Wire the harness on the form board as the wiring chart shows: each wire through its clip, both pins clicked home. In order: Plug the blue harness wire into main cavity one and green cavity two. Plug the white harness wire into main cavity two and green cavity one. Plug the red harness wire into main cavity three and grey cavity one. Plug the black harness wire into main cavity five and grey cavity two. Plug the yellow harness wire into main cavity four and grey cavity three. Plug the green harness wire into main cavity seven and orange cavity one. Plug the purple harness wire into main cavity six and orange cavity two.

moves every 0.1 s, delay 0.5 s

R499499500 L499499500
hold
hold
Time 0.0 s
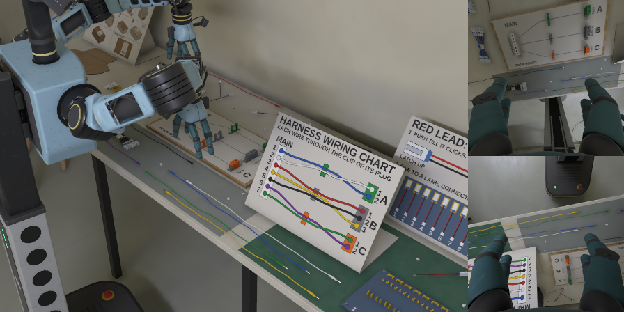C534 R468726599500600500445500583112t519434631i519566631m481566631r481434631e463647526 L457706685500600500555500417112t519566631i519434631m481434631r481566631e386668708

L498500500
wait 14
Rt500501500i500499500m500499500r500501500 L499499500t500499500i500501500m500501500r500499500
R498496500t500512500i500488500m500488500r500512500 L499496500t500488500i500512500m500512500r500488500
R498493500 L499492500
R499490499t500511500i500489500m500489500r500511500 L498490499t500489500i500511500m500511500r500489500
R499489499t500511499i500490499m500490499r500510499 L498489499t500489500i500511500m500511500r500489500
R499492500t500511497i500490499m500490499r500510499 Lt500489497i500511499m500511499r500489499
Rt500511492i500489495m500489495r500511495 Lt500489493i500511495m500511495r500489495
Rt500517483i500488487m500488487r500512487 Lt500485485i500511488m500511488r500489488
Rt500515484i500483483m500483483r500517483 L499499500t500485483i500517482m500517482r500483482
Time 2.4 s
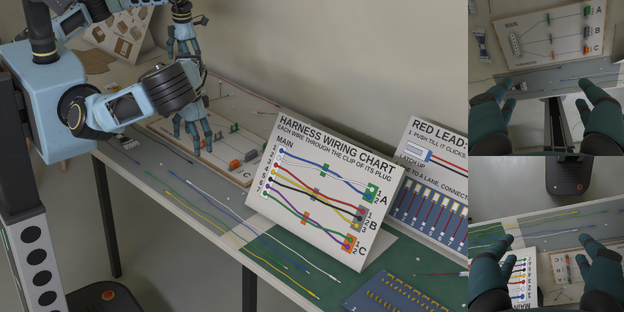C534 R468725599500600500444500583094t519445631i519556632m481556632r481444632e463647526 L457705685500600500555500417095t519555631i519444631m481444631r481556631e386668708

Rt500511488i500486485m500486485r500514485 Lt500488487i500514485m500514485r500486485
Rt500508493i500490489m500490489r500510489 Lt500491491i500511488m500511488r500489488
Rt500508496i500492493m500492493r500508493 Lt500492496i500508493m500508493r500492493
Rt500509498i500492496m500492496r500508496 Lt500491498i500508496m500508496r500492496
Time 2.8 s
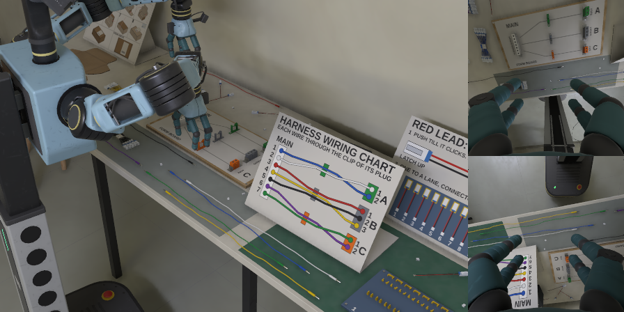C534 R468723599500600500444500583068t519459626i519543629m481543629r481457629e462646525 L457703685500600500555500417068t519541627i519457629m481457629r481543629e386667708

R498499499t500506499i500491498m500491498r500509498 L497499500t500494499i500510498m500510498r500490498
Rt500505500 Lt500495500i500507499m500507499r500493499
Rt500503500i500494499m500494499r500506499 Lt500496500i500506500m500506500r500495500
R498499500t500502499i500498498m500498498r500502498 Lt500498500i500502499m500502499r500498499
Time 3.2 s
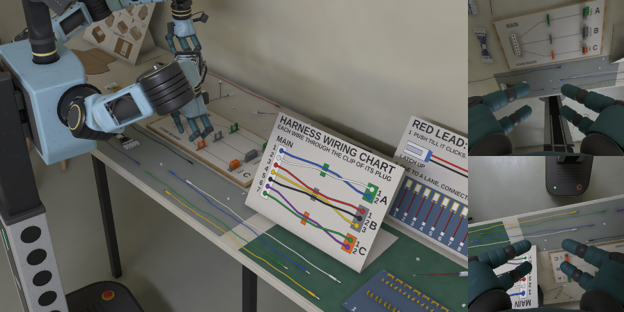C534 R468723599500600500444500583036t519475611i519527612m481527612r481473612e462646525 L457703685500600500555500417036t519525610i519473612m481473612r481527612e386666708

Rt500505497i500494496m500494496r500506496 Lt500495497i500506496m500506496r500493496
Rt500502499i500498499m500498499r500502499 Lt500498499i500502499m500502499r500497499
Rt500503499i500495498m500495498r500505498 Lt500497499i500505498m500505498r500495498
R501499499500501499500t500498502i500501502m500501502r500499502 Lt500502502i500499502m500499502r500502502
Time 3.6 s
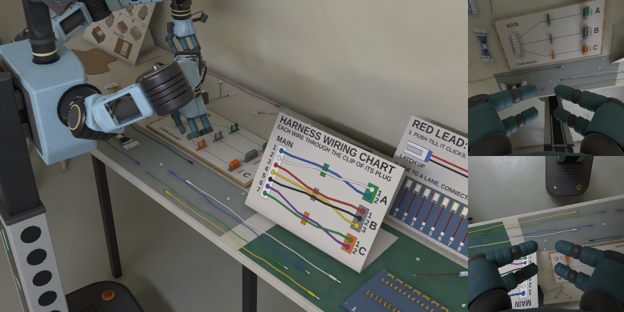C534 R467723599500600500445500583019t519483609i519518609m481518609r481482609e462647525 L456703685500600500555500417019t519517609i519482609m481482609r481518609e386666708

R511496495501506498500 Lr500502502
R529491488502516496500e494503487 Lt500502501
R551486476503528494500e489507477
R569482459504540492500e484511469
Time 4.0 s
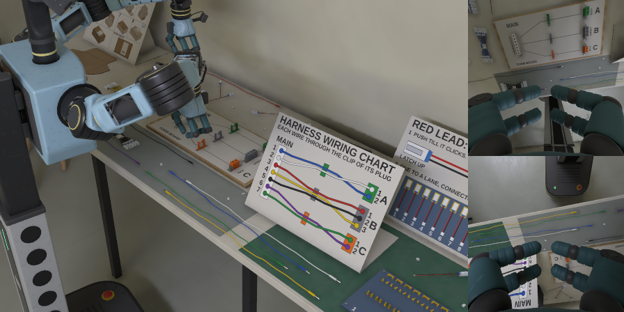C534 R467722599500600500445500583011t519487608i519514607m481514607r481486607e462646525 L456702685500600500555500417011t519513608i519486607m481486607r481513607e386666708

R580482441505549492500e482519463
R581486425506556494500e481527461
R574497414506559497500
R562511411505559501500e488542470
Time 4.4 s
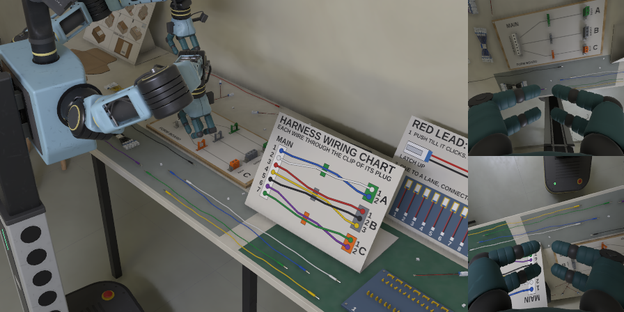C534 R473721597502600501454500589013t519485609i519515609m481515609r481485609e461647523 L456703685500600500555500417013t519515609i519486609m481486609r481515609e386666708

R548525417503556504500e494543479
R533535429500550507500e501543488
R521539445498541508500e504538494
R512537461497532508500e508535499
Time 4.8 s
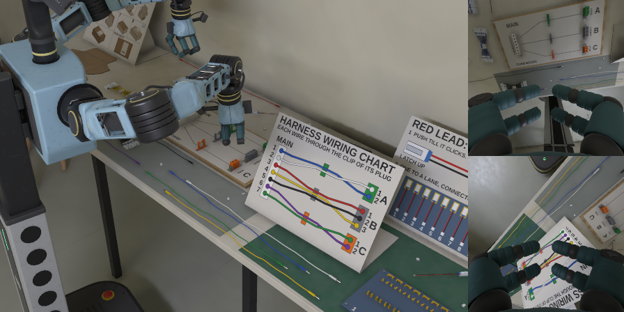C534 R501715576511599505510494599014t519485609i519515609m481515609r481485609e455654510 L456703685500600500555500417013t519515609i519485609m481485609r481515609e386666708

R507530475497523506500e508528502
R503519486497515504500
R500510493
hold
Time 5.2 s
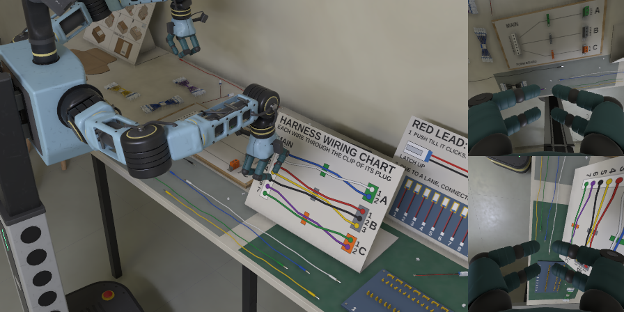C534 R517724549507600505568492573014t519485609i519515609m481515609r481485609e452669501 L457702685500600500555500417013t519515609i519485609m481485609r481515609e386666708

hold
hold
hold
L499500499
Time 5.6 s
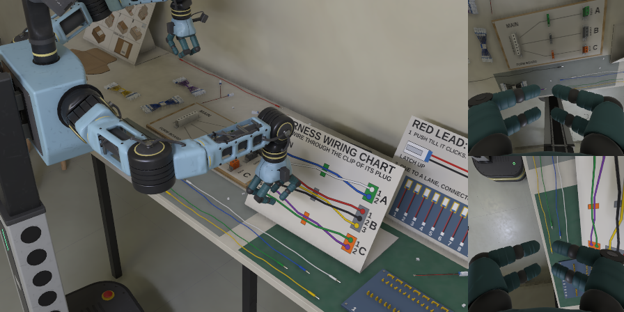C534 R520734541500600501585499553014t519485609i519515609m481515609r481485609e454678501 L457703685500600500555500417013t519515609i519485609m481485609r481515609e386667708

L500501495497499499500
L501504487492496498500e500502501
L503506477485493496500e496504504
L504506466477489495500e494505506
L506504455469484496500e493509507
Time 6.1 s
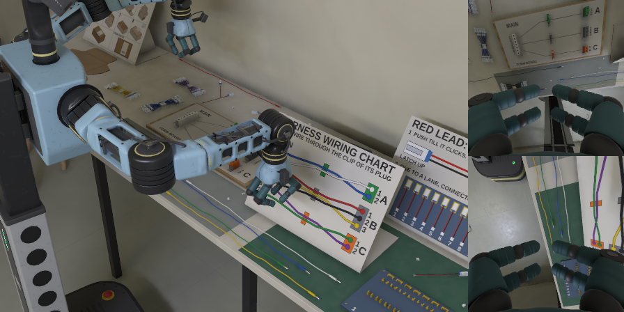C534 R520734540500600500585500552014t519485609i519515609m481515609r481485609e454679501 L456702685500600500555500417013t519515609i519485609m481485609r481515609e386667708

L507498445461478498500e492511508
L509488438453471501500e489513510
L511475437445465506500e485515512
L514462442437459514500e485517512
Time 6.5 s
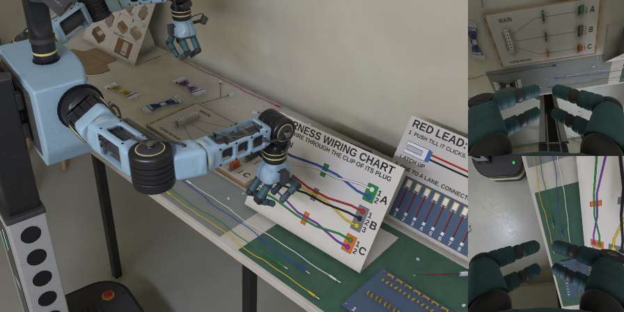C534 R520734540500600500585500552014t519485609i519515609m481515609r481485609e454679501 L457704681502600492558493419013t519515609i519485609m481485609r481515609e385667708

L519449455430454523500e482520513
L526442476424450533500e480520513
L534443502419448543500e477520513
L541455529416447551500e477522512
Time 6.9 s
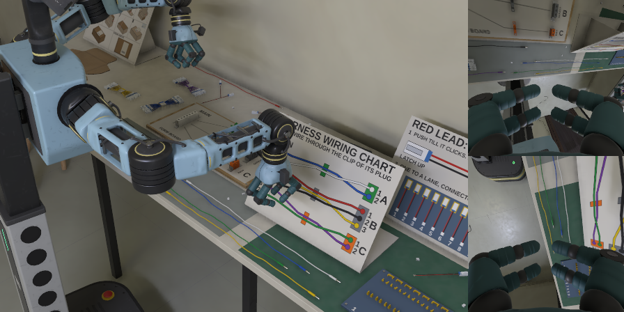C534 R520734540500600500585500552014t519485609i519515609m481515609r481485609e454678501 L461703662511588455574462445013t519515609i519485609m481485609r481515609e383670711

Re501501501 L543473547417448555500e479517510
L538494550424451555500
L527516546432454554500
L514536541439455554500
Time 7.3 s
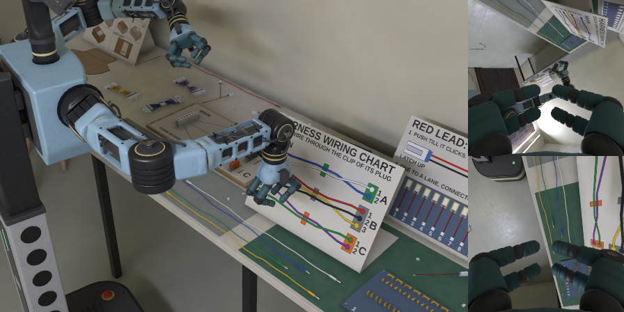C534 R520734540500600500585500552014t519485609i519515609m481515609r481485609e454679501 L468687643533540415593469521013t519515609i519485609m481485609r481515609e377675715

L498555539445454554500e492493502
L482570538452453553500e494492501
L471579537462453551500e499497500
L464581533474457551500e509504497
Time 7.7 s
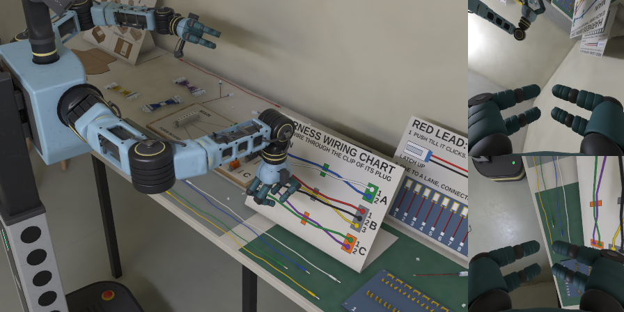C534 R520734540500600500585500552014t519485609i519515609m481515609r481485609e454678501 L483674655575496434553564556013t519515609i519485609m481485609r481515609e370679718

L457577524482464552500e513510497
L448570512487473552500e516512495
L440559502490480551500e516514495
L436547494492487548500e516515494
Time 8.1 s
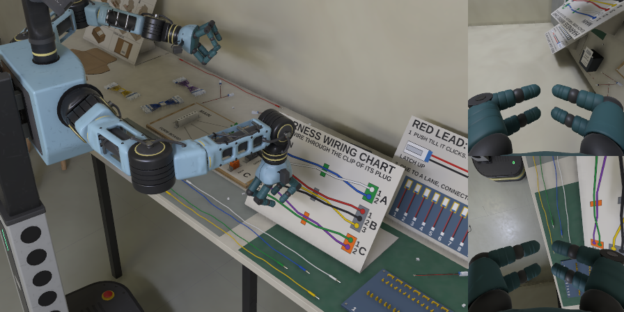C534 R520734540500600500585500552014t519485609i519515609m481515609r481485609e454678501 L486690670595521478479598504013t519515609i519485609m481485609r481515609e366677719

L437533489494492544500e514512495
L442522488495496539500e514511494
L450513489496498533500e512508495
L459507491496500526500e510507495
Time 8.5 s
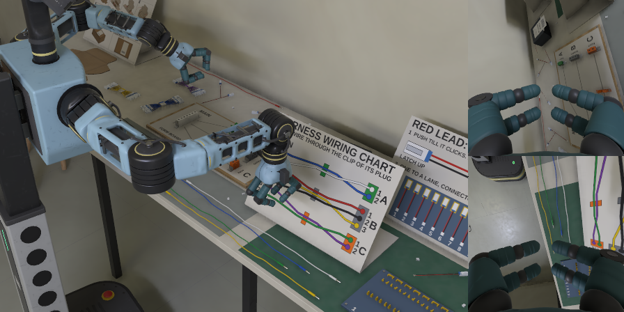C534 R520734540500600500585500552014t519485609i519515609m481515609r481485609e454678501 L473718680571570505437567461013t519515609i519485609m481485609r481515609e369680719

L470503494497501519500e508506496
L481501496498501512500
hold
hold
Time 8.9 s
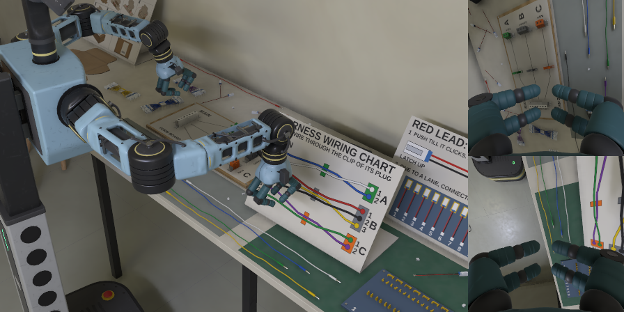C534 R520734540500600500585500552014t519485609i519515609m481515609r481485609e454679501 L451732677527596504418525448013t519515609i519485609m481485609r481515609e372685717

hold
hold
R498500500
R498505500e502509501 L498505501e501506499
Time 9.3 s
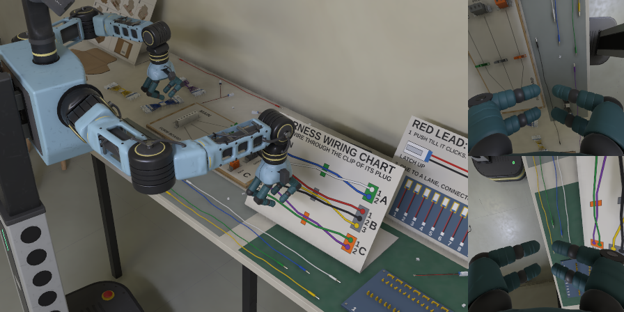C534 R520734540500600500585500552014t519485609i519515609m481515609r481485609e454679501 L439734674502600500415502448013t519515609i519485609m481485609r481515609e374687717

R498513500e502517501 L498513501e501514499
R499521501e502525501 L499523500e501523499
R499529501e502527501 L499530500e501527499
R499529500e502526501 L499529500e501526499
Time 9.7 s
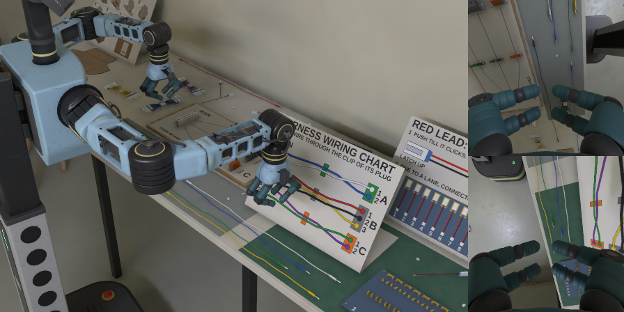C534 R520734540500600500585500552014t519485609i519515609m481515609r481485609e454679501 L439734674500600500415500448013t519515609i519485609m481485609r481515609e375687716

R498525500e501524501 L498525501e501523500
R498523500e501525501 L498523500e501524500
R498524500e501528501 L498524500e501526500
R498526500e501530501 L499527500500500500500e502528499
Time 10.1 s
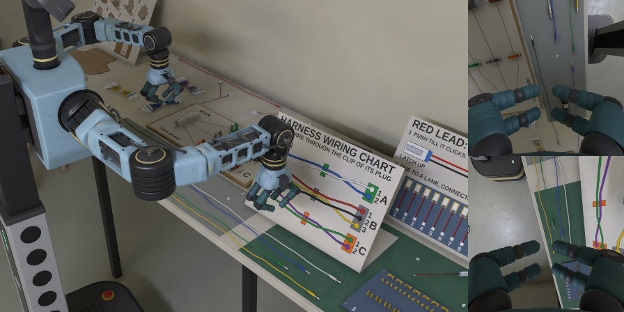C534 R520739540500600500585500552014t519485609i519515609m481515609r481485609e454683501 L438739674500600500415500448013t519515609i519485609m481485609r481515609e375691716

R499524500e501530501 L499525500e502527499
R499518500e501528501 L499519500e502523499
Re502518501
R498503500
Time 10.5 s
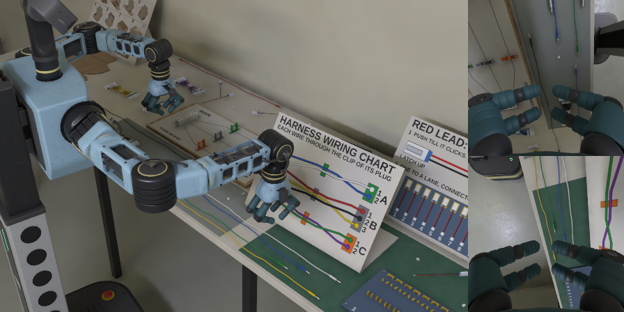C534 R520749540500600500585500552014t519485609i519515609m481515609r481485609e454691501 L438749674500600500415500448013t519515609i519485609m481485609r481515609e375699716

hold
hold
L499501501
hold
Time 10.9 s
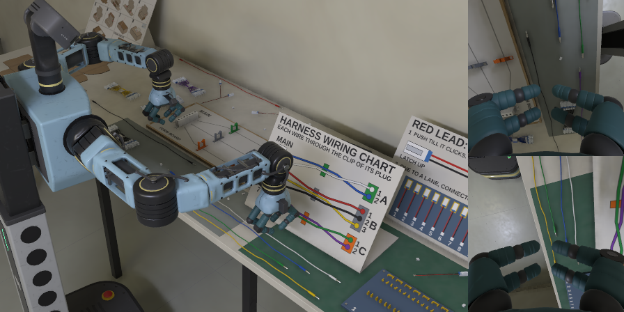C534 R521757540500600500585500552014t519485609i519515609m481515609r481485609e454701501 L439757674500600500415500448013t519515609i519485609m481485609r481515609e375709716

hold
B499496503
B497485510
B494472519
B492460526
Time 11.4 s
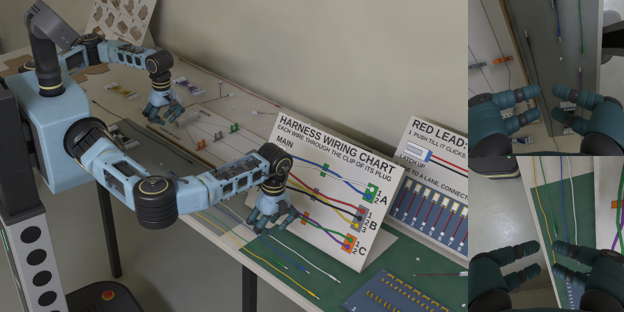C534 R520757540500600500585500552014t519485609i519515609m481515609r481485609e454702501 L438757674500600500415500448013t519515609i519485609m481485609r481515609e375710716

B490451532
B490447535
B490449534
B491455530
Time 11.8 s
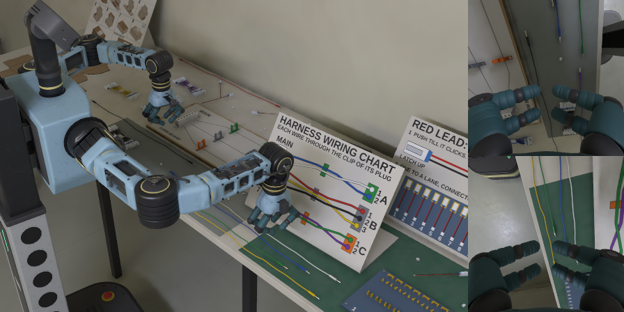C534 R522757541500600500585500553014t519485609i519515609m481515609r481485609e456702500 L438757674500600499415500447013t519515609i519485609m481485609r481515609e374710714

B493464524
B495476516
B498489507
hold
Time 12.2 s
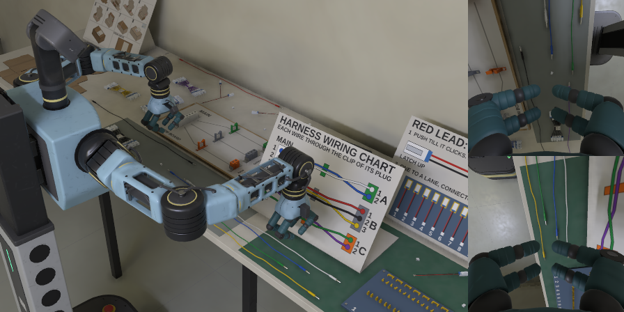C534 R534757535500600500579500561014t519485609i519515609m481515609r481485609e472702490 L439757660500600500420500439013t519515609i519485609m481485609r481515609e371710696

hold
hold
hold
hold
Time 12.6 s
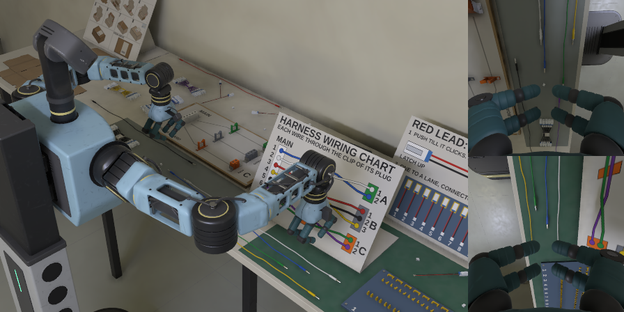C534 R545758533500600500575500566014t519485609i519515609m481515609r481485609e486702483 L441757650500600500425500434013t519515609i519485609m481485609r481515609e370710681

hold
hold
hold
hold
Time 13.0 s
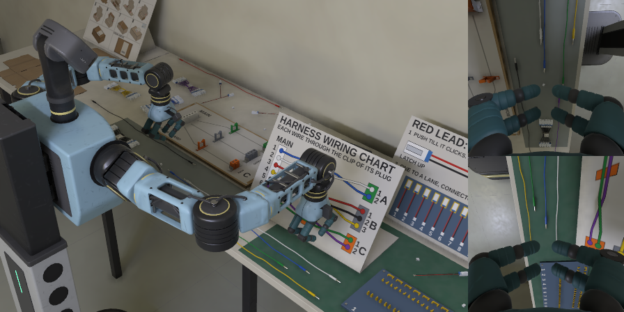C534 R545757534500600500575500567014t519485609i519515609m481515609r481485609e487702483 L440757651500600500425500433013t519515609i519485609m481485609r481515609e370710681

hold
R492500502
R483501506
R468503512500499500500
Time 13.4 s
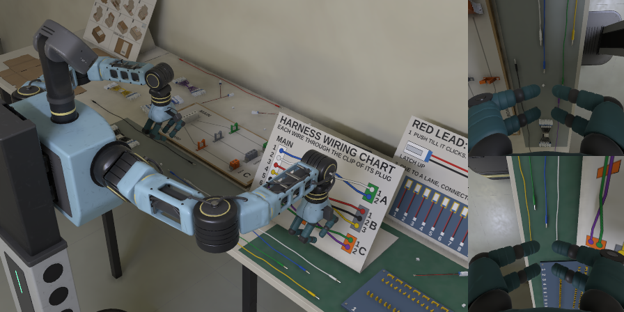C534 R545757533500600500575500567014t519485609i519515609m481515609r481485609e487702483 L441757651500600500425500434013t519515609i519485609m481485609r481515609e370710681

R456505517
R447506521
R442507523500499501500
R440507524
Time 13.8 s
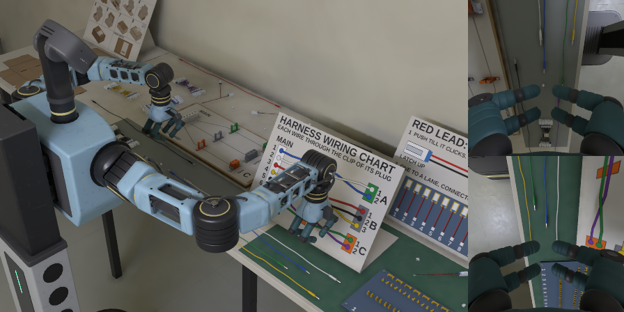C534 R545758533500600500575500567014t519485609i519515609m481515609r481485609e487702483 L441757651500600500425500434013t519515609i519485609m481485609r481515609e370710681

R440507524500498501500
R442507523
R445507521
R455506517501499501500
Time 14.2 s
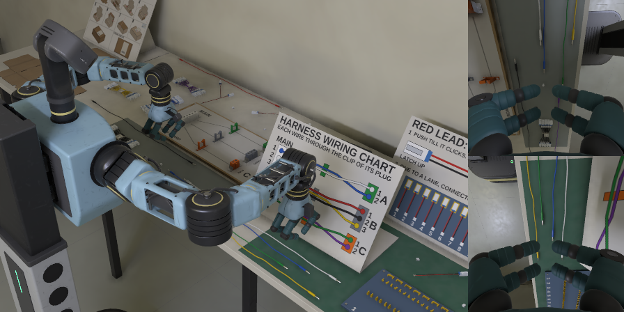C534 R532759539501600500574499567014t519485609i519515609m481515609r481485609e483695480 L441757651500600500425500434013t519515609i519485609m481485609r481515609e370710681

R467504513
R481502507
hold
hold
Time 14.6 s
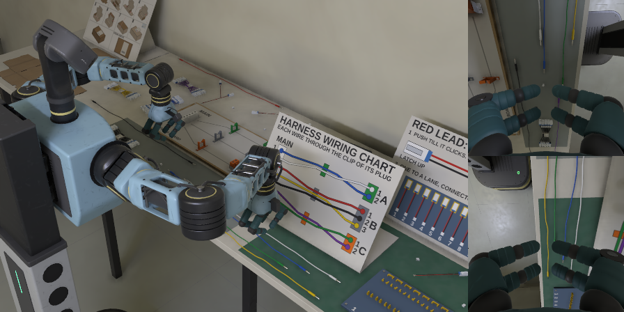C534 R512762547501600499573500568014t519485609i519515609m481515609r481485609e481691479 L441757651500600500425500434013t519515609i519485609m481485609r481515609e371710681

hold
R499499500
hold
hold
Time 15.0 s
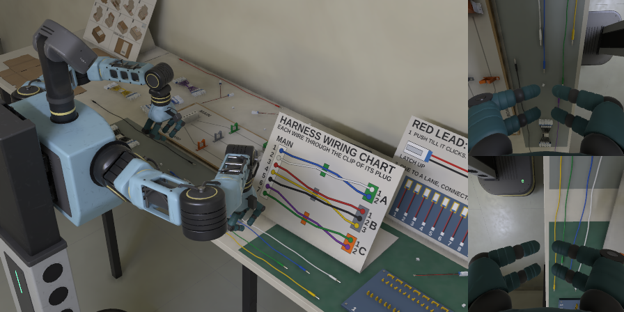C534 R500764552500600500572500569014t519485609i519515609m481515609r481485609e481692479 L441757651500600500425500434013t519515609i519485609m481485609r481515609e371710681

hold
Re501511498
Re502519498
Re502523497
Re502521498
Re502519499
Re502515500
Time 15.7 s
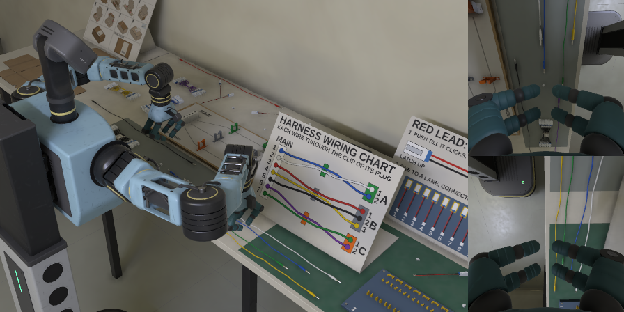C534 R500764552500600500572500569014t519485609i519515609m481515609r481485609e481692479 L441757651500600500425500434013t519515609i519485609m481485609r481515609e370710681

Re502514499
Re502513500
Re501513500 Le501501499
hold
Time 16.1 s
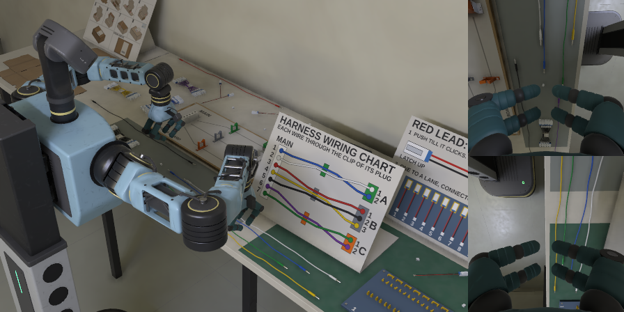C534 R500764552500600500572500569014t519485609i519515609m481515609r481485609e481698478 L441757651500600500425500434013t519515609i519485609m481485609r481515609e370710681

hold
hold
hold
hold
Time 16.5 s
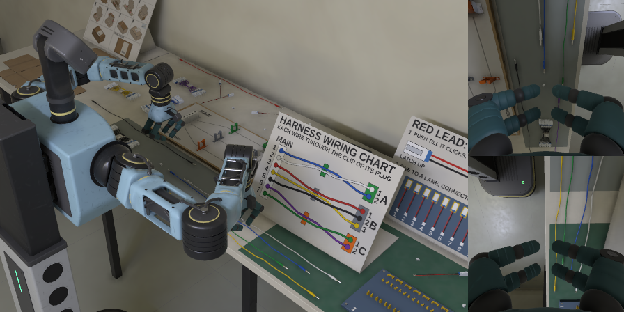C534 R500764552500600500572500569014t519485609i519515609m481515609r481485609e481703478 L441757651500600500425500434013t519515609i519485609m481485609r481515609e370710681

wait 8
R506498497
R514497494
R528495488
R540494483500501500500
R550492479
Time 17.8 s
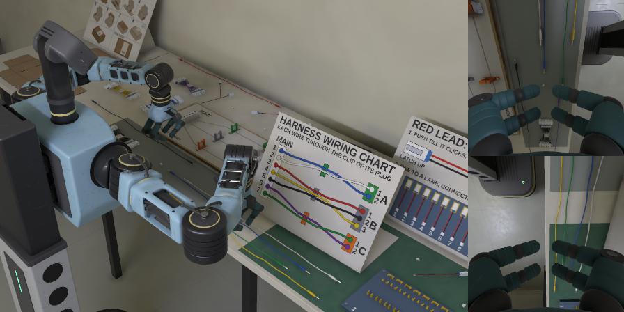C534 R500764552500600500572500569014t519485609i519515609m481515609r481485609e481705478 L441757651500600500425500434013t519515609i519485609m481485609r481515609e371710681

R555492478500501499500
R557491477500501499500
R557491477
R556491477499502499500
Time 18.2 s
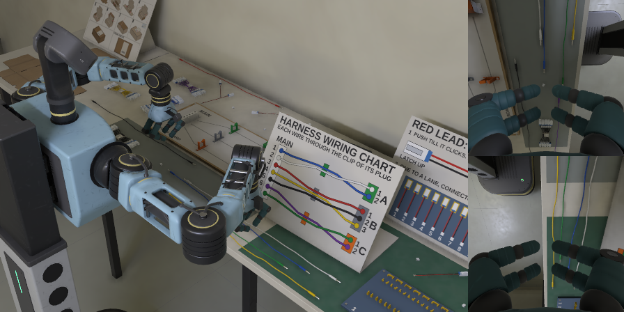C534 R506763549500600500572500569014t519485609i519515609m481515609r481485609e481705477 L441757651500600500425500434013t519515609i519485609m481485609r481515609e371710681

R552492479
R541493482
R529495487
R516496493
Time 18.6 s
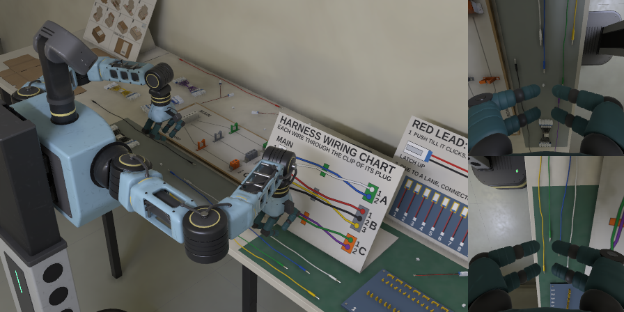C534 R525760542499600501573500568014t519485609i519515609m481515609r481485609e482705478 L441757651500600500425500434013t519515609i519485609m481485609r481515609e370710681

hold
hold
hold
hold
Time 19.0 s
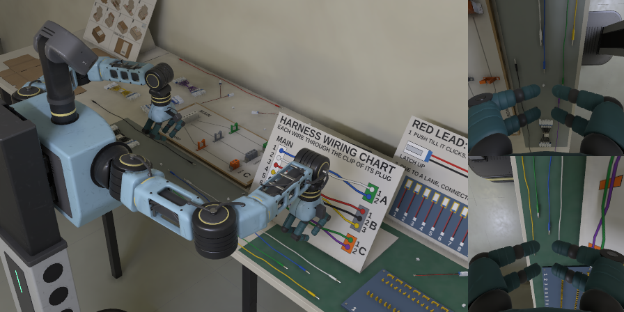C534 R542758535499600500574501567014t519485609i519515609m481515609r481485609e486706482 L441757651500600500425500434013t519515609i519485609m481485609r481515609e370710681

R496509503500500499500 L501509498
R493519507 L503519496
R489533512 L507533493500499500500
R486543516 L509543491500498500500
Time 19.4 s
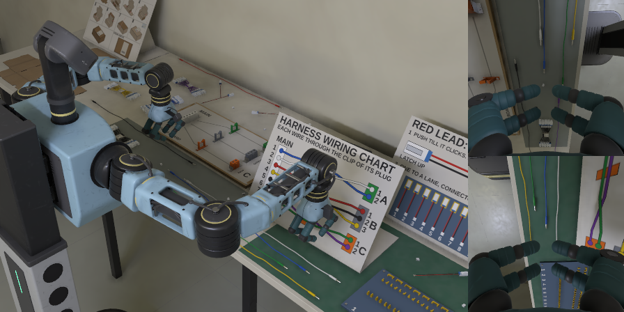C534 R545757534499600500574501567014t519485609i519515609m481515609r481485609e487706484 L441757651500600500425500434013t519515609i519485609m481485609r481515609e370710681

R484550518 L511550489
R484551519501499499500 L511552489500498499500
R484549517 L510550489
R486545515 L508546490e511518492
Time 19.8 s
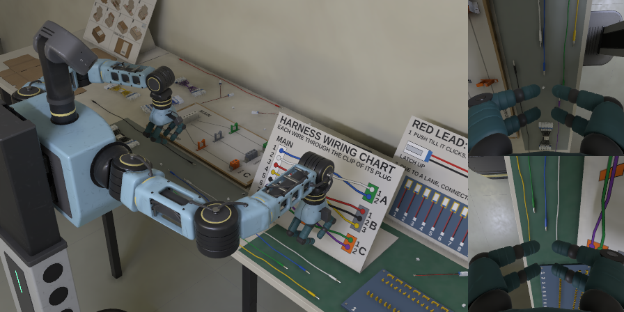C534 R544761535500600500574500567014t519485609i519515609m481515609r481485609e487706484 L442761650500600500425500433013t519515609i519485609m481485609r481515609e371711680

R490533510 L505535494500499499500
R494521506 L503522496
R497510502 L500511499
hold
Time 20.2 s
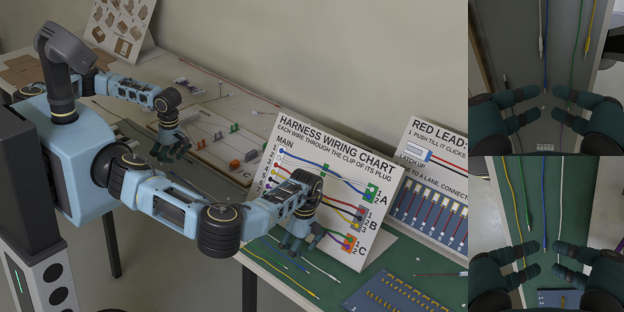C534 R539778541501600499574500567014t519485609i519515609m481515609r481485609e489708485 L446778646499600500427499432013t519515609i519485609m481485609r481515609e376719678

hold
hold
hold
R499500500 L499501500
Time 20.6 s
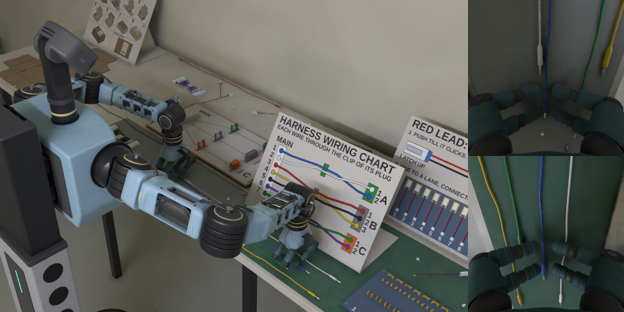C534 R537790545501600500574499568014t519485609i519515609m481515609r481485609e490711487 L448789644499600500428499431013t519515609i519485609m481485609r481515609e379724676

R499502500 L499502500
R499503500 L499503500
R499503500 L499504500
R499503500 L499504500
R499499500 L499499500
hold
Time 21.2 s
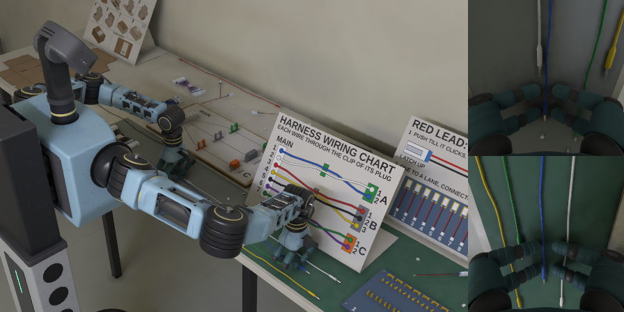C534 R536790545501600500574499568014t519485609i519515609m481515609r481485609e491711488 L448790644500600500428500431013t519515609i519485609m481485609r481515609e379724676

hold
hold
hold
hold
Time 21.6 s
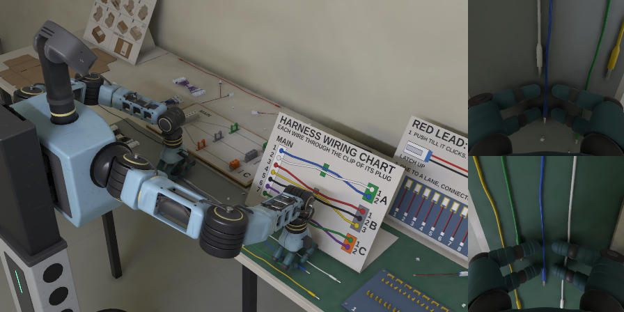C534 R536791545501600500574499568013t519485609i519515609m481515609r481485609e491711488 L448791644500600500428500431013t519515609i519485609m481485609r481515609e379725676

L498500498
L496500496
L494500494
L493500492500500499500
L497500489
L502500488
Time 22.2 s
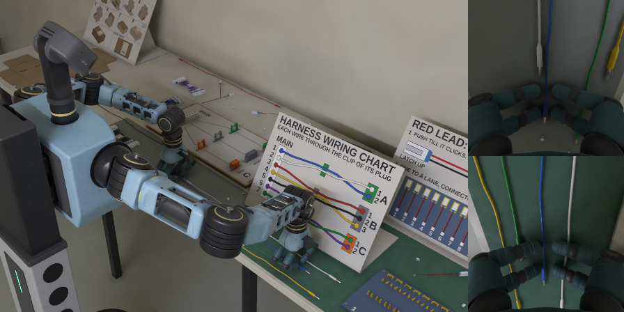C534 R536791545501600500574499568014t519485609i519515609m481515609r481485609e491711488 L448791644500600500428500431013t519515609i519485609m481485609r481515609e379725676

L506499488
L506499490
L504500494
hold
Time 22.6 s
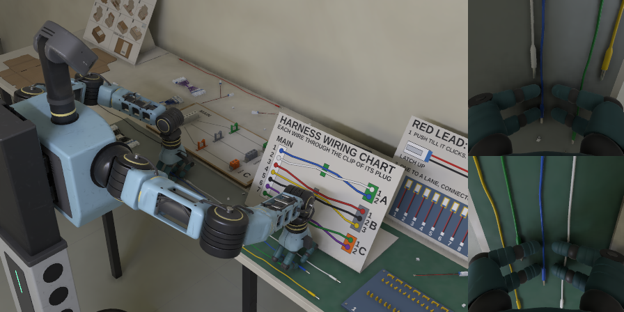C534 R536791545501600500574499568014t519485609i519515609m481515609r481485609e491711488 L447791643500600500428500431013t519515609i519485609m481485609r481515609e378725676

hold
Rt500499500
hold
hold
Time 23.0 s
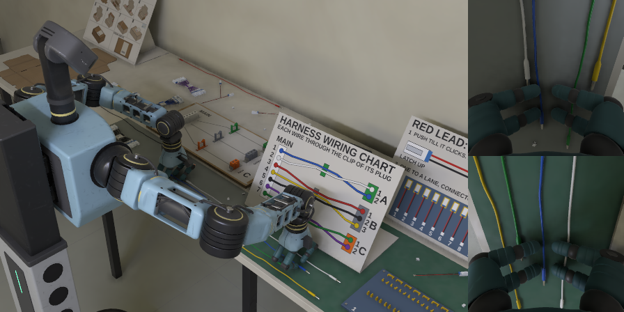C534 R536791545501600500574499568014t519485609i519515609m481515609r481485609e491711488 L448791639500600500428500431013t519515609i519485609m481485609r481515609e381726674

hold
Rt500500501
hold
L499500501
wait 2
R499500500t500505500i500495500m500495500r500505500 Lt500495500i500505500m500505500r500495500
R499501500 L499501500
Rt500505499i500495500m500495500 Lt500495500i500505500m500505500r500495500
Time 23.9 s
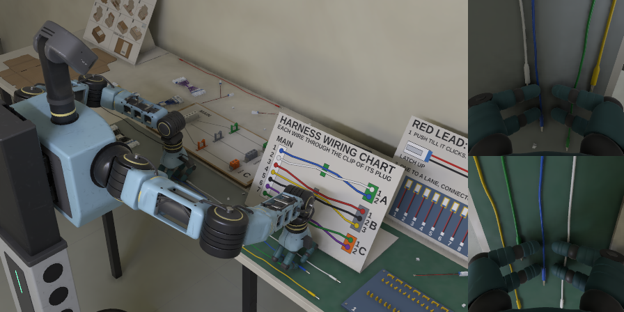C534 R536791545501600500574499568014t519485609i519515609m481515609r481485609e491711488 L449791638501600500428500431013t519515609i519485609m481485609r481515609e381726674

Rt500505500i500495500m500495500r500505500 Lt500495500i500505500m500505500r500495500
Rt500505500i500495500m500495500r500505500 Lt500495500i500505500m500505500r500495500
Ri500495500m500495500 Lt500495500i500505500m500505500
Rt500505500i500495500m500495500r500505500 Lt500495500i500505500m500504500r500496500
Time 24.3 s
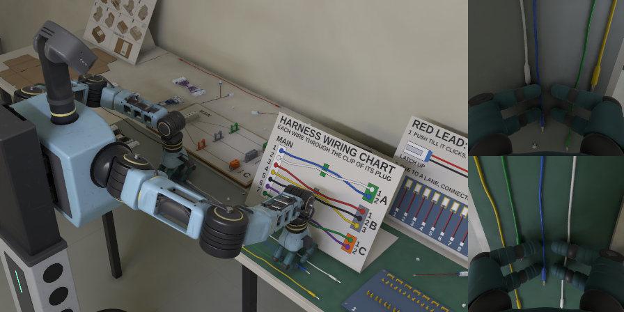C534 R536791545501600500574499568010t519487609i519513609m481513609r481487609e491711488 L449791638501600500428500431009t519512609i519487609m481487609r481513609e381726674

Ri500495500m500495500r500505500 Lt500495500i500505500m500505500r500495500
Rt500505500i500495500m500495500r500503500 Lt500495500m500505500
Rt500505499i500494499m500500499r500500499 Lt500495499i500506499m500506499r500494499
Rt500505499 Lt500498498i500503498m500502498r500498498
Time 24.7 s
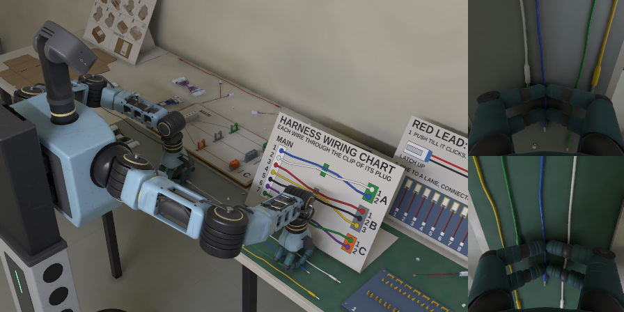C534 R536791545501600500574499568000t519494609i519507609m481507609r481493609e491711488 L449791638501600500428500431000t519507609i519493609m481493609r481507609e381726674

Rt500504496i500494495m500494495r500506495 Lt500492493i500511491m500510491r500490491
Lt500488489i500518484m500517484r500483484
Ri500493494m500493496r500507496 Lt500485486i500521479m500520479r500480479
Rt500505496 Lm500520480r500480480
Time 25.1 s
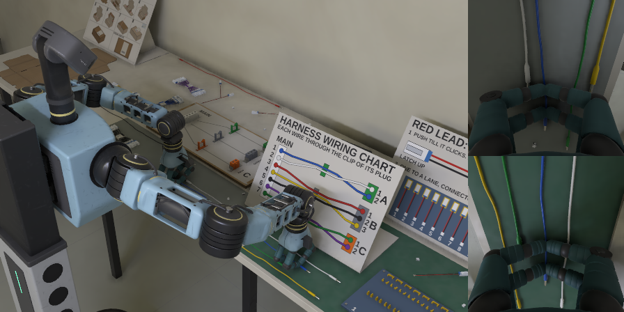C534 R536791545501600501574499568000t519495611i519507611m481505611r481494610e491711488 L449791638501600500428500431000t519504611i519493611m481494611r481506611e381726674

Rt500504497i500494496m500495497r500505497
hold
hold
hold
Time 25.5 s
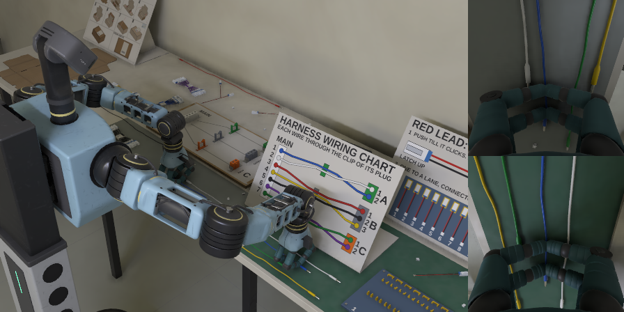C534 R536791545501600501574499568000t519495610i519506610m481504609r481495609e491711488 L449791638501600500428500431000t519504610i519494610m481495610r481506610e381726674

R499499500
hold
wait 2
Rt500503498i500495497m500496497
Rt500500499i500499498m500500498r500501498
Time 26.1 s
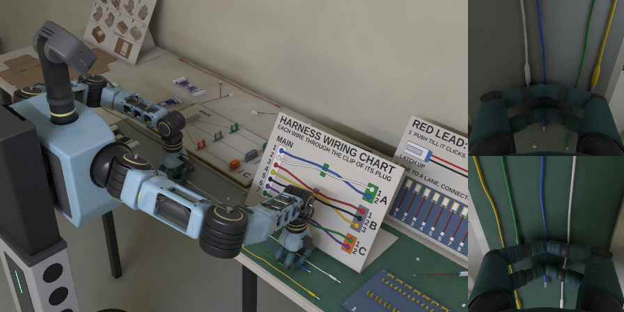C534 R536791545501600500574499568000t519495609i519506610m481504609r481495609e491711488 L449791638501600500428500431000t519503610i519494610m481495610r481505610e381726674

Rt500494499i500504499m500506499r500495499
Rt500492499i500506499m500508500r500493500
Rt500494500
hold
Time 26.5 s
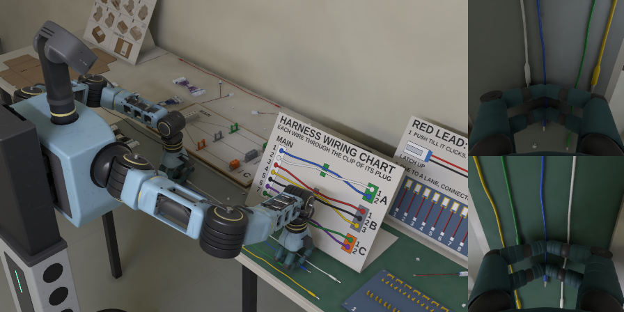C534 R536791545501600500574499568000t519495610i519506610m481504609r481495609e491711488 L449791638501600500428500431000t519503610i519494610m481495610r481505610e381726674

Rr500498500
hold
hold
hold
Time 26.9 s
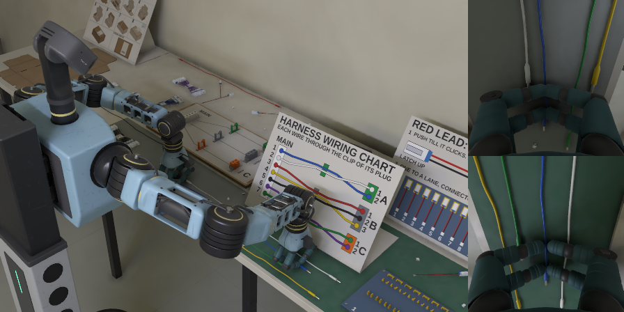C534 R537791545501600500574499568005t519489609i519510609m481510609r481490609e491711488 L449791638501600500428500431000t519503610i519494610m481495610r481505610e381726674

R499500501
R497500502
R497501502
R497501502
hold
Rt500499500
hold
Rm500501500
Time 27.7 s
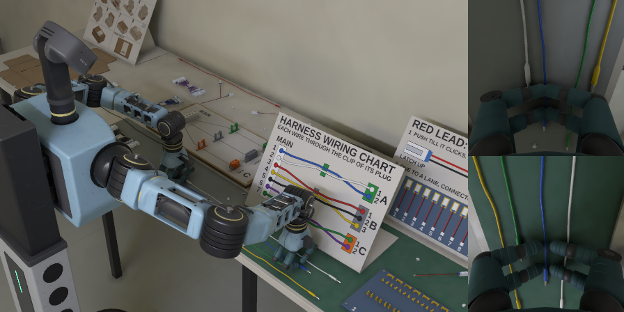C534 R536791545501600500574499568009t519488609i519513609m481512609r481487609e491711488 L449791638501600500428500431000t519503610i519494610m481495610r481505610e381726674

Rt500503500i500497500m500497500r500503500
Rt500504500i500495500m500495500r500505500
hold
Rt500504501i500496501m500495501r500504501
Rt500504501i500496501m500496501r500504501
Rt500501500i500499499m500499499r500501499
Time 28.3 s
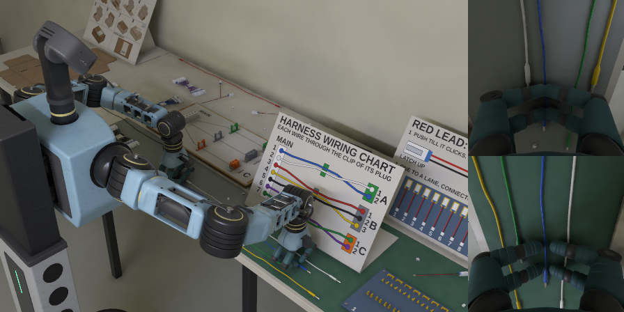C534 R536791545501600500574499568009t519488608i519512609m481512609r481488609e491711488 L449791638501600500428500431000t519503610i519494610m481495610r481505610e381726674

Rt500506496i500490493m500490493r500510493
Rt500510491i500484486m500484486r500516486
Rt500512489i500482482m500481482r500519482
Rt500511490i500483484r500518483
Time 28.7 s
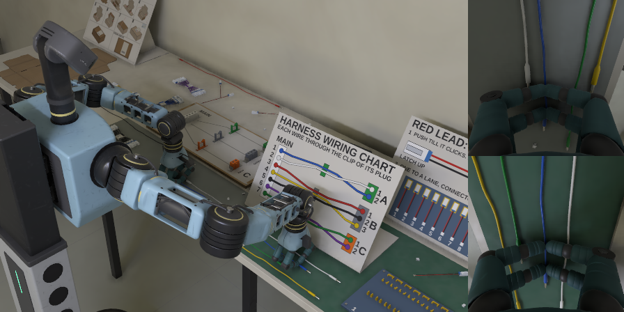C534 R536791546501600500574499568000t519493609i519507609m481507609r481493609e491711488 L449791638501600500428500431000t519503610i519494610m481495610r481505610e381726674

Rm500482483
hold
hold
R501496502 L499498500
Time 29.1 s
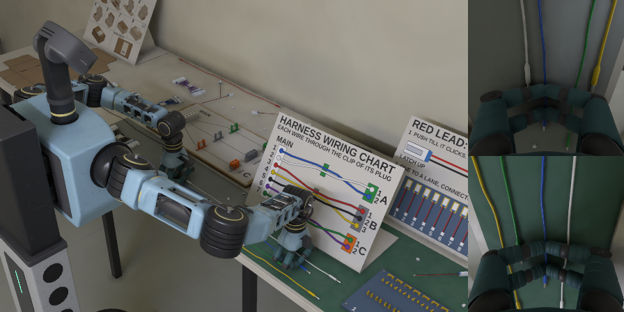C534 R536792546501600500574499568000t519495608i519505608m481505608r481494608e491711488 L449791638501600500428500431000t519503610i519494610m481495610r481505610e381726674

R502492505 L499494501501500500500
R504482512501500498500 L500483503502500498500
R504471518503500496500 L501472507504500496500
R504459526505500494500 L502460511505500494500
R503451532507500493500 L503452515507500493500
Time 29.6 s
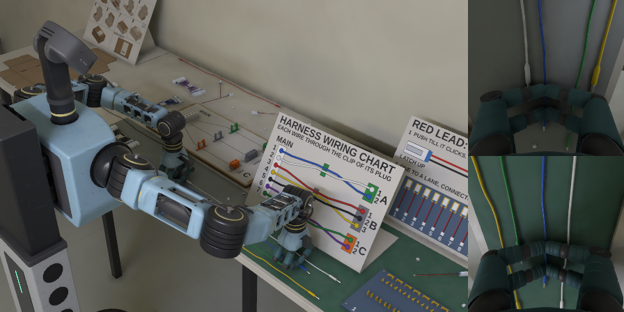C534 R536792546501600500574499568000t519495608i519505607m481505608r481495608e491711488 L449791638501600500428500431000t519503610i519494610m481495610r481505610e381726674

R501446535508500491500 L504447518508500492500
R499444535509499491500 L505445519509500491500e494471507
R495444531509499491500 L505445520509499491500
R490445529509499491500 L503446520509500491500
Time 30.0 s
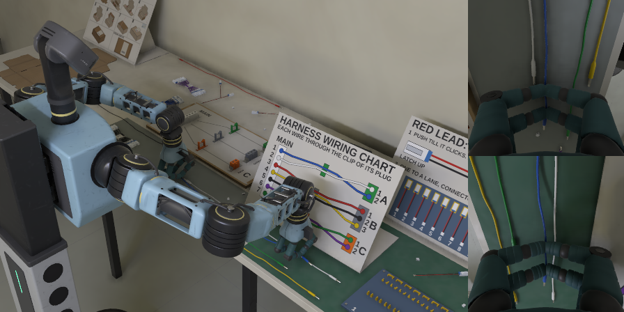C534 R538785550503600502574496568000t519495608i519505607m481505608r481495608e491711489 L449785640503600503428504431000t519503610i519494610m481495610r481505610e381724675

R481453528508500492500 L496454524508500493500
R472463529506500494500 L487464529506500494500
R461477532504500496500 L475477535
R454488536 L465488541502500498500
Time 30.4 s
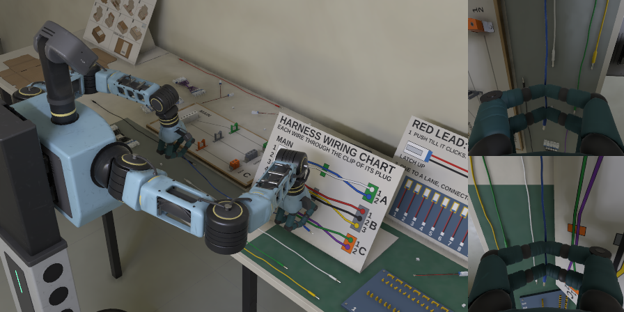C534 R539767562513598512572482567000t519495608i519505607m481505608r481495608e492710489 L451767646513598512429518432000t519503610i519494610m481495610r481505610e378716678

R451495540e516502525 L458495545
R451498543 L455499546
R452499545 L454500546
R453500546 L454500546
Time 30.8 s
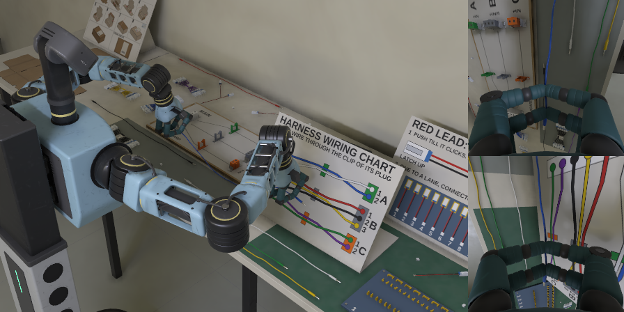C534 R532751572522595520570470565000t519495608i519505607m481505608r481495608e492708490 L450752655522595520431530434000t519503610i519494610m481495610r481505610e373708680

R454500546 L454500546
R454500546 L454499546
R454500546e510502560 L454500545
R455499546e506502560 L456500545
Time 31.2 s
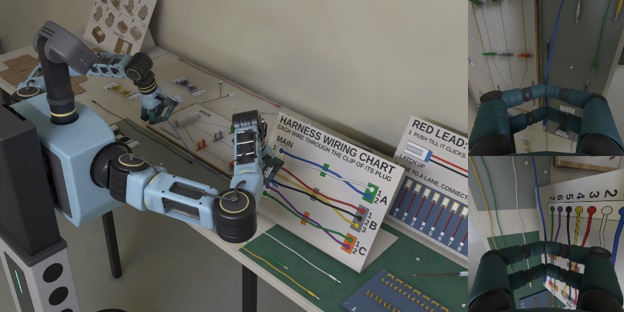C534 R516749586524595521570469565000t519495608i519504607m481505608r481495608e497709497 L436750670523595521431532435000t519503610i519494610m481495610r481505610e354708683

R464499546502499499500e501501558 L464499545501499500500
R476499545503499498500e498502550 L477498545503499498500
R498498544505499496500e496500540 L498497544505499496500
R518497543506500494500e496498530 L517496543507500494500
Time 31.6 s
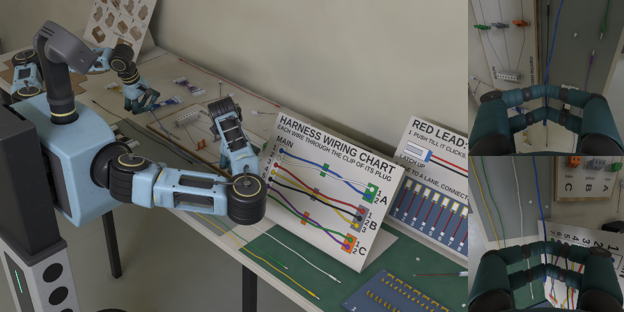C534 R500750602523595520570469565000t519495608i519504607m481505608r481495608e503711515 L421750686523595521431531435000t519503610i519494610m481495610r481505610e334708680

R534496543508500493500 L533496542508500493500e526501513
R543496543509499492500 L541495542509500492500
R547495542510499491500 L545494542509500491500
R548495542510499490500 L546494541510500491500
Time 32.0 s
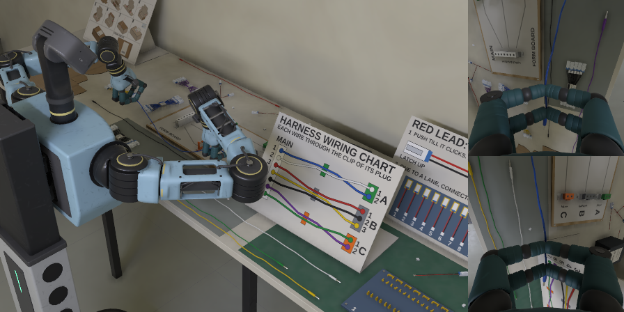C534 R489749618525594522569467565000t519495608i519504607m481505608r481495608e504712535 L410750702525594522432533435000t519503610i519494610m481495610r481505610e322707675

R548495541510499490500 L546495541510500491500
R548495542510499490500 L547495541510500490500
R548495542510499490500 L547495542510499490500
R548495541510500490500e489499527 L547494541510499490500e545504505
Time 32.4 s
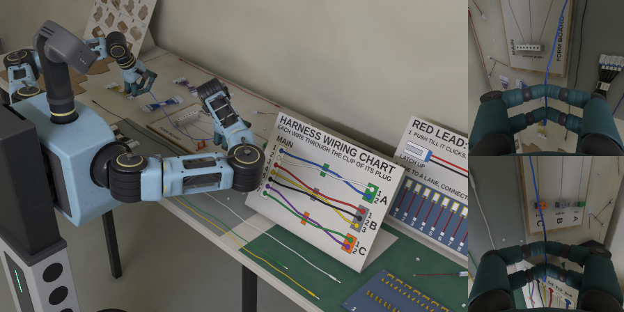C534 R500748634532590529566457562000t519495608i519504607m481505608r481495608e503711545 L420748718532590530435543438000t519503610i519494610m481495610r481505610e328708678

R546496540509500490500e487498528 L545495539510500491500e546502502
R544495537509500490500 L542494536509500491500e547502500
R536496529507499492500 L534495529508500493500e539502497
R526496520506499494500 L525496520506500494500
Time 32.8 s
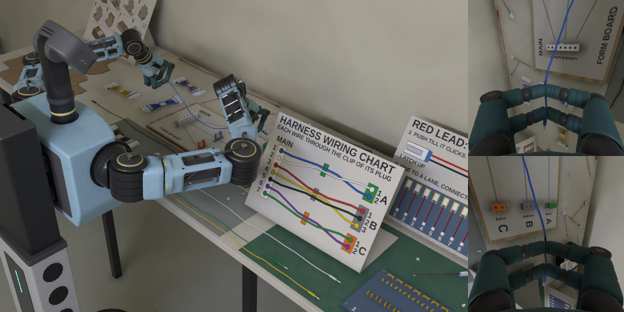C534 R516747650540583538560445557000t519495608i519504607m481505608r481495608e501712552 L436747733541583538440556443000t519503610i519494610m481495610r481505610e342709682

R515497510 L515497510
hold
hold
hold
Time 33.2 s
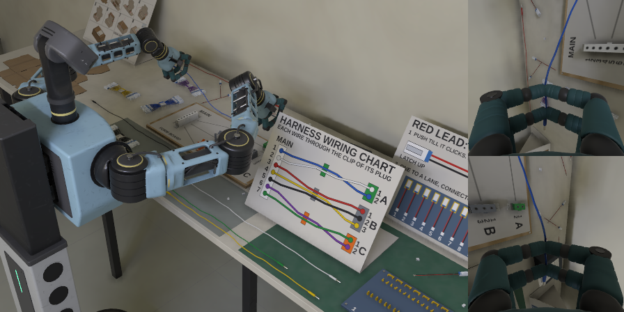C534 R531745665548575545554434552000t519495608i519504607m481505608r481495608e496711562 L451745748548575546446566448000t519503610i519494610m481495610r481505610e357710683

hold
hold
hold
hold
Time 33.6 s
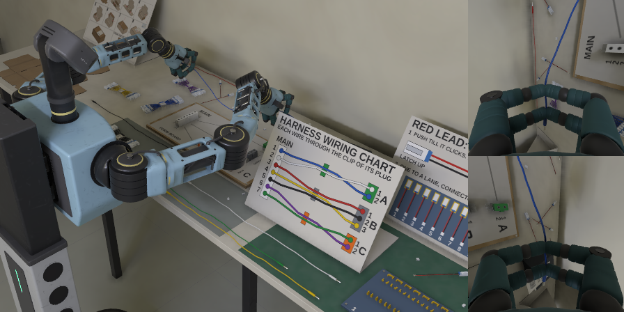C534 R536745669551571549551430550000t519495608i519504607m481505608r481495608e493711567 L456745752551571548449570451000t519503610i519494610m481495610r481505610e364711682

R501499497 L500498497
hold
L500498497
hold
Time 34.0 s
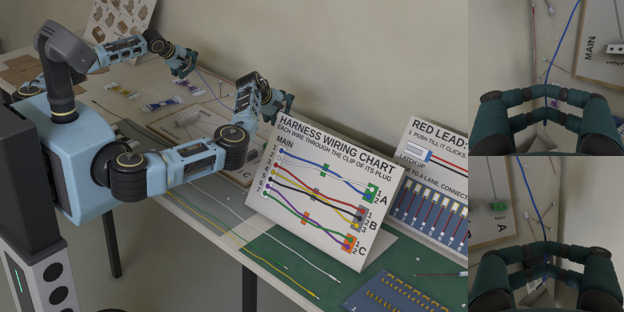C534 R536745669551571549551430549000t519495608i519504607m481505608r481495608e493711567 L456745752551571549449571451000t519503610i519494610m481495610r481505610e364711682

hold
R500507497501500499500 L500507498501500499500
R501517497502500498500 L499516499502500498500
R501531497504500496500 L498531501504500497500
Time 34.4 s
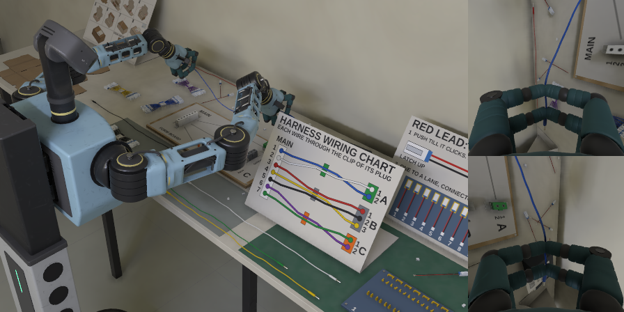C534 R537745669551571549551430549000t519495608i519504607m481505608r481495608e494711566 L456745752551571549449571451000t519503610i519494610m481495610r481505610e364711682

R500541498505500495500 L496541504505500495500
R495543503506500493500 L493542507506500493500
R490538508507500492500 L490538509507500492500
R484530513508500492500 L489530509508500492500
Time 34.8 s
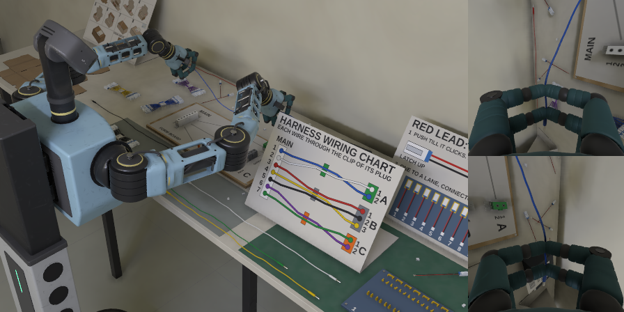C534 R537746668551570549551429549000t519495608i519504607m481505608r481495608e494711566 L456746751551570549449571451000t519503610i519494610m481495610r481505610e364711682

R483524515509500491500 L491524507509500491500
R485516513511500490500 L500516497510500489500
R489510509513500489500 L510510487511500487500
R492504505515501491500e496514499 L517504478509499485500
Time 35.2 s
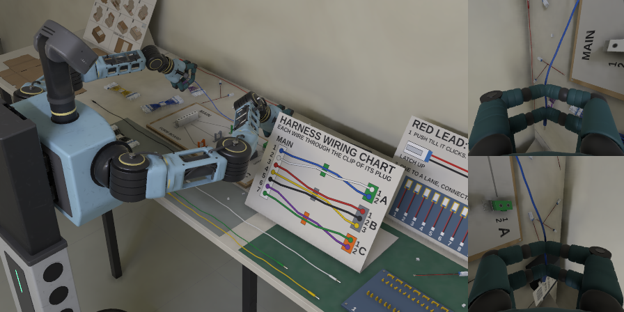C534 R537759669556564553546423545000t519495608i519504607m481505608r481495608e494718564 L455759754555564553454577455000t519503610i519494610m481495610r481505610e361717682

R495500502516501495500 L519499476504498484500e498526491
R497497501517503502500 L514496479497497483500e498520493
R498496500518503508500 L508495485491497482500
R497497500519504513500 L503496488487496482500
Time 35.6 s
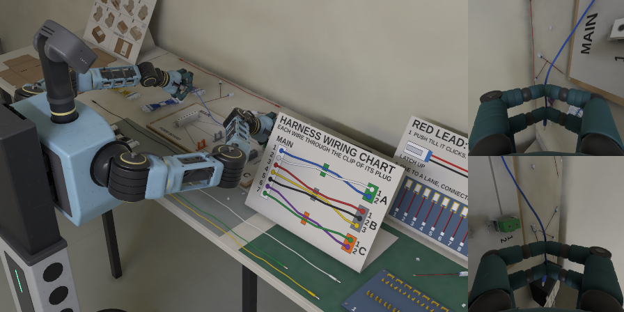C534 R532767674562552559537414536000t519495608i519504607m481505608r481495608e491725566 L453767756562552559463586464000t519503610i519494610m481495610r481505610e357723681

R498496500519503514500 L501496490485496482500
R497497500518503515500 L501496490484496482500
R498496501518503515500 L501496491484497482500
R497496501518504515500 L501496491484497483500
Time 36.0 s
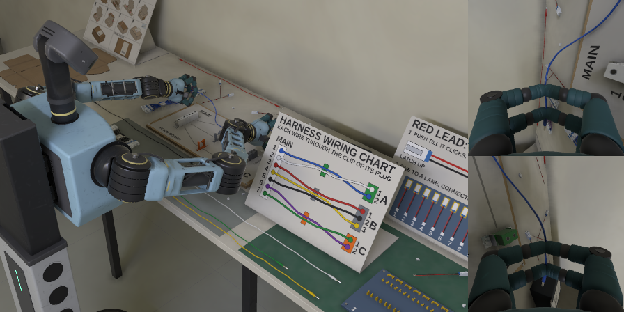C534 R530767676566537566535408518000t519495607i519504607m481505608r481495608e490730565 L459767749568538562481592465000t519503610i519494610m481495610r481505610e355732678

R497497500519504515500 L501496491485497483500
R497497500519504515500e495511497 L501496490485496483500
R497497500519504515500 L501496490484496482500
R497496501518503515500 L501496490484496482500
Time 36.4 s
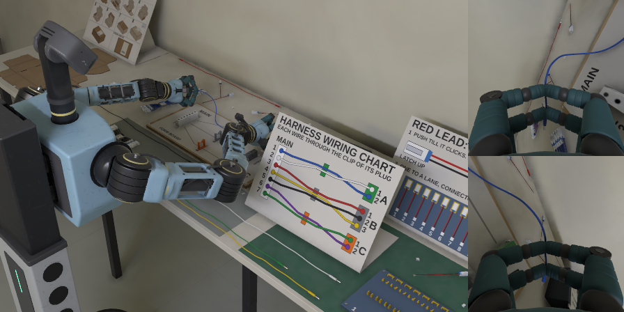C534 R529766677562534571551414496000t519495607i519504607m481505608r481495608e490734562 L460766745573534559502586449000t519503610i519494610m481495610r481505610e353736676

R497496501518503515500 L501496490484496482500
R497496501518503515500 L501497490484496482500
R497497500519504515500 L501496491484496483500
R497497500519504515500 L501496490485497483500
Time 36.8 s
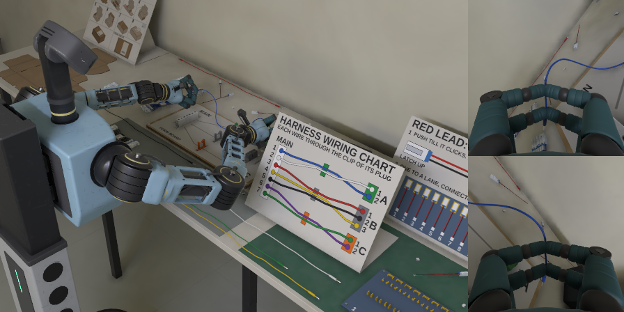C534 R528765677560529575565428476000t519495607i519504607m481505608r481495608e489738560 L461764743577529556521572434000t519503610i519494610m481495610r481505610e351740674

R497497500519504515500e489513501 L501496490485497482500
R497496501518504515500 L501497490484496482500
R497496501518503515500e481518504 L501497491484496482500
R496497501518503515500e475522506 L501496491485496483500
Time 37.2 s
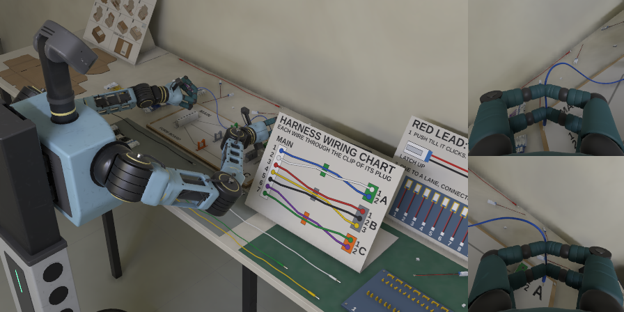C534 R527764678558523578575448460000t519495607i519504607m481505608r481495608e486742559 L461763740580523555538551423000t519503610i519494610m481495610r481505610e350745671

R497497500517504514500e472522507 L501496491486497484500
R498498499513503511500 L501497492489497488500
R499498499510503507500e481511506 L500498494492498491500
hold
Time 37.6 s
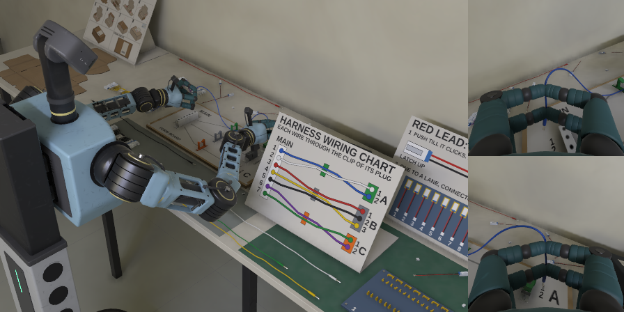C534 R526762679558517580580472447000t519495607i519504607m481505608r481495608e483747559 L462762737582517554549527417000t519503610i519494610m481495610r481505609e351751667

R499499499503501502500 L500499497498499497500
hold
L500499499
hold
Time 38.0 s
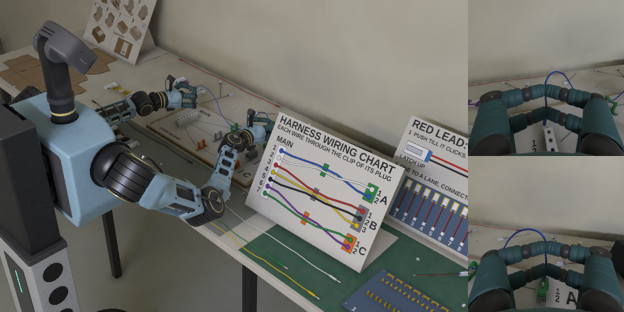C534 R525762680558512580581496442000t519495607i519504607m481505608r481495608e475754561 L462761734583511555555504416000t519503610i519494610m481495610r481505609e352757662

hold
hold
hold
hold
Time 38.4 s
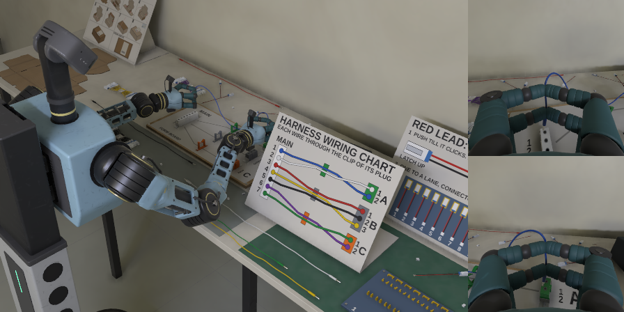C534 R525762680559510580580500441000t519495607i519504607m481505608r481495608e472756562 L462761734583510556556500417000t519503610i519494610m481495610r481505609e353758660

hold
R499498499
hold
hold
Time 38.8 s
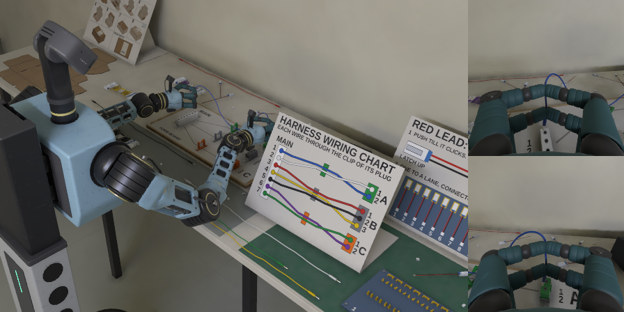C534 R525762680559510580580500441000t519495607i519504607m481505608r481495608e472756562 L462761734583510556556500417000t519503610i519494610m481495610r481505609e353759660

hold
hold
hold
R502502497 L500502497
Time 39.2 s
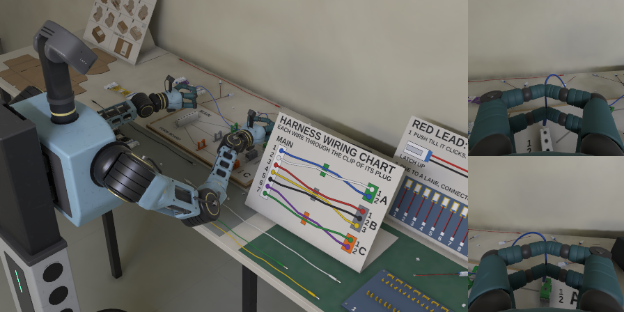C534 R525761680559510580580500441000t519495607i519504607m481505608r481495608e472756562 L462761734583510556556500417000t519503610i519494610m481495610r481505609e353759660

R503505495e494503501 L501505496
R504508495e492504502 L502507497
R503508497e490504504 L503507498
R502507499e491503505 L502507499
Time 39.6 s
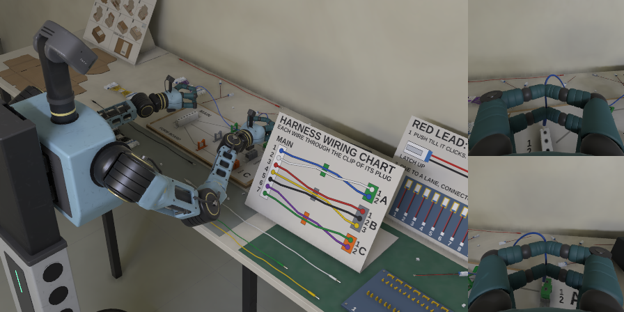C534 R525761680559510580580500441000t519495607i519504607m481505608r481495608e472756562 L462761734583510556556500417000t519503610i519494610m481495610r481505609e353759660

R501506499e491503506 L501505500
L500503499
hold
hold
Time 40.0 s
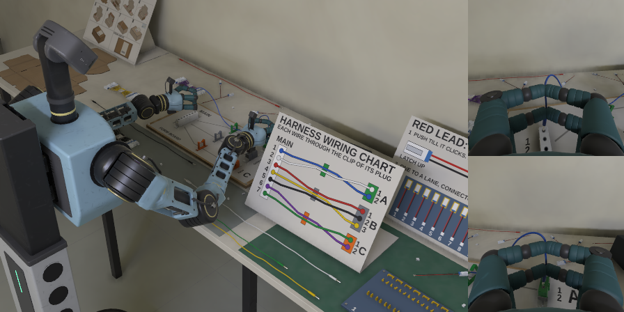C534 R526763679559510580581500441000t519495607i519504607m481505608r481495608e471756562 L462763733583510556556500417000t519503610i519494610m481495610r481505609e354759659

hold
hold
hold
hold
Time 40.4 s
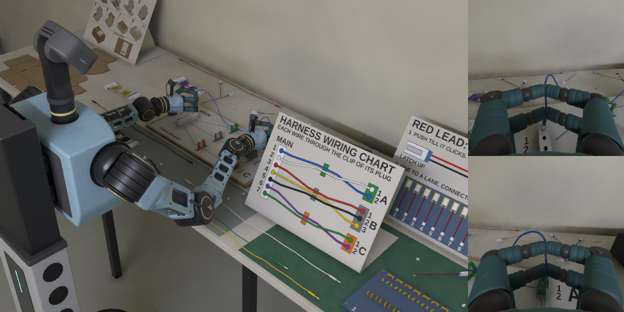C534 R527765679559510580581500441000t519495607i519504607m481505608r481495608e468758563 L463765733583510556556500417000t519503610i519494610m481495610r481505609e355759659

L499500500
hold
hold
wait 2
R497500501 L499500500
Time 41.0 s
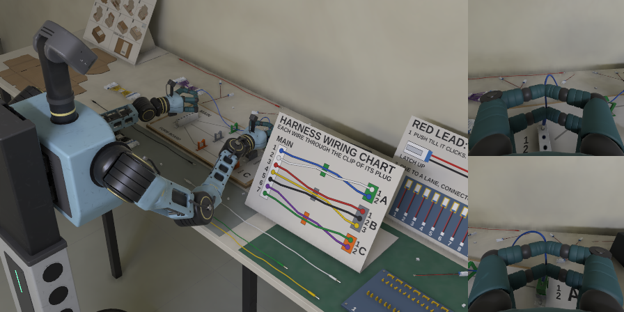C534 R527765679559510580580500441000t519495607i519504607m481505608r481495608e468758563 L463765733583510556556500417000t519503610i519494610m481495610r481505609e355759659

R496502502e492501506 L498501500
R496505502e488502508 L497505500
R497509502e486502508 L498509500
R499511501e487501508 L499511500
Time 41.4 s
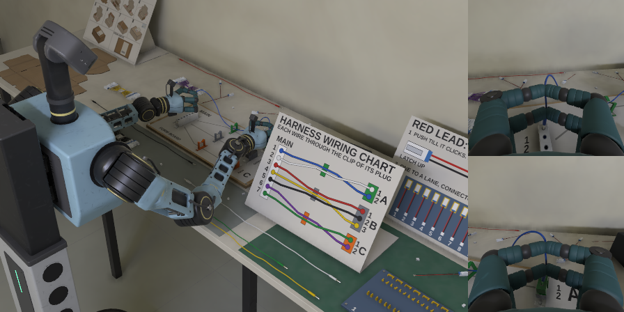C534 R527765679559510580580500441000t519495607i519504607m481505608r481495608e468758563 L463765734583510556556500417000t519503610i519494610m481495610r481505609e354759659

R500513500e488501508 L501512500m500519481r500481481
R501512500e489501507 L501511500
R501513499i500484485m500483484r500517484e489502506 L501512500t500488488i500519482m500517483r500483483
R502513499t500509493i500486488m500485487r500515487 L501512500t500489491i500516486m500515486r500485486
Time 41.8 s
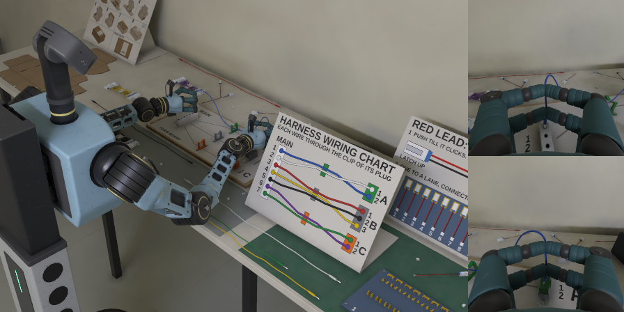C534 R525766680559510580581500441000t519495607i519504607m481505608r481495608e466758564 L462766734583510556556500417000t519503610i519494610m481495610r481505609e354759659

R502511500m500485486 L502512501t500490492i500515487m500514488r500486488
Rt500510492i500485487r500515486 Lt500492493i500513490m500512490r500488490
Rt500508494i500488490m500487489r500513489 Lt500493495i500511493m500509493r500491493
Rt500506495i500490492m500489491r500511491 Li500511492m500510492r500490492
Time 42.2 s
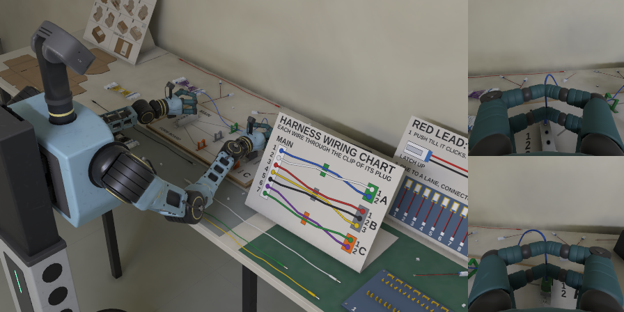C534 R525768680559509580581500441000t519495607i519504607m481505608r481495608e462758567 L462768734583509556556500417000t519503610i519494610m481496610r481505609e355759659

Rt500504497i500493495m500492494r500508494 Lm500509493r500491493
Rt500503498i500496497m500495496r500505496 L501509501t500493495i500510492
Rt500502500i500497499m500497498r500503498 Li500511492
Ri500497498 Lt500492494i500511491m500510492r500490492
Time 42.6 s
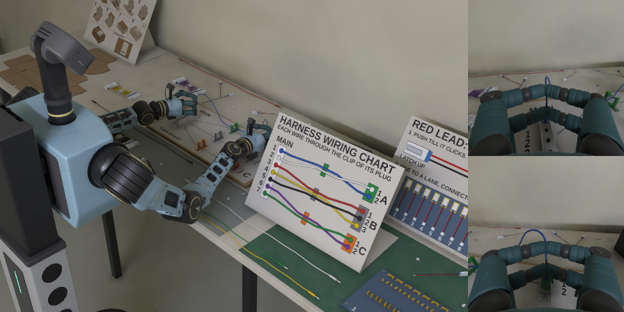C534 R525769680559509580581500441000t519495608i519505608m481505608r481495608e461758568 L462769734583509556556500417000t519504610i519494610m481496610r481505610e355759659

Rt500502499 Li500512491
Lt500492493i500513490m500511491r500489491
R502505499 L501507500t500491493
R502501498 L501503500i500514489m500512490r500488490
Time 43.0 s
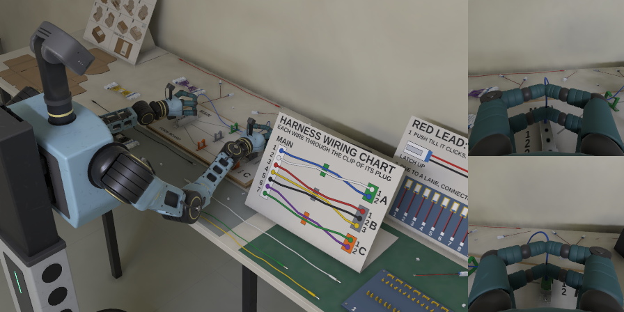C534 R525769680559510580581500441000t519494608i519505608m481505608r481495608e461758568 L462769734583509556556500417000t519504610i519494610m481495610r481505610e355759659

R501498498 L500501500t500491492i500514488m500513489r500487489
R501496498m500496498r500504498 L500499500t500490492i500515488
R500495499 L500498499i500515487m500514488r500487488
Rt500503498i500496497m500496497r500504497 Li500514488m500513489r500487489
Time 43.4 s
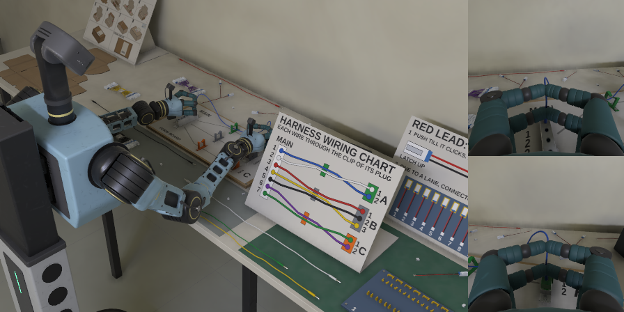C534 R525769680559510580581500441000t519494609i519506609m481505608r481495608e461758568 L462769734583509556556500417000t519504610i519494610m481495610r481505610e355759659

Ri500495497m500495497r500505497 Li500515487m500513488
Rt500504497i500494496m500494496r500506496 Lt500490492m500514488r500486488
Lt500490491i500516486m500515487r500485487
Ri500493495m500493495r500507495 Lt500489491m500515486
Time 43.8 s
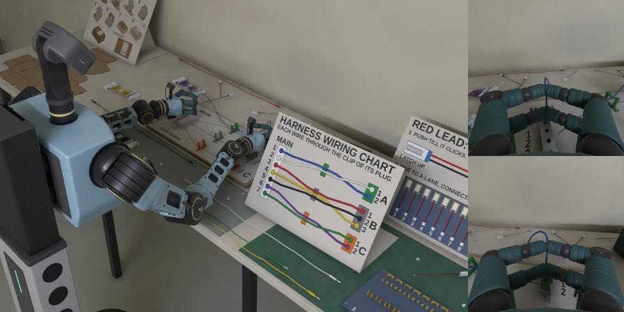C534 R525768680559511580580500441000t519494609i519506609m481505609r481495609e462759566 L462768734582510556556500417000t519503610i519494610m481496610r481505610e354759659

Rt500505496m500492494r500508494 Lt500489490i500517485m500516485r500484486
Ri500492494 Lr500484485
Rm500491493r500509493 Lt500488490i500518484m500517484
Rt500506496i500491493 Lt500488489i500518483r500483484
Rm500490492r500510492 Lm500518483
Rt500506495i500490492 Li500519482m500518482r500482483
Rt500506495m500489491r500511491 Lt500487488i500519481r500482482
Rt500507495i500489492 Li500520481m500519481
Rt500507495i500489491m500488490r500512490 Li500520480m500519480r500481481
Rt500507494i500488490 Lt500487487r500481480
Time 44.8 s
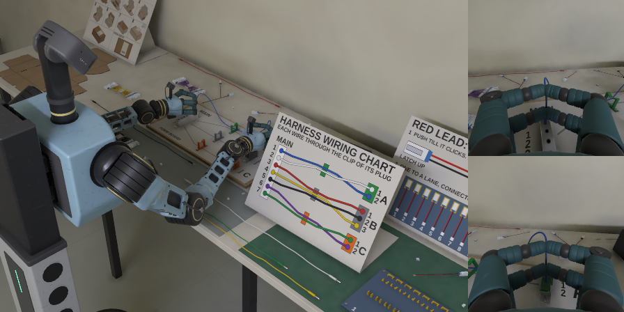C534 R525768680559510580580500441000t519494608i519505608m481505609r481495609e462759566 L462768734583510556556500417000t519503609i519494610m481495610r481505610e354759659

Rt500508494m500487489r500513489
Ri500488489m500487488
Rt500508494i500487489m500486488r500514488 Lt500487488
Rt500509493i500487488m500486487r500514487
Ri500486488m500485487r500515487
Rt500509492i500486487m500485486r500515486
Rt500510492m500484486r500516486
Ri500485486m500484485r500516485
Rt500510491i500485485m500484484r500517484
Ri500484485m500483484
Rt500511491i500484484m500483483r500517483
Rt500511491i500483484m500482483r500518483
Rm500482482r500518482
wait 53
Rt500507493i500488488m500487487r500513487 Lt500492491i500515485m500514485r500486485
Rt500498498i500499496m500499495r500502495 Lt500502497i500503494m500502494r500498494
Rt500491501i500509501m500509500r500492500 Lt500510500i500493499m500492499r500508499
Rt500491502i500510502m500510501r500490501 Lt500510501i500491500m500490500r500510500
R500499498i500509502
Rr500495501
hold
Lt500501500
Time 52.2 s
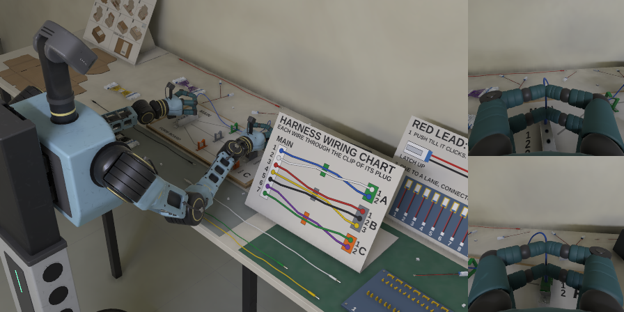C534 R525768680559510580580500441000t519493607i519505607m481506608r481494608e462759566 L462768734582510556556500417000t519506608i519494608m481494608r481506608e354759659

hold
R499499497 L499499498
R498498496 L497498497
R496496493 L495496495
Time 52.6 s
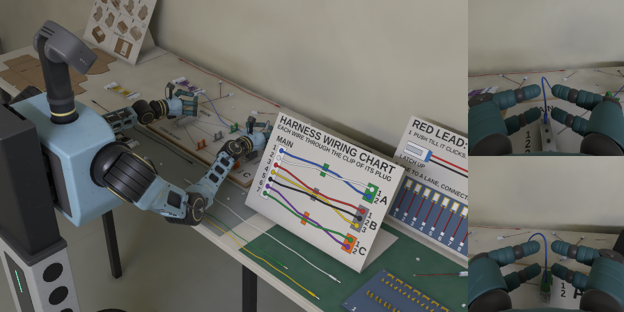C534 R525768680559510580580500441013t519485609i519515609m481515609r481485609e462759566 L462768734583510556556500417013t519514609i519486609m481485609r481515609e354759658

R494492490 L491492493500500501500
R492487487499500500500 L488487491
R490478483496500502500 L484478488498500504500e479495504
R486471480493500505500 L481470486495500507500e474489509
R482465474488499508500 L479464481493502512500e470480517
R478464469485497509500 L480462476493503516500e472473522
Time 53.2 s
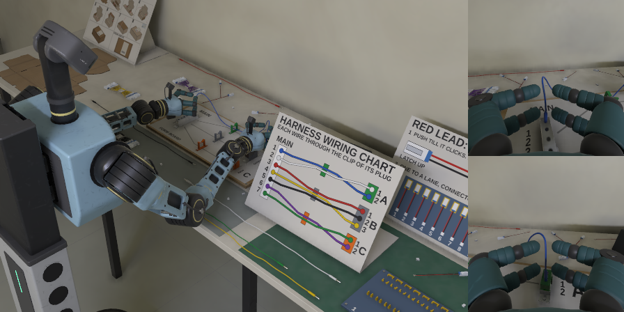C534 R525767679559510580580500441014t519485609i519515609m481515609r481485609e462760565 L461768733583510556556500417014t519515609i519485609m481485609r481515609e353760658

R476473462482493507500 L485471470494507518500e475469523
R476484457481489504500 L491483466497510519500
R476496452481486502500e528490460 L497495463499514519500
R477502450481484500500 L500502461501515519500
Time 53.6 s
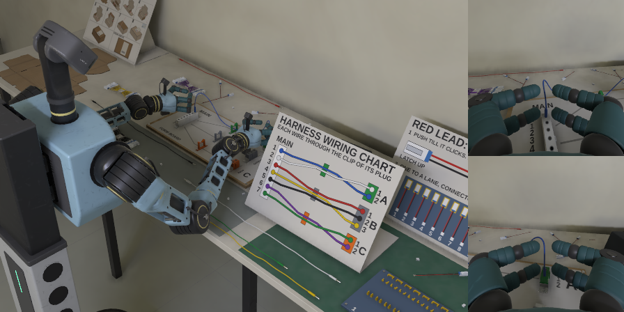C534 R522761674559514579580499440014t519485609i519515609m481515609r481485609e466762558 L456762730582515556556500417014t519515609i519485609m481485609r481515609e346759658

R477505449481484500500 L501505460501516519500
R477506449481484499500 L502506460501517519500
R477506449481484499500 L502506460501517519500
R477506449481483499500 L503506460501517518500
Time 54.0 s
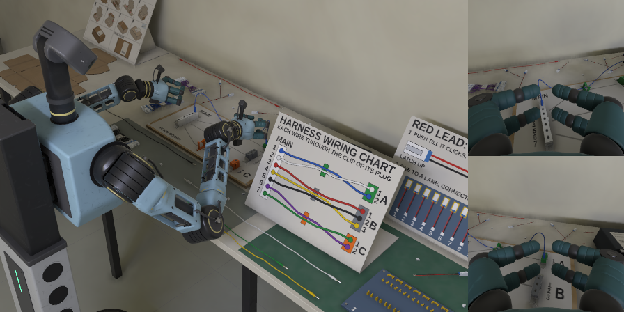C534 R514752662553534578584495445014t519485609i519515609m481515609r481485609e476760548 L450752721580534549551505414014t519515609i519485609m481485609r481515609e337750665

R477506449481483500500e515479462 L503506460502517518500
R478506449481484500500e514477464 L503506459502517518500
R480506449481484500500 L503505460502516518500
R484506449482485499500 L503505461501515518500
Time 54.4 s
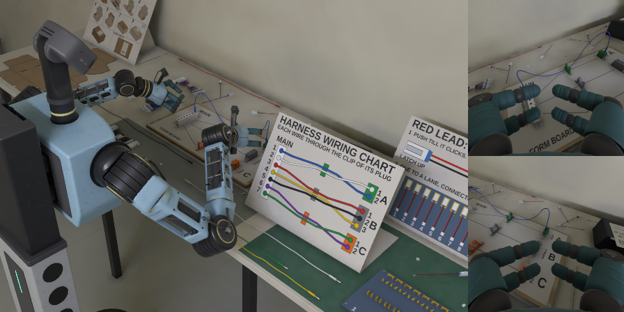C534 R505753645539550577592485464014t519485609i519515609m481515609r481485609e484756533 L451754708578551536533515407014t519515609i519485609m481485609r481515609e335743669

R496505450483486499500 L502505464501514517500
R510505450485487500500 L502505468501513515500
R526504450486488500500 L502504471501512514500
R537503450487489500500 L502503473501511512500
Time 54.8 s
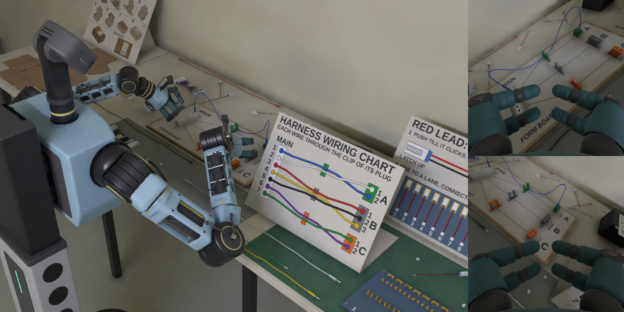C534 R497756628525566571596478486014t519485609i519515609m481515609r481485609e488750519 L452757694572566523510522403014t519515609i519485609m481485609r481515609e339741672

R546503452488490500500 L502503474501511512500
R550503454488490499500 L501504475501510512500
R553503457488491499500 L502504475501510511500
R554502459489491499500 L502504475501510511500
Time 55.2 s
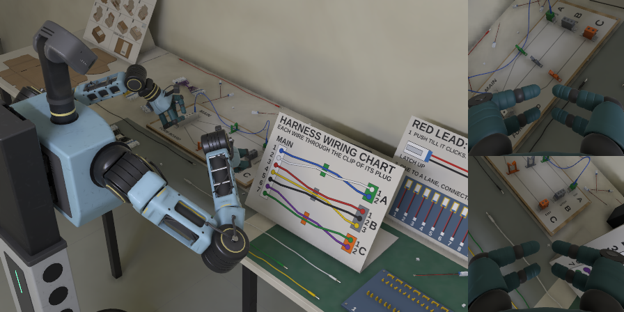C534 R494759610515579560597476507014t519485609i519515609m481515609r481485609e491741505 L452759681560579513489524404014t519515609i519485609m481485609r481515609e347740674

R554502459489491499500 L502504475501510511500
R553503458489490499500 L501504476501510511500
R550504455488490499500 L501503475501510511500
R547504453488490498500 L501504475501510512500
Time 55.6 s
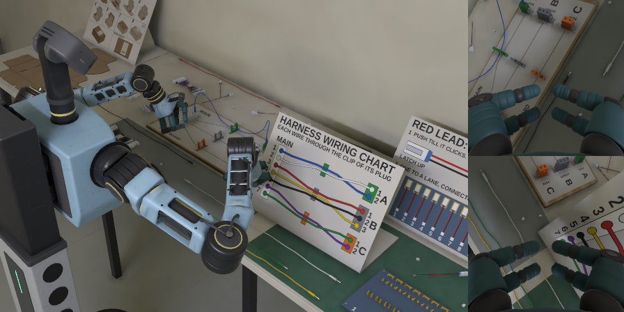C534 R508761594508587549595478523014t519485609i519515609m481515609r481485609e491727492 L453761672549587507473523406014t519515609i519485609m481485609r481515609e354740675

R542504450488491498500 L501503475501510512500
R539504446488491498500 L501504475501510511500
R536504443487491498500 L501504475501510511500
R533504440487491498500 L501503475501509511500e525490496
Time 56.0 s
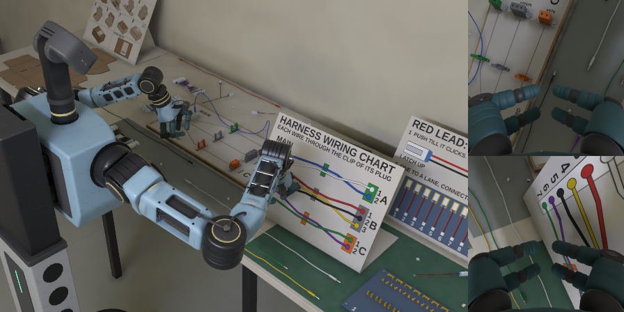C534 R527762579504592539591481537014t519485609i519515609m481515609r481485609e491722490 L454762664538593503459520411014t519515609i519485609m481485609r481515609e362739674

R532504439487491499500 L501504475501510511500e525484498
R532504440488491499500 L501504476501510511500e524481499
R532504443488491499500 L501504477501509511500e524481498
R531504447488491498500 L501503478501509510500e523481497
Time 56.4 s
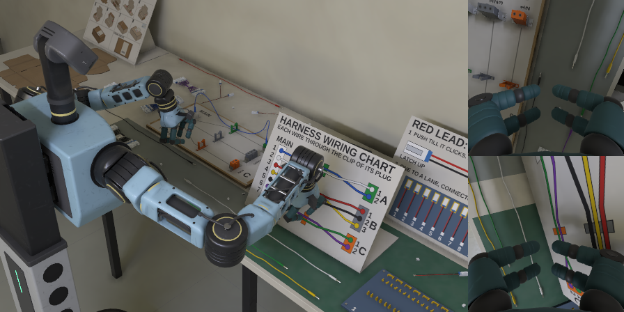C534 R543763562501596527585486550014t519485609i519515609m481515609r481485609e491720491 L454764655525597501446514417014t519515609i519485609m481485609r481515609e371738673

R526503458490493498500 L501502482500507508500e519485496
R519502470492495499500 L500502486500505506500e514488497
R511501484494497499500 L499501492e509492498
hold
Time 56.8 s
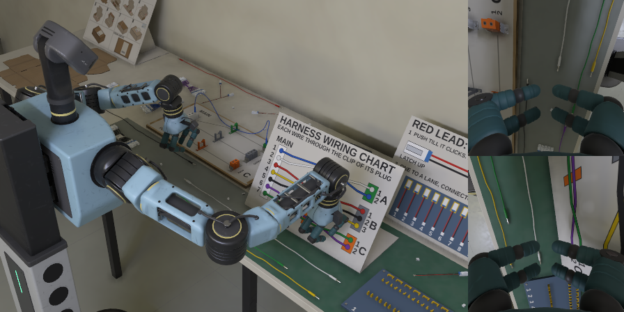C534 R555765542499599514579492561014t519485609i519515609m481515609r481485609e492719491 L455766646512599500436508424014t519515609i519485609m481485609r481515609e380734672

hold
R499499499499500499500
L499500500500501500500
hold
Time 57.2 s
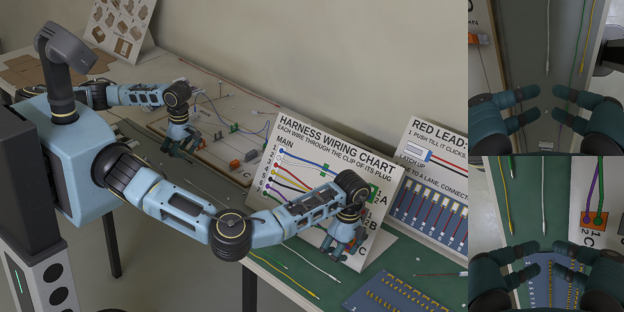C534 R565766526499600503573498569014t519485609i519515609m481515609r481485609e494720495 L455767639501600501429501430014t519515609i519485609m481485609r481515609e387729671

hold
L498499500
hold
hold
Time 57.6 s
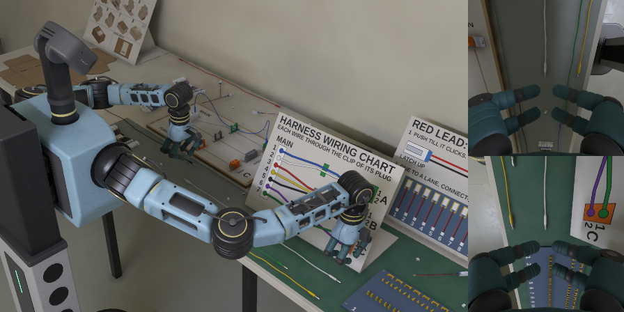C534 R566767524500600500572500570014t519485609i519515609m481515609r481485609e495721497 L455767639500600500428500431014t519515609i519485609m481485609r481515609e387727671

R497500501
hold
L499500500
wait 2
R493507505t500501499i500499499m500498499r500502499 L503508496t500499499i500501499m500502499r500499499
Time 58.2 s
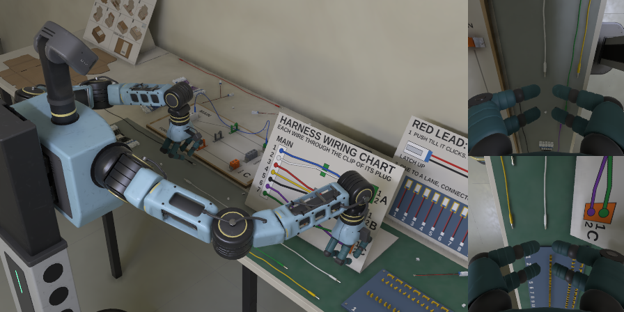C534 R566767524500600500572500569014t519485609i519515609m481515609r481485609e495721497 L455767639500600501427500431014t519515609i519485609m481485609r481515609e387727671

R488516511t500504498i500494497m500494497r500506497 L508517491t500496498i500506497m500506497r500494497
R480530518500499500500t500502499i500498499m500498499r500503499 L515530484t500498499i500502499m500502499r500498499
R475539524t500504498i500493496m500494496r500507496 L520539479499499499500t500496497i500506496m500506496r500494496
R472544526t500501500i500499500m500499500r500501500 L522544477t500499500i500501500m500501500r500499500
R473542525501499500500t500503499i500495498m500495498r500505498 L520543479t500497499i500504498m500505498r500495498
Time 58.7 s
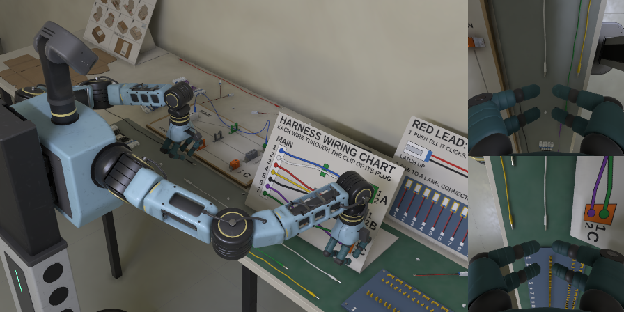C534 R566767524500600500572500569014t519485609i519515609m481515609r481485609e495721496 L455767639500600501427500431014t519515609i519485609m481485609r481515609e387728670

R480534518t500499502i500503503m500502503r500497503 L514535484t500501502i500499502m500499502r500501502
R488525511i500503503 L508525491i500497503m500497503r500502503
R494516505 L503516496i500497503
R497510501 L500510499
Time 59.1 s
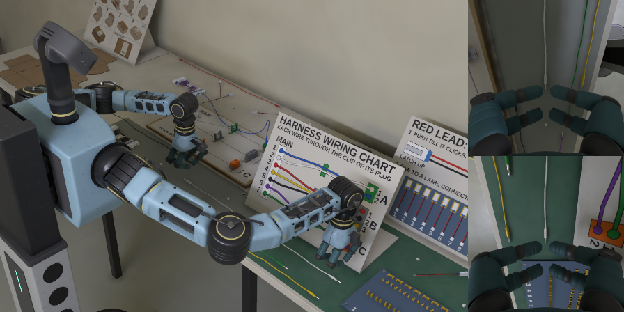C534 R561776529500600499571500570007t519488608i519511607m481511607r481489607e493722494 L460776634499600500428499431007t519512608i519489607m481489607r481512607e392731666

R498505500
hold
hold
hold
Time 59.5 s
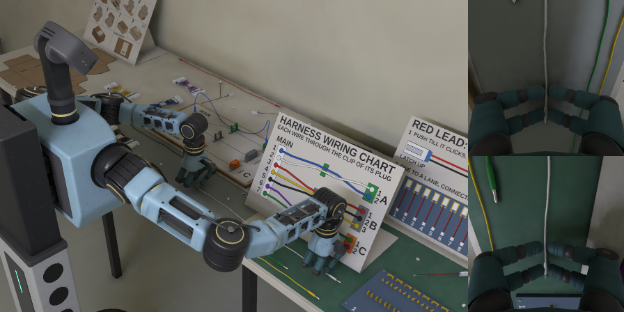C534 R554789536500600500571500571006t519489608i519511608m481510608r481490608e491725492 L466789628499600500428499431005t519511608i519490607m481490607r481510607e396736660

Rm500501500
hold
hold
Rt500505500i500495500m500495500r500505500 L499501500t500495500i500505500m500505500r500495500
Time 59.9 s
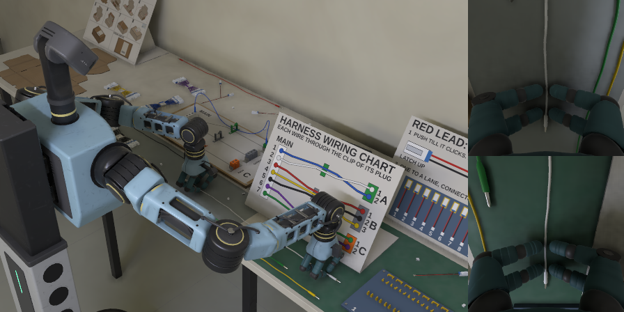C534 R553791537500600500571500571008t519488609i519512609m481511609r481488609e491726493 L466791628500600500428500431007t519512609i519488609m481488609r481512609e396737659

hold
Rt500505500i500495500 Lt500495500i500505500m500505500r500495500
Rt500504500i500495500m500495500r500505500 Lt500496500i500505500m500505500r500496500
Rt500502499i500496498m500496498r500504498 Lt500498499i500504498m500503498r500496498
Rt500507494i500489491m500489491r500511491 Lt500493494i500511491m500511491r500489491
Rt500512490i500483484m500483484r500517484 Lt500489490i500517484m500517484r500483484
Rt500512489i500482483m500482483r500518483 Lt500488489i500518483m500518483r500482483
Rt500511490i500483484 Li500517484
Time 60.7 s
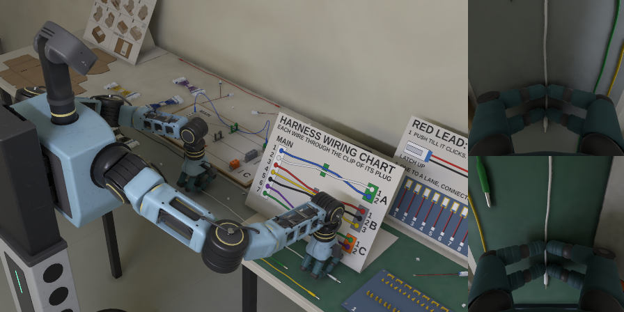C534 R553791537500600500571500571000t519493609i519508609m481508609r481492609e491727493 L466791628500600500428500431000t519507609i519493609m481492609r481507609e396737659

hold
Lt500489491
hold
hold
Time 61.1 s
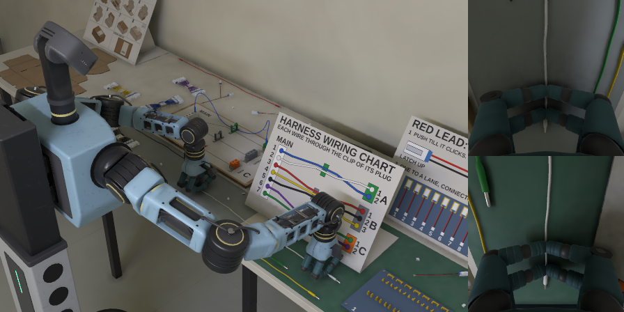C534 R554792537500600500571500571000t519495608i519505608m481505608r481495608e491727493 L466792628500600500428500431000t519505608i519495608m481494608r481505608e396737659

hold
hold
L498500501
hold
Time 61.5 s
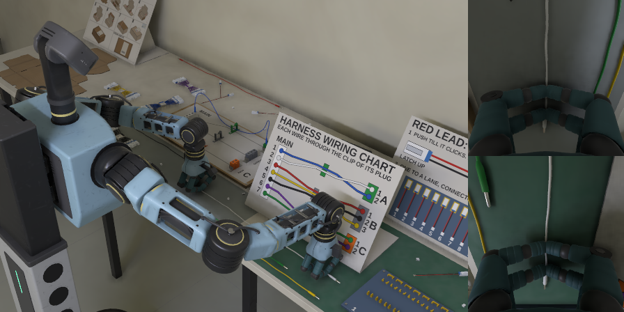C534 R553792537500600500571500571000t519495607i519505608m481505608r481495608e491727493 L466792628500600500428500431000t519505607i519496608m481494608r481505608e396737659

hold
L498500500
hold
hold
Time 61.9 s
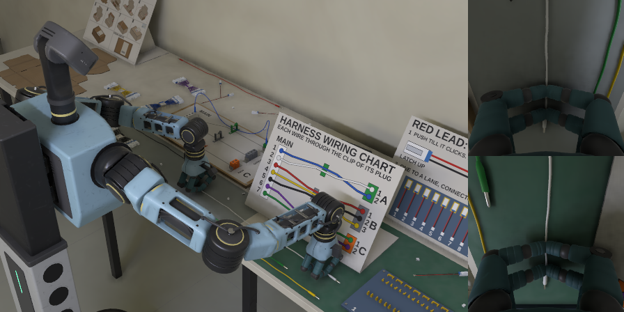C534 R554792537500600500571500571000t519495607i519505608m481505608r481495608e491727493 L466792628500600500428500431000t519505607i519496608m481494608r481505608e396737659

R498495500 L498497500
R498491501 L498492501500500499500
R494481506501500499500 L495481505499499496500
R490471512502500498500 L491470510497499494500
R485459521503500497500 L485458517495498490500e473489526
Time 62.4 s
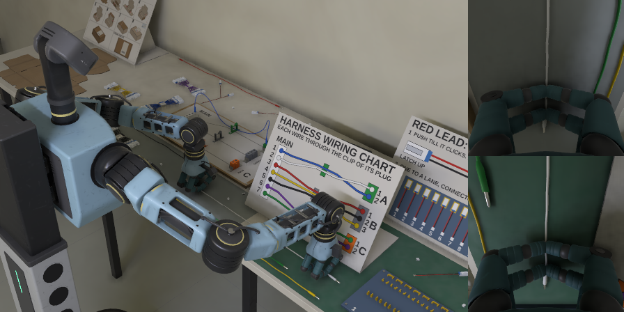C534 R553792537500600500571500571000t519495607i519505608m481505608r481495608e491727493 L466792628500600500428500431000t519505607i519496608m481494608r481505608e396737660

R481451528504500496500 L480450522494498487500e464487530
R479448533504500495500 L478446526494498485500e457486531
R477449536505501495500 L476447528494498485500
R471456538505501496500 L473453531494498486500
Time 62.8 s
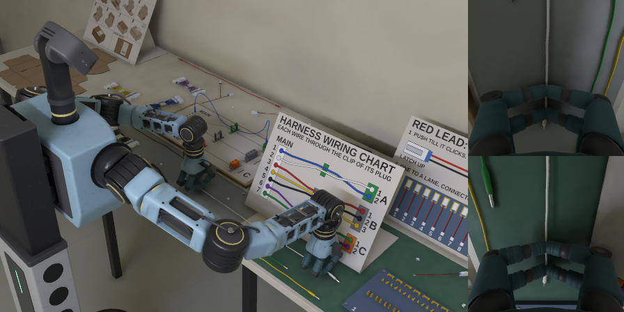C534 R553789537500600501571499571000t519495607i519505608m481505608r481495608e491725492 L466789629501600500428501430000t519505607i519496608m481494608r481505608e395737661

R464463540505501497500 L470461534494499487500
R457472542504500497500 L466471539494499488500
R453479544504500497500 L463478542494499488500
R451483546504500497500 L462482544495498489500
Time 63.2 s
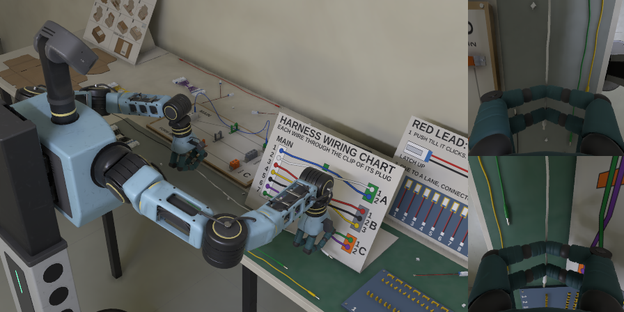C534 R548774546505600504571493570000t519495607i519505608m481505608r481495608e491719489 L460773635516599494430507429000t519505607i519496608m481494608r481505608e383733671

R452485547504500497500 L462483544495498489500
R453485548504500497500 L462484544495499489500
R455485549504500497500e514519541 L462484544495499489500
R457485549504500497500e515508542 L463484542496499490500
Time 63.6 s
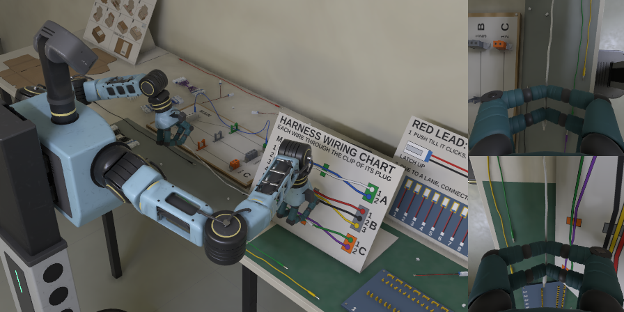C534 R537761560511599509571486569000t519495607i519505608m481505608r481495608e491718490 L451759646532594487433513427000t519505607i519496608m481494608r481505608e364730678

R460486546503500497500e516497540 L466485539496499491500
R468489536503500498500e513490531 L472487531497499492500
R477492525e509490523 L480491523498499494500
R487496513e505493511 L489494512
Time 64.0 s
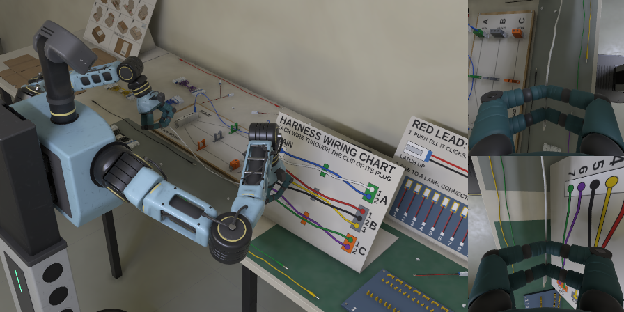C534 R521755576515598513570480568000t519495607i519505608m481505608r481495608e494726498 L439753661545588482437517424000t519505607i519496608m481494608r481505608e341726679

R494498505501500500500e502497505
hold
hold
L499500499
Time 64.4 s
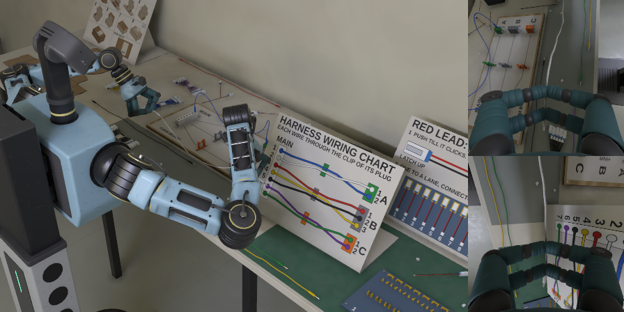C534 R508750592519597516570475567000t519495607i519505608m481505608r481495608e500727512 L427748675555581479440521423000t519505607i519496608m481494608r481505608e323718674

hold
hold
R500500499
R501500499 L500500498
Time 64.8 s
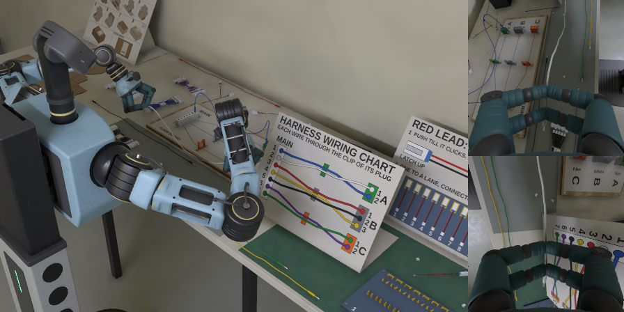C534 R504749595519597517570474567000t519495607i519505608m481505608r481495608e501725515 L425746678557579478441522422000t519505607i519496608m481494608r481505608e319715673

R501500498
hold
R500500499
hold
hold
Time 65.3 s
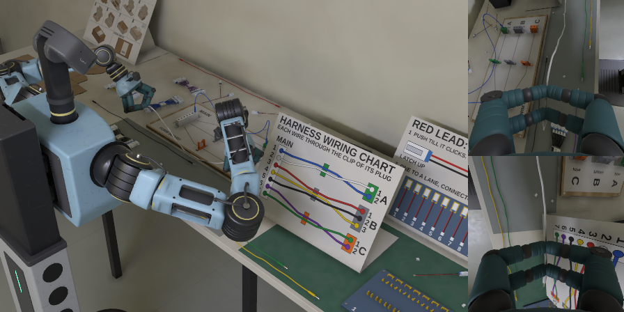C534 R504749595519597518569474567000t519495607i519505608m481505608r481495608e501725515 L424747678557579478441522422000t519505607i519496608m481494608r481505608e319715673

B502503500
B509511500
B519523500
L499502504499500500500 B528534499
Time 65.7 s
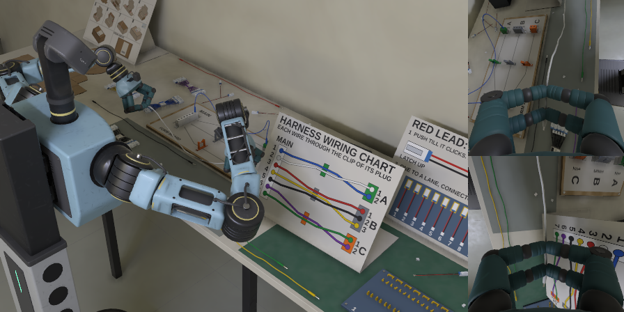C534 R505750595519597518570474567000t519495607i519505608m481505608r481495608e501725515 L425747678557579478441522422000t519505607i519496608m481494608r481505608e319715673

B534541499
B536543500
B535542500
B530537499
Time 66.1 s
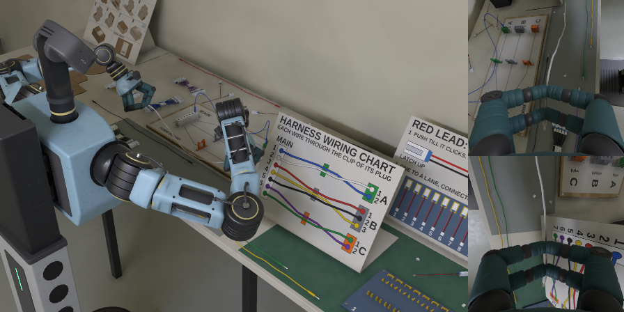C534 R505750598519596518570474567000t519495607i519505608m481505608r481495608e500725517 L424746681557579479441522422000t519505607i519496608m481494608r481505608e319715675

B523528499
B514517500
hold
hold
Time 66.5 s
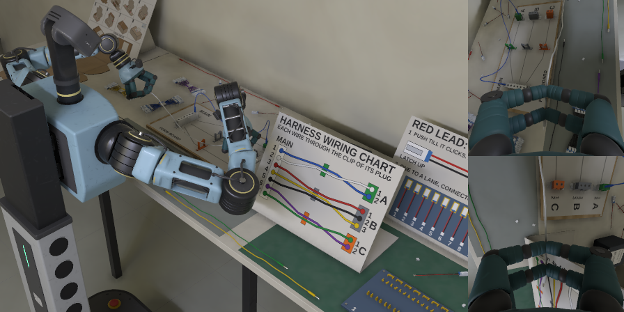C534 R503750623519597517570474567000t519495607i519505608m481505608r481495608e499725539 L423747705557579478441521422000t519505607i519496608m481494608r481505608e318715697

hold
hold
hold
hold
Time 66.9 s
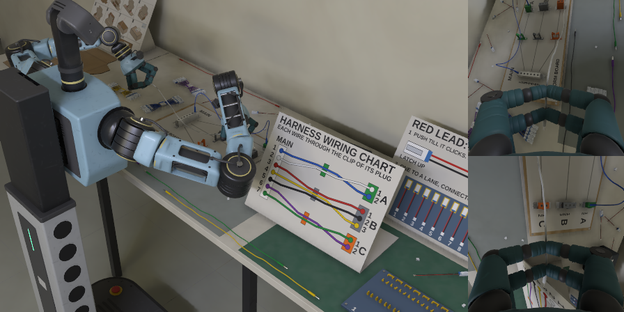C534 R501750636519597517570474567000t519495607i519505608m481505608r481495608e497725554 L422747719557579478441521422000t519505607i519496608m481494608r481505608e316715713

hold
hold
hold
hold
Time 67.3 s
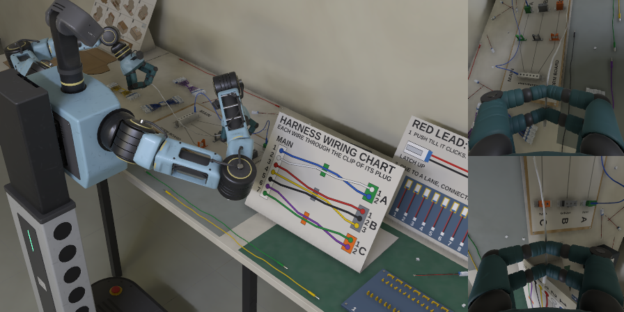C534 R502750635519597518570474567000t519495607i519505608m481505608r481495608e497725555 L422747718557579478441521422000t519505607i519496608m481494608r481505608e317715713

hold
hold
hold
hold
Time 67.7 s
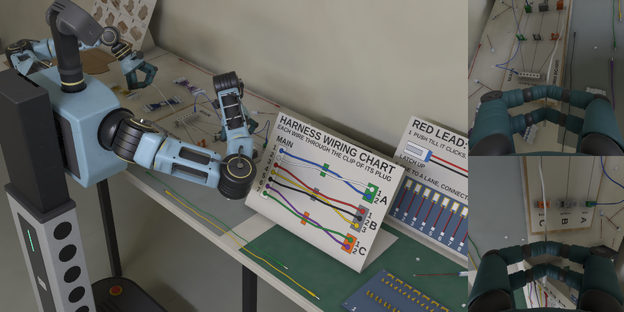C534 R502750635519597518570474567000t519495607i519505608m481505608r481495608e497725555 L422747718557579478441521422000t519505607i519496608m481494608r481505608e317715713

hold
hold
R504499503501500499500 L504499503503499500500
R509498508503500497500 L509499508506499500500
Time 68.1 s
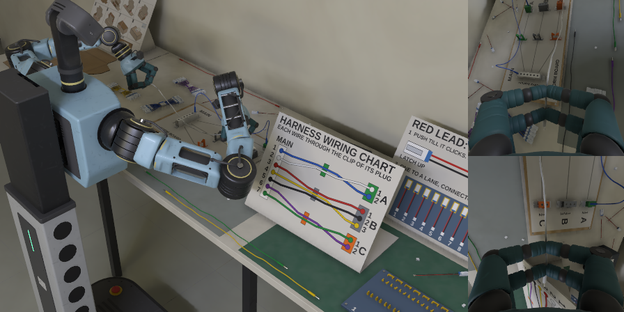C534 R502750635519597517570474567000t519495607i519505608m481505608r481495608e497725555 L422747718557579478441521422000t519505607i519496608m481494608r481505608e317715713

R518497516506500494500 L518498516512498501500
R525496523508500492500 L526497523517497501500
R531495529510500490500 L532497528521495501500
R533495532511500489500 L535496531523495501500
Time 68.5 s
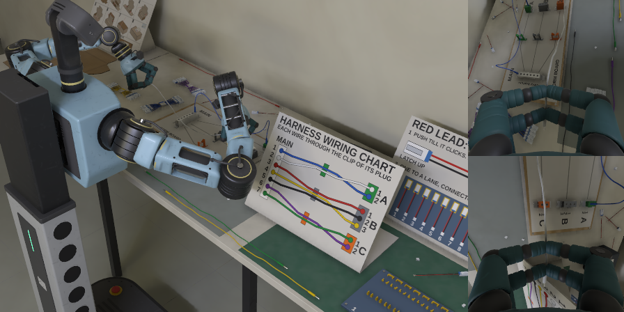C534 R502750635519597518570474567000t519495607i519505608m481505608r481495608e497725555 L422747718557579478441521422000t519505607i519496608m481494608r481505608e317715713

R535495533512500488500 L536496532524494501500
R535494533512500487500 L536496532525494501500
R536494533512500487500 L536496532525494501500
R535494532512500487500 L535496532525495501500
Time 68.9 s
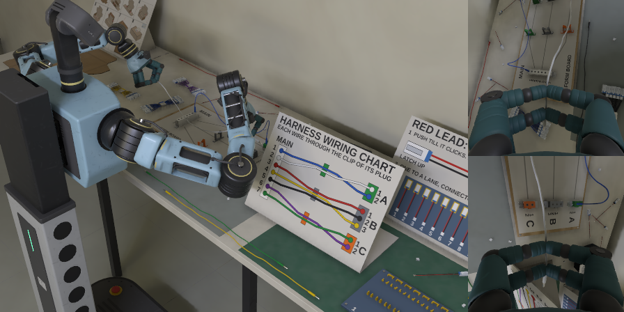C534 R508749641525594524568465565000t519495607i519505608m481505608r481495608e498725557 L428747724557582491442531425000t519505607i519496608m481494608r481505608e323719716

R534494531512500488500 L535496532525495501500
R531494530511500489500 L532497529523495500500
R525495524509499490500 L526497523519496500500
R518497517507500492500 L518498516514497500500
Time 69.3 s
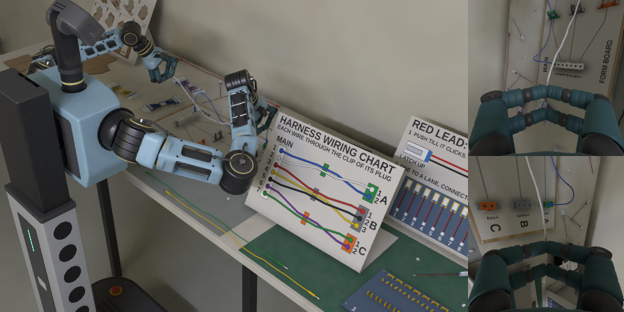C534 R521747653537586535562449559000t519495607i519505608m481505608r481495608e498727562 L441746736555582516446550433000t519505607i519496608m481494608r481505608e336724719

R510498509 L510498509
hold
hold
hold
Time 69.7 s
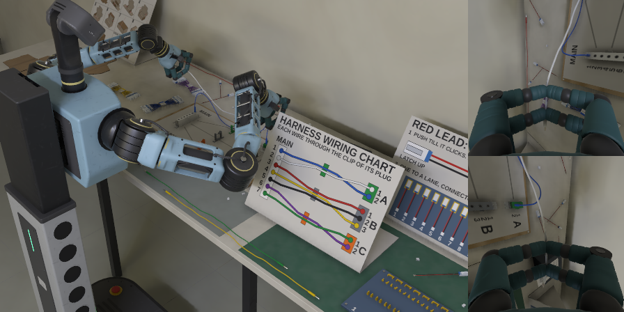C534 R533745665547576545555435552000t519495607i519505608m481505608r481495608e498728567 L453745748552575541448566445000t519505607i519495608m481494608r481505608e350725720

L499499500501500500500
hold
hold
R499499499
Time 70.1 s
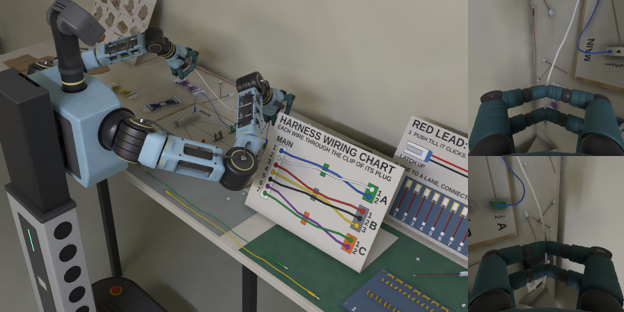C534 R537744668551571548551429549000t519495607i519505608m481505608r481495608e498729569 L457744751551571548449570450000t519505607i519495608m481494608r481505608e355726720

hold
R499503499 L499504499500500499500
R500510499501499499500 L499511500501500498500
R500522499503499498500e497507491 L498523501502500497500e491507498
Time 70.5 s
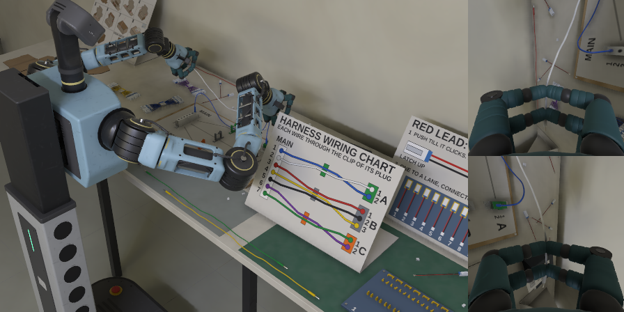C534 R537745668551571549551429549000t519495607i519505608m481505608r481495608e498729569 L457744751551571549449571451000t519505607i519495608m481494608r481505608e355726720

R500535499504500496500e495512488 L497536503504500496500
R496541502505500495500 L494542505505500495500
R492541506506500494500 L492541508506501494500
R487534511507500493500 L489535510507501493500
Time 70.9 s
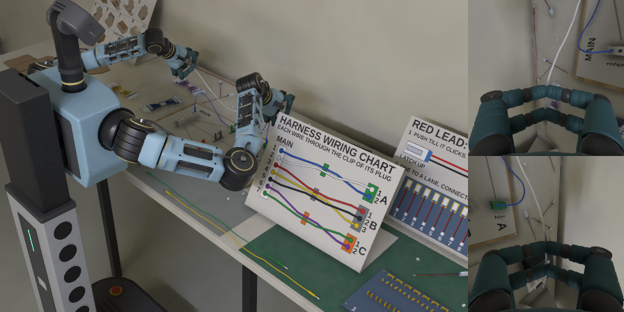C534 R537745668551571549551429549000t519495607i519505608m481505608r481495608e498730569 L457745751551570549449571451000t519505607i519495608m481494608r481505608e355726720

R484528515507500492500 L488528511507500492500
R483521516508500491500 L492521506508500491500
R486516513510500490500 L499515499510500490500
R489510509512500489500 L508509489510500488500
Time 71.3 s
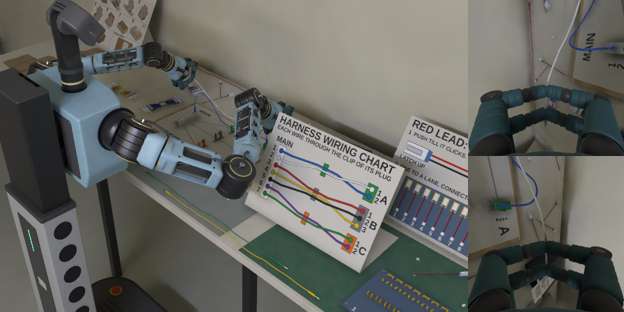C534 R537757669554566552548425546000t519495607i519505608m481505608r481495608e496733566 L456757753554566552453575454000t519505607i519496608m481494608r481505608e351730719

R494504504514500490500 L516504480509499486500
R496499502515501495500 L517499477504498484500
R498497501516502501500 L513497479498498484500
R498497501517503507500 L507496484492497483500e500511493
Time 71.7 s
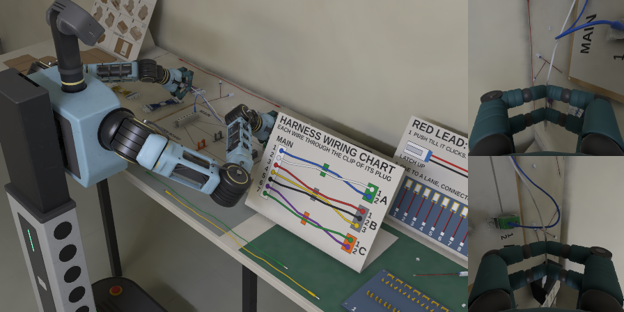C534 R532766674560556557540417539000t519495607i519505608m481505608r481495608e493740566 L453766757560555557460583461000t519505607i519496608m481494608r481505608e344734717

R499497502518503511500 L502497488488497483500
R499496502518504513500e495506497 L500497489486497483500
R499497501517504514500 L499497490485497484500
R499497501517504514500 L499496491485496484500
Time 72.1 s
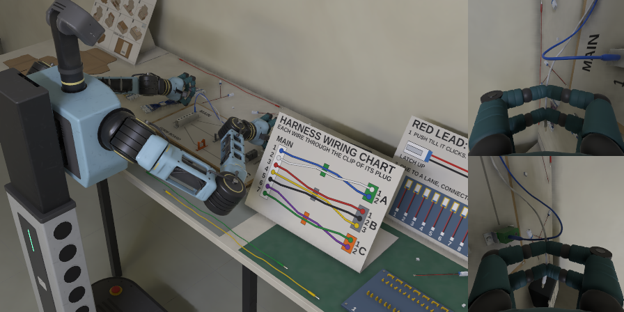C534 R530767676565540564533409524000t519495607i519505608m481505608r481495608e489746564 L458767751567540562475591468000t519505607i519496608m481494608r481505608e344741713

R499497501517503514500 L499496491485496484500
R499496502517503514500 L500496490485496484500
R499496502517503514500 L499497490485497484500
R499497502517504514500 L499497491485497483500
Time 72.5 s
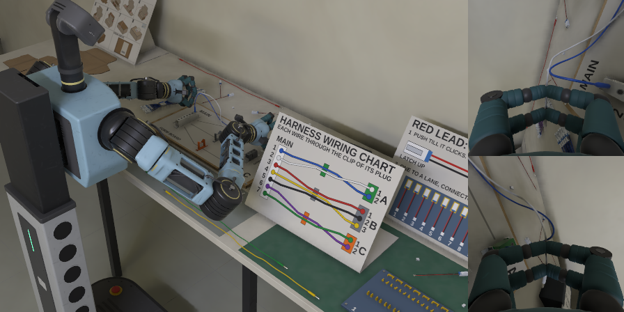C534 R530766677563535569545411504000t519495607i519505608m481505608r481495608e487749563 L459766746573535559495589455000t519505607i519496608m481494608r481505608e343745711

R499497501517504514500 L499497491485497483500e496513489
R499496501517504514500 L499497490485496483500e497513488
R499497501517503515500 L499497490485496484500
R499497502518503515500 L499497490485496484500
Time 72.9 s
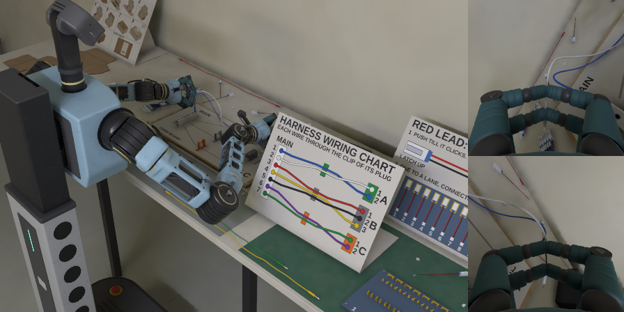C534 R530765678560531574560421484000t519495607i519505608m481505608r481495608e484752562 L459765743576531557513578439000t519505607i519496608m481494608r481505608e341748708

R499497502518503514500 L500497490485496484500
R498497502517504514500e485513506 L500497490485496483500
R498497502517504514500 L500497490485497483500
R498497502517504514500 L499497490485497483500
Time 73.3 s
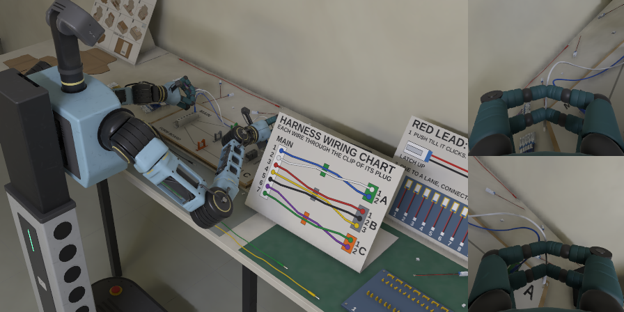C534 R529764679558526577571438467000t519495607i519505608m481505608r481495608e480756562 L459764740580526555530562427000t519505607i519496608m481494608r481505608e339753704

R499497502517504514500 L499497491485496484500
R499497502517504514500 L499497491486496484500
R499497502516503514500 L499497491486496485500e505516475
R498498501514503512500 L499497492488497486500e504513478
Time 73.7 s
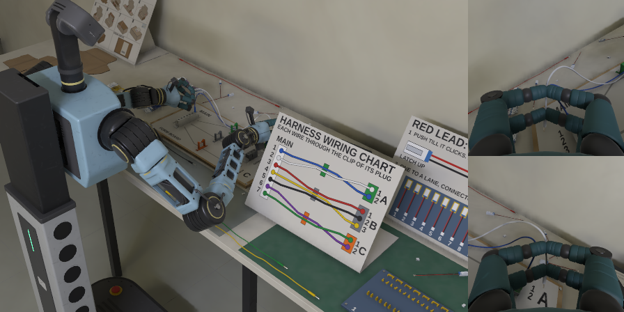C534 R529763680557520579579459454000t519495607i519505608m481505608r481495608e475761563 L459763737582520554543540419000t519505607i519496608m481494608r481505608e339758698

R498498501511502509500 L499497493491498489500
R499498500507502505500 L499498496494498493500
hold
hold
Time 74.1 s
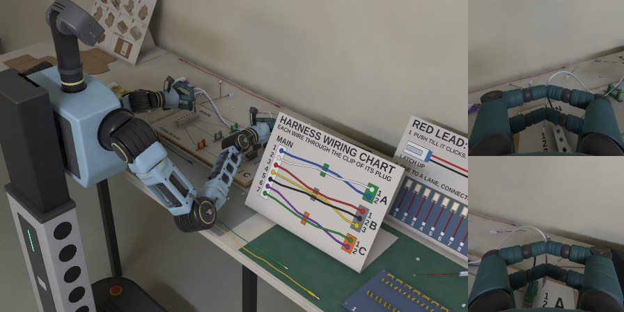C534 R529762681558514580581484444000t519495607i519505608m481505608r481495608e469765566 L459762734583514554552516416000t519505607i519496608m481494608r481505608e339764690

hold
hold
hold
R498498500
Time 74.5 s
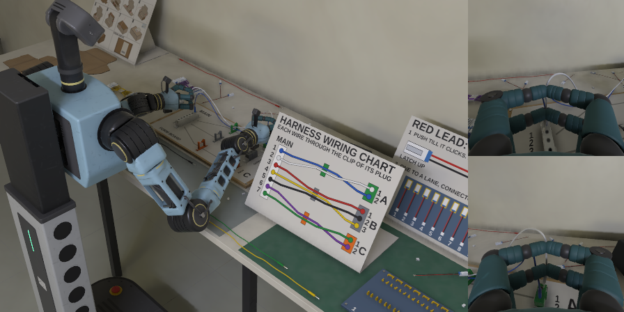C534 R529762681559510580581499441000t519495607i519505608m481505608r481495608e464768568 L459761732583510555555500416000t519505607i519496608m481494608r481505608e340768683

hold
hold
hold
hold
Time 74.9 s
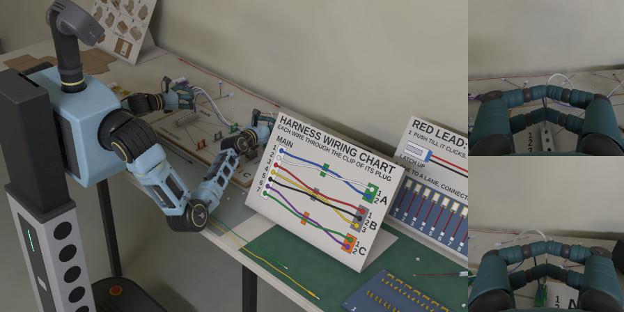C534 R529761681559510580581499441000t519495607i519505608m481505608r481495608e463768569 L459761732583510555555499417000t519505607i519496608m481494608r481505608e340769683

hold
hold
R499502501 L502502498
R499505502 L504505498
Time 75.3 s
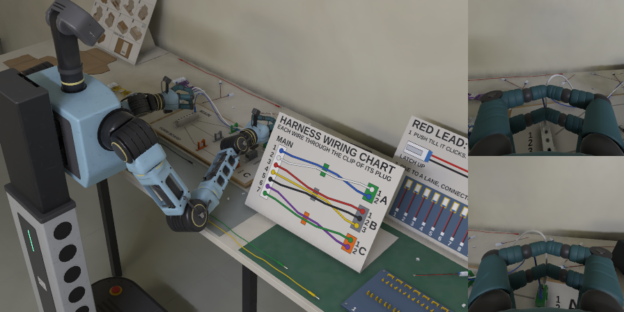C534 R529761681559510580581499441000t519495607i519505608m481505608r481495608e463768569 L459761732583510555555500417000t519505607i519496608m481494608r481505608e340769683

R499507502 L505507498
R500507502 L504507499
R500507501 L502506500
R500506500 L500505500
hold
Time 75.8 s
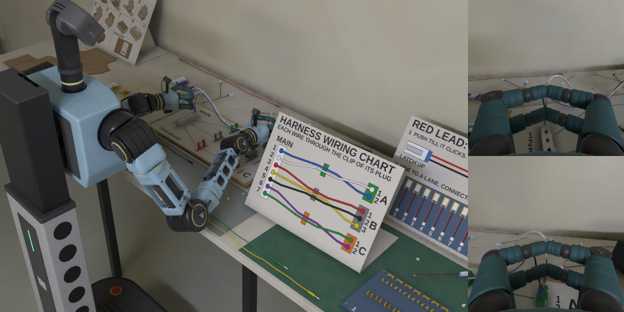C534 R528761681559510580581499441000t519495607i519505608m481505608r481495608e463769569 L459762732583510555555500417000t519505607i519496608m481494608r481505608e341769682

hold
hold
R500501499500500501500
hold
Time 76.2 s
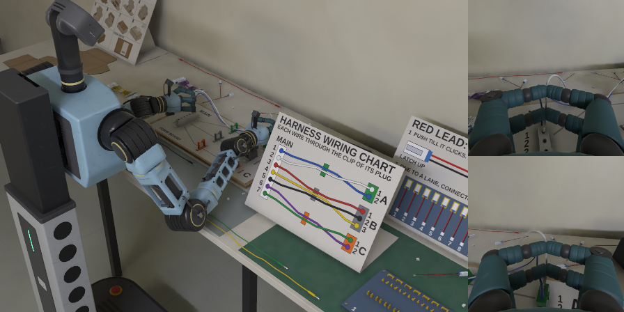C534 R529764682559510580581499441000t519495607i519505608m481505608r481495608e462769570 L461764732583510555555500417000t519505607i519496608m481494608r481505608e342770681

hold
hold
R498501500 L498501500
R496502500 L496502500
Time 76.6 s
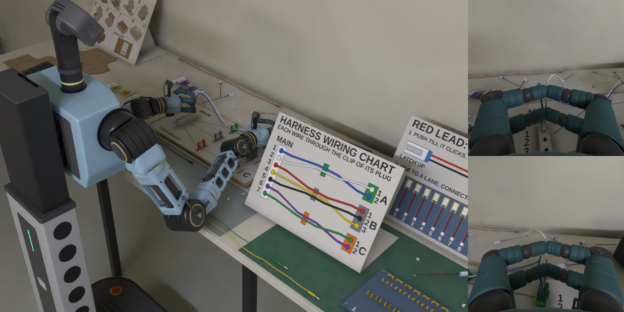C534 R529765682559510580581499441000t519495607i519505608m481505608r481495608e462769571 L461765732583510555555500417000t519505607i519496608m481494608r481505608e342770680

R496507500 L496506501
R497511500 L497510501
R498514500 L499513501
R500515500500500500500 L500513500
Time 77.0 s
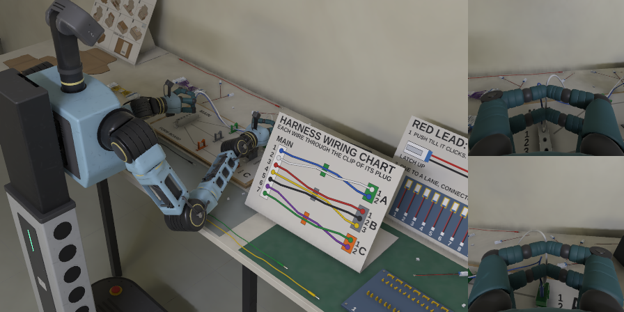C534 R529765682559511580581500441000t519495607i519505608m481505608r481495608e462769571 L461765732583510555555500417000t519505607i519496608m481494608r481505608e343770680

R501514500 L501512500
R502514500 L501513501
R502514500r500516484 L502512502
L502510502r500484484
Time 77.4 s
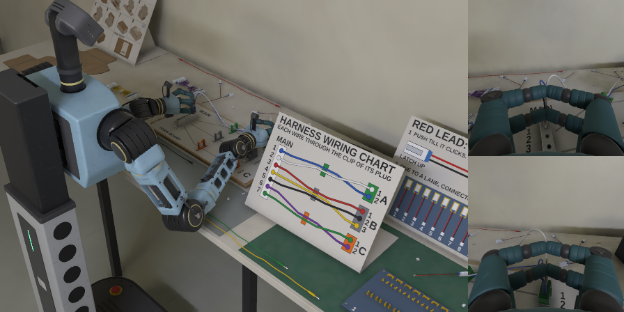C534 R527766683559510580581500441000t519495607i519505608m481505608r481495608e461770571 L460767732583510555555500417000t519505607i519496608m481494608r481505608e342770680

hold
Rt500511491
Rt500509492i500486487m500486486r500514487
R503510501t500508494i500488490m500488489r500512490
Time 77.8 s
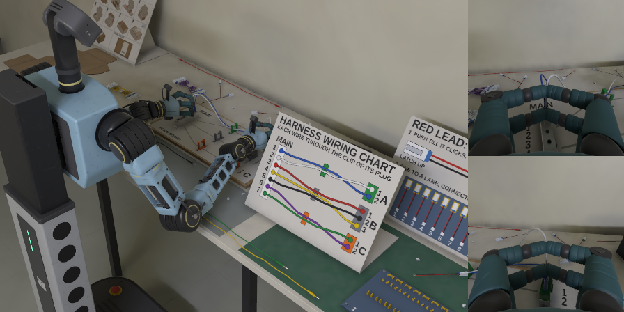C534 R527768683559510580581500441000t519495607i519505608m481505608r481495608e459770572 L460769732583510555555500417000t519505607i519496608m481495608r481504607e342771678

Rt500506496i500491493m500490492r500510493
Rt500504498i500493495m500493495r500507495 Lt500490492i500514487m500515487r500485487
Rt500502499i500496498m500496498r500504498 Lt500492494i500512490m500512490r500488490
Rt500502499i500497498m500497498r500503498 Lt500494496i500509493m500510492r500490492
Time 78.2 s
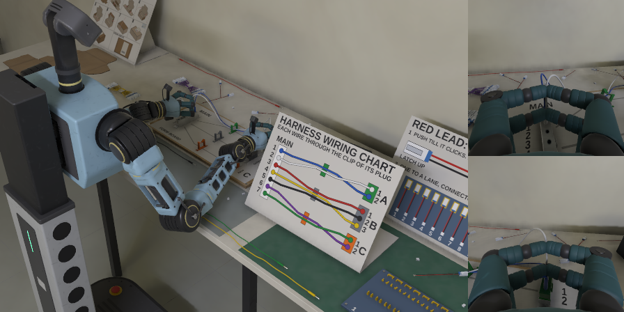C534 R527768683559509580581500441000t519495607i519505608m481505608r481495608e459770572 L460769732583510555555500417000t519505607i519496608m481495608r481504608e343771678

Lm500509493r500492493
R502507500r500503498 L501506501t500494496
R501503500 L501502501t500496498i500506496m500506496r500494496
R500500499 L500498500t500497498i500505497m500505497r500495497
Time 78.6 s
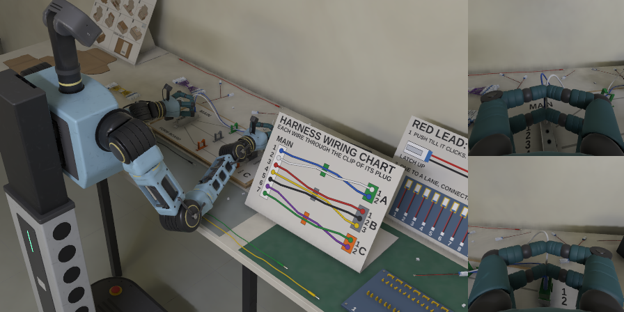C534 R527769683559510580581500441000t519495608i519505608m481505608r481495608e459770572 L460769732583510555555500417000t519505607i519495608m481495608r481505608e343771678

R500498499 L500496500t500497499i500504498m500503498r500496498
R500498499 L500496500t500497498i500505497m500504497r500495497
Rt500503498i500495497r500504497 Lt500496497i500506495m500505496r500495496
Ri500495496m500496497r500505497 Lm500506496r500494496
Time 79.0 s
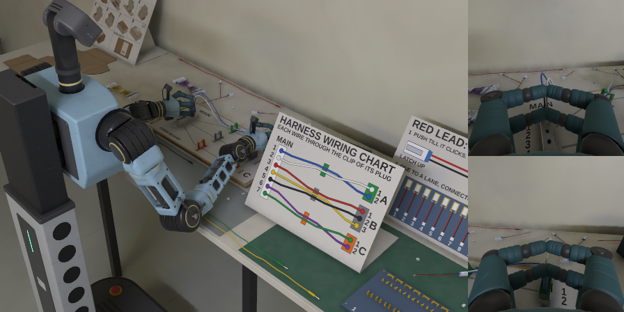C534 R527769683559510580581500441000t519494609i519506609m481505608r481495608e459770572 L460769732583510555555500417000t519506608i519495608m481495608r481505608e342771678

Rt500504497i500494495m500495496r500506496 Lt500495497i500507495m500507495r500493495
Rm500494495 Lt500495496i500507494m500508494
Rt500505497i500493495m500493495r500507495 Li500508494r500492494
Rt500505497 Lt500494496m500509494
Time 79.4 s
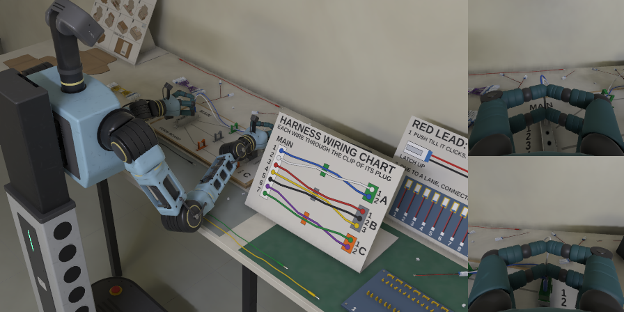C534 R527768683559511580581500441000t519494609i519506609m481505608r481494608e459770571 L460768732583511555555499417000t519506609i519495609m481494609r481505609e342771679

Lt500495497m500508494
Rt500494511i500503510m500504510r500497510 Lt500505510i500498509m500498509r500502509
Rt500472523i500533525m500534525r500467525 Lt500527523i500467525m500467525r500533525
Rt500447522i500556522m500557522r500444522 Lt500552522i500443522m500444522r500557522
Rt500449511i500551512m500552512r500449512 L500500500t500551512i500448513r500553513
Rm500532500 Lm500468501
Rt500486497i500516497m500516497r500484497 Lt500515497i500483497m500483497r500517497
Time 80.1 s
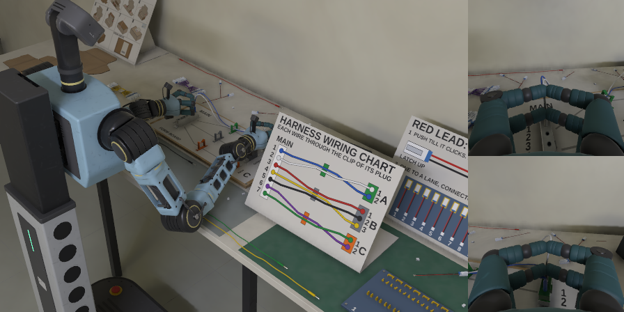C534 R527768683559510580581500441000t519495608i519506608m481505608r481494609e459770571 L460768732583510555555500417000t519506608i519495609m481494609r481505609e342771678

Rr500492498
Lr500504499
L499500499m500498499
R499499498t500499500
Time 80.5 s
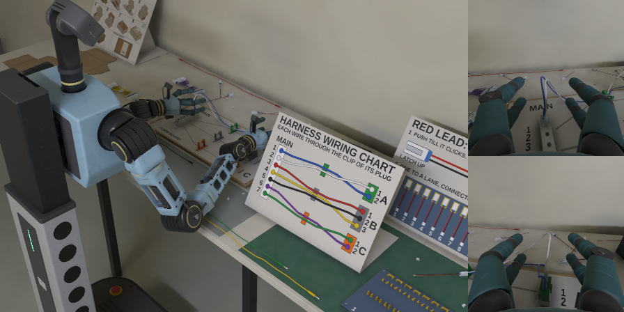C534 R528768683559510580581500441085t519448634i519550634m481550634r481450634e459770571 L460768732583510555555500417085t519551634i519450635m481451634r481549634e342770679

R497498497e503499496 L497498498
R496496494 L494496496
R494493492 L491493494
R492489489499500500500 L488489492500500501500e487495506
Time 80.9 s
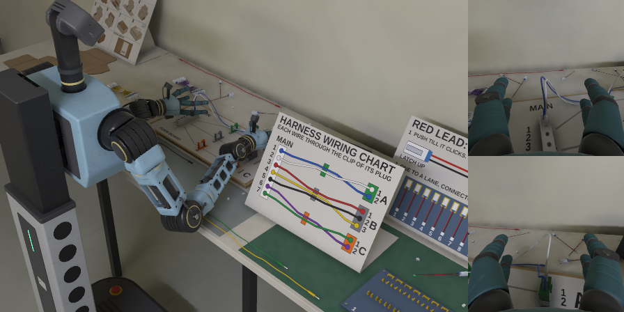C534 R527768683559510580581500441112t519435631i519565631m481566631r481435631e459770571 L460767732583510555555500417112t519566631i519434632m481434631r481566631e342770679

R489482485497500502500 L485482490498500503500e483490516
R487473482494500504500 L481473488496500506500
R484465480490499507500 L478465488493501511500
R482461480486498509500 L475462489492503515500
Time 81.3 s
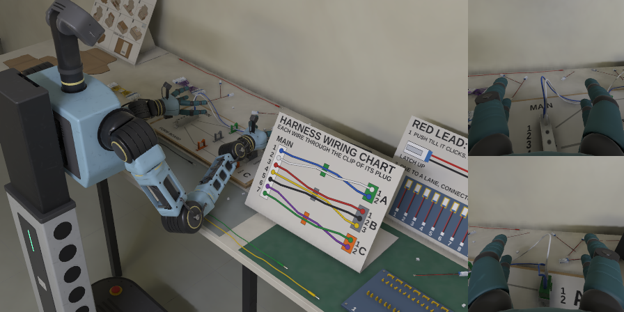C534 R527767681559510580581500441112t519434631i519566631m481566631r481434631e460770570 L459767731583510555555500417112t519566631i519434632m481434631r481566631e341770678

R482467485483494508500 L475468496494506518500
R483475491481491505500 L475476504496509519500
R485485497481487502500 L477485513499512519500
R487491501482485500500 L478491519500514518500
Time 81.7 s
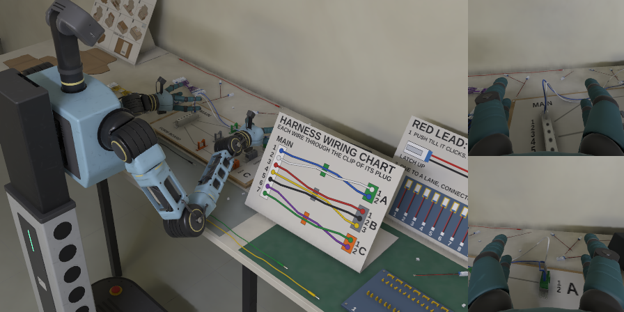C534 R523761676559516580581500441112t519434631i519566631m481566631r481434631e462769564 L453760728582515555556500417112t519566631i519434632m481434631r481566631e335768682

R488494503482485500500 L478494522501516518500e476441530
R489495504482484500500 L478494524501516517500e479443524
R489495505482484500500 L478494525501515517500e484450518
R489495504483484500500 L478494525501515517500
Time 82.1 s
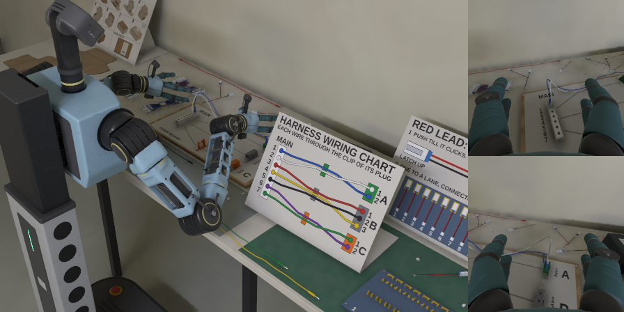C534 R517751672551535578584495447112t519434631i519566631m481566631r481434631e473762560 L445751727581535548549505413112t519566631i519434632m481434631r481566631e329756697

R489495504483484500500 L479494524501515517500
R489495504483484500500 L479494524501515517500
R488495505483484500500 L479494523501515517500
R488495505483485500500 L480495523501516517500
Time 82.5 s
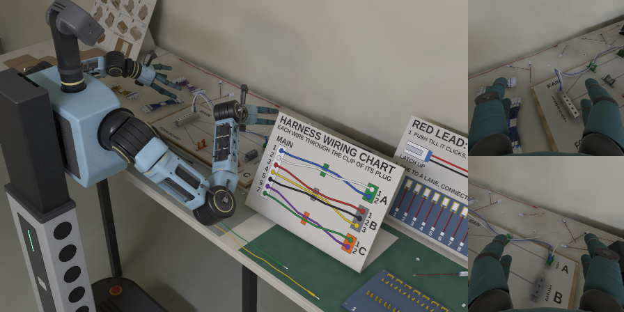C534 R513749673538552577592485465112t519434631i519566631m481566631r481434631e482754561 L438749735579552534531514406112t519566631i519434632m481434631r481566631e320737708

R489495505483485499500 L480495522501516517500
R489496505483485499500 L480496522502516517500
R489496505482484500500 L480496522502515517500
R488495505482484500500 L480496522502515518500
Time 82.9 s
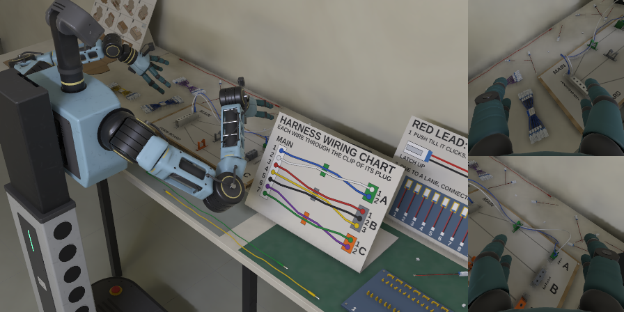C534 R509748675524567570597480486112t519434631i519566631m481566631r481434631e488747567 L430748743571567521510520403112t519566631i519434632m481434631r481566631e318726712

R488495505483484500500 L481496522502515518500
R488495505483485499500 L481496522502515518500
R488496505483485499500 L481496522502515518500
R488496505483485499500 L481496522502515518500
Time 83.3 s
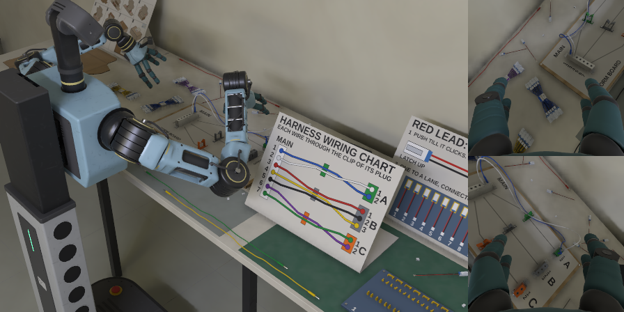C534 R505747677513580559597478508112t519434631i519566631m481566631r481434631e492741576 L423747751560580510487521403112t519566631i519434632m481434631r481566631e323725714

R488496505483485499500 L481496522502515518500
R488496505483485499500e496472529 L481497522502515518500
R488496505483485499500e496468527 L481497522503515518500
R488496505483485499500e494466527 L481497521503514518500
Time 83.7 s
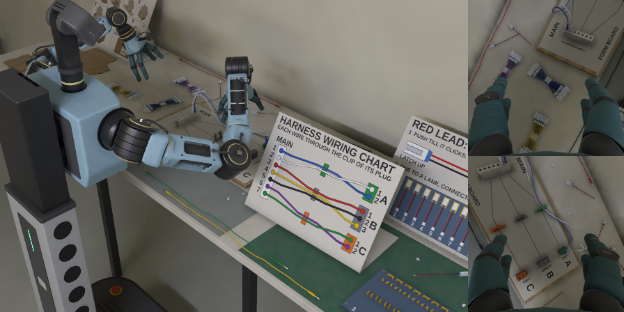C534 R501746678504591542593482531112t519434631i519566631m481566631r481434631e493734587 L416746759543590501465518408112t519566631i519434632m481434631r481566631e332724718

R489496504484485500500e491468528 L481496520503514517500
R489496504485487500500e489469525 L482496519503513516500
R491496503488489500500e489475520 L486497516503511513500
R494497501492492499500e491483517 L490498511502508510500
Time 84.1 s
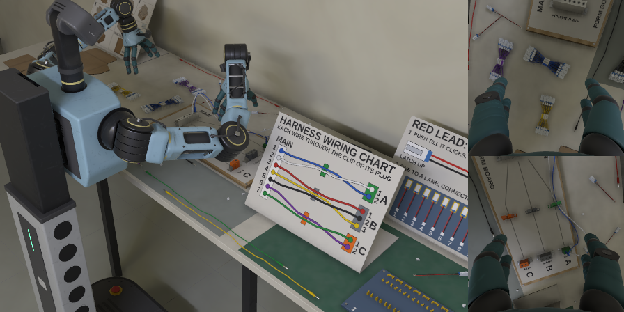C534 R496745680499597523586489550112t519434631i519566631m481566631r481434631e492726598 L409745767524597496446510417112t519566631i519434632m481434631r481566631e342721721

R497498500e494492510 L494498506502504507500
Re497496505
R499499499500500500500
hold
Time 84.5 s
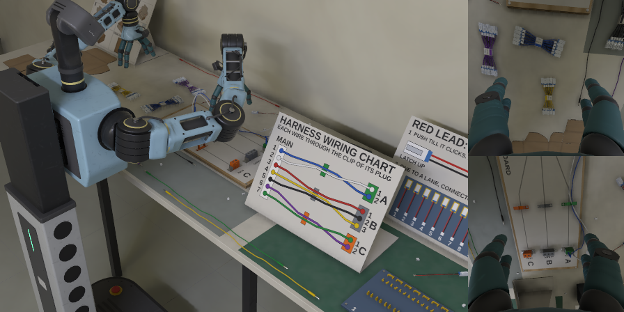C534 R492745682497600503576501565112t519434631i519566631m481566631r481434631e490715607 L402744774505600495431500427112t519566631i519434632m481434631r481566631e350715722

hold
R500500498500500500500
hold
hold
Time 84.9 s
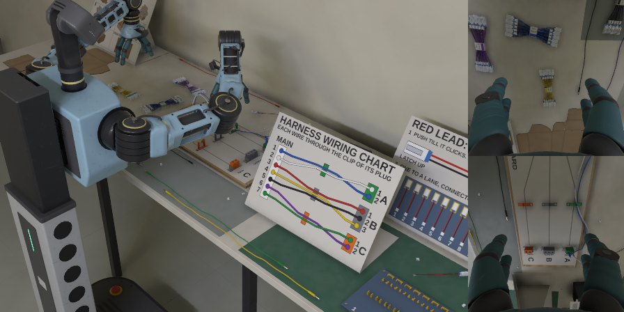C534 R492744682497600497572504569112t519434631i519566631m481566631r481434631e488711610 L400744777497600497428496431112t519566631i519434632m481434631r481566631e355712723

R501500497 L500499497
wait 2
R500500498 L500499498
R500500498
hold
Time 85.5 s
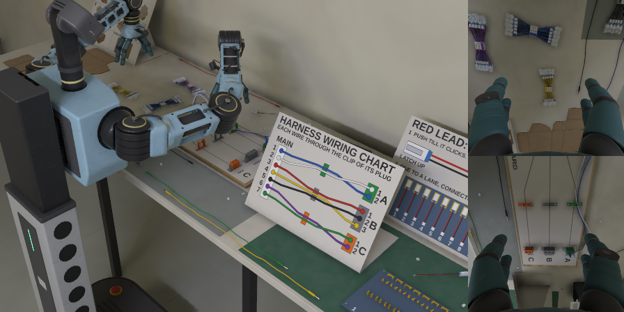C534 R491744682497600497572504569112t519434631i519566631m481566631r481434631e487711610 L400744777497600497428496431112t519566631i519434632m481434631r481566631e354712723

hold
B501501500
B506503500
B515506500
B524510500
B531514499
B538517499
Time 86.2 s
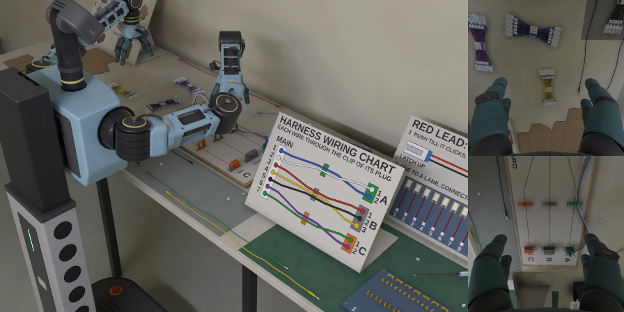C534 R492744682497600497572504569112t519434631i519566631m481566631r481434631e488711610 L400744777497600497428496431112t519566631i519434632m481434631r481566631e354712723

B544519500
B548521500
B550523499
B552524499
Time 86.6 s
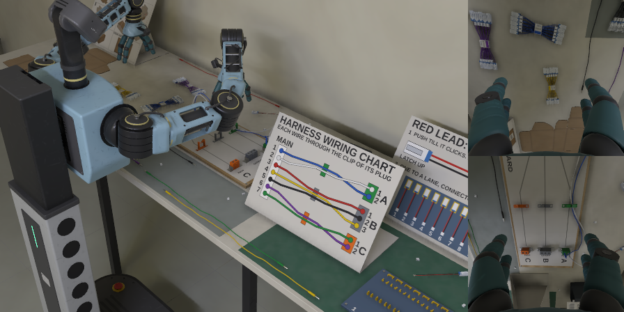C534 R494744687497600497572504569112t519434631i519566631m481566631r481434631e490711616 L403743782497600497428496431112t519566631i519434632m481434631r481566631e357712728

B552523499
B551522500
L500498497 B548521500
B543519499
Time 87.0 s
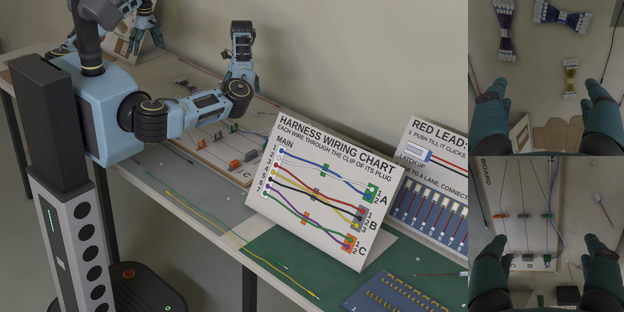C534 R502744706497600497572504569112t519434631i519566631m481566631r481434631e498711634 L411744801497600497428496431112t519566631i519434632m481434631r481566631e365712747

B537517499
B530514500
B522510500
B514506500
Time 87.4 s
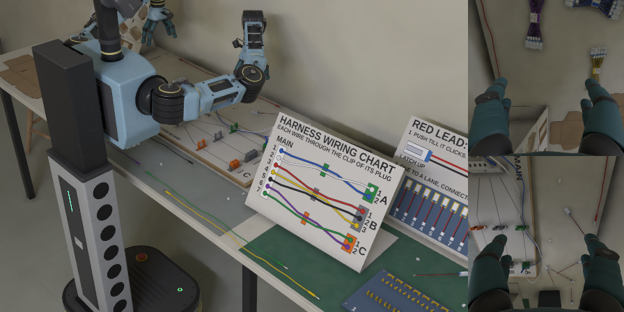C534 R512744729497600497572504569112t519434631i519566631m481566631r481434631e507711657 L420744824497600497428496431112t519566631i519434632m481434631r481566631e374712770

hold
hold
hold
hold
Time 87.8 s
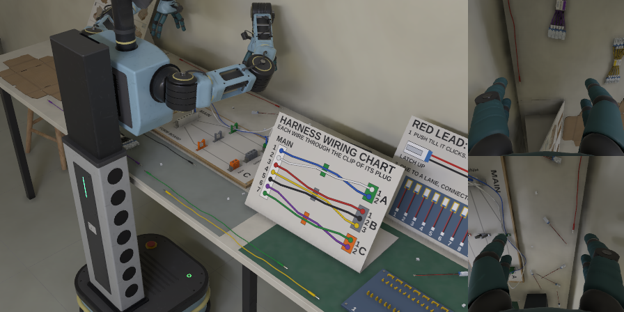C534 R519744746497600497572504569112t519434631i519566631m481566631r481434631e514711673 L428744841497600497427496431112t519566631i519434632m481434631r481566631e381712787

hold
R501515502e500501499 L502515501
R501530503e499507500 L503530501
R501546505e497514502 L504547501
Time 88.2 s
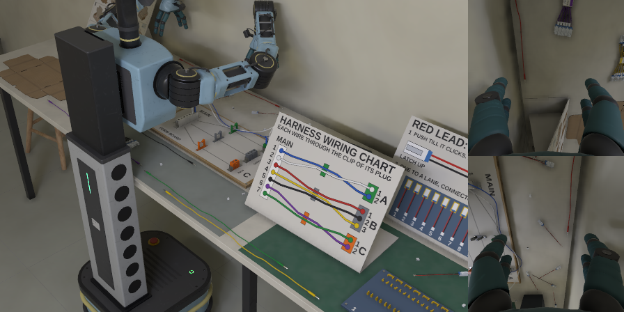C534 R520744749497600497572504569112t519434631i519566631m481566631r481434631e516711677 L429744844497600497427496431112t519566631i519434632m481434631r481566631e382712790

R502556508e493520505 L505556503
R502561509e491522506 L506561504
R502562509 L506562504
R501558508 L505559503
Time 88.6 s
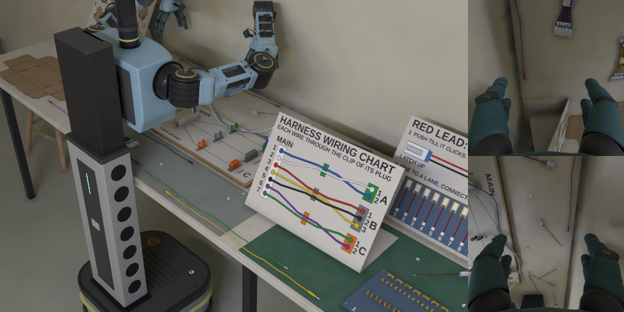C534 R520745749497600497572504569112t519434631i519566631m481566631r481434631e515711677 L429745844497600497427496431112t519566631i519434632m481434631r481566631e383712790

R501552506 L504552502
R500539503 L502539501
R499527499 L500527498
R494515494 L495514493
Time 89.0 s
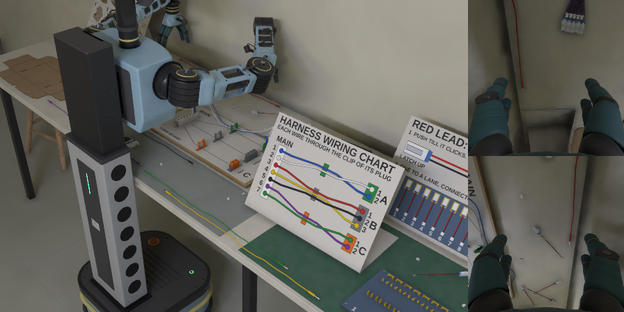C534 R521763752497600496572505569112t519434631i519566631m481566631r481434631e514717678 L431763846496600497428495431112t519566631i519434632m481434631r481566631e384719789

R489506488 L489506488
R485500484 L484499484
R484496483 L483496483i500501500
R489492487 L488491487i500502500
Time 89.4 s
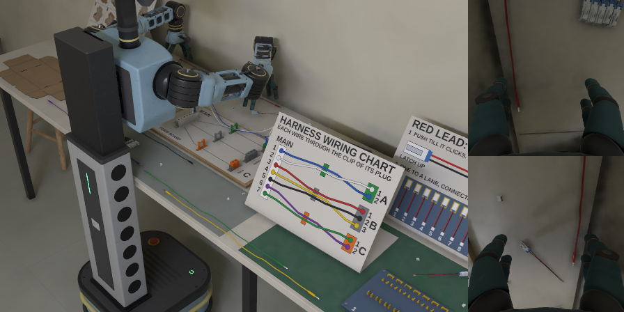C534 R521782755497600496573505569112t519434631i519566631m481566631r481434631e509723681 L432782847497600497428495431112t519566631i519434632m481434631r481566631e388725787

R494489493 L494487492i500501500
R498490497 L498489497
hold
hold
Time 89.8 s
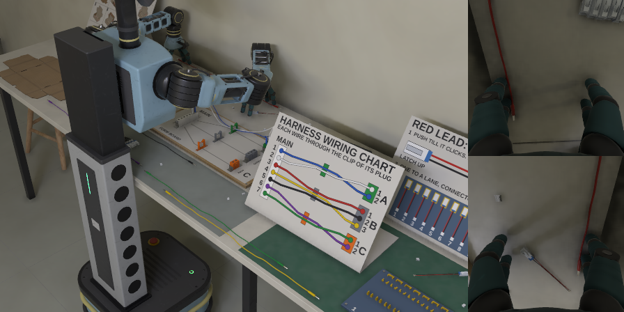C534 R518785752498600497572504569112t519434631i519567631m481566631r481434631e511727677 L430785845497600498427496431112t519566631i519433631m481434631r481566631e382728787

R500499499
L500498498
hold
Rt500512500i500488500m500488500r500512500 Lt500488500i500512500m500512500r500488500
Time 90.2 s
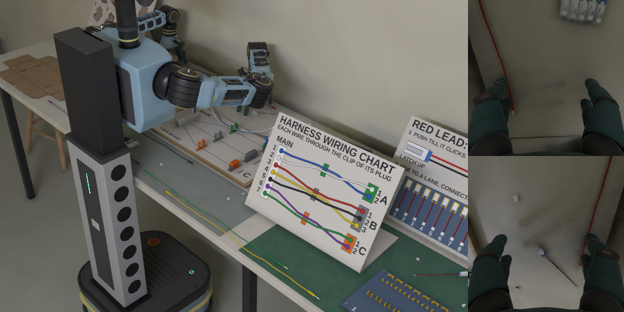C534 R515782750498600497572504569112t519434631i519566631m481566631r481434631e514727674 L427782842497600498427496431112t519566631i519434631m481434631r481566631e376728787

R500498499 L500498499
R500497499t500511500i500489500m500488500r500511500 L500496499t500489500i500511500m500512500r500489500
R500495498t500511500i500490500m500489500r500511500 L500494499t500489500i500510499m500511500r500490499
R500493498t500512498i500489500m500489499r500511499 L500493498t500488497i500510499m500511499r500490499
R500492498t500511493i500489496m500489494r500511494 L499492498t500489493i500510496m500511494r500489496
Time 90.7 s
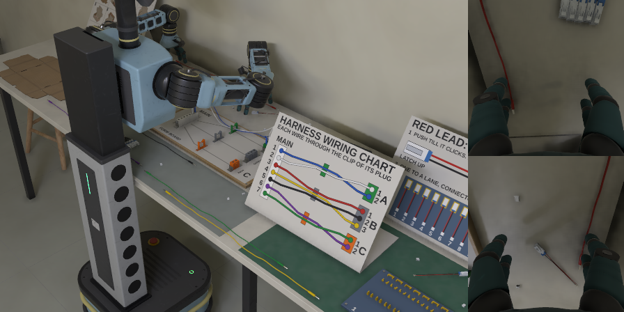C534 R515782750497600497572504569112t519434631i519566631m481566631r481434631e514727674 L427782842497600497427496431112t519566631i519434631m481434631r481566631e376728787

R500492499t500514485i500490490m500488488r500512488 L499492498t500485485i500512488m500512488r500488488
R500492499t500515484i500485484m500483483r500516483 L500492498t500485483i500517482m500517482r500483482
R500492499t500512487i500485484m500486485r500514485 L500492499t500488487i500515484m500514485r500486484
R500493498t500509491i500488487m500489489r500511489 L500492499t500491491i500511488m500511488r500489488
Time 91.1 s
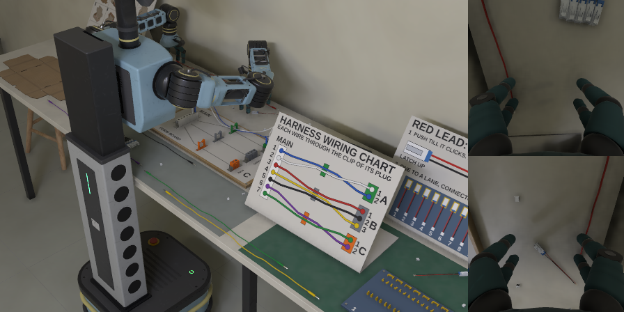C534 R515781750497600497572504569089t519448631i519553631m481552631r481448631e514727674 L427781842497600497427496431088t519552631i519448632m481448631r481553632e376727787

R502494498t500508495i500491491m500492493r500508493 L500493500t500491496i500508493m500509493r500491493
R503495498501499499500t500509498i500492495m500492496r500508496 L500494502501500499500t500490498i500508496m500508496r500492496
R506496498502499499500t500509499i500491497m500491498r500509498 L499495504502500499500t500495500i500509498m500510499r500491498
R507497497502498498500t500505500i500491499r500506499 L499496505503499499500t500495500m500505500r500494499
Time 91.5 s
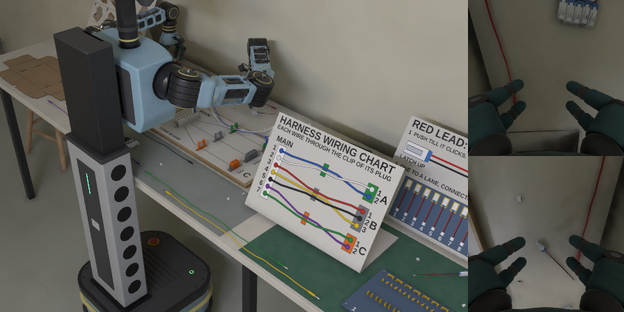C534 R515779750497600497572504569055t519467618i519538623m481537621r481464622e514726674 L427779842497600497428496431053t519533618i519463622m481464621r481537622e375727787

R509498497503499498500t500503499i500494499m500494499r500506499 L499497506504499499500i500506500m500505500r500495500
R509498497503499498500i500499499m500499499r500501499 L499497506504500499500t500498499i500502499m500502499r500498499
R509498497503499498500t500503499i500498498m500497498r500504498 L499497507504500499500t500496497i500506496m500507496r500494496
R509498497502498497500t500500501i500500501m500499500r500501500 L499497506504500499500t500499499i500502499m500502499r500498499
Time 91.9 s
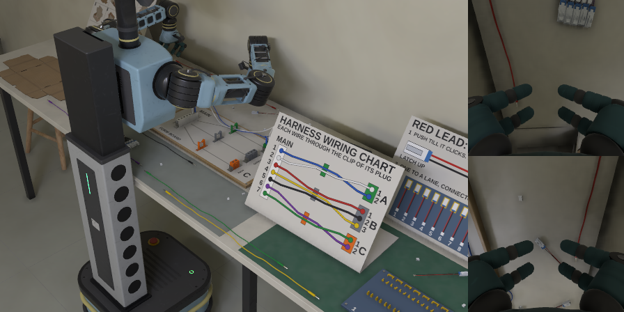C534 R516777750498600497572504569030t519478610i519525610m481524610r481476610e514725674 L427777842497600497427496431028t519521609i519476610m481477610r481524610e376726788

R509498497502498497500t500501499i500497499m500497499r500503499 L499497506504500498500t500497499i500505498m500504498r500495498
R509498497503499497500t500503498i500494497m500494497r500506497e504497496 L499498506504500498500t500501502i500499502m500499502r500500502
R509498497503499498500t500500501i500499501m500500501r500501501e504497495 L499497507504500498500
R509498497503499498500t500499501e504497495 L500497507504500499500
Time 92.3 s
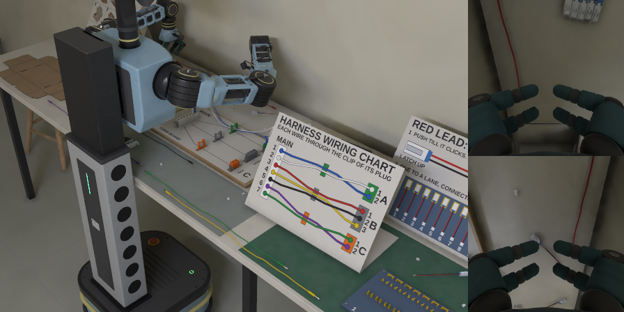C534 R519776749500600500571500570017t519484609i519517609m481517609r481483609e516725672 L427776845498600501428500431016t519516609i519483609m481483609r481517609e375726788

R510498497503499498500i500502502m500502502 L500497507505500499500r500501501
R510498498503498498500m500501501 L500497506505500499500
R509498497503498498500r500499500 L499497506504500499500
R509498497503499497500 L499497506504500498500
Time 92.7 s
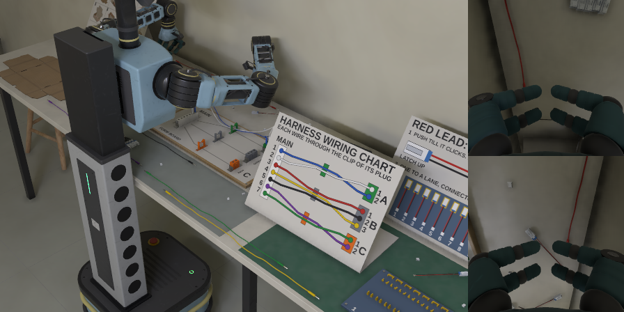C534 R522775749503600503570496571012t519486608i519515608m481514608r481486608e517724670 L426775848500600505428504431010t519513608i519487607m481487607r481513607e374725788

R509498497503499497500 L499497507504500498500
R509498497502499497500 L499497506504500499500
R509498497502499498500 L499497507504500499500
R510498497503499498500 L499497507504500499500
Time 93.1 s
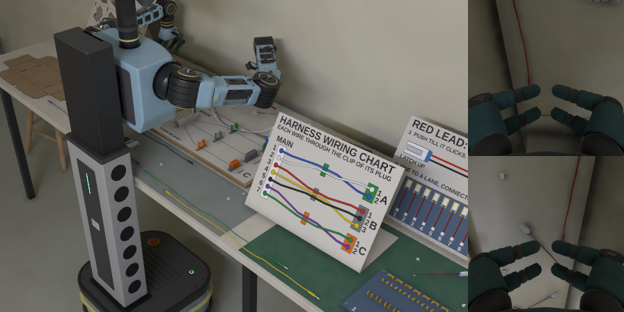C534 R525775748505600507569491572014t519485609i519515609m481515609r481486609e519724668 L426775851501599510428508431013t519515609i519485609m481485609r481515609e374725788

R510498497503499498500 L499497507504500498500
R509498498503498497500 L500497506504500498500
R509498497 L499498506504500499500
R509498497503499497500 L499498506504500499500
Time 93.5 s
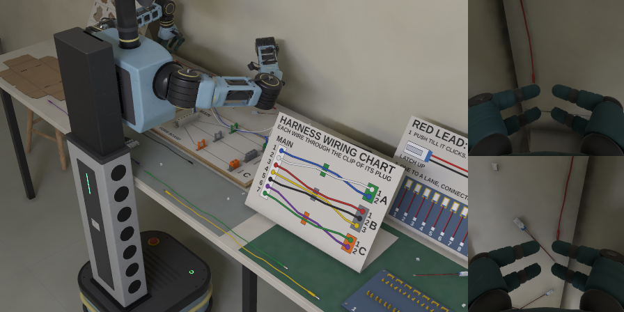C534 R529775748508599510567487573014t519485609i519515609m481515609r481485609e520724666 L426774853503599515428513432014t519515609i519485609m481485609r481515609e373725788

R509498497503499498500 L499497506504500499500
R508498498503499498500 L499497506504500498500
R508499497502499498500 L499497505504500499500
R506499498502499498500 L500498504503500499500
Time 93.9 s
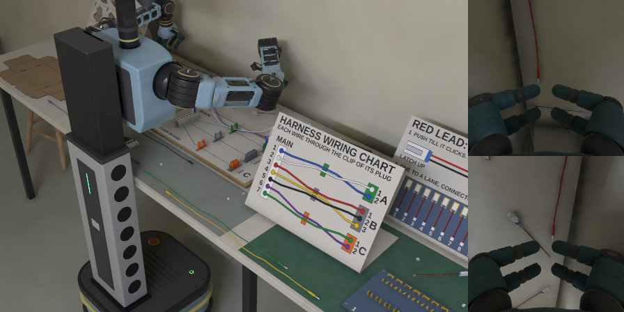C534 R532774748511599513566483573014t519485609i519515609m481515609r481485609e521723664 L426773856505598519428517432014t519515609i519485609m481485609r481515609e373725788

R504499498
hold
hold
hold
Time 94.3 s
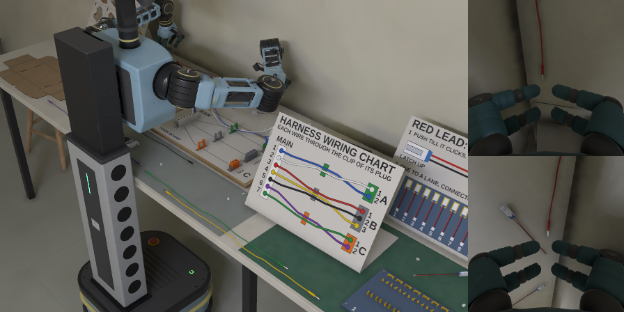C534 R535773747513598516564479574014t519485609i519515609m481515609r481485609e522723662 L426773859506597523429521433014t519515609i519485609m481485609r481515609e373725788

hold
hold
hold
R499499499
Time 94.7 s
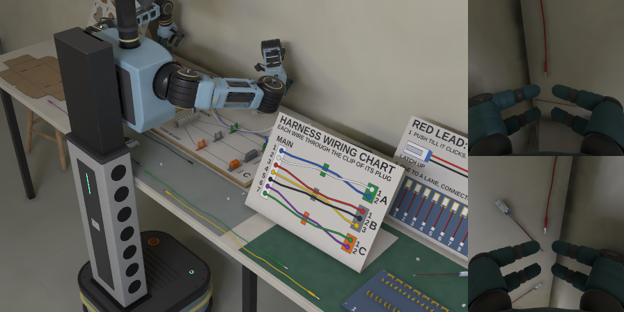C534 R537773747515597518563477574014t519485609i519515609m481515609r481485609e522723660 L426773861507596525429523434014t519515609i519485609m481485609r481515609e372725788

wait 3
R496506505500502500500t500501500i500499500m500499500r500501500 L505505496499499499500t500499500i500501500r500499500
R491513513500505500500t500502499i500496498m500496498r500504498 L511513492498499497500t500498498i500503498m500503498r500497498
R485523523500508500500t500503500i500497500m500497500r500503500 L520524487496499495500t500497500i500503500m500502500r500497500
R480530530500511500500t500503498i500496497m500496497r500504497 L526531484495499494500t500497499i500504498m500504498r500496498e514510498
R479532532500511499500t500500501i500500501m500500501r500500501 L528533482494499494500t500501501i500500501m500500501r500500501
R480531529501510499500t500500501i500500501 L525531484495499494500t500500501i500500501m500500501r500500501
R486524519501507499500 L517525488
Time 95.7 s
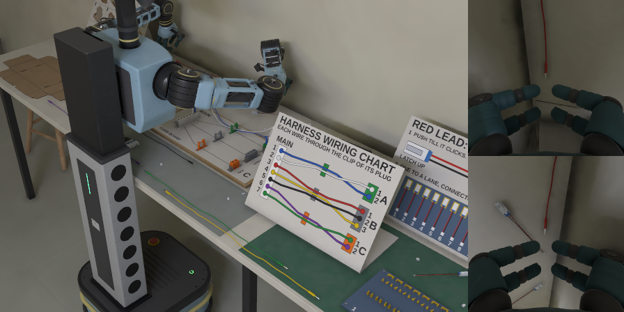C534 R536774748515597518564477573013t519485609i519515609m481514609r481485609e522724661 L427773860508597525429523433013t519514609i519485609m481485609r481514609e373725788

R493518509 L509518492498500497500t500499500
R498513503i500501501 L504512496
R500509501500501500500 L502508498
R501506500i500502501
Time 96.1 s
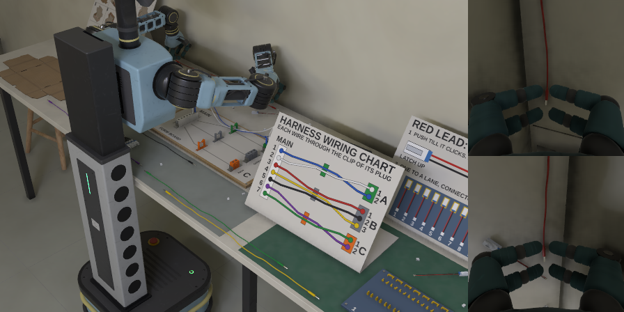C534 R530784758517597515572478565008t519488608i519512608m481511608r481488608e515727672 L436784855514597519432523431008t519513609i519488608m481488608r481512608e376728787

L500502499
Lr500501501
Ri500501500 Lt500501501
Lr500502501
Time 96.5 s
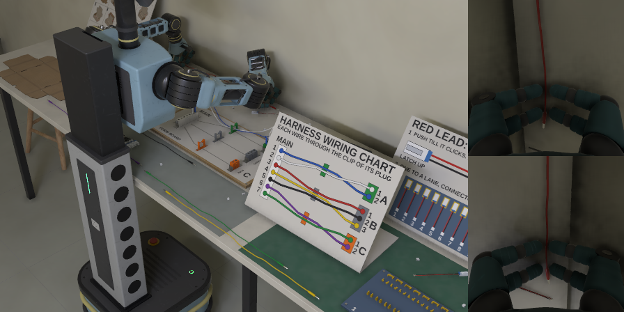C534 R527790762519597515575476562007t519488609i519511609m481512609r481488609e510729677 L439791853517597517433524430008t519512609i519488609m481488609r481512609e379731786

Lt500502501
Rr500499502 Lr500502502
Lr500502502
Rt500499502 Lt500502502
Lr500503502
Rt500504501i500495500m500495500r500504501 Lt500496501i500505500m500505500r500496501
hold
Rt500505501i500495500m500495500r500504501 Lt500495501i500505500m500505500r500496501
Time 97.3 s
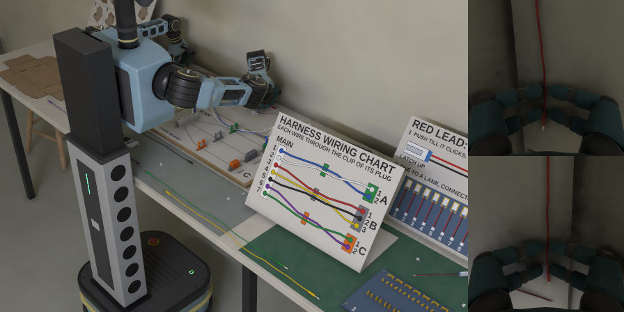C534 R527791762519597515575476561007t519489608i519512609m481512609r481488608e510730678 L439791853517597517433524430008t519512608i519488609m481488609r481511608e380732786

Rt500504501i500495500m500495500r500504501 Lt500496501i500505500m500505500r500496501
Rt500502499i500496497m500496497r500503498 Lt500498499i500504497m500504497r500497498
Rt500507495i500488490m500488491r500511492 Lt500493494i500512490m500512490r500489492
Rt500511490i500481482m500482483r500517485 Lt500489490i500518483m500518483r500483485
Rt500512490i500481482m500482483r500517484 Lt500488490i500518483m500518483r500483484
Rr500517484
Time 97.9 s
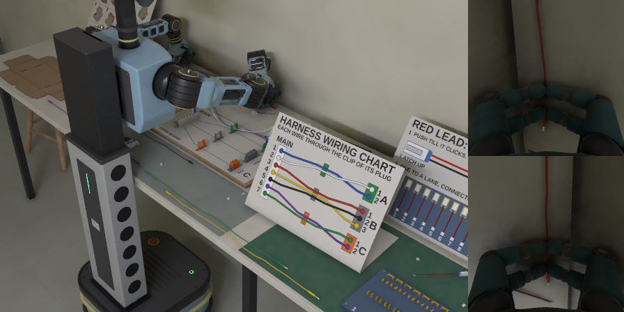C534 R527791762518597515575476561000t519494609i519508610m481508609r481493608e509730678 L439791853517597517433524430000t519507609i519492609m481492609r481507608e380732786

Rt500511491 Lt500489491
hold
hold
R500497498 L500496499
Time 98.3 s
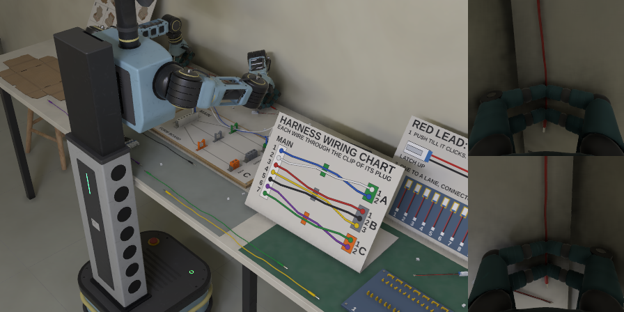C534 R527792762518597515575477561000t519496607i519506609m481505608r481495607e509730678 L439792853517597517433524430000t519505607i519495608m481495608r481505607e380732786

R499492498 L500491498
R498480497501500499500 L499479497501500500500
R496467496502499498500e511487493 L497467495502501499500
R494453494503499497500e515482490 L496453492503501497500
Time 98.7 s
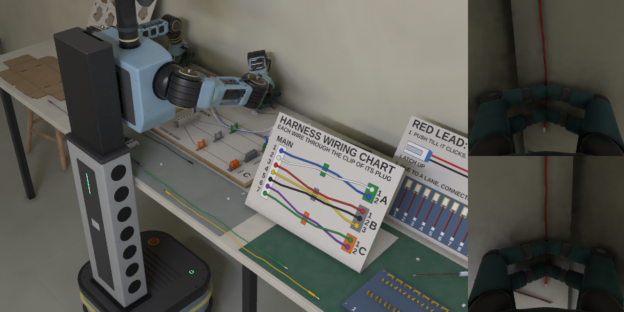C534 R527792762518597515575477561000t519496607i519506609m481505608r481495607e509730678 L439792853517597517433524430000t519505607i519495608m481495608r481505607e380732786

R492443493504498496500 L494442490504501496500
R490436492504498496500 L494436490504501496500
R489434491504498496500 L493434489504501496500
R487435490504498496500 L492435487504501495500
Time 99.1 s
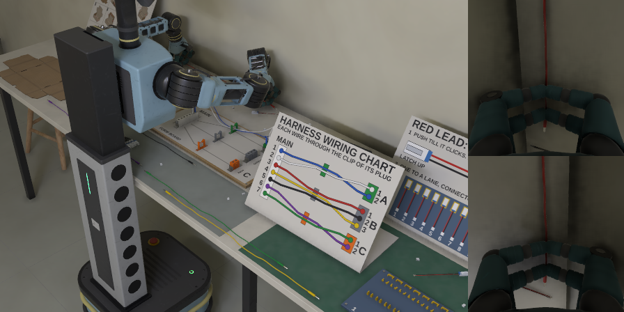C534 R527788762519597515575476561000t519496607i519505609m481505608r481495607e510729677 L439788853517597517433524430000t519505607i519495608m481495608r481505607e379731786

R484438488504499495500 L489437483505501495500
R476442483505498494500e509479492 L484442476505501494500e466479495
R469448478506498493500e508481491 L480447469506501494500
R463453475506497493500e507482491 L477453464506502493500
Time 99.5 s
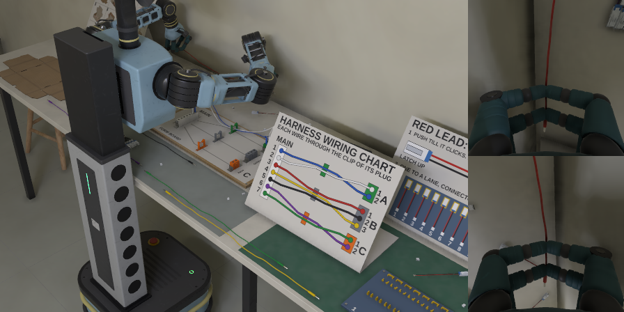C534 R524768760523595520573469562000t519496607i519505609m481505608r481495607e516723673 L437768850521595522433530432000t519505607i519495608m481495608r481505607e370727787

R463458475506497493500 L476458464506502493500
R469467479504498494500 L480467469505502494500
R478477484503499496500 L486477477503501496500
R487487491 L493487486
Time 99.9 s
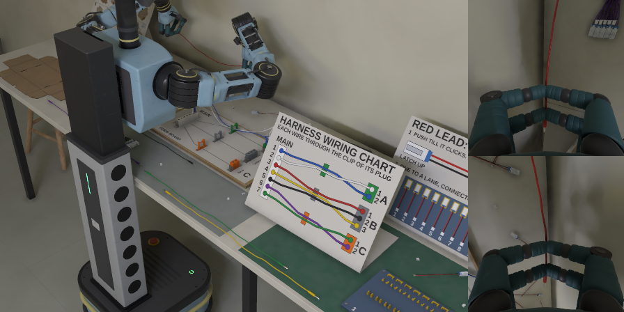C534 R518748756529592527569461561000t519496607i519505609m481505608r481495607e520716670 L433747844527592528434539435000t519505607i519495608m481495608r481505607e360720787

hold
R498498498500500500500
R500499499
hold
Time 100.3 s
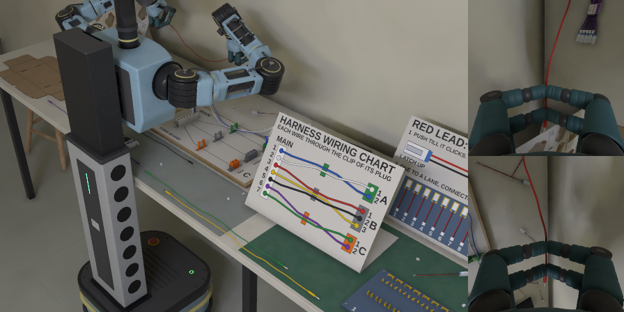C534 R506734749535587534563451560000t519496607i519505609m481505608r481495607e522711666 L426734833535587535437549440000t519505607i519495608m481495608r481505607e344711781

hold
hold
hold
hold
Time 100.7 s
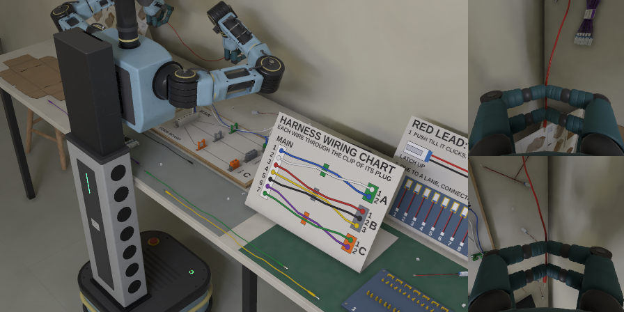C534 R504732748536587535563450560000t519496607i519505609m481505608r481495607e522709667 L425732831536587535437550440000t519505607i519495608m481495608r481505607e340707779

hold
hold
hold
hold
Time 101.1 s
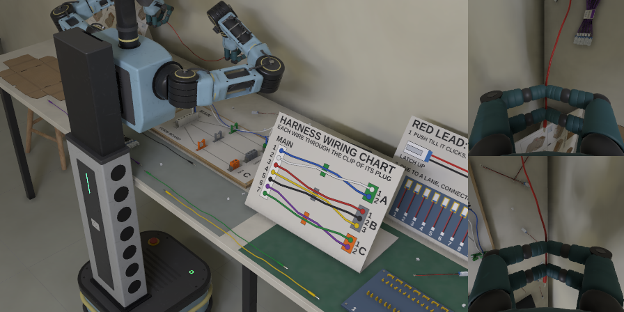C534 R504732748536587535563450560000t519496607i519505609m481505608r481495607e522709667 L425732831536587534437550440000t519505607i519495608m481495608r481505607e340707779

hold
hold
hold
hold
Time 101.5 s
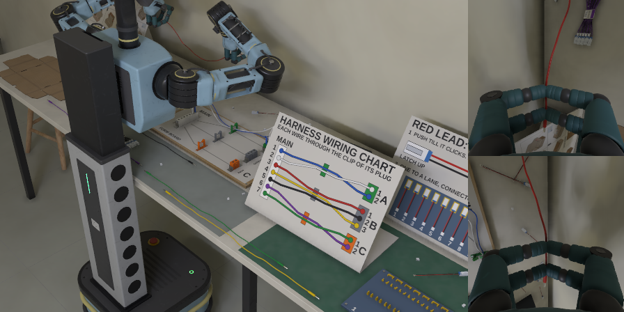C534 R504732748536587535563450560000t519496607i519505609m481505608r481495607e522709667 L425732831536587534437550440000t519505607i519495608m481495608r481505607e340707779

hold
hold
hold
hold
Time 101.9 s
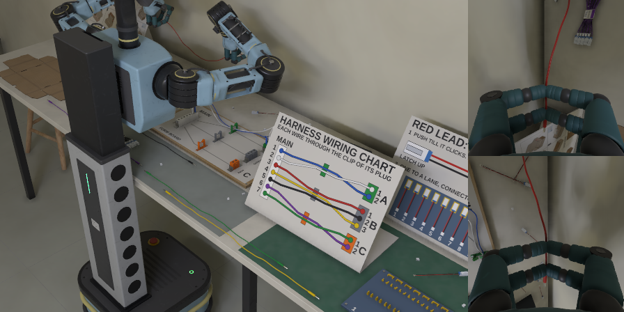C534 R504732748536587535563450560000t519496607i519505609m481505608r481495607e522709667 L425732831536587534437550440000t519505607i519495608m481495608r481505607e340707779

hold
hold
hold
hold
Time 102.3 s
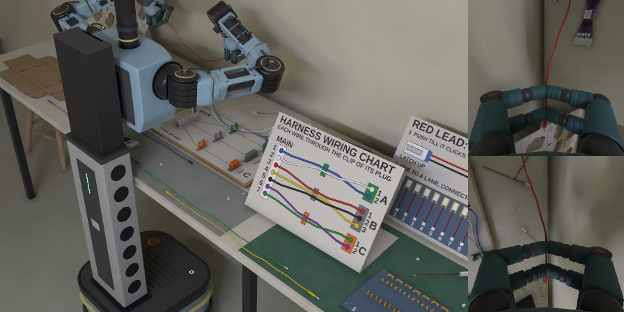C534 R504732748536587535563450560000t519496607i519505609m481505608r481495607e522709667 L425732831536587534437550440000t519505607i519495608m481495608r481505607e340707779

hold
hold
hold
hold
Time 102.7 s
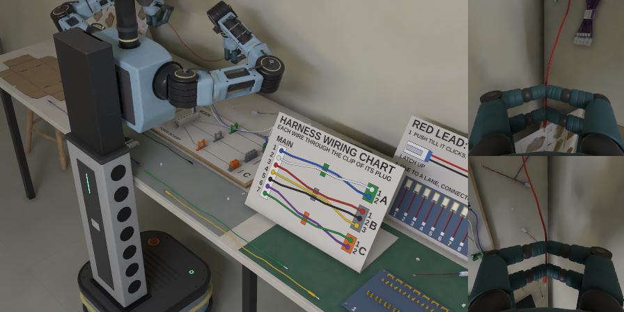C534 R504732748536587535563450560000t519496607i519505609m481505608r481495607e522709667 L425732831536587534437550440000t519505607i519495608m481495608r481505607e340707779

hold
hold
B497500500
B488500500
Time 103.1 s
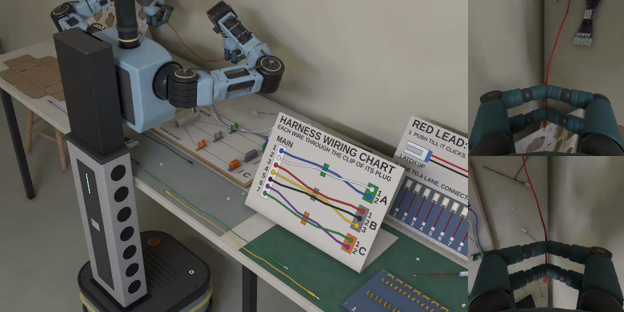C534 R504732748536587535563450560000t519496607i519505609m481505608r481495607e522709667 L425732831536587534437550440000t519505607i519495608m481495608r481505607e340707779

B476499500
B465499500
B455499500
B447498500
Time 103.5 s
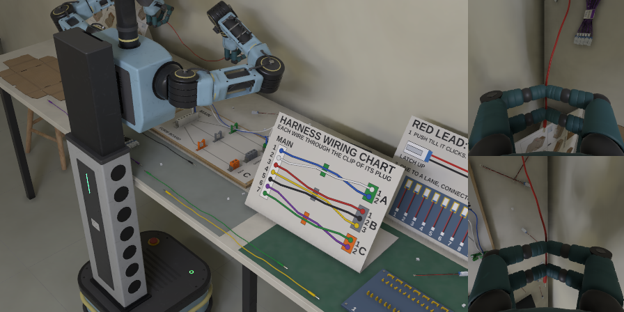C534 R504732748536587535563450560000t519496607i519505609m481505608r481495607e522709667 L425732831536587534437550440000t519505607i519495608m481495608r481505607e340707779

B440498500
L500499499 B436498501
B435498501
B436498500
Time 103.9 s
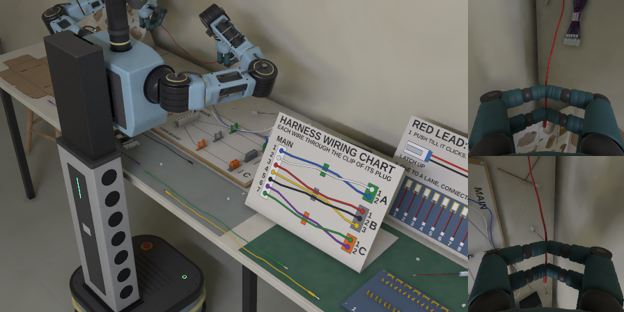C534 R496732739536587535563450560000t519496607i519505609m481505608r481495607e515709660 L417732823536587534437550440000t519505607i519495608m481495608r481505607e333707772

B439498500
B443498500
B450498500
B460499500
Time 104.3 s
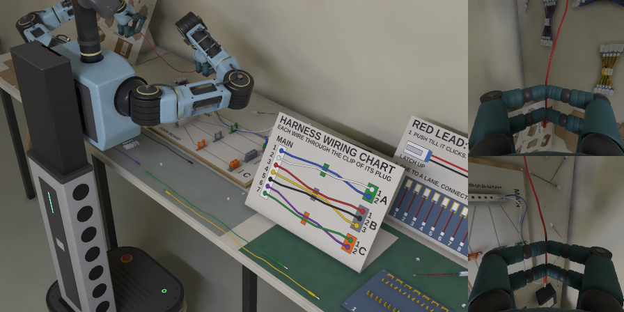C534 R477732721536587535563450560000t519496607i519505609m481505608r481495607e498709642 L398732804536587534437550440000t519505607i519495608m481495608r481505607e316707754

B471499500
B482500500
B492500500
hold
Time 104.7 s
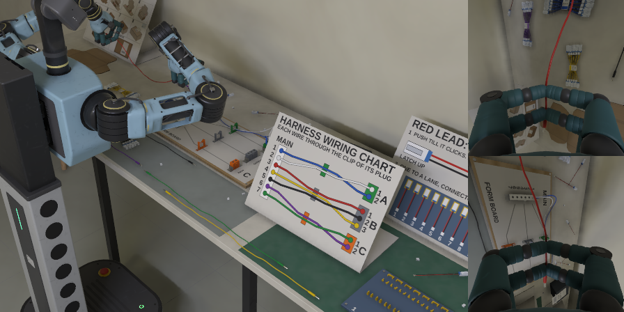C534 R459732702536587535563450560000t519496607i519505609m481505608r481495607e479709623 L379732786536587534437550440000t519505607i519495608m481495608r481505607e297708735

hold
hold
hold
hold
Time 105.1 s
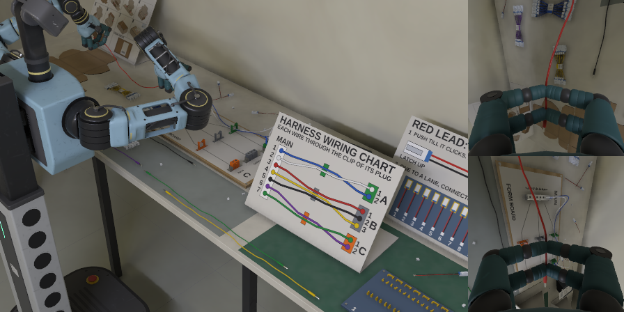C534 R451732694536586535563450560000t519496607i519505609m481505608r481495607e469709614 L371731778536587535437550440000t519505607i519495608m481495608r481505607e288708726

hold
hold
hold
hold
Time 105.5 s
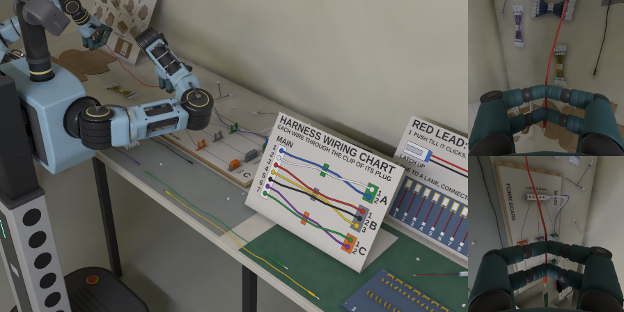C534 R452732694536587535563450560000t519496607i519505609m481505608r481495607e469709613 L372732778536587534437550440000t519505607i519495608m481495608r481505607e287708725

hold
R506500494 L506500494
R515502490501500499500 L515502490501500499500
R529505482502500498500 L529504482502500498500
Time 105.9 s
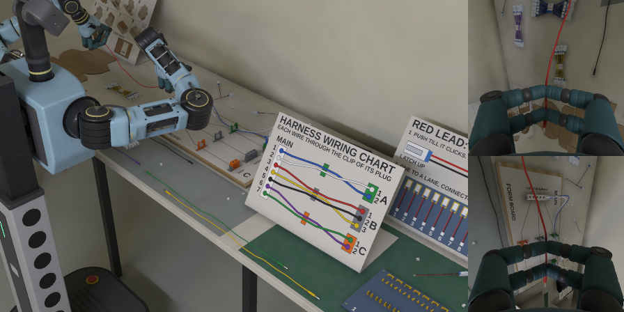C534 R451732694536587535563450560000t519496607i519505609m481505608r481495607e469709613 L372732778536587534437550440000t519505607i519495608m481495608r481505607e287707725

R541507475503500497500 L540506475503500497500
R550508469504500496500 L549507469504500496500
R554509467504500496500 L554508466505500495500
R555509466504500495500 L556508466505500495500
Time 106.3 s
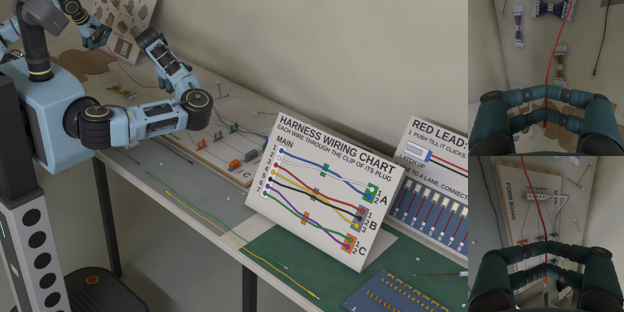C534 R452732694536587535563450560000t519496607i519505609m481505608r481495607e469709613 L372732777536587534437550440000t519505607i519495608m481495608r481505607e287708725

R556509466504500495500e504504445 L556509466504500495500
R556509466504501495500e501500444 L556509466504501495500
R556509466504501496500 L556509465504501495500
R556510466504501496500 L555509465505500495500
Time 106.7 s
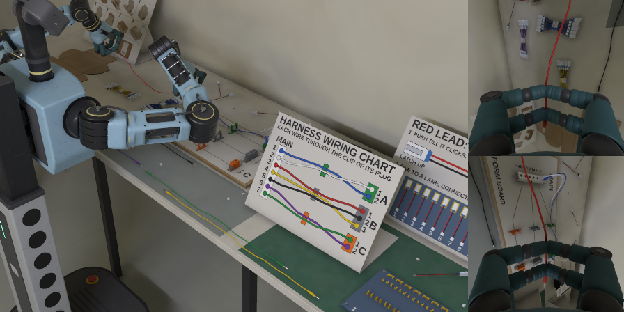C534 R466734686539584538561445558000t519496607i519505609m481505608r481495607e474712601 L386734769539584537439554442000t519505607i519495608m481495608r481505607e295714729

R556509466504500495500 L555508465505500495500
R556510466504500495500 L555509466504500495500
R555509466504500495500 L555509466504501495500e552510493
R553508467504500495500 L553509467504500495500e549507491
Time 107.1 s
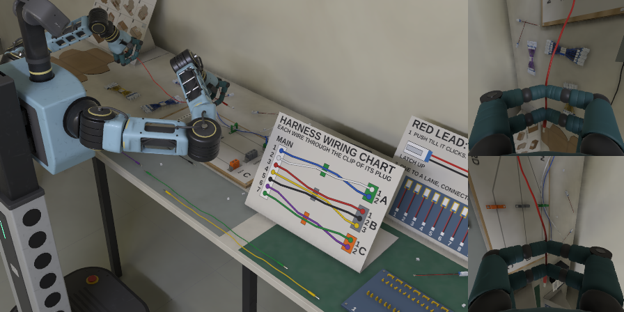C534 R486738675543580542558440555000t519496607i519505609m481505608r481495607e476714581 L406738758543580541442560445000t519504607i519495608m481495608r481505607e310722733

R550507469503500496500 L549508469504500495500
R539507475503500497500 L539506475503500496500
R528504482502500497500 L528505482503501497500
R515502490 L515503491
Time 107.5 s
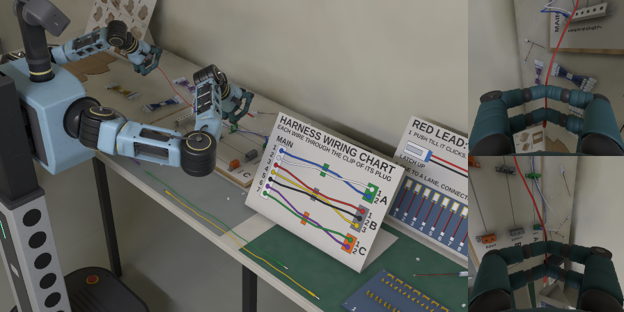C534 R506741663547575546555434552000t519496607i519505609m481505608r481495607e473714565 L426741747547576545445565447000t519504607i519495608m481495608r481505607e328729733

hold
hold
hold
hold
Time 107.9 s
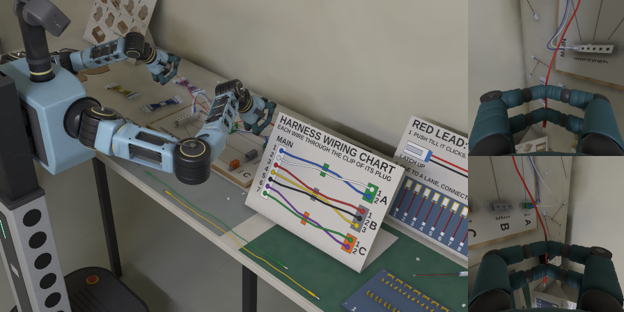C534 R522744654550572549552430549000t519496607i519505609m481505608r481495607e470713555 L442743737550572548448570450000t519504607i519495608m481495608r481505607e344731730

hold
R498499501 L498500501
R497499502 L497500502
hold
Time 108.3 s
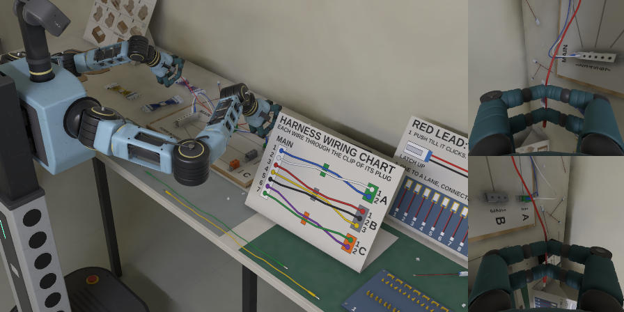C534 R525744652551571549551429549000t519496607i519505609m481505608r481495607e469713554 L445744735551570549449571452000t519504607i519495608m481495608r481505607e348731728

hold
hold
hold
R499507500501500499500 L498507500500500499500
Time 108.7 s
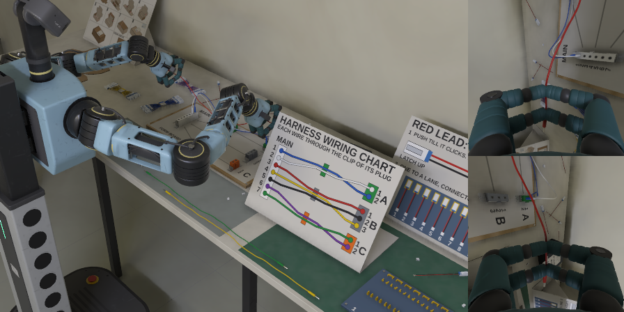C534 R525744652551571549551429549000t519496607i519505609m481505608r481495607e469713554 L445744735551570549449571452000t519504607i519495608m481495608r481505607e348731728

R499516499502500498500 L497516501501500498500
R499529499503500497500 L496530503502500497500
R498538500505500496500 L494540505504500496500
R494541505506500495500 L491542508505500494500
R488537510506500494500 L488538510506500493500
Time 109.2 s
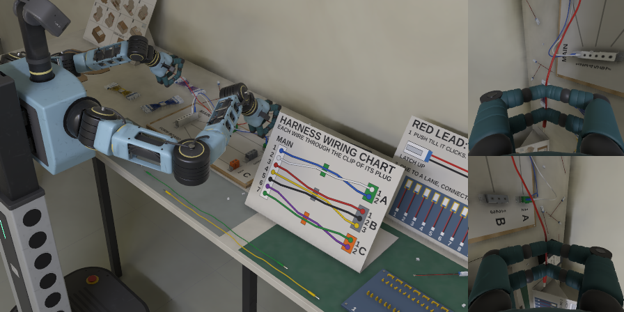C534 R525744652551571549551429549000t519496607i519505609m481505608r481495607e469713554 L445744736551570549449571452000t519504607i519495608m481495608r481505607e347732729

R483530515506500493500 L486530513506500493500
R480523519507500493500 L485524513507500493500e475507500
R481518518508500491500 L490518508508500492500
R483513516509500490500 L497514501509500490500
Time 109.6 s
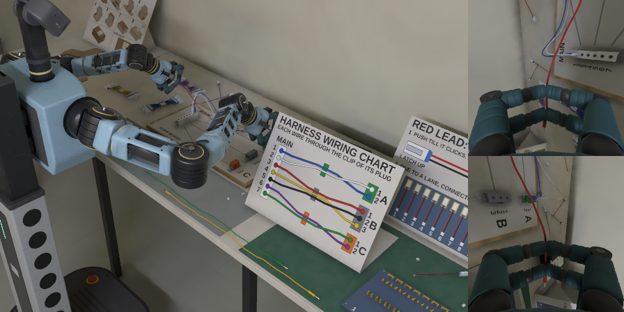C534 R525753652553567551549426547000t519496607i519505609m481505608r481495607e468715553 L444753737553568551451574453000t519504607i519495608m481495608r481505607e343736728

R487507512512500490500e498513504 L508508490509499488500
R491502508514501491500 L516502482508499486500
R494499505516502496500 L517499481504498484500
R496498504517502502500 L514497485498497483500
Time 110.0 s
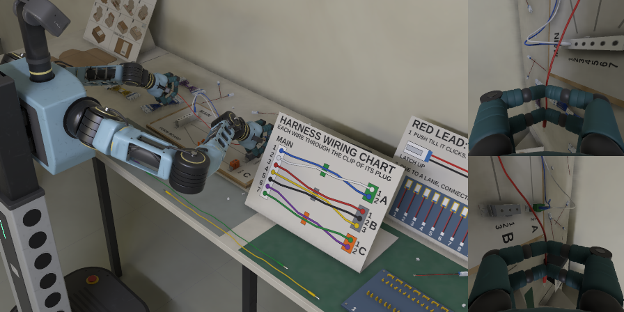C534 R521764657558559556543420541000t519496607i519505609m481505608r481495607e468720553 L440764741558560555457580459000t519504607i519495608m481495608r481505607e334741727

R497497503517503507500 L510497490492497483500
R498496503517503511500 L507496494487497483500
R498496503517504513500 L505496496485497483500
R499496503517504514500 L504496497485496483500e497507494
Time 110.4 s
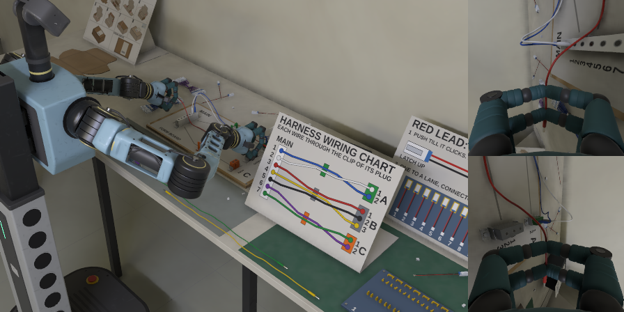C534 R517767662564545562534411530000t519496607i519505609m481505608r481495607e467724554 L442767739565545561469589467000t519504607i519495608m481495608r481505607e332745725

R498496504518503515500 L504497497485496483500
R498496504518503515500 L505497497485496483500
R498496504517503514500 L505498496484497483500
R498496503517504514500 L504496497485497483500
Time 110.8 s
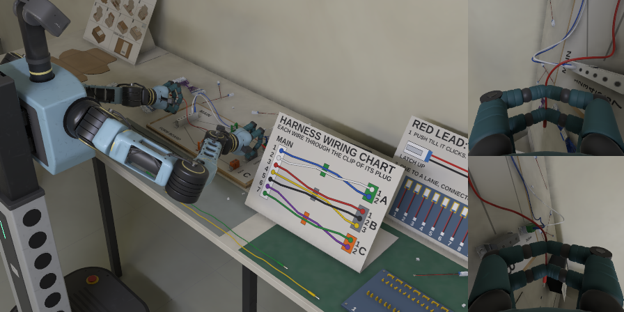C534 R516767663564536568540409510000t519496607i519505609m481505608r481495607e466727553 L447766735570536561488591460000t519504607i519495608m481495608r481505607e334750721

R498496503517504514500 L504497497485497483500
R498497503517504515500 L504497496485496483500e500510490
R498497504518503514500e496510501 L505497496485496483500
R498497504518503514500e495511501 L504496497485496483500
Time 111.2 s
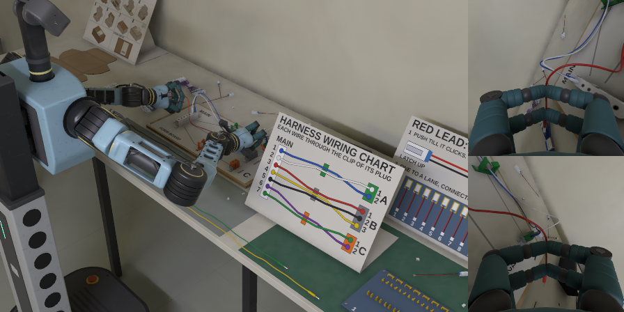C534 R516765665561532572556418490000t519496607i519505609m481505608r481495607e465729553 L449765734575533558508582444000t519504607i519495608m481495608r481505607e333753718

R498497504518503514500e494513501 L505497497485497483500
R497496504517503514500e492517502 L504497496485497483500
R497496504517503515500e489522503 L504497496485497484500
R498496504517504515500e485527504 L504496497484496483500
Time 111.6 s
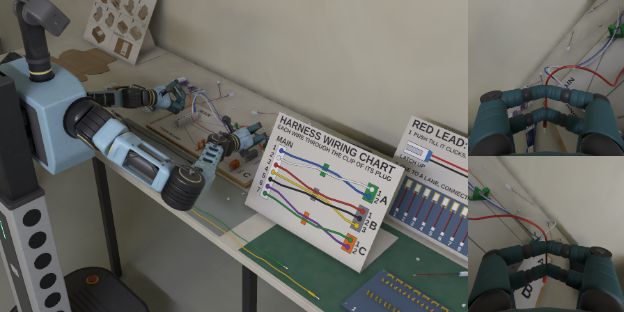C534 R515764666559528576568433472000t519496607i519505609m481505608r481495607e463732552 L451764733578528555525567430000t519504607i519495608m481495608r481505607e332756715

R498496503517504515500e482530505 L505497497484496483500
R498497503517504514500e479532507 L505497496485496483500
R498497503517504513500 L505497496486496484500
R498497503516504512500e478530510 L504497496487497485500
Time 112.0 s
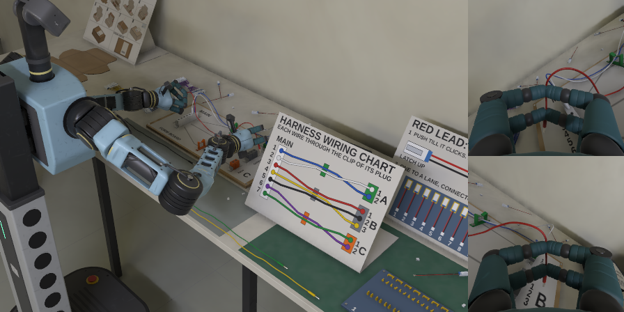C534 R515763668558522579577453457000t519496607i519505609m481505608r481495607e461736552 L453763732581522554540547421000t519504607i519495608m481495608r481505607e333760710

R498498502513503510500 L503498497489498488500
R498498501509502507500e485519508 L501498499492498491500
R499499501505501504500
R499498500503501502500
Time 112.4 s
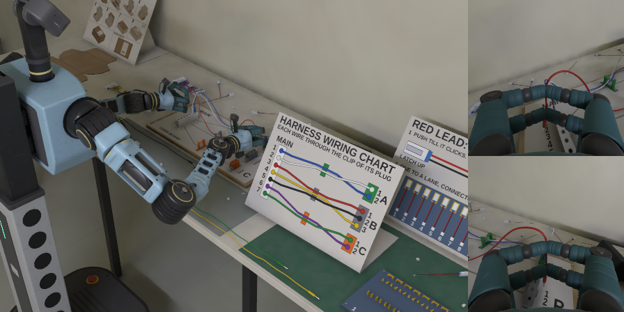C534 R514762669557516580581478446000t519496607i519505609m481505608r481495607e456745554 L455762731582516554551522417000t519504607i519495608m481495608r481505607e334764704

R499499500
hold
hold
hold
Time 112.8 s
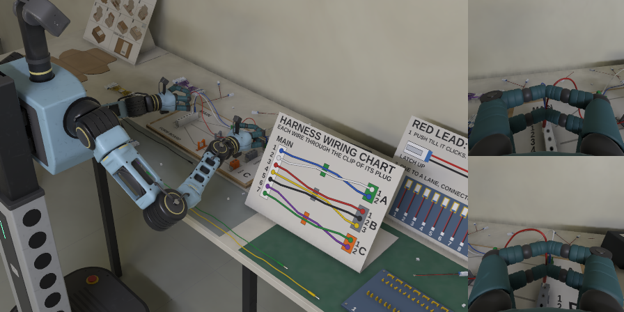C534 R514762670558511580581497442000t519496607i519505609m481505608r481495607e450753556 L457762730583511555555502416000t519504607i519495608m481495608r481505607e335767698

hold
hold
hold
hold
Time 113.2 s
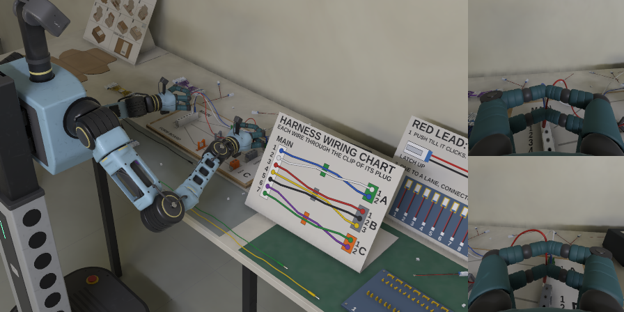C534 R514761670559510580581500441000t519496607i519505609m481505608r481495607e448755557 L457761730583511555556500417000t519504607i519495608m481495608r481505607e335768697

hold
hold
hold
hold
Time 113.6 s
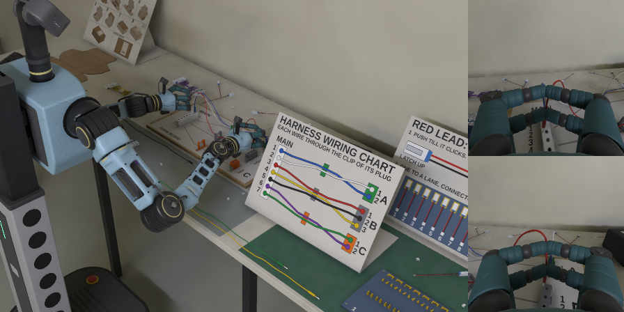C534 R514761670559510580581500441000t519496607i519505609m481505608r481495607e448755557 L457761730583511555556500417000t519504607i519495608m481495608r481505607e335768697

hold
hold
hold
hold
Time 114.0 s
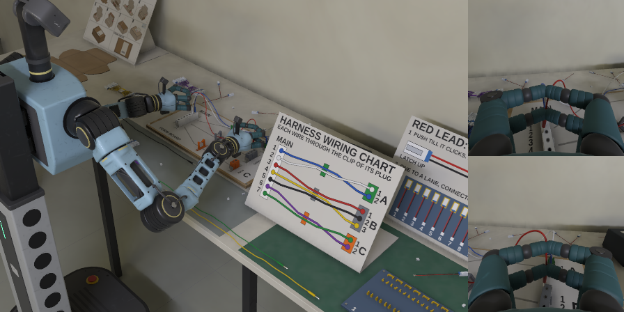C534 R514761670559510580581500441000t519496607i519505609m481505608r481495607e448755557 L457761730583511555556500417000t519504607i519495608m481495608r481505607e335768697

hold
R501502500 L502502499499500498500
R502505499 L504505498499500497500e506505486
R503507500 L505508498499500497500e507507482
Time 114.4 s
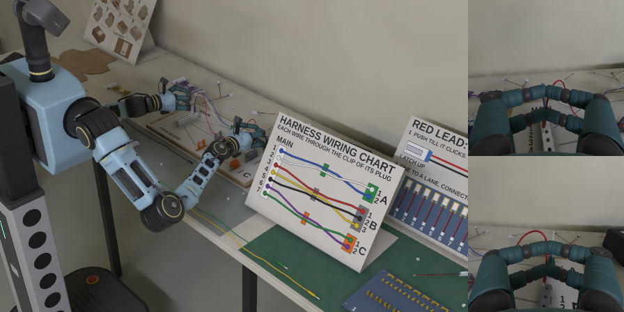C534 R514761670559510580581500441000t519496607i519505609m481505608r481495607e448755557 L457761730583511555556500417000t519504607i519495608m481495608r481505607e335768697

R502507500 L504509499499500498500e506506483
R501507501 L502507499e504504488
R500506501 L500506500e502502493
L499504500
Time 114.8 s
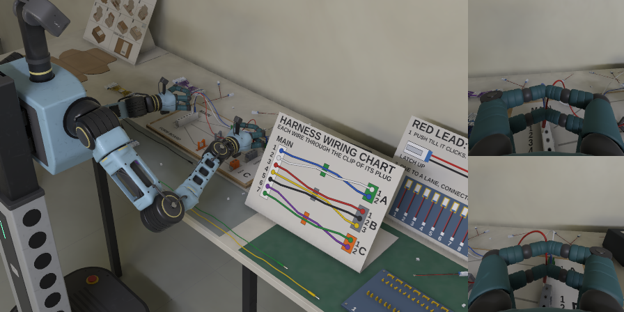C534 R514762670559510580581500441000t519496607i519505609m481505608r481495607e448755557 L457761730583510555556500417000t519504607i519495608m481495608r481505607e336768697

hold
hold
hold
R498501500 L496501502
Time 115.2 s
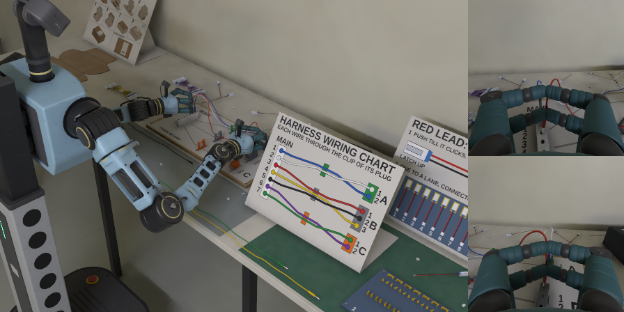C534 R516764670559510580581500441000t519496607i519505609m481505608r481495607e447756558 L459764729583509555555497417000t519504607i519495608m481495608r481505607e337770692

R497502500 L494502503
R497506500 L494506503
R497510500 L495509502e498503492
R499512500 L497512502e500504487
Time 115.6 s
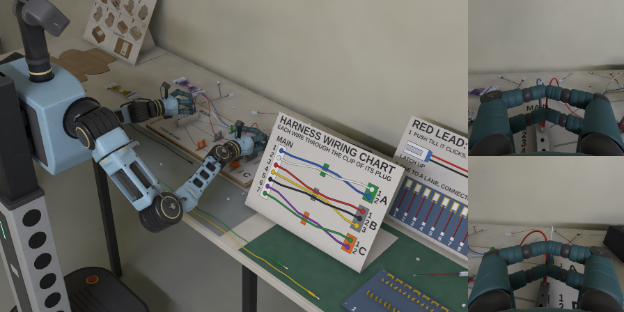C534 R516765670559510580581500441000t519496607i519505609m481505608r481495607e447757559 L459765729583509555555497417000t519504607i519495608m481495608r481505607e338770691

R500512501 L499513501e501504486
R500512501 L500512501e501503489
R501513501 L500513501
R502511501r500516485 L501512502
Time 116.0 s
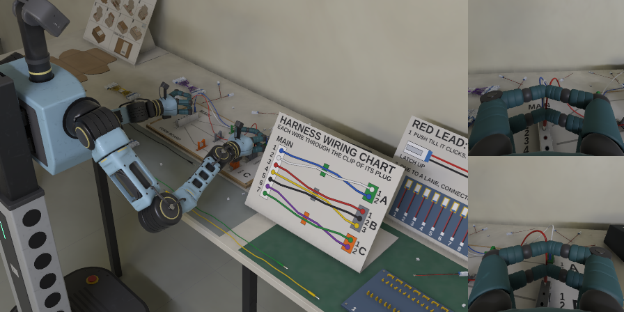C534 R515766670559510580581500441000t519496607i519505609m481505608r481495607e446757559 L458766730583508555555497417000t519504607i519495608m481495608r481505607e337770691

R501510501t500510492i500483484m500484485r500515486 L500510502e501503491
Rt500508493i500485487m500487488r500513489
Rt500507495i500488490m500489491r500511491
Rt500505497i500490493m500492494r500508494
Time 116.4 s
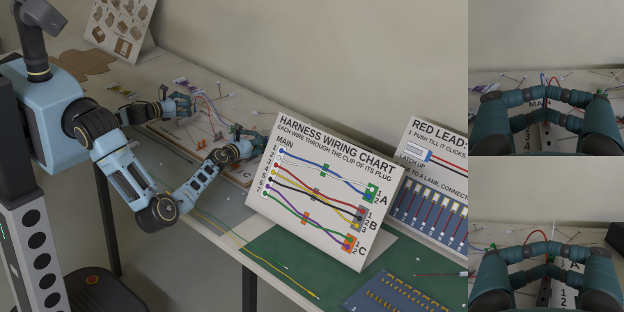C534 R515768670559509580581500441000t519496607i519505609m481505608r481496607e445759560 L457768730583508555555497417000t519504607i519495608m481495608r481505607e337771687

Rt500503498i500493495m500494496r500505496
Rt500501499i500496497m500497498r500503498
Rt500502499
Rr500503498
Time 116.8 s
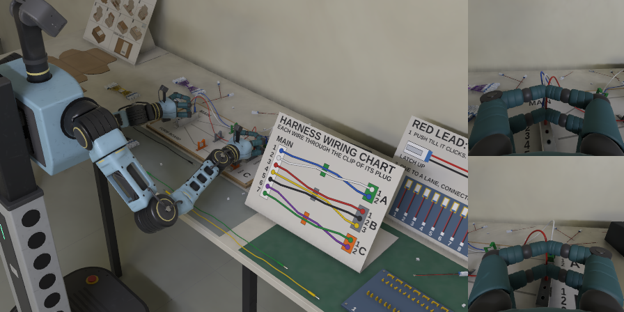C534 R514769670559509580581500441000t519496607i519505609m481505608r481495608e444759561 L457768730583508555555497417000t519504607i519495608m481495608r481505607e337772685

hold
hold
R502504501 L501506502
R501500501 L500501502
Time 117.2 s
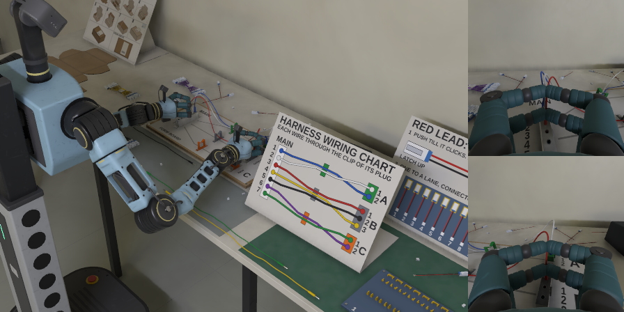C534 R514769670559509580581500441000t519495608i519506609m481505608r481495608e444759560 L457768730583508555555497417000t519504607i519495608m481495608r481505607e337772685

R501497501 L500499501
R501495501 L500496501
hold
R499497500i500494496m500496497r500504497
Rt500503498r500505497
Rt500504498i500493495m500494496r500506496
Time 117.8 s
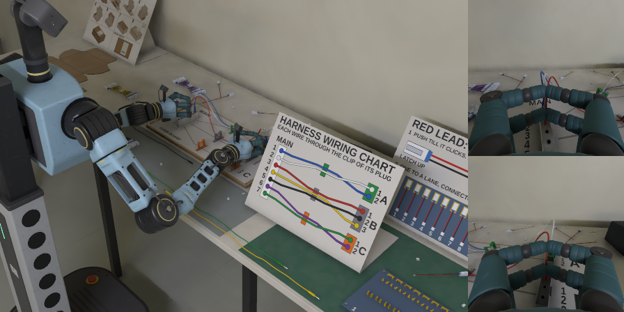C534 R514769670559510580581500441000t519495608i519506609m481505608r481495608e445759560 L457768730583509555555497417000t519504607i519495608m481495608r481505607e337772685

Rr500507496
Rt500505497i500492494m500493495r500507495
Rt500503498i500493495m500495496r500506496 Lt500491492i500515485m500515485r500486487
Rt500498499i500499497m500501498r500500498 L498499500t500499497i500506493m500506493r500494494
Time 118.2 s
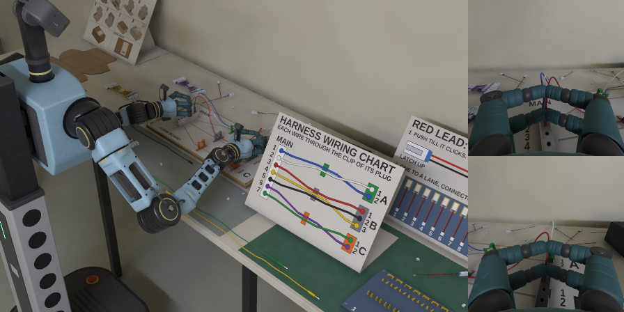C534 R515768670559510580581500441000t519495608i519506609m481505608r481494608e445758559 L457768730583509555555497417000t519504607i519495608m481495608r481505607e337772686

Rt500492500i500506499m500507500r500493500 Lt500507501i500495499m500495499r500506500
Rt500491501i500509500m500509501r500491501 Lt500510502i500490501m500491501r500510502
Lm500491501r500510502
hold
Lr500503501
Rt500499500
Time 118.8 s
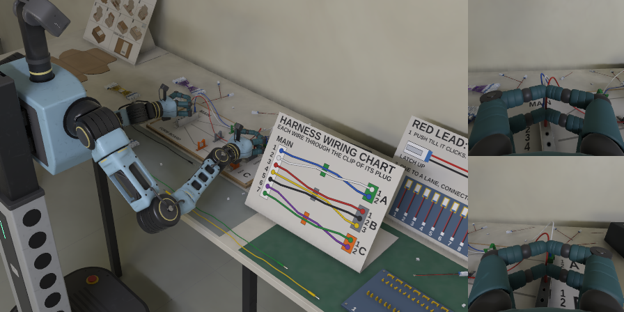C534 R515768670559510580581500441000t519493608i519507609m481507608r481494608e445759559 L457768730583509555555497417000t519506607i519495608m481494608r481505607e337772686

hold
hold
R498499498 L497499499
R496497496 L495498497
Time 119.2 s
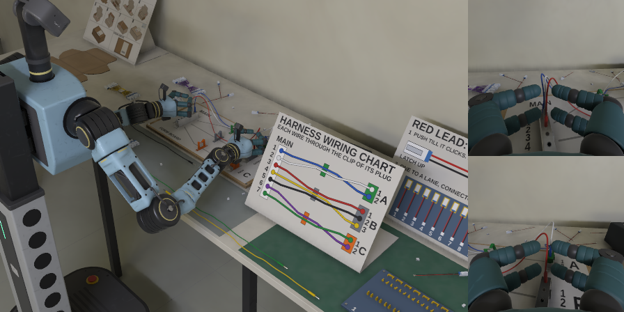C534 R515768670559510580581500441013t519486609i519515609m481515609r481485609e445759559 L457767730583509555555497417013t519515609i519485609m481485609r481515609e337772686

R494495493 L492495495
R492492491 L490492494
R490485488498500501500 L486485492499500502500
R488477484495500503500 L483477490497500505500
R485468481491499506500 L478469488494500509500e489494522
R482463480487499508500e533437467 L474463488492501513500e493491528
R480466483484496508500e533429473 L469466492493504516500e491488533
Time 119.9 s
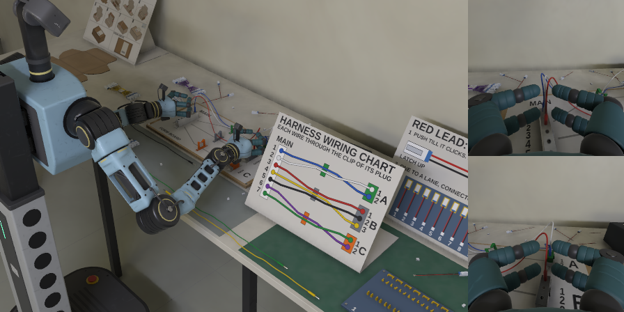C534 R514767669559510580581500441014t519485609i519515609m481515609r481485609e445758558 L456767729583509555555497417013t519515609i519485609m481485609r481515609e335772685

R480476489482493505500e528432482 L465476500495507518500e485484537
R482488494481490502500 L462488509498511518500
R484497498482488500500 L460497517500513518500
R484502499482486499500 L459503521501515518500
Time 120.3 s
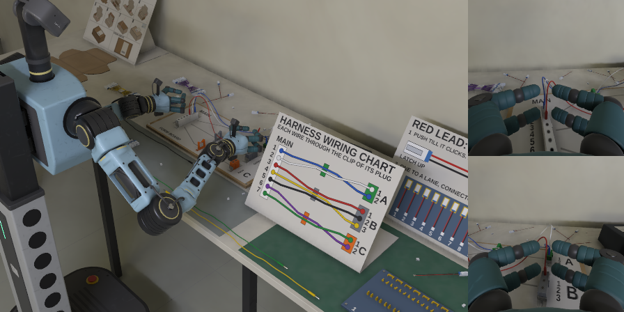C534 R511760664559516580581500441014t519485609i519515609m481515609r481485609e448750549 L451760726582515555556497417013t519515609i519485609m481485609r481515609e331771689

R483504499483486499500 L459504522502515518500
R481505498483485498500 L459504523502516518500
R479506497483485498500 L459505523502516518500
R478506496483485498500 L459505524502516518500e461454527
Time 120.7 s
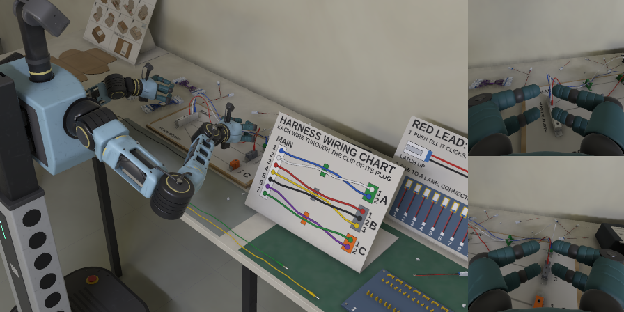C534 R504752659552535578584494447014t519485609i519515609m481515609r481485609e458728542 L440752725581534548550502414014t519515609i519485609m481485609r481515609e326767701

R477506496483485498500 L459505524502515518500
R477506496483485498500 L459505524502515517500
R478506497483485498500 L459505524502515517500
R479506497482486498500 L460505524502515518500
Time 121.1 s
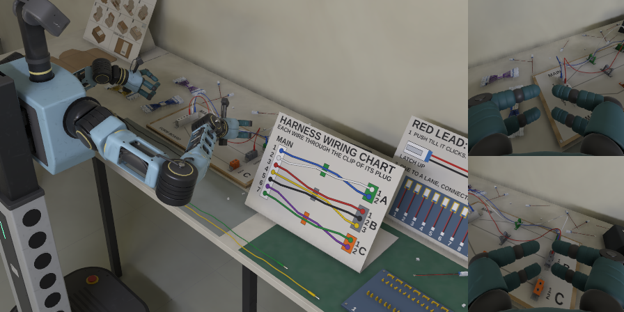C534 R499753659540550577591484463014t519485609i519515609m481515609r481485609e461719542 L426754732579550535533513406014t519515609i519485609m481485609r481515609e312756713

R479506498482486499500 L460505524502515518500
R480505499483485498500 L460504524502515518500
R481505500483485498500 L460505524502515517500
R481506500483485498500 L460505524502515517500
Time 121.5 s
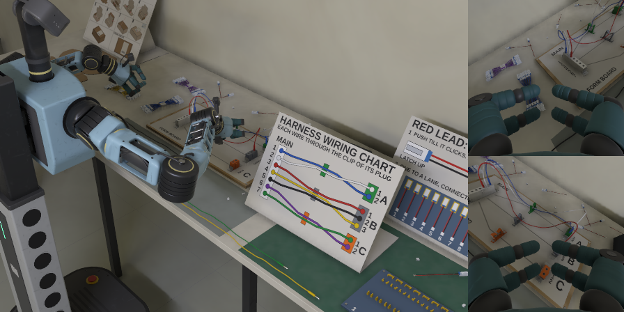C534 R491756658529564571596475484014t519485609i519515609m481515609r481485609e462718543 L412756740573565522511520403014t519515609i519485609m481485609r481515609e299741721

R481506500483486498500 L460505523502516518500
R481506499483486498500 L460505523502515518500
R481506499483486498500 L460506522502515518500
R480506499483486498500 L459506522502515518500
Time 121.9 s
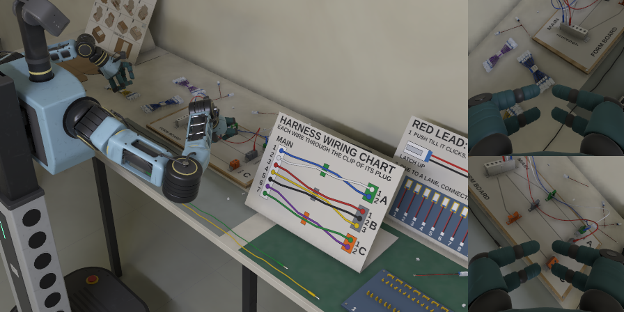C534 R484759657519577561596472506014t519485609i519515609m481515609r481485609e464722548 L398759747561579512489523403014t519515609i519485609m481485609r481515609e291729723

R480506500483486498500e509505532 L459506522502515518500
R480506500483486498500e508504533 L459506522502515518500
R481506500482486498500e508502533 L460506522502515518500
R481506500483486498500e505504533 L461506521503515518500
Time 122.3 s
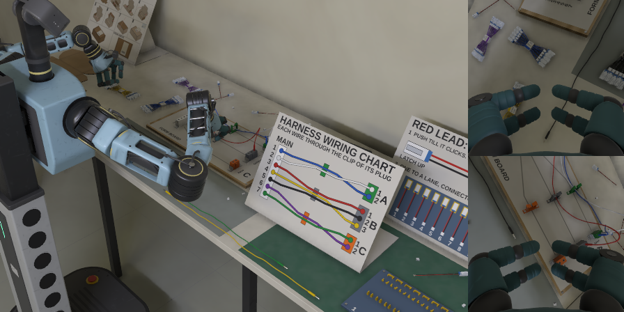C534 R477761657512588547592473528014t519485609i519515609m481515609r481485609e467727556 L385761755545589504467521408014t519515609i519485609m481485609r481515609e289722724

R482506500484486498500 L462506520503514517500
R484505499486488498500 L467506518502512515500
R488504499489491499500 L474504513502509512500
R492503499493494499500 L484502508501506508500
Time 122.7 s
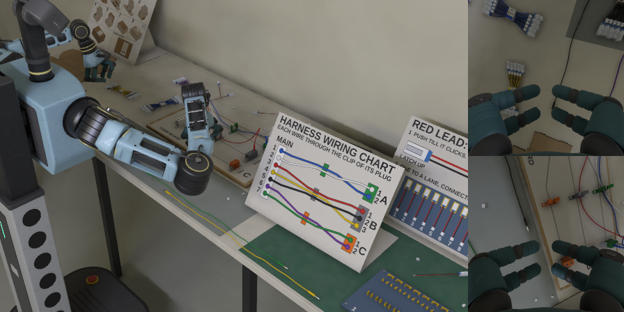C534 R470764657507595530585478548014t519485609i519515609m481515609r481485609e470729566 L371764763526596500447514416014t519515609i519485609m481485609r481515609e290720725

L491501504
hold
hold
hold
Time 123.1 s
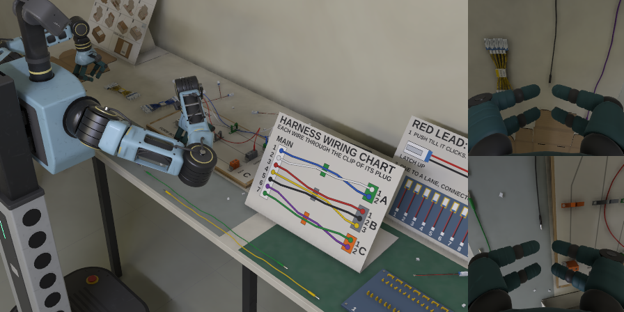C534 R464766656506599512575487565014t519485609i519515609m481515609r481485609e471730576 L357766770507600499432505427014t519515609i519485609m481485609r481515609e291720726

hold
hold
L500499498
R501500497 L501499497
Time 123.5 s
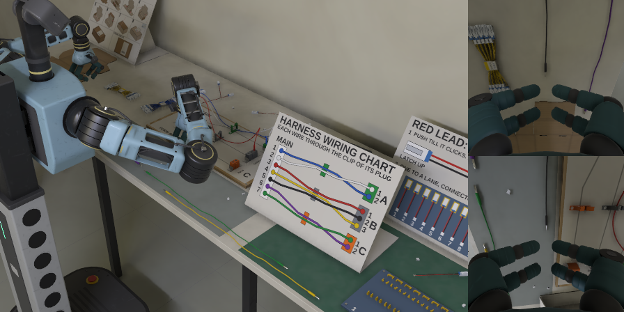C534 R462767656507600506571491569014t519485609i519515609m481515609r481485609e471731580 L353767772501600500428500431014t519515609i519485609m481485609r481515609e292720726

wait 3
L500499499
hold
hold
R496508505t500501499i500498499m500498499r500502499 L504507494t500499499i500502499m500501499r500498499
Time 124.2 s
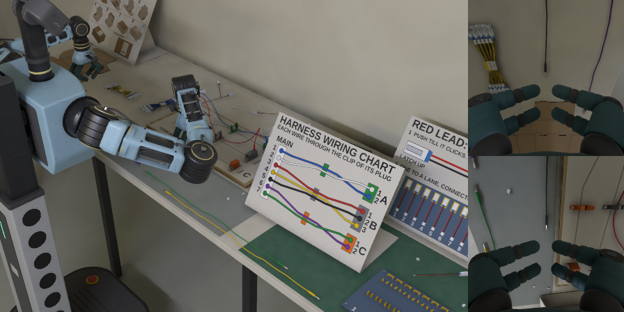C534 R462767656507600506572491569014t519485609i519515609m481515609r481485609e471731579 L353767772500600500428500431014t519515609i519485609m481485609r481515609e292720726

R491518511t500504497i500494496m500494496r500506496 L509517489501501500500t500496498i500506497m500506497r500494497
R485532520t500502499i500497498m500498498r500502498 L515531483501502500500t500499499i500502499m500502499r500497498
R481541527500499500500t500504498i500494497m500494497r500506497 L520540479500502500500t500496498i500506497m500507497r500493496
R479545529t500500501i500499501m500499501r500501501 L522545477500502500500t500500501i500500501m500500501r500499501
R479543527t500502499i500496498m500496498r500504498 L521543478500502500500t500497499i500504498m500504498r500496498
R485535519t500499502i500503503m500503503r500497503 L515534483t500501502i500498503m500498503r500503503
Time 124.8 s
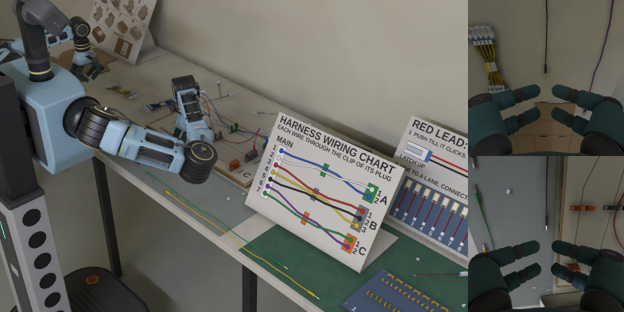C534 R462768657507600506572491569013t519485609i519514609m481514609r481486609e471731580 L354768771500600500428500431012t519514608i519486608m481485608r481515609e292721726

R491526511i500503502 L509525489i500498502
R496517504 L503516494
R498510500 L501510497
R499505499
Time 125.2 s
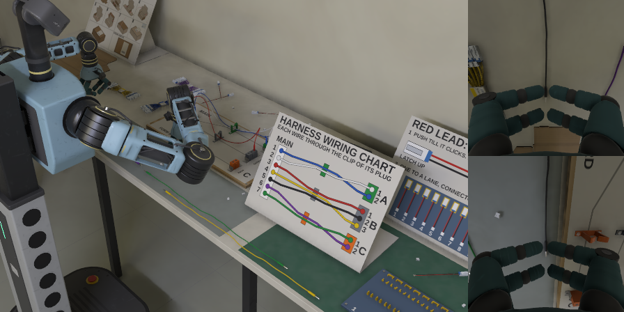C534 R456782666506600505571492570005t519488607i519510607m481510607r481490607e468737588 L361782765500600500426500432005t519511608i519490607m481490607r481509607e294726726

L500501499
R500502499500500501500
hold
hold
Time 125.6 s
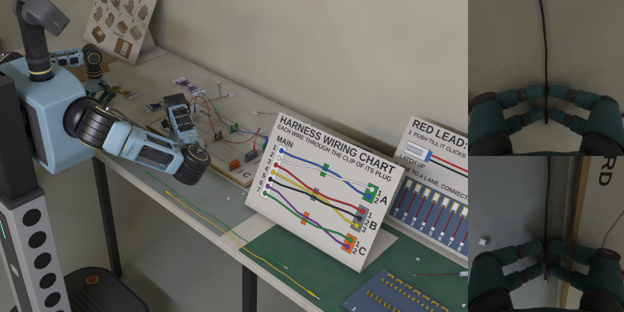C534 R453791670507600505571491570008t519488609i519512609m481512609r481488609e465742592 L364791761500600500426500433007t519512609i519489609m481488609r481512609e297731725

hold
R499501500t500499502
Lm500499500
hold
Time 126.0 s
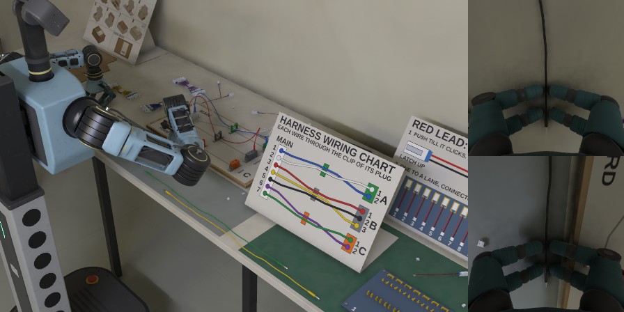C534 R452791670506600506571491570008t519488608i519512609m481512609r481489608e465742592 L364791761500600500426500433007t519512609i519488609m481488609r481512609e297732725

Rr500498502
Rt500498502
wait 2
R499502500t500504501i500495501m500495500r500504501 Lt500495500i500505500m500505500r500495500
hold
Rt500505500i500495500m500495499r500505500 Lt500495500m500505500r500495500
Rt500504501i500495500m500495500r500505501 Lt500496500i500505500m500505500r500495500
Rt500502499i500496497m500496497r500503498 Lt500498499i500504498m500503498r500497498
Rt500507495i500488491m500488491r500510492 Lt500493494i500511491m500511491r500489491
Rt500511489i500482483m500482483r500517484 Lt500489490i500517484m500517484r500483484
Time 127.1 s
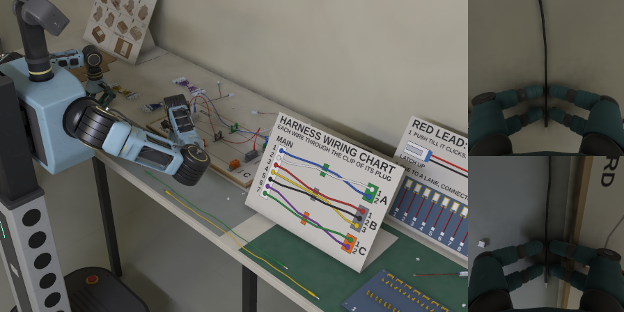C534 R452791670506600506571492570006t519489609i519512609m481512609r481489609e465742592 L364791761500600500426500433006t519511609i519489609m481488609r481511609e297732725

Rt500512489i500482482m500482482r500518483 Lt500488489i500518483m500518483r500482483
Rt500511490i500482483m500482483r500517484
hold
hold
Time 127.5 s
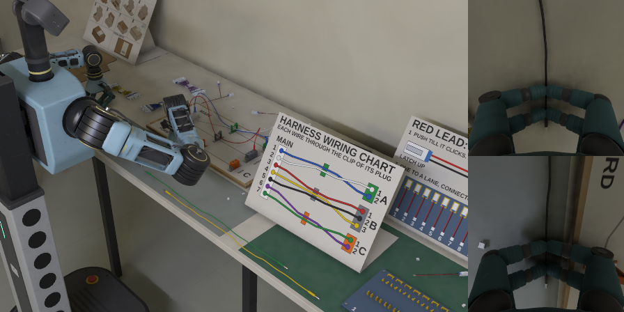C534 R452791671506600506571492570000t519494609i519507609m481507609r481494609e465742593 L364791761500600500426500433000t519506609i519494609m481493609r481506609e297732725

hold
hold
R500497498 L500496499
R501492498501500499500 L501491498
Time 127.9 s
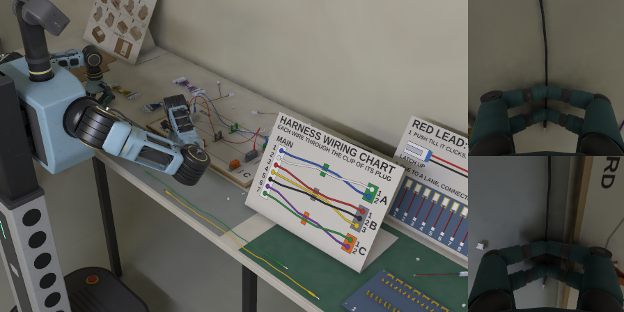C534 R452792671506600506571492570000t519495608i519505608m481505608r481495608e465742593 L364791761500600500426500433000t519505607i519495607m481494608r481505608e297732725

R503481499502500498500 L504481497502500498500
R504470499504500497500 L508470495504500496500
R507457500505500495500e510484499 L513457492506500494500
R509448499507500493500 L517447490507500492500
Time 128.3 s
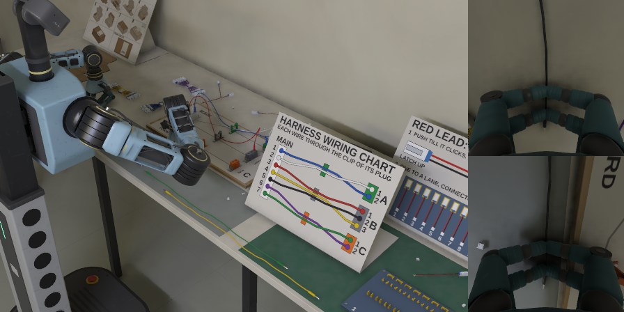C534 R452792671506600506571492570000t519495608i519505608m481505608r481495608e465742593 L364791761500600500426500433000t519505607i519495607m481494608r481505608e297732725

R510442500508500492500 L521442488508500491500
R511440499508500491500 L522440488509500490500
R514442499508500491500 L524441488509500490500t500489491
R517445497508500491500e511473495 L526445488509500490500
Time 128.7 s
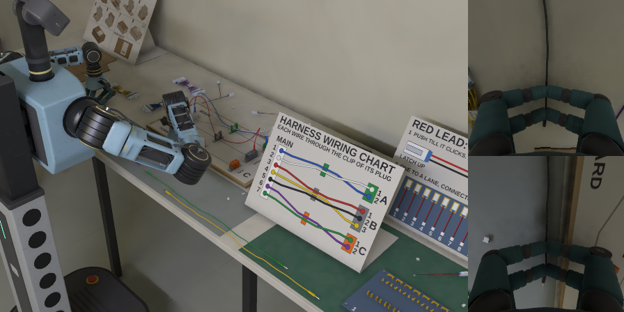C534 R453786671508599508571489570000t519495608i519505608m481505608r481495608e466741592 L365786761502600502426503433000t519505607i519495607m481494608r481505608e296730725

R526455494508501491500e512470485 L534455486509500489500
R536466490508501491500e510474474 L542467484509500489500
R547480485508501492500 L551479481509499490500
R555489482508500492500 L558488479509500490500
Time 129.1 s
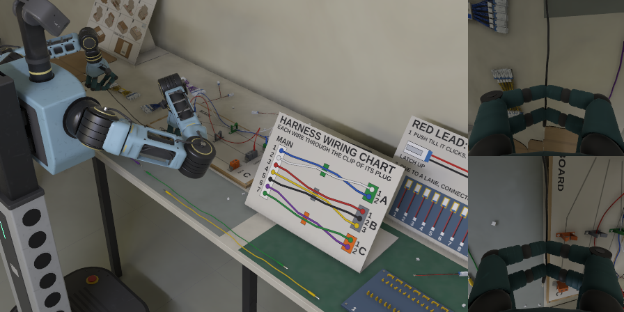C534 R456767671517597517569476568000t519495608i519505608m481505608r481495608e470734591 L372767758512599512427517434000t519505607i519495607m481494608r481505608e294725726

R560493480509500491500 L562493479509500490500
R561495480509500491500 L563495479509500490500
R561495479508500491500 L562495479509500490500
R560495479508500491500 L562495478509500489500
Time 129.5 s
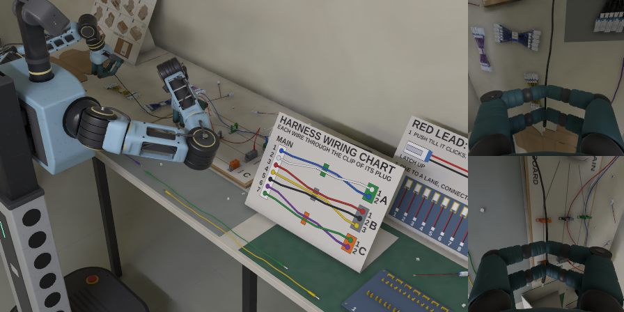C534 R465751670527593526566463565000t519495608i519505608m481505608r481495608e473725587 L383751754524594523430533436000t519505607i519495607m481494608r481505608e300727729

R561495479508501491500 L562495478509500489500
R560495480509501491500 L562496479509500489500
R558496481508501491500 L559496480509500490500
R555496482508500492500 L555496481509500490500
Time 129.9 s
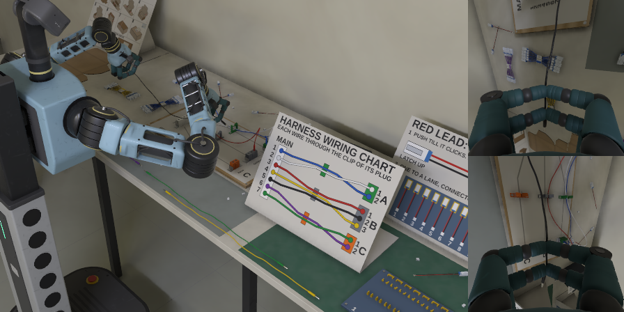C534 R485748664536587535562450560000t519495608i519505608m481505608r481495608e473722572 L404748748534589532435547440000t519505607i519496607m481494608r481505608e317734731

R544496485506500493500 L544497485507500492500
R531497489505500495500 L532498489505500494500
R516498494 L517499494503500496500
hold
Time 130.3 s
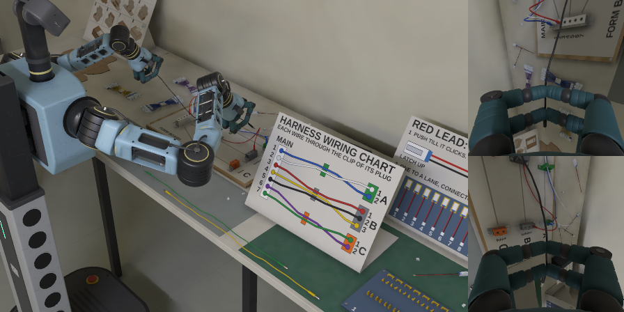C534 R506746658544579543557439555000t519495608i519505608m481505608r481495608e471719560 L426746741543580541441560445000t519505607i519496607m481494608r481505608e335737729

hold
hold
R499499500500500499500
hold
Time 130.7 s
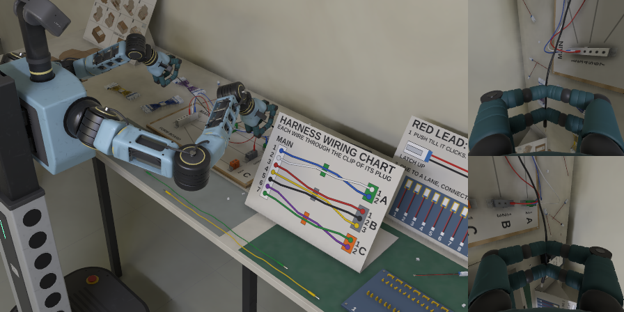C534 R523745652550572548552431550000t519495608i519505608m481505608r481495608e469717555 L443745735550572548447569450000t519505607i519496607m481494608r481505608e348738725

hold
R498499500
hold
R497498501 L498500501
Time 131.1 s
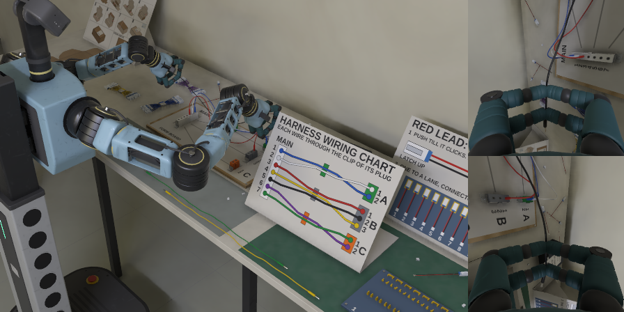C534 R525745652551571549551429549000t519495608i519505608m481505608r481495608e469717554 L445744735551571549449571451000t519505607i519496607m481494608r481505608e349738724

R496498502 L497500501
hold
hold
hold
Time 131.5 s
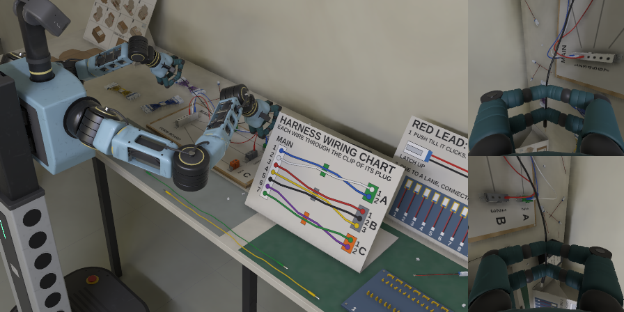C534 R525745652551570549551429549000t519495608i519505608m481505608r481495608e469717554 L445745735551571549449571451000t519505607i519496607m481494608r481505608e349738724

hold
R500507499501500499500 L499507501501500499500e496500502
R500516499 L498516502502500498500
R500530499503501497500 L496530504503500497500
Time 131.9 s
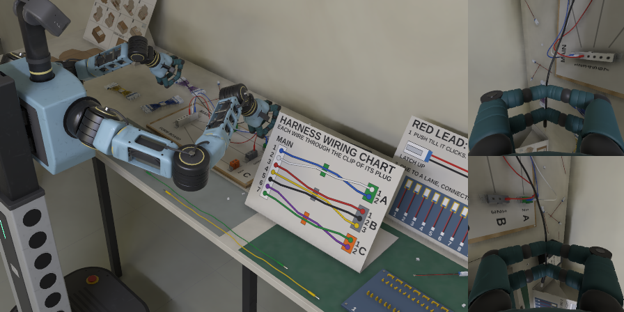C534 R525745652551571549551429549000t519495608i519505608m481505608r481495608e469717554 L445745735551571549449571451000t519505607i519496607m481494608r481505608e349738725

R499539501504501496500 L495539506504500495500
R494541505506500494500 L492541509505500494500
R489537510506500494500 L489536512506500493500
R484529516506500493500 L485530514506500493500
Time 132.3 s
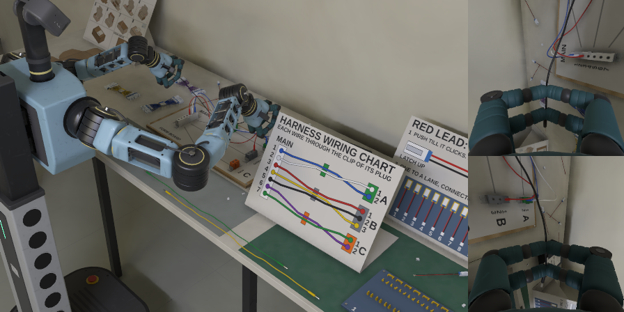C534 R525745652551570549550429549000t519495608i519505608m481505608r481495608e469718554 L445745735551571549449571451000t519505607i519496607m481494608r481505608e349738725

R481523519507500493500 L485524514507500493500
R481518518508500491500 L490518509508500492500
R483513515510500490500 L498513501509500490500
R488507511512500489500 L508507490510500488500
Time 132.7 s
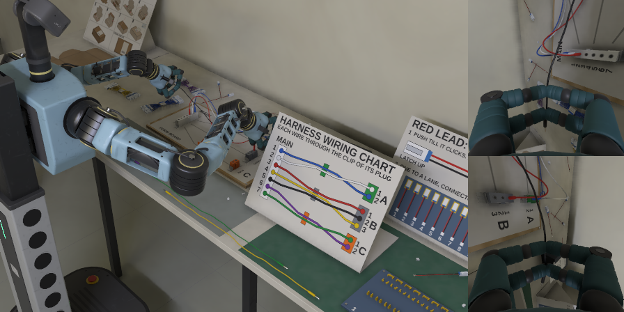C534 R525757653554566552548425545000t519495608i519505608m481505608r481495608e467720552 L444757737555566552452575455000t519505607i519496607m481494608r481505608e342743724

R492502507514501491500 L515502482509500485500
R494499505516502496500 L516499480503498484500
R495497504517502502500 L512498483497497483500e505512488
R496496503517503508500 L508497488491497483500
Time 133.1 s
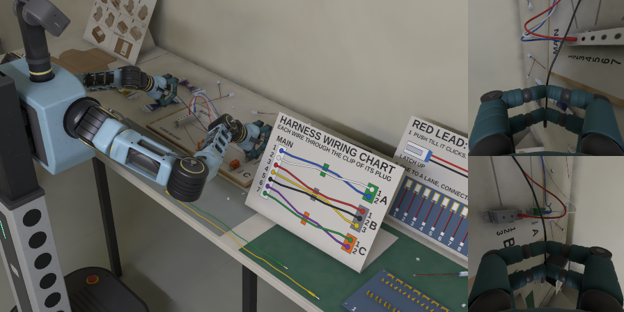C534 R520766659560557557541418539000t519495608i519505608m481505608r481495608e466726554 L440766742560557557459582461000t519505607i519496607m481494608r481505608e332747723

R497496502517503511500 L504497492488497483500
R497496502517504513500e497503498 L503496494486497483500
R497497502517504514500 L502496494485497483500
R497496502517504515500 L502496495484497483500
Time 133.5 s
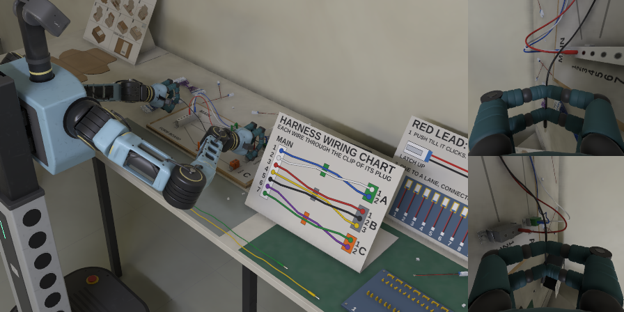C534 R517767662565541563533409525000t519495608i519505608m481505608r481495608e464732553 L444767738567541562473591469000t519505607i519496607m481494608r481505608e332752719

R497497502517503515500 L502497495484497484500
R497496502518503514500 L502497495484496484500
R497497502518503514500 L502497494485496483500e498510489
R497497502517504514500 L502497494485496483500
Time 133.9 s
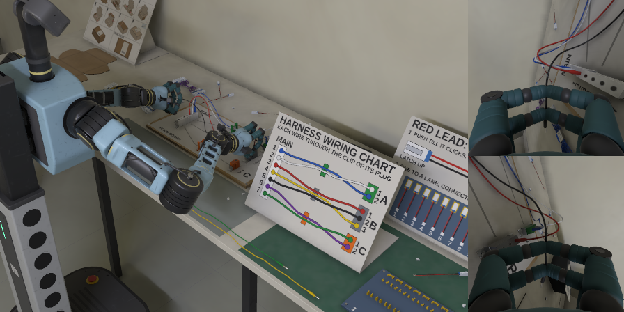C534 R516766663563535569544410505000t519495608i519505608m481505608r481495608e462734552 L447766734572535560493590456000t519505607i519496607m481494608r481505608e332755716

R497496502517504514500 L502497494485496483500
R496496503517504514500 L502497495485496483500
R496496503517503514500 L502497494485497483500
R496497503518503514500 L502497494485497483500
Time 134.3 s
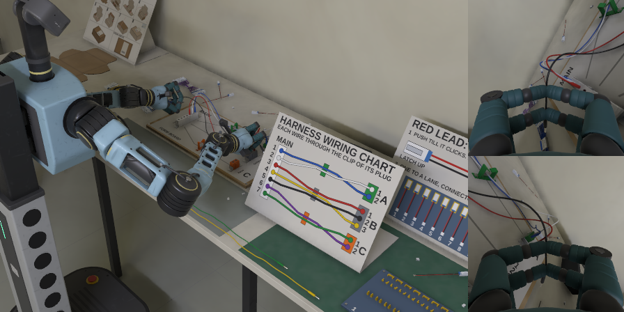C534 R515765664560532573559421485000t519495608i519505608m481505608r481495608e460736551 L448765732576532557511579440000t519505607i519496607m481494608r481505608e331759712

R497497503518504515500 L502497494485497483500
R497497502517504515500e487518504 L502497494485496484500e501510482
R497496502517504514500 L502497494484496484500
R497496502517504514500 L502497494484496483500
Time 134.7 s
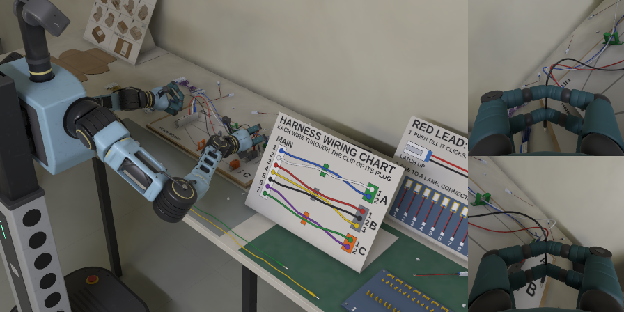C534 R514764665559526576571437468000t519495607i519505608m481505608r481495608e457741551 L449764730579526555529563428000t519505607i519496607m481494608r481505608e330763707

R497497502517504514500 L502497495485496483500
R497497502517504514500 L501497495486496484500
R496497502516503513500 L501497495486497485500
R497498502513503510500 L501498495489498488500
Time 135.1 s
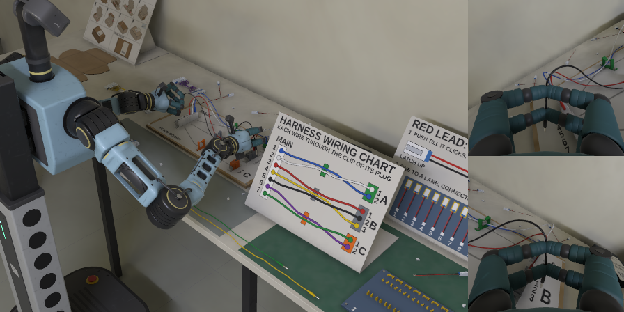C534 R513763666558521579579459453000t519495607i519505608m481505608r481495608e453747552 L450763728582520554543541420000t519505607i519496607m481494608r481505608e330767701

R497498502509502507500 L501498497492498491500e503504487
R498498501505501504500
hold
hold
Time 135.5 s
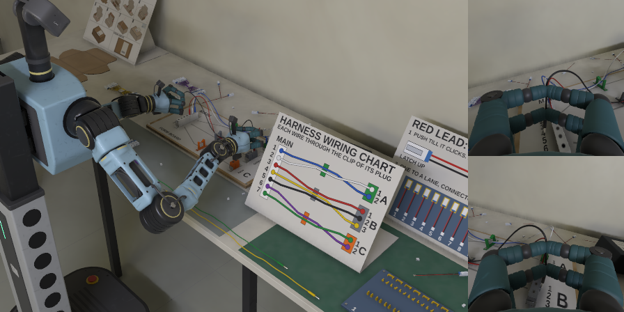C534 R513762667558515580581484444000t519495607i519505608m481505608r481495608e447754554 L452762726583514554552517416000t519505607i519496607m481494608r481505608e331770693

hold
hold
hold
hold
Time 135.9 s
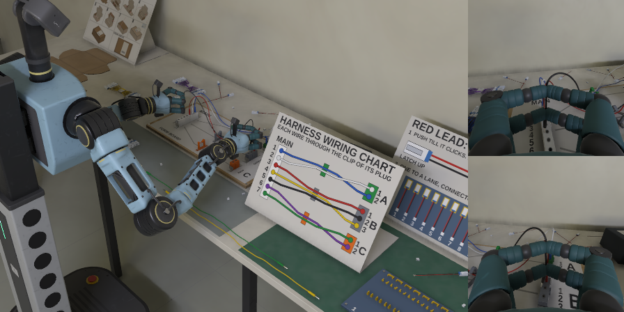C534 R512762667559511580581499441000t519495607i519505608m481505608r481495608e443758556 L452762725583511555555501417000t519505607i519496607m481495608r481505608e332772687

hold
hold
hold
R502502499 L501502499
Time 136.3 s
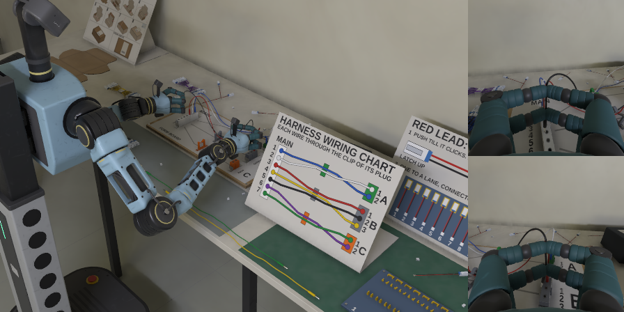C534 R512761667559511580581500441000t519495607i519505608m481505608r481495608e443758556 L452762725583511555555501417000t519505607i519496607m481495608r481505608e332772687

R504505498 L503504499
R505507499500500499500 L504506499
R504507500 L503507500
R502507501 L501507500
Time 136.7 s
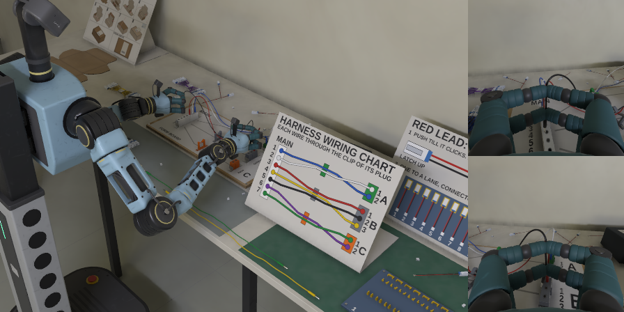C534 R512761667559511580581500441000t519495607i519505608m481505608r481495608e443758556 L452761725583511555555501417000t519505607i519496607m481495608r481505608e332772687

R500505501 L500506501
R499503500 L499504501
hold
hold
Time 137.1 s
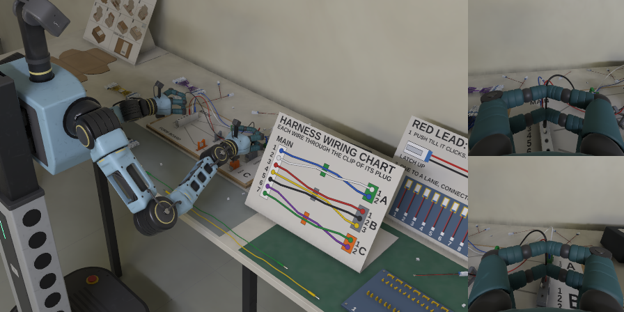C534 R513763667559510580581500441000t519495607i519505608m481505608r481495608e443758556 L453763725583511555555501417000t519505607i519496607m481495608r481505608e333772686

R499501500
hold
hold
R496501501 L497501499
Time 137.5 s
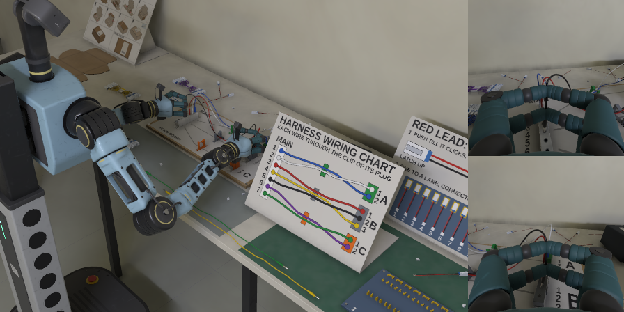C534 R514765667559510580581499441000t519495607i519505608m481505608r481495608e443759557 L454765725583510555555501417000t519505607i519496607m481495608r481505608e333772685

R494502501 L496502499
R494507502 L496506500
R495511502 L497510500
R497513502 L499512501
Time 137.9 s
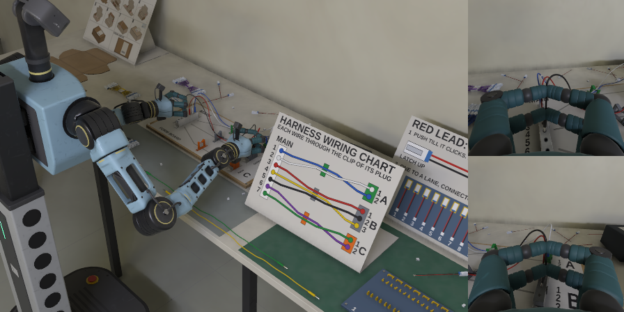C534 R514765667559510580581499441000t519495607i519505608m481505608r481495608e443759557 L454765725583511555555501417000t519505607i519496607m481495608r481505608e333772685

R499513501 L500512501
R500513500 L500512501
R501513500 L501512501499500500500i500516485m500517484r500484484
R502512501t500510492i500485486m500485486r500514487 L501512502t500490492i500514487m500515486r500486486
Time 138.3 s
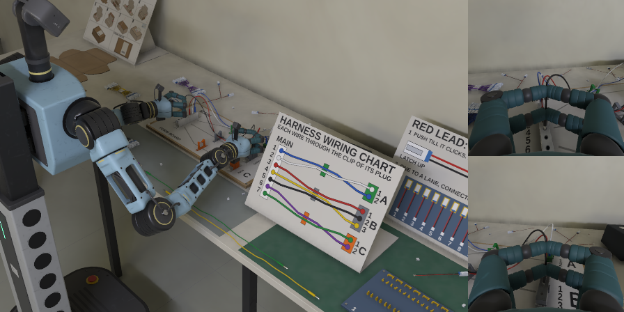C534 R513765668559510580581499441000t519495607i519505608m481505608r481495608e442760558 L453766725583510555555501417000t519505607i519496607m481495608r481505608e333772685

Rt500509493i500486488m500487488r500513489 L501510502m500514487r500486487
Rt500507495i500489491m500489491r500510492 Li500515487
Rt500505497i500491494m500492494r500508495 Li500515486m500515486r500485486
Ri500492494m500492494r500507495 Lt500489491m500516485r500485485
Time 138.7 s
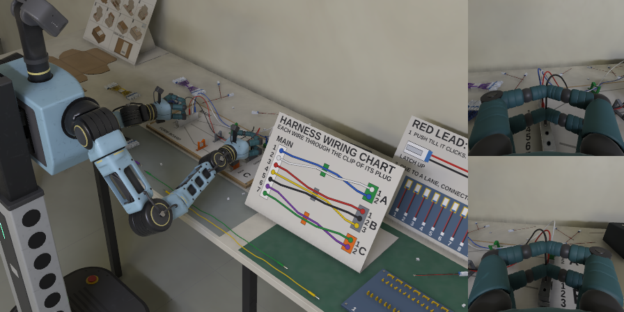C534 R512768668559510580581499441000t519495607i519505608m481504608r481495607e440761559 L453768725583510555555501417000t519505607i519496607m481495608r481505608e333773683

Rt500503498i500495496m500495496r500504497 Li500516485m500517484r500484484
R502510502t500502499i500496497m500497497r500503498
Rm500497498 Li500516484
Lm500517483
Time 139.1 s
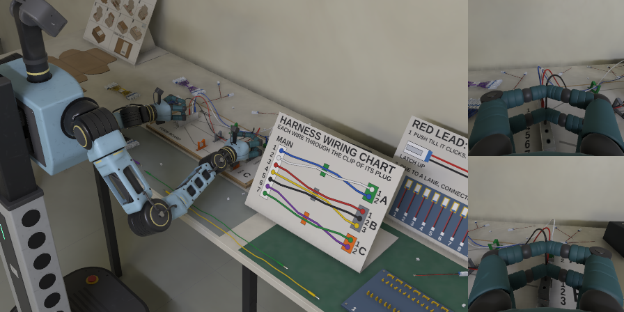C534 R512769668559509580581499441000t519495608i519505608m481505609r481495608e440762559 L453769725583510555555500417000t519505607i519496608m481495608r481504608e333773683

hold
hold
R501505500 L501505501
R500501500 L500501501e497500503
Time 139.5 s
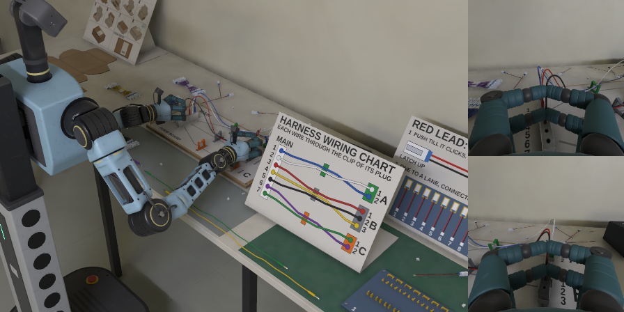C534 R512769668559510580581499441000t519495608i519506609m481505608r481495608e440762559 L453769725583510555555500417000t519505607i519496608m481495608r481505608e333773683

R500499500e501498496 L500498501e498499504
R500497500i500496497e502497497 L500496501e499499504
Re501498499 L500496500
Rt500503498i500495497m500496497r500504498
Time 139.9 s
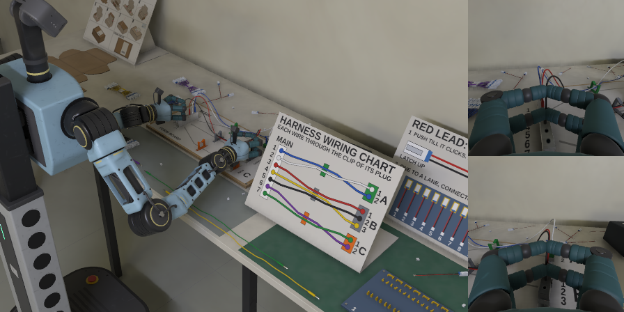C534 R512769668559510580581499441000t519494609i519506609m481505608r481495608e440762559 L453769725583510555555500417000t519505607i519496608m481495608r481504608e333773683

R499499500t500504498i500494496m500495496r500504497
Rm500494496r500505497 L499499500
Rt500504497i500493495m500493495r500506496
Ri500492494
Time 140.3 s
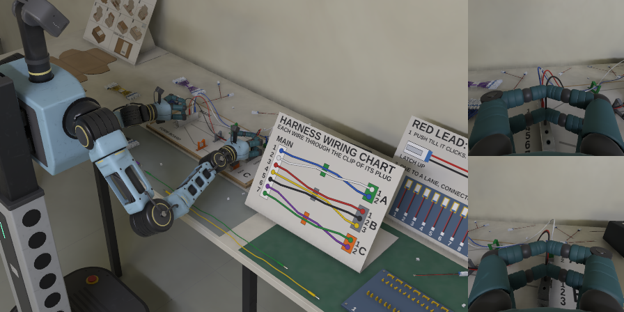C534 R512768668559510580581499441000t519494609i519506609m481505608r481495608e441761558 L453768725583511555555500417000t519505607i519496608m481495608r481504608e332773684

Rt500505496m500492494r500507495
Ri500491493r500508494
R500500500m500491493
Rt500506496i500490493r500509494
Rt500506495i500490492m500490492r500509493
Ri500489491r500510492
Rt500507495m500489491
Rt500507495i500488491r500511492
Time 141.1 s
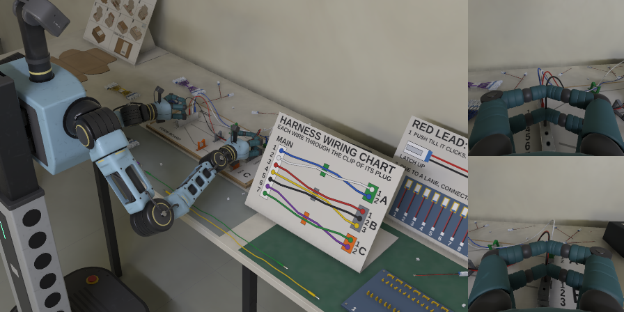C534 R512768668559510580581499441000t519495608i519506609m481505609r481495608e441761558 L453768725583510555555500417000t519505607i519496608m481495608r481504608e332773684

Rt500507494i500488490m500488490r500511491
Rt500506495i500490491m500490491r500509492 Lt500491492i500514486m500515485r500486486
Rt500500498i500497496m500497496r500502497 Lt500498497i500506494m500506493r500495494
Rt500492500i500506499m500506499r500493500 Lt500507501i500494500m500495500r500506500
Rt500490501i500510500m500510500r500491501 Lt500510502i500490502m500491501r500510502
Ri500509501m500509501r500490502 Lt500508502m500491502r500509502
Rr500495501
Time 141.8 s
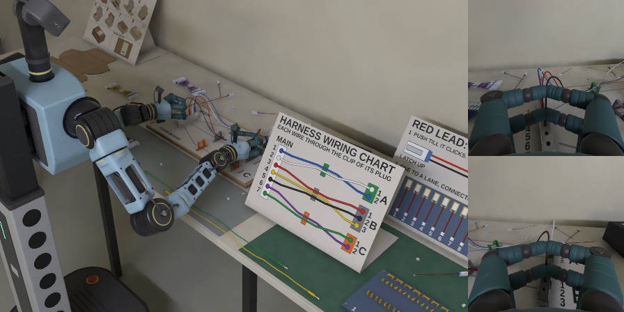C534 R512768668559510580581499441000t519495608i519505609m481505609r481495608e441761558 L453768725583510555555500417000t519505607i519496608m481495608r481504608e332773684

Rm500502501r500498501
hold
R499499499 L498500500i500499500
hold
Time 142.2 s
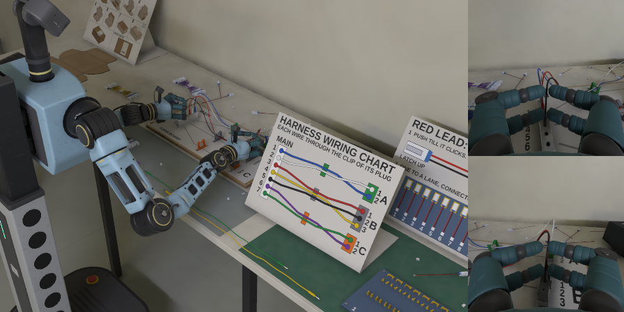C534 R513768668559510580581499441008t519487608i519511608m481511608r481488608e441761558 L453768725583510555555500417007t519513609i519490608m481489608r481511608e332773684

R498499498 L497499499
R496497496 L495497497
R493494493 L492494495
R491489490 L488490493
R490482486497501502500 L484482491499500503500
R488472483494501504500 L480472488496500506500
R487465483490499507500e533451467 L478466486494500511500e495495520
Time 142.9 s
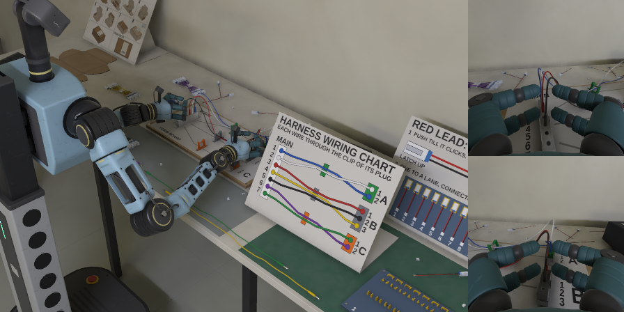C534 R513768668559510580581499441014t519485609i519515609m481515609r481485609e441761558 L453768725583511555555500417014t519515609i519485609m481485609r481515609e332773684

R487462484486498508500 L476463483492502515500e502493524
R490468489483495506500 L479469483493505518500e507491526
R493478495481492503500 L483481484496509519500
R497488499481489500500 L487492486499513519500
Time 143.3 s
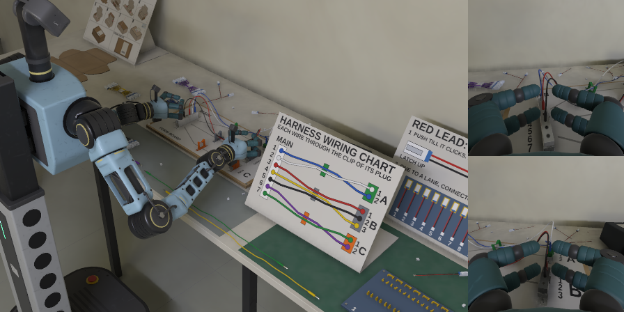C534 R510765664559511580581499441014t519485609i519515609m481515609r481485609e440759554 L449765723583511555555500417014t519515609i519485609m481485609r481515609e329773684

R500496500481488498500 L490500487501515519500
R500499499482487497500 L491504488501516519500
R498500498482486496500 L492506489501516519500
R495501497482486496500 L493506489502516518500
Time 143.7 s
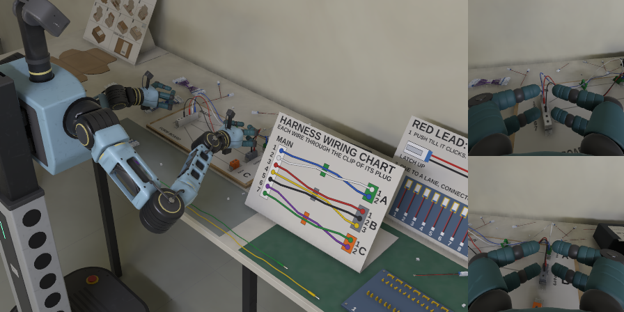C534 R506754659556527578582497442014t519485609i519515609m481515609r481485609e452740543 L442753718581528552554502416014t519515609i519485609m481485609r481515609e328771691

R493501496482486496500 L493505489502517518500
R490501495483486496500 L493506489502517518500
R488501493483486496500 L493506490501516519500
R485501491483486496500 L493506489501516519500
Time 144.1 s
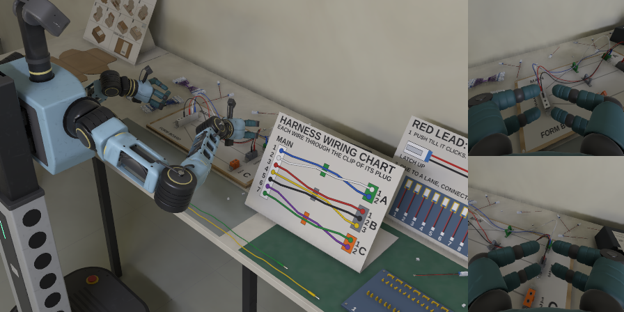C534 R506752659546544577588484456014t519485609i519515609m481515609r481485609e460724543 L438753713580546539538512408014t519515609i519485609m481485609r481515609e329767699

R484501489482486496500 L493506489501516519500
R482502488482486496500 L493506489502516518500
R480502487482486496500 L493506489502516518500
R479502485482486496500 L493506488502516518500
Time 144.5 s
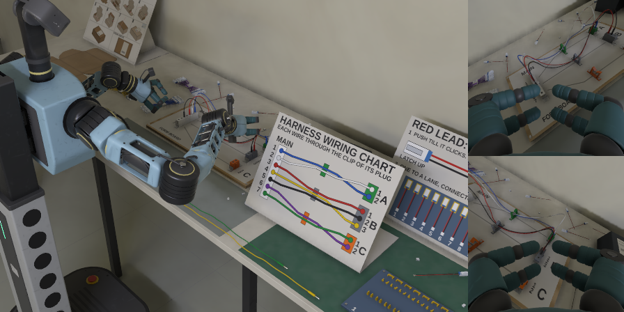C534 R504753658537557573593472475014t519485609i519515609m481515609r481485609e462719544 L436755708574562526516521404014t519515609i519485609m481485609r481515609e332763706

R478501483482486496500 L493506488501516519500
R477501483482486496500 L493506488501516519500e522485508
R476502482482486496500 L493507488502516518500e520480513
R476502483482486496500 L494506489502516518500e518474518
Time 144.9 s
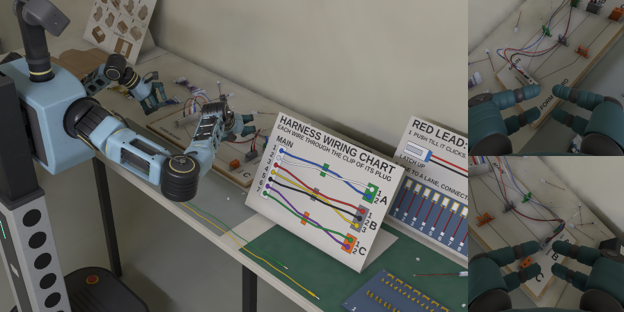C534 R499754654528570565594465497014t519485609i519515609m481515609r481485609e463717544 L434758704563577514493524403014t519515609i519485609m481485609r481515609e338759710

R478502484482487496500 L494506489502516518500e518470519
R480502486483487496500 L494506489501516518500e518468518
R481502488482487496500 L494507488501515518500e519468515
R483502489482487496500 L493507489501515518500e519469511
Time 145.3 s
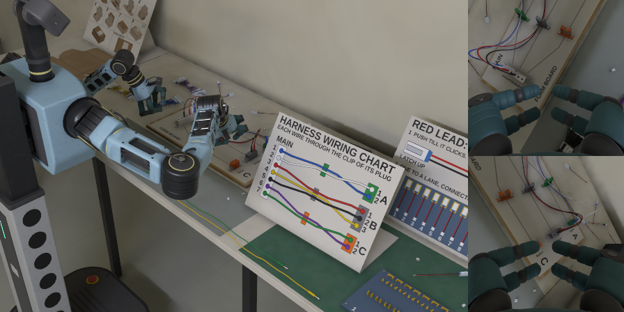C534 R492755648522582553590462521014t519485609i519515609m481515609r481485609e463716544 L431761700546589505470522407014t519515609i519485609m481485609r481515609e345755713

R486502492483487496500 L493506489501515517500e520472507
R489501494485489497500 L494505491501513515500e518477503
R491501496489492498500 L496504493501510511500e515483501
R494500497493495498500 L497502495501506507500e510489500
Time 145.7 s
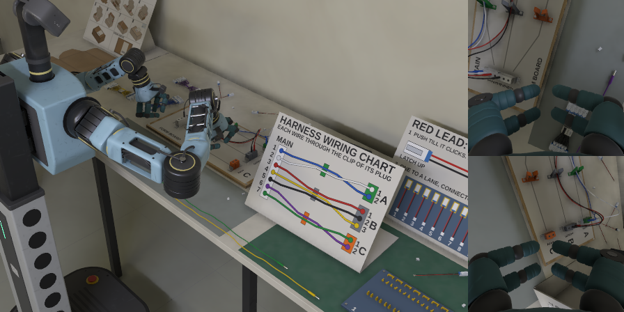C534 R484756642519590539583464543014t519485609i519515609m481515609r481485609e464716546 L429763696527596501448515416014t519515609i519485609m481485609r481515609e351746719

R496500498496497499500 Le505494500
L498500499500501501500
hold
hold
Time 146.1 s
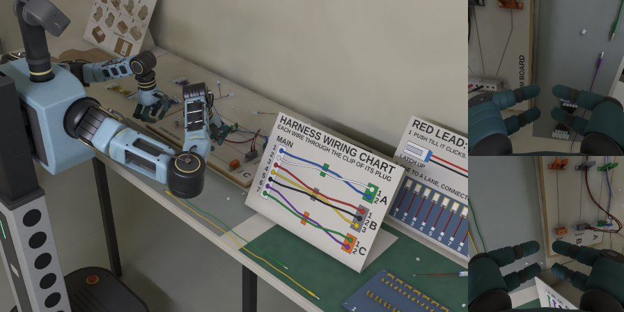C534 R479757639518595523573471561014t519485609i519515609m481515609r481485609e467721551 L427766692506600500432504427014t519515609i519485609m481485609r481515609e357736722

hold
B496494500
B490485500
B484474500
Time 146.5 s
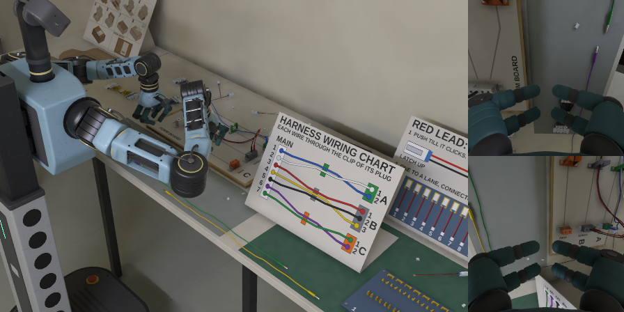C534 R478757638519597518570474567014t519485609i519515609m481515609r481485609e468722554 L426767691500600501428501430014t519515609i519485609m481485609r481515609e360733722

B478465500
B472457500
B469451499
R499500499 B467448499
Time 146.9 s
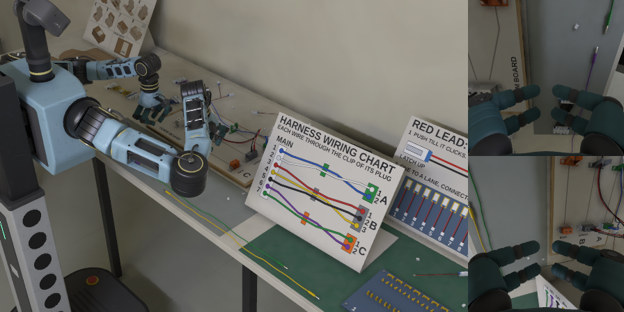C534 R478757637519597517570474567014t519485609i519515609m481515609r481485609e468722553 L427767690500600500428500430014t519515609i519485609m481485609r481515609e360733721

B466447500
B466448500
B468451499
B472456499
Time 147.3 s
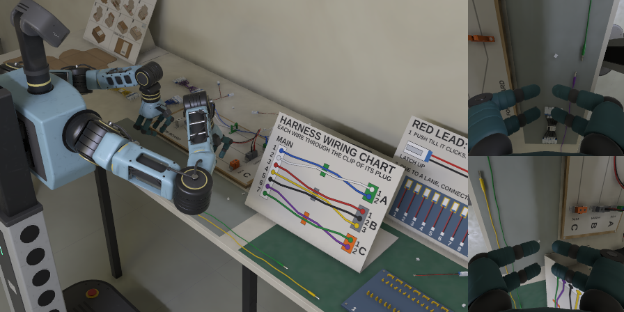C534 R482757617519597518570474567014t519485609i519515609m481515609r481485609e471722536 L430767670500600500428500430014t519515609i519485609m481485609r481515609e363733704

B477464500
B483473500
B489483500
hold
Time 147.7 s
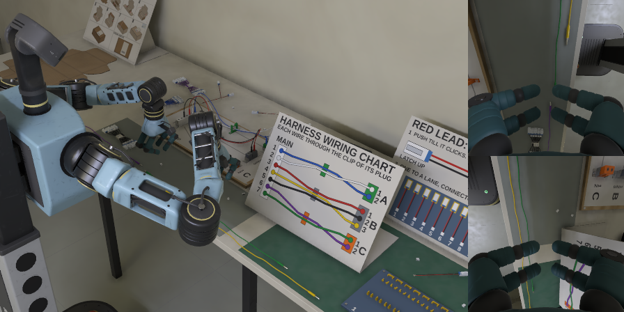C534 R487757590519597518570474567014t519485609i519515609m481515609r481485609e476722509 L436767643500600501428501430014t519515609i519485609m481485609r481515609e368733678

hold
hold
hold
hold
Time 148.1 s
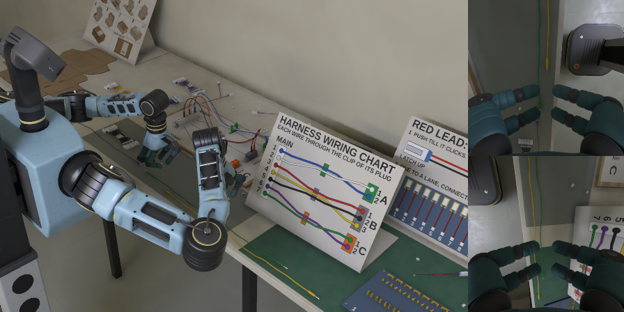C534 R491757573519597518570474566014t519485609i519515609m481515609r481485609e480722491 L439767626500600501428501431014t519515609i519485609m481485609r481515609e372733659

hold
hold
hold
R504500495
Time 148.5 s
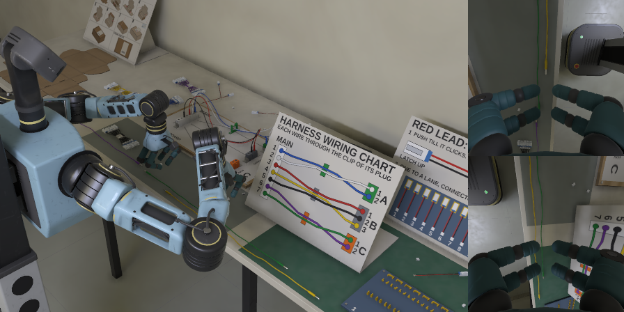C534 R490757573519597518570474567014t519485609i519515609m481515609r481485609e480722489 L439767626500600500428500431014t519515609i519485609m481485609r481515609e372733657

R511501487499500501500
R524503477498500502500
R535505470497500503500
R545506465496500504500
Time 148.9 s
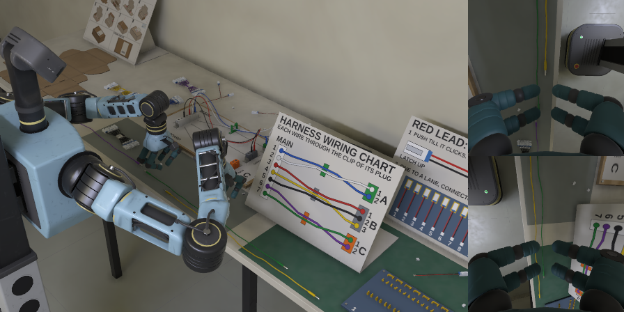C534 R491757573519597518570474567014t519485609i519515609m481515609r481485609e480722488 L439767626500600501428501431014t519515609i519485609m481485609r481515609e373733657

R551506463496500504500
R554506462496500504500
R555506462496500503500
R552506460496500503500
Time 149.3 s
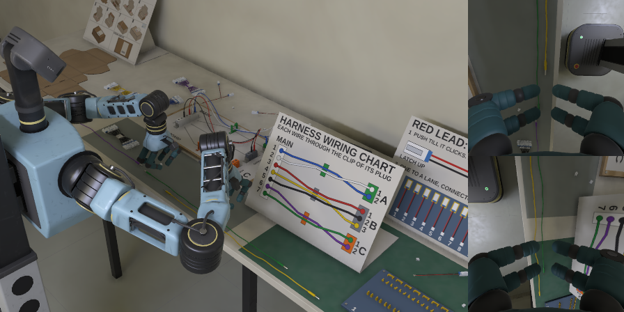C534 R496758568517597517570476567014t519485609i519515609m481515609r481485609e479719485 L439767626500600501428501431014t519515609i519485609m481485609r481515609e373733657

R549506457495500503500
R544506452495500503500
R540506448495500503500
R536506445495500503500
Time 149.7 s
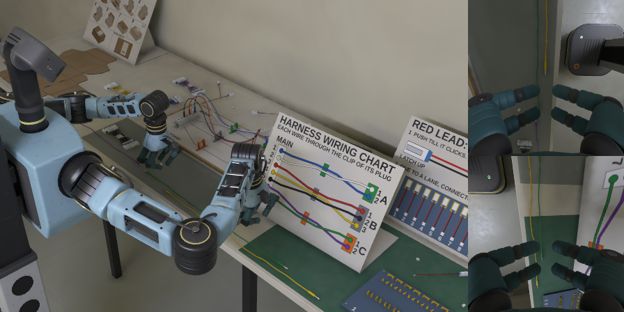C534 R514761555512599512571483568014t519485609i519515609m481515609r481485609e476714479 L439767626500600501428501431014t519515609i519485609m481485609r481515609e373733657

R534506444495500503500
R533506445495500503500
R531506449496500503500
R524505460496500503500
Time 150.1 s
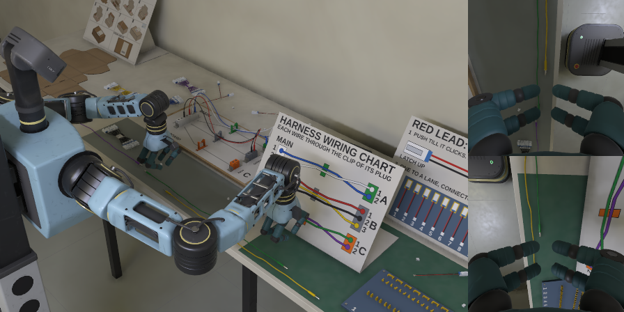C534 R531763540507599508572490569014t519485609i519515609m481515609r481485609e476714479 L439767626500600501428501431014t519515609i519485609m481485609r481515609e372733657

R517504472
R509502485
R503501493498500500500
hold
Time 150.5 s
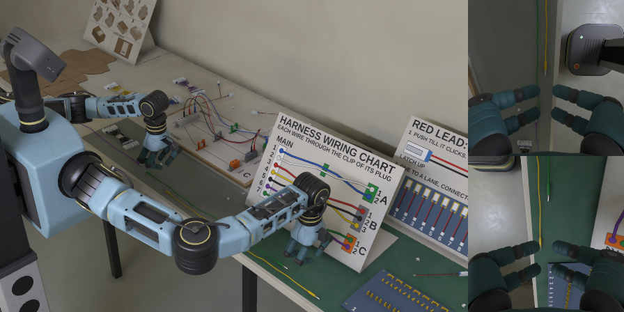C534 R543765521502600503572496569014t519485609i519515609m481515609r481485609e476714479 L439767626500600501428501431014t519515609i519485609m481485609r481515609e372733657

R498499500
hold
hold
R494507505t500501500i500498500m500498499r500502499 L503508495t500499499i500502499m500502499r500498499e504497499
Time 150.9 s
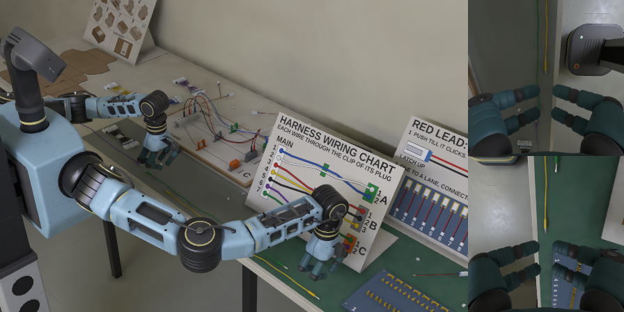C534 R550767511500600501572500569014t519485609i519515609m481515609r481485609e478716483 L439767626500600501428501431014t519515609i519485609m481485609r481515609e372733657

R489517510500501499500t500504498i500494497m500493496r500507496 L508518489500501500500t500496497i500506496m500506496r500494496e509496496
R483530517500502499500t500502499i500498498m500497498r500503498 L516531481500502500500t500498499i500503499m500502499r500498499e514501490
R478540522t500505497i500493496m500493496r500507496 L521540476t500496498i500506497m500506497r500494497
R475544525501502500500t500501500i500499500m500499500r500501500 L522544474499502499500t500500501i500501501m500501501r500499501
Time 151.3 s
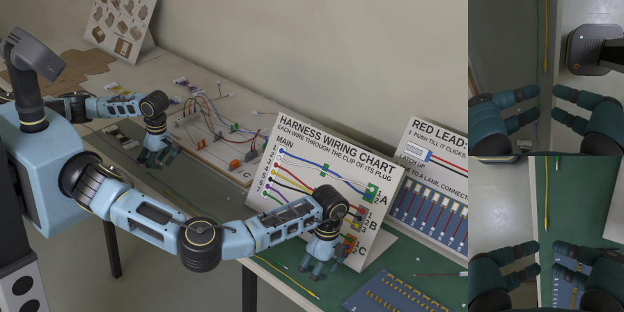C534 R550767511499600500572500569014t519485609i519515609m481515609r481485609e478716483 L439767626500600501428501431014t519515609i519485609m481485609r481515609e372733657

R476543523501502500500t500503499i500495498m500496498r500504498 L521543476499502499500t500498499i500504498m500504498r500496498
R482534516t500499502i500503503m500503503r500497503 L514534482t500501502i500497502m500498502r500503502
R489524509i500503503 L508525490r500503502
R494515504t500498502m500504503r500496503 L503516496500501498500
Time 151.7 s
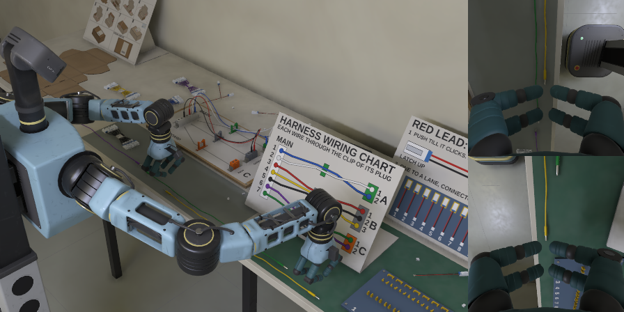C534 R546774515501600499573500568008t519487608i519512607m481511607r481489607e477717481 L443774621499600501427500431007t519512607i519489607m481488607r481511607e375732656

R497510502 L500511498
Lm500499501
hold
hold
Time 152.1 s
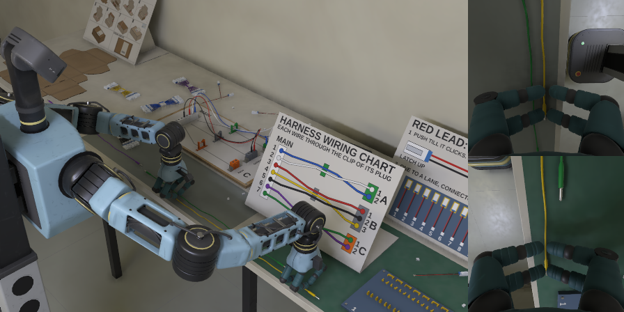C534 R539788522501600500574500567004t519489608i519510607m481509607r481491607e476719480 L450788614499600500426499433005t519511608i519490607m481490607r481510607e381737648

hold
hold
Rt500505500i500495500m500495500r500505500 Lt500495500i500505500m500505500r500495500
L499501500
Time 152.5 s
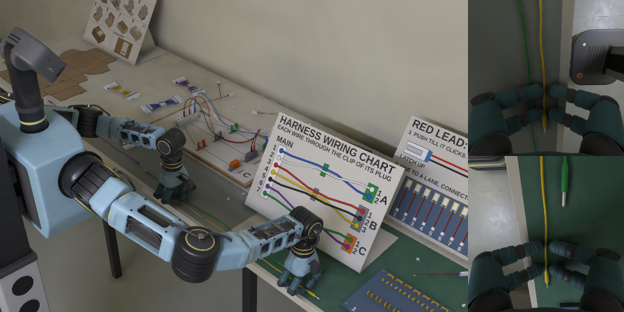C534 R539791523500600500574500567008t519488609i519512609m481512609r481488609e476721481 L450791613500600500425500433008t519512609i519488609m481488609r481512609e381739647

Lt500495500
Rt500504500i500495500m500495500r500505500 Lt500495500i500505500m500505500r500496500
Rt500502499i500496498m500496498r500504498 Lt500496501m500504501r500496501
Rt500507494i500489491m500489491r500511491 Lt500495500i500505500m500504500r500496500
Rt500512490i500483484m500483484r500517484 Lt500495500i500505500m500505500r500495500
Rt500512490i500483483m500482483r500518483 Li500506499m500506499r500494499
Ri500484485
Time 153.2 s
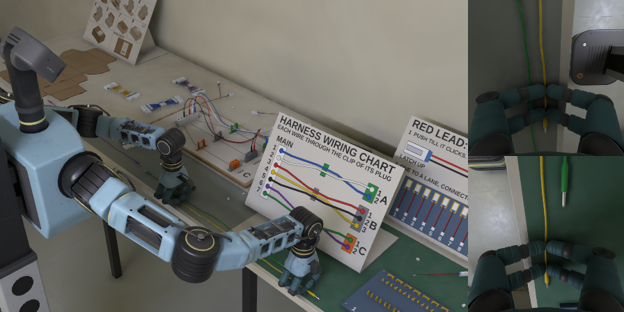C534 R539791522500600500574499567000t519493609i519508609m481508609r481492609e476721481 L450791613500600500425500433000t519507609i519492609m481493608r481508608e381739647

Lt500498498i500503498m500502498r500497498
Lt500493494i500510492m500510492r500490492
Lt500488489i500517484m500517484r500483484
R499499500 Lt500485486i500521479m500521479r500480479
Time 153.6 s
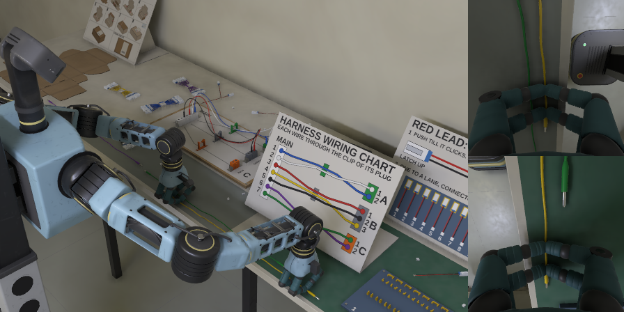C534 R539792522500600500574499567000t519495607i519505607m481506608r481494608e476721481 L450791613501600500425500433000t519504610i519493610m481494610r481506610e381739647

hold
Lm500520480
hold
hold
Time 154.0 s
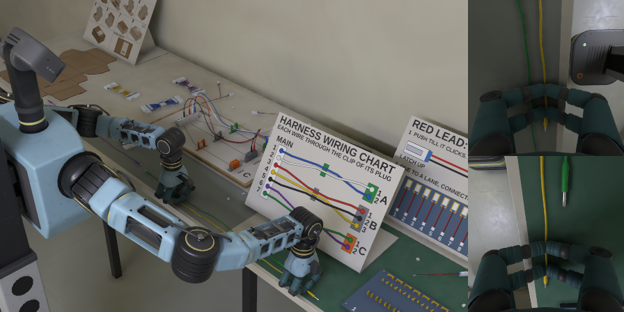C534 R539792522501600500574499567000t519495607i519505607m481505608r481495608e476721481 L450791613501600500425500433000t519504611i519493611m481495611r481506611e381739647

hold
R499496500 L498499500
R498492501 L498495501
R498482506501500498500 L499484504502500498500
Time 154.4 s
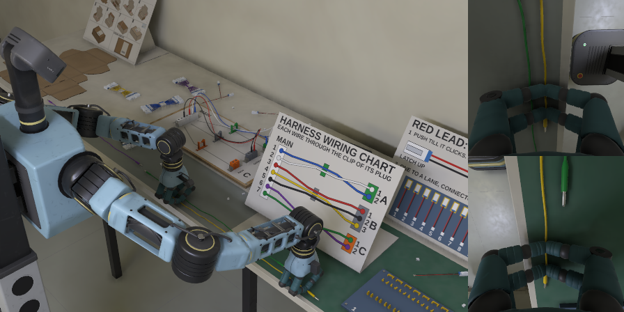C534 R539792522501600500574499567000t519495607i519505607m481505608r481495608e476721481 L451791613500600500425500433000t519503610i519494610m481495610r481506610e381739647

R497472512503500496500 L499472508503500497500
R496460521505500494500 L500461513505500494500
R496452529507500493500 L500453517507499493500
R497447535508499492500 L501448520508499492500e498476515
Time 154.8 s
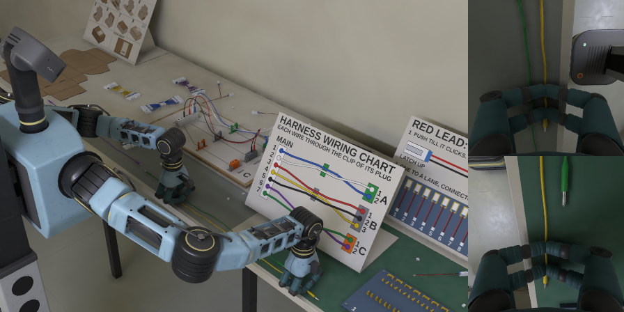C534 R539791522500600500574500567000t519495607i519505607m481505608r481495608e476721481 L451791613500600500425500433000t519503610i519494610m481495610r481506610e381739647

R497446537509499492500 L501447521508499491500e498474515
R497445537509499491500 L501446522508499491500
R495446537509500491500e503494504 L500447523509500491500e496470515
R487452536508500492500 L494453525508500493500e491469517
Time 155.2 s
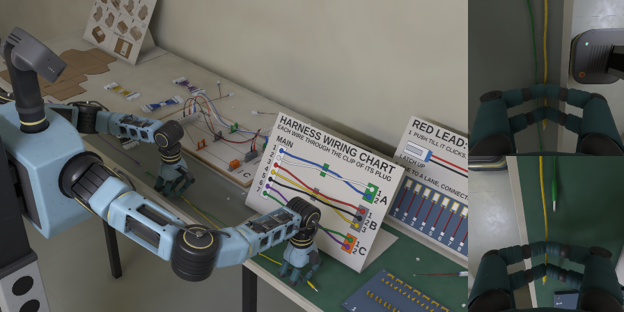C534 R539783526504600503574495567000t519495607i519505607m481505608r481495608e475717479 L451783616504600503425505434000t519503610i519494610m481495610r481506610e381736649

R478461535506500494500 L487462529506500494500e482474520
R466474535504499496500 L476475535504499496500e470484523
R457485537 L467486540
R452494539 L460494543
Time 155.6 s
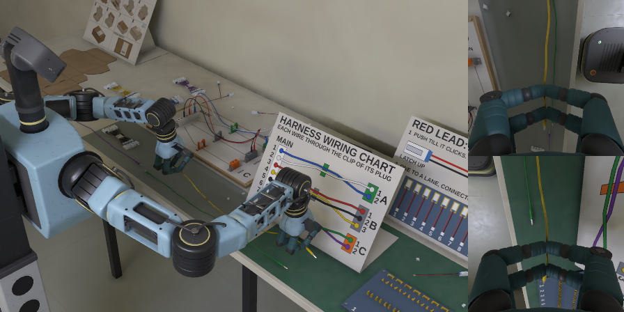C534 R538765539514598513572481566000t519495607i519505607m481505608r481495608e475714478 L452765623514598512428519434000t519503610i519494610m481495610r481506610e379728655

R449498540501500500500 L456498545
R451500542 L455500546
R452500544 L454501546
R453500546 L455500546
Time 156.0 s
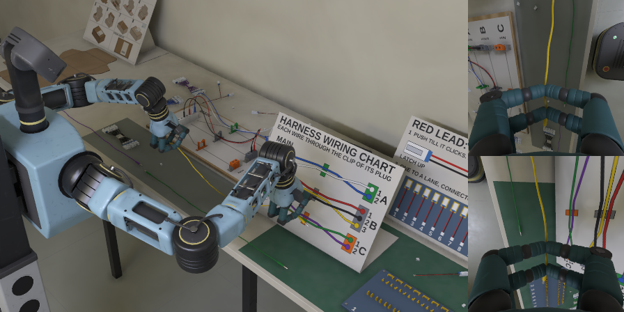C534 R532751551522596520570470564000t519495607i519505607m481505608r481495608e476712479 L448751633522595520430530436000t519503610i519494610m481495610r481506610e373719661

R454499546 L454501546
R454499546 L454500547e442492501
R454500546 L454500546e444489497
R454500546e508509552 L455499546
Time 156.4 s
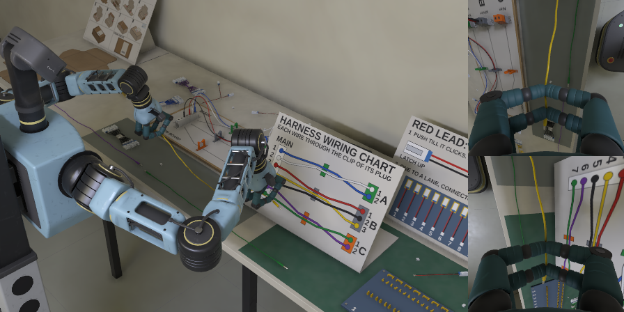C534 R516749565523595521570469564000t519495607i519505607m481505608r481495608e479717484 L435750648523595521430531436000t519503610i519494610m481495610r481506610e356719669

R455500546e508497550 L456500545
R460499546e506492549 L460499545501500500500
R467499545502499499500e503489547 L467499545502500499500
R484498544504499497500e502486538 L484498545503500497500
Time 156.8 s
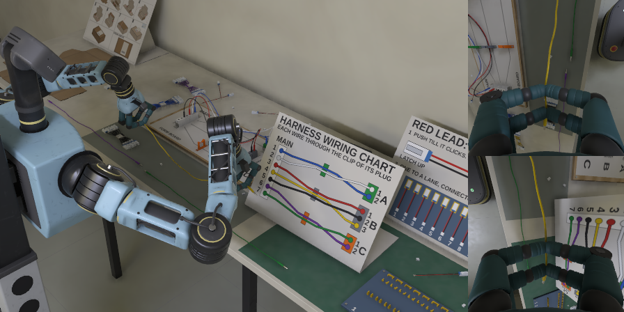C534 R500749581523595521570469564000t519495607i519505607m481505608r481495608e483725498 L419750664523595521430531436000t519503610i519494610m481495610r481506610e335718671

R503497543506499495500 L503497544505500495500
R523496543507500493500 L523496543507499493500
R537496542509499492500 L536495542509499492500
R544496542510499491500 L544495542510499491500
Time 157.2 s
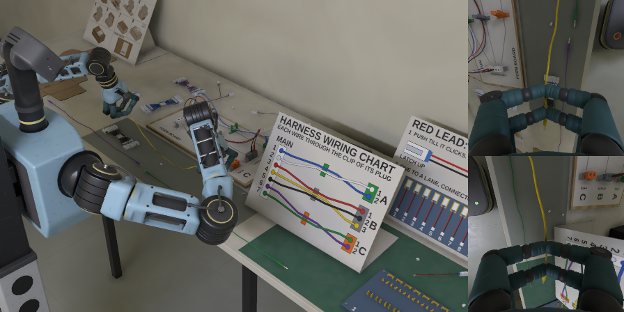C534 R485750597523595520570469564000t519495607i519505607m481505608r481495608e486726516 L404750680523595521430531436000t519503610i519494610m481495610r481506610e317714668

R547495541510499491500 L546494541510499490500
R547495541510499490500 L546494541510499490500
R546495541510499490500 L546494541510499490500
R546496541510499489500 L547495541510500490500
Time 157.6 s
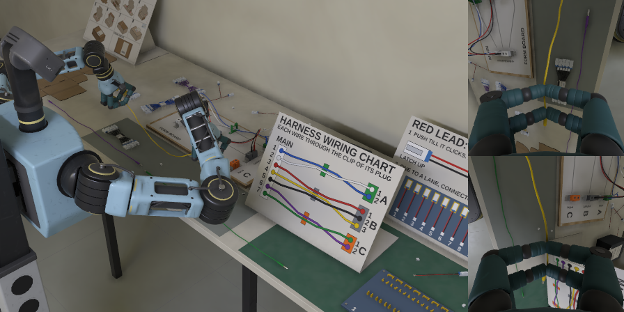C534 R483749613528593525568463563000t519495607i519505607m481505608r481495608e486722529 L403749696528593525432537437000t519503610i519494610m481495610r481506610e314713667

R547495540510500489500 L547495541510500489500
R546496539510500490500 L546495540510499490500
R543496536510499490500 L542495537510499490500
R535496528508499492500 L534496529509499492500
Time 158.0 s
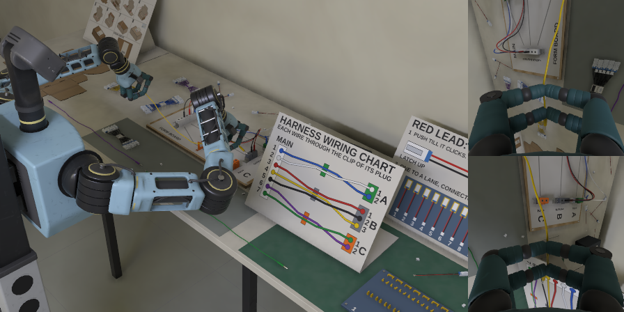C534 R499747628536587534563450559000t519495607i519505607m481505608r481495608e484721536 L418748712536587534437550441000t519503610i519494610m481495610r481506610e326716670

R525497519506499494500 L525496520507499494500
R515498509504500496500 L514497510
hold
R503499499
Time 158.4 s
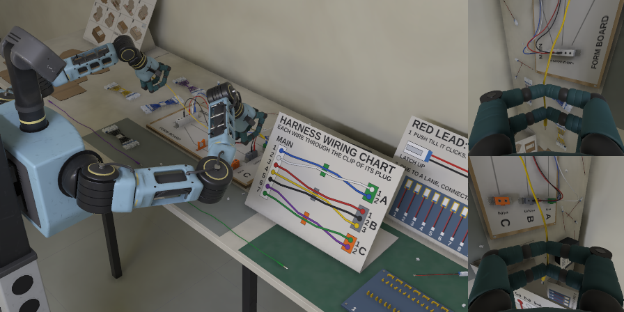C534 R514746644545578542557438554000t519495607i519505607m481505608r481495608e481720546 L434746727546578542443562446000t519503610i519494610m481495610r481506610e341719671

hold
hold
hold
hold
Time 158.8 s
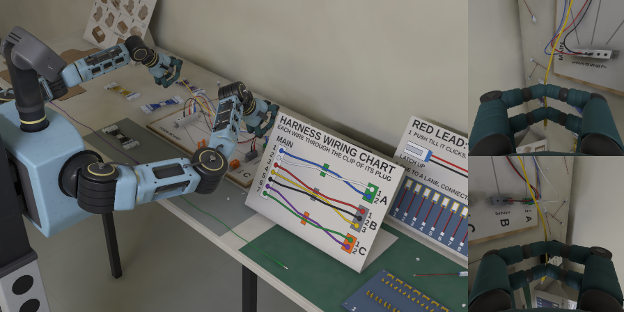C534 R524745653550572548552431550000t519495607i519505607m481505608r481495608e478718552 L444746736550572548448570450000t519503610i519494610m481496610r481506610e351719670

hold
R500499497 L501498497
L502498496
hold
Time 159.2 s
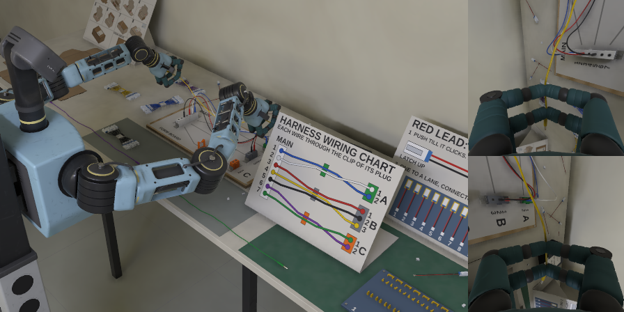C534 R525745653551571549551429549000t519495607i519505607m481505608r481495608e478719552 L444745736551571549449570451000t519503610i519494610m481496610r481506610e351719670

R500500498
R500500498
hold
hold
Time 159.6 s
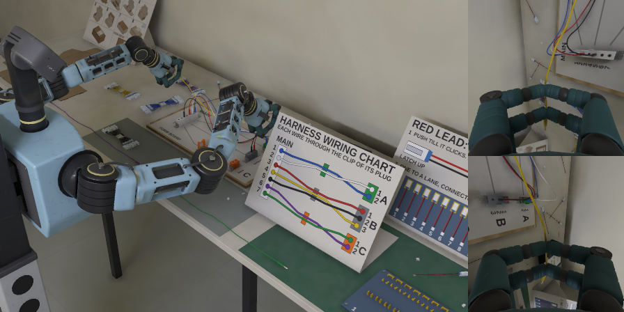C534 R525745653551571549551429549000t519495607i519505607m481505608r481495608e478719552 L444745736551571549449570451000t519503610i519494610m481496610r481506610e351719670

R500507498501500499500 L499506499501501499500
R501516498502500498500 L499515500502501498500
R501530498503500497500 L497529502503500496500e492512499
R500539499505500495500 L496538504504500495500
R495541504506500494500 L492540506505500494500
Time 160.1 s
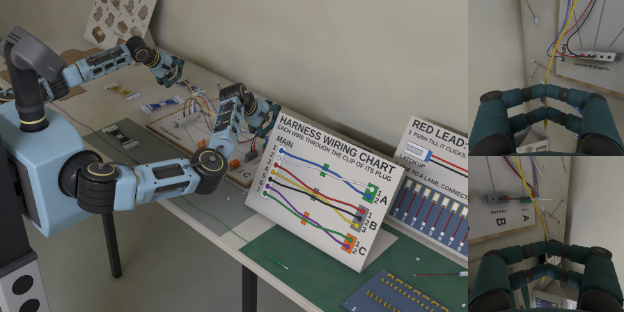C534 R525745652551571549551429549000t519495607i519505607m481505608r481495608e478719552 L445745736551571549449570451000t519503610i519494610m481496610r481506610e351719670

R489536509506500493500 L490535508506501493500
R484529514506500493500e490515507 L486528512507501493500
R481523517507500493500 L486523513507500493500
R482517516508500492500 L491518508508500492500
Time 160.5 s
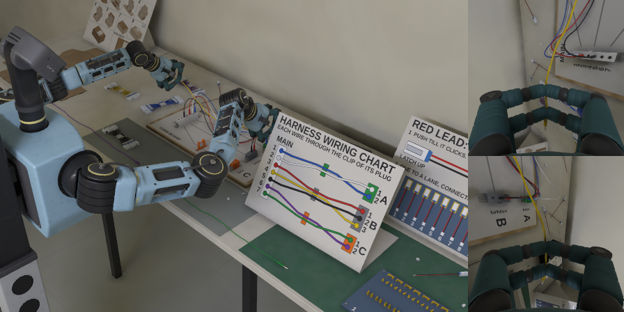C534 R525749652553569550550428548000t519495607i519505607m481505608r481495608e478722551 L445750736552569550450572452000t519503610i519494610m481496610r481506610e350721670

R484513514510499491500 L499513499509500490500
R489507509512500490500 L509507488510500487500
R492503506514500491500 L516502481509499485500
R495499503516501496500 L517498480503498484500
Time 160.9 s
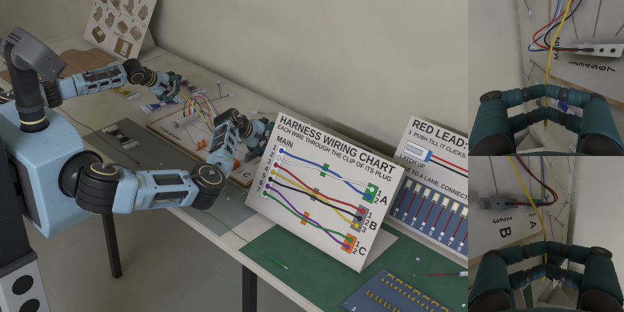C534 R523763655558562554544421543000t519495607i519505607m481505608r481495608e476729550 L442762739558562554456579458000t519503610i519494610m481496610r481505610e345727669

R496497501517502502500 L514496484497497483500
R496497500517503508500 L509496489491497483500
R496496500518504512500 L506496492488496483500
R497496500518504514500 L504496494486496483500
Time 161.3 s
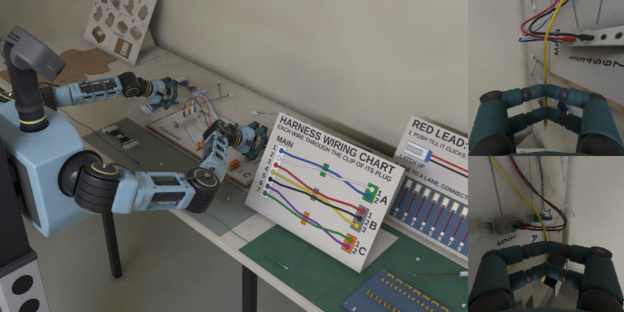C534 R518767661563549560536413534000t519495607i519505607m481505608r481495608e473734552 L441768741563549560465587466000t519503610i519494610m481496610r481505610e341732667

R497497500518504514500e497508496 L504496495485496483500
R497496500517503514500 L504496495484497484500
R496496500517503514500 L504496496485497484500
R496496500517503514500 L503496495485497484500
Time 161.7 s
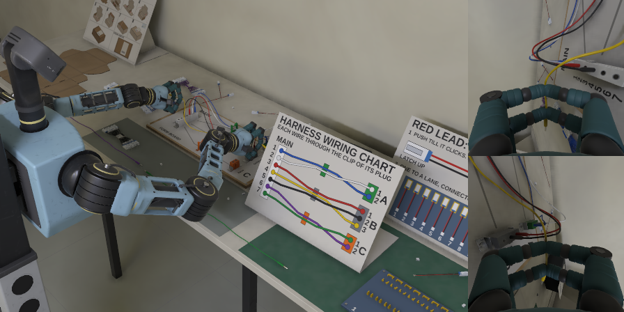C534 R516767662565537567536408516000t519495607i519505607m481505608r481495608e471739549 L446767736570537561483592464000t519503610i519494610m481496610r481505610e341740663

R496497500518504515500 L503496495485496483500
R496496500518504514500 L504496495485496483500
R497497500518504514500 L504496495485496483500e504505496
R497497500518503514500 L504496495485497484500e504504497
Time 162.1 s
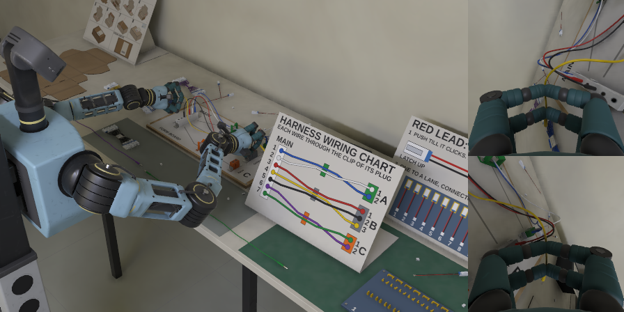C534 R515766663562533571552415495000t519495607i519505607m481505608r481495608e470742548 L448766734574533558503585448000t519503610i519494610m481496610r481505610e341742662

R497497500517503514500 L504496495485497484500e504505496
R496497500517503515500 L503497495484497483500
R496497500517504515500 L503497495484496483500
R496497500518504515500 L503496495485496483500
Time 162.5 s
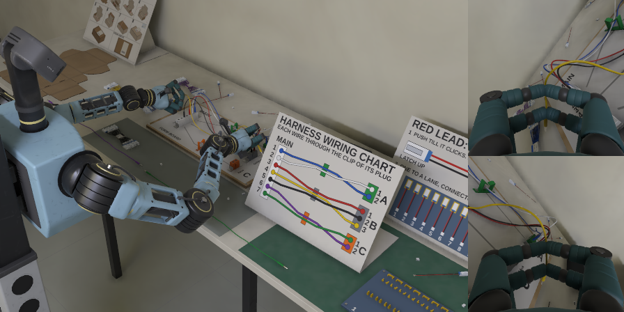C534 R514764663560529575565428476000t519495607i519505607m481505608r481495608e468746546 L449765733578529556521572433000t519503610i519494610m481496610r481505610e342745660

R496496500518504514500e484511504 L504497495485496484500
R496496500518504514500e484510504 L504497495485497484500
R496497500517504514500 L504497495485497484500
R496497500517504514500 L504496495485497484500
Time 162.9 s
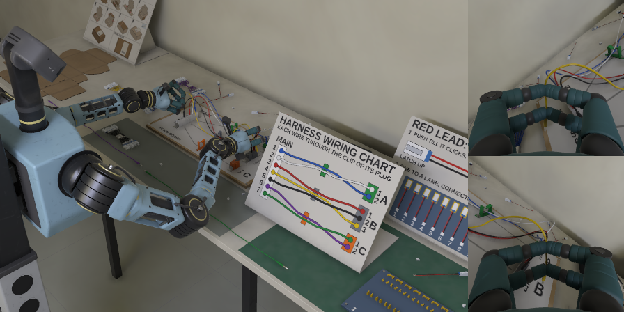C534 R512764664558524578575447461000t519495607i519505607m481505608r481495608e464751546 L451764732581523554536552423000t519503610i519494610m481496610r481505610e343747659

R497497500516503513500 L504496495486496485500
R497498500513503510500 L503497495489497488500
R498498499509502507500 L502498496492498491500
R499498499505501504500
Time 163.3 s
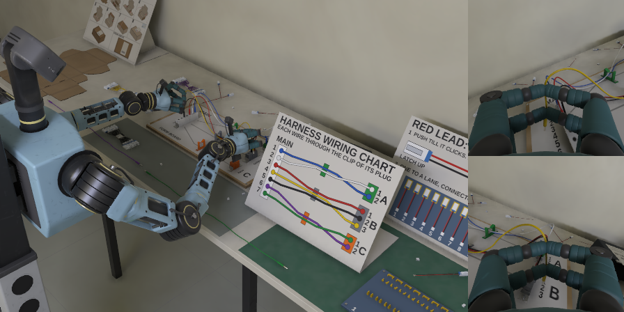C534 R511762665558517580580471448000t519495607i519505607m481505608r481495608e459755546 L452763730583517554548529417000t519503610i519494610m481496610r481505610e344750656

hold
hold
R499499498
hold
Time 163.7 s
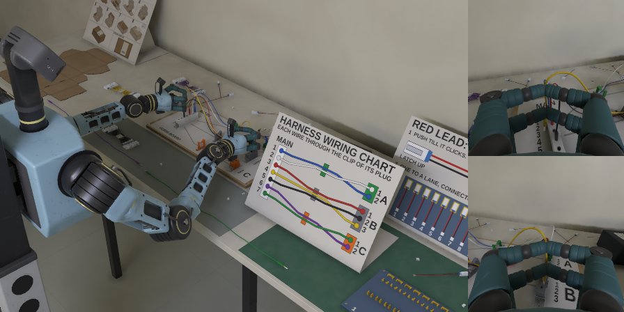C534 R510762665558512580581494442000t519495607i519505607m481505608r481495608e453758548 L454762729583512554554505416000t519503610i519494610m481496610r481505610e347754653

hold
hold
hold
R501501498 L501500496
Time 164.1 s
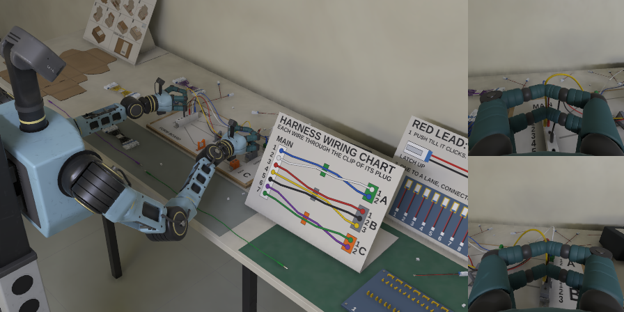C534 R510761665559510580581500441000t519495607i519505607m481505608r481495608e451759549 L454761729583510554555500416000t519503610i519494610m481496610r481505610e347754652

R501503497 L502501494
R501505496 L503503492
R501506497 L504504493
R501505498 L503505495
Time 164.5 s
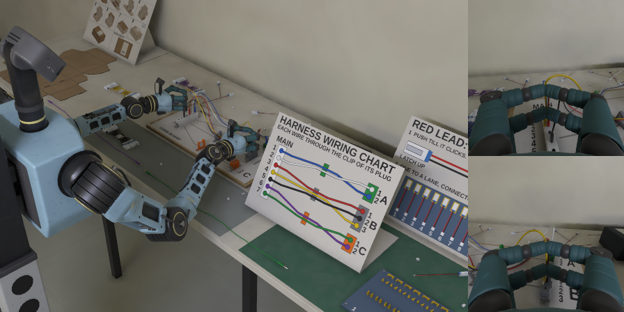C534 R510761665559510580581500441000t519495607i519505607m481505608r481495608e451759549 L454761729583510554555500416000t519503610i519494610m481496610r481505610e347754652

R501505499 L502505497
R501505500 L501504498
R500504500 L501504499
R500502499
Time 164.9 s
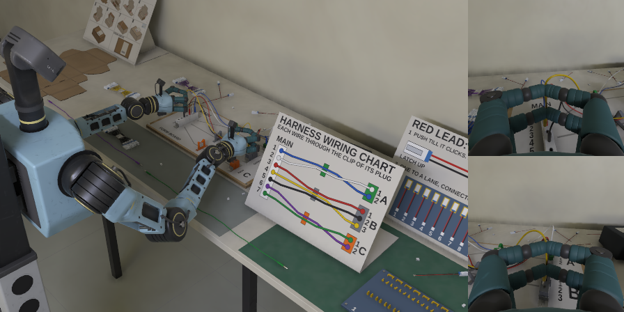C534 R510763665559510580581500441000t519495607i519505607m481505608r481495608e451759548 L454762728583510554555500416000t519503610i519494610m481496610r481505610e348755651

hold
hold
hold
hold
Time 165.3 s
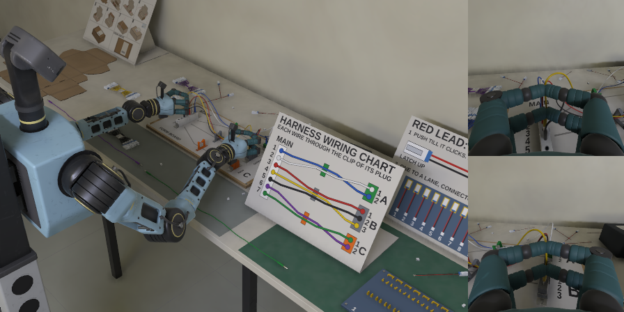C534 R511765665559510580581500441000t519495607i519505607m481505608r481495608e450760549 L455764727583510554555500416000t519503610i519494610m481496610r481505610e349756650

R499500501 L498500499
R498502502 L497502500
R498505503 L497507500
R499509502 L498511501
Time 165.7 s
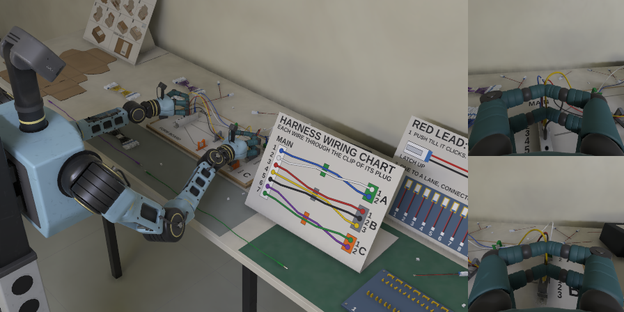C534 R511765665559510580581500441000t519495607i519505607m481505608r481495608e449760549 L456765727583510555555500416000t519503610i519494610m481496610r481505610e349755650

R500511502 L499514501
R501513501 L499515501
R500512501m500483484 L500513501
R501513500t500509493i500486487m500486487r500514487 L500513501
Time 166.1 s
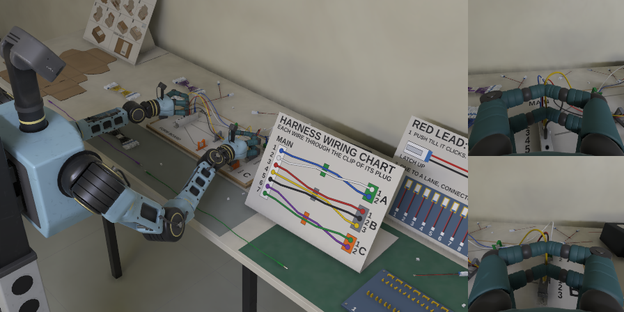C534 R510766665559510580581500441000t519495607i519505607m481505608r481495608e449759550 L455765727583510555555500416000t519503610i519494610m481496610r481505610e348755650

R501513500i500485487 L500514501
Rm500485486r500515486 L500514501
R501509500t500510492i500485486 Lt500488489i500518483m500517484r500483484
R502509500m500484485r500516485
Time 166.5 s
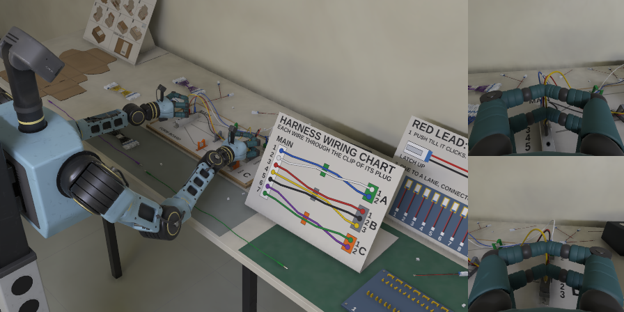C534 R510767666558510581581500441000t519495607i519505607m481505608r481495608e447759552 L455767727583509555555500416000t519503610i519494610m481496610r481505610e349754652

Rt500510491i500484485 Li500519482m500517483r500482483
Rt500511491m500484484r500516484 Lt500487488i500519481m500518481r500482482
Ri500483484 Li500520481r500481481
Lt500486487i500520480m500519480r500480480
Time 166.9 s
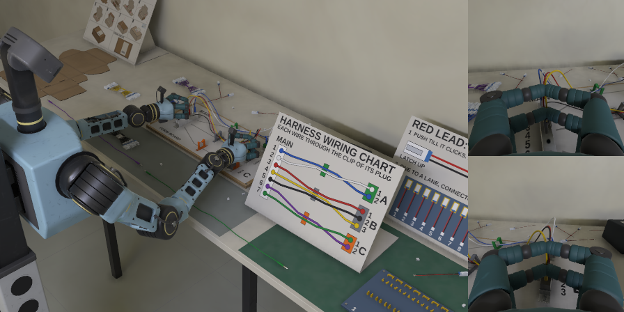C534 R510769666558510581581500441000t519495607i519505607m481505608r481495608e445759553 L455768727583509555555500416000t519503610i519494610m481496609r481505609e349753652

R502506500m500483484 L501508501
R502502499r500517484 L500504501
R501499499 L500501500
R500496499 L499498500
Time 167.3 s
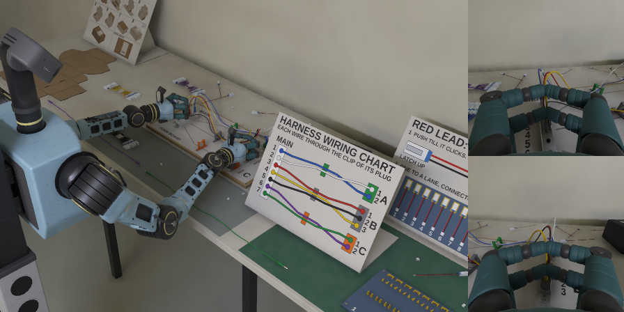C534 R510769666558510581581500441000t519495607i519505607m481505608r481495608e445759553 L455768727583509555555500416000t519503610i519494610m481496610r481505610e349753652

R500496499 L499498500
Rr500517483
hold
hold
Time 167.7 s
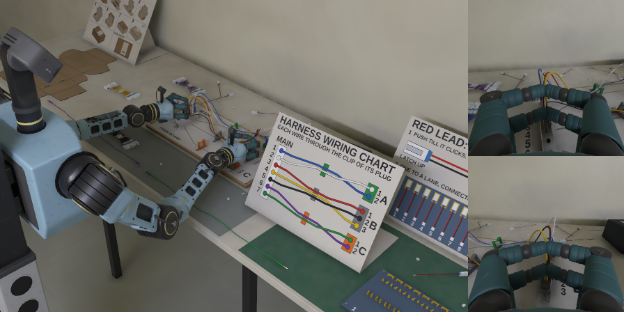C534 R510769666559510580581500441000t519495607i519505607m481505608r481495608e446759553 L455768727583510555555500416000t519503609i519494610m481496610r481505610e349754652

L499499499
hold
hold
hold
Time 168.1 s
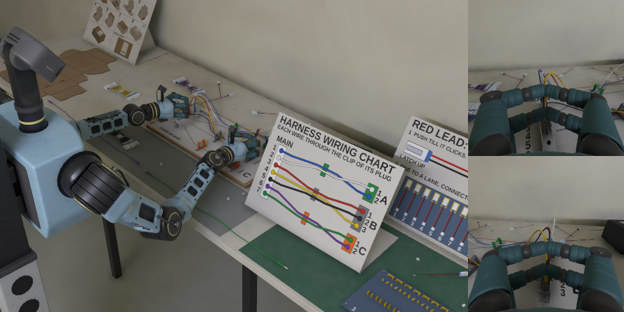C534 R510768666559511580581500441000t519495607i519505607m481505608r481495608e447760551 L455768727583510555555500416000t519503609i519494610m481496610r481505610e348755651

Rm500483483
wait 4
Rt500509493i500486487m500485486r500515486 Lt500489489i500517483m500516483r500483483
Rt500501498i500495495m500495494r500505494 Lt500499495i500507492m500506492r500494492
Rt500492501i500506500m500506499r500494499 L499500498t500509499i500495498m500493498r500506498
Rt500490502i500510502m500510501r500490501 Lt500511500i500491500m500489500r500509500
Ri500509502r500490502 Lr500510501
Rr500494501 Lm500494501r500508501
Lr500506500
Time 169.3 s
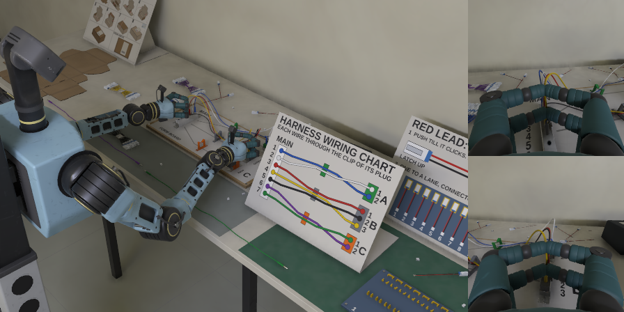C534 R510768666559510580581500441000t519495607i519505607m481505608r481495608e447760551 L455768727583510555555500416000t519503609i519494610m481496610r481505610e348755651

Rm500501500 Lr500501500
Lr500498500
R499499498 L499499498
R498498496 L498498497
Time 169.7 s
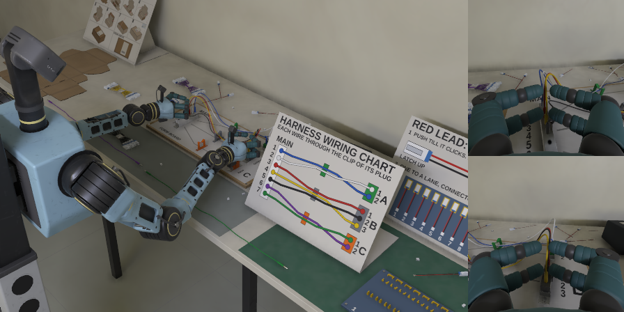C534 R510768666559510580581500441010t519486609i519512609m481513609r481487609e447760551 L455768727583510555555500416010t519513609i519487609m481487609r481513609e348755651

R497496494 L495496496
R495493491 L492493493
R493489488 L489489491500500500500
R490481484498501502500 L485482488498500503500
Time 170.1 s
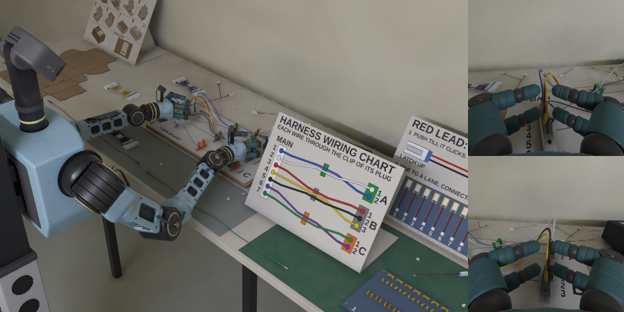C534 R510768666559510580581500441013t519485609i519515609m481515609r481485609e447760551 L455768727583510555555500416013t519515609i519485609m481485609r481516609e348755651

R487472480494501505500 L481472486495500507500
R484465475489499507500 L477464483494501511500
R483463469485497509500e536488475 L475461480493502515500
R484471462482493508500e538485470 L477468476494505518500
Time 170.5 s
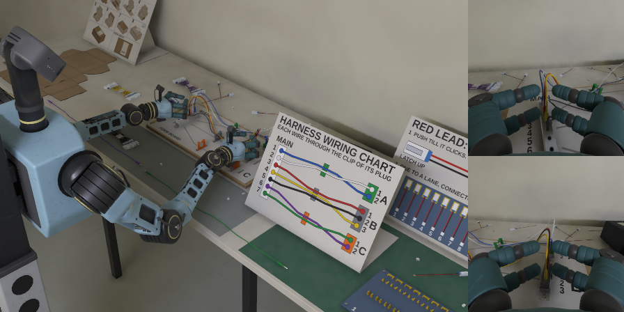C534 R509766664559510580581500441013t519485609i519515609m481515609r481485609e447761549 L453767726583510554555500416013t519515609i519485609m481485609r481515610e347756650

R487483457480490505500e537483464 L481480474497509519500
R491495452480486502500 L486493471499512519500
R495501449481485500500 L488501469501515519500
R497504448481484500500 L489504468501516519500
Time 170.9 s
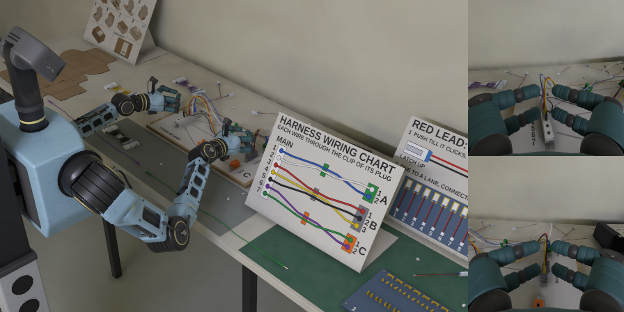C534 R505757657559520579580499440013t519485609i519515609m481515609r481485609e452762542 L446758721582520553554500416013t519515609i519485609m481485609r481515610e342760646

R497505447481483499500 L490505468501517519500
R497506447481483499500 L490506469501517518500
R497506447481483499500 L490506469501517518500
R497506448481484500500 L490506469502517518500
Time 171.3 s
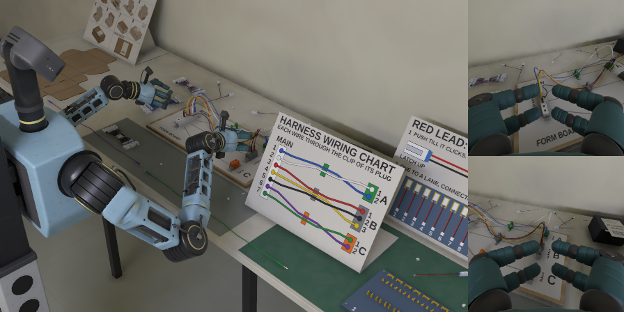C534 R500752642548540578587491451013t519485609i519515609m481515609r481485609e465757530 L440752712580540544545508411014t519515609i519485609m481485609r481515609e335757650

R497506448481484500500 L490506468502517519500
R499506448481484500500 L491507468502517519500
R501506447481483499500 L491507469501516519500
R508506447481483499500 L490507469501516519500
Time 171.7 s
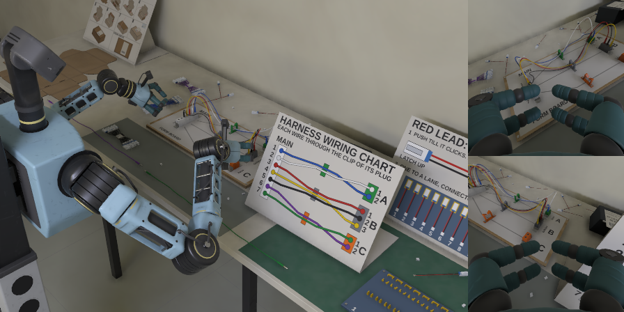C534 R499755624534556575594481472014t519485609i519515609m481515609r481485609e473750512 L436755702577556530525518405014t519515609i519485609m481485609r481515609e330752654

R515506446482484499500 L490506469501516519500
R523506445482484500500 L490506469502516519500
R529506444481484499500 L491506469502517519500
R532506444481484499500 L491506468501517519500
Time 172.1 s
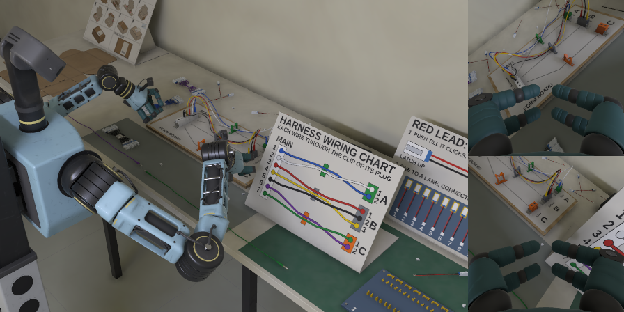C534 R498757606521572567597476494014t519485609i519515609m481515609r481485609e476740498 L433757691568571518501523403014t519515609i519485609m481485609r481515609e329748657

R533506444481484499500 L491507468501516519500
R533506444481484499500 L490507469501516518500
R533506444481484499500 L490507469501516518500
R532506444481484499500 L490506469501516519500e520490506
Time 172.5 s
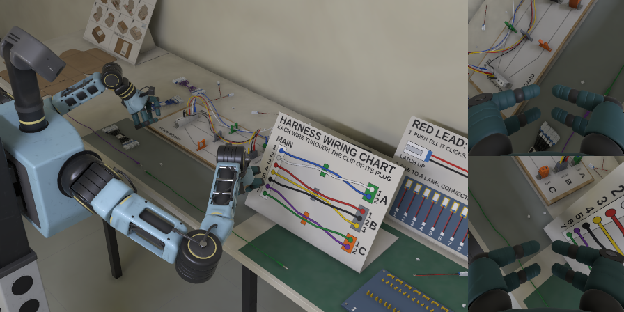C534 R503760588511584553595476518014t519485609i519515609m481515609r481485609e477729487 L430760680553584509479523405014t519515609i519485609m481485609r481515609e331745660

R532506444481485499500 L491506468502516519500e520483509
R532506445482485498500 L491507469502516518500e520480510
R530506447482485498500 L491507470502515517500e520481508
R525505455484487498500 L492506475501513515500e518484506
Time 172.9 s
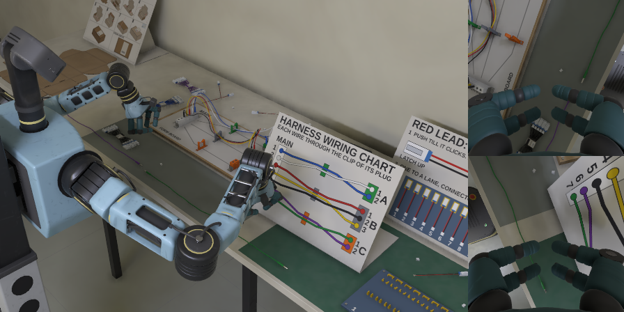C534 R514763568503594535589482541014t519485609i519515609m481515609r481485609e476722482 L426762669535594502456518412014t519515609i519485609m481485609r481515609e337743662

R519503466488491499500 L493504481500510512500e516489503
R512502478492494499500 L495502489500506508500e511492502
L497501495
hold
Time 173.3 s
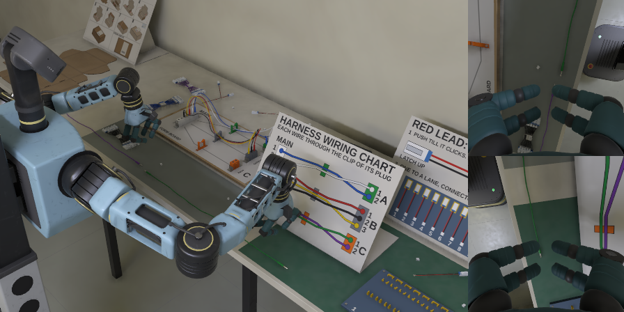C534 R525766549500599515579491560014t519485609i519515609m481515609r481485609e477719482 L423765658514599500438509422014t519515609i519485609m481485609r481515609e343738664

hold
hold
hold
hold
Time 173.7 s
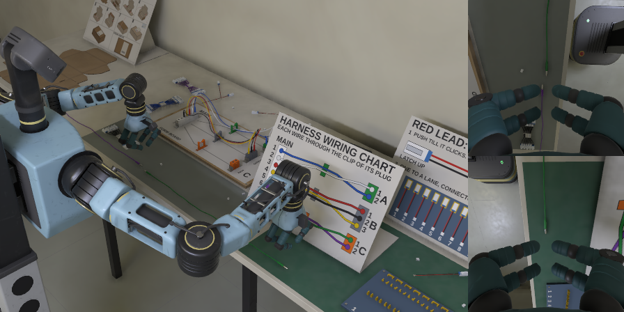C534 R531767538500600502572499569014t519485609i519515609m481515609r481485609e477719482 L421767652501600500429501430014t519515609i519485609m481485609r481515609e348734666

L498500501
R498499501
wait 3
R494507505t500501500i500499500m500499500r500501500 L503508496t500499500i500501500m500501500r500499500e503499500
R489517510t500503498i500496498m500496498r500503498 L508518490t500498499i500504498m500504498r500496498e507499499
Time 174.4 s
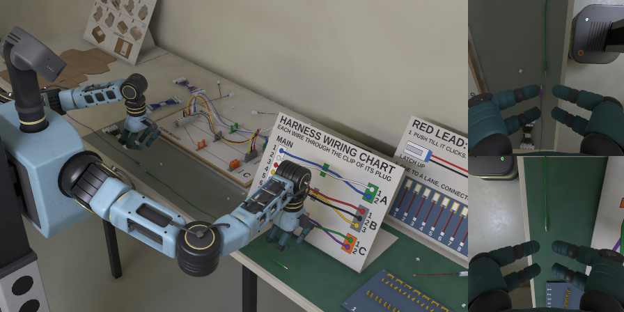C534 R532767537500600501572499570014t519485609i519515609m481515609r481485609e477719483 L421767652500600500429500430014t519515609i519485609m481485609r481515609e349733666

R482530518499499500500t500503500i500498500m500497500r500503500 L516532483t500497500i500503500m500503500r500497500e513505495
R477539523t500503498i500496497m500496497r500504498 L521541478499499500500t500497498i500504497m500504497r500495497e519512490
R475543526t500501501i500500501m500499501r500501501 L523545476t500500501i500500501m500500501r500500501
R476542524500499500500i500500501m500500501 L522543477500499499500t500500501i500500501r500500501
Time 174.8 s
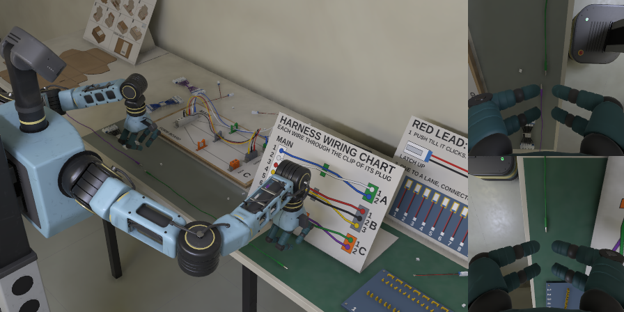C534 R531767538500600501572499570014t519485609i519515609m481515609r481485609e477719483 L421767652500600500429500430014t519515609i519485609m481485609r481515609e348733666

R482534517 L515534483r500501501
R489525510 L508525490
R494515504 L502516495
R497509501 L500510498
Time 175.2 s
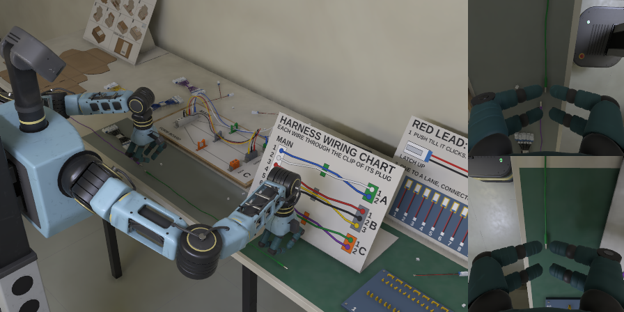C534 R526778544500600500571500570007t519488608i519511608m481512608r481488608e477722484 L427778646499600500429499429007t519512608i519489608m481489608r481511608e352735664

R499504500 L499506499
hold
R499500500 L499501500
Rt500499500
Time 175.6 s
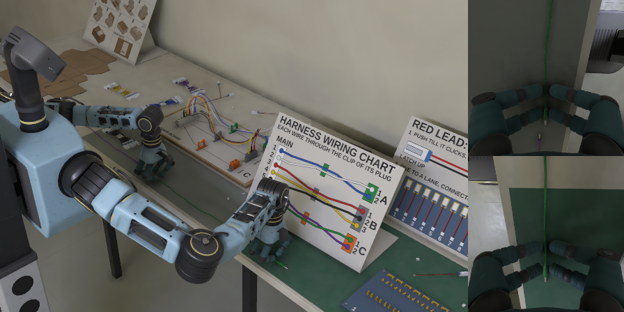C534 R520790549500600500571500571008t519488609i519512609m481512609r481488609e477728487 L432789641500600500430500429008t519512609i519488609m481488609r481512609e358740660

hold
hold
R499501500t500505500i500495500m500495500r500505500 Lt500495500i500505500m500505500r500495500
hold
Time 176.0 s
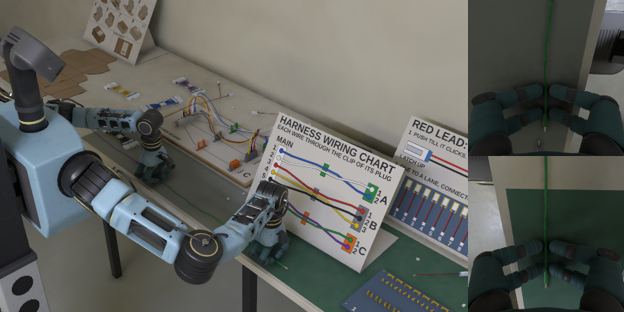C534 R520791550500600500571500571008t519488609i519512609m481512609r481488609e477729487 L432791641501600500430500429007t519512609i519488609m481488609r481512609e358741660

Ri500495500m500495500r500505500 Lt500495500i500505500m500505500
Rt500504500i500495500m500495500r500505500 Lt500496500i500505500m500505500r500495500
Rt500502499i500497498m500497498r500503498 Lt500498499i500504498m500504498r500496498
Rt500507495i500490492m500490492r500510492 Lt500493494i500511491m500511491r500489491
Rt500511490i500483484m500484484r500516484 Lt500488490i500517484m500517484r500483484
Rt500512489i500483483m500483483r500517483 Lt500488489i500518483m500518483r500482483
Rt500511490i500483484m500483484r500517484
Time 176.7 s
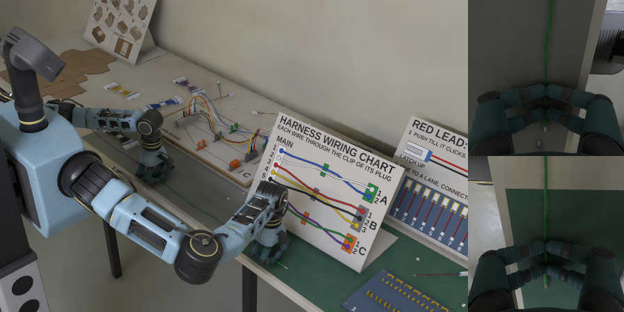C534 R520791550500600500571500571000t519493609i519507609m481507609r481492609e477729487 L432791641501600500430500429000t519507609i519493609m481493609r481507609e358741659

hold
hold
R499496500 L499496500
R498492501 L499492501
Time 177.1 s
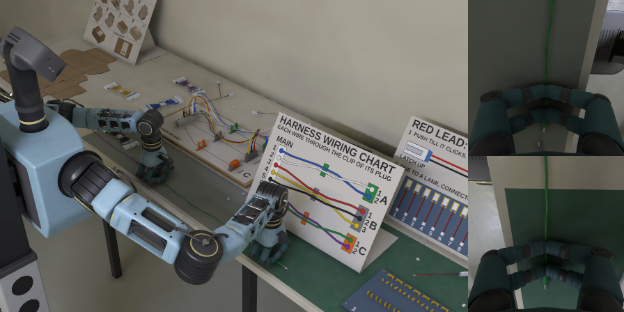C534 R520792550500600500571500571000t519495607i519505607m481505607r481494607e477729487 L432792641500600500430500429000t519505608i519495608m481495608r481505608e358741659

R497481504502500498500 L499481503501500498500
R496470509504500496500 L500470505503500496500
R494457515506500494500 L501458509506500494500
R493447520508500492500 L501449512508500492500
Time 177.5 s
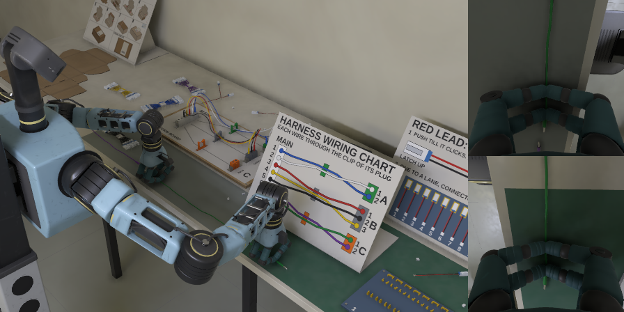C534 R520792550500600500571500571000t519495607i519505607m481505607r481494607e477729487 L432792641500600500430500429000t519505608i519495608m481495608r481505608e358741659

R491442523509500491500 L502444513509500491500
R491441525509500491500 L502441514509500491500
R490442526509500491500 L501442515509500491500e499469513
R488445527509500491500e506494508 L498446517509500492500e494465515
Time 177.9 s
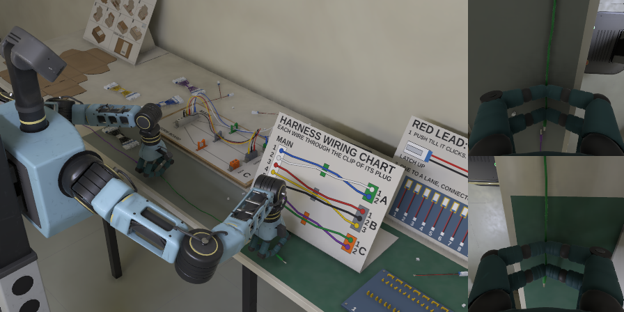C534 R520785552503600503571496571000t519495607i519505607m481505607r481494608e477727486 L433784642503600502430504429000t519505608i519495608m481495608r481505608e357739661

R481455531508500493500e508500515 L490456523508500493500
R473467536506500495500 L480468529505501495500
R465481541 L469481537503501497500
R458491545 L460491543
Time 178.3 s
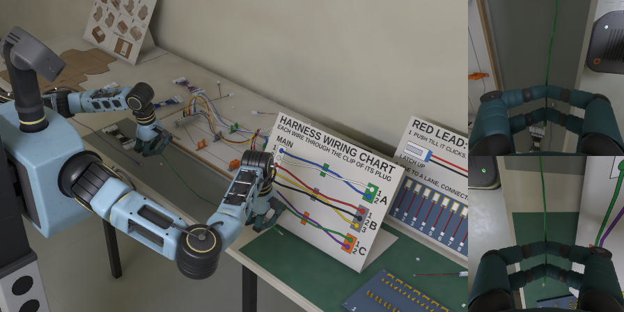C534 R517765560514598513570481569000t519495607i519505607m481505607r481494608e477722484 L434765647514598512431519430000t519505608i519495608m481495608r481505608e357733664

R454497547 L456498546
R453499548e509512549 L454500547
R453499547e508505550 L454500547
R454499547e508495549 L454499546
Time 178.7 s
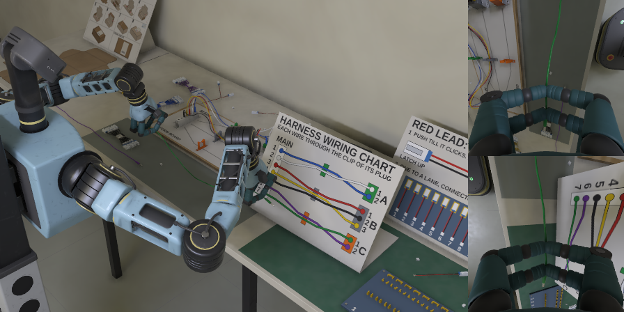C534 R511751571522595521568470567000t519495607i519505607m481505607r481494608e480722488 L430751655522595521432530433000t519505608i519495608m481495608r481505608e352723669

R457499546501500499500e507488547 L458499546501499500500
R465499546502500498500e504488545 L465499546502499499500
R483498545505500496500 L483498545504500496500
R502496544508500493500 L503496545507500493500
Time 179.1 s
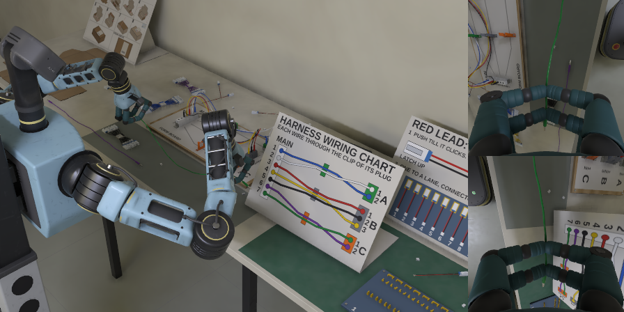C534 R496750587522595521568469567000t519495607i519505607m481505607r481494608e483728504 L416750671523595521432531433000t519505608i519495608m481495608r481505608e333721670

R522495543511500490500 L523494544510500490500
R536494543513500488500 L537493543513500488500
R544494542514500487500 L544493542514500487500
R546493542515500486500 L546493542515501486500
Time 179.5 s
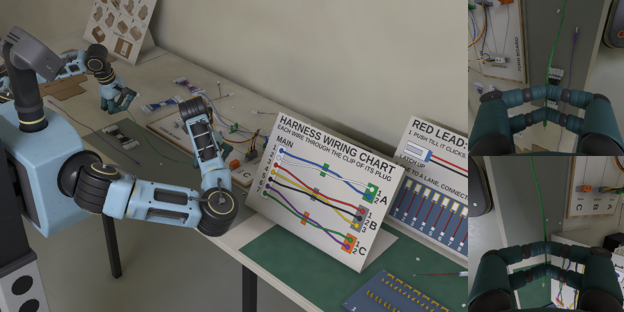C534 R482749604524595522567468567000t519495607i519505607m481505607r481494608e486726520 L402750687524595522433532433000t519505608i519495608m481495608r481505608e316716668

R545493540515500486500 L545493541515501486500
R542494537514500486500 L542494538514500487500
R535495529511500489500 L535495530511500489500
R526496521508500492500i500484485 L526496520509500491500
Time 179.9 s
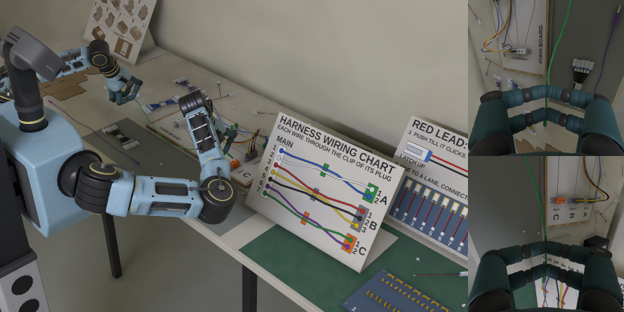C534 R490748620534588532563453562000t519495607i519505607m481505607r481494608e485725530 L410748703534589532437546438000t519505608i519495608m481495608r481505608e318717668

R515498510506500495500 L515496510
R507499503 L507497503
hold
hold
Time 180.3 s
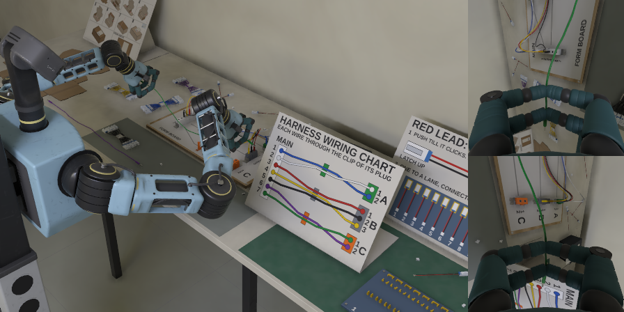C534 R504745634547576545555435553000t519495607i519505607m481505607r481495607e484725536 L425746718546577544445564446000t519505608i519495608m481495608r481505608e327721670

hold
hold
R500499499
hold
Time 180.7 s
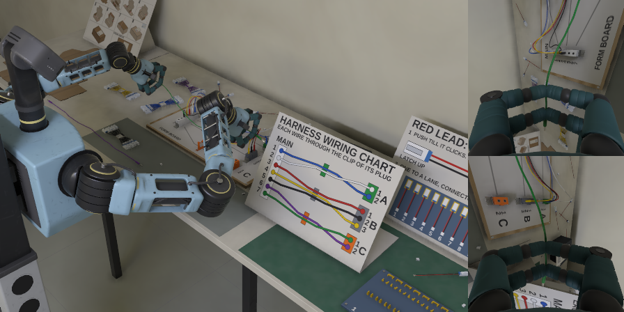C534 R509744639551571549551429549000t519495607i519505607m481505607r481495607e483725538 L430745723551571548449570450000t519505608i519495608m481495608r481505608e332722670

L500499498
L501499498
hold
L500498498
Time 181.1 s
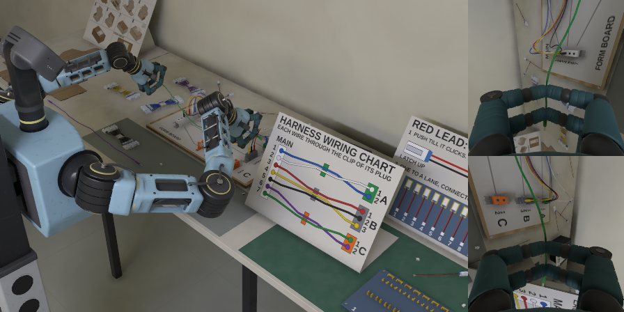C534 R510745639551570549551429549000t519495607i519505607m481505607r481495607e483725537 L430745723551571549449570451000t519505608i519495608m481495608r481505608e332723670

hold
hold
hold
hold
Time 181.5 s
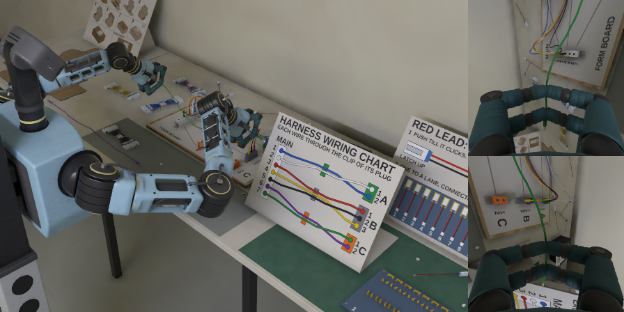C534 R510744639551570549551429549000t519495607i519505607m481505607r481495607e483725537 L431745722551571549449570451000t519505608i519495608m481495608r481505608e332723670

hold
R500507498500500499500 L499507499501500499500
R501516498501500498500 L499516500502500498500
R502530498503500497500 L498530501503500497500
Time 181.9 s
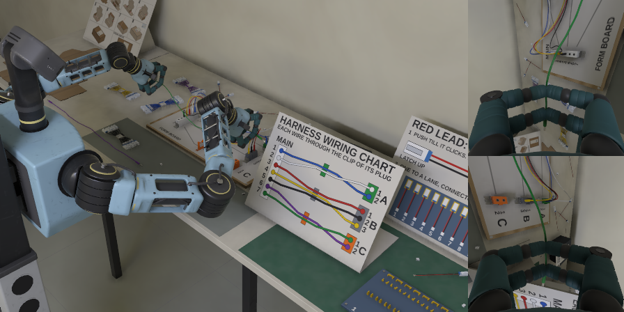C534 R510744639551570549551429549000t519495607i519505607m481505607r481495607e483725537 L431745722551571549449570451000t519505608i519495608m481495608r481505608e332723670

R502540500504500495500 L497539503505501495500
R497542504505500494500 L493541506506501494500
R491537509506500494500 L490536509506501494500
R485530514507500493500 L486529511506500494500
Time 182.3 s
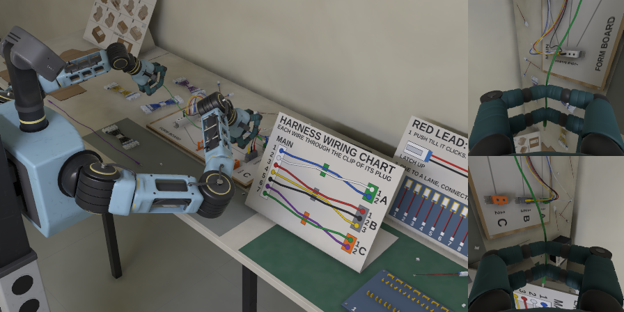C534 R510746639551570549551429549000t519495607i519505607m481505607r481495607e483726537 L430746722551570549449571451000t519505608i519495608m481495608r481505608e332723670

R482524517507500493500 L486524512507500493500
R482518516508500492500t500511491 L491518508508500491500
R484512515510499490500 L499513501509500490500
R489508510512500490500 L509507490510500488500e497516493
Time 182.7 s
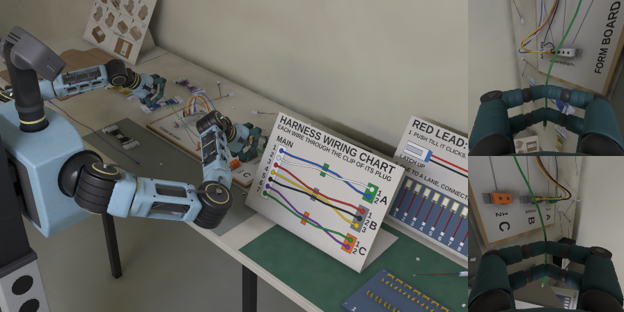C534 R510759640555565552547424545000t519495607i519505607m481505607r481495607e481732535 L429759724555565552453576455000t519505608i519495608m481495608r481505608e328727668

R493503506514500491500e493512498 L517502481509499486500
R496499503516501496500e495510495 L519498480504498484500
R497497502517502502500 L516496485497497483500
R498496501517503508500 L512496491491497483500
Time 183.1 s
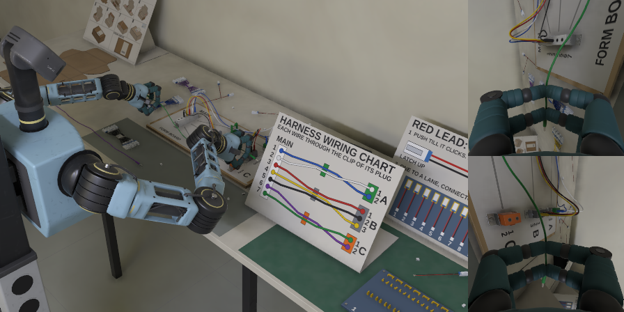C534 R505767646561555557540417538000t519495607i519505607m481505607r481495607e477738537 L426767728561555557460584462000t519505608i519495608m481495608r481505608e323730666

R498497502517504512500 L510496495488497483500
R498497502517504513500 L508497498486496484500
R498497502518504514500 L508497498485496484500
R498497502518504514500 L507496499485496483500
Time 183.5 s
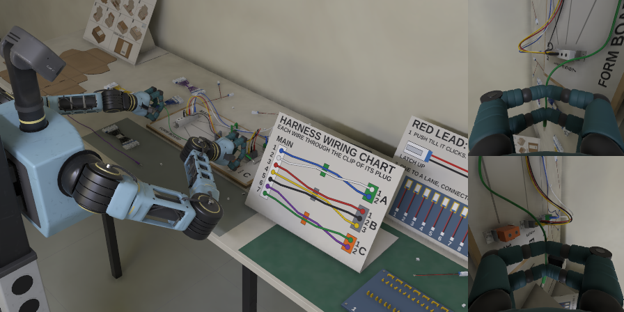C534 R502767649565540565533409524000t519495607i519505607m481505607r481495607e475743537 L431767724568540562475592468000t519505608i519495608m481495608r481505608e322736663

R499496502518503515500e495509497 L508496498485497483500
R498496502518503515500e495508497 L508497498485497483500
R498497501517503515500 L508496498485496483500
R498496502517504514500 L507496498484496483500
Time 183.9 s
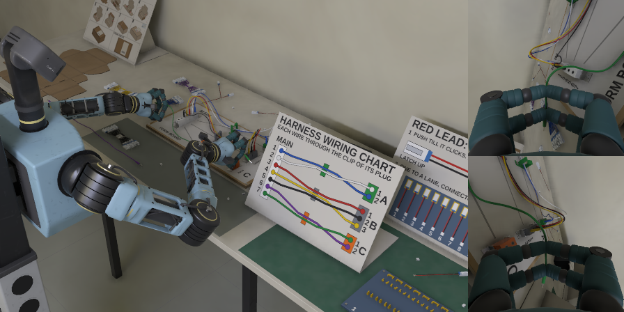C534 R502766650563535569546411503000t519495607i519505607m481505607r481495607e473746535 L435766722572535560495589454000t519505608i519495608m481495608r481505608e324741661

R498497502517504514500 L507496497484496484500
R499496502518504514500 L508496498485497484500
R499497502518504515500 L508497498485496484500
R498497502518504515500 L508497498485496483500
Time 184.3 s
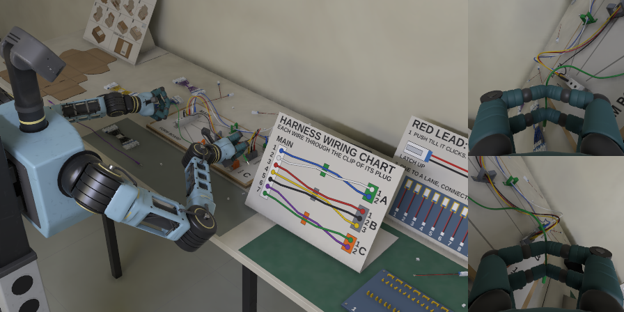C534 R501765651560531574561422483000t519495607i519505607m481505607r481495607e471750534 L438765722577531557514578439000t519505608i519495608m481495608r481505608e325745659

R498497502517504514500e487511501 L508496497485496483500
R498497502517503514500 L508497497485496483500
R498497502517503514500 L508497497485497483500
R498497502518504514500 L508496498485497483500
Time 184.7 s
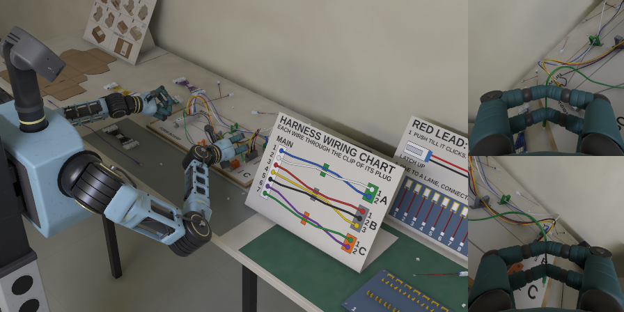C534 R501764652558526577572439466000t519495607i519505607m481505607r481495607e467754533 L440764722580526555531560426000t519505608i519495608m481495608r481505608e328749656

R498497502518504514500 L507496498485496484500
R498497502517504514500 L507497498485496484500
R498497501516503513500e482509506 L507497498486496485500
R498497501513503510500 L506497498489497488500
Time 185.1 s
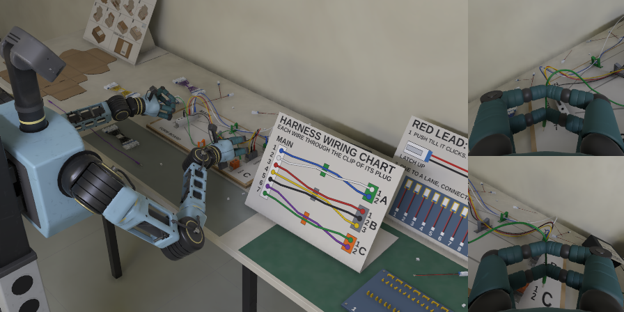C534 R500763653557520579579461453000t519495607i519505607m481505607r481495607e462758533 L443763721582520554544538419000t519505608i519495608m481495608r481505608e332753653

R499498500509502507500 L504498498492498491500
R499499500505501504500 L502498498
hold
hold
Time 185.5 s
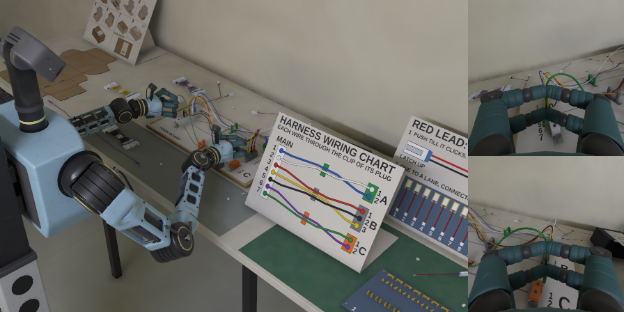C534 R499762655558514580581486444000t519495607i519505607m481505607r481495607e456762535 L446762721583514554553513416000t519505608i519495608m481495608r481505608e336757649

hold
hold
hold
R500498498
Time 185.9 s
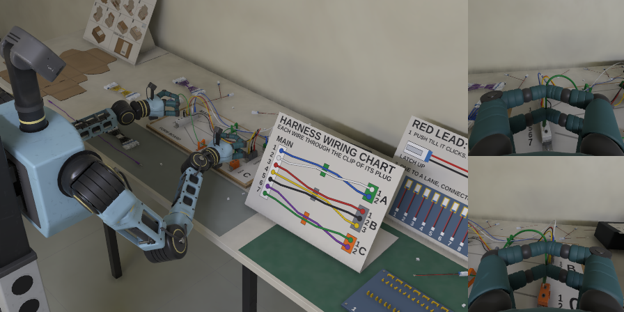C534 R499762655558511580581499441000t519495607i519505607m481505607r481495607e451764536 L448762721583510555555500417000t519505608i519495608m481495608r481505608e339760646

hold
hold
hold
hold
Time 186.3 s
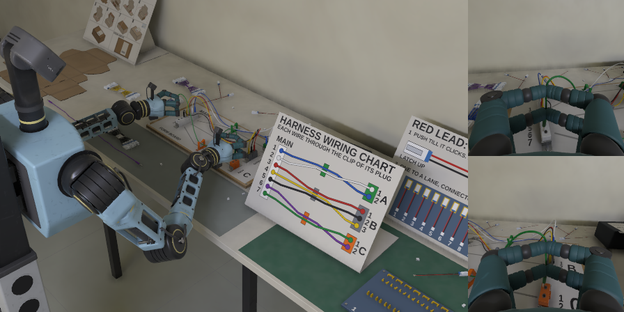C534 R499762655558511580581499441000t519495607i519505607m481505607r481495607e451764536 L448762721583510555555500417000t519505608i519495608m481495608r481505608e339760646

hold
hold
hold
R500500499 L500499499
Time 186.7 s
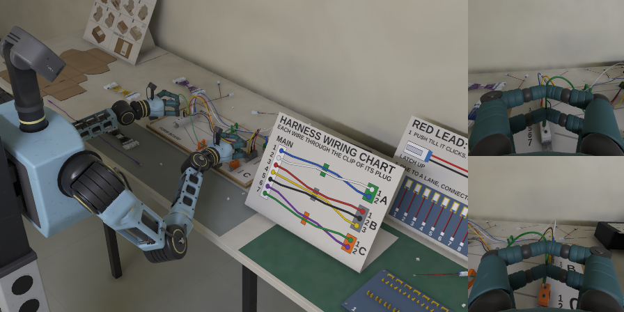C534 R499762655558511580581499441000t519495607i519505607m481505607r481495607e451764536 L448762721583510555555500417000t519505608i519495608m481495608r481505608e339760646

R502502499 L502502498
R503505500 L504504496
R503506500 L504506497
R502506501 L503506498
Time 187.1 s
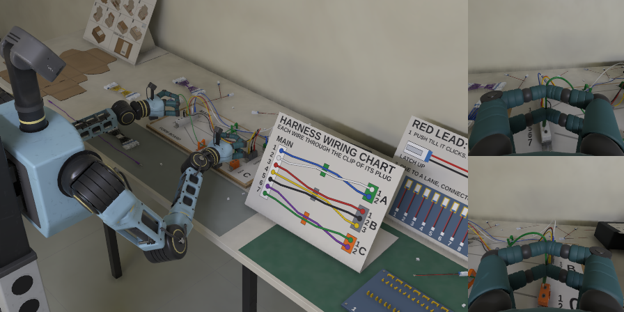C534 R499762655558511580581499441000t519495607i519505607m481505607r481495607e451764536 L448762721583510555555500417000t519505608i519495608m481495608r481505608e339760646

R501506500 L502506499
R501505500 L501505499
hold
R500502499
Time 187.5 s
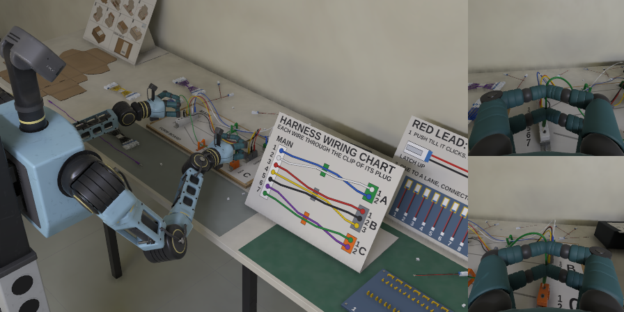C534 R500763655558511580581499441000t519495607i519505607m481505607r481495607e451764536 L448763720583510555555500417000t519505608i519495608m481495608r481505608e340760646

hold
hold
hold
R498501499 L498500500
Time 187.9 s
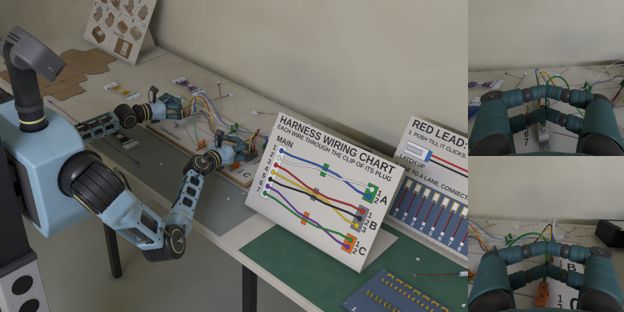C534 R501765656558510580581499441000t519495607i519505607m481505607r481495607e450765537 L449765720583510555555500417000t519505608i519495608m481495608r481505608e341760646

R497502499 L497502500
R496506500 L497506501
R497511500 L498510501
R499514500e487505505 L499512501
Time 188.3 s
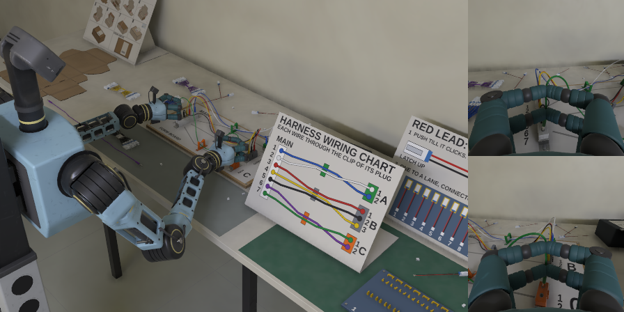C534 R501765655558511580581499441000t519495607i519505607m481505607r481495607e450765537 L449765720583510555555500417000t519505608i519495608m481495608r481505608e341760646

R500514500 L500513501m500517484
R501513500 L501512501
R501513500 L501512500
R502511501m500484485r500515485 L501513501
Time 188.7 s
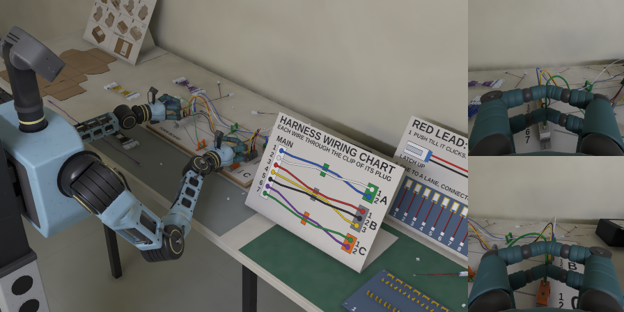C534 R500766656558510581581499441000t519495607i519505607m481505607r481495607e449765537 L448766720583510555555500417000t519505608i519495608m481495608r481505608e340760646

Rr500516485 L501513500t500490491i500516485m500515485r500485485
R502510500i500485486m500485486r500515486 Lt500490492i500515486m500515486r500485486
R502510500t500509494i500487489m500487489r500513489 Lt500489491i500516485m500515485
Rt500507495i500489491m500489491r500511491 Lm500516485r500484485
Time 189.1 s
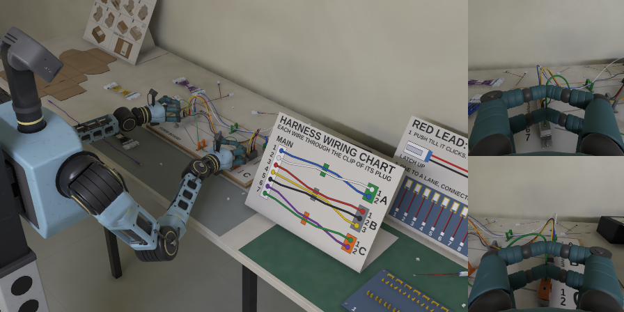C534 R499768656558510581581499442000t519495607i519505607m481504607r481495607e446766538 L448768721583509555555500417000t519505608i519495608m481495608r481505608e341760646

Rt500506496i500491493m500490493r500509493 Lt500490492i500515487m500515487r500486487
Ri500490492m500490492r500510492 Lt500492493i500513489m500512489r500488489
Rt500507495 Lt500491493m500513488
Rm500490492r500510492 Lt500492494i500512490m500512490r500489490
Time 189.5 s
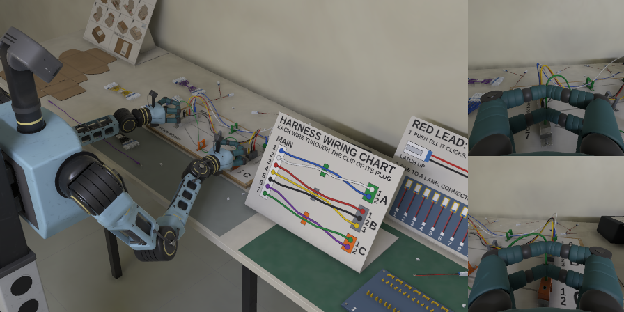C534 R499769656558510581581499442000t519495607i519505607m481505608r481495608e446766539 L448769720583509555555500417000t519505608i519495608m481495608r481505608e341760646

R502507500i500489491m500489491r500511491 L501507501t500494496i500509493m500509493r500491493
R502503500t500508494 L500503500t500496498i500506496m500506496r500494496
R501499499i500488490m500488490r500512490 L500501500t500498499i500503498m500503498r500497498
R501497499i500487489m500488489 L500499500
R501496499i500488490m500488490 L500498500r500497498
hold
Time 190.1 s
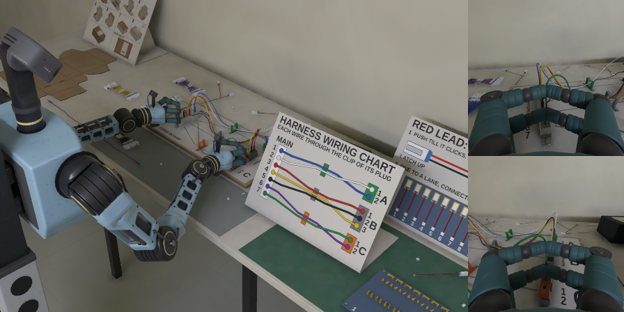C534 R499769656558510581581499442000t519495608i519505608m481505608r481495608e446766539 L448769720583510555555500417000t519505608i519495608m481495608r481505608e341760646

Rt500509493i500487489m500487489r500513489 Lt500497498i500505497
Rm500486488r500513488 Lm500504497r500496497
Ri500486488r500514488 Lt500496498i500506496m500505497r500495497
Rt500510492i500486487m500486487r500514487 Lt500496497m500506496r500494496
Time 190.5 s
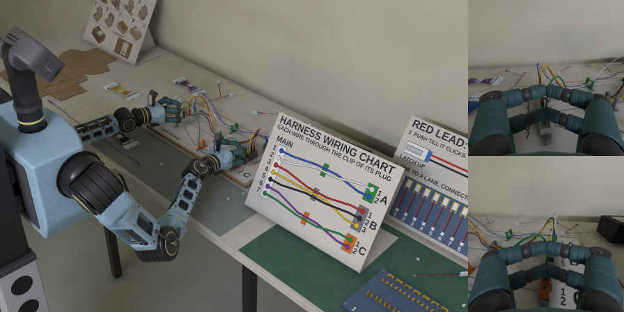C534 R499768656558511580581499441000t519495608i519505608m481505608r481495608e446766538 L448768721583510555555500417000t519506609i519494609m481495608r481505608e340760646

Ri500485487m500485486r500515486 Li500507495
Ri500485486 Lt500495497m500507495r500493495
Lt500495497
Rt500506494i500490490m500490490r500510490 Lt500499498i500504496m500503496r500497496
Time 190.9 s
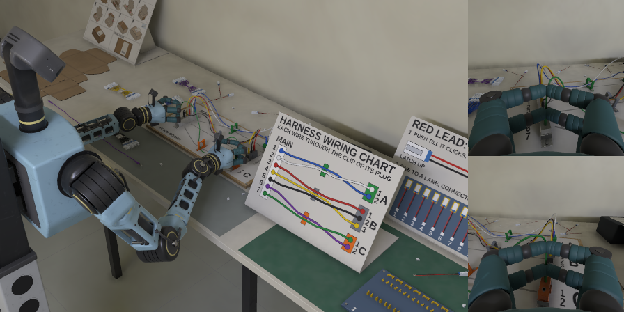C534 R499768656558511580581499441000t519495608i519505608m481505608r481495608e446766538 L448768721583511555555500417000t519506609i519494609m481494609r481505608e340760646

Rt500497499i500501498m500501497r500499497 Lt500505500i500497499m500496499r500504499
Rt500491501i500509501m500509501r500491501 Lt500509500i500492500m500491500r500509500
Rt500491502i500510502m500510502r500490502 Lt500508501i500491501m500492501r500509501
Rm500508502
Rr500496501
Lt500501500
R499500499
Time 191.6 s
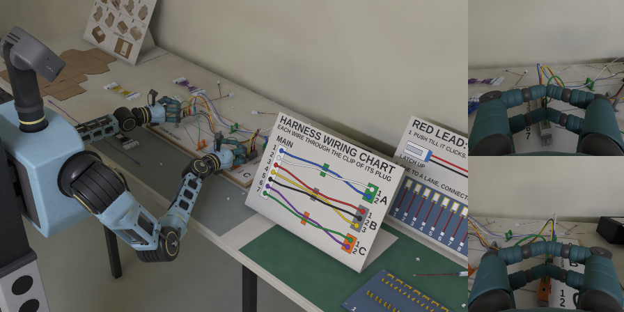C534 R499768656558511580581499441000t519494607i519505607m481505608r481494607e446766538 L448768721583510555555500417000t519507608i519494608m481493608r481506608e340760646

R499500498
L499499498
R498498496 L497498497
R496496495 L495496495
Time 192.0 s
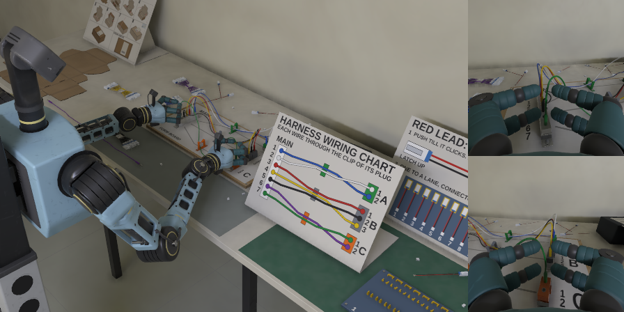C534 R500768656558511580581499441013t519485609i519515609m481515609r481485609e446766538 L448768721583510555555500417013t519515609i519485609m481486609r481515609e340760646

R494493492 L492494494
R492489489500500501500 L489490491499500501500e487501499
R490482485498501503500 L485482489498500503500e483499500
R488474481494500505500 L481474487496500506500
R485466478490499507500 L477465486494501511500
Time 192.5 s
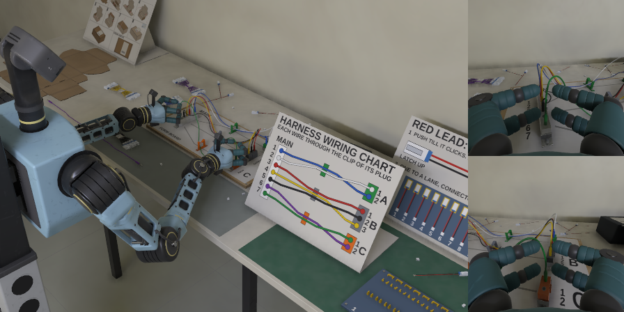C534 R499768655558511580581499441014t519485609i519515609m481515609r481485609e446767537 L448768720583510555555500417014t519515609i519485609m481485609r481515609e340761645

R482463477486498508500 L472462487493502514500
R480470479483495507500e530484494 L468469490494505517500
R479480481482491505500 L464480496496509518500
R480492484481488502500 L461492502498512518500
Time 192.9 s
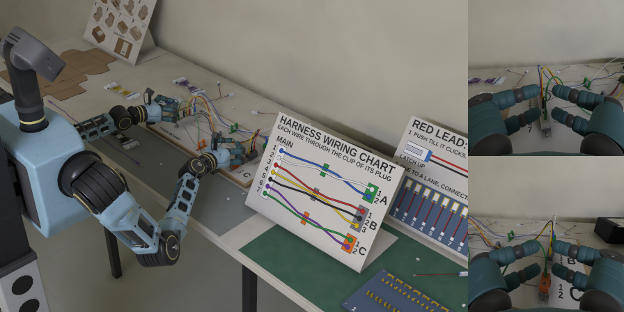C534 R497764652559512580581500441014t519485609i519515609m481515609r481485609e447767534 L444765718583512555555500417014t519515609i519485609m481485609r481515609e336761644

R481499487482486500500 L459499507500514518500
R482504488482485500500 L457503509501515518500
R482505488482484500500 L457504510502516518500
R483505488482484500500 L457505510502516517500
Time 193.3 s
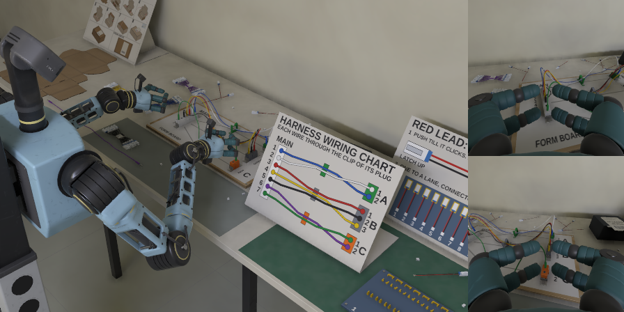C534 R491754645556528578582498442014t519485609i519515609m481515609r481485609e455764529 L435754714581528552554502416014t519515609i519485609m481485609r481515609e325756649

R483506489483485499500 L457504510502516517500
R483506489483485499500 L457504511501515517500
R483505489483485499500 L457504510501515518500
R483505489482484500500 L458505510501516518500
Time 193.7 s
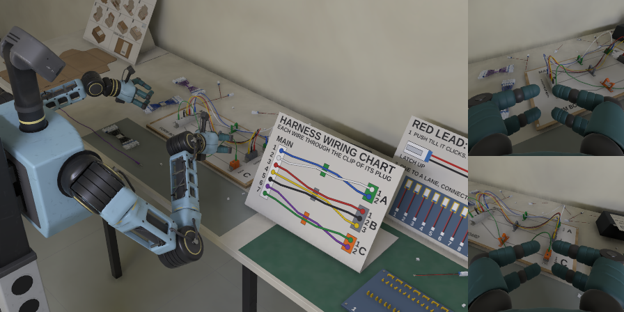C534 R484753640544545578589488456014t519485609i519515609m481515609r481485609e463759527 L422753716580545540540511409014t519515609i519485609m481485609r481515609e311740657

R483506489482484500500 L458504509502516517500
R483506489482485500500 L458505509502516517500
R483505489483485499500 L457505509502515517500
R482505489483485499500e508486513 L457505510502515518500
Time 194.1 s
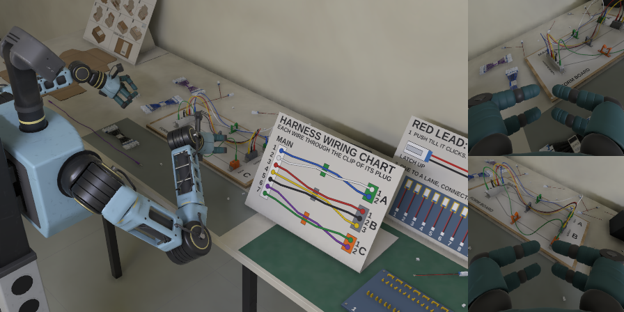C534 R478755636531560574595480476014t519485609i519515609m481515609r481485609e468755527 L407756719575560527519520404014t519515609i519485609m481485609r481515609e304728659

R482506489483485500500 L457505510502515518500
R483506490482485500500 L458505509502515518500
R482506490482485500500 L458506509502515518500
R482506490483485499500 L458506509502515518500
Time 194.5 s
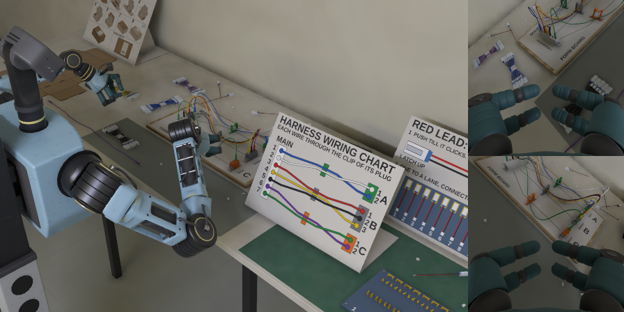C534 R472758633519574564597477499014t519485609i519515609m481515609r481485609e471751529 L393758722565574516497523403014t519515609i519485609m481485609r481515609e302723660

R482506489483485499500 L458506509502515518500
R482506489483485499500 L458506508502515518500
R482505490483485499500e502485520 L459506508502515518500
R482506490483485499500e504481519 L459506508502515518500
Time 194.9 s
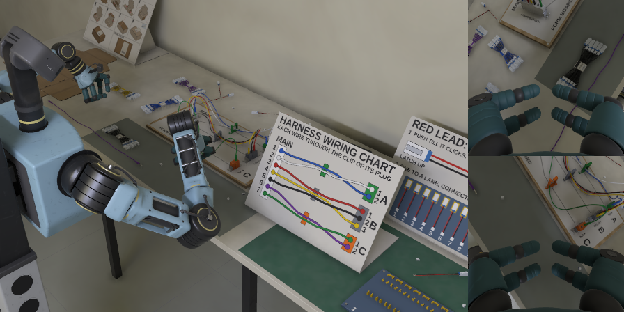C534 R465760629509586550595477521014t519485609i519515609m481515609r481485609e473746533 L378760726551586507475523406014t519515609i519485609m481485609r481515609e304721661

R482506490483485499500e505478519 L459506508502515518500
R483506490483485500500e504478518 L460505508502515518500
R484505490484487500500e502479518 L462505507502514517500
R487504492487490500500e501482515 L469504506501511513500
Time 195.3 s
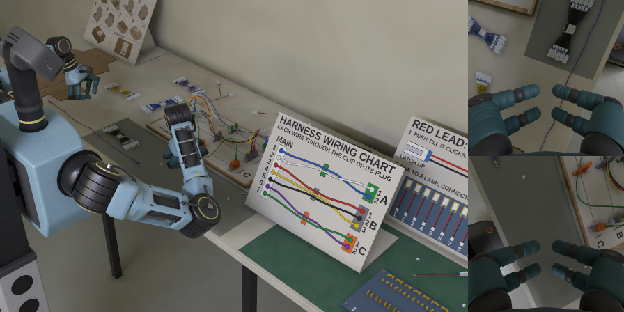C534 R459763625503594533589482541014t519485609i519515609m481515609r481485609e473743539 L363763729534594502454518413014t519515609i519485609m481485609r481515609e306720662

R490503494491492500500e500487511 L478503504501508510500
R495502496e500493506 L487501501
R498500497498498500500
hold
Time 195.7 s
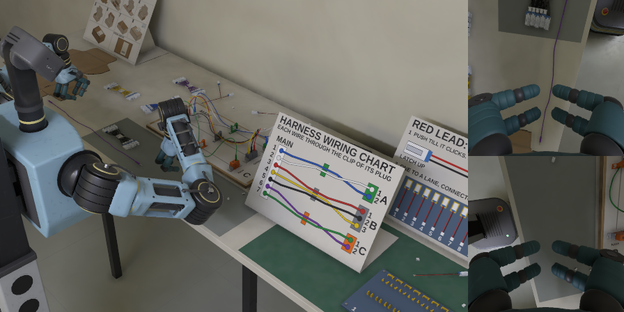C534 R453765622500599513580492560014t519485609i519515609m481515609r481485609e475737546 L349766733514599499437509423014t519515609i519485609m481485609r481515609e308720664

hold
hold
hold
hold
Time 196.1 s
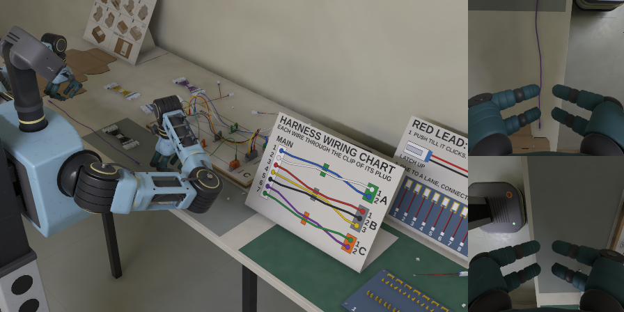C534 R449767620500600501573499568014t519485609i519515609m481515609r481485609e475732550 L340767735501600500428501431014t519515609i519485609m481485609r481515609e309719664

hold
R500501498
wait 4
B501507500
B502518500
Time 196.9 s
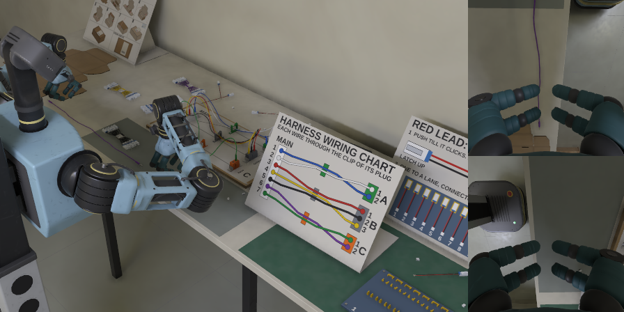C534 R449767619500600500573500568014t519485609i519515609m481515609r481485609e475731550 L340767735500600500428500431014t519515609i519485609m481485609r481515609e309719664

B502530500
B503540500
B504548501
B505552501
B505554500
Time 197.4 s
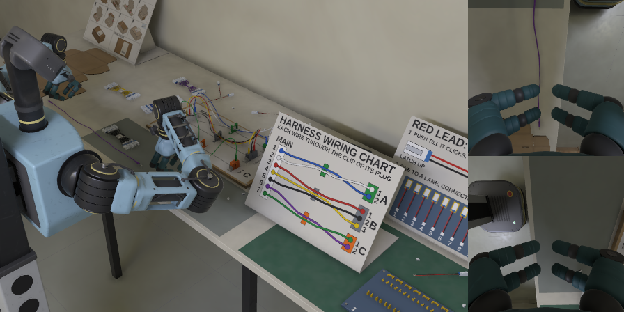C534 R449767620500600501573500568014t519485609i519515609m481515609r481485609e475732550 L339767735500600500428500431014t519515609i519485609m481485609r481515609e308719665

B505552500
B504547500
B504539500
B503529500
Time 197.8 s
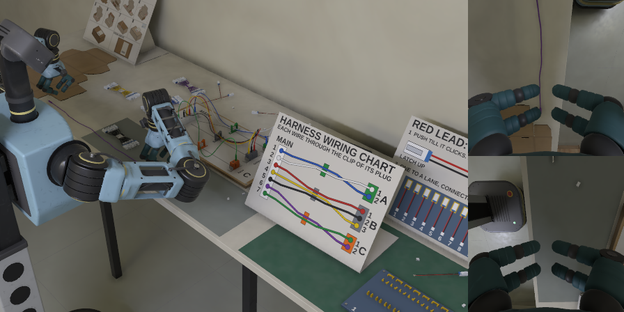C534 R438767633500600500573500569014t519485609i519515609m481515609r481485609e464732563 L329767748500600500428500431014t519515609i519485609m481485609r481515609e298719678

B502517501
hold
hold
hold
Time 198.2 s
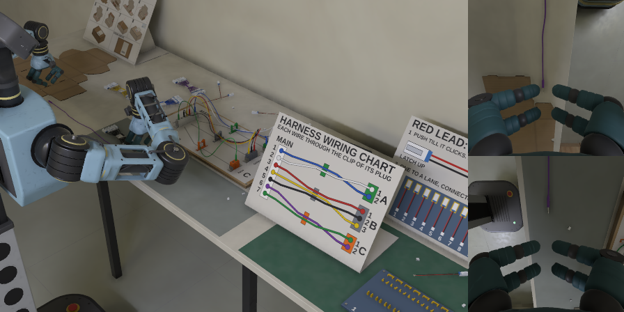C534 R424767651500600500573500569014t519485609i519515609m481515609r481485609e450732581 L314767766501600500428500431014t519515609i519485609m481485609r481515609e284719695

hold
hold
hold
hold
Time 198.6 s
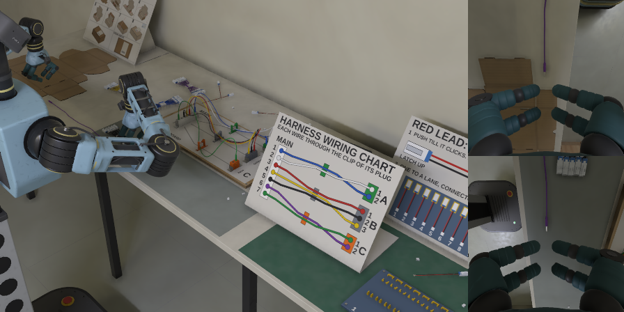C534 R419767658500600500573500569014t519485609i519515609m481515609r481485609e446732587 L309767773501600500428500431014t519515609i519485609m481485609r481515609e279719702

hold
R495508504t500501499i500499499m500499499r500501499e498497505 L504507494t500499499i500502499m500501499r500499499
R490518510t500503498i500495497m500495497r500505497e496496510 L509517490t500496498i500506497m500505497r500495497
R483530519t500502499i500498499m500498499r500502499e489501517 L516530484t500498499i500503498m500502499r500498499
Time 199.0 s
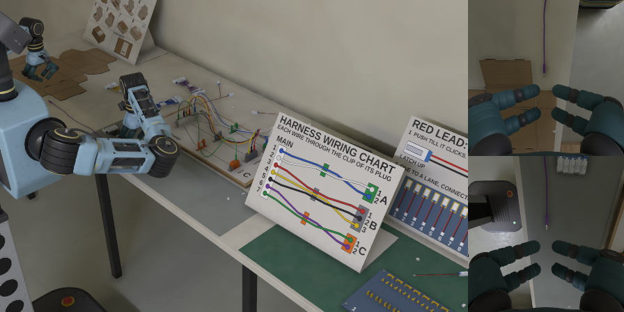C534 R419767657500600500573500569014t519485609i519515609m481515609r481485609e445732588 L309767772500600500428500431014t519515609i519485609m481485609r481515609e279719702

R478539524t500504498i500494497m500494497r500506497e482508521 L521539480t500496498i500506496m500506497r500494497
R476543527t500499501i500501501m500501501r500499501 L523543477500499500500t500500501i500501500m500501500r500500501
R477543525t500501500i500497499m500497499r500503499 L522542478t500497499i500504498m500504498r500496498
R483535518t500499502i500501502m500501502r500499502 L516534484t500501502i500498503m500498503r500501503
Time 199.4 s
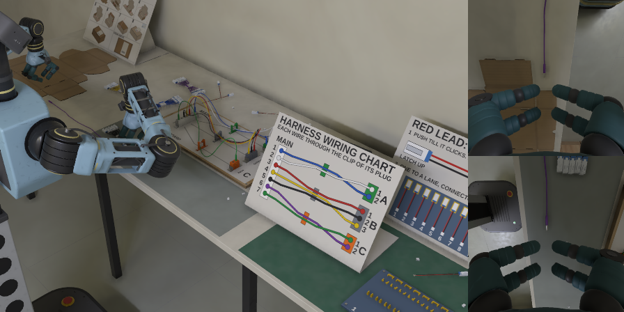C534 R419768657500600500573500569013t519485609i519515609m481515609r481485609e445731588 L310767772500600500428500431014t519515609i519485609m481485609r481515609e279719702

R490526509t500500501i500501502r500499502 L509524490
R496516503 L504515495r500502502
R499510500m500501501 L501509497i500498501
R499505499 Lm500499500
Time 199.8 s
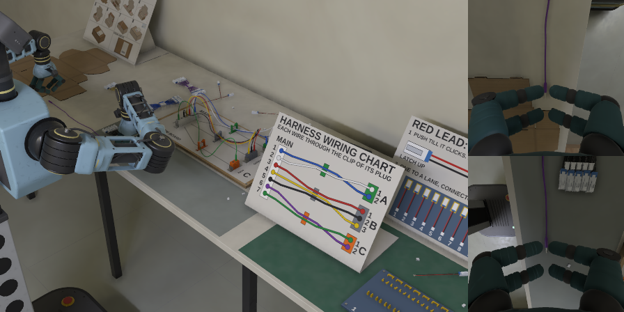C534 R412780665500600499573501569006t519489607i519511607m481511607r481489607e440733595 L316780766500600500428500430005t519511607i519490606m481490607r481511607e277722700

hold
hold
hold
hold
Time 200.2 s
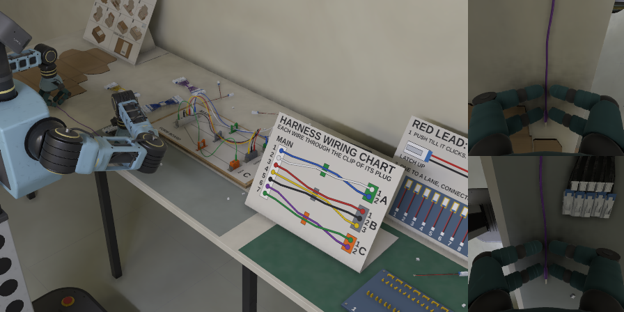C534 R408790670500600499573500569008t519488609i519512609m481511609r481488609e435736598 L320790762500600500428500430007t519512609i519489609m481489609r481511609e277725699

Rt500505500i500495500m500495500r500505500 L500500499t500495500i500505500m500505500r500495500
hold
Rt500505500i500495500 Lt500495500i500505500m500505500r500495500
Rt500504500i500495500m500495500r500505500 Lt500496500i500505500m500505500r500495500
Rt500504497i500493495m500493495r500507495 Lt500496497i500507495m500507495r500493495
Rt500509493i500486489m500486489r500514489 Lt500491492i500514488m500514488r500486488
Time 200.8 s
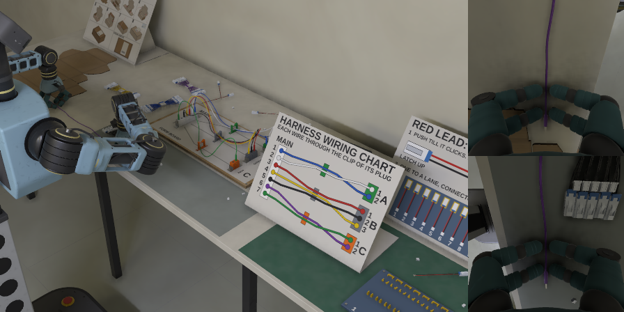C534 R408791670500600500573500569008t519488609i519512609m481512609r481488609e435737598 L320791762500600500428500430008t519512609i519488609m481488609r481512609e278726699

Rt500512488i500482482m500482482r500518482 Lt500487488i500519481m500519481r500482481
Rt500512490 Lt500488490i500517483m500518483r500482483
Ri500483484 L500499498i500517484
hold
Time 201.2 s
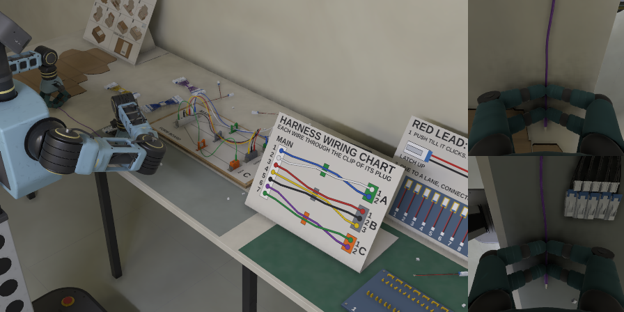C534 R407791670500600500573500569000t519494609i519507609m481507609r481493609e434737598 L320791762500600500428500430000t519506609i519493609m481493609r481507609e278726699

hold
hold
hold
R500497499 L500496498
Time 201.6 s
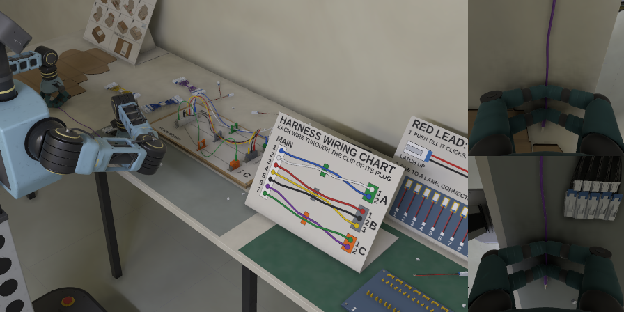C534 R407792670500600500573500569000t519495607i519505608m481505608r481495608e434737598 L320792762500600500428500430000t519505607i519495608m481495608r481505608e278726699

R501492499 L501492498
R503482499502501498500 L504482496502500498500
R506472498503501497500 L509472495504500497500
R510460497505500494500 L517460492506500494500
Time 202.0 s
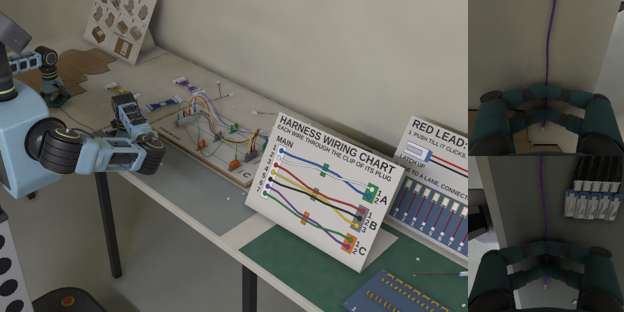C534 R407792670500600500573500569000t519495607i519505608m481505608r481495608e434737598 L321792762500600500428500430000t519505608i519495608m481495608r481505608e278726699

R514452496507500493500 L524451490507500493500
R516446497508500491500e516475496 L529445490508500491500
R517445497508500491500 L532444491508501491500
R518444497508500490500 L534443492508501490500
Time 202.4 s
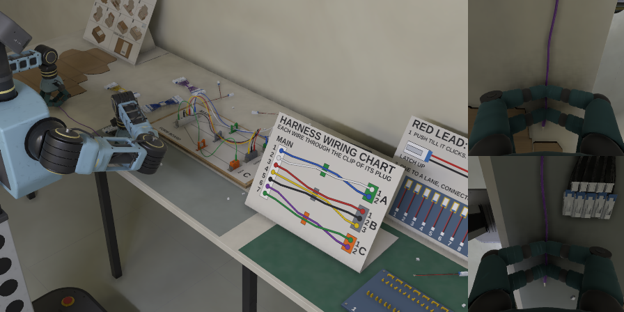C534 R408789670501600501573499569000t519495607i519505608m481505608r481495608e435736598 L321789762501600500429501430000t519505608i519495608m481495608r481505608e277725699

R519446496508500490500e514470495 L536445492508501490500
R524453493508500491500e517468489 L536452487508500491500
R531462490508500492500e519472482 L537461481508500491500
R542475485507500492500 L541475475508500492500
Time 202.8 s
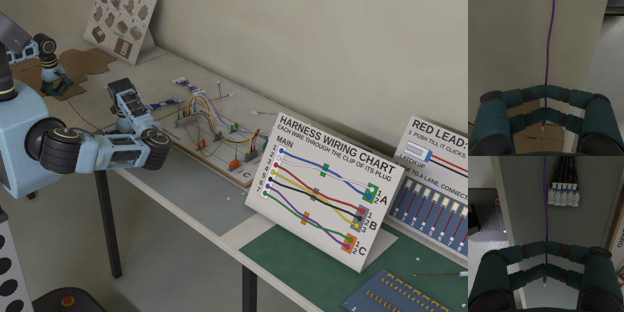C534 R412774670508599509572488568000t519495608i519505608m481505608r481495608e440731596 L329774760508599509429512431000t519505608i519495608m481495608r481505608e272718698

R550485481506500493500 L546485473507500492500
R556492479506500493500 L551492472506500493500
R559495478506500493500 L554495472506501493500
R560497478506500493500 L556496473506501493500
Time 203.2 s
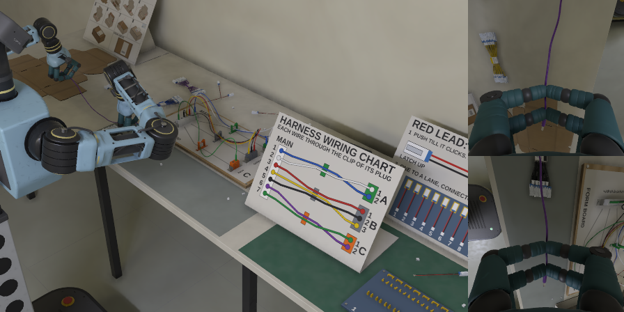C534 R419756669520596519570473566000t519495608i519505608m481505608r481495608e445721594 L341756757519596518431526433000t519505608i519495608m481495608r481505608e272715699

R560497477506500493500 L558496475507501493500
R559496477506500493500 L559496476507500492500
R559497477506500493500 L560496477507500492500
R559496477506500493500 L560496477506500493500
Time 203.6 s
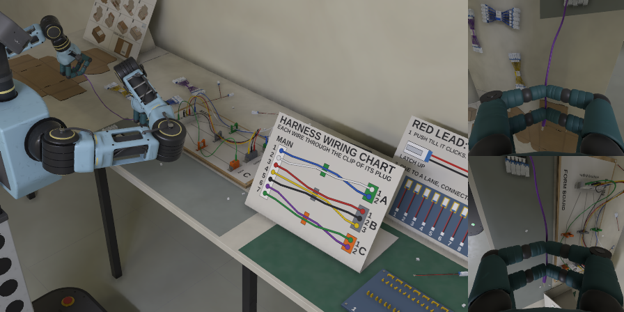C534 R435749664528592527567462563000t519495608i519505608m481505608r481495608e453716583 L356749749527593527434538436000t519505608i519495608m481495608r481505608e276719700

R559496477506501493500 L560496477506501493500
R559497477506501493500 L560496477507501493500
R559497478507500493500 L559497477507500493500
R559497478507500493500 L559497477507500493500e547506495
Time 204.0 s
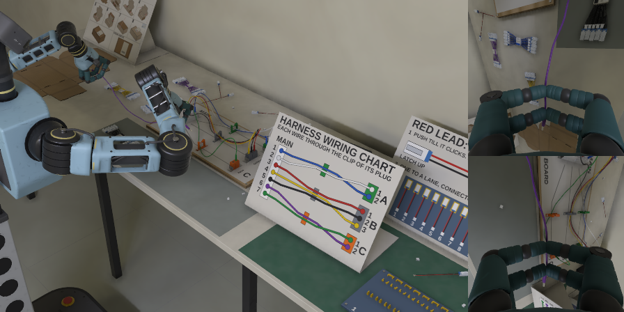C534 R456748657535588533564452560000t519495607i519505608m481505608r481495608e457717567 L376748741534588533437548439000t519505608i519495608m481495608r481505608e289728703

R559496477506500493500 L559497477507500493500e546503493
R557496478506500493500 L557497478507501493500
R553496479506500493500 L553498479506501493500
R542497484505500494500 L542498484505500494500
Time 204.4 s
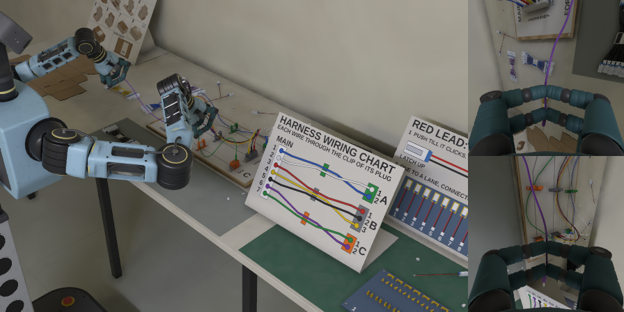C534 R477746650541582539560443556000t519495607i519505608m481505608r481495608e458717553 L397747734541582539440557443000t519505607i519495608m481495608r481505608e306733704

R529497488504500496500 L529499488
R515498494 L515499494502500497500
hold
L500500500
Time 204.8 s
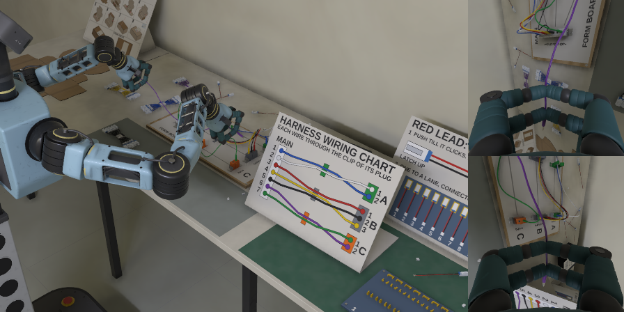C534 R498745643547576545555435552000t519495607i519505608m481505608r481495608e457716544 L418745726547576546445565448000t519505607i519495608m481495608r481505608e322735702

R499499500500501499500
hold
hold
hold
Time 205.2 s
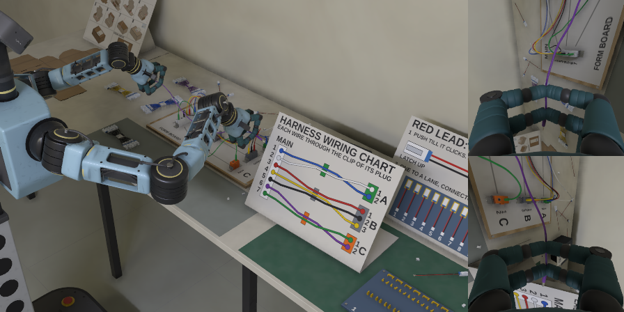C534 R510745638551571549552430549000t519495607i519505608m481505608r481495608e456716540 L431745722550571549448570451000t519505607i519495608m481495608r481505608e332735699

hold
hold
R498498501 L498500501
hold
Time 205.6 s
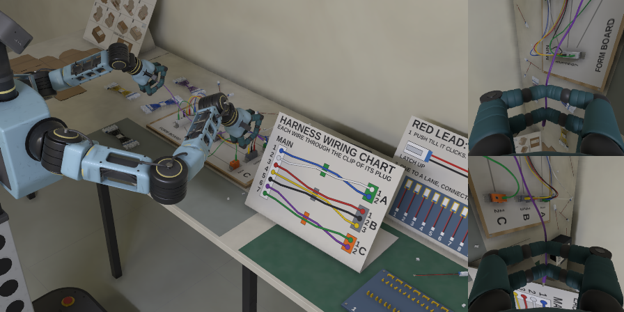C534 R511745638551571549552429548000t519495607i519505608m481505608r481495608e456716540 L431745722551571549449571451000t519505607i519495608m481495608r481505608e332735699

hold
R498499500 L498499500
L498499500
hold
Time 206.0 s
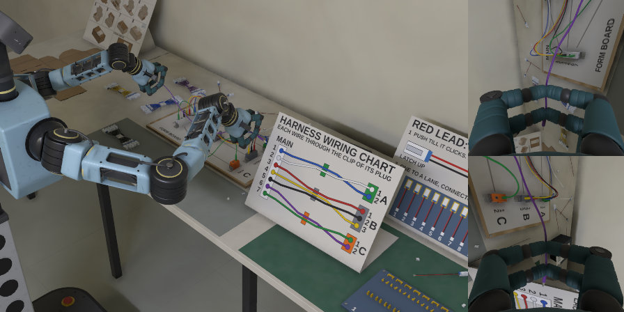C534 R511745638552571548552429548000t519495607i519505608m481505608r481495608e456716540 L431745722551571549449571451000t519505607i519495608m481495608r481505608e332735699

hold
hold
R499507500501499499500 L498507500501500499500
R500516500501499498500 L498516501
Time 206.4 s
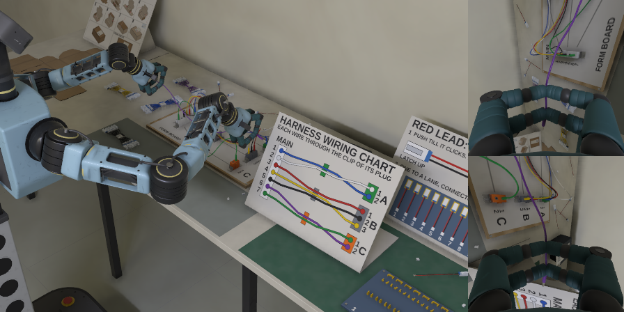C534 R511744638552571548552429548000t519495607i519505608m481505608r481495608e456716540 L431745722551571549449571451000t519505607i519495608m481495608r481505608e332735699

R500530500503499497500 L496530503503500497500
R498539502504499495500 L494539505504500495500
R494541506505499494500 L491541508505501494500
R488537511506500493500 L488536511506501494500
R483530516507500493500e498515506 L485529513507500494500
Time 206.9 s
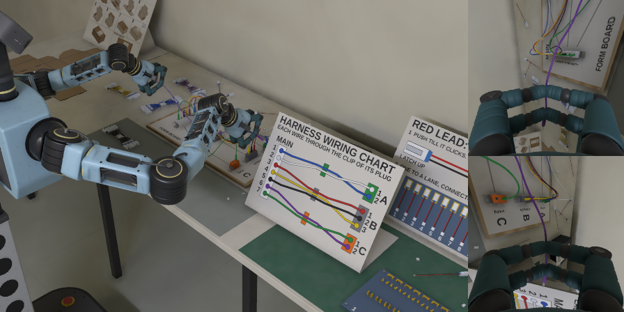C534 R511746638552570549551429548000t519495607i519505608m481505608r481495608e456716540 L431746722552570549449571452000t519505607i519495608m481495608r481505608e331735699

R481523518507500493500 L485523513507500493500
R481517518508500492500 L490518508508500491500e479509498
R483512516509500490500 L498513501509500490500
R488507511512500490500 L508508491509500488500
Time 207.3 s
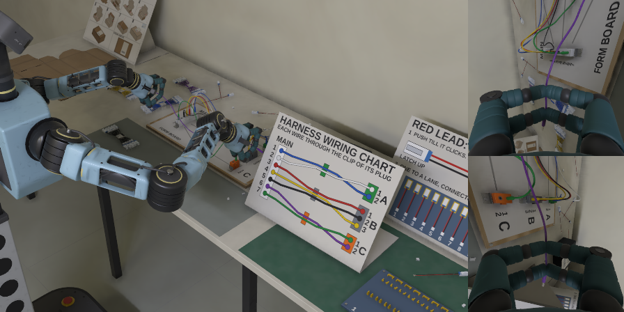C534 R510758640555565553547424545000t519495607i519505608m481505608r481495608e455721538 L429759724555565552453576455000t519505607i519495608m481495608r481505608e326741698

R492503507514500491500 L516503483508499486500
R494499503516501496500 L518499483503498484500
R495498502517502502500 L516497487498497483500
R496496502517503508500 L512496494492497483500
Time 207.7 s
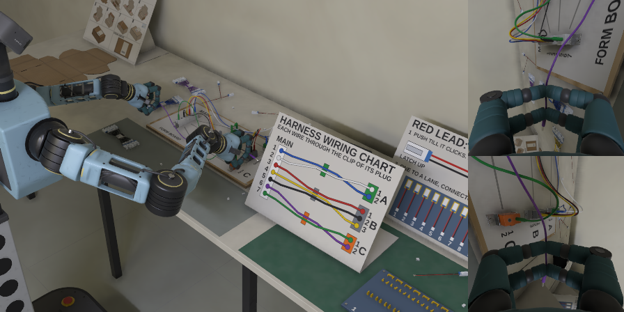C534 R505766646561555557540417538000t519495607i519505608m481505608r481495608e454726540 L425766728561555558460584462000t519505607i519495608m481495608r481505608e317746697

R497496502517504512500 L509497498488497483500
R497496502517504513500 L508496500485497483500
R496497502517504514500 L508497500484497483500
R496497501518504514500 L508496501484496483500
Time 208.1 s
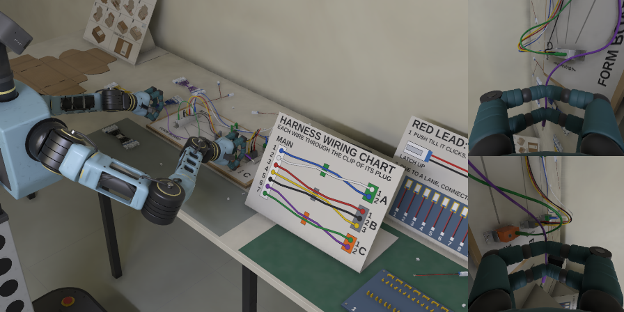C534 R502767649565540565533409523000t519495607i519505608m481505608r481495608e452732539 L431767724567540562475591468000t519505607i519495608m481495608r481505608e317751693

R496496501518503515500 L507497501485496483500e505507491
R496496501518503515500 L507496501485496483500
R497496502517504514500e495507499 L507497500485496483500
R496497502517504514500 L508497500485497483500
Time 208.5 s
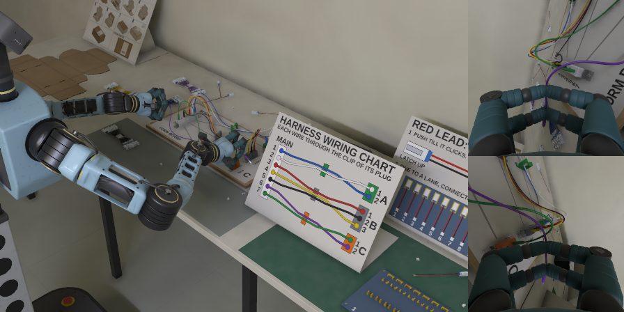C534 R501766650563535569546411503000t519495607i519505608m481505608r481495608e450735537 L435766723572535559495589454000t519505607i519495608m481495608r481505608e318755689

R496497502517504514500 L508497500485497484500
R496497502517503514500 L508497501485497484500
R496496502517503514500 L507496501485496483500
R497496502517504514500 L507496501485496483500
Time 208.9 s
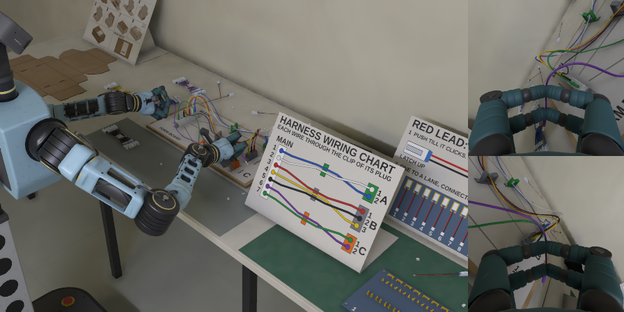C534 R500765650560531574561423483000t519495607i519505608m481505608r481495608e448738536 L438765723576531557514577438000t519505607i519495608m481495608r481505608e320757686

R496496502518504515500r500517484 L507497500484496483500
R496497502518504515500 L508497500484496483500e511507484
R496497502518503514500 L508498500484496483500
R496496502517504514500 L508497500485496483500
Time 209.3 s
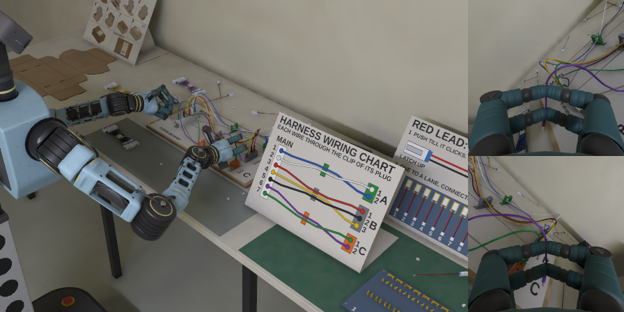C534 R499764651558526577572439466000t519495607i519505608m481505608r481495608e445741536 L441764724580526554530561426000t519505607i519495608m481495608r481505608e322760681

R496496502517504514500 L507497501485496484500
R496496502517504514500 L507497501486497484500
R496497501516503513500e485517507 L507497501486497485500
R497498501513503510500 L505497500489497488500
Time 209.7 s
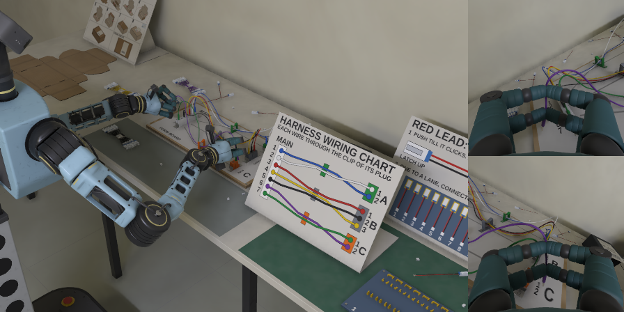C534 R498763652557520579579462452000t519495607i519505608m481505608r481495608e441747536 L444763724582520554544538419000t519505607i519495608m481495608r481505608e325763675

R498498500509502507500 L503498500492498491500
R498498500505501504500
L500499500498499498500
hold
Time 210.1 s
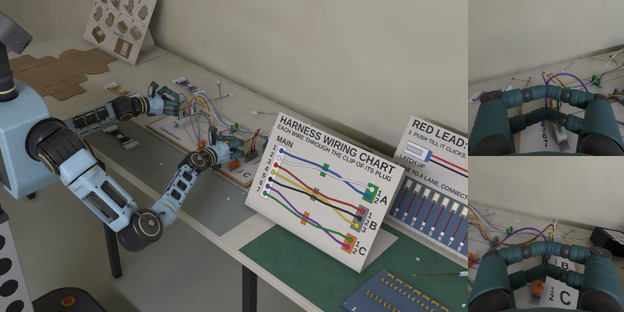C534 R497762653558514580582486444000t519495607i519505608m481505608r481495608e436754538 L447762724583514554552513416000t519505607i519495608m481495608r481505608e330765669

hold
hold
hold
hold
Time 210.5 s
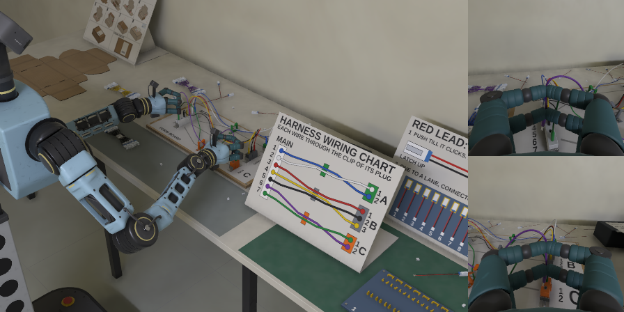C534 R497761653558511581581499441000t519495607i519505608m481505608r481495608e432758539 L449762724583511554555501416000t519505607i519495608m481495608r481505608e333766664

hold
hold
hold
R500501500 L501501497
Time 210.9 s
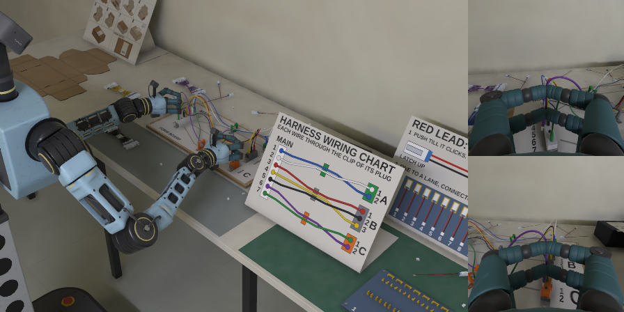C534 R497761653558510581581500441000t519495607i519505608m481505608r481495608e432758539 L449762724583511555555500417000t519505607i519495608m481495608r481505608e333766664

R501502499 L503502494
R502504499 L505503492
R502504498 L505504492
R501505499 L504505495
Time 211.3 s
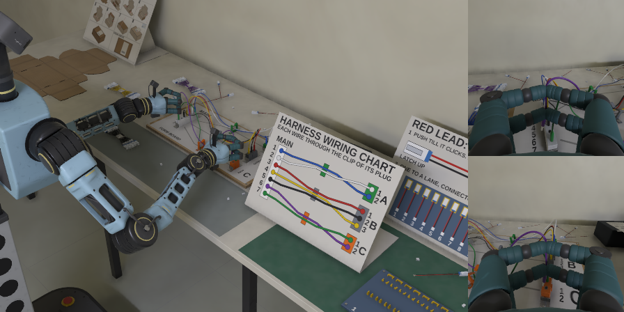C534 R497761653558510581581500441000t519495607i519505608m481505608r481495608e432758539 L449762724583511555555500417000t519505607i519495608m481495608r481505608e333766664

R501505500 L503506498
R500505501 L501505500
R499505501 L500504500
L499503500
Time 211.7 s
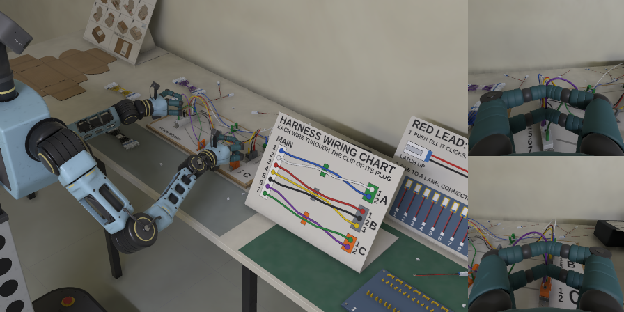C534 R497763653558510581581500441000t519495607i519505608m481505608r481495608e432758539 L450763722583511555555500417000t519505607i519495608m481495608r481505608e335766662

hold
hold
hold
R498501501 L497501502
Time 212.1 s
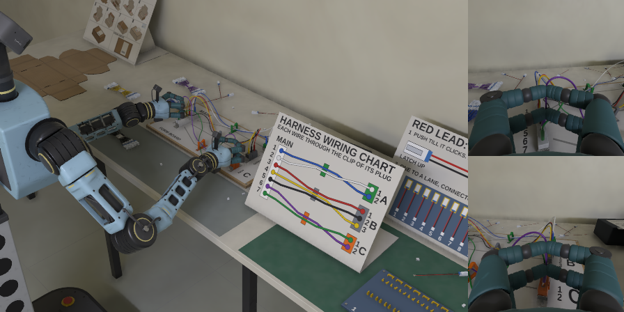C534 R498764653558510581581499441000t519495607i519505608m481505608r481495608e431759540 L452765722583511555555500417000t519505607i519495608m481495608r481505608e336766660

R497502502 L495502504
R497506503 L495506504
R497511502 L496510504
R498513502 L498513503
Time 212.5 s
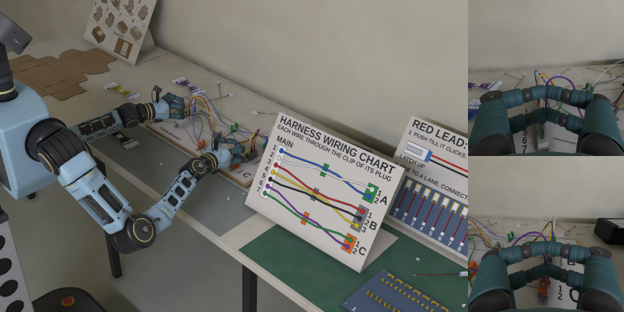C534 R498765653558510581581499441000t519495607i519505608m481505608r481495608e431759540 L452765722583511555555500417000t519505607i519495608m481495608r481505608e336766660

R500513501 L499514502r500483484
R501512501 L499513502t500489491i500516485m500517484r500484485
R501512501 L499513502t500490492i500515486m500515485r500485486
R501510502t500511491i500484485m500484485r500516485 L500513502t500489491i500516485m500516484r500484485
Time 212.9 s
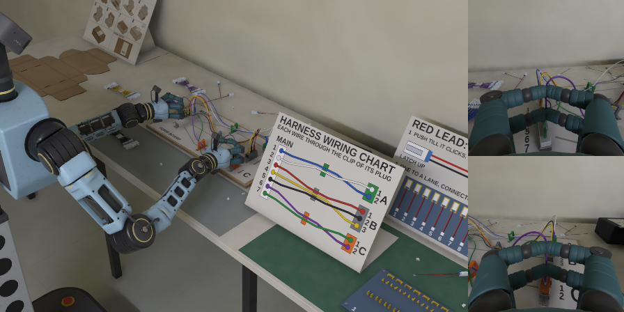C534 R497766653558510581581500441000t519495607i519505608m481505608r481495608e430760541 L451766722583510555555500417000t519505607i519495608m481495608r481505608e336766660

R501510502m500484484 L500513502t500491492i500514487m500514486r500486487
R501510502i500483484m500483484r500516484 Lt500492494i500512490m500512489r500488489
Lt500493495i500511492m500511491r500489491
Lt500494496i500510493m500510492r500491492
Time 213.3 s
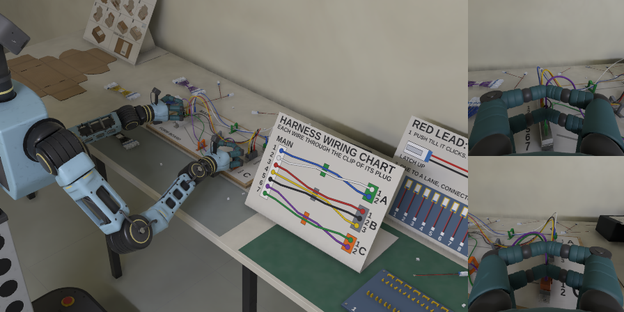C534 R497768653558510581581499441000t519495607i519505608m481505608r481496608e429761542 L451768723583510555555500417000t519505608i519495608m481495608r481505608e337766659

Lt500496497i500507495m500507494r500493495
Lt500497499i500504497m500504497r500496497
Lt500498499i500503498m500503498r500497498
R501507501 L500507501
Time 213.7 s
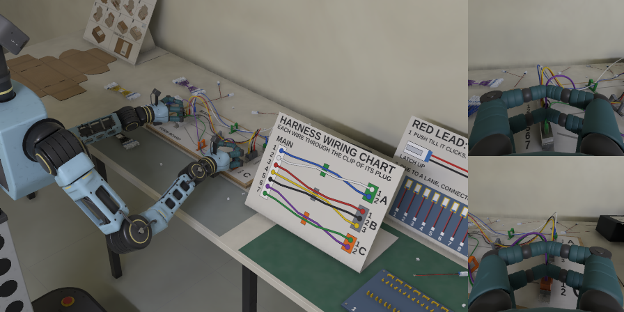C534 R497769653558510581581499442000t519495607i519505608m481505608r481495608e428762543 L450769723583510555555500417000t519505608i519495608m481495608r481505608e337766659

R500503501 L499503501t500497498i500504497m500504497
R500499501 L499500501i500505497r500496497
R500497501 L499497501t500496497i500506496m500505496r500495496
R499496500 L499496500m500506496
R499497500 Lm500505496
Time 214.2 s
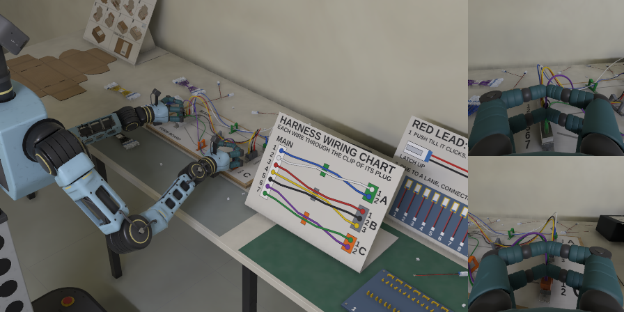C534 R497769653558510581581499442000t519495607i519505608m481505608r481495608e428762543 L450769723583510555555500417000t519506609i519494609m481495609r481505608e337766659

Lt500497498m500504497
Lt500496498m500505496
Lt500496497i500507495m500506495r500494495
Lm500507495r500493495
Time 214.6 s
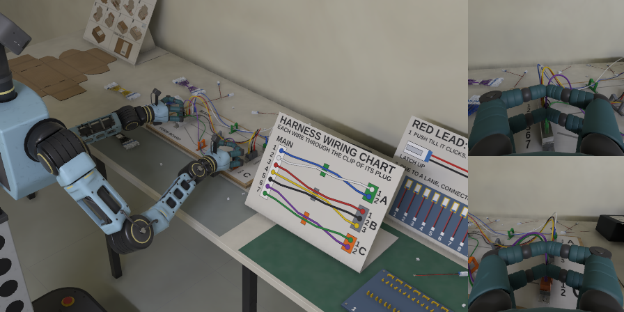C534 R497768653558511580581500441000t519495607i519505608m481505608r481495608e429761542 L450769723583511555555500417000t519505609i519494609m481495609r481505609e336767660

Lt500495496i500508494m500507494
Lr500493494
Rt500505494i500490490m500490489r500510489 Lt500500498i500503496m500503496r500497496
Rt500494499i500503498m500503497r500497497 Lt500508500i500493499m500493499r500507499
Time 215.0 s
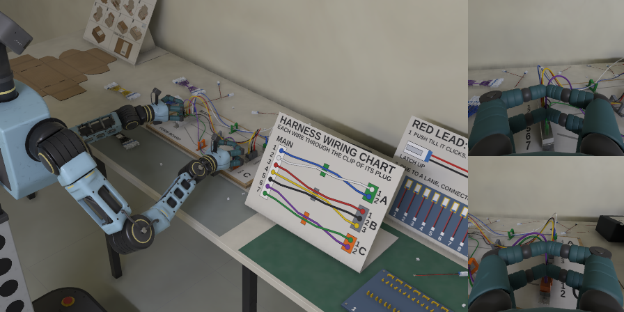C534 R497768653558511581581500441000t519495607i519505608m481505608r481495608e429761541 L451768723583511555555500417000t519505609i519494609m481494609r481505609e336767659

Rt500486502i500514502m500513501r500487501 L498500500t500512501i500487501m500487501r500513501
Ri500515502m500515502r500485502 Lt500512501i500487501m500487501r500514501
Rt500491502m500512502r500488502 Li500491501m500491501
Rm500506501r500494501 Lr500504500
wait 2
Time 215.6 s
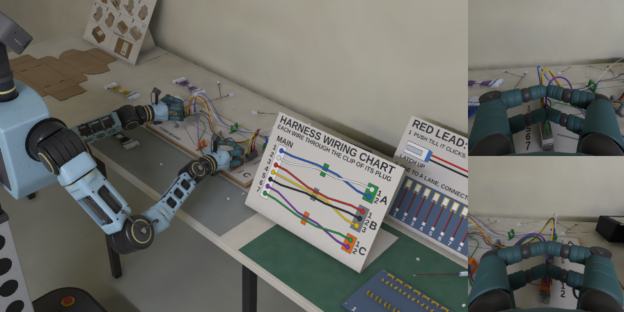C534 R497768653558511581581500441000t519493607i519505607m481506607r481494607e429761541 L451768723583511555555500417000t519507608i519493608m481493608r481507608e336767659

hold
R498500499 L498499499
R497498497 L496498498
R495496495 L494497496e494502503
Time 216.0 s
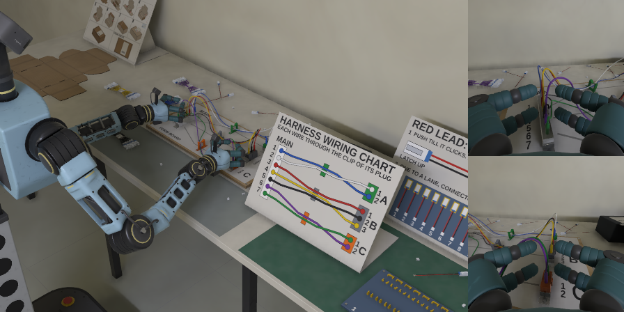C534 R497768654558511581581500441022t519481609i519519609m481519609r481481609e429761541 L450768723583511555555500417022t519519609i519481609m481481609r481520609e336767659

R493493492 L491494495
R491490490 L489490493
R490482487498500502500e510485480 L485482491498500502500
R487475483495500504500e520473473 L481474489496500505500
R485464478491500507500 L476464487493500509500
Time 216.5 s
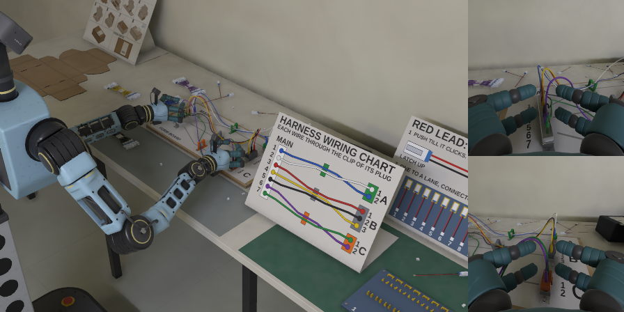C534 R497767653558511581581500441023t519480609i519520609m481520609r481480609e429761541 L450768723583511555555500417023t519519609i519480609m481480609r481520609e335767659

R485458474488500509500 L471457486492500512500
R489456470488500508500 L465453487493501512500
R494458468491500506500 L460454491495501509500e486494522
R501462466 L457457495497501505500e483495519
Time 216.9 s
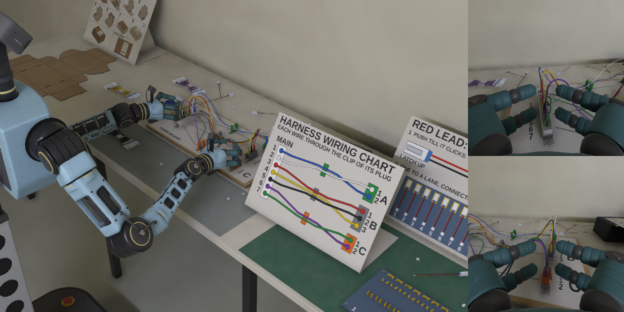C534 R494763649558512580581500441023t519480609i519520609m481520609r481480609e429760537 L446764720583513555555500417023t519519609i519480609m481480609r481520609e331768660

R504467468497500502500 L457461499e482496516
R505473474 L464469500499500501500e485497512
R504480482 L474477501
R502488490 L485487502
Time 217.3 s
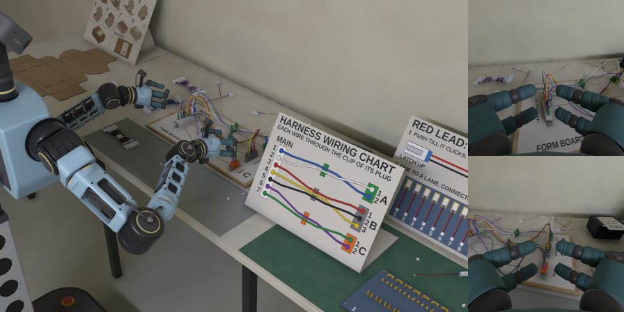C534 R490750640557527578581500441023t519480609i519520609m481520609r481480609e439743525 L436750716580527553555500417023t519519609i519480609m481480609r481520609e325768667

hold
hold
R499499499 L498499500
hold
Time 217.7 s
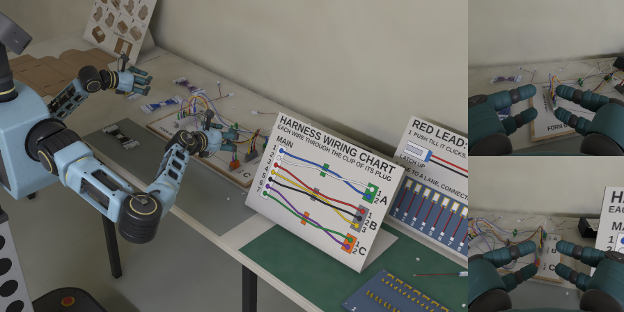C534 R492739630556531577581500441023t519480609i519520609m481520609r481480609e442724514 L422738715580531552555500416023t519519609i519480609m481480609r481520609e319766673

hold
hold
hold
R499499499
hold
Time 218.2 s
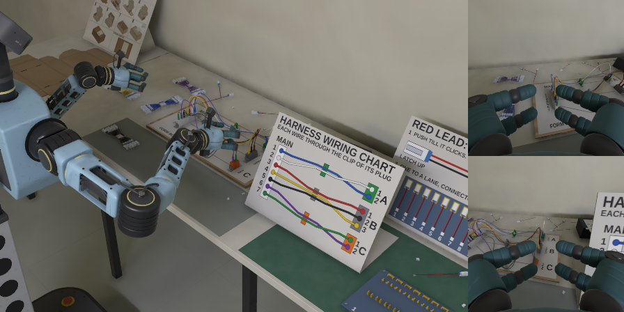C534 R492738628556531577581500441023t519480609i519520609m481520609r481480609e442717512 L420736715579531552555500417023t519519609i519480609m481480609r481520609e318766674

hold
hold
R498500499
hold
hold
R499499499
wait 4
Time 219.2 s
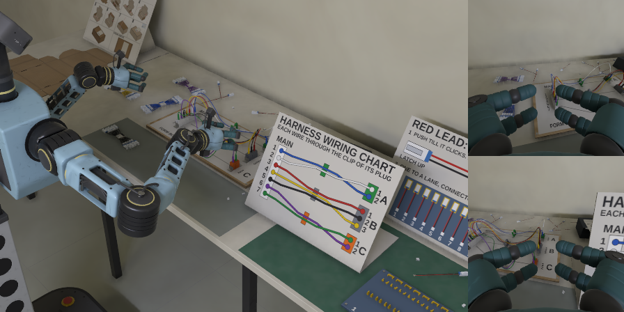C534 R492738628556531577581500441023t519480609i519520609m481520609r481480609e442717512 L420736715579531552555500417023t519519609i519480609m481480609r481520609e318766674

hold
hold
hold
hold
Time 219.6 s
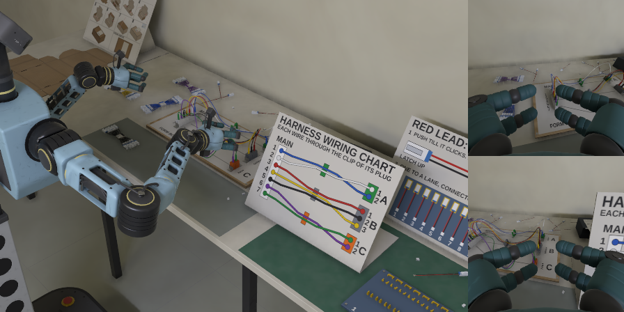C534 R492738628556531577581500441023t519480609i519520609m481520609r481480609e442717512 L420736715579531552555500417023t519519609i519480609m481480609r481520609e318766674

hold
hold
hold
hold
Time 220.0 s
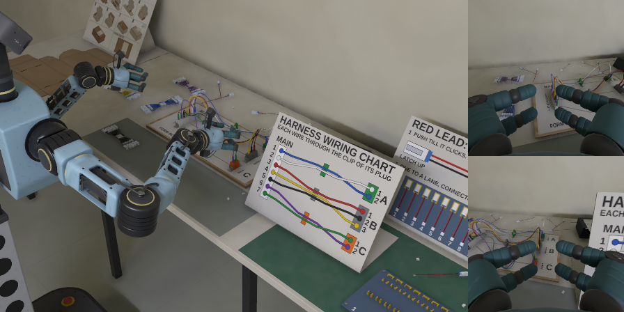C534 R492738628556531577581500441023t519480609i519520609m481520609r481480609e442717512 L420736715579531552555500417023t519519609i519480609m481480609r481520609e318766674

done
